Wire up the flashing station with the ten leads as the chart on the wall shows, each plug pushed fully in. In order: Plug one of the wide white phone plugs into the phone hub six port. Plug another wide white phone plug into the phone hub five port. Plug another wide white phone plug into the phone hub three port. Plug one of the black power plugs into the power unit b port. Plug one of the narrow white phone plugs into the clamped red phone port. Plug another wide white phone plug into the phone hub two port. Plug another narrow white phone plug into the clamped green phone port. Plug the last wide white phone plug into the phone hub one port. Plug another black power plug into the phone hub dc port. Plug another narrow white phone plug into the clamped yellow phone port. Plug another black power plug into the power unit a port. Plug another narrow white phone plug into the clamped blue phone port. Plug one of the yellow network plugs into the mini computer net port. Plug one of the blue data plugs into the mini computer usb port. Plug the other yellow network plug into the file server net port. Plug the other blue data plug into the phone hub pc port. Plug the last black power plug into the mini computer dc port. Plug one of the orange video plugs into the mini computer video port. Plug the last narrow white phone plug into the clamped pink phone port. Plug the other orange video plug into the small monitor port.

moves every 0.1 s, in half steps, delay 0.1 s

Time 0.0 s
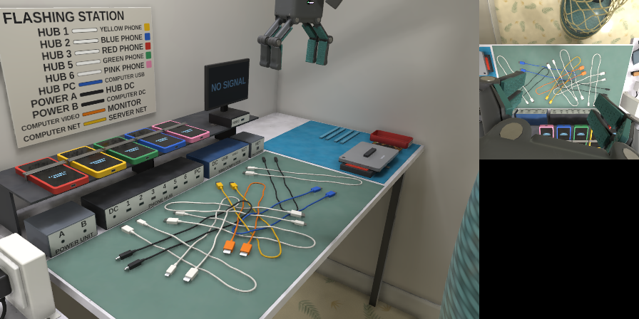C523 R529534449500600500419500441112e640433434

hold
R500502500500504500500
R500508500500510500494
R502520501500520500500
R501532503500530500493
R504544506500544500500e475490487
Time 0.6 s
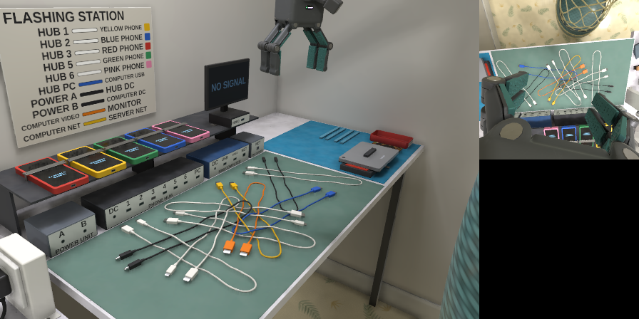C523 R529539450499600500412500453098e637432432

R504554506500556500493e466486483
R506562507500564500500e457484480
R506566507501568498492e447484476
R505568509503568499500e442486473
R505568509502568501493
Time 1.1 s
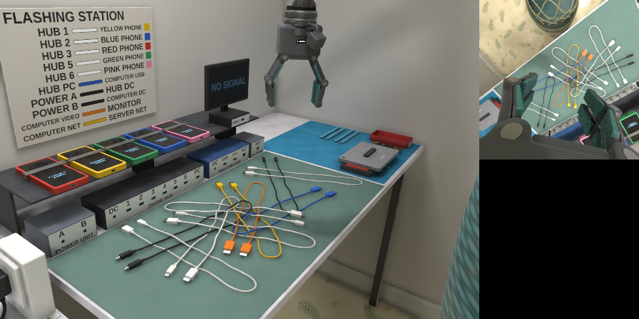C523 R530554452500600500400500504083e628429428

R505568509502570501500
R507568509500570500493
R506568507500568500500e429500483
R505568509502568501492e428506485
R507568509502570501500e425510484
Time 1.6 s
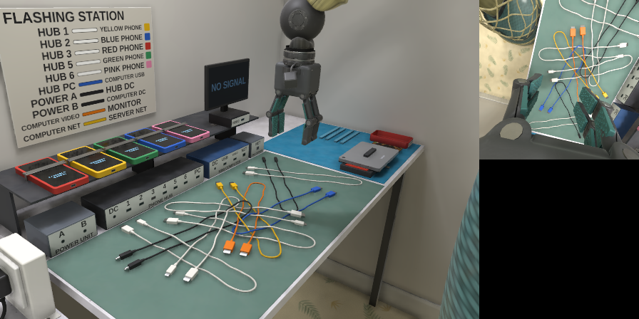C523 R532574454500600500427500568059e605428421

R506566507500570500493e424514485
R506568507500570500500e422520489
R505568509502570501493e423524492
R507570509502568501500
R507572509500568500496
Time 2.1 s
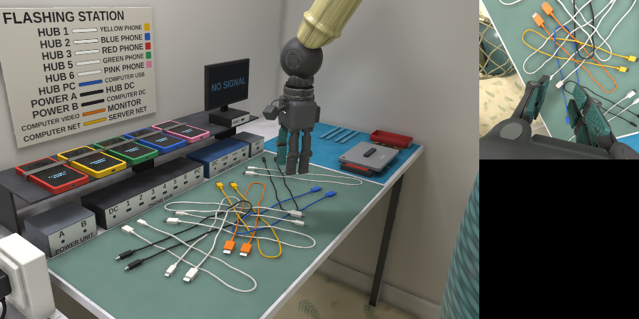C523 R533591457500600500478500598045e589432419

R510578513500562500500
R511580515500550500500
R511568515500532500500
R509550515502516501500e478534526
R507528509e492522518
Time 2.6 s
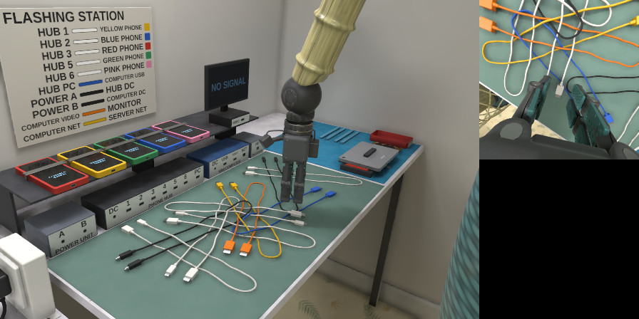C523 R536611461500600499523501597040e572443423

R505512504e497510507
Re497502501
hold
hold
R501500498500500500497
R501500498
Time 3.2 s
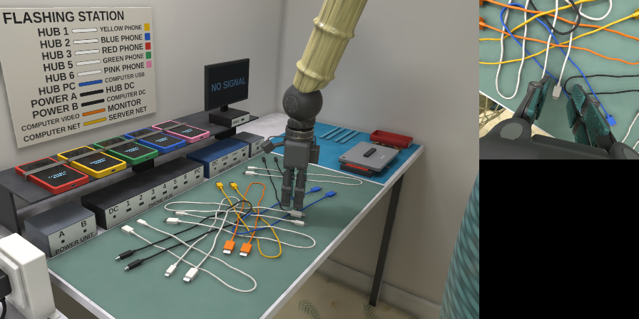C523 R537613462500600500524500597040e571446426

R503502497501498503489
R507502499501496507500
R510502498501496509500
R510502498502498510500
R510504498502498510500
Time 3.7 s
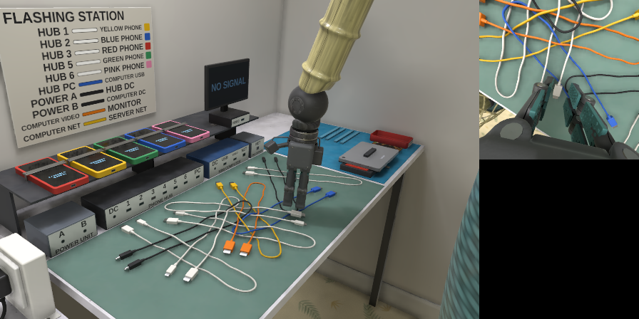C523 R538614461496600501522500598029e575446428

R509504495502498510493
R510504498501498509500
R510506498501496507500
R510506498501496507500
R507506499501498507500
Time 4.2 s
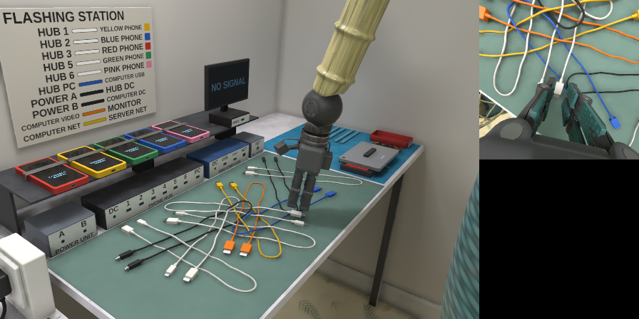C523 R541615460487599502520500598022e582446433

R504508500
R503510499501500503500
R499512497
R499510497
R500508500
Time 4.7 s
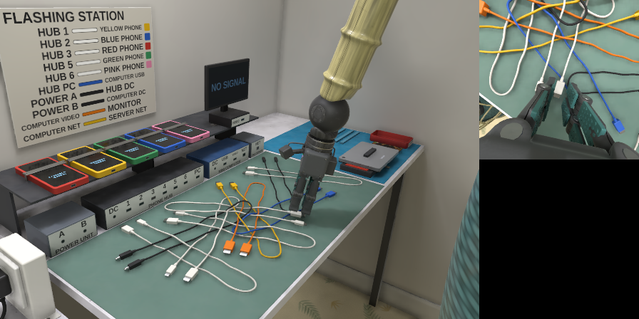C523 R542618460483599503519500598022e584448437

R500508500
R500508500
R496508500
R493506501
R491504501
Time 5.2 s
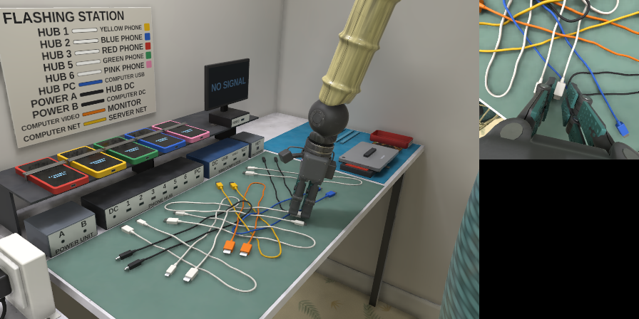C523 R541620460483599503519500598022e583449438

R488500502
R488500502
R488500502
R488500502
R488498502
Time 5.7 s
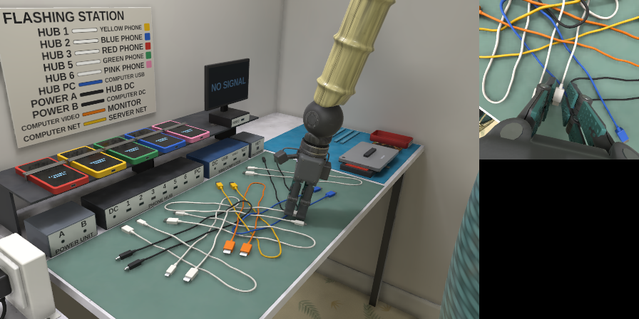C523 R539621461483599503519500598022e581450438

R488500502
R487500501
R487500501
R489500500
R493500501
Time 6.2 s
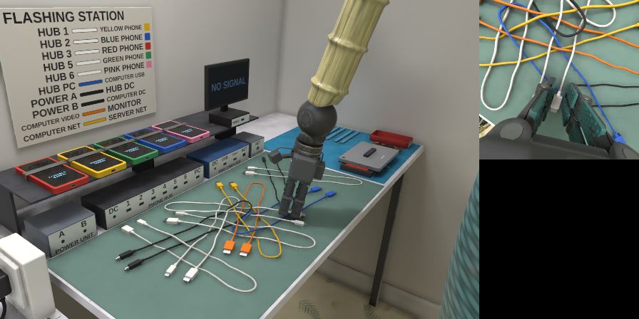C523 R535621461484599503519500598022e579451437

hold
hold
hold
R498500499500500500478
hold
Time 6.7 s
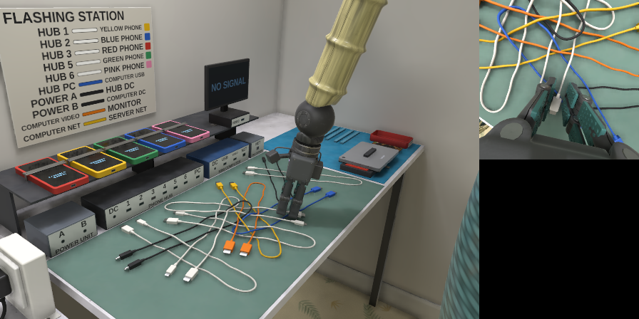C523 R534621462483599503519500598018e579451437

R500500500
hold
R500496500
R500488500
R504472502500498500500
R510454506500494500500
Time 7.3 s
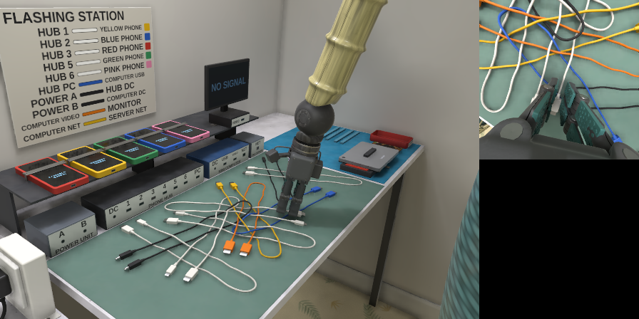C523 R534620462483599503519500598015e579451437

R531454519499486497500e554470501
R563474542499472493500e573488526
R588494559498462488500e584504544
R599502570500458489500
R601500569501456487500
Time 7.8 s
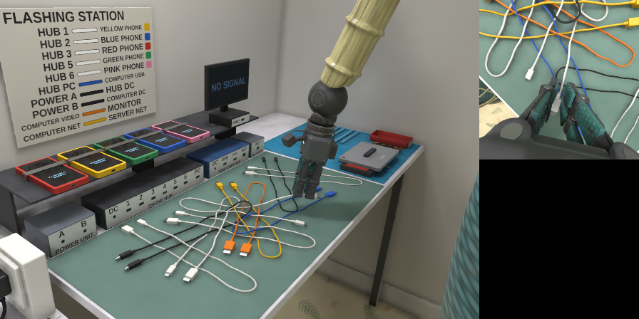C523 R547612470487599500499500600015e595446440

R602498567503454488500
R586496564505448489500e566510528
R555498556505440489500e553514524
R508498538504434491500
R454496516502432494500
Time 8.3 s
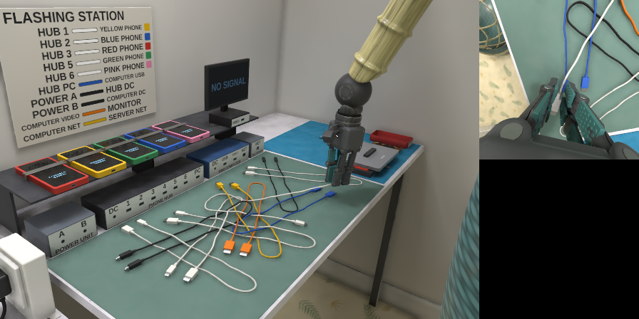C523 R570612488498600499449500586015e617450451

R415492497503432499500
R395492486500432500500e477526519
R388492483499432502500e479534524
R387494485498432504500
R385494484497432503500
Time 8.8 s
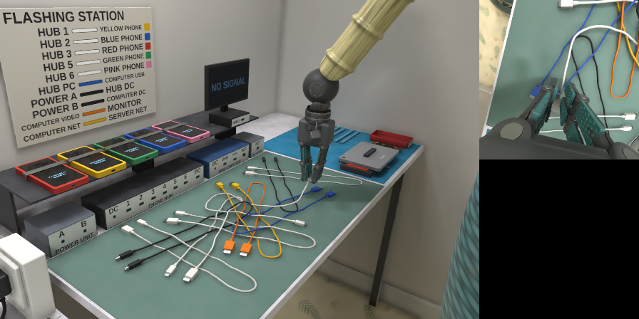C523 R546610487500600499407501538015e610458455

R386492483497432501500
R386492483499432502500e461546521
R386494483499432502500e458550522
R387494485497432501500
R387494485497432501500
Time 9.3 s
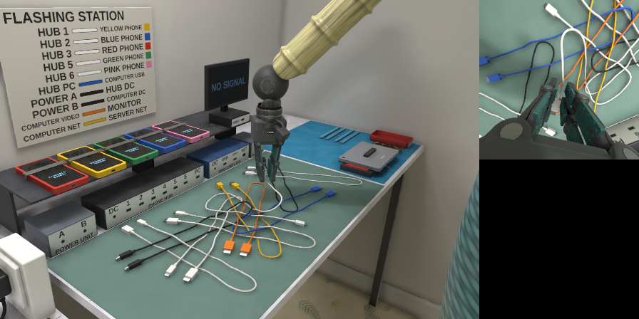C523 R519608483501600498402501481015e601468460

R388496483499434502500
R388496483499434502500e438554504
R396508489499440502500e438562504
R415528501500456500500e440564503
R439542507500474500500
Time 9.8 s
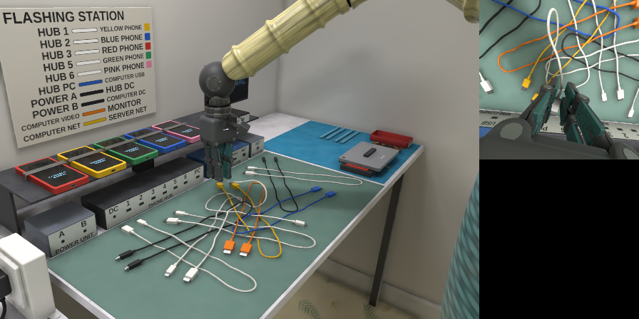C523 R487609480503600497433500425015e580486462

R463540511501488503500
R484530508
R496514505
R499504502
hold
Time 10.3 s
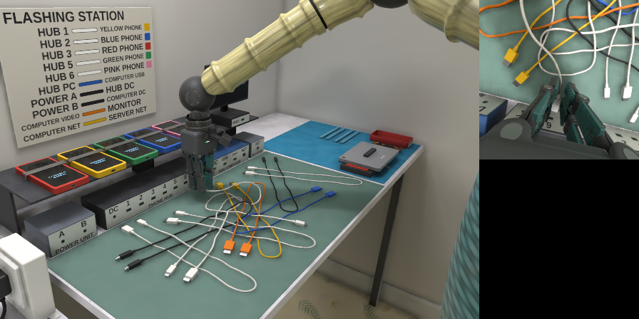C523 R479616482503600498440500420015e575493462

hold
hold
hold
R498500504501500498500
R495500507
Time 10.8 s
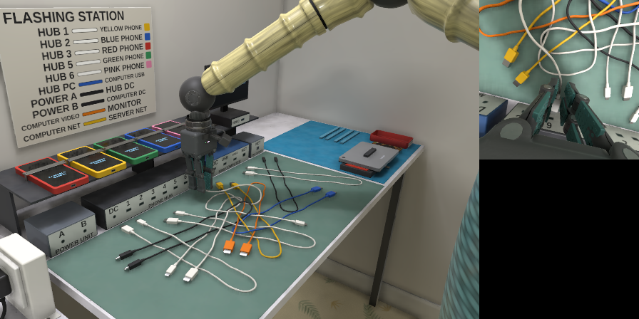C523 R479616482503600498440500420015e575493462

R493502506501500498500
R491502505
R491504505504500502500
R491506505505500504500
R491504505504500506500
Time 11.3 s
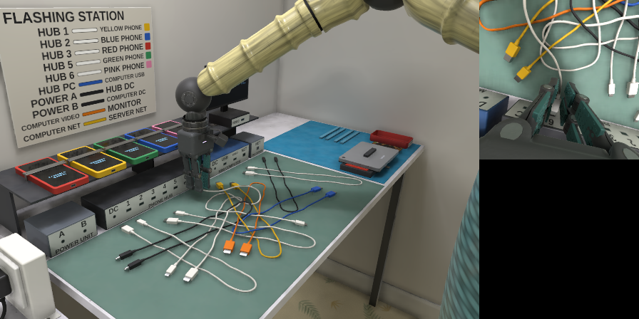C523 R477617484503600500440502420015e573494461

R491498507502500505500
R490498509
R486498512
R481498514503500503500
R480498518
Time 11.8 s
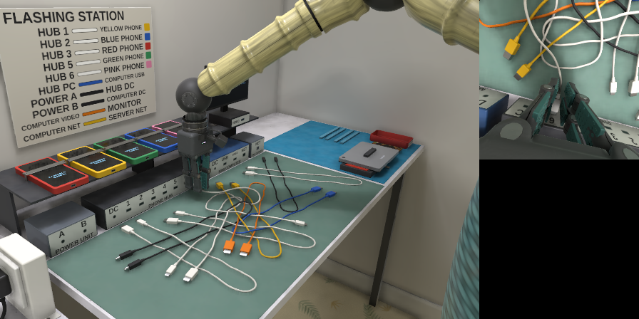C523 R476617485502600500440501420015e572495461

R484498513
hold
hold
R493498506
R497500501503500503510
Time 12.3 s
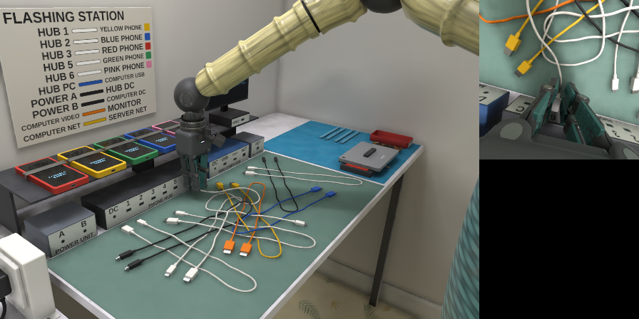C523 R475617485502600500440501420015e572495461

R497500501503500503508
hold
R500498500
hold
R501490498e509498504
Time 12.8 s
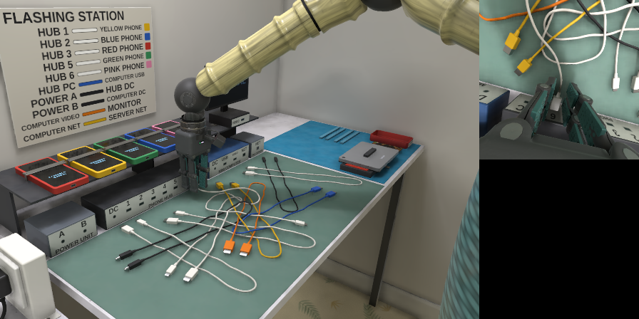C523 R475617485501600501440502420023e572494461

R503482497
R513466490
R519454480500498500503
R520448457500490500500
R513456434498480499506
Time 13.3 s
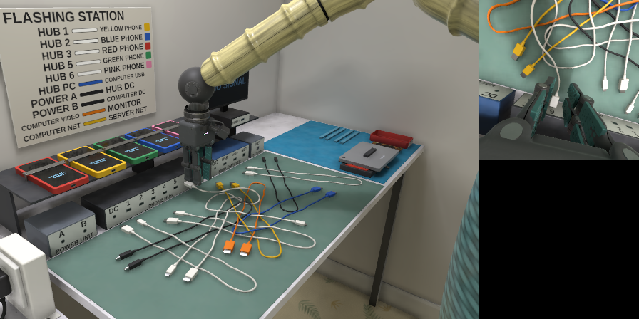C523 R478609482500600502441501419026e576489461

R495474420498472499500e505472489
R479490415498466499505e489490489
R471502414498464499500e475500487
R470506416498466499500e471502486
R475520425498472499500
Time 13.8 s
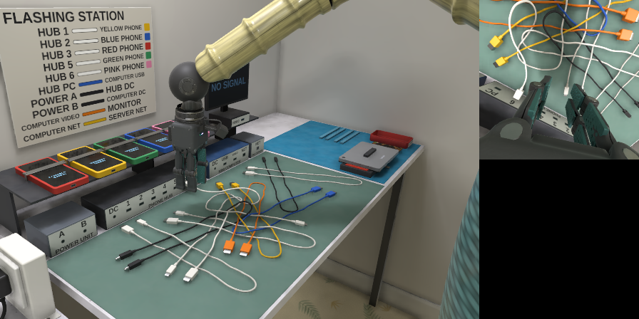C523 R475605461500600501466501406037e575481457

R479534437497478501500
R485538459497488501500
R491532479500496500503
R498518490
R500506496
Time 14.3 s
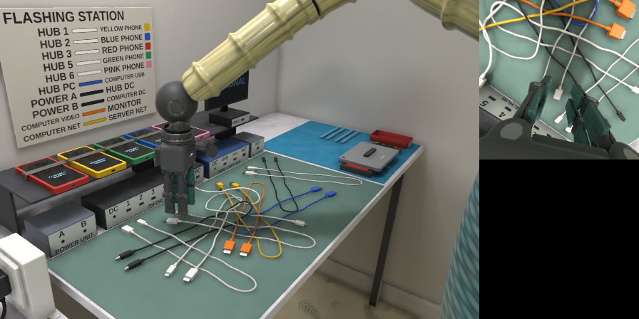C523 R470613449500600500479500402040e567485454

hold
R500500500
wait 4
R500500500498500499497
R500502500499500497500
R500506500499500491489
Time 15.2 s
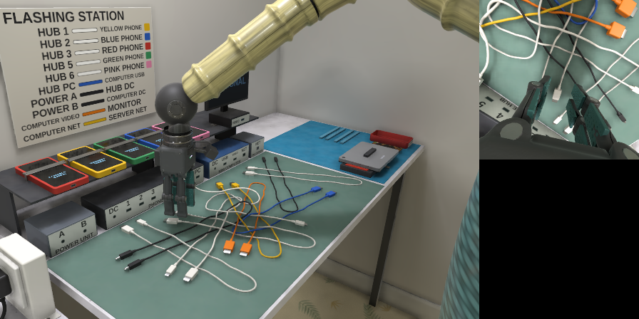C523 R470613448500600500479500402040e567485454

R501508498497498486500
R499510497497498486496
R500510500498500488500
R502510501498500490500
R501510498499500493500e490520502
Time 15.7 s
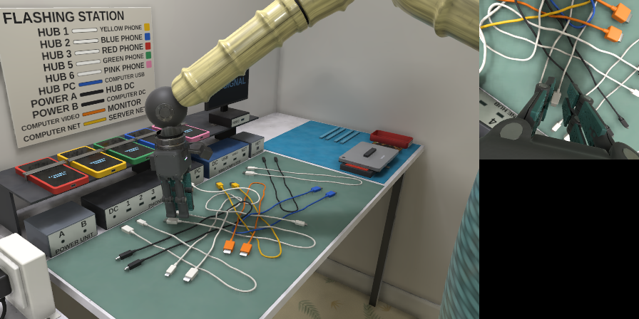C523 R470616448511599498479500402024e562489453

R500512500e495516502
R500512500
R501510498
R501508498
R500510500
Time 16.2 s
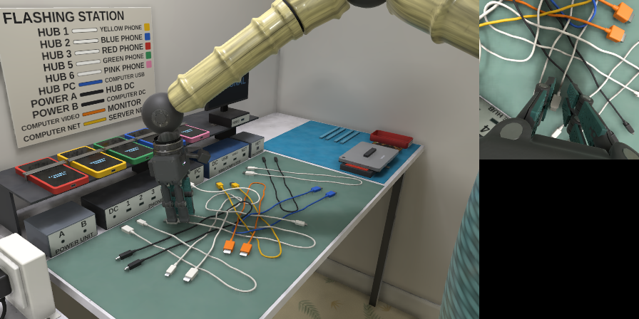C523 R471619448514599497479500402024e561493453

R500510500
R500508500
R498506499
R498504499
R500504500
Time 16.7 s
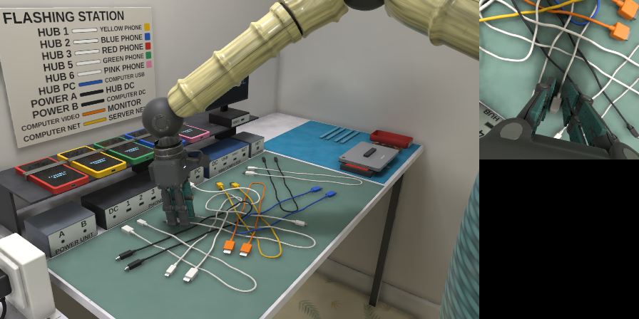C523 R471621448514599497479500402024e560494453

hold
hold
hold
R501498498500500500475
hold
hold
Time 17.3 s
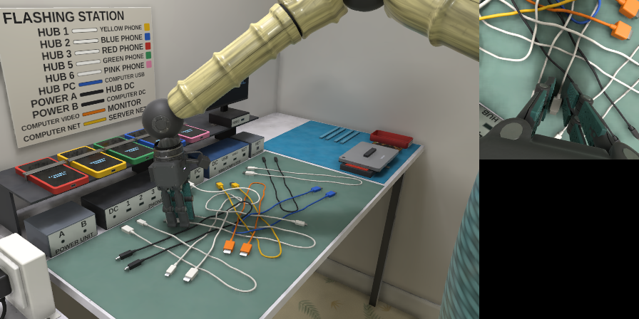C523 R471621448514599497479500402016e560494453

hold
R499496502
R499488502
R502474505
R504458510
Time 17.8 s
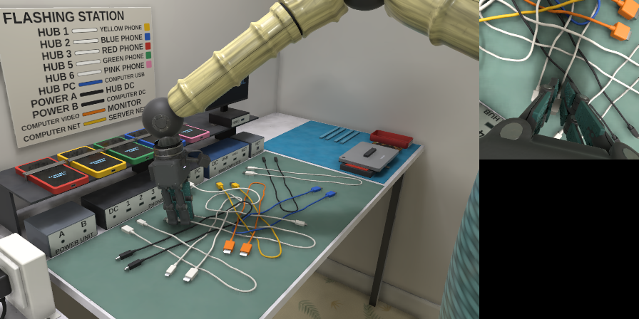C523 R471620449514599497479500402015e561492453

R508446523500506500500e527472507
R512442540501516503500e538472514
R517452553502526505500
R520474556501532507500
R518492555503534508500
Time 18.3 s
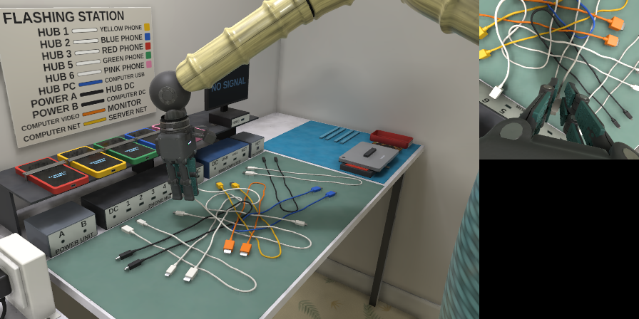C523 R474607458510599497466500406015e570485456

R514506556503534508500
R507520555504532506500
R498534551504526506500e501526513
R492542540505516504500
R488540523
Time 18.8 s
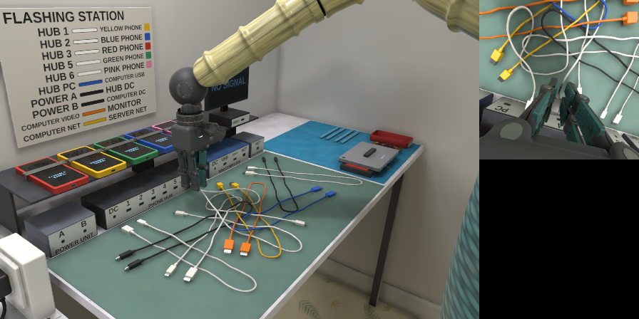C523 R476612472503600497441500419015e572489459

R489526511502502501500
R495512502
R497502501
hold
hold
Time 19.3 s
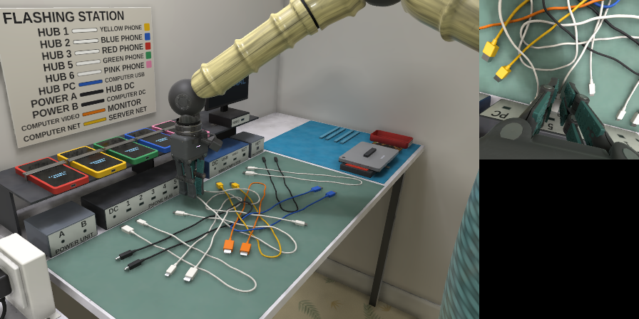C523 R474617475503600498440500420015e570492459

R491500505
R485500509
R485506509501500503500
R489508506504500506500
R491504505504500506500
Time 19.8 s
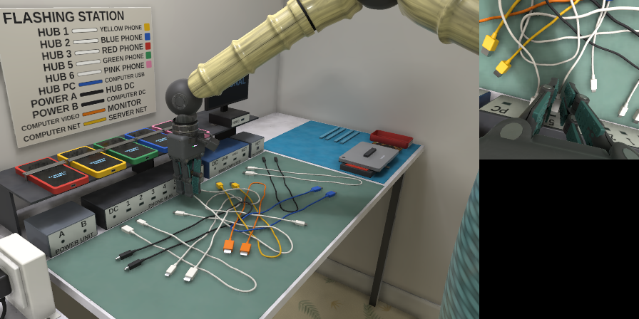C523 R472617476502600498440500420015e569494459

R491500507503500503500
R490498509
R487498510
R486498512
R487498510
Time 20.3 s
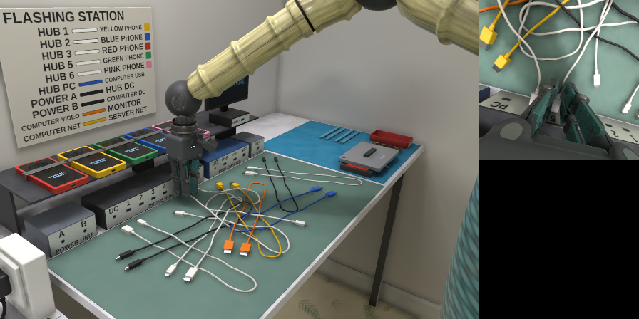C523 R470618478500600500440500420015e568495458

R487498510503500503500
hold
hold
R493500506
R497500501503500503510e509496504
R497500501503500503508e509498504
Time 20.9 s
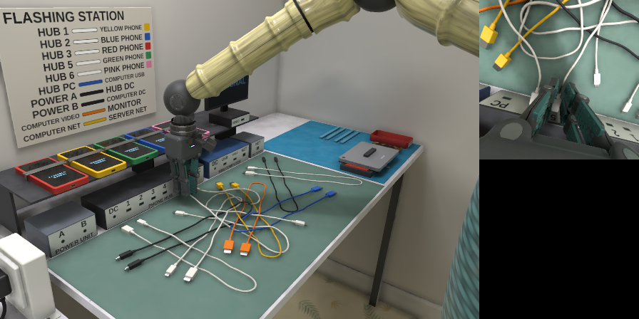C523 R470618478500600500440500420015e568494459

R497498501e504498502
Re500498500
hold
hold
hold
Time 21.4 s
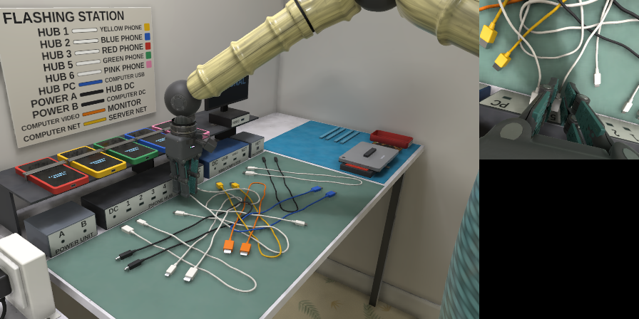C523 R469617478500600501440500420022e568494459

R501500498
R501498498
R501492498
R503482497
R512466492
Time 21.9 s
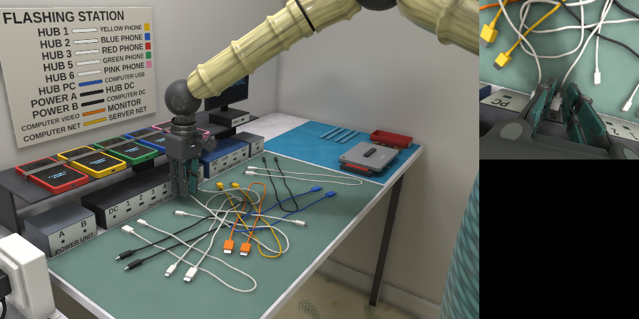C523 R470616478499600501440500420023e569493458

R519454482500500500503
R512450462
R498456438498500499507
R471474425e477476473
R449490420499500497504e455496468
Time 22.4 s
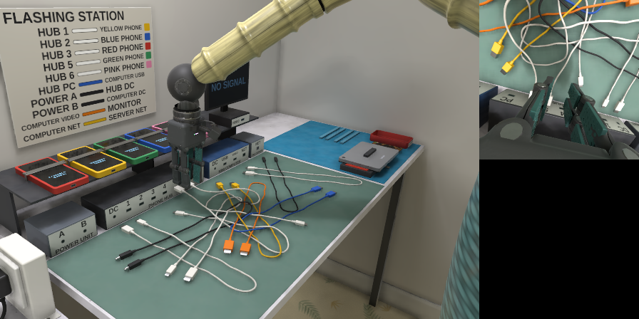C523 R471605467499600501440500420030e570482454

R438500420e441506464
R436500421500500500504e440506462
R438504420e441508460
R441510423498500499500e441516460
R446522436e449524468
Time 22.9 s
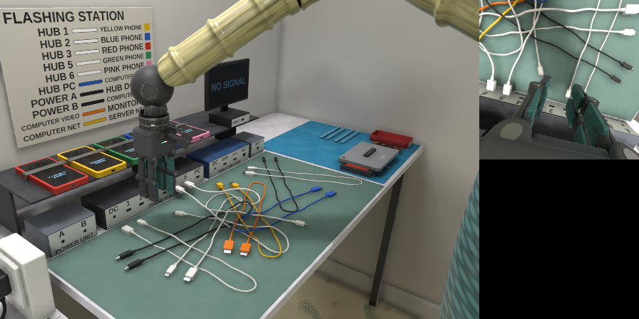C523 R455605446500600500440500420038e554484444

R458534450
R476538468
R488532482
R494518493
hold
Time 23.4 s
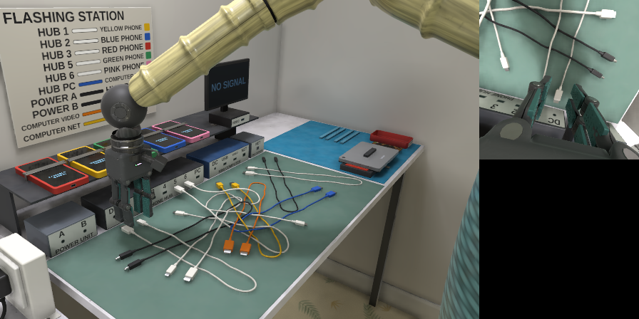C523 R447613437501600500440500420038e547489439

R501500498
hold
R500500500
hold
R500500500500500500495
R501506498
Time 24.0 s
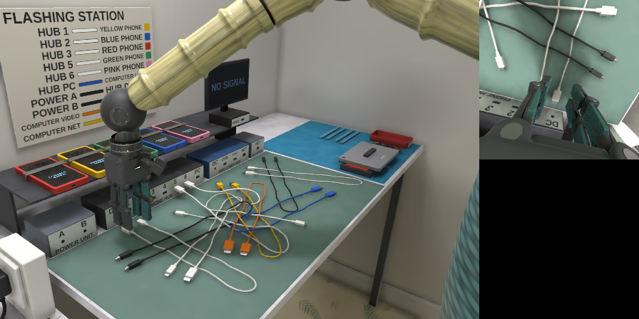C523 R446614436500600500440500420038e546490439

R501514498500500500487
R501524498
R500528500
R500526500
R500520500e498514504
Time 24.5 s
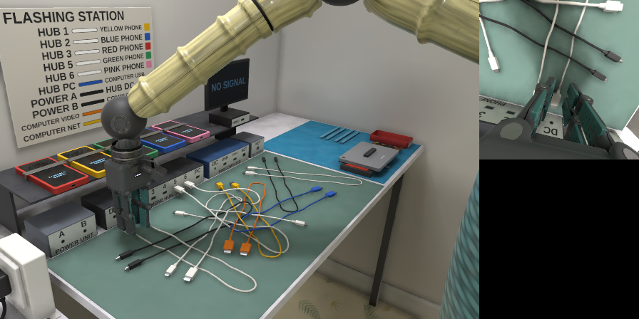C523 R447619436500600500440500420024e544493439

R501514498e500514506
R500510500
R500504500
hold
hold
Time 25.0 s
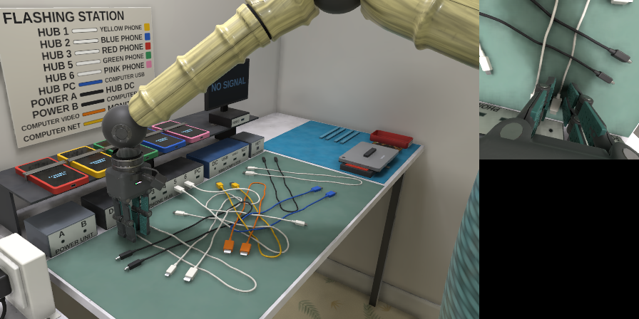C523 R446622436500600500440500420024e544495440

R500500500500500500476
hold
hold
hold
R502498501
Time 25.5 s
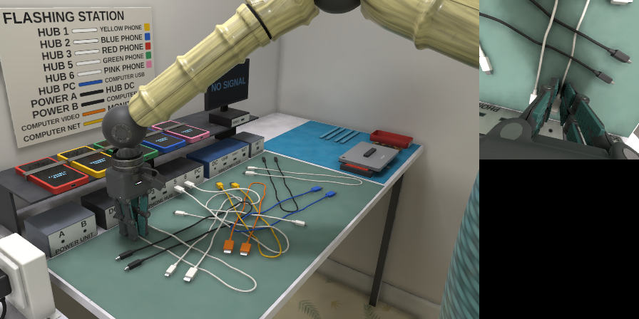C523 R447622436500600500440500420015e544495440

R502490501
R503478503
R508458508
R514442514
R531436530
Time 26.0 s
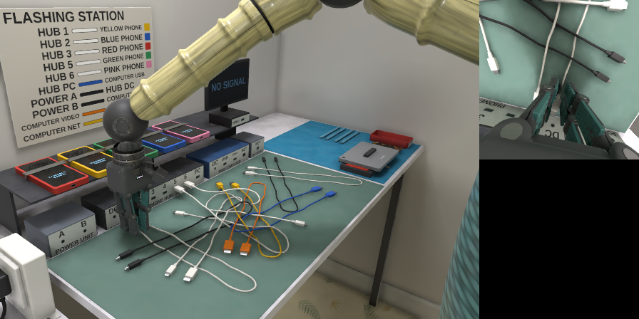C523 R447618437500600500440500420015e546492440

R549444549500500500500e559458531
R564468566e565474542
R569496574500500500500e562488543
R549526568e539510536
R526544557e515530526
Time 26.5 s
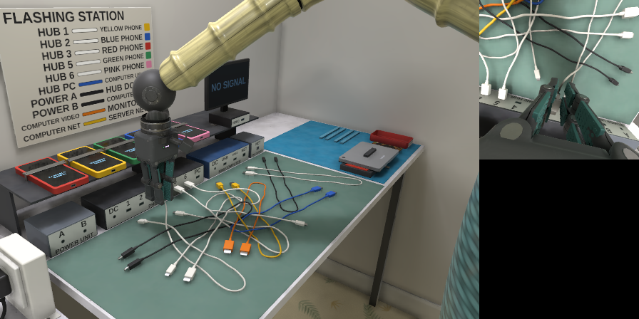C523 R461607450499600500440499420015e560483448

R504548536e496538516
R492538518e489530506
R491520507e489516500
hold
hold
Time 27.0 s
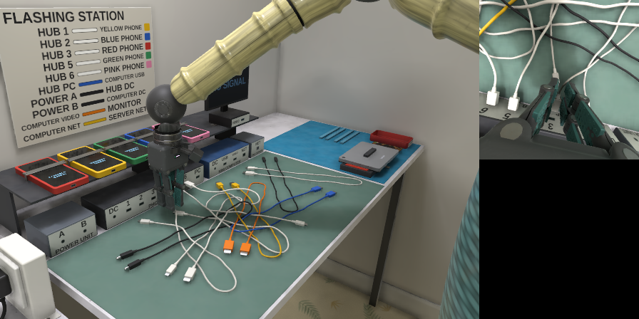C523 R463617459500600500440500420015e561490452

hold
R491502505
R484504508
R484506508501500498500
R488504508
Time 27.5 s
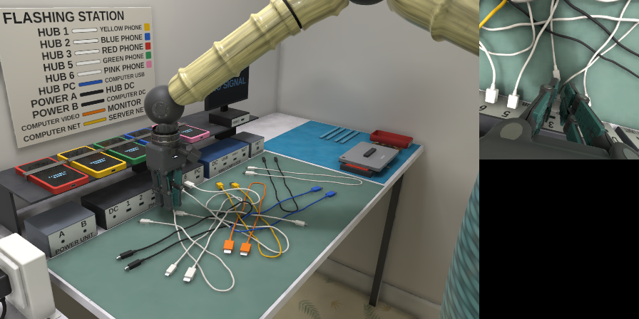C523 R461618461500600500440500420015e559493451

R491502507502500501500
R490500509
R487500510
R487500510501502503500
R484500513
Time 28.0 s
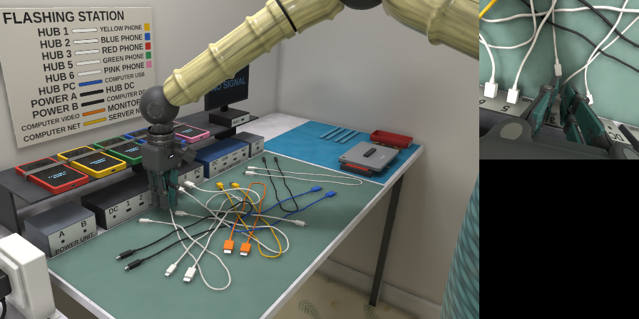C523 R459618462501600500440501420015e558494451

R481500514
hold
hold
R487500510
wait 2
R493500506
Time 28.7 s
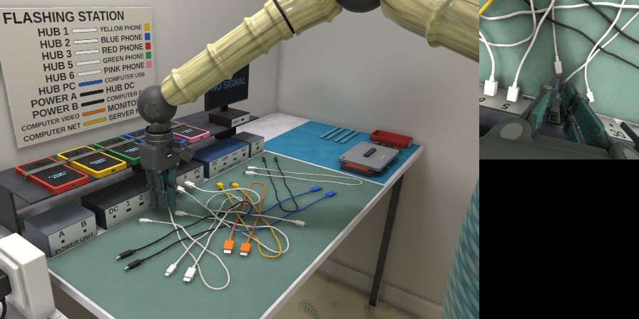C523 R458618462501600500439500421015e557495451

R497500501503498503510
R499500502503498503508
hold
hold
R501496498
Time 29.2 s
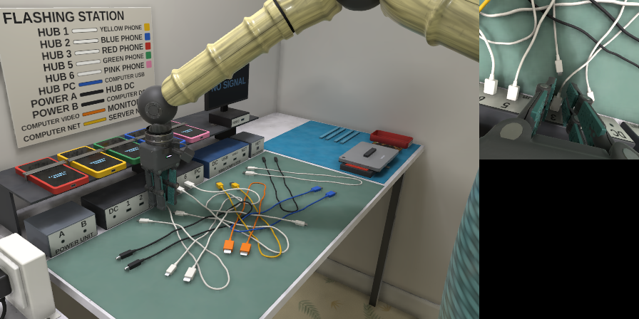C523 R458618463500600501440500420023e557494451

R501490498
R503480497e509490504
R513464490e520474504
R522452479500498500500
R521450461500480500500
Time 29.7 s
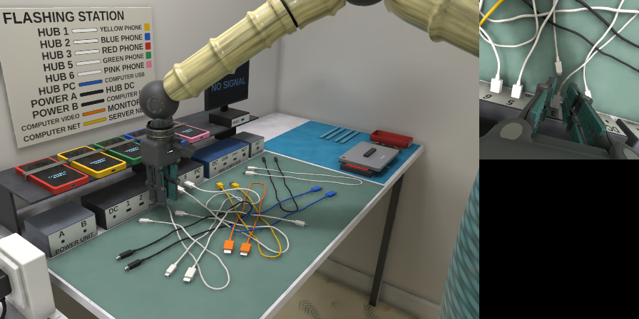C523 R460612461499600501440500420023e561488451

R515460443498460499504
R500478437498444499500e509488499
R487492438498436499504e497508501
R480496439500434500500e488518502
R478498439500434500500e486518498
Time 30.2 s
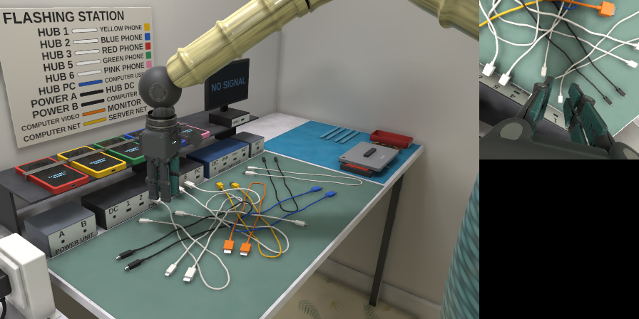C523 R460605446499600500481500402029e562485450

R480500439499432497500e482520497
R479502441499432497504e482522497
R479504441500434500500e480522496
R480510439499438502500
R481520442500446500500
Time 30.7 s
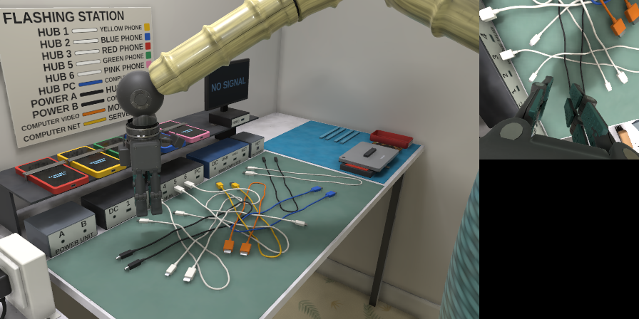C523 R455605432500600500536500407033e558489450

R482532449500456500500
R487538464500474500500
R492532477e484526498
R498518490e493518501
R499508497e499508502
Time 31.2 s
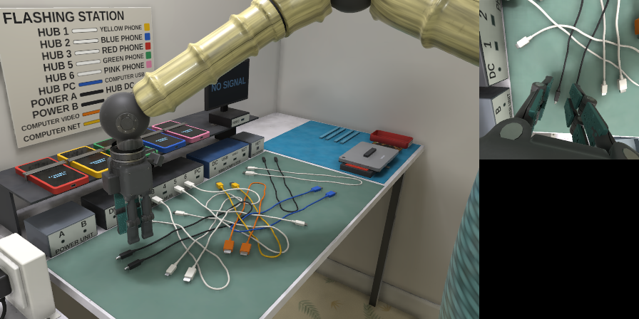C523 R451614420500600500564500423033e551496447

hold
hold
R501500498500498500500
hold
hold
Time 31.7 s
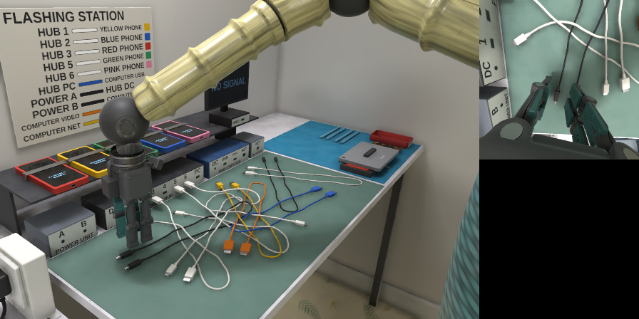C523 R451614420500600500565500424033e551497447

R500506500500498500494
R500516500500496500486
R500526500498492499500
R498530499500492500500
R500528500500494500500
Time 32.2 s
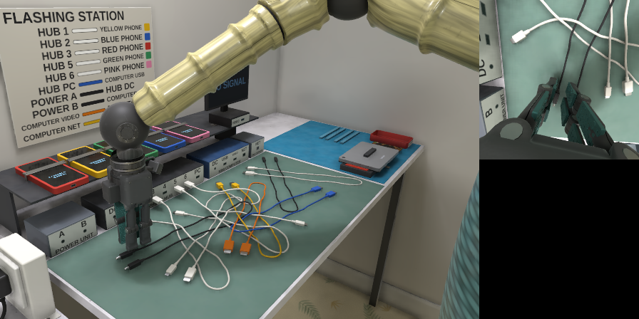C523 R451618420500600500568500427019e550500447

R500520500
R500514500
R500508500
R500504500
R500502500
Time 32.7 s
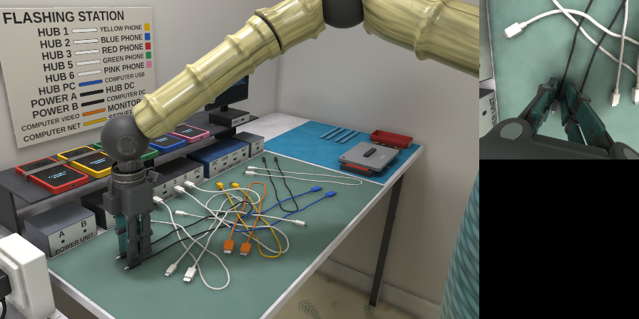C523 R451623420500600500569500428019e549502447

hold
R500502500500500500481
hold
hold
hold
R501500498
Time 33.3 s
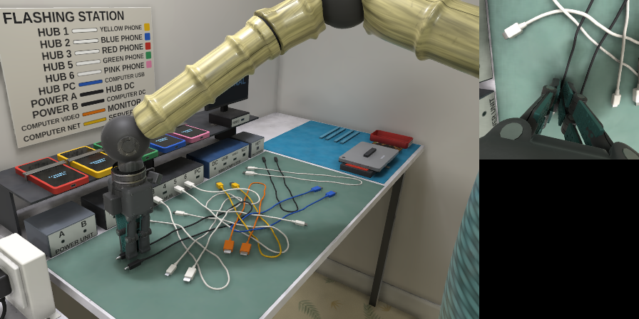C523 R451623420500600500569500428009e549502447

R501490498
R498480499500504500500
R493470501500516500500
R489468500500532500500e499482493
R483474499500548500500e493482486
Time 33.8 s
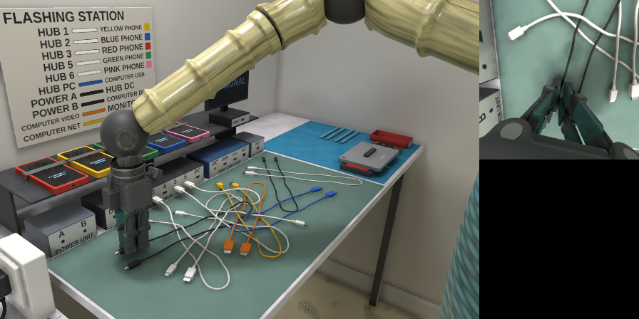C523 R450619420500600500565500424009e549499446

R478482500500558500500e485482479
R477488499500566500500e480482474
R474492500500568500500e479486474
R477498499500568500500e477488471
R476500501502570501500e476490470
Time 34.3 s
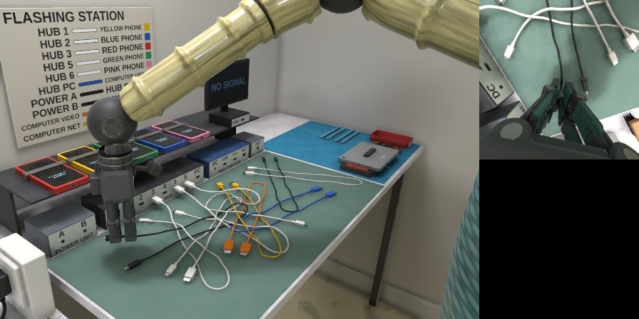C523 R445614420500600500517500401009e545495441

R474500500502570501500
R473502502501568503500
R476504501499560502500
R477506503500550500500
R481510505500536500500
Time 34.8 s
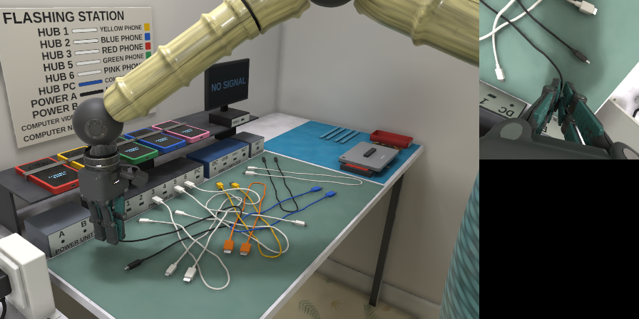C523 R437615421499600500452500412009e537493431

R482512507502522501500e486516492
R490510504502510501500
R497506503500504500500
hold
hold
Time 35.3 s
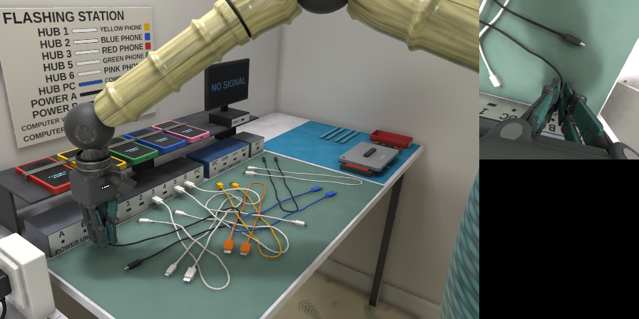C523 R434618422499600501439500420009e535495430

R494498500
R488498502498502499500
R488498502
R491500505
R491502505
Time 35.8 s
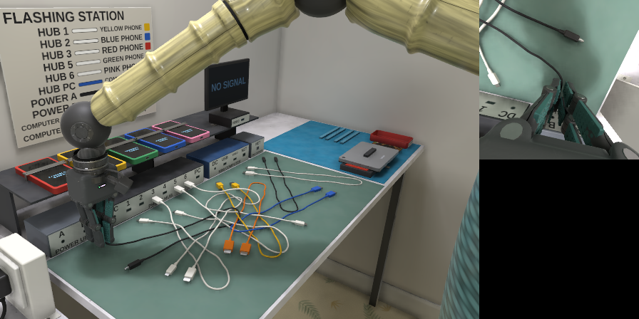C523 R432617422500600500439500421009e534497430

R491504507
R489504506
R492500510
R490500509502500501500
R486500512
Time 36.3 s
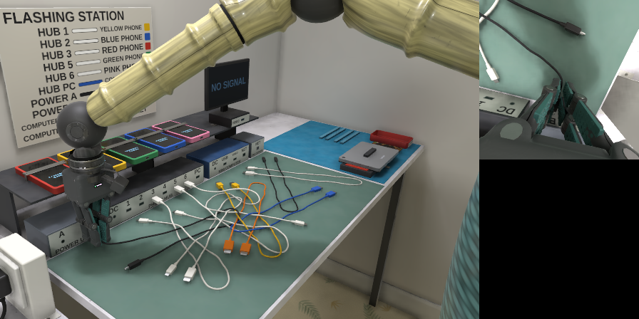C523 R430618423500600499439500421009e533499429

R486500514
R483500515
hold
hold
R493500506
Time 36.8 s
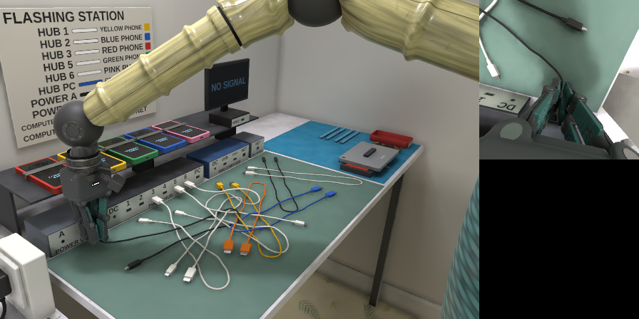C523 R429618424501600500439500421009e532501429

R498500504501502503510
R499500502501502503508
hold
hold
R500496500
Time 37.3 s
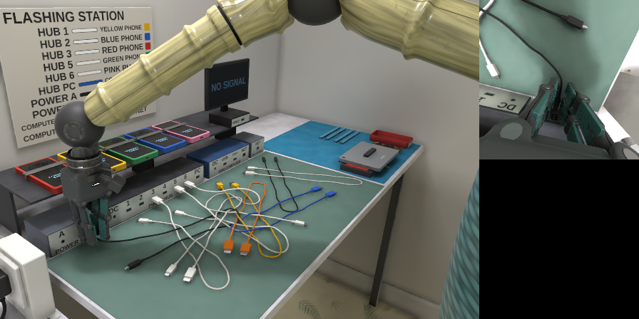C523 R429618425499600500438500421017e533500429

R500490500
R503482497
R513466490
R522456488500498500503e521460507
R536452496500488500500e535454519
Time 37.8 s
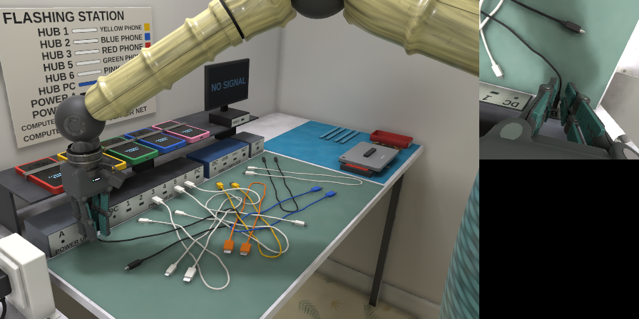C523 R430614424499600500438500421017e534496429

R547458511500478500504e544458529
R547472533500472500500e548474540
R541490547499468497504
R535498556499464497500
R535502556498464499504
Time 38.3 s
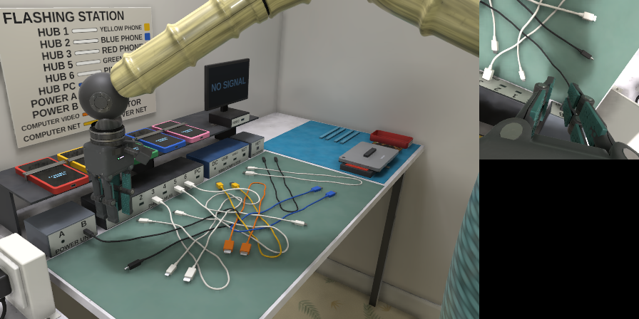C523 R442605430499600500459500409028e547488439

R536504559500464500500
R536510559500466500503e538518544
R533524555501472498500e533526540
R528534547501478498500
R519536532500486500500
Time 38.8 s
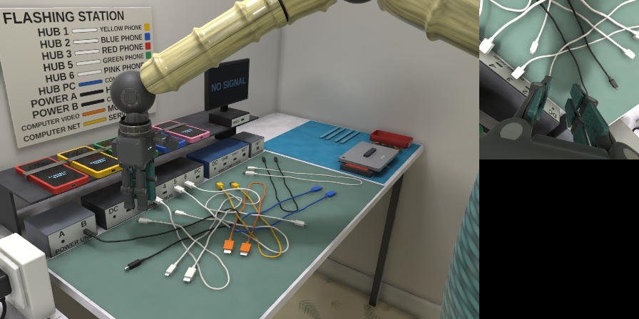C523 R450608444500600500486500401036e555492448

R510530517
R505518509
R501508503
hold
hold
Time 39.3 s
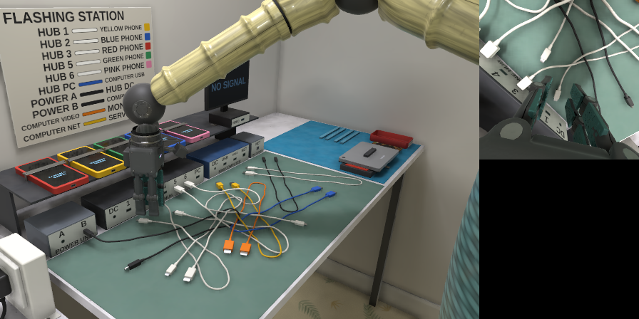C523 R453614449500600500492500400036e557496451

hold
R501506498500500500494
R500514500500500500485
R500524500500498500500
R498528499
R498526499
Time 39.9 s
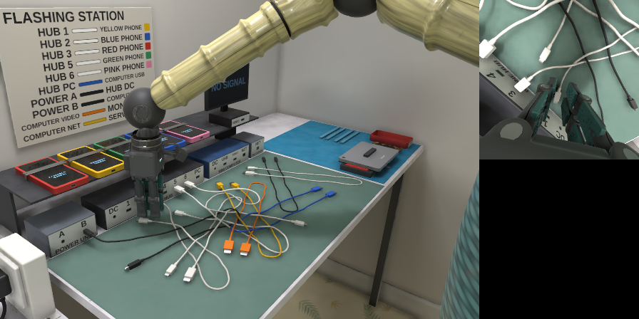C523 R453617449500600500492500400021e556497451

R500518500
R502512501e498512504
R502510501e500510504
R500506500e499506502
hold
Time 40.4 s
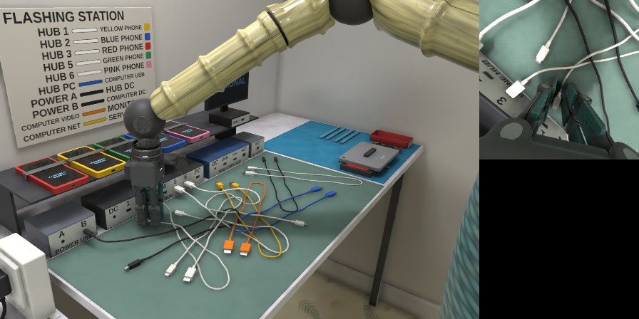C523 R453622449500600500493500400021e555501451

hold
R500502500500500500479
hold
hold
hold
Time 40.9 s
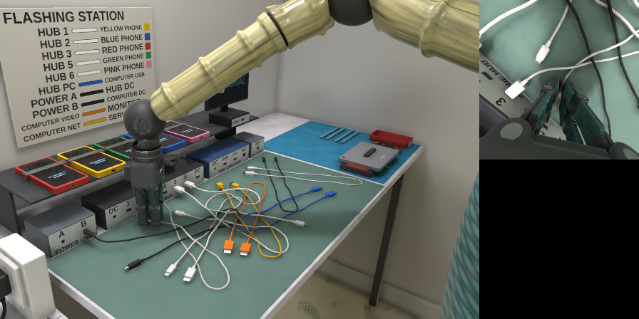C523 R453623449500600500493500400011e555501451

R501498498
R502492496
R503480493
R504460486
R505442478
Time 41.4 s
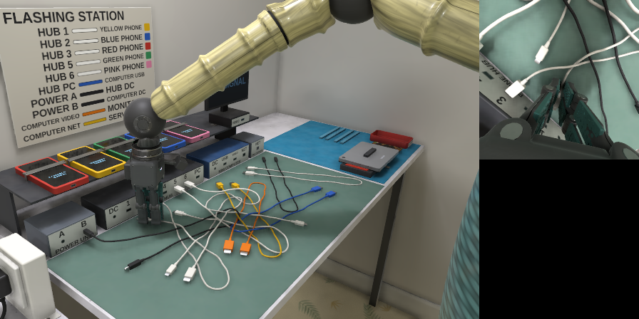C523 R454621449500600500493500400011e555499451

R499426465501508498500e510450487
R492420453501516498500
R478430445498526499500
R465444444498534499500
R459458444501536498500
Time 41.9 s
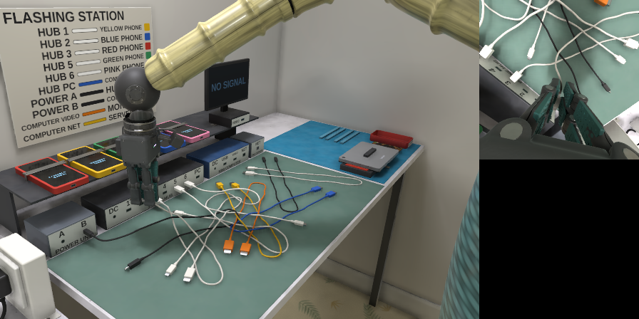C523 R451601437500600500478500402011e554484443

R458462445500538500500e465478455
R457464447500538500500e468484458
R454468455498536499500
R444478474500530500500
R436488493500524500500
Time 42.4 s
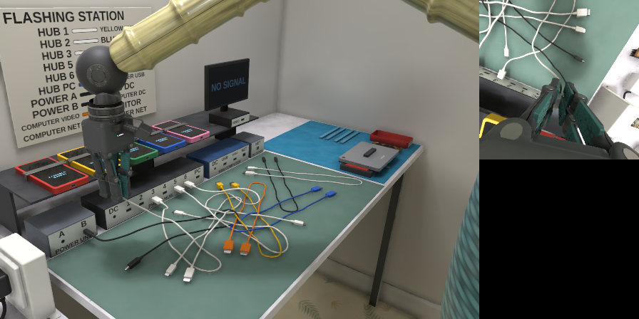C523 R439592424501600500446500416011e544481431

R447498508
R463504517499504502500
R481504514
R493502506
hold
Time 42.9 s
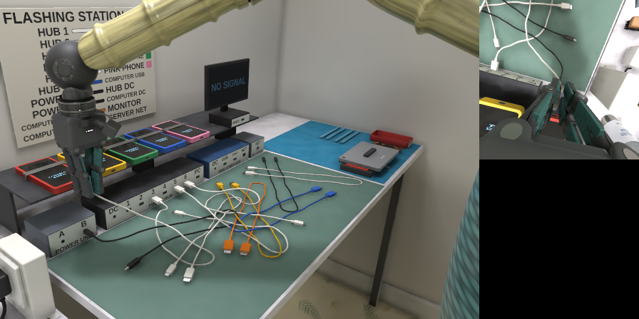C523 R429592426501600499440500420011e538486428

hold
R496498500
R489496500
R487496501499500497500
R490498504
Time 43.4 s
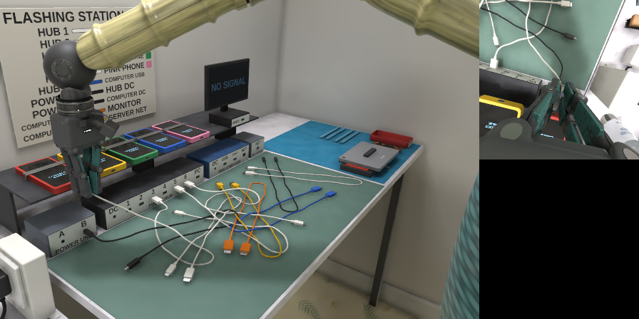C523 R427591426500600499440500420011e537488427

R491504507500500500500
R491504507e497514503
R491502505
R491500507
R490500509
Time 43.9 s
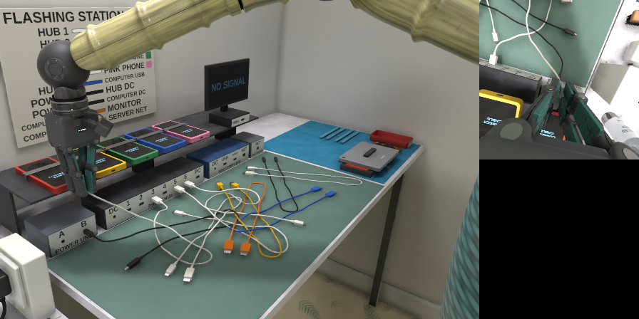C523 R425592428501600499440500420011e536490427

R488500508
R488500508
R487500510
hold
hold
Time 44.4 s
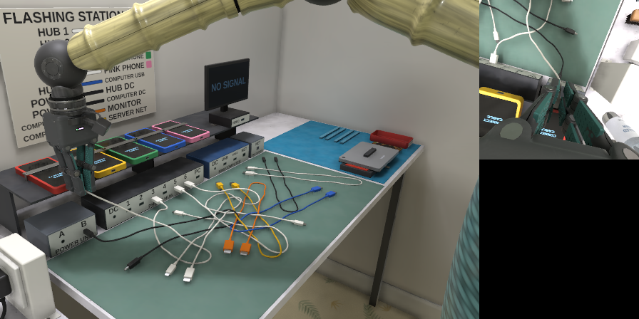C523 R424592428503600498440500420011e534492427

hold
R493500506
R497500501503500503510
R497500501501500503508
hold
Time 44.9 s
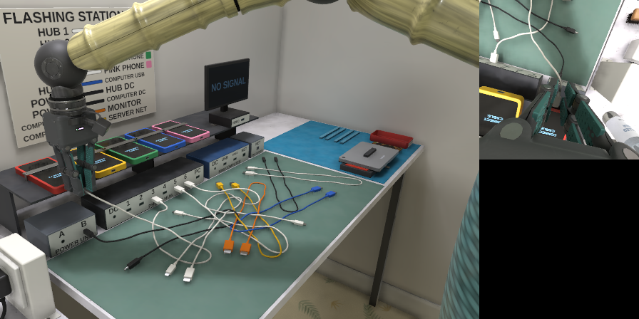C523 R423592429502600499440500420019e535491427

hold
R503496499
R503490499
R504482495
R520476484
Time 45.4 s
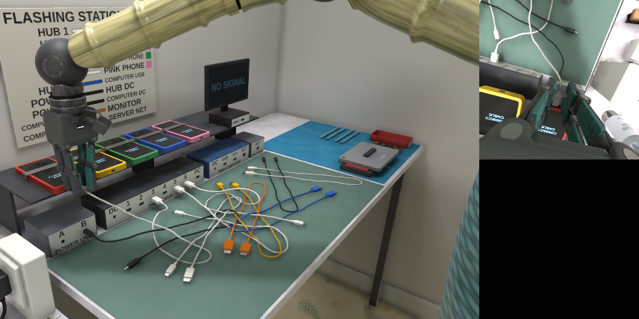C523 R424590428501600499440500420019e535489427

R538476471500498500500e529454508
R563484459502486501500e542446518
R578498454500472500504
R576510463500454500500
R565516473500440500504
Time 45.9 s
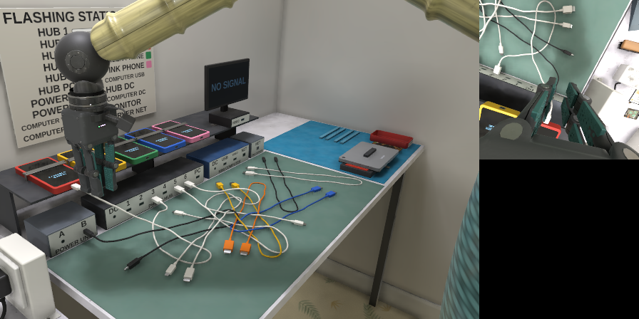C523 R440588418500600500457500410023e546477431

R555520482498434499500e535504541
R548520488498432499503e532516544
R545520491498432499500e529516538
R546520489500432500500e528516536
R546520489500434500500e528516536
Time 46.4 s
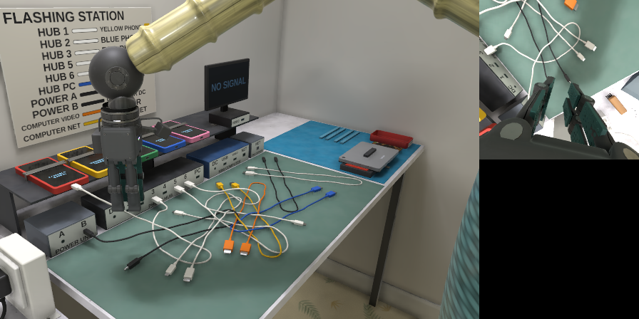C523 R452593415500600500512500401028e554478439

R546520489500434500505e529516534
R545522491500432500500e527518533
R545522491498432499500e527520533
R545520491498434499503e528518531
R548522490500434500505e529518529
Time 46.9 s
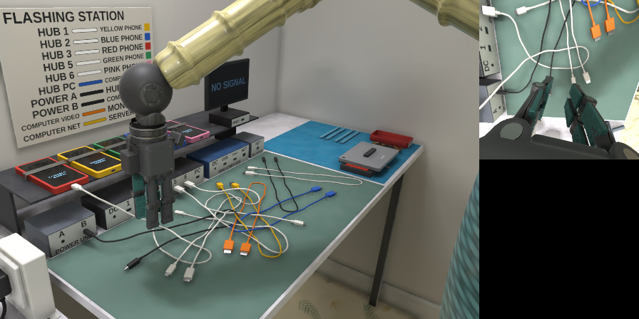C523 R464598412500600500568500427035e561482448

R548526488500434500500e527522529
R548530488500436500500e524528530
R546538489498444499500
R543544490498456499500
R532544492500474500500
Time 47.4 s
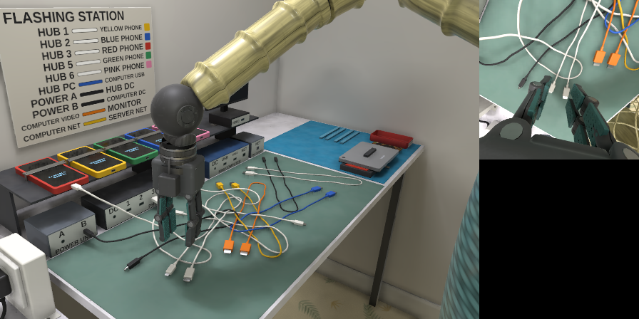C523 R478608409500600500598500479038e569489457

R519534495500488500503
R510520498
R504508502
R500502500
hold
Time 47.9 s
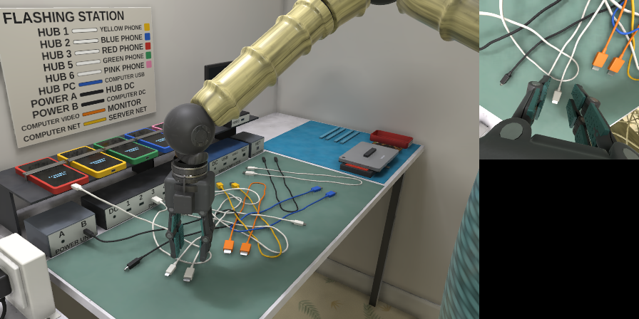C523 R481613409500600500599500484041e569491458

hold
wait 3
R500500500503500499495
R500502500504500500500
R501506498507498499484
R502510496509498499500e482496486
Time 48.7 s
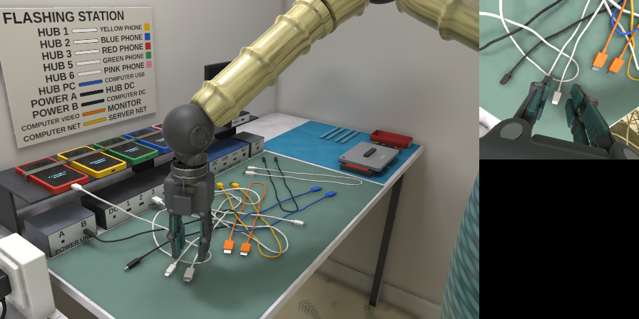C523 R481614409500600501599500484036e568491457

R502512496510498498500e480496485
R501512498510498498500e480494485
R500510500
R501510498
R500510500502500501500
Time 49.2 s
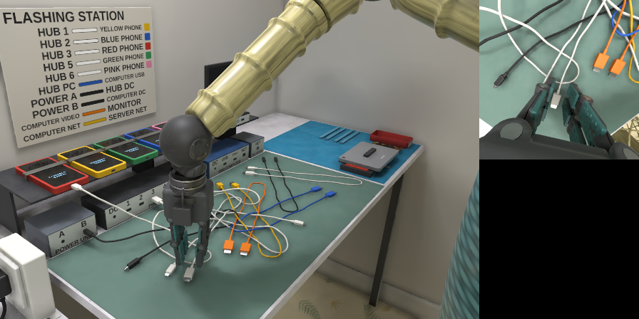C523 R481617408502600509599500486024e563490454

R500510500
R501510498
R501510498
R500510500
R500510500
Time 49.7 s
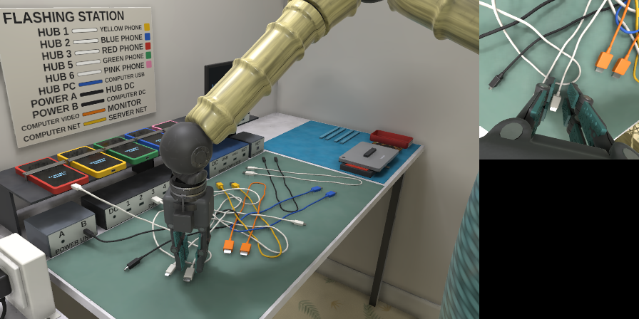C523 R481619408501600509599500486024e562490453

R500510500
R500508500
hold
R500502500
hold
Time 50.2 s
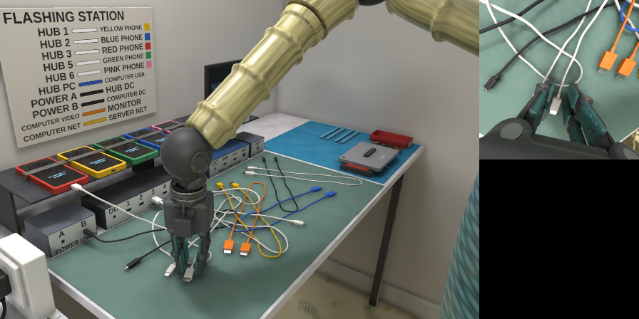C523 R481622408501600509599500486024e561492453

hold
hold
R500500500500500500475
hold
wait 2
R500494500
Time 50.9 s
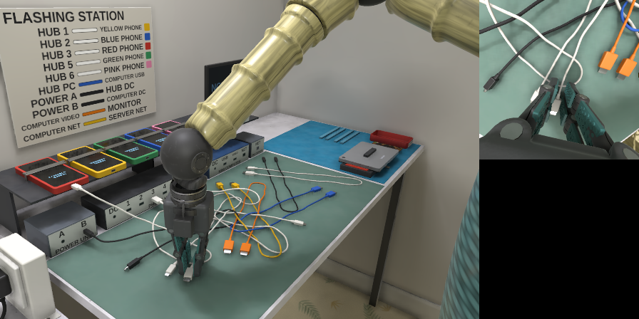C523 R481622408501600509599500486015e561492453

R497484501
R495468507500502500500e514488504
R492448514500506500500e522480505
R489440526500518500500e524472504
R482444538500542500500e519474501
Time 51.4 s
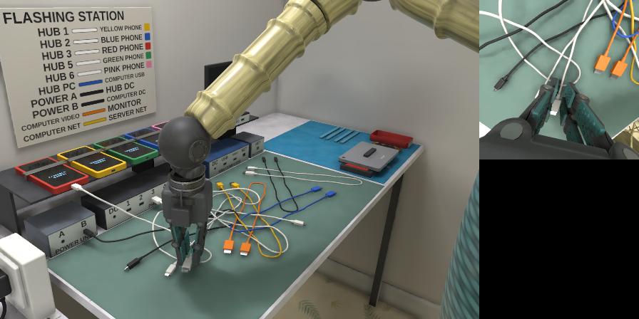C523 R480615410501600509599500484015e564489453

R476462546498560499500e511484500
R475480548498568499500e503492497
R476492546499572502500e497498497
R477498545499572502500e494502498
R477500545499570502500e494500498
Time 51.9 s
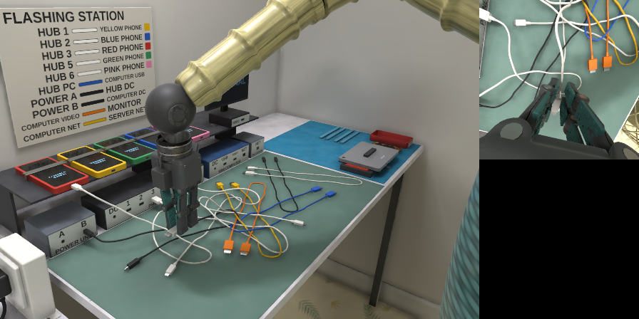C523 R475606421505600506577500436015e566485453

R479502545499570502500e493500495
R478500543501570503500e493500495
R478500543501570503500
R477500545501572503500
R477500545501572503500e492500494
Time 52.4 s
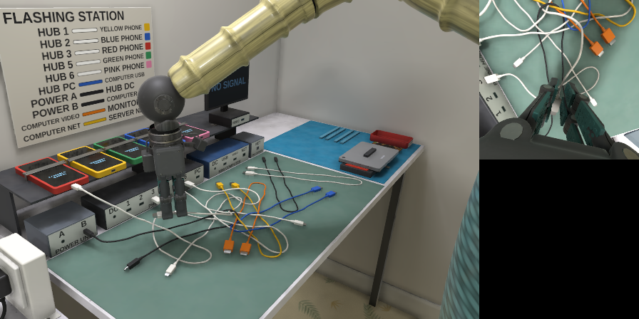C523 R468607435506600501514500401015e564485452

R477502545501570503500
R476508546501570503500
R472516547501566503500
R469530543501556503500e476528496
R471538538502542501500
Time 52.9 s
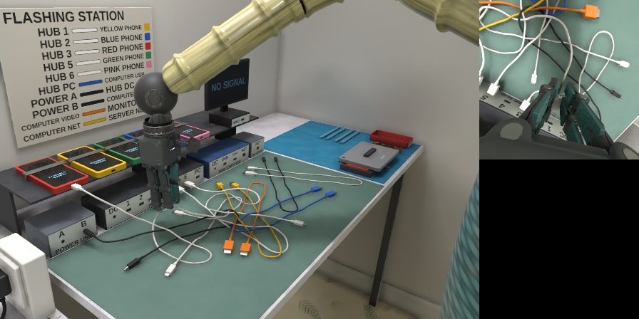C523 R462608446504600498457500410015e561486450

R478540526502522501500
R486530514
R492516503
R497504501500500500500
hold
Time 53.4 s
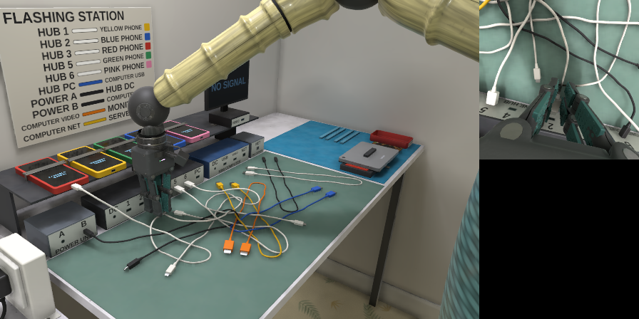C523 R457617452503600498440501420015e555494449

R500500500
hold
hold
hold
R494496504498502499500
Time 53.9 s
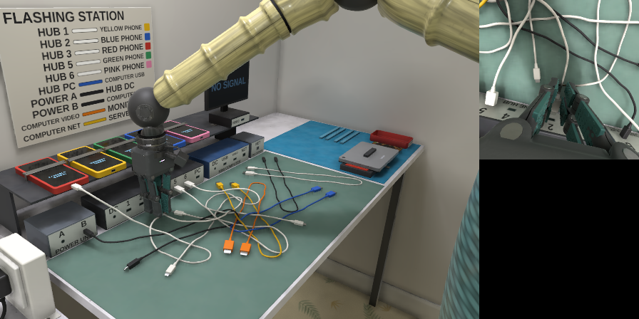C523 R457617452503600498440500420015e555494449

R486496507
R486502507500500500500
R489508506503500503500
R491504505504500506500
R491500505504500506500
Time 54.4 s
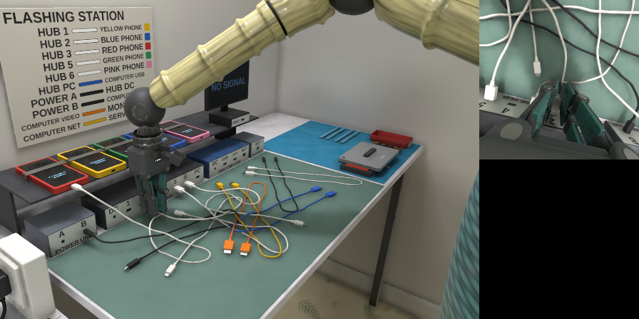C523 R454617454502600498439500421015e554496449

R490498509
R487498510
R485498511
R484498513
R487498510
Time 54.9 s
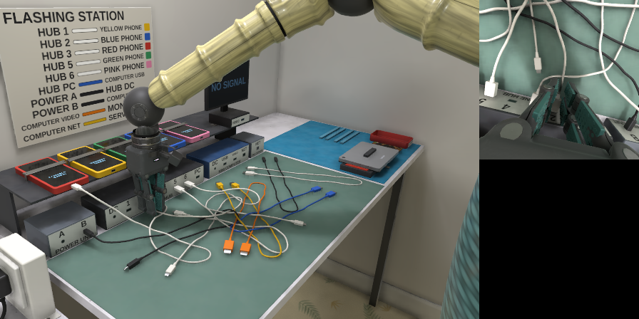C523 R453617455502600499439500421015e553497449

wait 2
R493498506
R497498501503500503510e507498505
R497498501503500503508e507498505
Re504494500
hold
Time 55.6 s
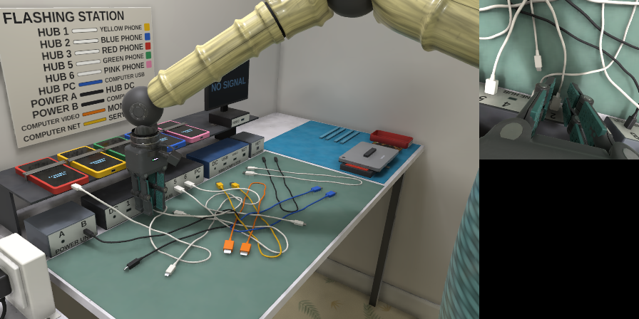C523 R452617455501600499439500421024e554497449

R501498498
R503492499
R503482497
R513466490
R524454484500498500504
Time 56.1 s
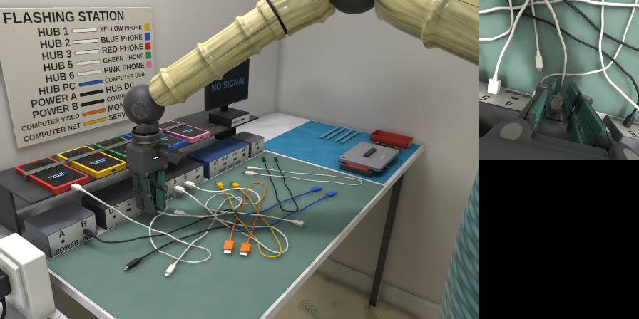C523 R453615454500600500439500421023e555493449

R540450487500490500500e541454511
R552458494500480500508
R553478507500472500500
R547498517500468500504
R541522521498470499500
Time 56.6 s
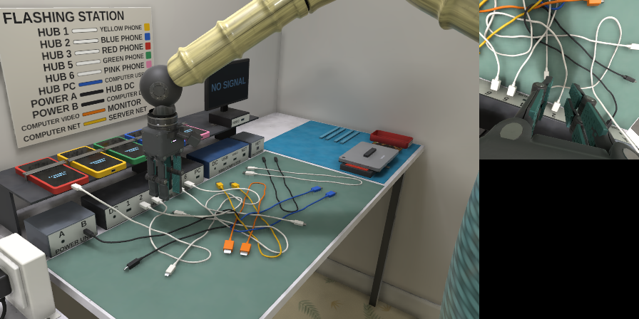C523 R464605453500600501453500412035e567484453

R538536523498476499500e529524529
R530540517500486500500e517524522
R518534510e506516511
R507518503e500510504
R503508499
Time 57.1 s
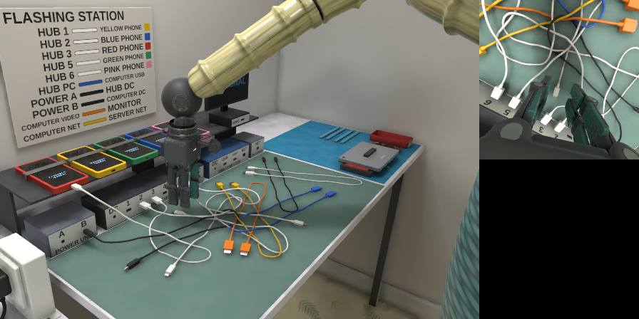C523 R472613458499600500467500406036e571488458

hold
hold
hold
R500506500500498500494
R500514500500498500484
R500524500500498500500
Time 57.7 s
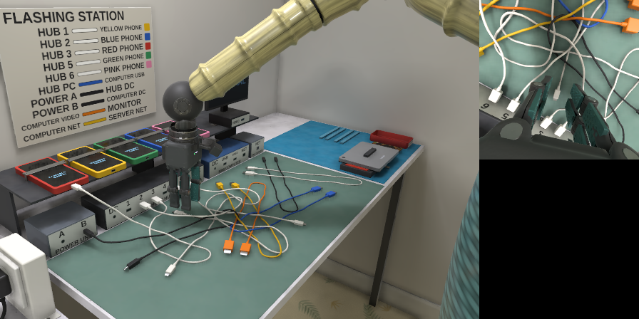C523 R472615458500600500467500406036e571489458

R499528502500498500500
R501526503
R502518501
R500512500
R500510500
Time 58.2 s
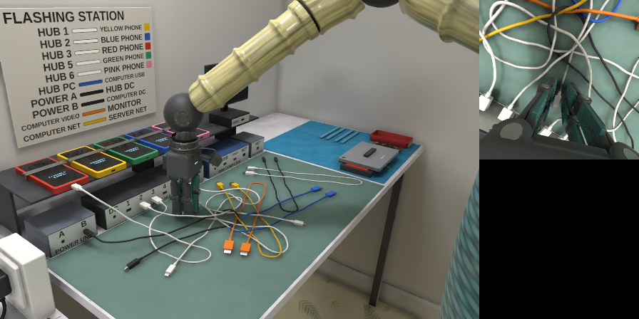C523 R472621458500600500468500405020e569493458

hold
hold
R499500497
R499502497500500500480
R500502500
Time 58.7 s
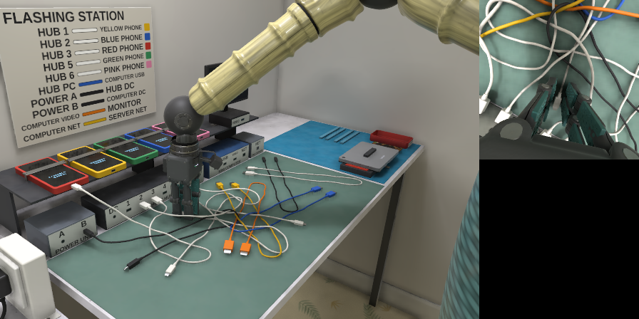C523 R472622458500600500468500405020e569493458

hold
hold
R500496500
R500488500
R501478498e508490501
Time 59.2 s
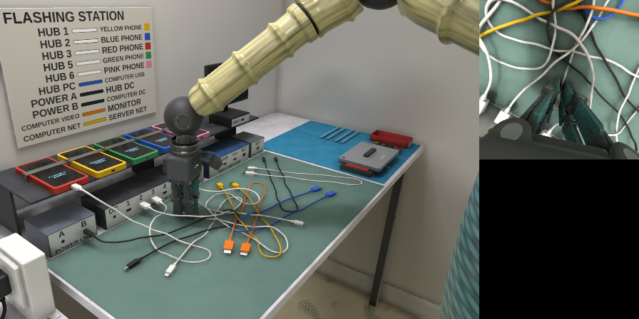C523 R472622458500600500468500405011e569493458

R499456497e513480501
R497436501e517466496
R493414501500510500500e517454490
R489404500501520498500e513450484
R480408500501530498500
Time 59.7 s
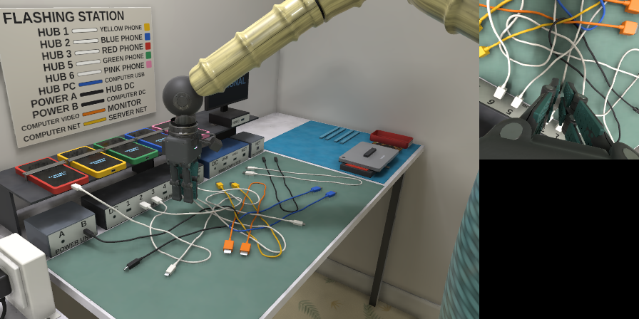C523 R472606458499600500463500407011e573483456

R472426504498534499500
R458450517498532499500
R448468530500526500500
R453488530500514500500e467522491
R464500524e475526498
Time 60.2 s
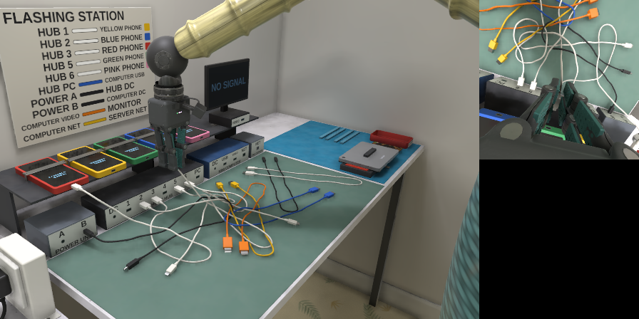C523 R462591462500600499440500420011e567480451

R479504513502500501500e485518500
R491502505
hold
hold
hold
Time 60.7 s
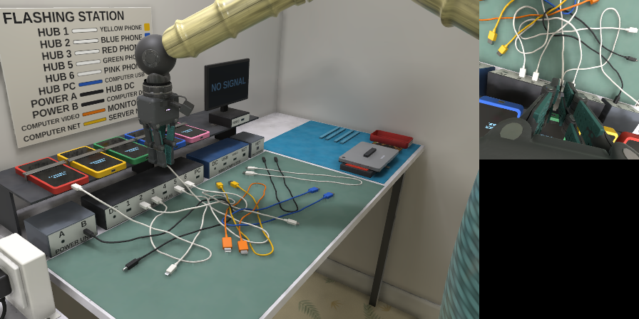C523 R458592465500600500440500420011e565483451

R496498500
R491496501
R490496502499500497500
R491500505
R491504507500500500500
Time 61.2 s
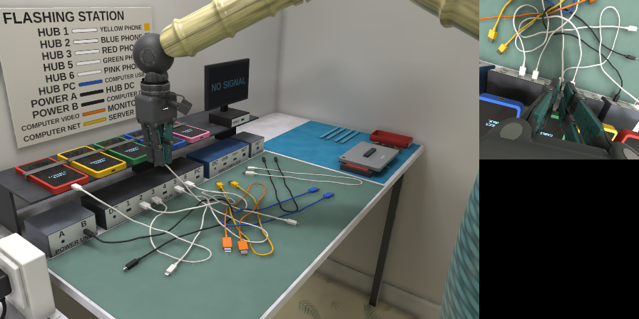C523 R456591465501600500440500420011e564484451

R491506505
R491504505
R491500505
R489500506
R488500508
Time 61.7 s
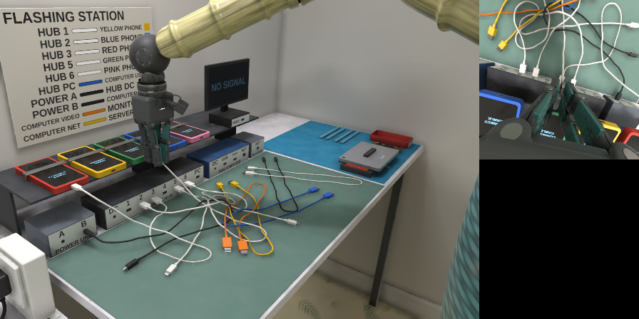C523 R455592467501600499440500420011e562486451

R485500509
R485500511
R486500512
hold
hold
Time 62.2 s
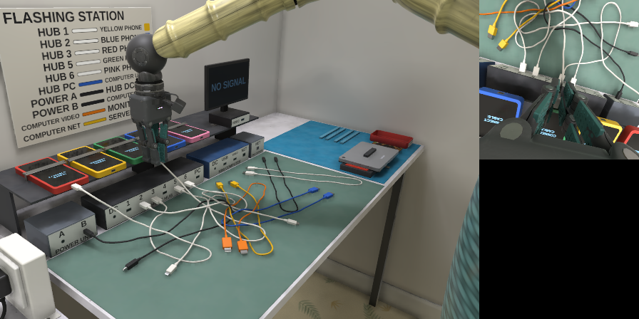C523 R454592467502600499440500420011e561487450

R493500506
R497500501503500503510
R497500501501500503508
hold
hold
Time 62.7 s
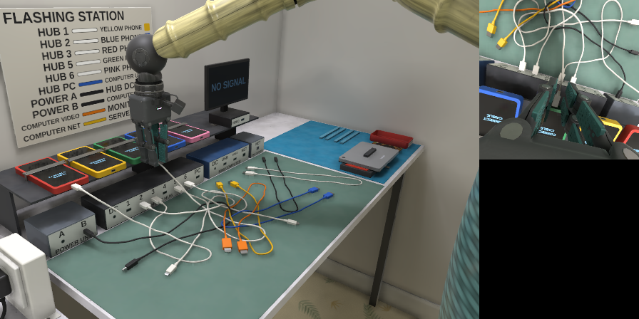C523 R453592467501600499440500420019e561486450

R503496499
R503490499
R506482496
R520476484
R538476472e537462505
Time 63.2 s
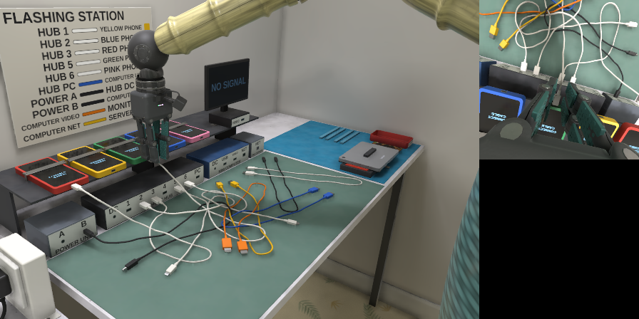C523 R455589466501600499440500420019e563483450

R563484470500498500500e556456512
R583496478500496500504e568458518
R587510515500490500500e571478528
R580520553500486500505e567500537
R570526575498484499500e563516542
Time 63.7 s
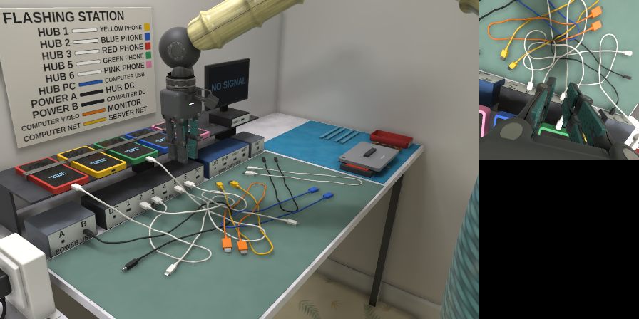C523 R473588465500600500444500417025e577475454

R567528578498484499503e560526543
R567526578500484500500e560526538
R566524580500484500503e559524536
R566524580500484500500e556526532
R566526580501484498503e555526530
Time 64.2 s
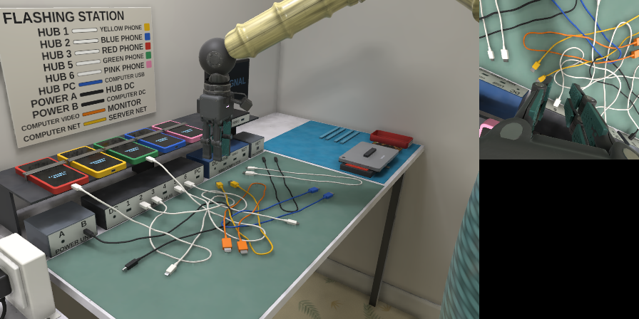C523 R493596488500600499458499409032e596482466

R567526578502484501500e556526528
R567524578502484501503e556526526
R565528577500486500500e553532524
R562532576500486500500e545534523
R553540566500488500500e535536519
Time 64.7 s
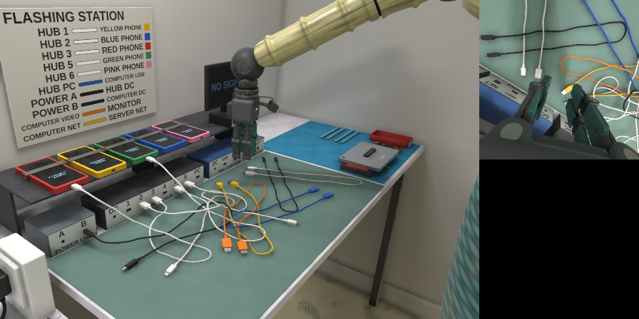C523 R511604509500600499472499404038e611490473

R544546551502492501500e525536517
R528546531
R515534517
R505520504501500498500
R502506501
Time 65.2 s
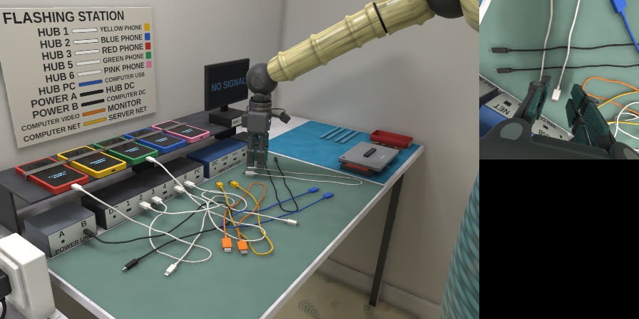C523 R518614518500600500475500403038e614497476

hold
hold
hold
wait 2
R497498497
hold
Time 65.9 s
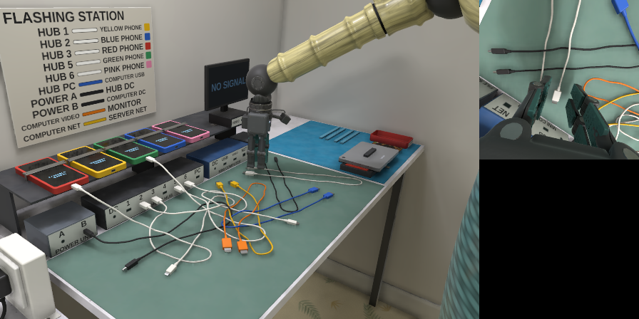C523 R518614518500600500475500403038e614497476

hold
hold
R500506500500498500495
R500514500499498497486
R498524499500498496500
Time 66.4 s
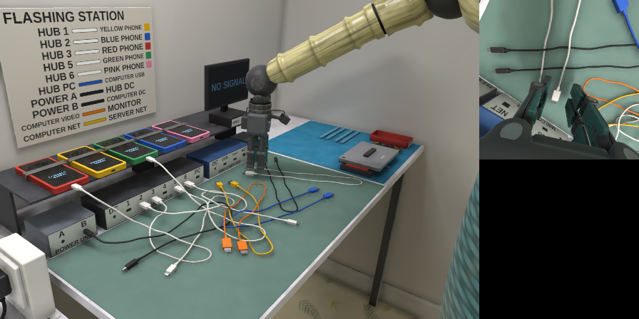C523 R518615517501600500476500403024e613498476

R499528497500498496500
R501526498
R500518500
R500512500e500514504
R500510500
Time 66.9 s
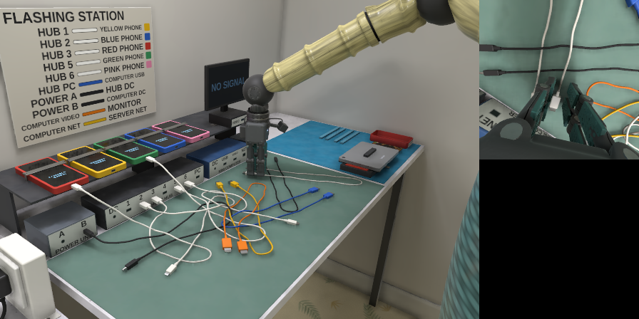C523 R518621517503600499477500403024e610501477

hold
hold
R499500497
R499500497500500500476
hold
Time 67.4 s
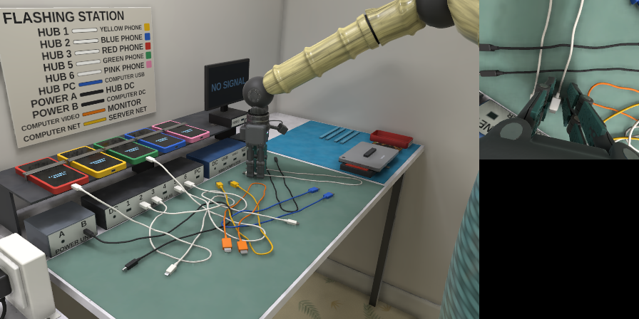C523 R518622517503600499477500403024e610502477

hold
hold
R500498500
R499490497
R497478497
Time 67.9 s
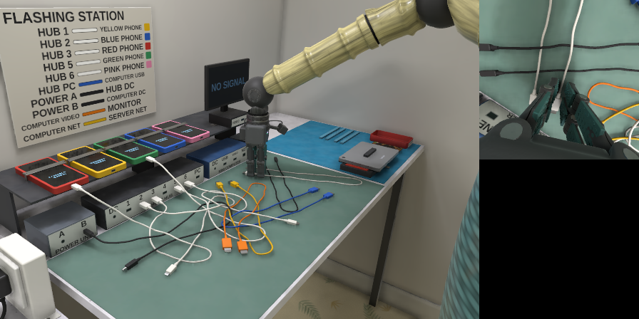C523 R518621517503600499477500403015e610502477

R493456491
R487440484
R473430467500502500500e497458486
R457432447500506500500e485458483
R444448431500510500500e469462481
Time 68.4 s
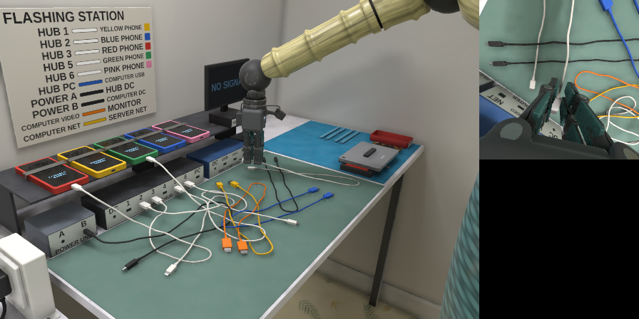C523 R512606510502600500475500403015e610492474

R436466421500512500500e457468478
R433476418500514500500e449472476
R433478416499514502500e447472476
R433478416499514502500e448474474
R433478416499514502500e445476470
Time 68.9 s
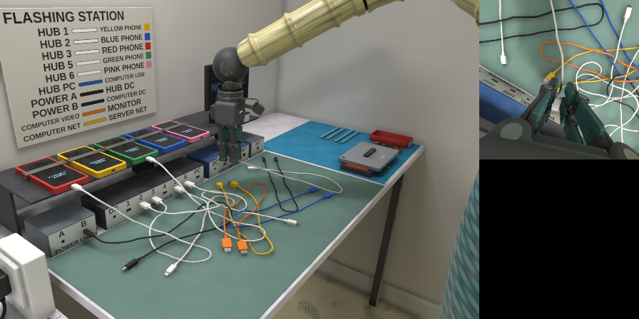C523 R494599488501600500463500407015e596484467

R433478418501514503500e444476468
R433478418501512503500e444478468
R433476418499512502500e443478465
R433478418499514502500e440480462
R433480418501514503500e441482460
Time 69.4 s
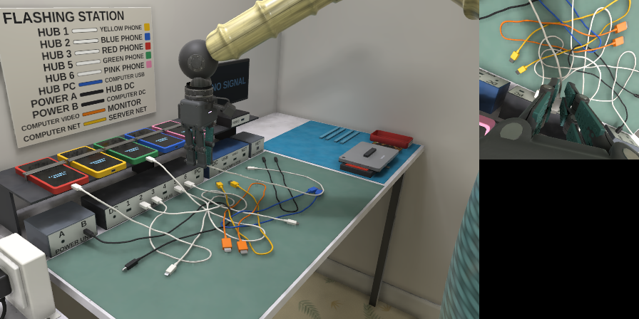C523 R476593466500600500452500412015e581477457

R433484416501514503500e440484457
R437504422499512502500e436496460
R442530430499512502500e434512466
R449562442502510501500e435532475
R455580453502508501500
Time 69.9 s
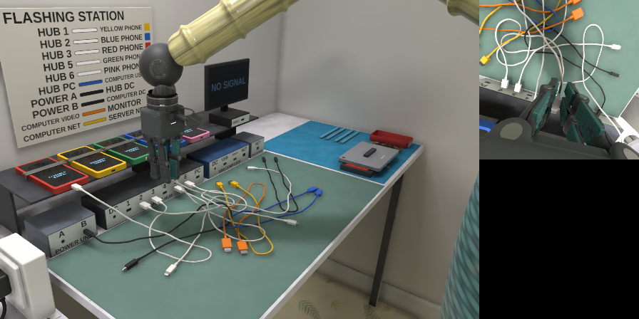C523 R461596448499600501443500418015e567476449

R460584470499506502500
R466576488
R475560503
R484542506
R491520505
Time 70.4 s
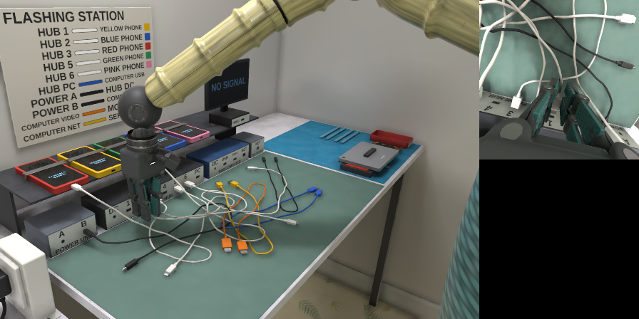C523 R452615444499600501440500420015e552489445

R497506503
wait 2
R500500500
R500500500
R502502501
Re505504504
hold
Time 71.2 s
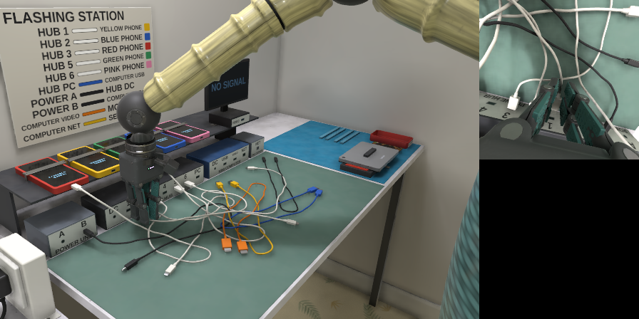C523 R451617444499600501440500420015e551492445

hold
hold
R491498505
R485498511
R485502511
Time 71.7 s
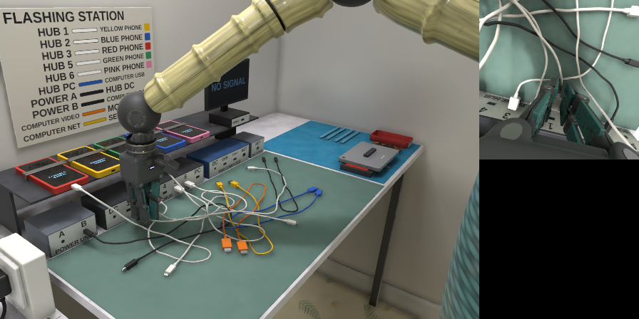C523 R450617445499600501440500420015e551493445

R488504508
R491502507500502500500
R492498508
R490500509
R489500511502500501500
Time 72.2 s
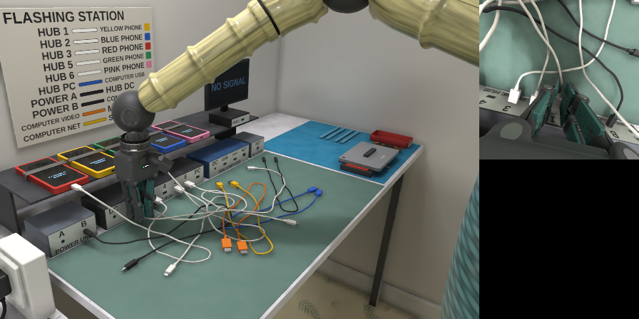C523 R448617447499600500440500420015e549496445

R486500512
R486500514
hold
R492500510
hold
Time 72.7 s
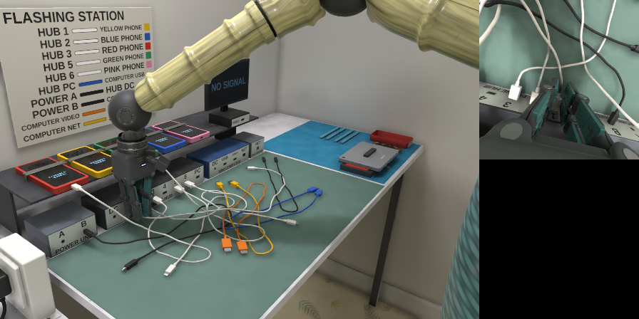C523 R446617448500600500440500420015e548497444

hold
R495500507
R498500504501500503510
R499500502501500503508
hold
hold
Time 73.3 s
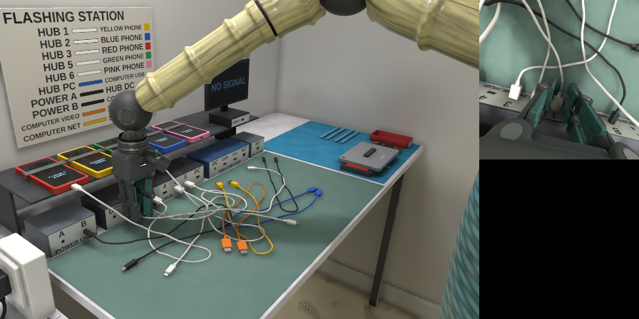C523 R446617448499600501440500420023e549496445

R500496500
R501490498e505496504
R503480497e507492505
R512466492
R523452486
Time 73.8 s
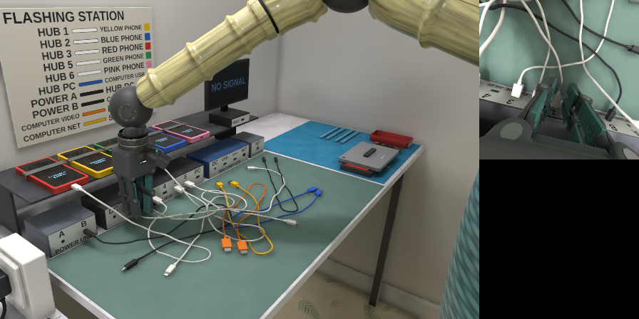C523 R447613447498600501440500420023e551493445

R537434489500504500500
R548426500501506498500e550434506
R551422523501510498500e559442514
R551426545498512499503
R554442562498516499503
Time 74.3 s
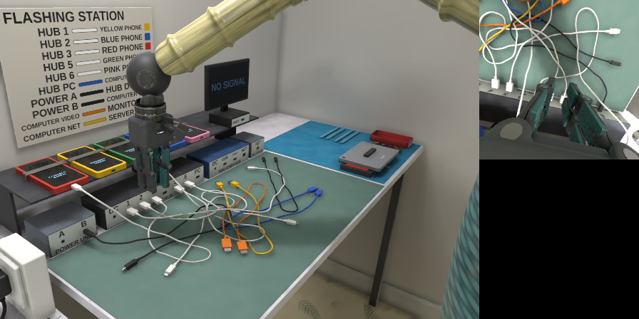C523 R458596449498600502435500424023e560480446

R559464572498518499500
R563486576499520497500e557488528
R564500579501520498500e554498531
R566510580501520498500e552500531
R566512580500522500503e549502527
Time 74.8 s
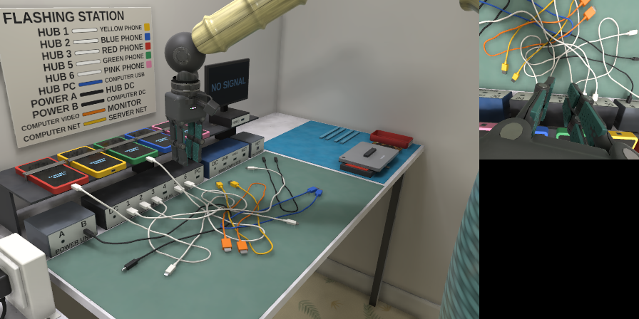C523 R474590469499600501423500436026e577473453

R565514577500522500500e547506526
R564516579500520500500e546508526
R564516579501520498500e544508525
R565516577501520498500e545510523
R565514577500520500500e545512523
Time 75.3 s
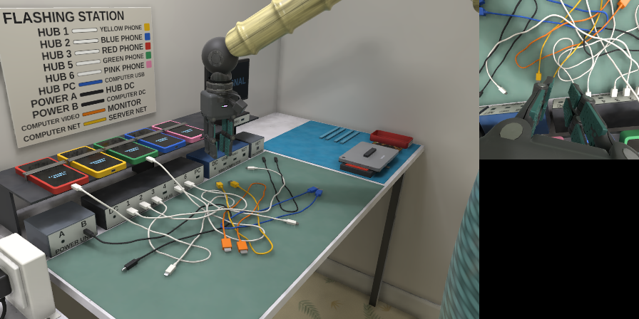C523 R492594490500600501412500452029e590475460

R563514578500520500500e543514520
R564516579500520500500e541516521
R565516577501520498503e539518521
R565514577501520498500
R565516577500520500503
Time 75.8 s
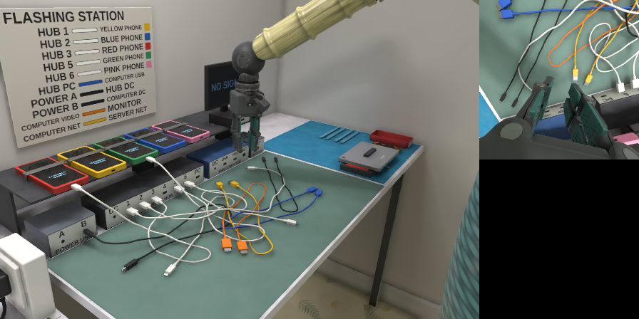C523 R510599511500600500405500470032e602479466

R563516576500522500500
R563516576500522500500e535524519
R563518578500520500500e535530519
R563524576501518498500e529534519
R554534562501514498500
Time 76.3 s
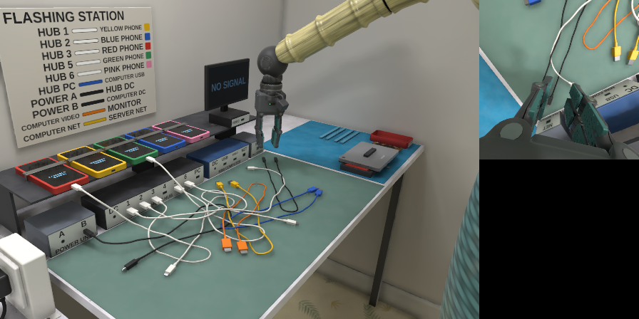C523 R527604532500600499401500489033e612485472

R539540547502510501500
R524540530
R513532516
R505520504
R500506500
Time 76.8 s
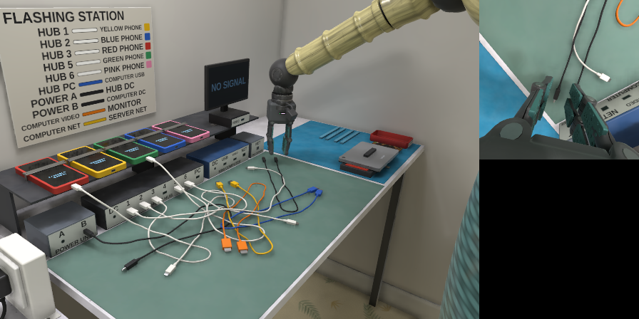C523 R536614542500600500400500495033e614494475

R500498500
hold
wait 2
R499506497500502500494
R499514497500502500486
R499526497500502500500
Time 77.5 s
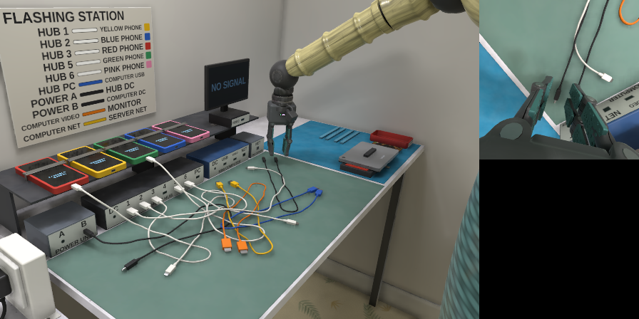C523 R536614542500600500400500495031e614494475

R499530497
R499528497500502500500
R499518497
R501512498e500512504
R500508500e501508503
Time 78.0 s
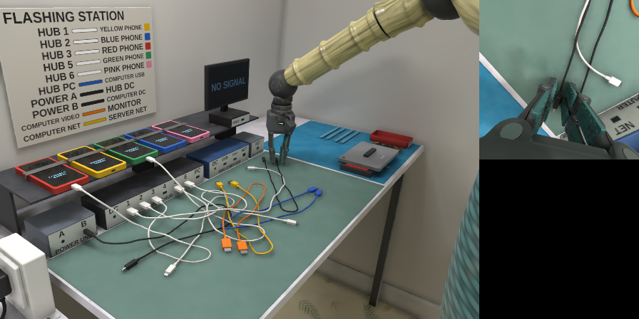C523 R535621541500600500400500497019e612498476

R500506500e499506502
Re502502501
hold
hold
R501500498501500498481
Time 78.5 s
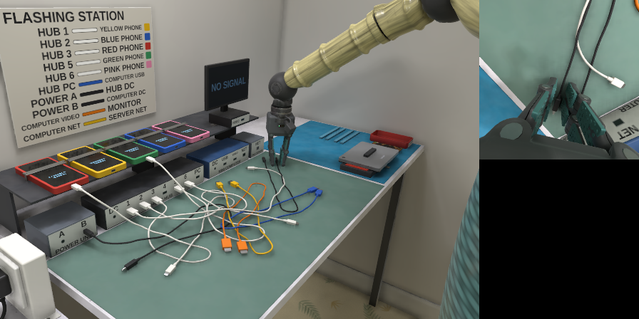C523 R535622541500600500400500497019e612499476

hold
R498498499500500500500
hold
hold
R499492497
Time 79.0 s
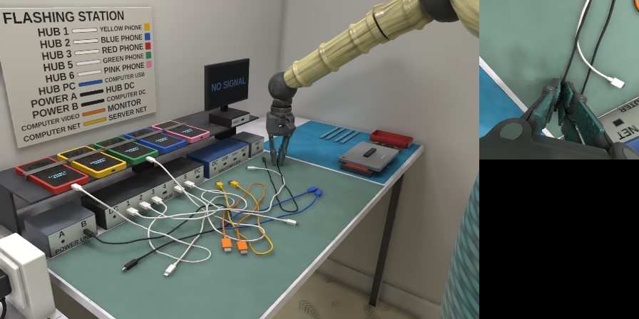C523 R535622541500600500400500497009e612499476

R498478495
R493456491
R487438484
R473430467500494500500e504454484
R459432448500490500500e496454483
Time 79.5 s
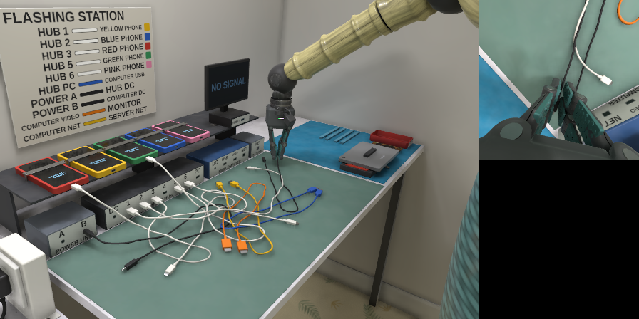C523 R534612539500600501400500496009e613491474

R445452429498486499500e482460481
R436472419498482499500e469466481
R433484416501478498500e465472481
R433484416500478500500e465476481
R433484416500480500500e463478480
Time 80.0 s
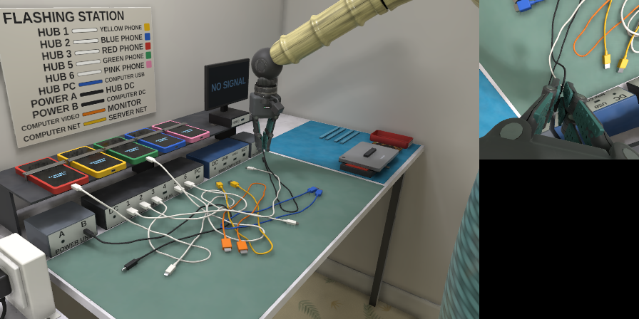C523 R518603519500600501402500480009e606481468

R432484415500480500500e460482481
R432484415500480500500
R434486414498480499500
R434484414497480501500
R433484416499480502500e459488479
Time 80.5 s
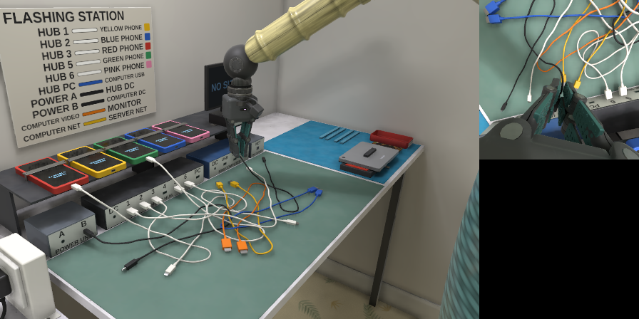C523 R500599496500600501407501462009e594476462

R433484416500480500500e457490478
R433484416500478500500e454492476
R433484416499478502500e453492474
R433484416499480502500e451494473
R433484416500480500500e449496472
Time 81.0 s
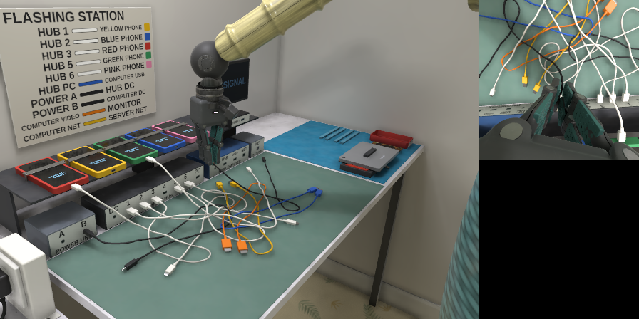C523 R482595474500600501417500445009e581473455

R433486416500480500500e447498471
R433494416500480500500e446502469
R433502416499480502500e443510470
R438522420499480502500e440520473
R441542423499482502500e435530473
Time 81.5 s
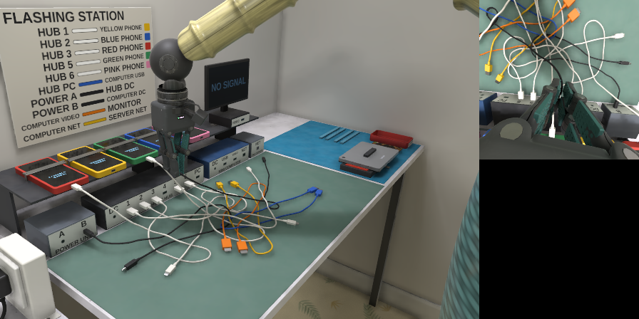C523 R465593453500600501427501432009e569474448

R442560430500484500500e434544477
R446566438500484500500
R452572458499488502500
R460570481499492502500
R470556498
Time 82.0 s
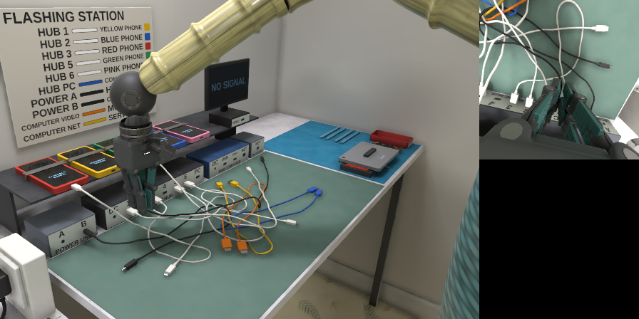C523 R450608436500600501438501421009e551485442

R481538505e483536499
R491520505e494522504
R498508504
hold
hold
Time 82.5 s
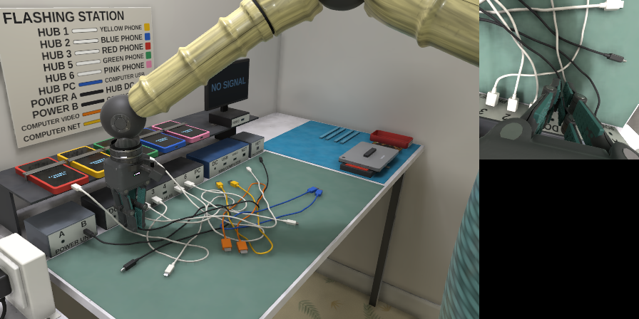C523 R446617437499600500439500420009e546494441

hold
R495498502
R488496502
R488498504
R490500504
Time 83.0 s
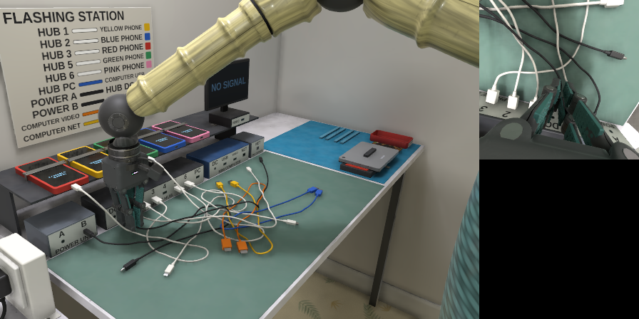C523 R444617437499600500439500420009e546495441

R490502504
R490504504
R491502507
R490500509
R489498511
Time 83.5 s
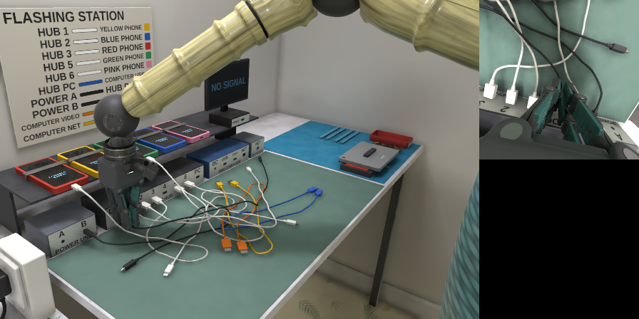C523 R442618438500600500440500420009e544497440

R486498512
R486500514
R483500515
hold
R489500511
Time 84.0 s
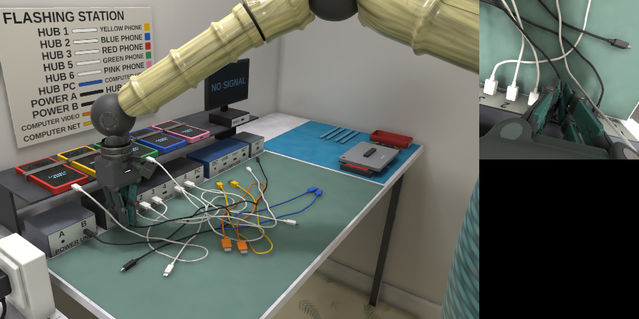C523 R441617439501600500440500420009e543499440

hold
hold
R493500506
R497500503503500503510
R499500502501500503508
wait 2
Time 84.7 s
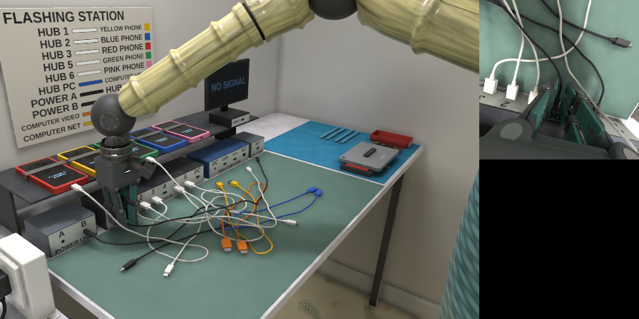C523 R440618440500600500440500420017e543498440

R500496500
R500490500
R503480497
R513464490e516470503
R523450486e526456505
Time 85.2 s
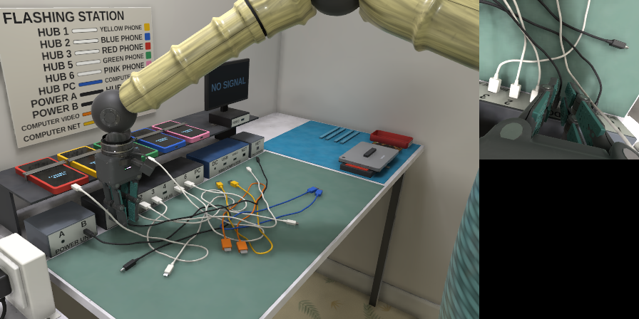C523 R441613439499600500440500420017e545494440

R541440495500504500500e539442510
R556436512500508500503e554436516
R559436540500510500500e562444524
R559442562501512498503e564458529
R556448573499514497500
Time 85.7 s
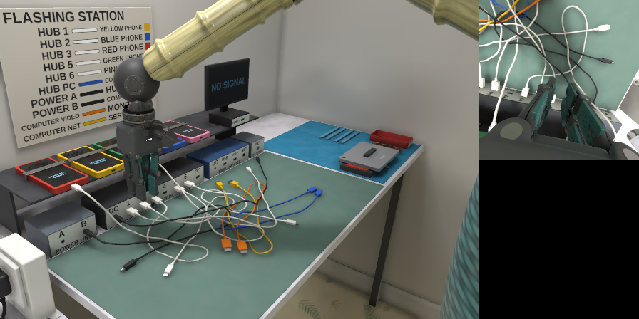C523 R455597445499600501434500425022e559479445

R557454576498516499500
R558466579498516499500
R562480580501516498504e557488530
R561500582501518498500e553500533
R561512582500518500500e550506532
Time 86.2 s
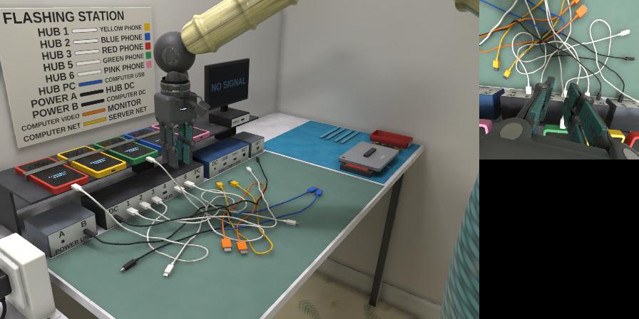C523 R469590464499600501425500434026e572474451

R563520583500516500500e546510530
R562522580501516498504e544512529
R562522580501516498500e542514529
R562522580500516500500e543516527
R561522582500516500500e542516524
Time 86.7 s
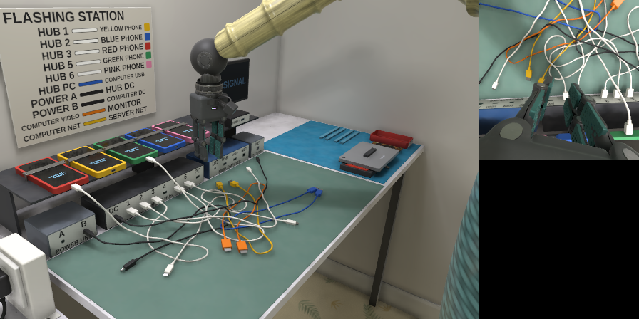C523 R488596488500600500414500448030e588478461

R561522582500516500503e539518525
R561522582501516498500e539520525
R560524579501516498500e538522523
R560526579500516500500e535524521
R559530577500516500503e533526520
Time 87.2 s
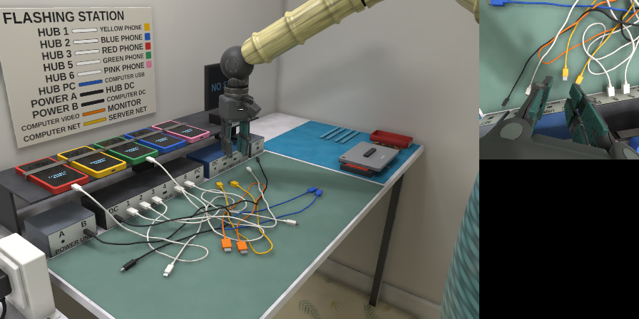C523 R504602510500600500408500462033e599484468

R549536564502512501500e524532521
R538546549503508499500e516534518
R524542532e505530513
R512534518500502500500e499522508
R506518507e497510503
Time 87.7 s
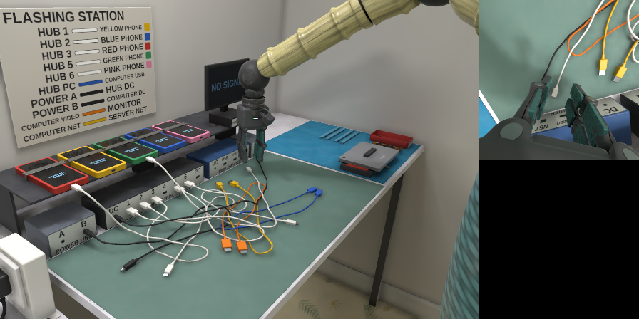C523 R514613522500600500405500468036e602492472

R502506501e499504502
hold
hold
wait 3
R499498497
hold
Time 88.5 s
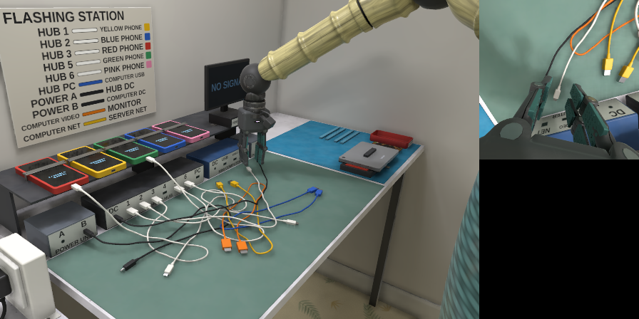C523 R514614522500600500405500468036e602492472

hold
hold
R500506500500500500494
R500514500500500500485
R498524499
R498528499
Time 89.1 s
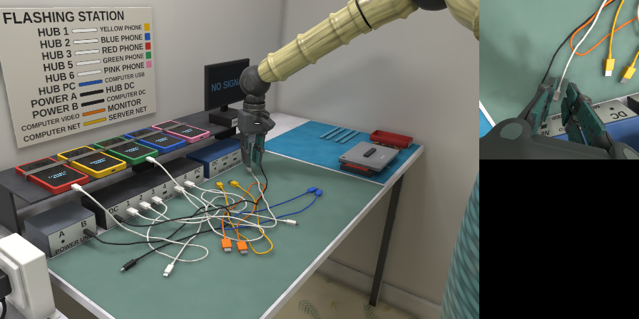C523 R514617522500600500405500468021e601494473

R500526500
R500518500
R501514498
R501510498
hold
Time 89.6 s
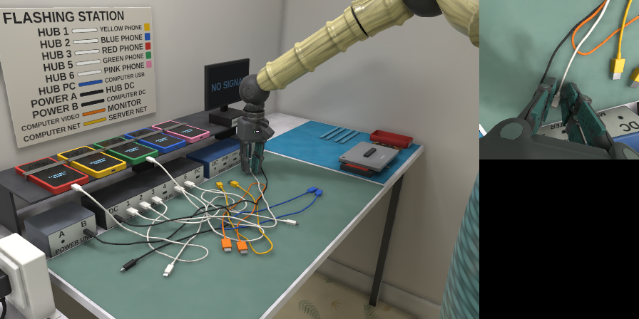C523 R514622522500600500405500468021e600497473

R500502500
hold
R498500499500500500479
hold
hold
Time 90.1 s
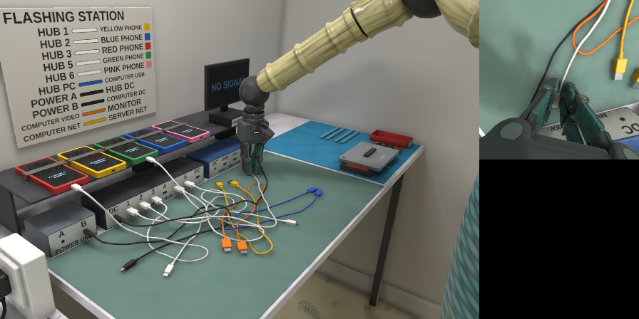C523 R514622522500600500405500468011e600497473

hold
R501498498
R502490496
R503480493
R504460486e513472495
R503442477e521460491
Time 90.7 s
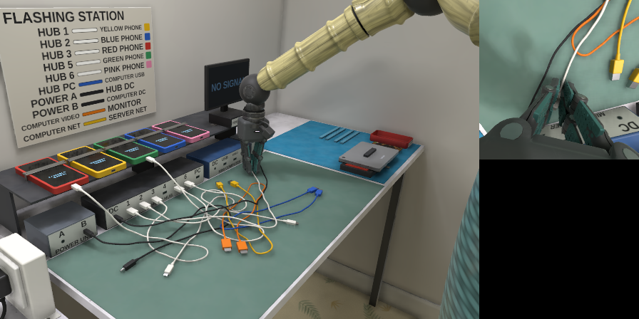C523 R514620521500600500405500468011e601493472

R494426463500498500500e517448485
R483426447501494498500e507444479
R461440432501488498500e488454478
R444460422498484499500
R436474419498482499500
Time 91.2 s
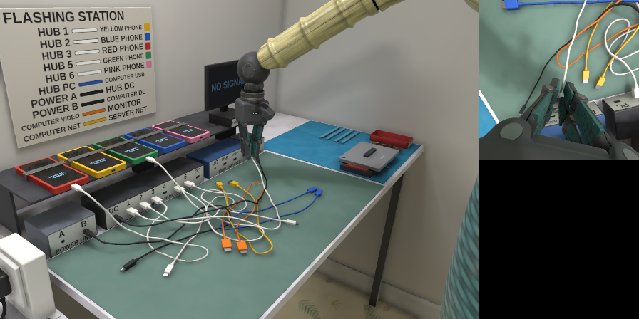C523 R509602508500600501407500462011e601481467

R435478418498482499500e455480477
R433476416498482499500e457484478
R433476418500482500500e455486477
R434478420500482500500e454486474
R434478418499482502500e454488474
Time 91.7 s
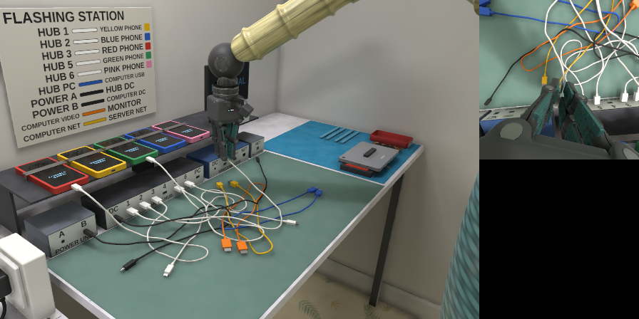C523 R493597489501600500414501449011e591477462

R434478418497482501500e454492474
R434478418498482499500e451492471
R435480418500482500500e450494470
R434482418500482500500e448496469
R433486418500482500500e446500469
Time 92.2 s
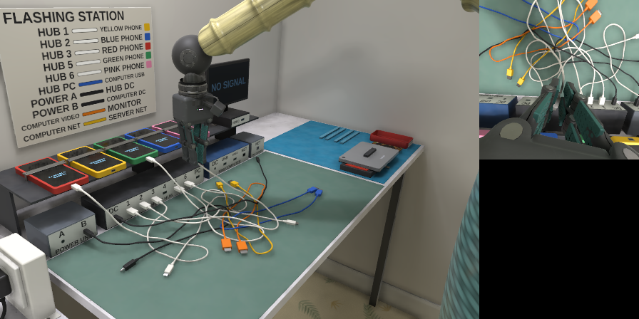C523 R475591467501600500424501435011e578474454

R433492418500482500500e444506468
R430498419499482502500e442510467
R430500425497482501500e440516466
R427504452500486500500e440530473
R426510484500490500500e445542481
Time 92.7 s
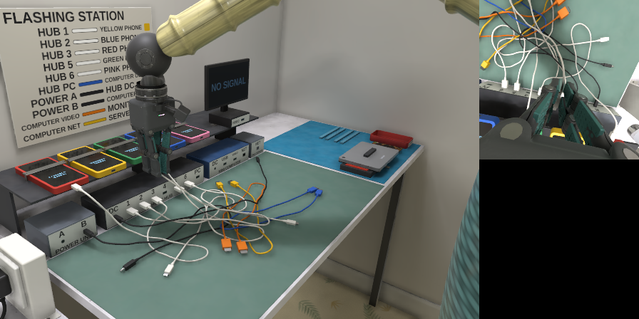C523 R454589444501600500437500422011e558478443

R442512508
R463510517
R482504512
hold
R499500502
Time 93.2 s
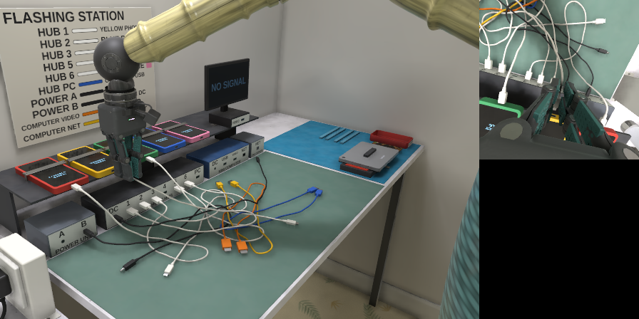C523 R443591445501600499439500420011e552484441

hold
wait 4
R502500501
hold
hold
hold
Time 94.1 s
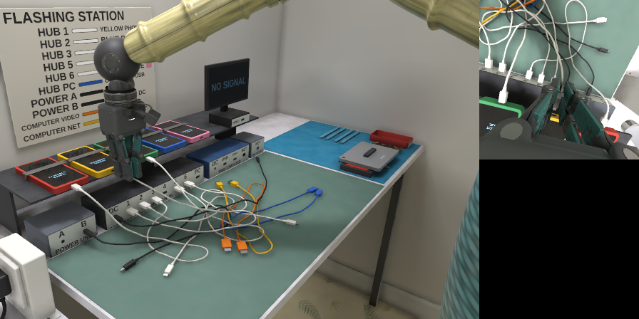C523 R443592446501600500439500420011e552484442

R496498500
R491496501
R490498502
R491500505
R491504505501498503500
R491504505
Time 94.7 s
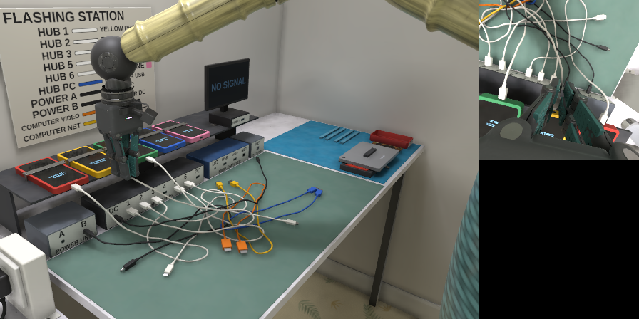C523 R441591447501600500439500420011e550486441

R491502505500500500500
R491500507
R488500508
R487500510
R486500512
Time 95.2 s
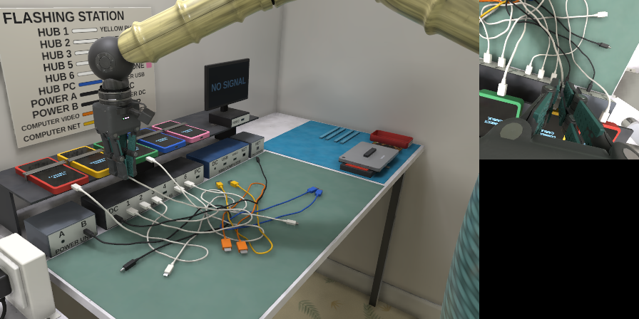C523 R440592447501600499440500420011e549487441

R484502513
R486502512
hold
hold
R493500506
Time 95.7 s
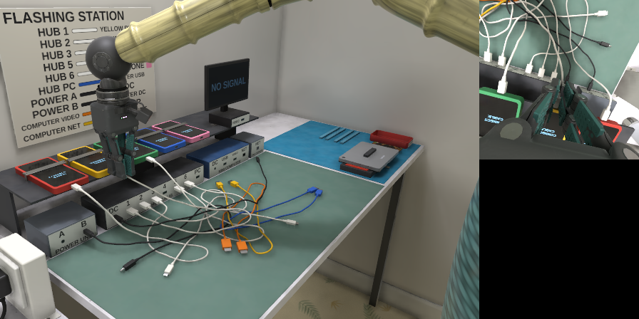C523 R439592448502600499440500420011e548488440

R497500503503500503510
R499500502503500503508
hold
hold
R500496500
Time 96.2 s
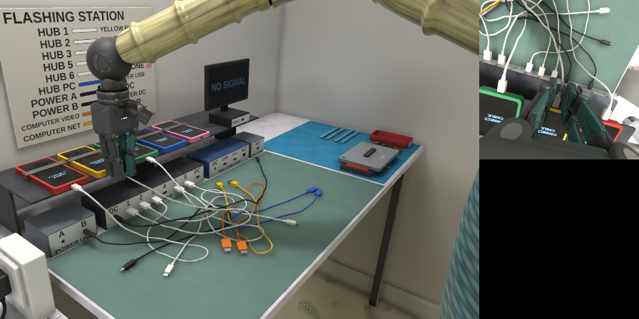C523 R439592448500600500440500420019e549487440

R500492500
R504482495e509492504
R520474484
R537474474
R562484472498502499500
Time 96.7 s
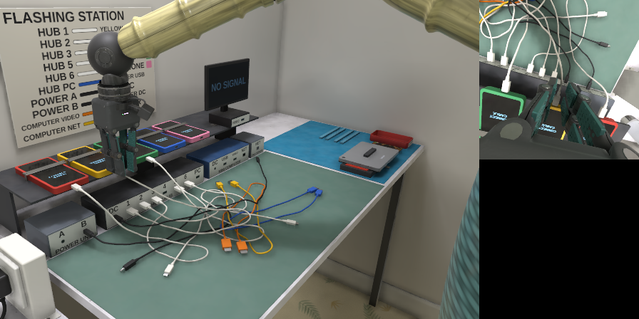C523 R440588447500600500440500420019e551484441

R580494479498506499503
R582504517500512500503e560466527
R571512558500518500500e559488536
R563518583498522499500e553502540
R559518588498522499500e547506537
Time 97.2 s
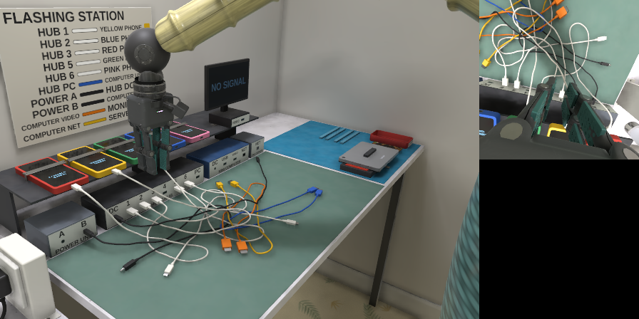C523 R459587448499600501433500425022e565474446

R558516585501520498500e547506533
R558516585501520498503
R557516587500520500500
R557516587500522500504
R558516585500522500500e542512529
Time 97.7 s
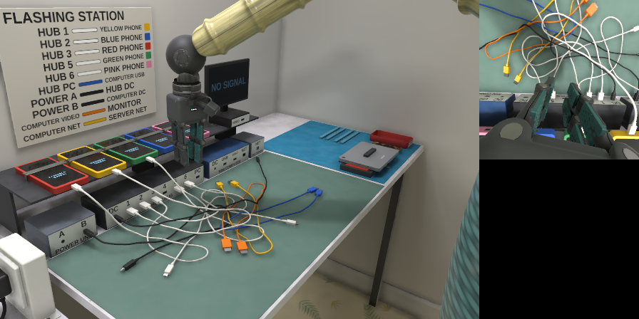C523 R476593474500600500419500441026e580476456

R558516585501520498500e543518531
R557516587501520498500e542518529
R557516587502520501503
R556516584502520501500
R558514585500522500500e536520524
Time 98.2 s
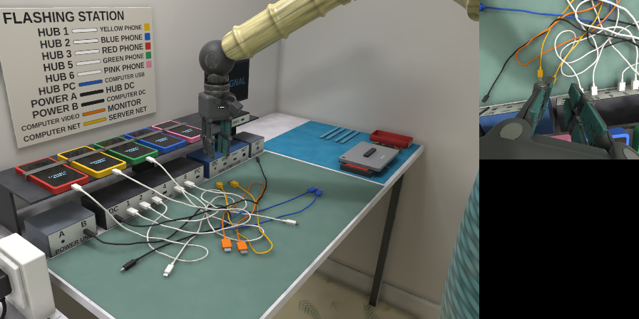C523 R492597497500600500409500458029e591480464

R556516584500522500500e536524524
R558518589503520499503e532524522
R557516587503520499500e528524521
R556514584500520500500
R556520584500520500500
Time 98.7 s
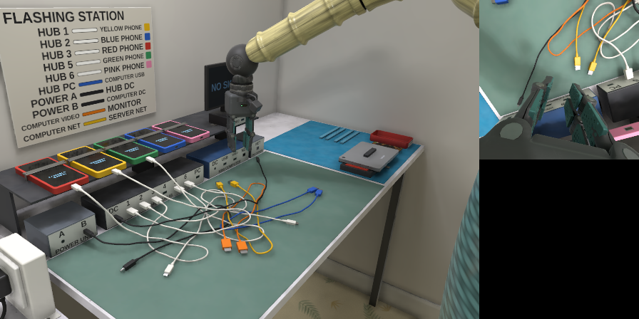C523 R507602521500600500403500477032e600487470

R554524583502520501500
R547534569503516499500e516538518
R536542554501510498500
R523542533
R512534518502502501500
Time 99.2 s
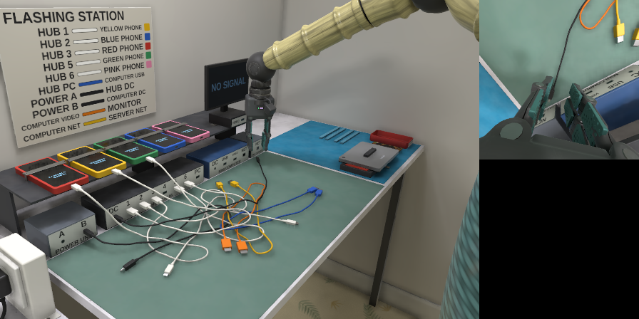C523 R519609538500600499400500490032e603496474

R504518506
R502504501
hold
hold
hold
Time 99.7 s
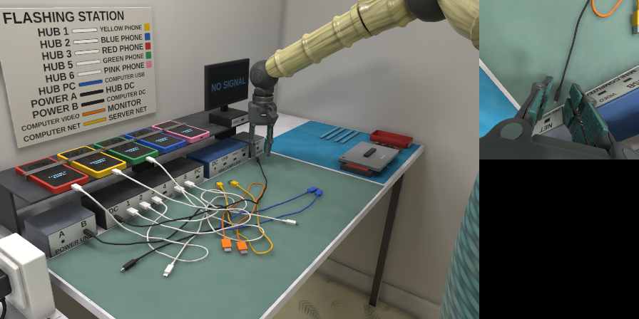C523 R521614541500600500400500491032e603499475

hold
hold
R496498498
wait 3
R499506497500500500494
R499516497500500500486
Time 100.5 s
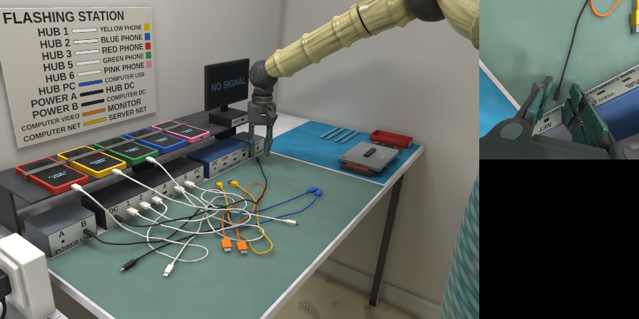C523 R521614541500600500400500491032e603499474

R496526498
R496530498
R499526497
R501518498
R500510500
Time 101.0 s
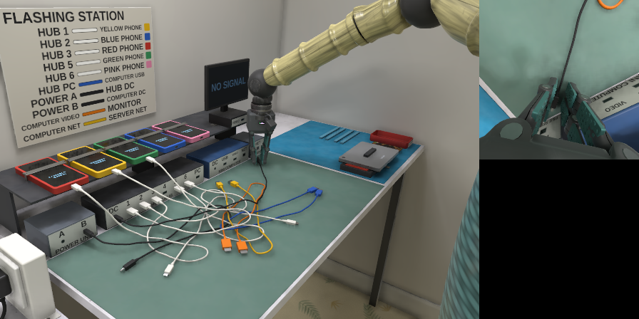C523 R520621540500600500400500491018e601503475

R498508499
hold
hold
R501500498
R500500500500502500482
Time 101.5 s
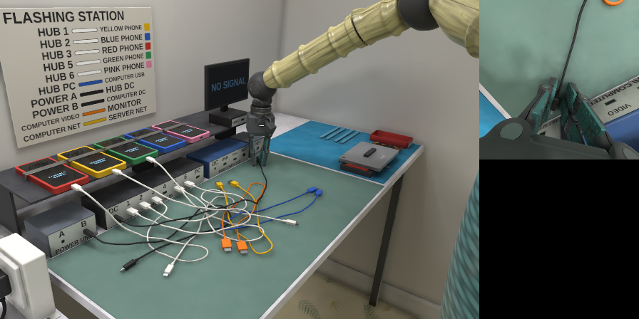C523 R520622540500600500400500491018e600504475

R500500500
R500500500500500500500
hold
R501498498
R500492496
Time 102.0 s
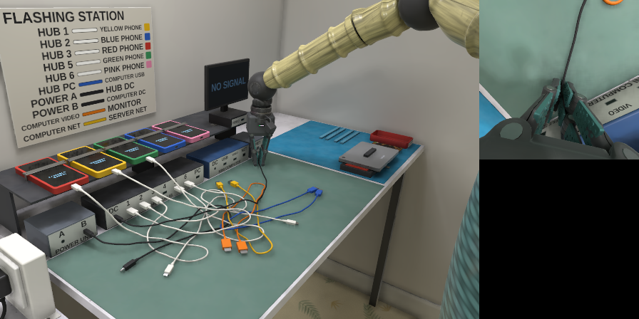C523 R520622540500600500400500492009e600503475

R501480492
R504460486e519472497
R503442477e525458493
R495432459500496500500e519442486
R483428443498494499500e510436480
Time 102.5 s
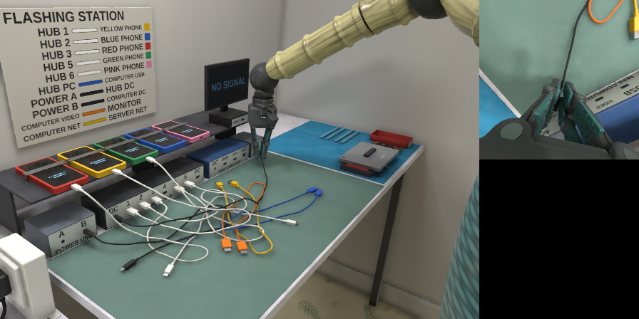C523 R520611535499600501400499491009e605494473

R464444426498490499500e496446479
R450464418498486499500e481460479
R441478414499484497500e470470479
R438480415498484499500e465474479
R438482415500484500500e464476478
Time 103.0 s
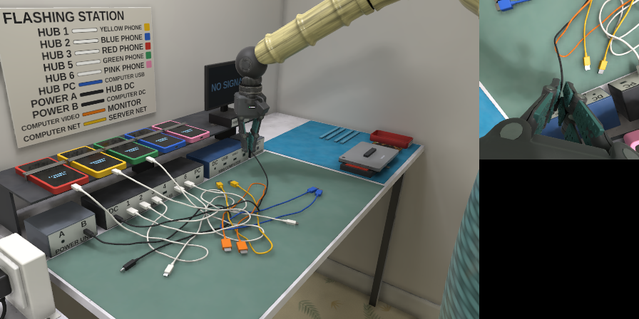C523 R507601514500600500402500478009e599483467

R438480415500484500500e464478478
R439482414498484499500e462480477
R440482414498484499500e463480476
R438480415499484502500e461482475
R438480415499484502500e459484474
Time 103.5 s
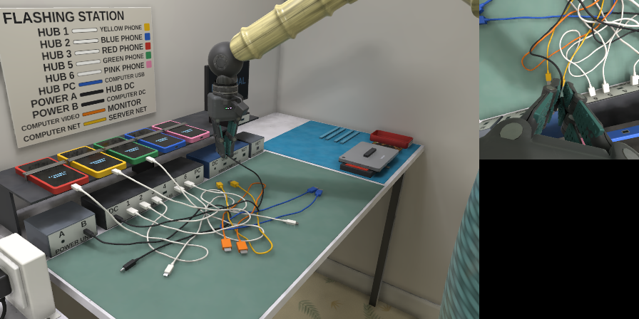C523 R491596491500600500407500464009e589477461

R440480416498484499500e457486473
R441482414498482499500e455488473
R441482414500482500500e455490473
R439482414500484500500e454492470
R438482415500484500500e452494469
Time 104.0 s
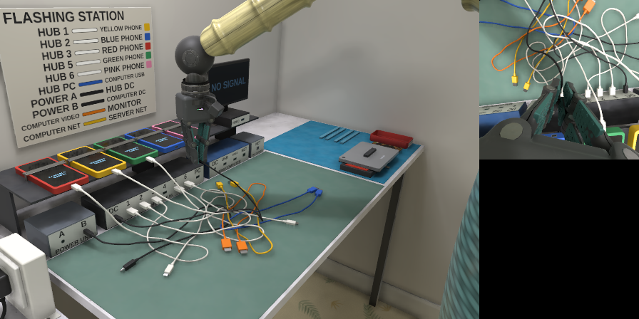C523 R474591468501600500414501450009e576473453

R438486415500484500500
R440490416497484501500
R439496414497484501500e449506468
R439498414500484500500e447510467
R439502414500484500500
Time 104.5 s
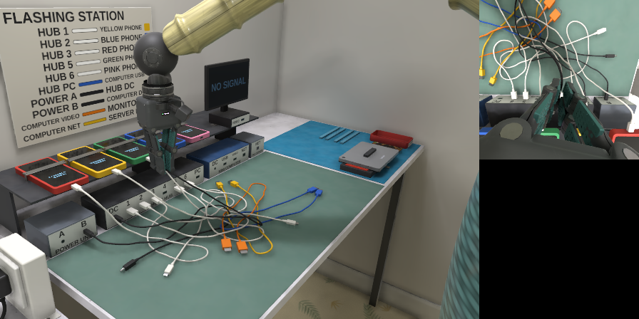C523 R458589445501600500422501437009e562474443

R439502414499484502500
R439504414499484502500e445516462
R438502415500484500500e445520462
R440504416500484500500e443522459
R442518417500484500500
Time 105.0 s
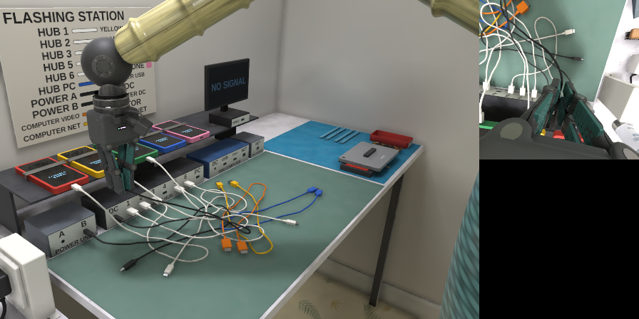C523 R443590425501600500431501427009e550477435

R447538424500486500500
R458564445499490502500
R469584470499494502500e458562487
R476590490499496502500e467568497
R477580503e470564498
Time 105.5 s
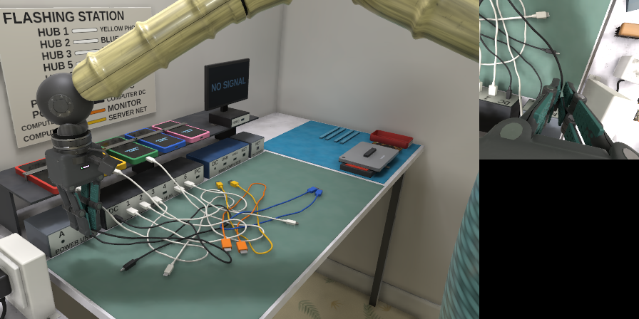C523 R430607410502600499439500421009e533492425

R481558509
R486538507
R493518506
R498508504
hold
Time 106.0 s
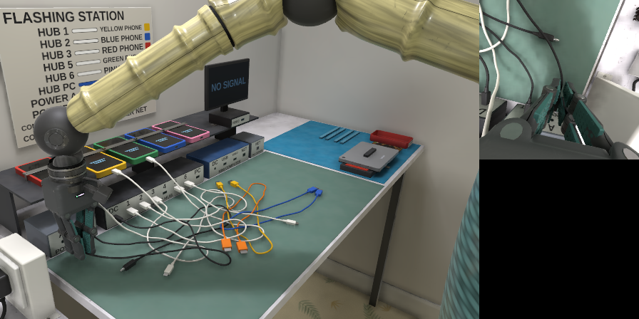C523 R427617412501600499439500420009e530500425

hold
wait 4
R501500503
hold
hold
hold
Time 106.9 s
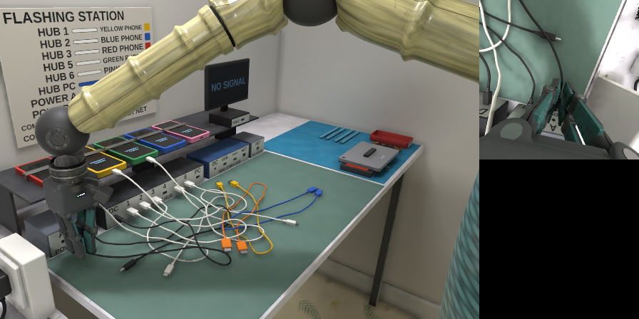C523 R427617412501600499439500421009e530500425

R494496500
R488494502498500499500
R488496504
R491502505
R491504505502500501500
R491506505503500503500
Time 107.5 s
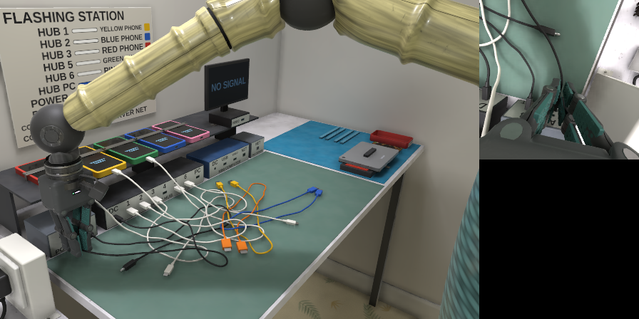C523 R424617413501600499439500421009e529502424

R491504505505500504500
R491500507503500503500
R489496511501500503500
R488496512
R486496514
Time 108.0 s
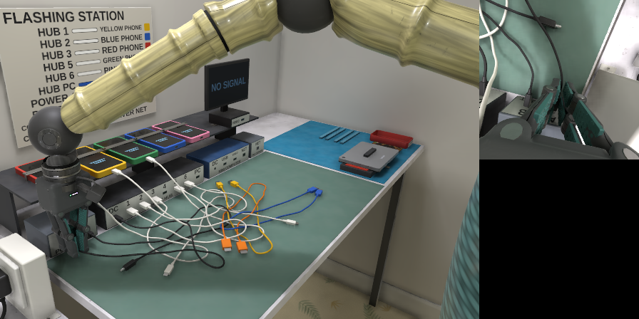C523 R423617414500600500440500420009e528503423

R483498515
hold
hold
R495498507
R498498504503500503510
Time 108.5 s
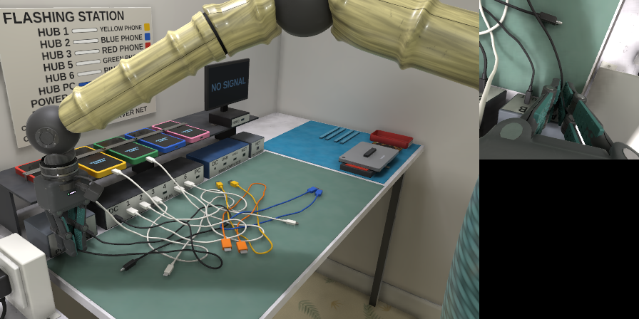C523 R422618415500600500440500420009e527504423

R499498502503500503508
hold
hold
hold
R501490498
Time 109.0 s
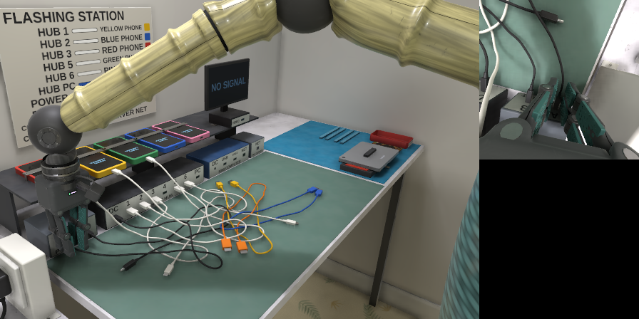C523 R422617415498600501440500420017e528503423

R503478497
R515460489e514470508
R527446481500498500500
R547430481500482500500
R562422482499462497504
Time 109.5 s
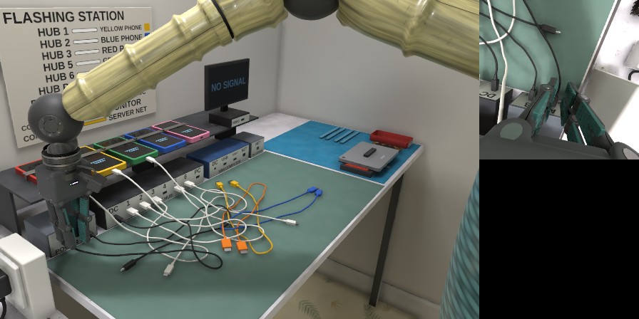C523 R426608412498600501441500419017e533491425

R568428492499446497500e563440542
R567444500498434499507e565460551
R568470504499430497500e560480553
R568490504499430497500e552494552
R566508502499430497500e548504551
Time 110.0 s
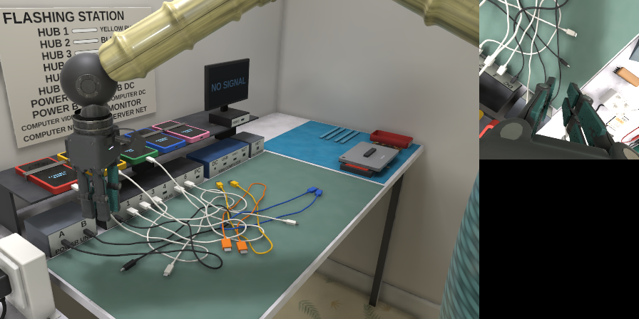C523 R444594411498600501492500400024e549481437

R566514504499430497505e546510550
R566518504499430497500e547512548
R566516504500430500500e546512545
R566518504501430498500e547514544
R566518504501432498505e546516541
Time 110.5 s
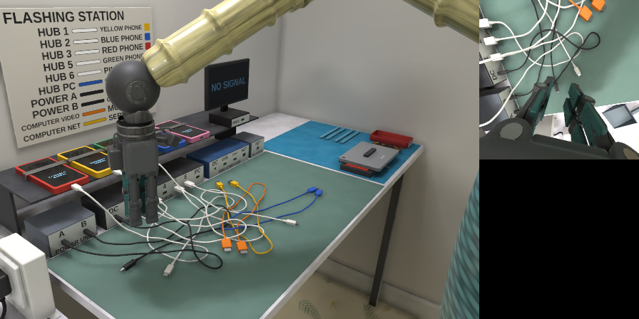C523 R461598412499600500555501416029e562484449

R566520504499432497500
R566520504498432499500
R562532502500434500500e538522533
R549548501501442498500e523532529
R512554496501466498500e491538511
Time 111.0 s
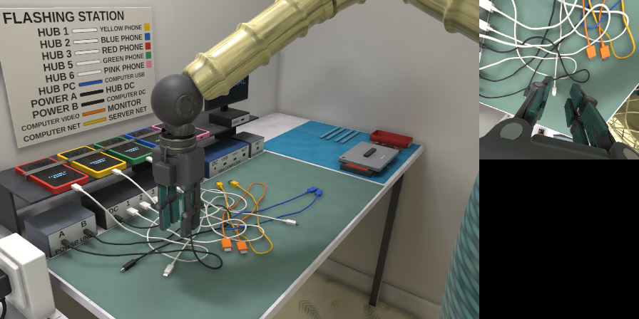C523 R478605412499600500593501464034e572489459

R473546491500490500503e466536494
R458528487
R461510490500500500500
R476500494
R490500498
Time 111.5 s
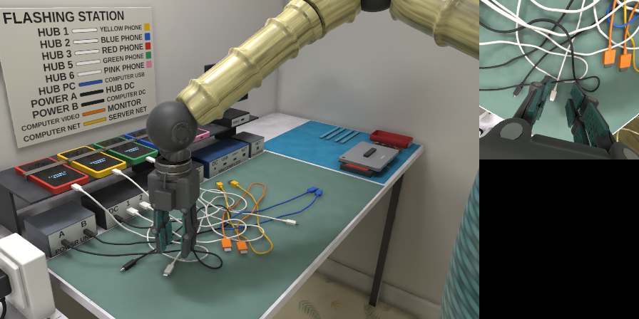C523 R473613411500600500596500473037e565495457

hold
hold
hold
R501500498503500499497
R501502498505500498500
R499504497507500499490
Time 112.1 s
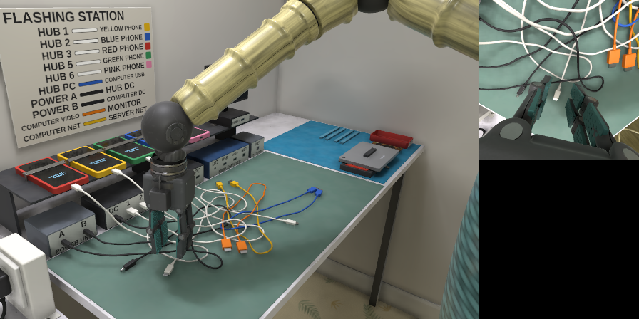C523 R472613410500600501596500473035e564495456

R497508497512500496500
R499510497515500495495
R498510499512500498500
R499510497507500499500e487502490
R500510500505500498500
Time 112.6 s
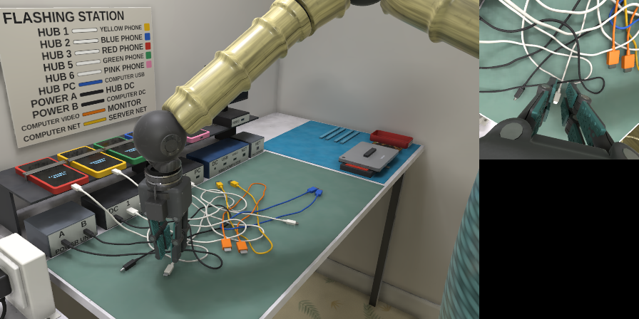C523 R471616410503599511596500473019e557492450

R498512499
R499510497
R501512498
R502510501
R500508500
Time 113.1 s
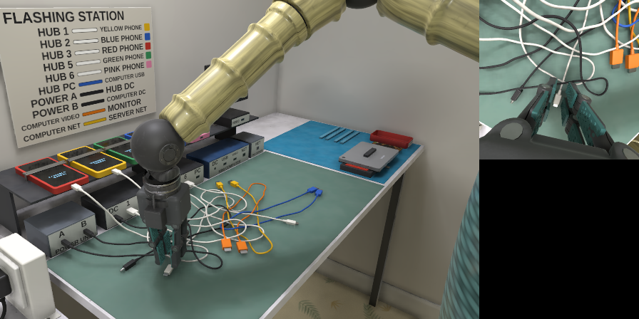C523 R471619410504599513596500473019e556494449

R500508500
R500508500
R500508500
R501508498
hold
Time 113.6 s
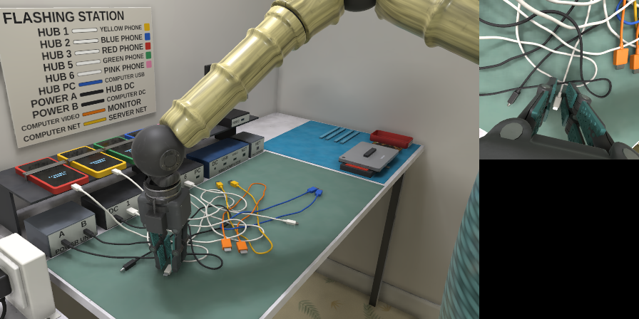C523 R471621410504599512596500473019e555494449

R500502500
R500502500
hold
hold
R500500500500500500490
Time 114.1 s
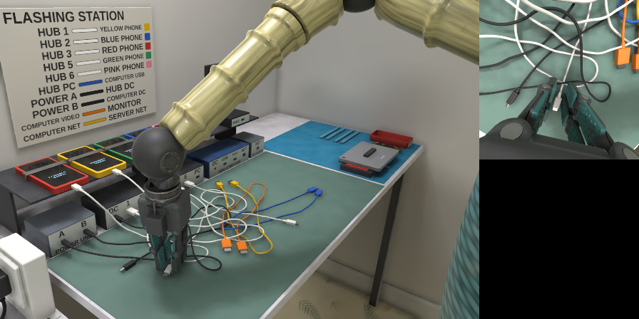C523 R471622410504599513596500473019e555495449

R500500500500500500490
R500500500500500500490
R500502500500500500494
R500502500500500500494
R500500500500500500494
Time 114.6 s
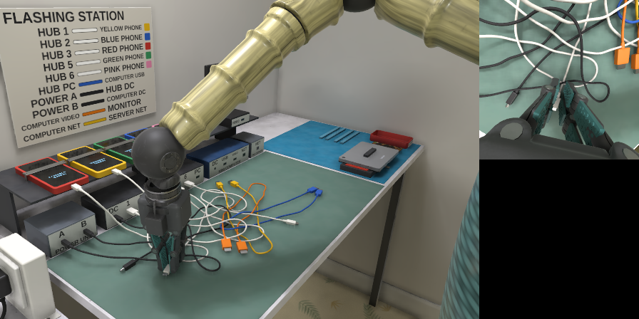C523 R471621410504599513596500473011e554495449

hold
R499494502
R500484504
R501462509e517482507
R503440514500502500500e527472509
R505428535500518500500e538462512
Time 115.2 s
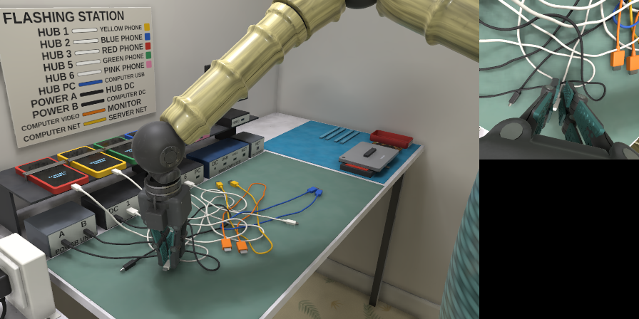C523 R471618411504599513596500473011e556492449

R508428558500538500500e546462515
R510440574498556499500e547470517
R514462580498566499500e541480517
R513476583500570500500e534488517
R513480583500570500500e532490516
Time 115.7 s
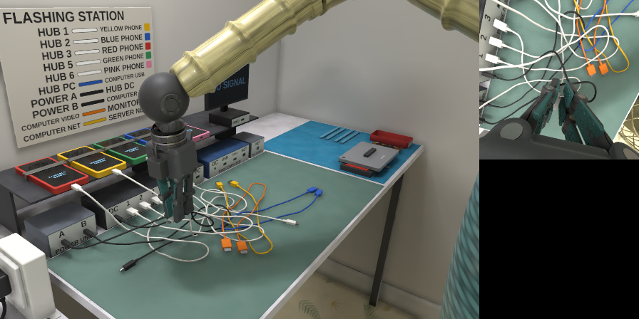C523 R474601428508599509575500434011e569484455

R512480581500570500500e531490513
R512478581501570503500e530490512
R512478581501570503500e530490512
R512478581502570501500e527490509
R513480582502570501500
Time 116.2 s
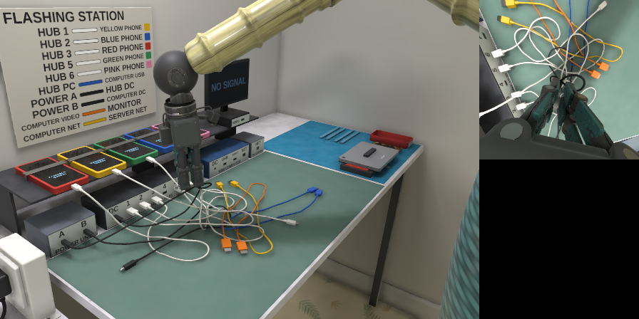C523 R477595450510599502519500402011e578481458

R512480581502570501500
R511478583501570503500e522496509
R508480584501570503500
R496488583502560501500
R476494579502546501500
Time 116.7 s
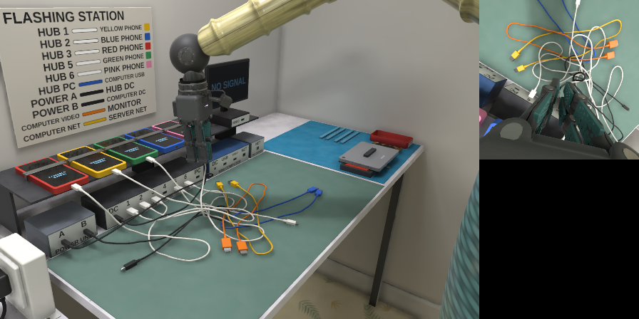C523 R480590473508600496455500411011e582481460

R464502559502528501500e473530502
R464508539502512501500
R478506521
R488502508
hold
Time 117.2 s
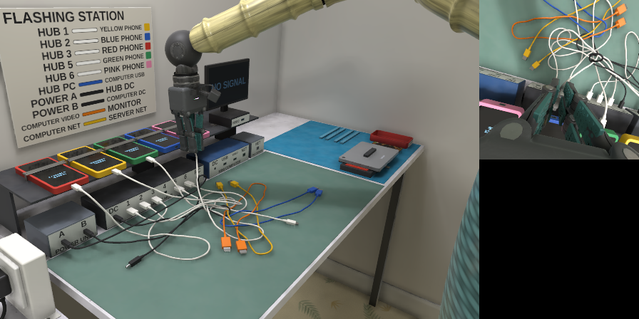C523 R473591485507600495440500420011e576487460

R498500499500500500500
hold
hold
R501498498
hold
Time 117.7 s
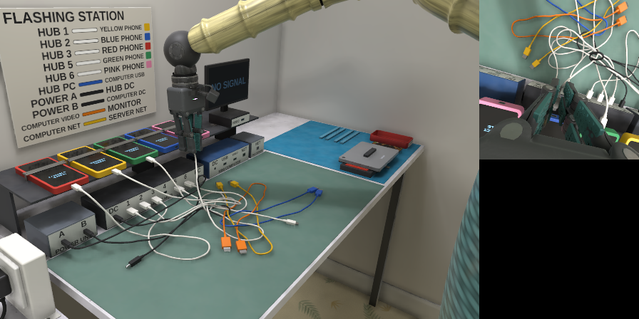C523 R473591485507600495440500420011e576487460

hold
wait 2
R494496498
R490496498
R488496502
R490500504
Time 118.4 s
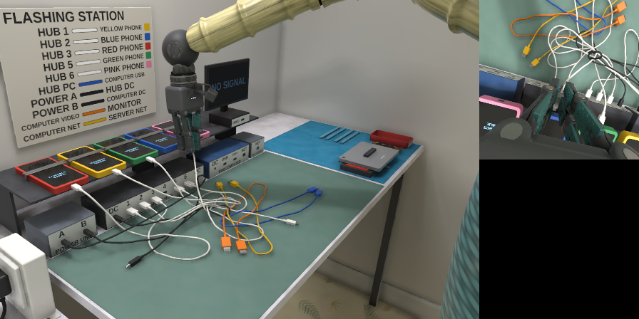C523 R471590485507600495440500420011e574487459

R491502505
R491506507
R491504507
R491500505
R491500507
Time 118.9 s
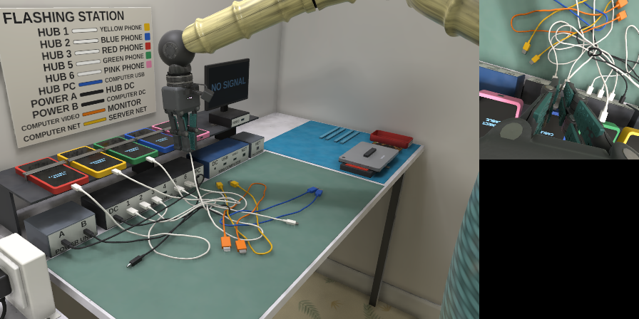C523 R469591486507600495440500420011e572489459

R488500508500500500500
R487500510
R487500510
hold
hold
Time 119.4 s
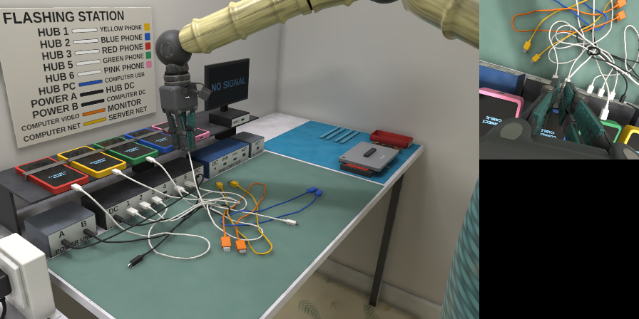C523 R468591487508599494440500420011e570491458

R494500504
R499500502503500503510
R500500500501500503508
hold
hold
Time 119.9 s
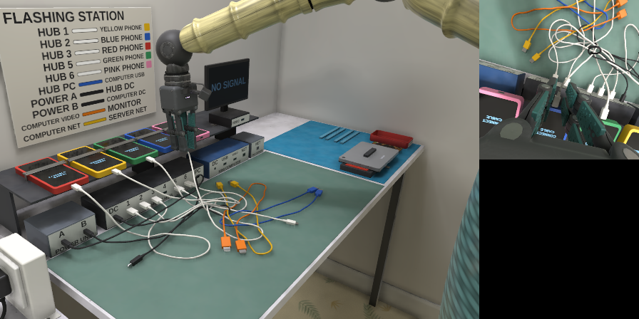C523 R468591487507600494440500420019e571490458

R501496498
R501488498
R504480495
R520476483e524476504
R541478469500502500503e543464507
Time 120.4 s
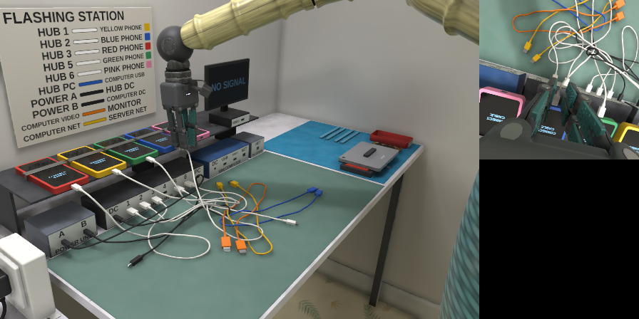C523 R469588486507600494440500420019e572488458

R566490467502504501500e561454510
R584510475502508501508e573458513
R586534501503516503500e570476519
R579556533504524506506e562498524
R572566550504526506500e552510526
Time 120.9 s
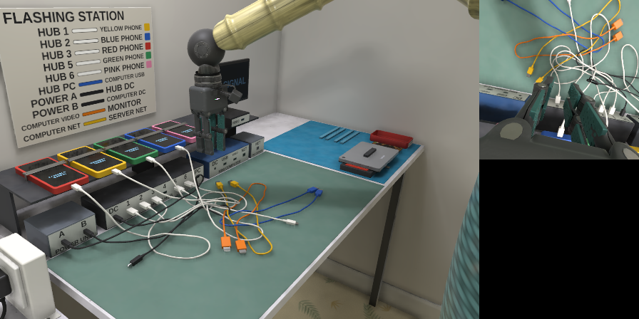C523 R488591482504600497433501426032e588478461

R565568551505524504503e542516524
R556566543505518504500
R546566535504512502500
R531554524502508501500
R516540513
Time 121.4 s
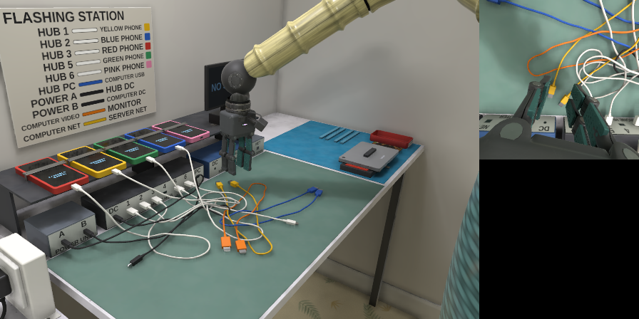C523 R504610494500600500421500439039e598484468

R507522505
hold
R500500500
hold
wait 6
R498500499500500500497
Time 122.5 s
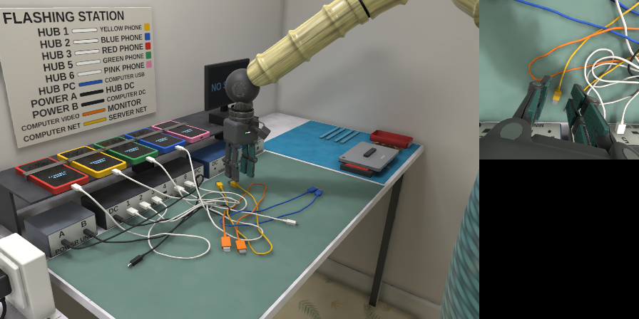C523 R505613495500600500420500440039e598485468

R498502499497498497500
R501506498493498495489e499520508
R501508498490496494500
R503510499490496492496
R500510500494498493500
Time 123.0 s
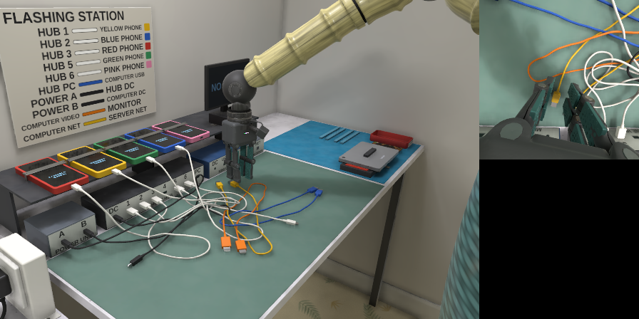C523 R505615495505600494422500437023e596490470

R498510499495498496500
R499510497494498498500
R501512498
R500514500
R500510500
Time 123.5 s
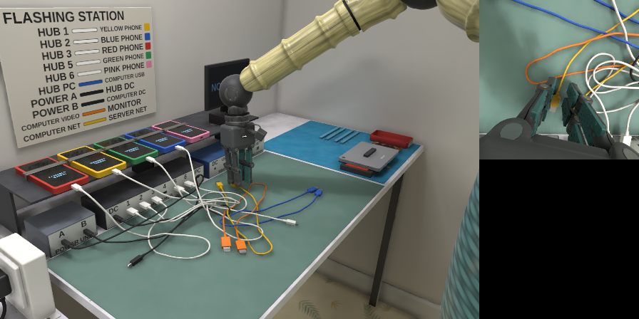C523 R505618495507599490423500437023e595493470

R501508498
R500508500
R500508500
R498508499
R499508497
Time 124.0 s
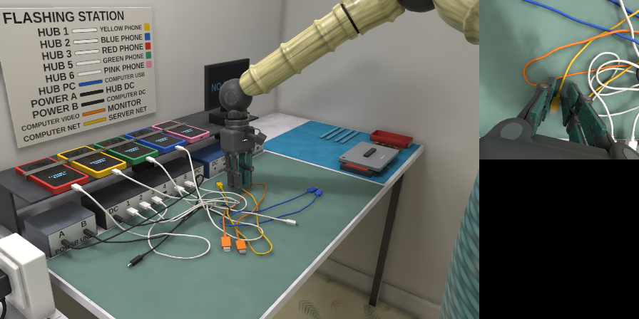C523 R505621495507599491423500437023e594494471

hold
R500502500
hold
hold
R500500500500500500477
hold
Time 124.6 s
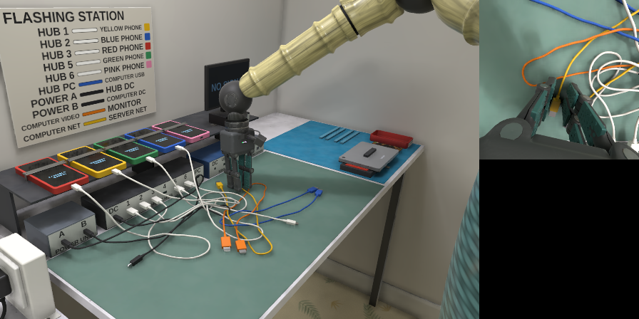C523 R505621495507599491423500437020e594495471

hold
hold
hold
R500492500
R501482503e508496501
R505464509e515486500
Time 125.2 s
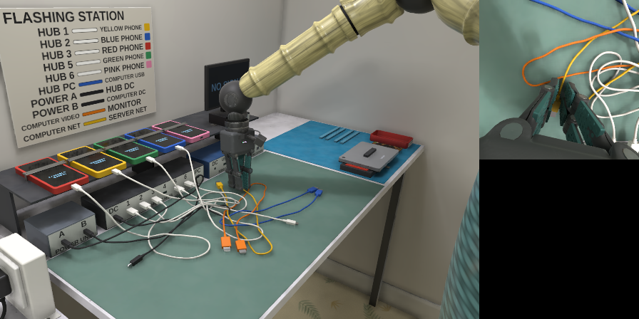C523 R505621495507599491423500437014e595494471

R509446515e520474498
R520438535502496501500e532474501
R532444559504490502500e542482504
R544464581504486502500e546498510
R550486593503482503500e545514517
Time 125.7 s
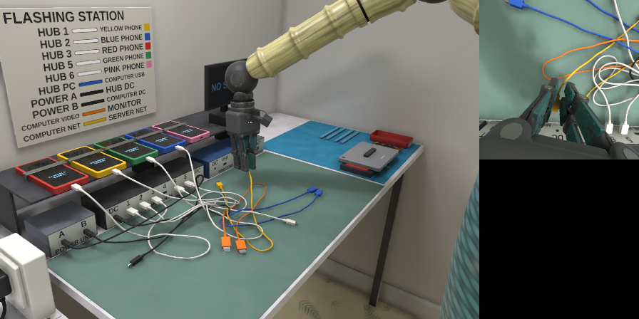C523 R509608503507599492425500434014e601489471

R551502595505480504500e544526519
R549506596507480505500
R535518586505484504500
R517538572503488503500
R499548549504492502500
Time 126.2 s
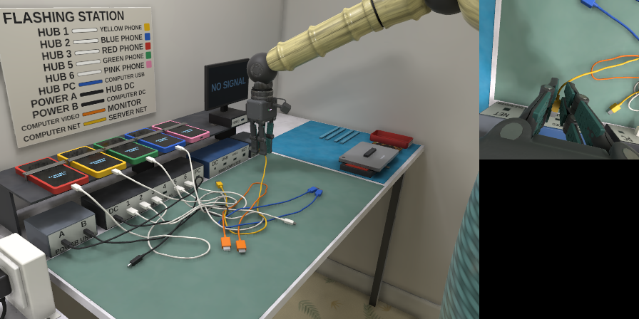C523 R522609529504600496438499422014e611499476

R489542526
R488524508
R493508501
hold
hold
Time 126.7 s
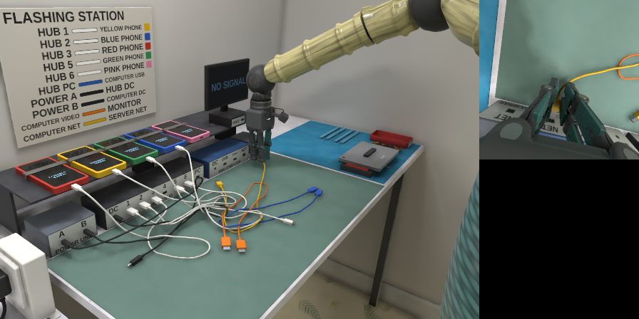C523 R521617535503600498440500420014e607504477

R492500503
R484498506502500501500e493512501
R484502508503500503500e497510501
R489506506504500506500e501506503
R491502505504500506500
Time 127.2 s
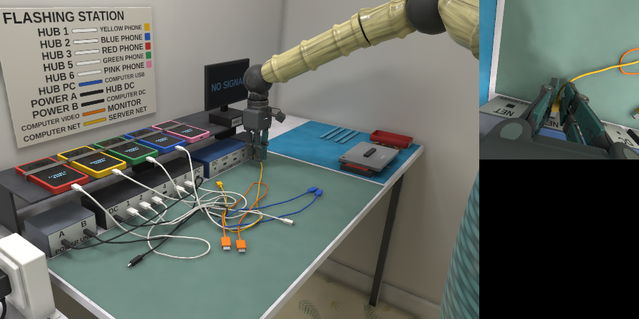C523 R518617536502600499440500420014e606506477

R491498505505500504500
R491496507503500503500
R488496508
R488494508
R485494509
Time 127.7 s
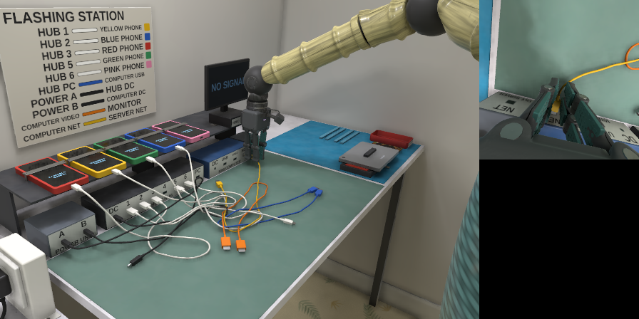C523 R517618538500600500440500420014e605507477

R485496511
R482496512
hold
hold
R494496504
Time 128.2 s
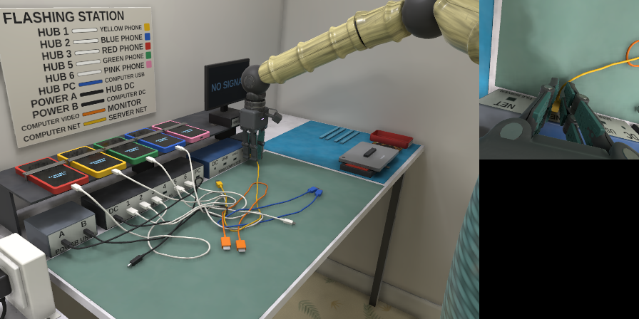C523 R516618539500600500440500420014e603508477

R497498501505500504510
R497498501503500503508
hold
hold
R501498498
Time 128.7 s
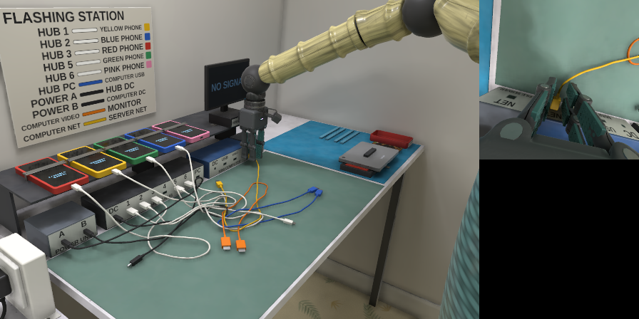C523 R515618539499600501440500420022e604507477

R502488496
R504478495
R514460488
R527448477500504500503e543454496
R547450455500520500500e561438493
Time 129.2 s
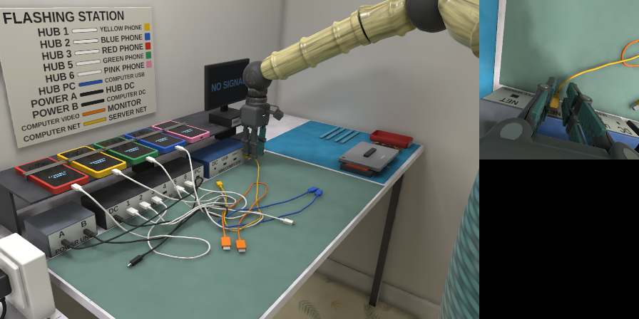C523 R516613538499600501440500420022e607503476

R561460432500540500506e566426487
R563476418498556499500e558424481
R558490414498564499503e544430477
R556498413499568497500e534434475
R558500414496570498503
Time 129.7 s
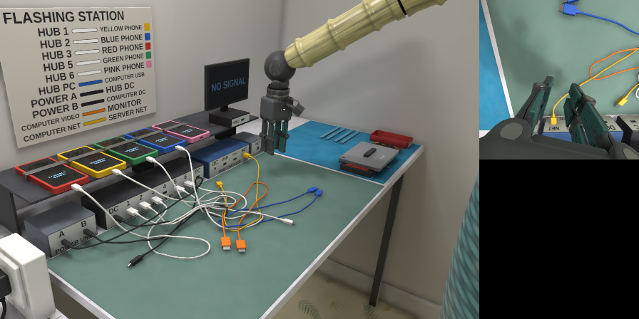C523 R532605518499600502411500454031e624480471

R558500414496572498500
R558500414498572499504
R556500413498570499500e508434460
R555504415498566499500e503440462
R551520424498556499500e489454469
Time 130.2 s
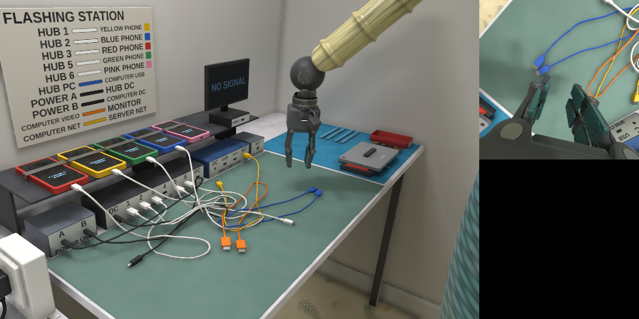C523 R546605497499600501401499511038e627465463

R542534437498542499500e476470479
R527540457498524499500e475492492
R515534476498510499500e480506500
R506522490
R502508496
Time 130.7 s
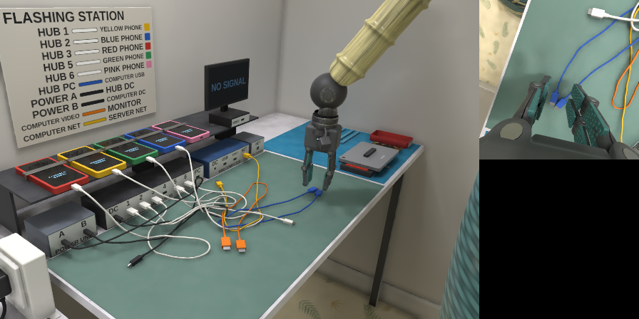C523 R556614482500600500410499543038e622459458

hold
hold
R501502498500500500488
R501508498
R500510496
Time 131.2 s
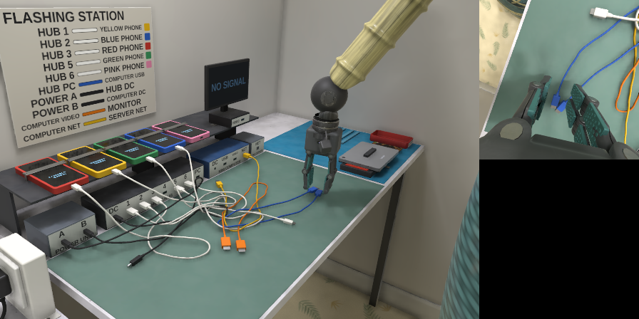C523 R556614482500600500410500543032e622459458

R500510496500500500497
R501510498
R501512498
R501512498
R501510498
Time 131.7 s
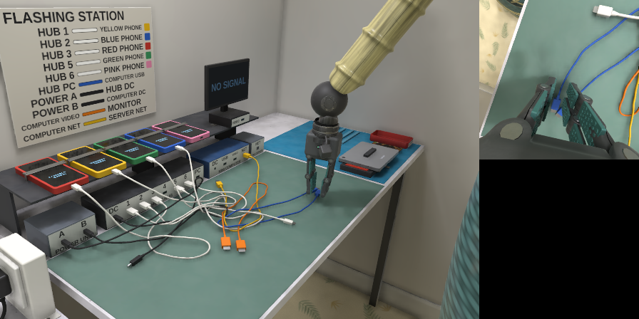C523 R556617482500600500410500543022e620460459

R498510499
R498510499
R500508500
R500508500
R501508498
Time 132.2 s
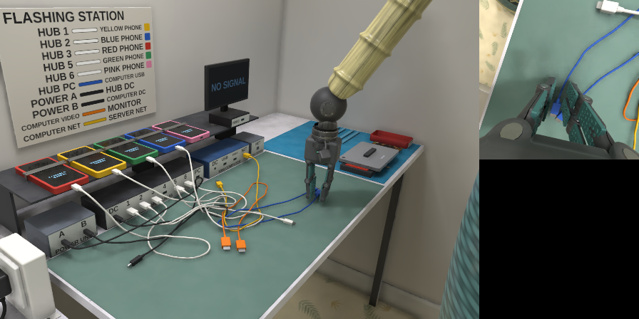C523 R556620482500600500410500543022e618462460

R501508498
R500510500e501510507
R501512503
R500500500
R503498499
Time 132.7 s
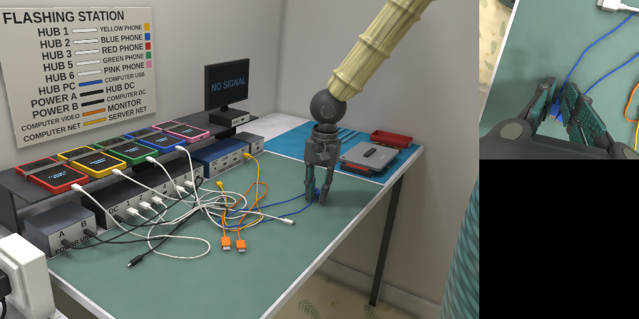C523 R556621482499600501410499543022e618462460

hold
R501500498500500500500
hold
hold
hold
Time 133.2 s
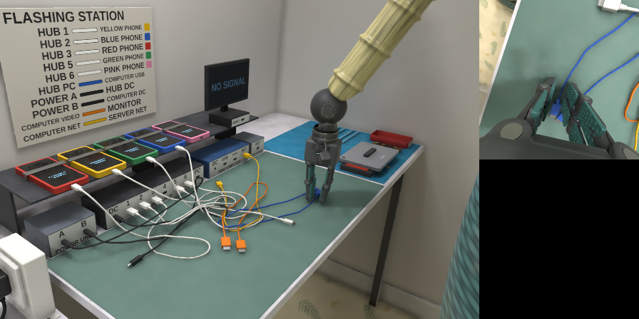C523 R556621482499600501410499543022e618462460

R500502500
R497504501
R497508503
R498510506498500499500
R501510507
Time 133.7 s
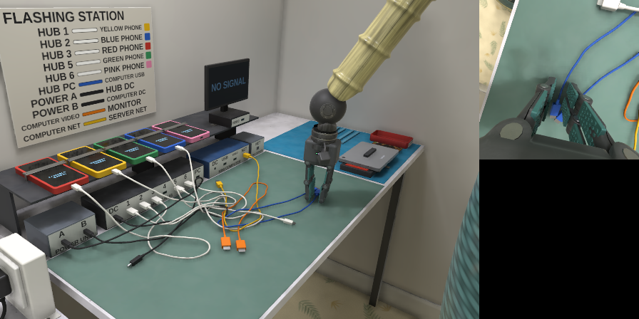C523 R555621482499600501410499543023e617463460

R503498499500500500500
hold
hold
hold
hold
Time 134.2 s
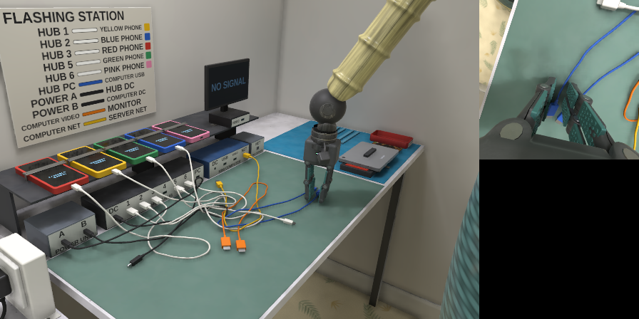C523 R555621482499600501409499543022e617463460

hold
R498490499
R498480499
R501484498
R501494498
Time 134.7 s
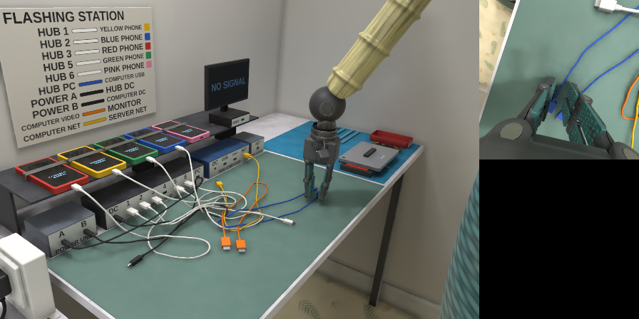C523 R555619482499600500409499542022e619461459

hold
hold
hold
hold
R500500500500504500500
R498502499500508500500
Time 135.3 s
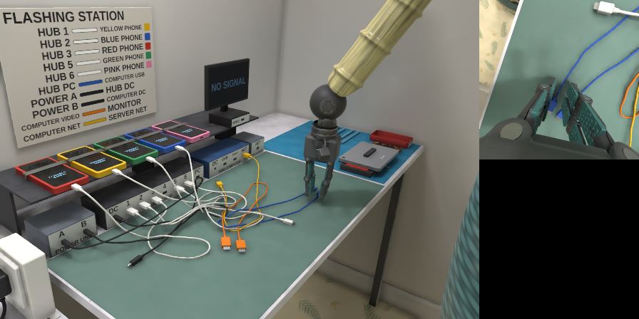C523 R555618482499600500410499543022e618461459

R498502499500514500500
R496504498501518498500
R496506498501516498500e486502498
R498510499500510500500
R500510500500506500500
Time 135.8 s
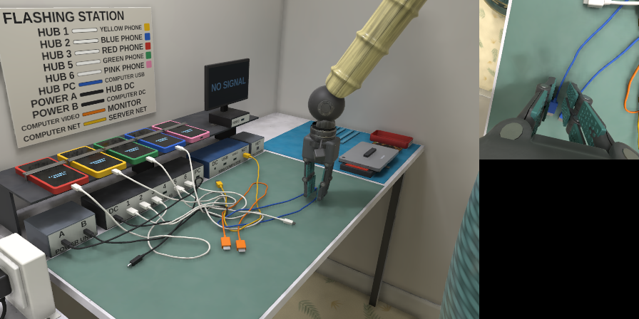C523 R555619482500600501415500553022e615461458

R500510500
R500508500
R503508503
R506504507
R507502509
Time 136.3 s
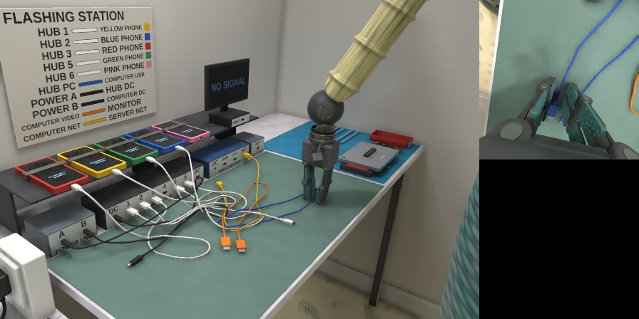C523 R555622482500600501417500556022e614463459

R505500509
R505500509
R507500509
R506500507
R503500503
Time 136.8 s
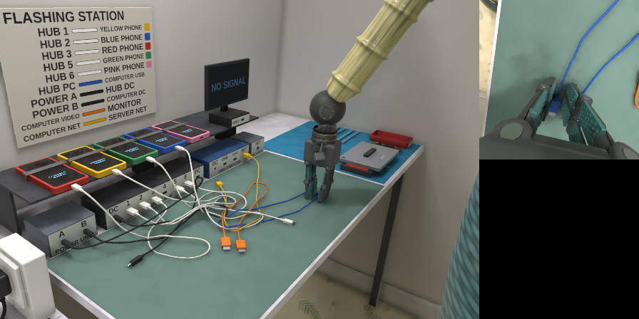C523 R557623485500600501417500556022e616463460

hold
hold
R498500499500500500477
hold
R500500500
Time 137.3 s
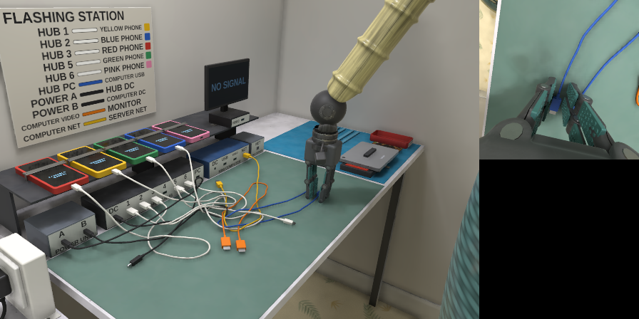C523 R557623485500600501417500556020e616463460

hold
hold
R498492499
R497482501
R492464503
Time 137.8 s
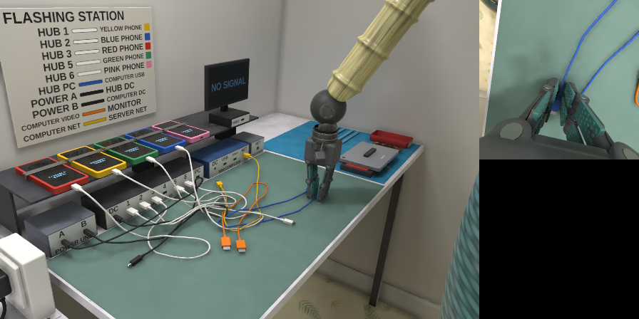C523 R557622485500600501417500556015e616463460

R487448505500498500500
R472438516500484500500e534488497
R452436526498466499500e536504508
R440456535498452499500e518524519
R434482538500440500500e501542529
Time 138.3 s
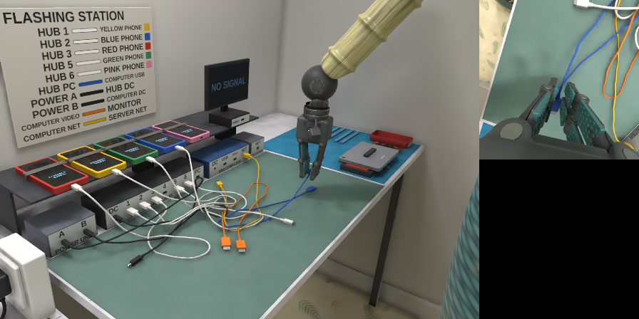C523 R549607490500600500409500541015e623460459

R432498539500434500500e491552533
R432502539502434501500e484554532
R433504537501434503500
R433502537501434503500
R433502537502434501500
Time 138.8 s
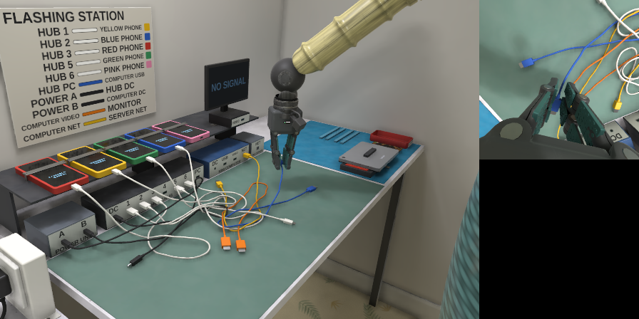C523 R531607500500600500402500481015e620473467

R433502537502434501500e469556522
R433504537500436500500
R434510539499438502500
R437524536501448503500
R443540532501462503500
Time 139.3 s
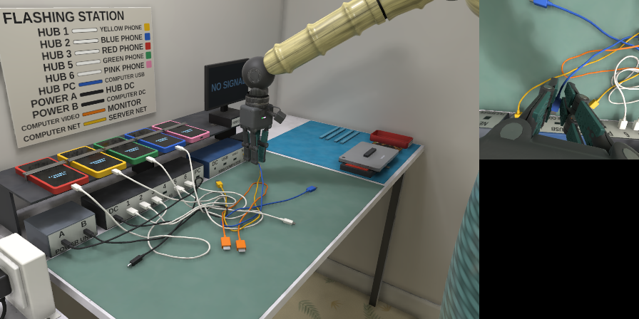C523 R513608511500600500429500430015e610488472

R459542524502478501500e464552509
R476536516502490501500
R491522507
R496508500
hold
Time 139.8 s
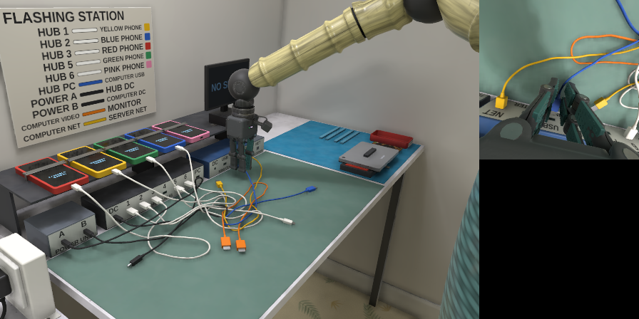C523 R506617516499600500440500420015e601500474

R500500500
hold
hold
R492498503
R485498509
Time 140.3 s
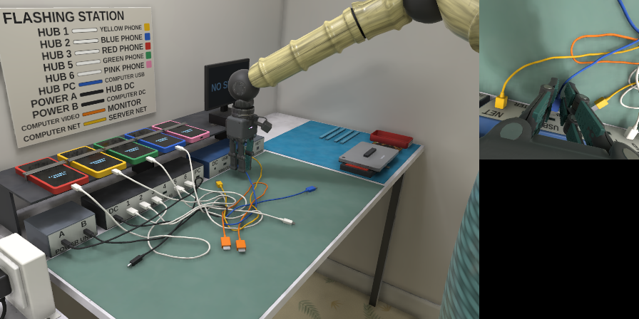C523 R506617516499600500440500420015e601500474

R484502508
R486504507
R491500507
R492498508
R490498509
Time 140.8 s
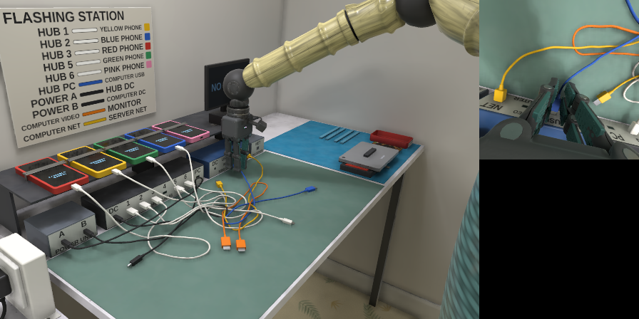C523 R502617518500600500440500420015e598502474

R487498510
R486498514
R484498513
R486498512
hold
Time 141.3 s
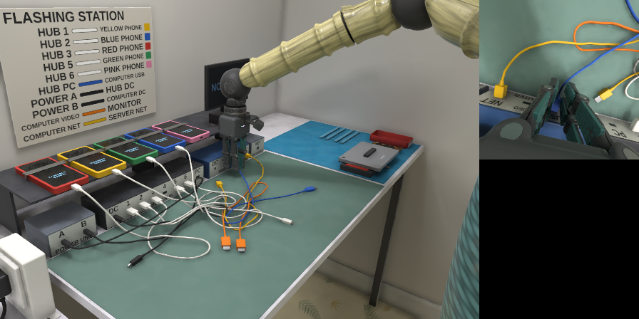C523 R501617519501600499440500420015e595503474

hold
R495498507
R498500504503500503510
R499498502504500502508
R497498501502500501500
hold
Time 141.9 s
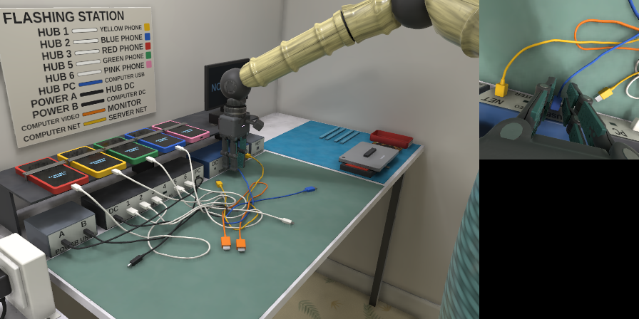C523 R500617519500600500440500420023e596503474

hold
R503492499
R503482497
R510466491e522478500
R518454484500502500503e530468500
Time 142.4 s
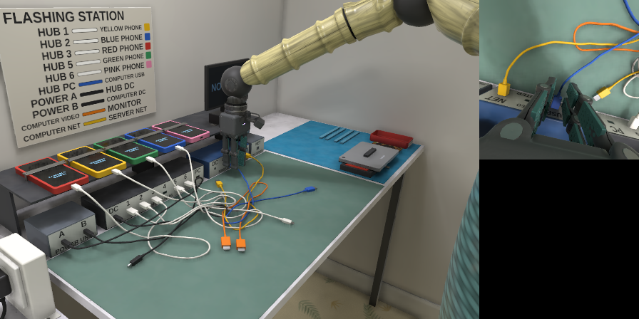C523 R501615519500600500440500420023e596501473

R519452469500510500500
R514460456500520500503
R496474453500528500500
R484486456498532499504
R476496459498534499500e476480485
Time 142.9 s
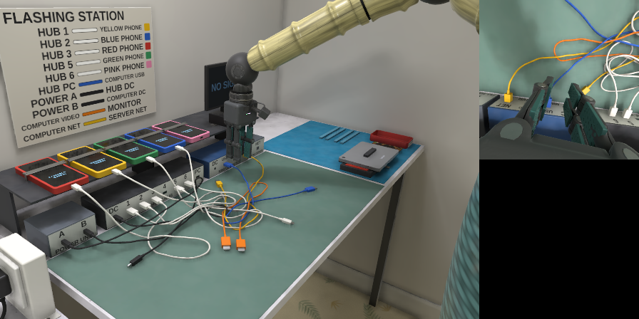C523 R503605509499600501428500431032e602490471

R474500463500536500503e471484486
R471504460500536500500e468486484
R472508458498534499500e466488483
R471520460498528499500e462498486
R474532463500524500500e463506489
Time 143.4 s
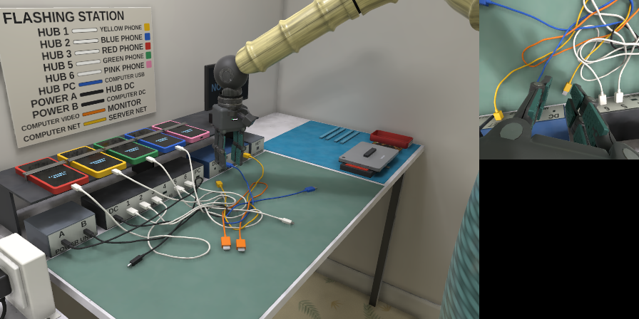C523 R496607498500600500409500460036e592485466

R481536473500514500500e470512494
R489530485500504500503e481512499
R497518492e491508501
R500508496500500500500e497504501
hold
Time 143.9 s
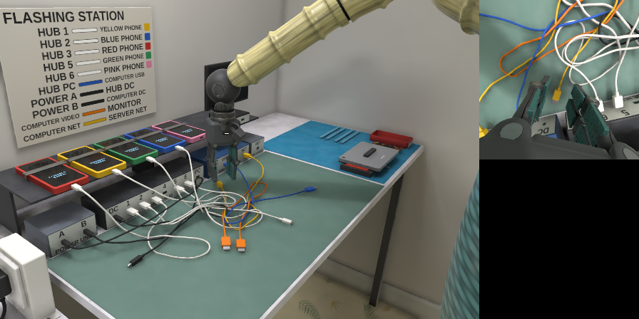C523 R493614494500600500406500465039e587488465

hold
hold
R500500500498500499495
R500502500496500498500
R501506498494500498484
R501510498493502497500
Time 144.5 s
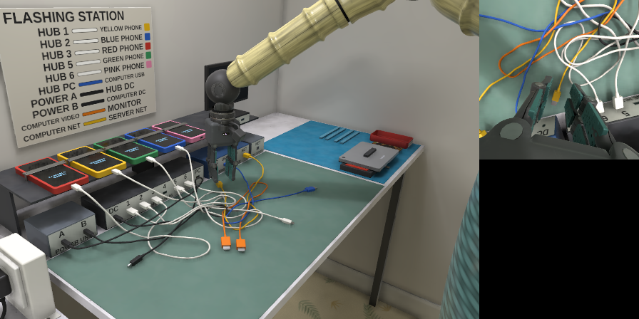C523 R493614493501600497406500466023e587489466

R498510499493502497500
R499510497493500497500
R501512498494500498500
R500510500
R500510500
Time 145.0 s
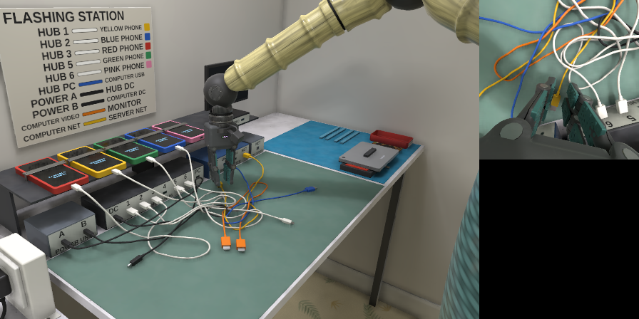C523 R493617493503600492406500466023e586494467

R501510498
R501512498
R500510500
R498510499
R498508499
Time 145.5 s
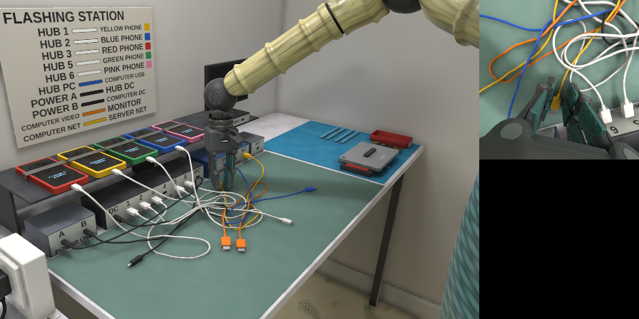C523 R493620493503600492406500466023e585495468

R500508500
R500506500
R500504500
R500502500
hold
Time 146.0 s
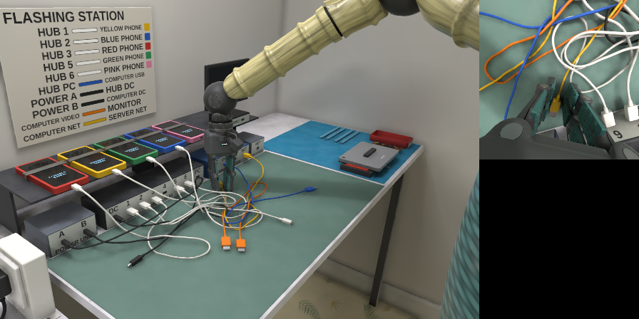C523 R493622493503600492406500466023e585496468

hold
R500500500498500499477
hold
hold
hold
R500498500
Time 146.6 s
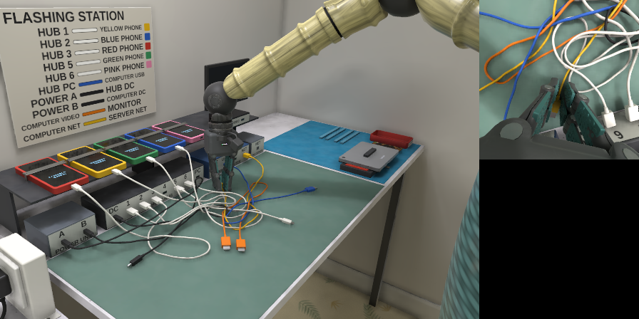C523 R493622493503600491406500466014e585497468

R502490501
R503480503e513492501
R506462507e519484501
R510448513e524474499
R523438529500494500500e536470502
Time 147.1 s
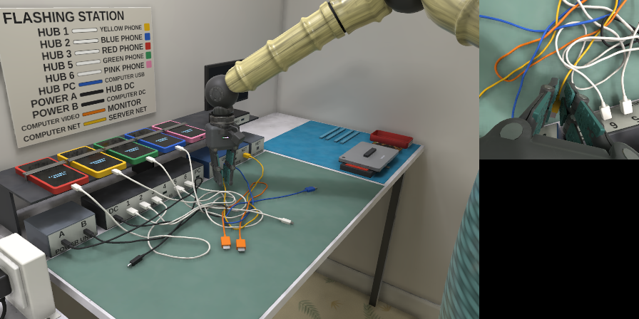C523 R494615495503600491406500466014e588493468

R539442547502488501500e546476509
R553462565502482501500e552492515
R560486575502476501500e552510520
R564498579502474501500
R564500579502474501500
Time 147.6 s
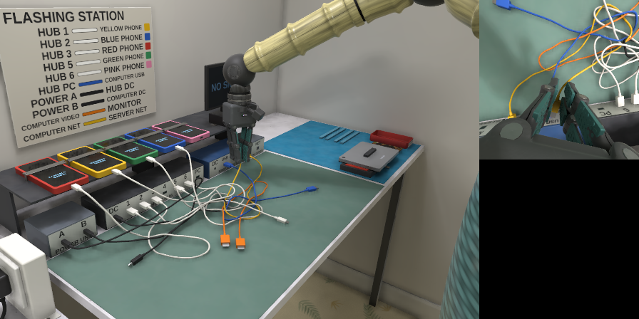C523 R506606510503600493412500452014e599491471

R564500579502474501500
R564502581504474502500e547524518
R564502581504474502500e547526518
R564502579504474502500e541526517
R564502581504474500500e536524513
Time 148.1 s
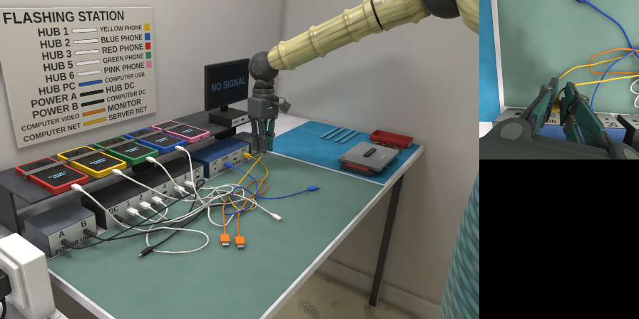C523 R524607532503600495426499432014e612497476

R557510576503476499500e528532512
R537528567502482501500e505544513
R514544554502488501500
R497544533503492499500
R489532515
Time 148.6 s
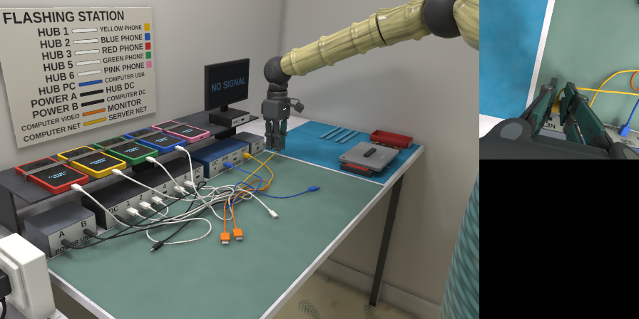C523 R534614549504600497439500421014e616507479

R491516505
hold
hold
hold
hold
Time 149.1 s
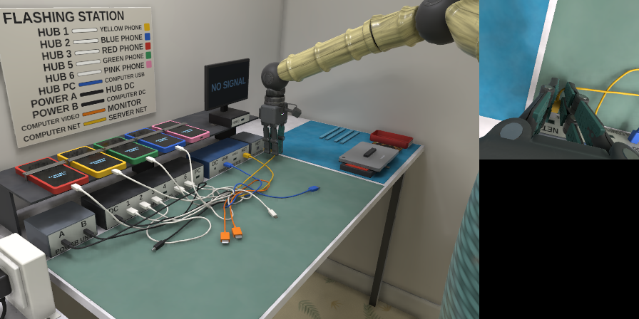C523 R533617551504600498440500420014e613511479

R497500501
R493500506
R487502510499500502500
R485504509502500505500
R487508505504500506500
R491502505505500504500
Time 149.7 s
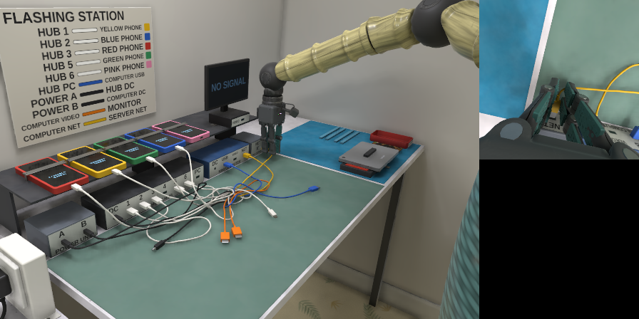C523 R530618552502600498440500420014e611513479

R491496505505500504500
R491494507
R490494509
R489494511
R486494512
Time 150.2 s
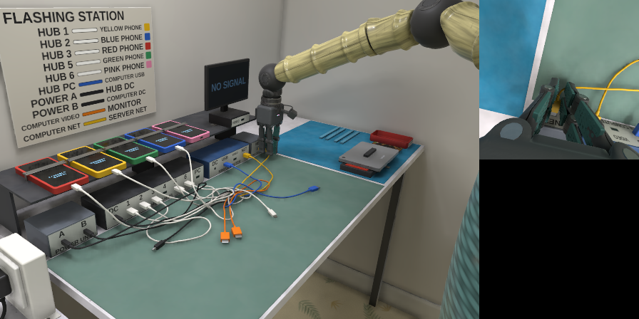C523 R529618553500600499440500420014e609514479

R486496514
R486496514
R486496512
hold
hold
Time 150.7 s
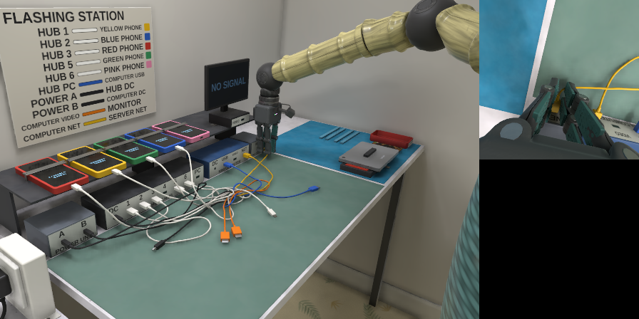C523 R527618554501600499440500420014e607515479

R495498507
R499498502503500503510
R499498502503500503508
hold
hold
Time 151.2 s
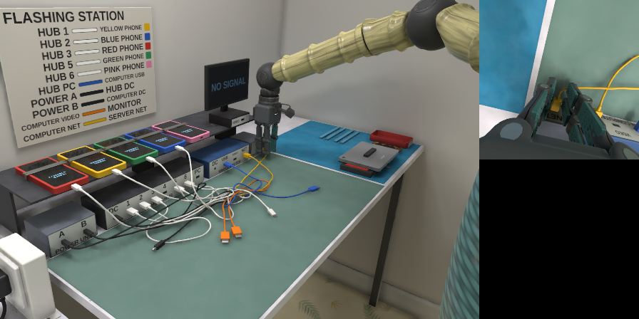C523 R527618555500600500440500420022e608514479

hold
R501490498
R503478497
R513460490e528474501
R525450478500504500503
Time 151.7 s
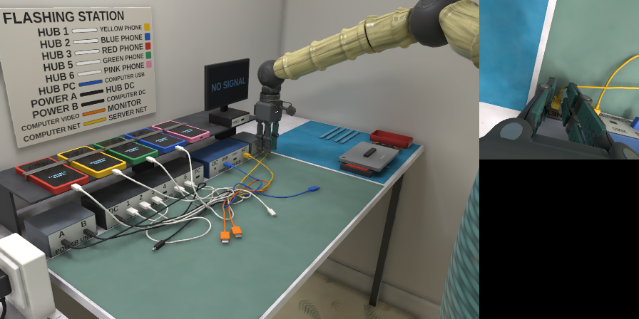C523 R528615554499600500440500420022e609512479

R535450458500520500500
R539458438500540500504
R534474430498556499500e551436487
R528488429498566499503e538446486
R524500432498568499500
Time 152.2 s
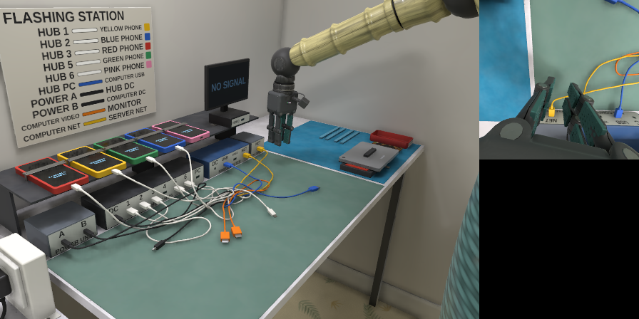C523 R537605539499600501414500449029e625494476

R523500434498568499500
R522498431498568499500
R520498431498568499505e509450480
R522498433498568499500e505452478
R523498434498568499500e499448476
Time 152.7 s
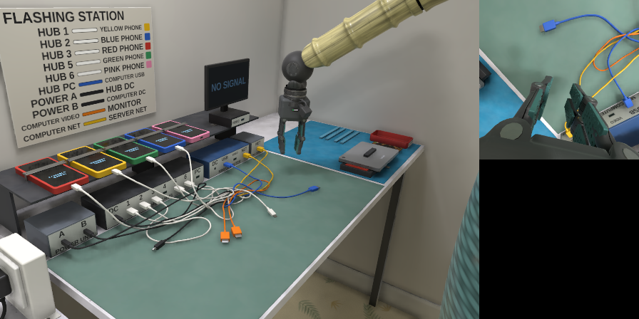C523 R543605522499600501400499503034e628482472

R522498433498568499500e492446473
R520498432498568499504e486446470
R522504433498568499500e481448468
R522508433499566497500e475450468
R521520435499556497500
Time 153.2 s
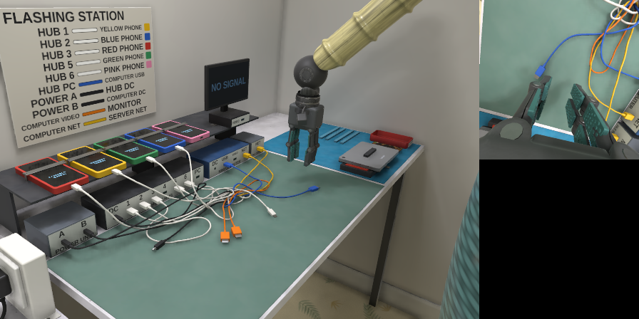C523 R549606503500600500425499567038e625464462

R518532442498544499500
R513536460498526499500
R507532477500512500503
R504522491
R502508496
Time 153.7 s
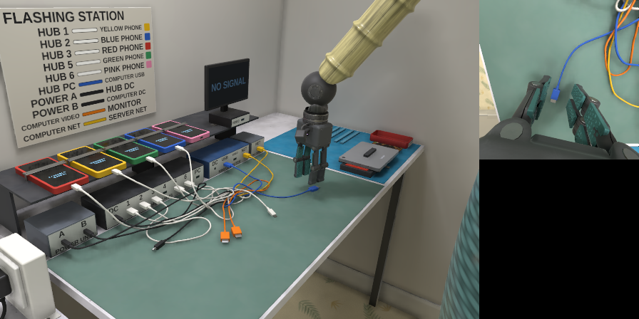C523 R552614493500600500442500582041e617461459

hold
hold
hold
R500508500500498500493
R501516498500498500484e499514508
R499524497
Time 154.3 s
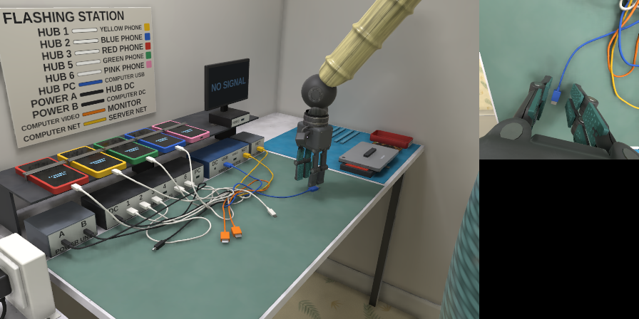C523 R552616493500600500441500581024e617463460

R499528497
R498526499
R499518497
R501512498
R501508498
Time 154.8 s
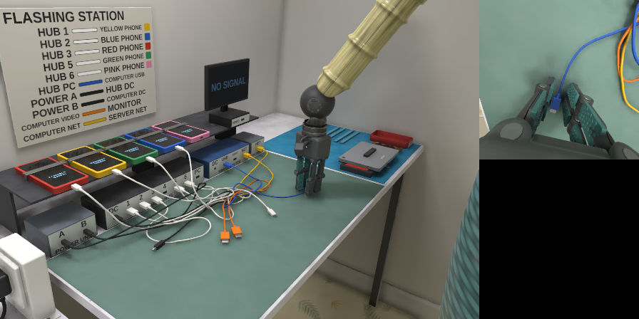C523 R552622493500600500441500581025e614466462

R500506500
hold
hold
R498500499500500500475
hold
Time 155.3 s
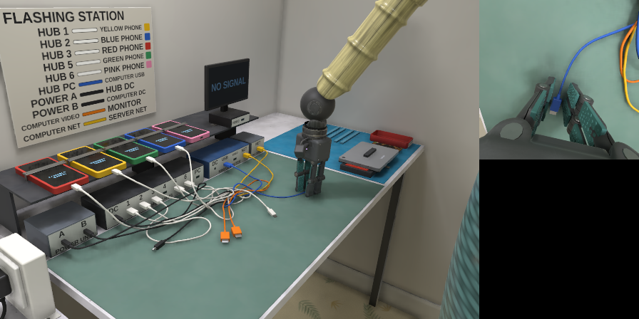C523 R552623493500600500441500581024e613467462

hold
hold
R501498498
R498490499
R496478500e512490496
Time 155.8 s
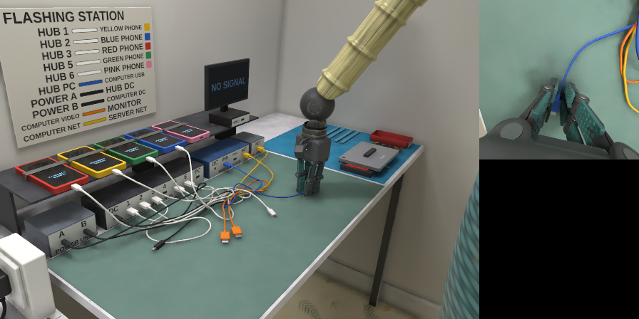C523 R552622493500600500441500581015e613466462

R490458498e519480491
R482442497500496500500e519474486
R460436496500476500500e514480488
R439442496500456500500e507496499
R431466495499444497500e494516508
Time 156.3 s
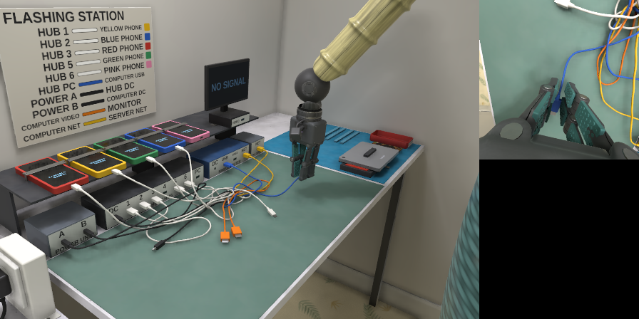C523 R543608492500600500428500570015e617461459

R428486496500436500500e486530518
R426500495499432502500e480538522
R426500495499432502500e476538520
R429502494502432501500e474540520
R429502494502432501500e473540517
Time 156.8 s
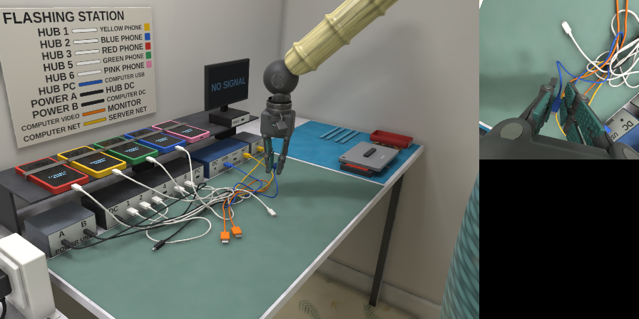C523 R526606491500600500402501522015e612469463

R429502494499432502500e470540515
R427502493499432502500e470540514
R427500493501432503500e467540512
R427502493502432501500e463542511
R429504494502434501500
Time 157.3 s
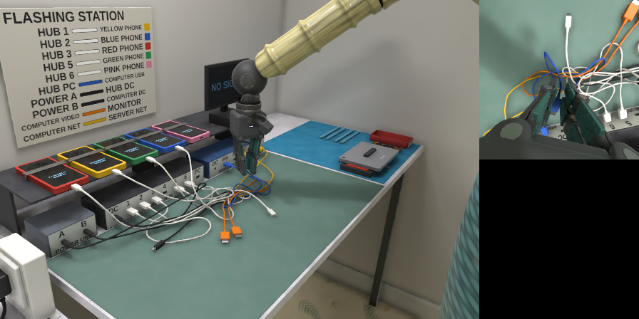C523 R507607490500600500409500459015e604480467

R428512496499436502500
R432526502499446502500
R442540508502460501500
R459542511502478501500e465548505
R476534510501492503500
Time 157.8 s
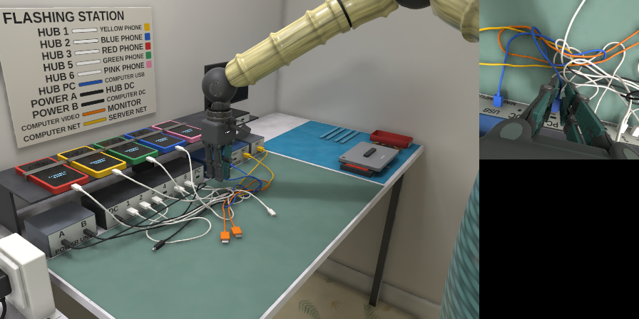C523 R489613491500600500438500421015e591493469

R491520505
R497506503
R498502499500500500500
hold
hold
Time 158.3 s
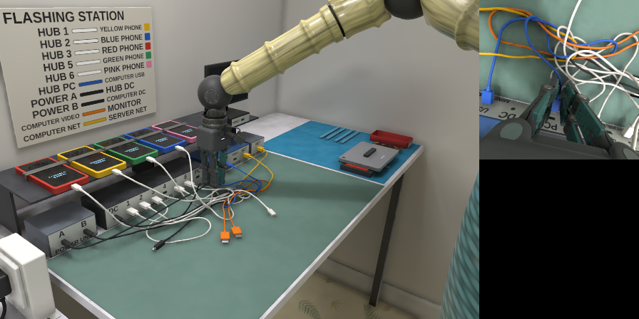C523 R487617492499600500440500420015e588498470

hold
R495498502499500497500
R487498505
R484502506499500497500
R488504508
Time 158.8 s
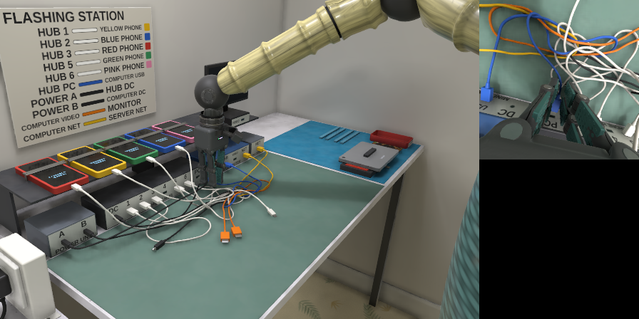C523 R485617493501600500440500420015e586499469

R491502507
R491498507
R488498508
R487500510
R485500511501500503500
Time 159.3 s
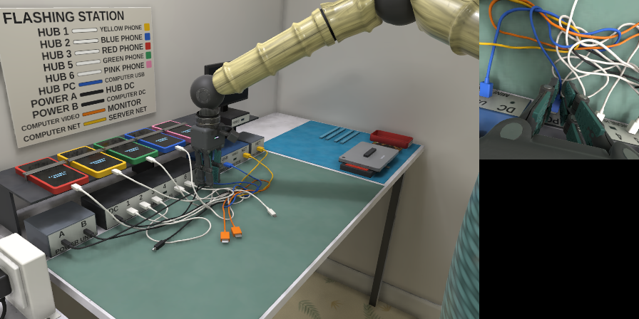C523 R484618494502600499440500420015e584501469

R484500513
hold
hold
R494500504
R497500501503500503510
R497498501501500503508
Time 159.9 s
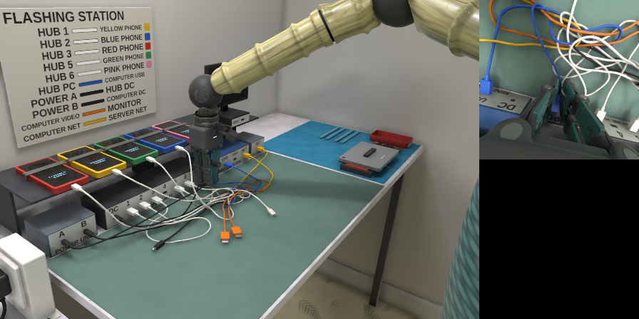C523 R483618495501600499440500420015e583501469

R500500500
hold
R503498499
R501488498
R504476495e513488501
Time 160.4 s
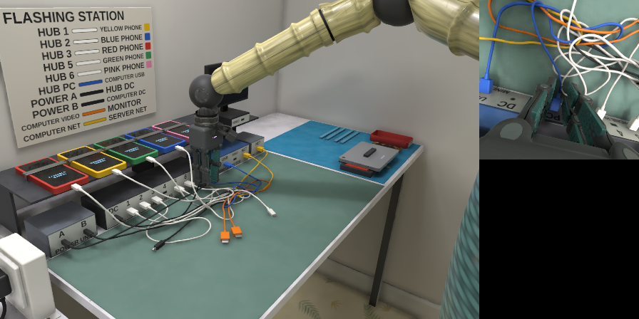C523 R482617495500600499440499420023e584501469

R516460487e525472502
R527444477500498500500e536452498
R521420461502484501500e537440494
R509408443500468500503e532440490
R488414430500450500500e514452486
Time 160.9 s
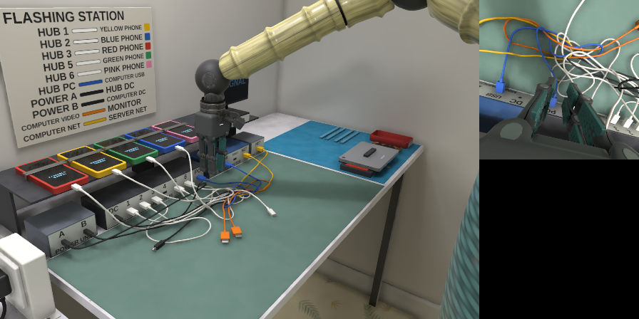C523 R487602488500600500446500416023e592488468

R473434419501436498500e497472486
R465466414499430497500
R465490414498428499503
R464506415498428499500e470512494
R465508414500430500500e467518495
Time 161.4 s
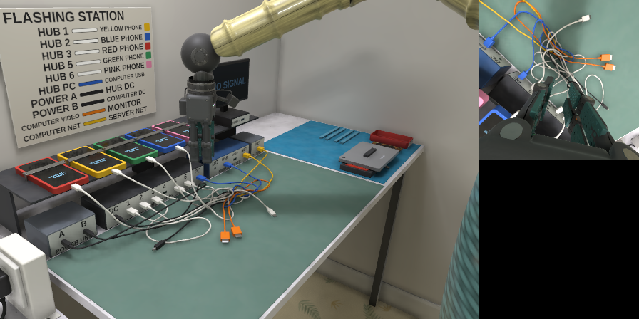C523 R479591467500600500504500400029e588485464

R465510414499430502500
R465510412497428501504
R464508415498428499500e461518490
R465510414500430500500e459522489
R468528421499434502500e458530491
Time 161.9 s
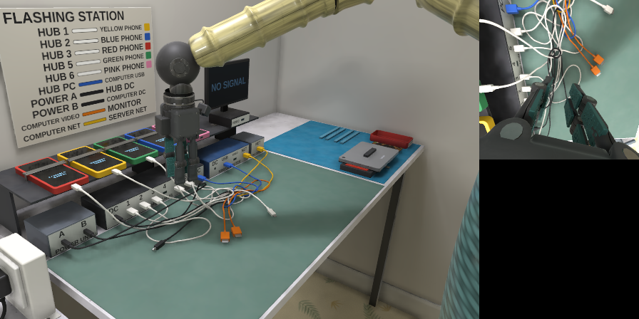C523 R471593446501600500560500420033e579489462

R473546430499444502500e456536490
R481566453499466502500e461542495
R488578471e467544497
R494568484e475538498
R495548487e480526496
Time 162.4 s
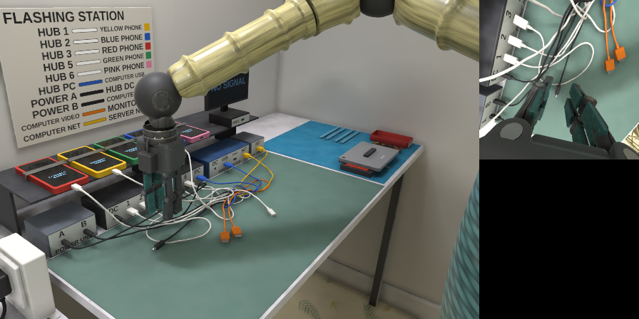C523 R464607430500600500587500450033e568498460

R498524490500500500500e490514498
R500508496
hold
hold
hold
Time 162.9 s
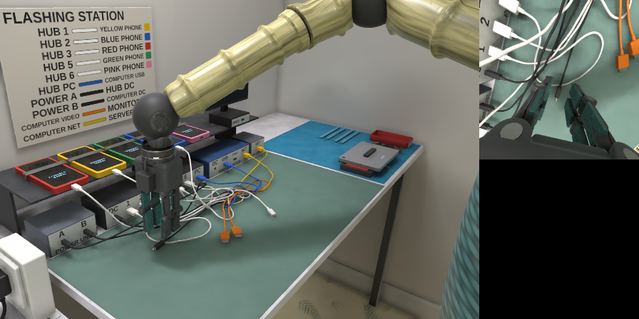C523 R464614428500600500587500450033e566502460

R500500500500500500492
R501504498503500499500
R499508497506500496488
R500510496
R499510497503498497500
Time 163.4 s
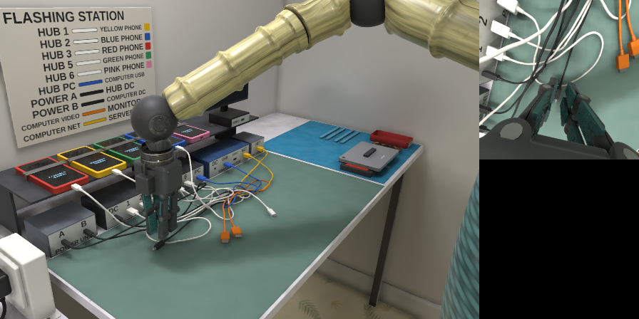C523 R463615428502600502587500450018e564502459

R500510500503498499500
R501510498504500500500
R501510498503500499500
R501510498
R500512500
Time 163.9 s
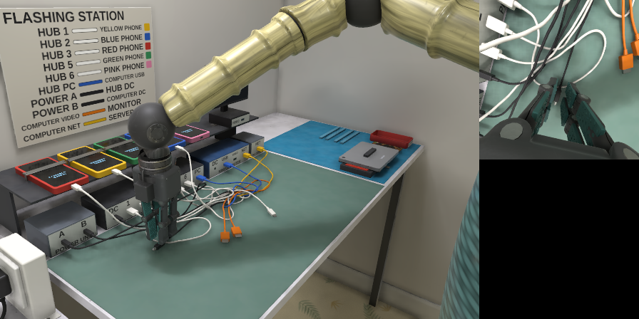C523 R464618428503600505587500451018e562502457

R500512500
R499510497
R499508497
R500508500
R503508503
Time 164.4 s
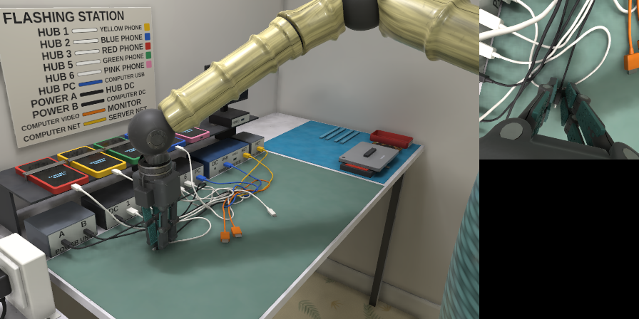C523 R463621428503600505587500451018e561503457

R506506507
R505504509e508508508
R503502508
R502502505
hold
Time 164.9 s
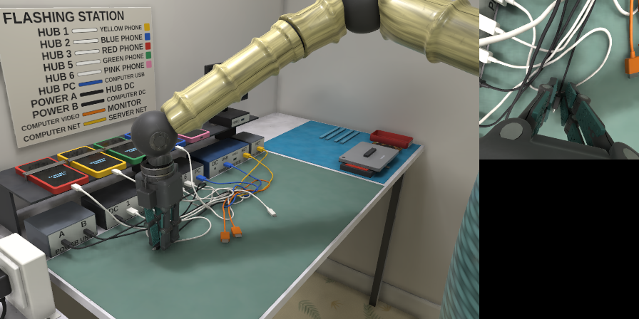C523 R464622429503600504587500451017e562505458

R501502503503500499500
hold
hold
R501502503500500500491
R501502503500500500491
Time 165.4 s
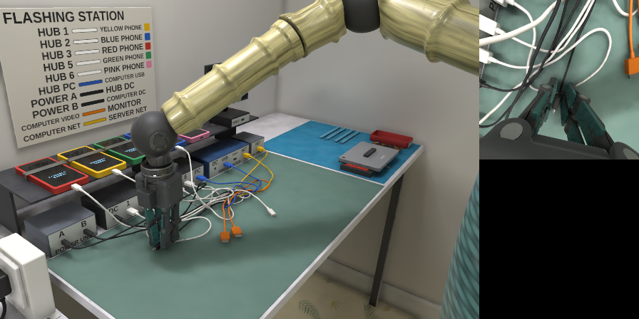C523 R464622429503600505587500451012e562505458

R502502501500500500494
R500502500501500498495
R500502500501500498495
R502502501500500500495
R501496503
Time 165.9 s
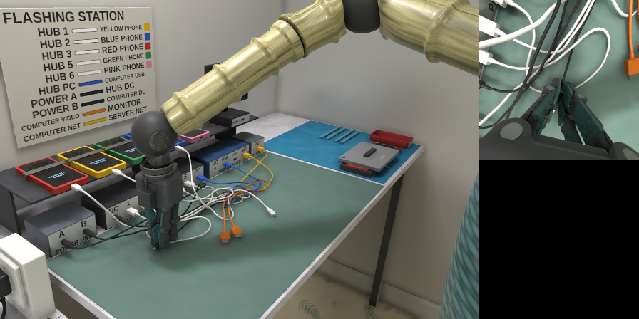C523 R464622429503600505587500451009e562505458

R503488503
R502468505
R504446510e520470504
R507422514e528460505
R508398516501502498500e536444502
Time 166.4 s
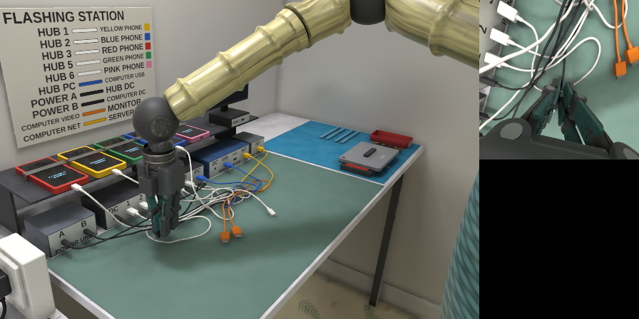C523 R465614431503600505587500451009e564501458

R515400530501516498500e543446505
R532426563500540500500e557458515
R546460593498560499500e564472523
R553480607498570499500e565482525
R552488604500572500500e562486524
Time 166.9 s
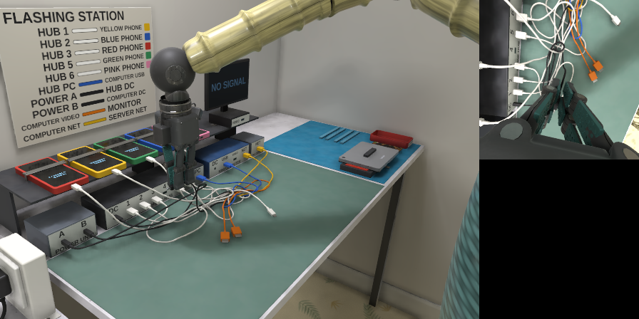C523 R474595447504600503567500425009e578489461

R553490602500572500500e559488520
R553492602502572501500e556490517
R552500604502572501500e551496517
R552516604500570500500e545504517
R553534602500570500500e538514518
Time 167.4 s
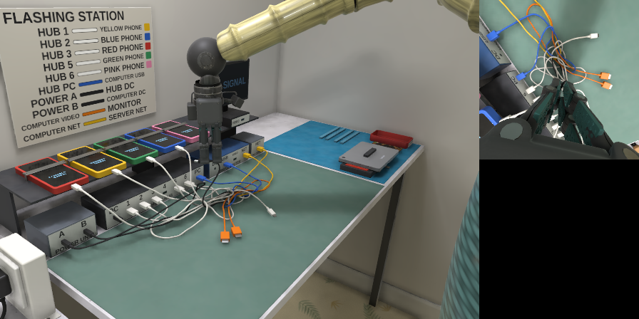C523 R488593475504600500505500400009e593486467

R553548602502570501500e532522518
R550554603502570501500e527526518
R539558592502562501500e513534516
R520564576502544501500e496542514
R502564551503526499500e482542507
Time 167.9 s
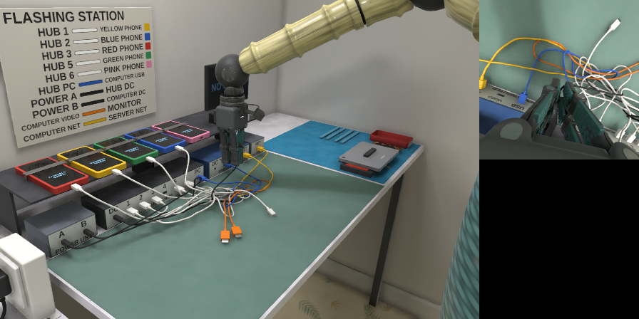C523 R500607501502600497447499415009e601493472

R491550531503512499500
R488532514
R494514504502500501500
R497504501
hold
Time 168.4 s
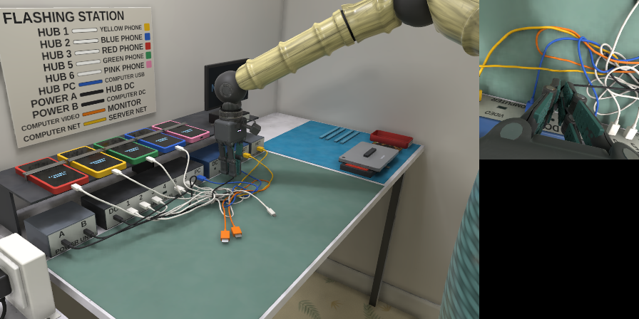C523 R499617507502600498439500420009e596502473

hold
hold
hold
R493498501502500501500
R486498503
R486498503503500503500
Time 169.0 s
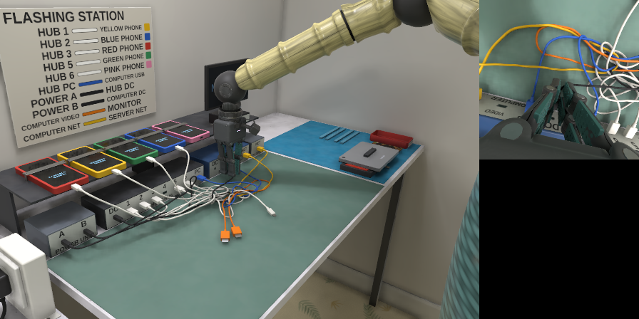C523 R498617508502600499439500420009e596502473

R490500504
R493504506504500506500
R491506505504500506500
R491502505504500506500
R491496507
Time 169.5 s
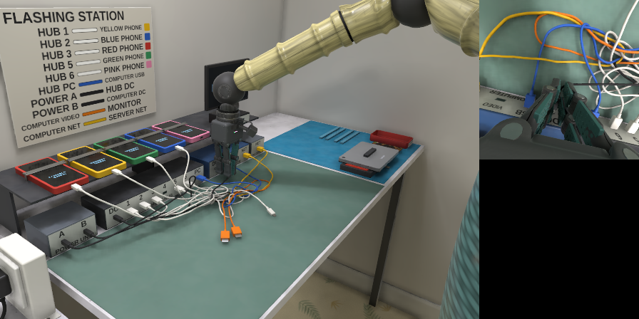C523 R495618509498600501439500420009e595502473

R490496509503500503500
R487496510
R485496511
R481496514
hold
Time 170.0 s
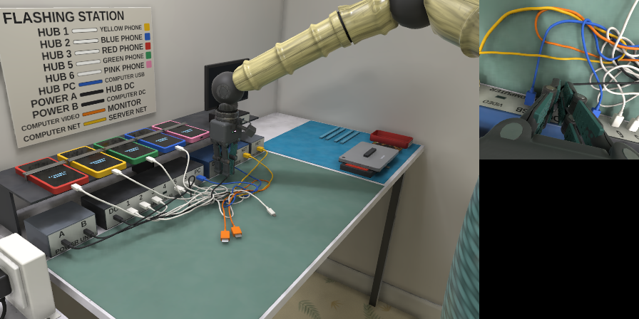C523 R494618510498600501439500420009e594503473

hold
hold
R493498506
R497498501503500503510e512498503
R497498501503500503508
hold
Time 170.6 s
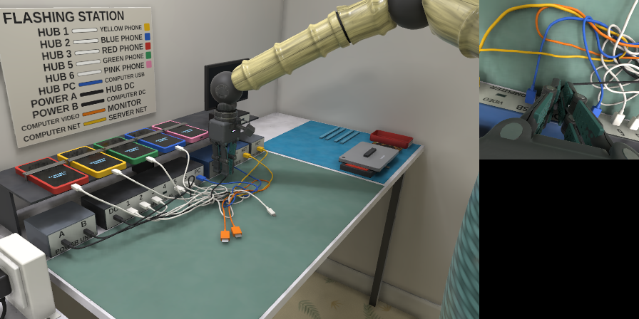C523 R493618510498600502440500420015e594503473

hold
R501498498
R503490499
R505478498
R516460487
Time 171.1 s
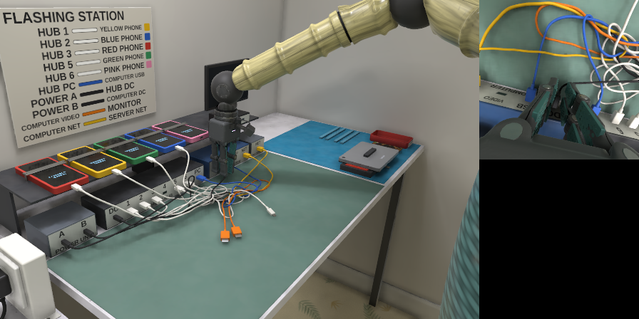C523 R493617510497600503440500420017e594502473

R526448474500496500503
R526448453500476500500e544458499
R522458433500452500503e540470502
R511476427499436497500e530482502
R502488429499430497503e516496503
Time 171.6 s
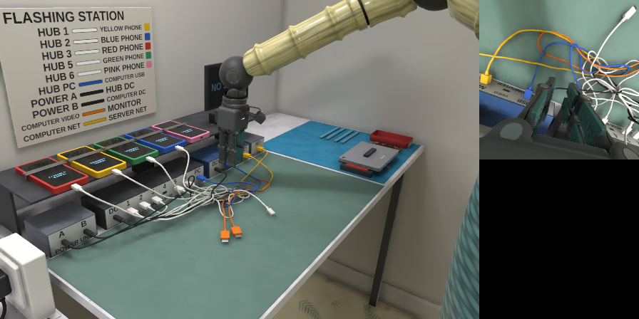C523 R499605499496600502460500408023e605491473

R497494429499428497500e510502502
R497494429499428497503e506502502
R497492429499430497500e504502502
R497494429498430499503e502502501
R495496429498430499500e499506502
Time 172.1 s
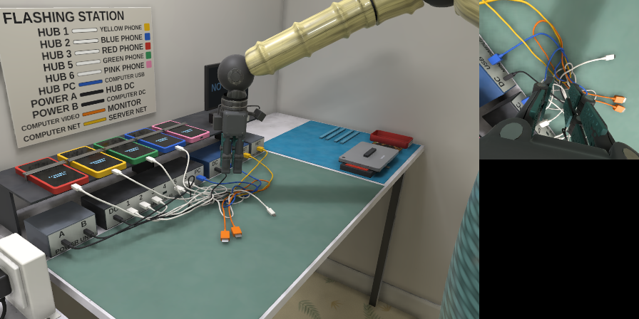C523 R499603482497600500519501402029e607491473

R496496431501430498503e496504500
R496496431501430498500e494502500
R497498429501428498503e489506500
R497502429498428499500
R496508431500430500503
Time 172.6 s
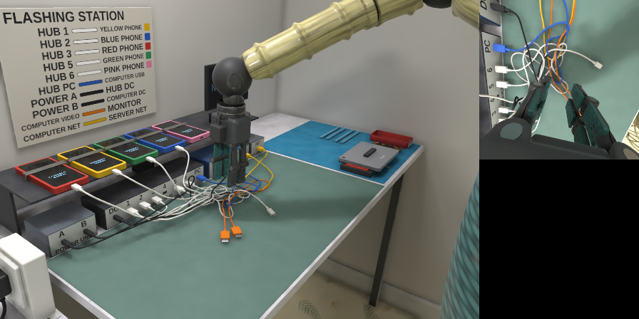C523 R498602461499600500580500440038e605493473

R496510431500430500500e481508499
R497514429501432498500e478514500
R497528434500442500500e474520500
R497540440500452500500e472522499
R499542456500472500500e474524500
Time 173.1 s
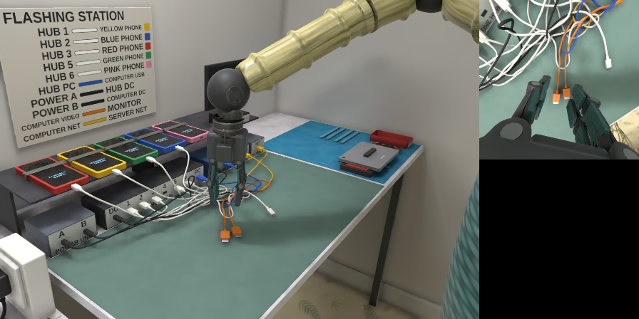C523 R497606445500600500600500491041e600495472

R498536473500488500503
R498522488
R500510496
hold
hold
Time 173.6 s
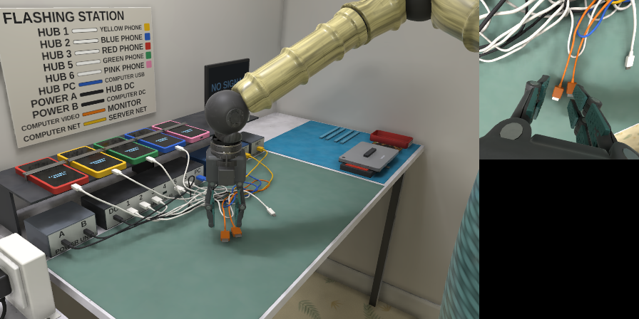C523 R496614438500600500600500505044e595499472

R501498498500500500496
R500500494
R500502489
R501502487502502501500
R500502489502502501489
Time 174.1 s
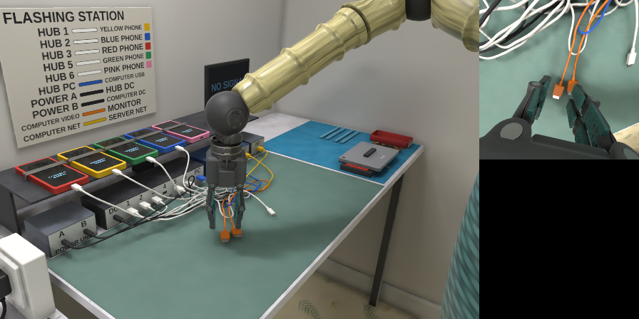C523 R496614437500600500600500505041e595499472

R500502489
R500502489
R500502489
R501502487
R501502487502500501500
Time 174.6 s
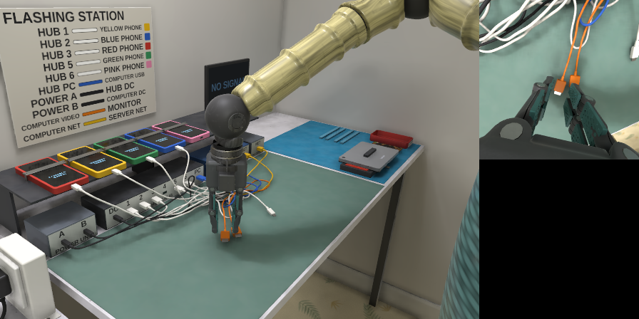C523 R497615433500600501600500504030e593498471

R500502489
R501502487
R501502487501500498500
R501502487501502498496
R500504489
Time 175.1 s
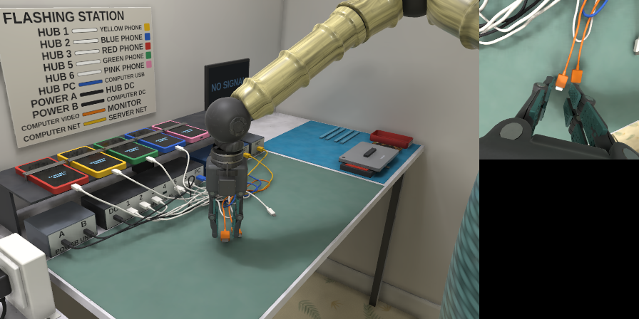C523 R497615430500600502600500504029e591497470

R501506492502500501500e497506501
R500508494
R500508494
R499508493
R500510494
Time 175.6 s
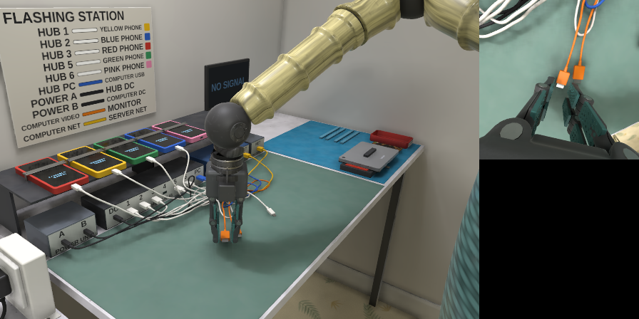C523 R497618428500600503600500504025e590498470

R502510496
R500510500
R498510499
R498510499
R500508500
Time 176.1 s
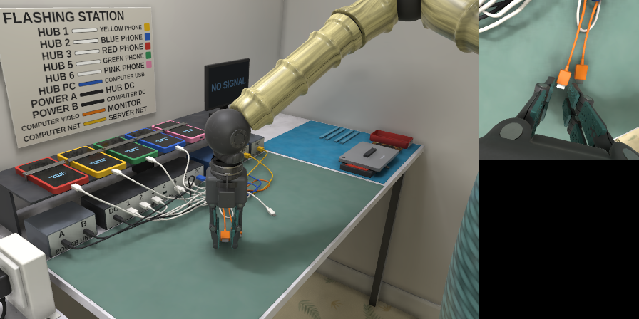C523 R497621428500600503600500504025e588499470

R499506502
R500504506
R500502511
R499502513
R499504513
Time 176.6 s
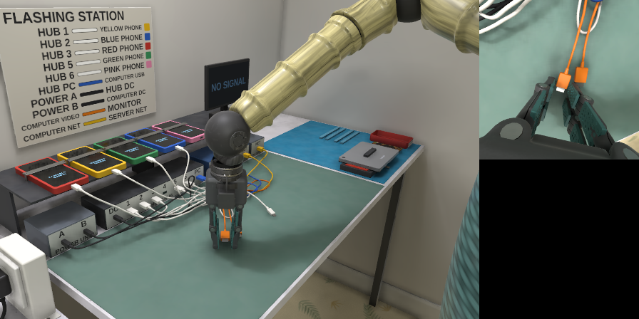C523 R497621429500600503600500504025e588499470

R500500500
R502502496
hold
hold
hold
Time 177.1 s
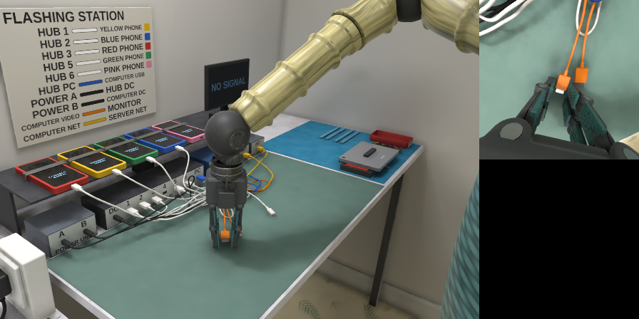C523 R497621430500600503600500504025e589499470

hold
hold
R500502500
hold
R499502502
R500502506
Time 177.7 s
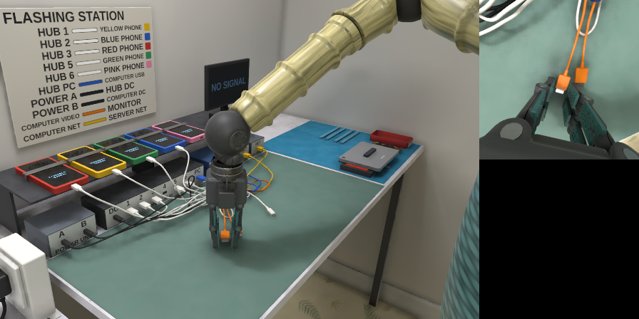C523 R497621430500600503600500504025e589499470

R500502511
R499502513
R499502513
R501502513
R501502513
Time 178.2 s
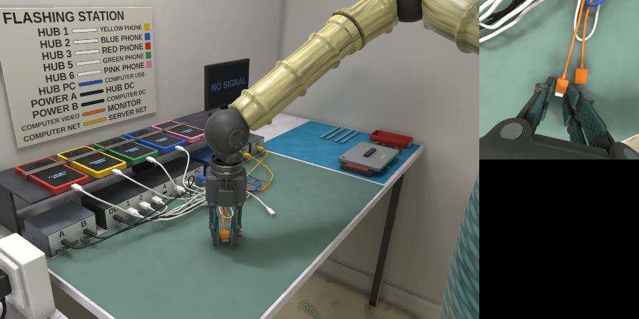C523 R497621432500600503600500503025e590499471

R499502513
R499502513
R499502513
R500502515
R500502515
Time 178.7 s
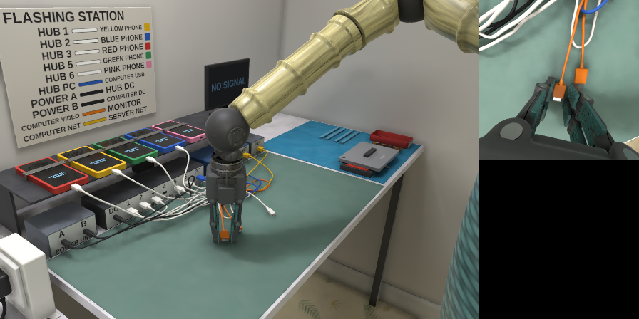C523 R497621435500600503600500504025e590500471

R499502513
R499502513
R499502513
R499502513e505508504
R499502513e505508504
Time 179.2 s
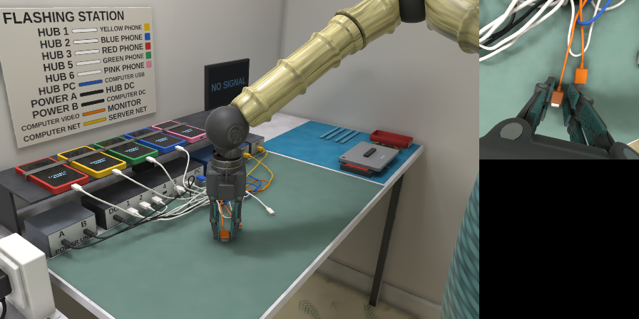C523 R497621438500600503600500503025e592500471

R499502513e506504502
R500502511e504504502
R500500496
hold
hold
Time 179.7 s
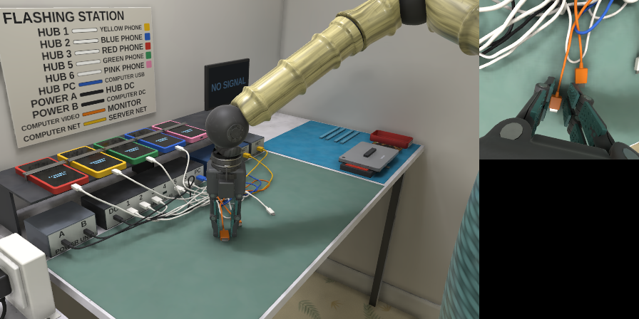C523 R496622439500600503600500504025e592501472

hold
hold
R500500500
R499500502
R500500504
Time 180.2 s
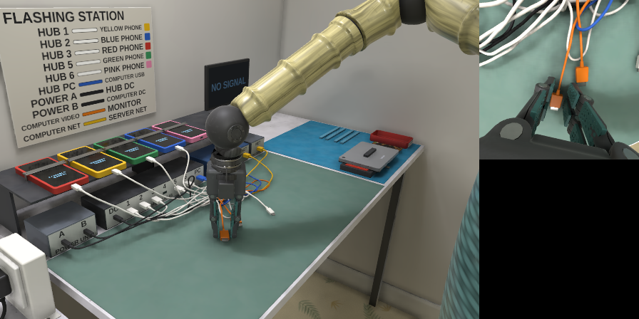C523 R496621439500600503600500504025e592501472

R501500507
R500498506
hold
hold
R500500500501500498500
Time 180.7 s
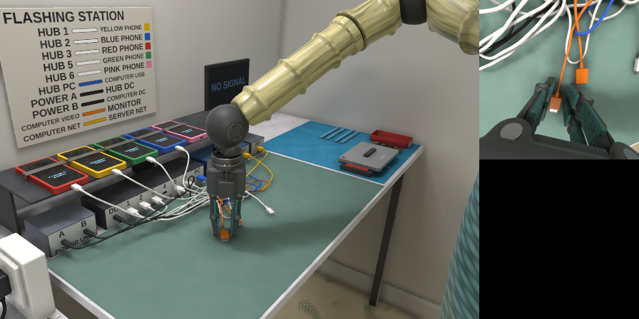C523 R496621441500600503600500504025e593501472

hold
hold
hold
hold
hold
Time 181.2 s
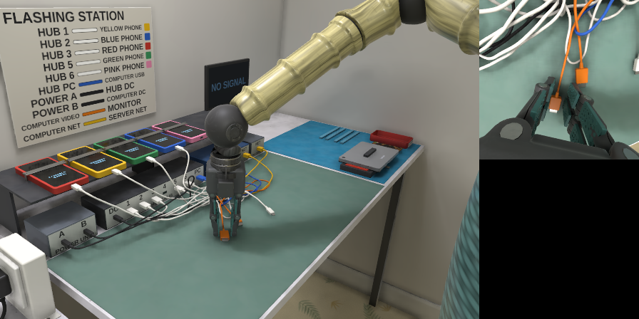C523 R496621441500600503600499504025e592500472

R500502500
R500504500
R500504500
R501504498
hold
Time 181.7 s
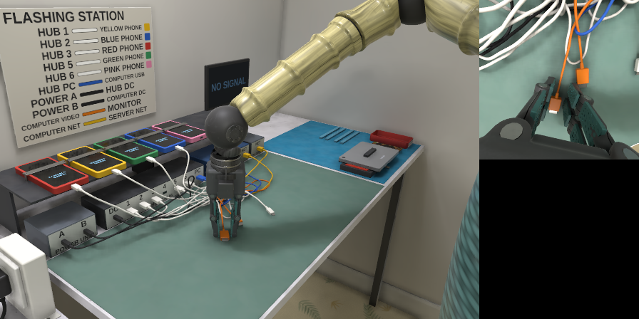C523 R497622441501600503600499504025e592501472

R500502500
hold
hold
hold
R499500497500500500474
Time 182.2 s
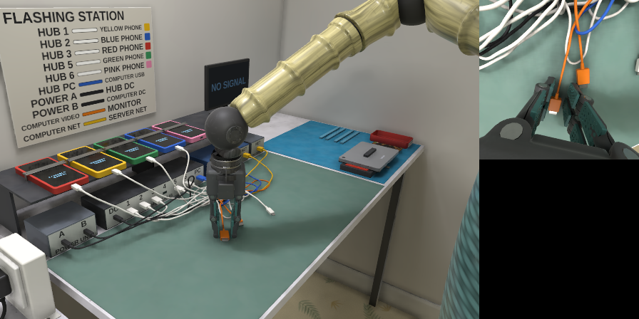C523 R497622441501600503600499504025e592501472

hold
R500500500
hold
R500494500
R500484500
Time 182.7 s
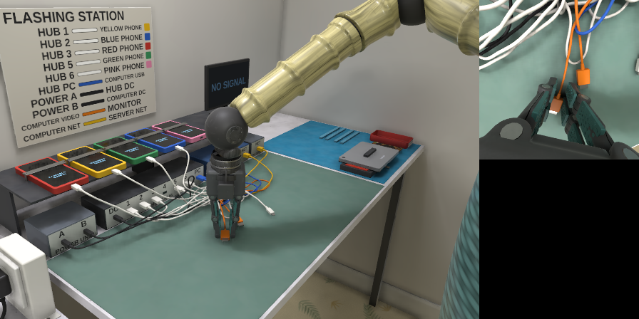C523 R497622441501600503600499504019e592501472

R500466500
R500444500e518474499
R498422504500502500500e525464497
R496406509500506500500e529452493
R483418534498522499500e521460491
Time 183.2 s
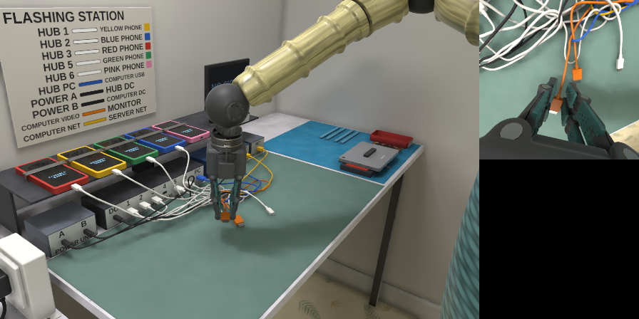C523 R496608441500600503600500502018e596495471

R464456576498546499500e502490496
R457490603496564500500e492514503
R468504608497570501500e491520505
R486502600499570502500e502512505
R503500592501570503500e511502505
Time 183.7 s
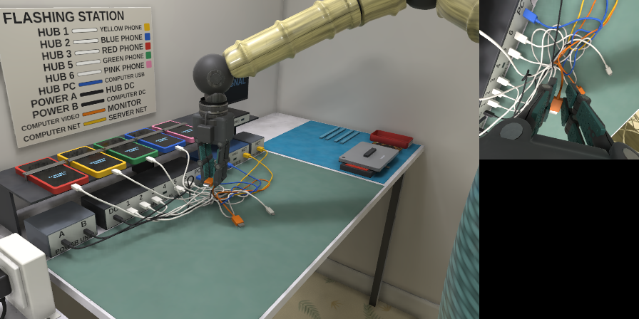C523 R489600466501600500586499449018e597493471

R515502589502570501500e516498504
R525502584502570501500e520496504
R531502580502570501500e524494504
R534502579502568501500e522498505
R536504580501568498500e522500505
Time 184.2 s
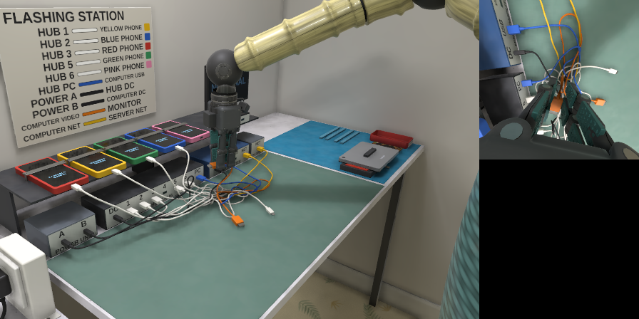C523 R495601489500600500538500407018e603493473

R540510580501570498500e522500505
R545512579502570501500e524500506
R551514580502570501500e526502506
R554516579500568500500e523506507
R554520579500568500500e520510509
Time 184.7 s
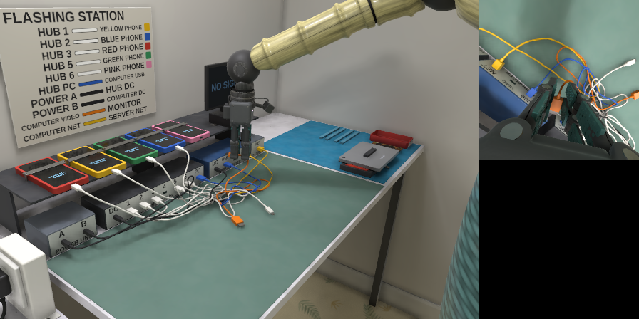C523 R507604508500600500479500402019e608493474

R543532574501562498500e510520508
R525546565503548499500
R508552549503530499500
R494546530
R490528513502504501500
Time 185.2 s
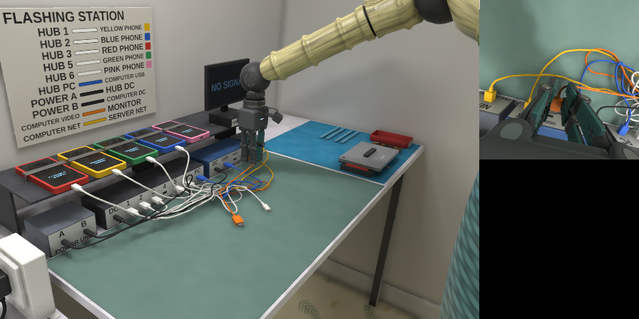C523 R514614525500600500440500420019e609500476

R494512504
R499502502
R500500500
hold
hold
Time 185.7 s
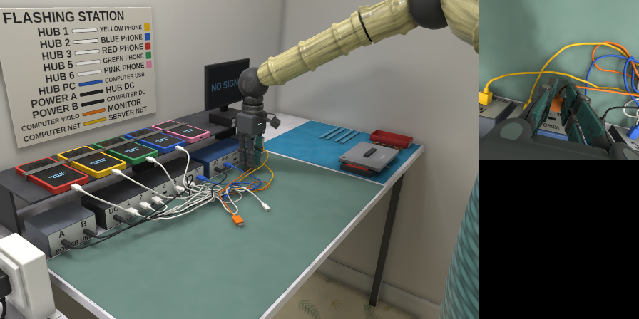C523 R513617526500600500439500421019e606503476

hold
R494498504
R488500508502500501500
R485504509
R489506506502500501500
R491502507
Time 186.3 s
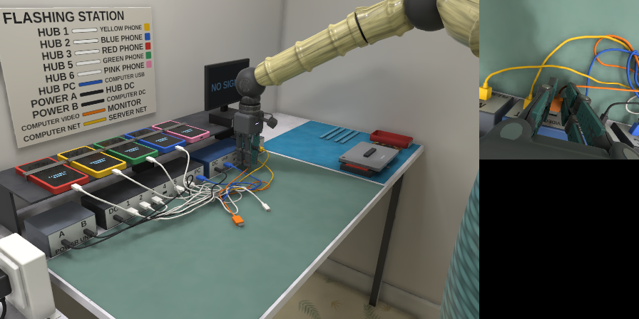C523 R510618528499600501439500421019e604504476

R491498507502500501500
R488498508
R487500510
R486500514
R485500515e496512500
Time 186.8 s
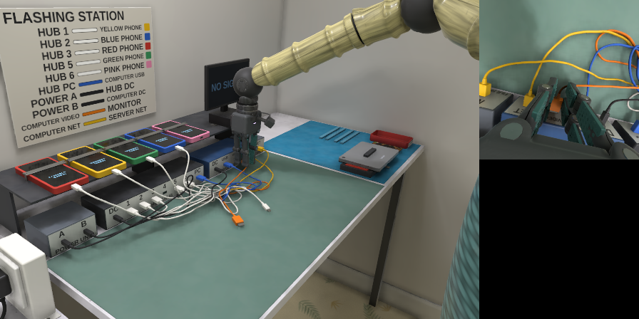C523 R509618529500600500439500421019e601505476

R486500514503500503500
hold
hold
R496498505
R499498502504500502510
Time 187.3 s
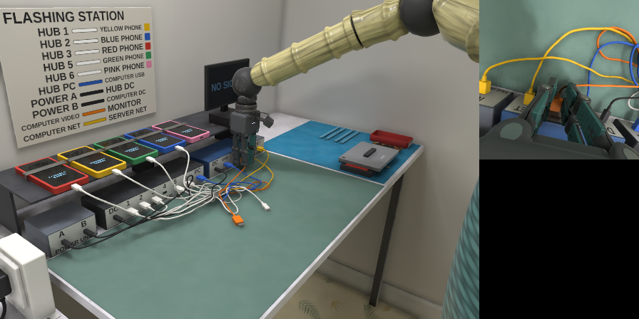C523 R508618529499600500439500421019e602507476

R500498500502500501508
hold
hold
R500498500
R501490498
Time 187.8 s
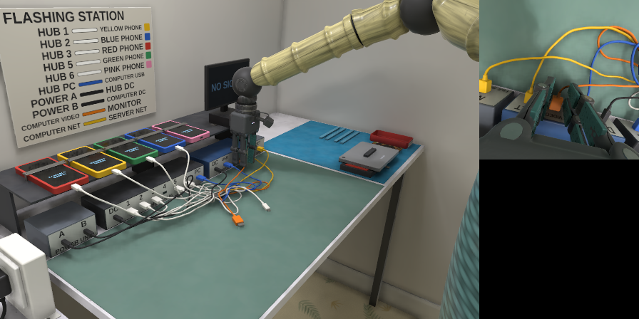C523 R508618529499600501439500421027e602506476

R503478497
R514460488
R525448478502496501500
R529452462500476500500e548460499
R526464453498454499500e551474502
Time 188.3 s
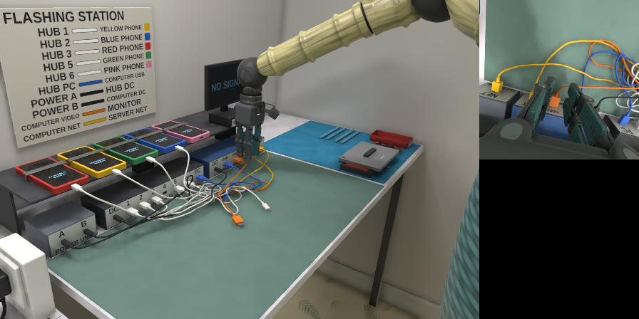C523 R513608525498600502445501416027e610497475

R518480451498440499500e542486503
R511490453498432499503e533494503
R506496455499430497500e524502504
R503498456500432500500e522504505
R503500456498432499500e520506504
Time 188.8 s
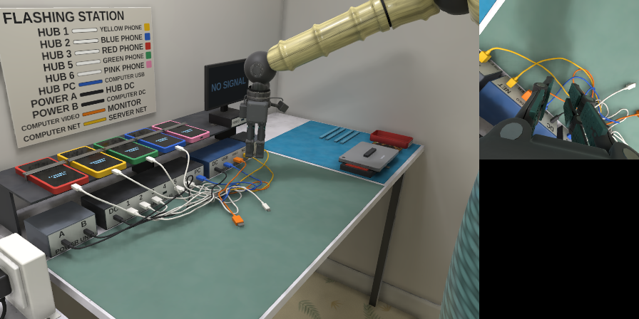C523 R516605512498600501503501400030e619495476

R505500457498430499500e518506503
R504500458500430500500e516504503
R503500456500432500500e516504503
R503498456501432498503e514506504
R504498458501432498500e514508504
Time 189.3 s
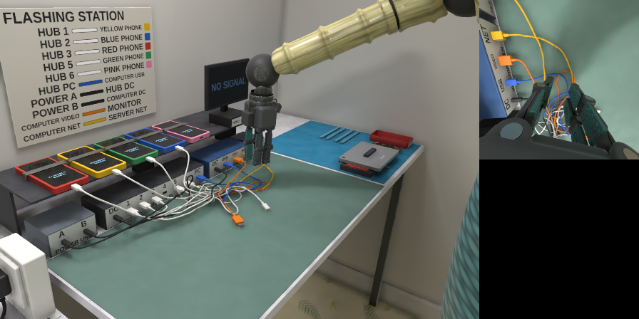C523 R517605502499600500557501418030e622496477

R504500458498432499500e514508504
R503500456498432499500e512506503
R503498456500430500500e510504502
R503498456500430500500e508504501
R503500456500432500500e510506502
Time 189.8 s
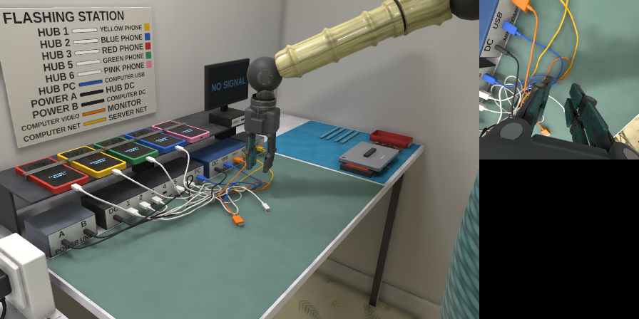C523 R518605489500600500597500476033e626497478

R505502457500432500503e510508502
R505506457500432500500e506508502
R504512454500434500500e503510503
R502520453500440500500e498512504
R503528458500452500500e494516504
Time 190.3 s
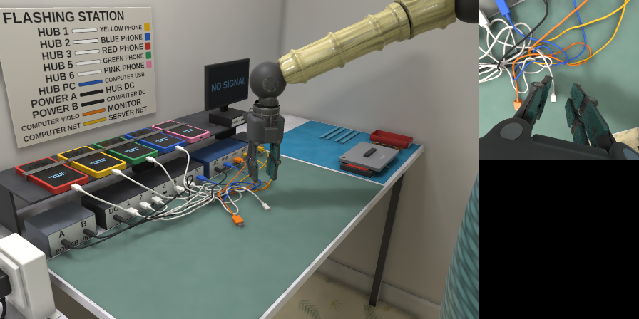C523 R519607477500600501593500536036e628500478

R503534467498470499500e494518504
R503532477498486499500e494516504
R500522489
R500508496
hold
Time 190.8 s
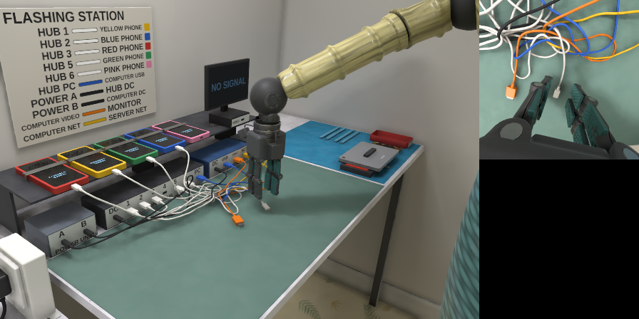C523 R519614472500600500587500549036e626503479

hold
hold
R500502500504500502497
R500504500506500502500
R501510498510500506493
R502514496514502508488
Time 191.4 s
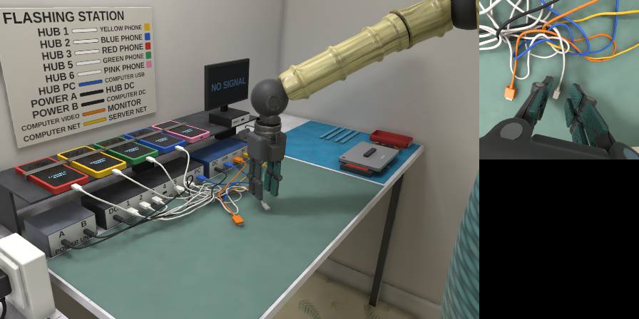C523 R520615472499600503587500549029e627502479

R502516496516502509500
R501518498514500508500
R501518498510500506500
R501516498
R500514500502500501500e497514503
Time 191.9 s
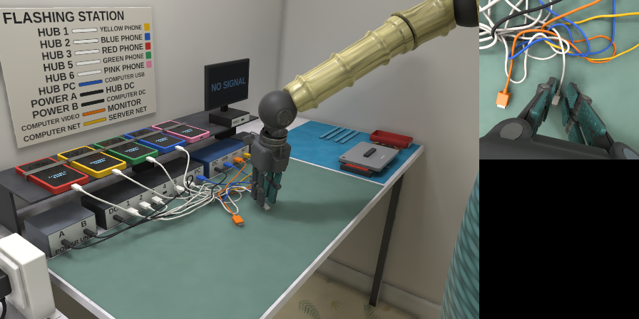C523 R520620472492599514587500549021e626501479

R498510499
R500506500
hold
hold
R500500500500500500479
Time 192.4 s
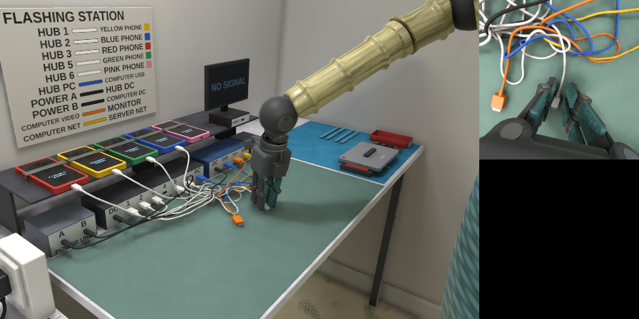C523 R520621472492599515587500548021e626503479

hold
hold
R499500497
R498498499
R497490501
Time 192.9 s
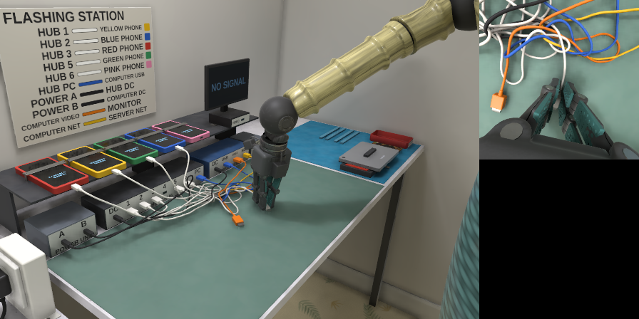C523 R520622472492599515587500548011e626503479

R497478503
R493458506500502500500
R489442511500508500500e509472493
R484436517498528499500e497474492
R480440522496550498500e482474490
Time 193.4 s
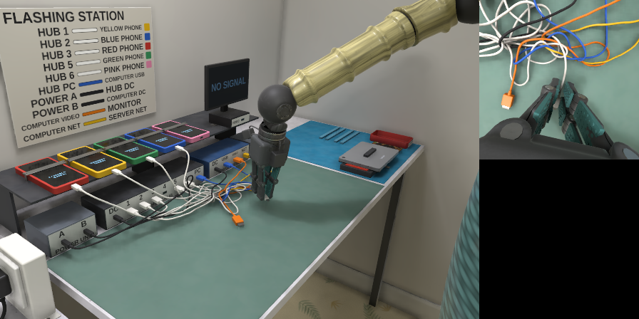C523 R518612474492599515590500544011e627497478

R477452523496562498500e472476490
R478466521496566498500e466484492
R480476522496568498500e468488493
R480482522496568500500e470492494
R481484518497568501500e472494495
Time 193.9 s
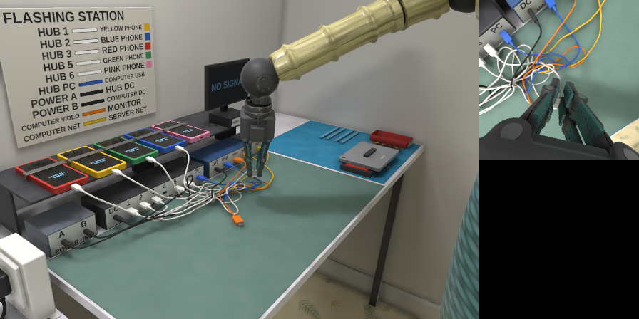C523 R513601480502599512599500486011e619493476

R481484518497568501500e476490494
R481486518497568503500e478494495
R481486518497568503500e480496496
R483486521497568503500e482498497
R483484521497568503500e483494495
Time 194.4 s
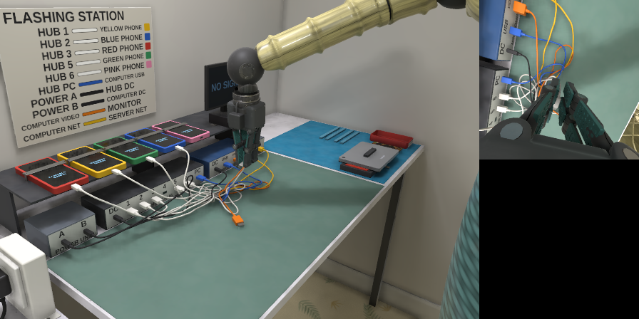C523 R508598484505600507576500435011e614492475

R481486518498568504500e483492495
R481486518500568504500e485490494
R481486520500568504500e487492495
R481486520500568504500
R481486520500568506500
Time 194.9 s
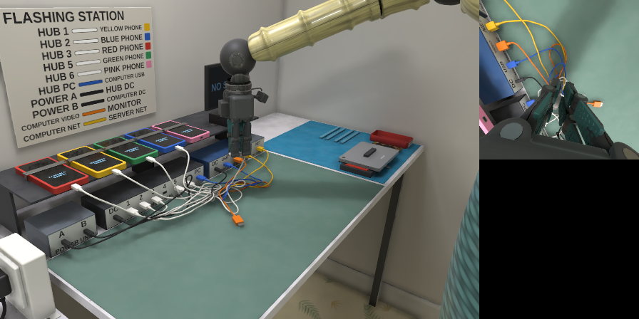C523 R503594490504600501522500402011e610490473

R478486521500568506500
R475488524500568504500e477492493
R468490530503566503500e471496492
R460496533503556503500
R457498534503546503500
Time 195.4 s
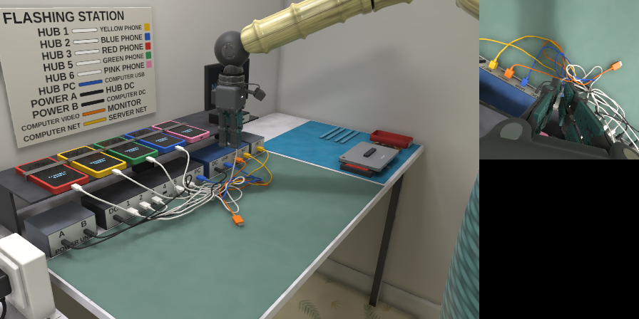C523 R497591497500600500460500409011e604487471

R462502529501528503500
R468504524502512501500
R481504514
R491500505
hold
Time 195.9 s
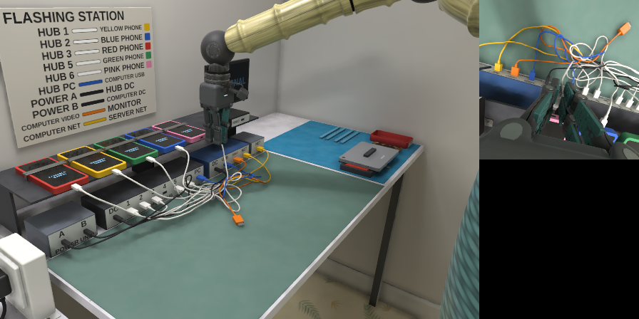C523 R488592504499600501439501420011e594490469

hold
hold
R500500500
hold
R494498500
R489496500501500503500
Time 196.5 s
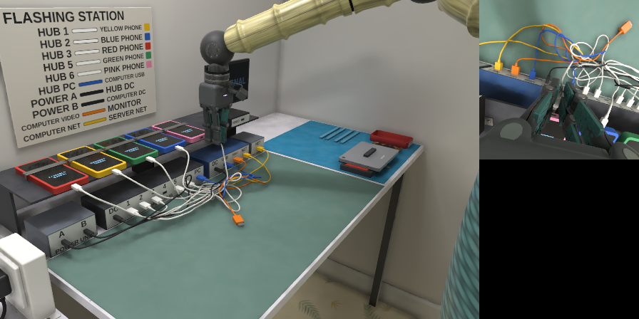C523 R488592504499600502440501420011e594490469

R488498502
R491498505
R491502505e493512501
R490506504e493512501
R491504507e491510501
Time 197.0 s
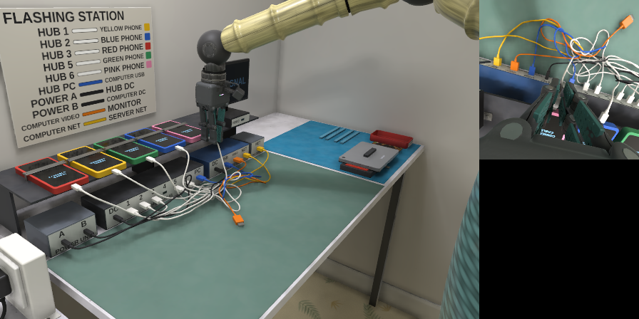C523 R485592505498600502440500420011e592492469

R491498507
R491498507
R490498509
R487498510
R487498510
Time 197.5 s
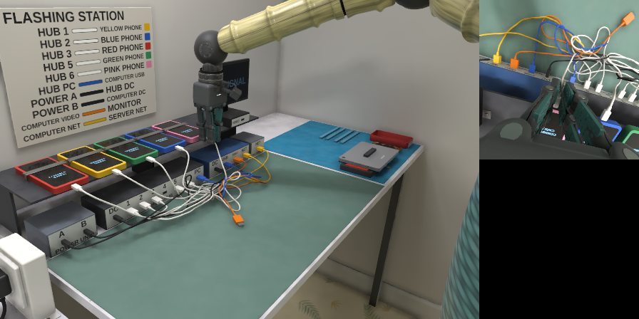C523 R483592506499600501440500420011e590493469

hold
hold
R494500504
R499500502503500503510
R499500502501500503508
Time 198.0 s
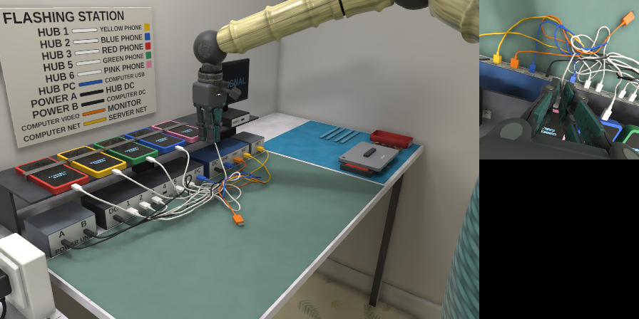C523 R483592506498600502440500420011e590493469

hold
hold
R501496498502500501500
R501488498
R507478494
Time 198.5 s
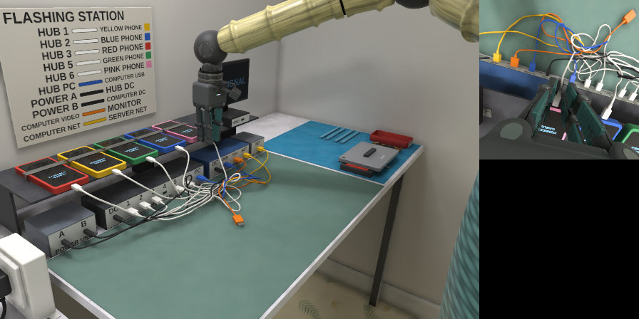C523 R483591507497600502440500420019e591492469

R525474482
R544476467500496500503e550468504
R558488449500478500500e568472509
R563500438498458499504e572480510
R551510441499442497500e556494511
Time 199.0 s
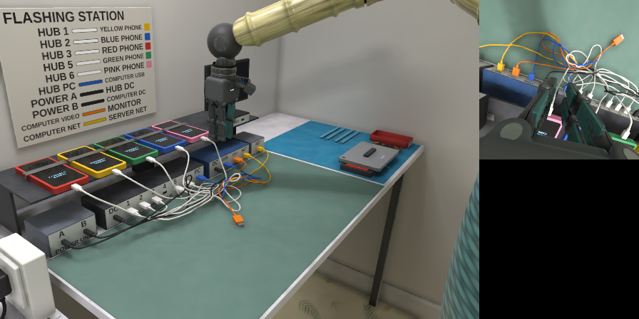C523 R493587498497600502449500414019e601486469

R532514450499432497507e540510513
R520516458499428497500e527518513
R516516461498428499500e521520513
R515518463498428499500e517520511
R514516462499428497505e515520511
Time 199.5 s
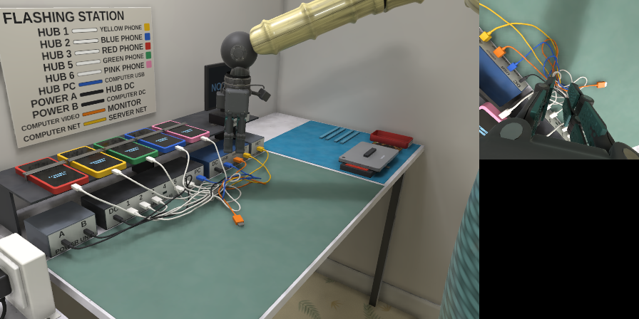C523 R501591486497600500510501400026e612487472

R513516464499428497500e513520510
R514518462500426500500e511520509
R515518463500428500503e514518508
R515516465500428500505e512518507
R513516464500428500500e512516507
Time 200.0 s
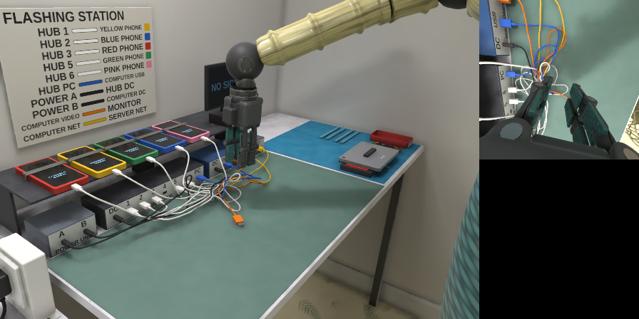C523 R505596476499600499570500429036e616492475

R513516464501428498503e510520508
R514516462501428498500
R514516462500428500500
R515516465500428500500e508516506
R515520465500428500505e506522507
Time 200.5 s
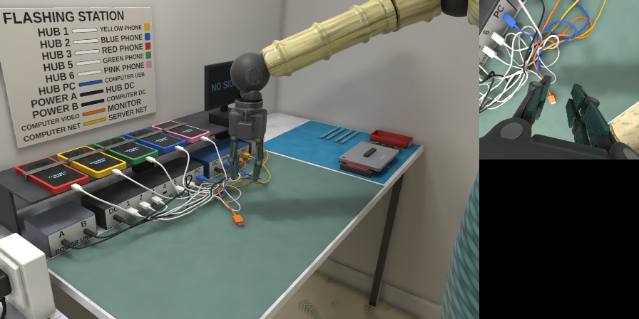C523 R509601465500600500600500495039e619497477

R515532465500430500500e501526507
R509542467500436500500e495526507
R489550474500460500500e474528504
R468550484500484500500e456526501
R457532489e453518498
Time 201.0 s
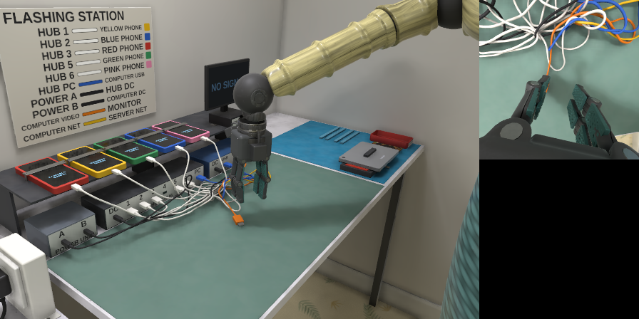C523 R508612458500600500592500539044e614504478

R459512489e458510496
R474500494
hold
R498500499
hold
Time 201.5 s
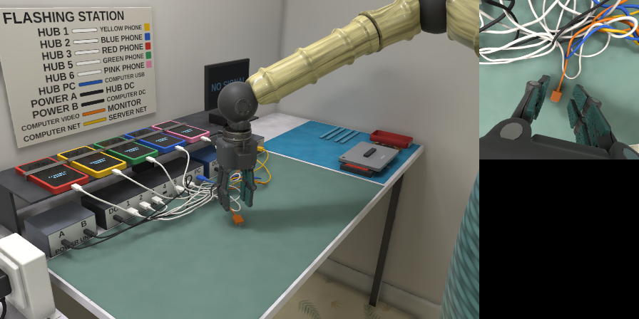C523 R502614457500600500592500539044e608505477

hold
hold
R500500500500500500497
R500500500504500502500
R500502500507502503493
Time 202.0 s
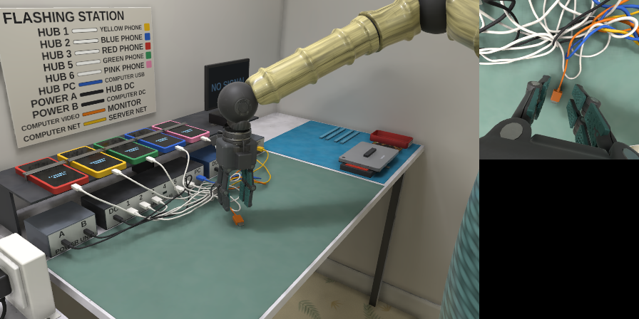C523 R502614457500600501592500539041e608505477

R502504496513502505500
R502506496517502507495
R502508496518502508500
R500510496518502508500e491492496
R501510498515502506500e493496497
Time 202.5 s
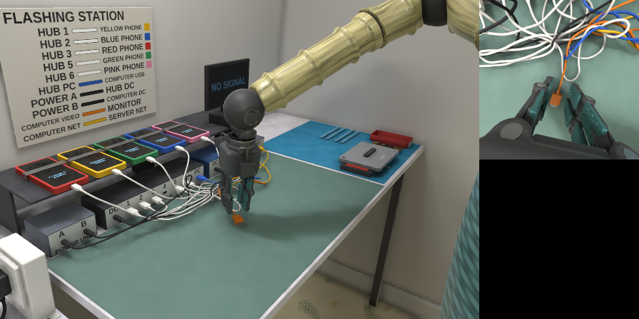C523 R502616456494599516593500537030e606501476

R501510498
R501510498504500502500
R500510500
R500510500
R500510500
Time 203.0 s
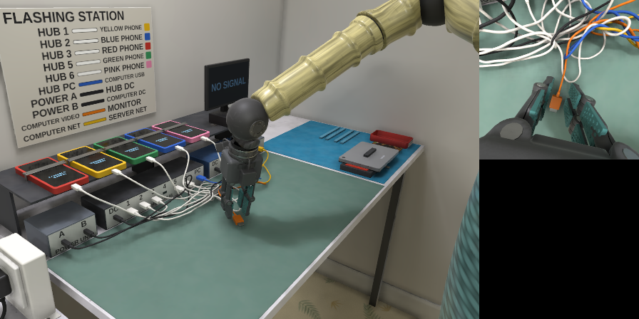C523 R502618456492598520593500537029e605501476

R501510498
R500508500
R500508500
R500506500
R499504497
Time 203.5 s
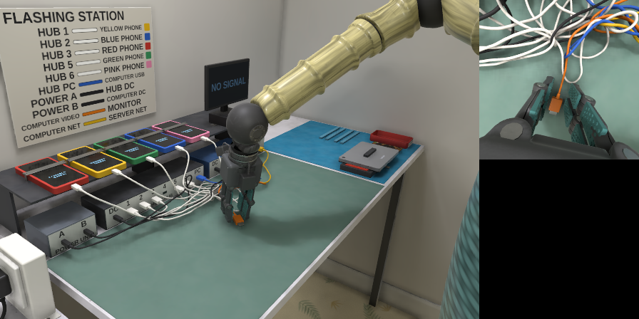C523 R502621456492598520593500537029e604502476

hold
hold
R500500500
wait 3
R500500500500500500470
hold
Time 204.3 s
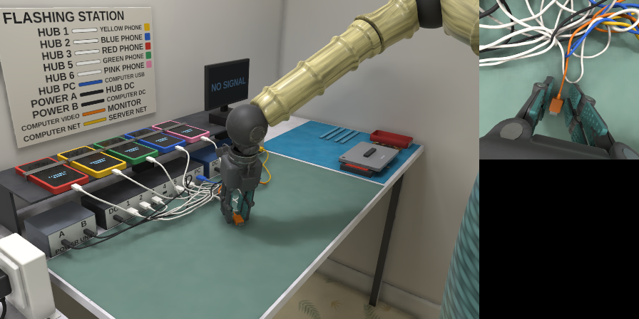C523 R502621456492598520593500537023e604502476

hold
hold
R500494500
R501484503e508496501
R503466508500502500500e515486500
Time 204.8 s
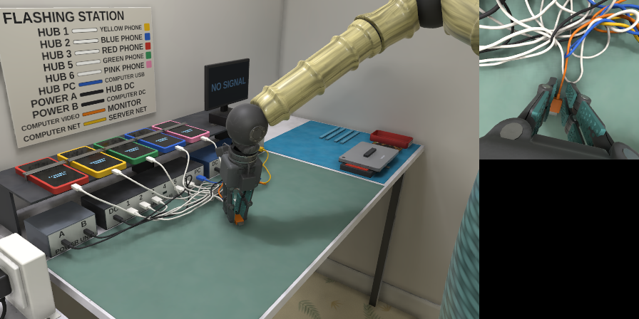C523 R502620456492598520593500537019e605502476

R505446515500504500500e523472497
R510432528500514500500e530466495
R516428550498536499500e535464495
R522440568498558499500e529474497
R523462575496568498500e520488500
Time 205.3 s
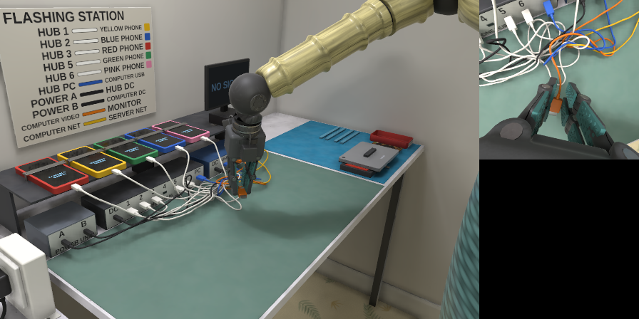C523 R506604467497598520599501512019e613494475

R522478572496572498500e511496500
R522482572498572499500e511498500
R524482573498572499500e513498501
R524480573497572501500e514498502
R522482572497572501500e512502503
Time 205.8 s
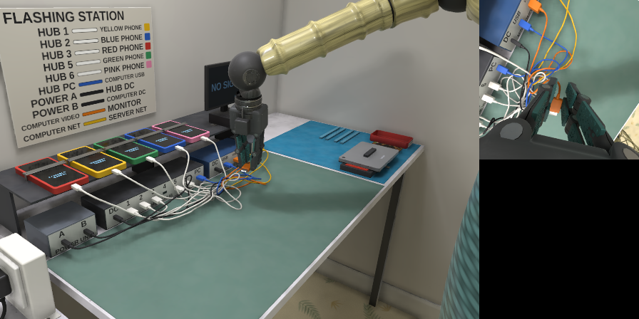C523 R512599485508599515588500453019e616494475

R522484572499572502500e510502502
R523484570499572502500e510502502
R523480570499572502500e513502501
R522480572501572503500e510504502
R522482572501572503500
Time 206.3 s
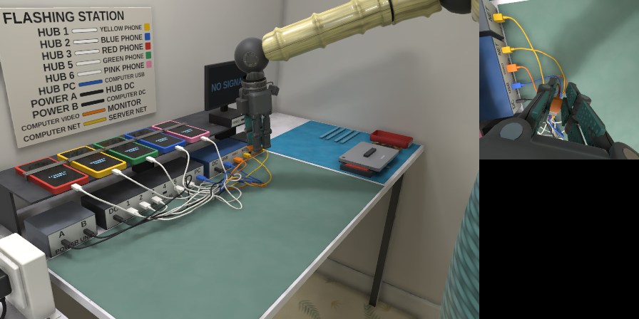C523 R518594504513599505539500408019e619494476

R522482572500572504500
R522482572500572504500
R522482572503570503500e506506502
R519482573503570503500e502512505
R508486573503566503500
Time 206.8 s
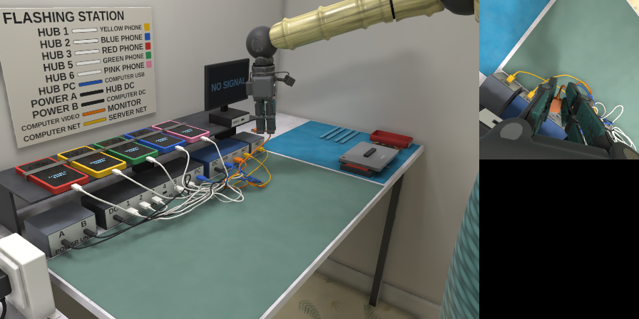C523 R524589524510599498473500404019e621495476

R490492576503556503500
R473500565502540501500
R465506546503520499500
R471506527
R486502512
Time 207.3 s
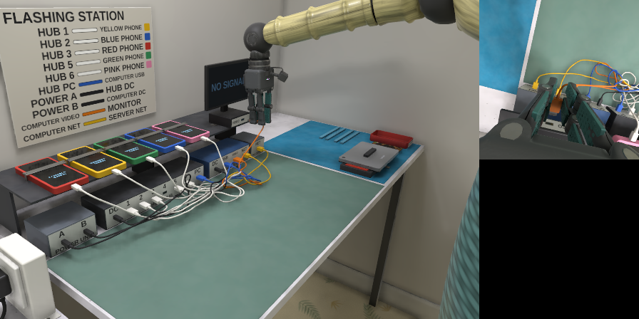C523 R519589541507600495439500420019e609501476

R497500503
hold
hold
R492498503500502500500
R485498509
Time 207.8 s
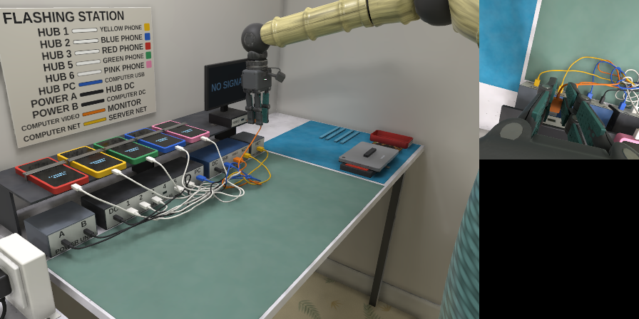C523 R518589541507600496439501421019e608501476

R484502508e480518502
R487506505
R491504507
R491498507
R488498508
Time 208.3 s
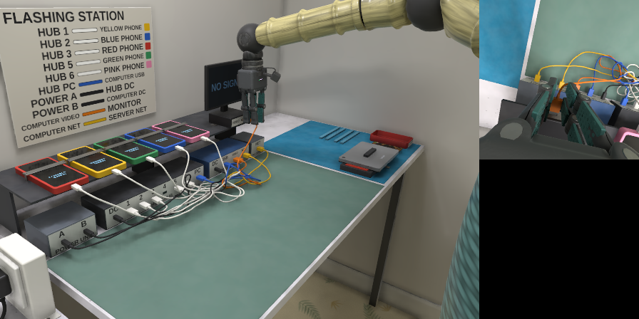C523 R515589543507600495439500421019e604504476

R487500510
R486500512
R484500513
R486500512
hold
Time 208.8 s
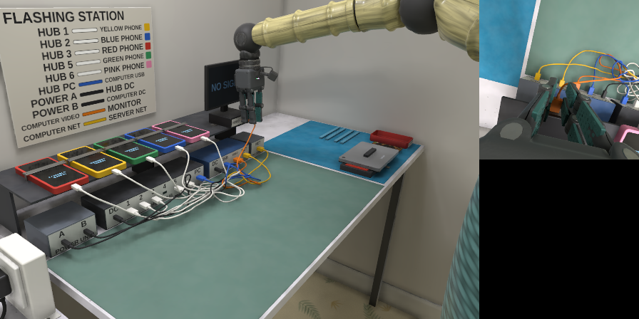C523 R514589544508599494439500421019e601506476

hold
R496500505
R499498502503502503510
R500498500501502503508
hold
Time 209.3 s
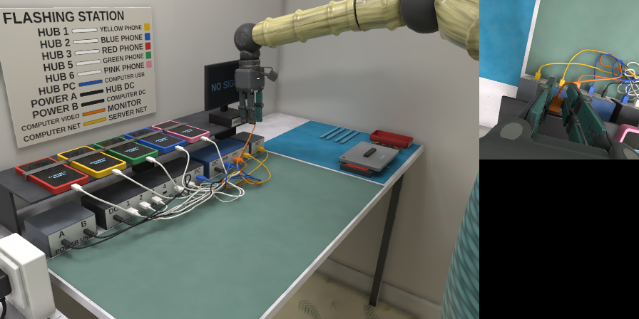C523 R513589544507600495439500421028e602505476

hold
hold
R503492499
R503482497
R514474486
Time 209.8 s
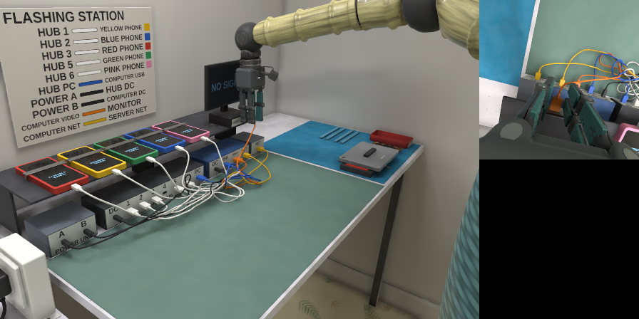C523 R514588544507600495439500421027e603504476

R529474473
R553480461e576464504
R569484453500500500505e599462502
R584484450502500501500e608462500
R587480452501500503511e613464495
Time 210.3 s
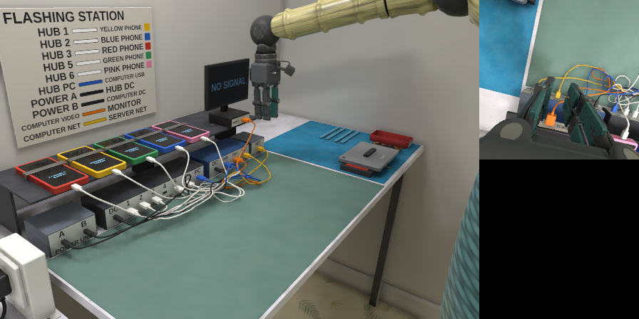C523 R526583535506600496439501421030e618496476

R588476456501500503500e612470491
R590474462500500504505
R590474462500500504500
R590474462503500503504
R580478464503500503500e600494479
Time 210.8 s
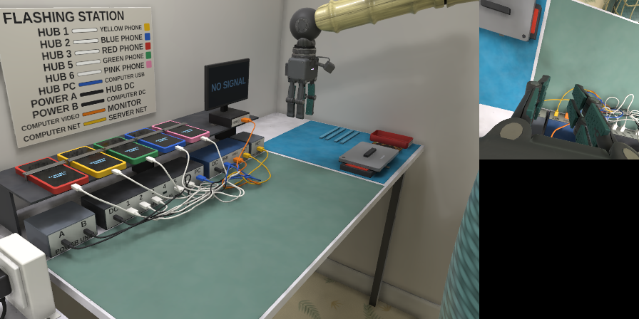C523 R550577524502600499439500421046e648487473

R567480470501500503500e586504482
R552486480
R534490486500500500500
R516494492
R506496496500500500503
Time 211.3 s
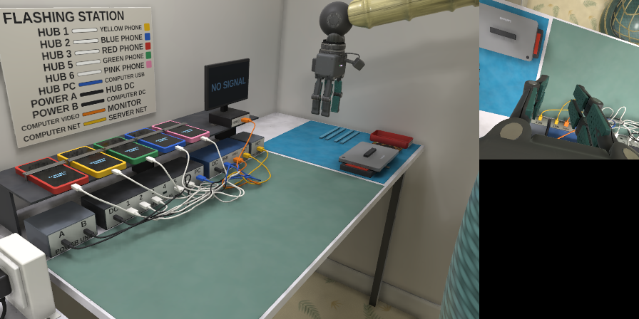C523 R564573518500600500439500421047e669486468

hold
hold
hold
hold
hold
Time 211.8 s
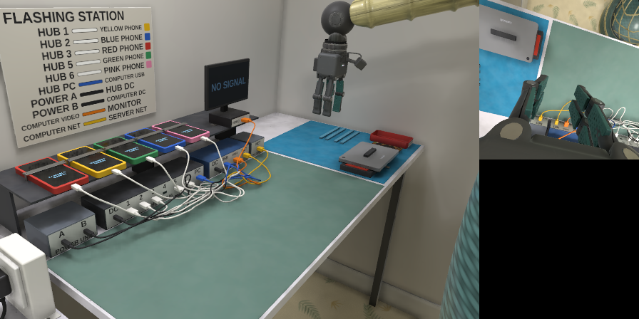C523 R565573518500600500439500421050e670486468

hold
hold
hold
hold
hold
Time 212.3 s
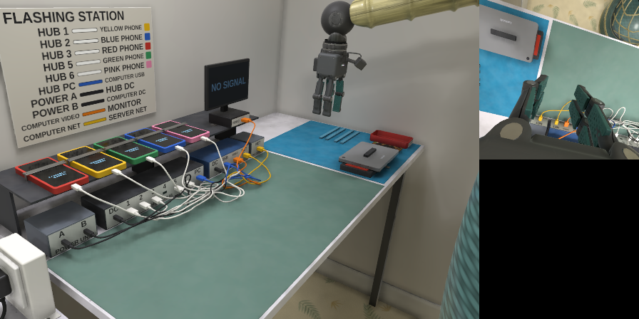C523 R565573518500600500439500421050e670486468

done
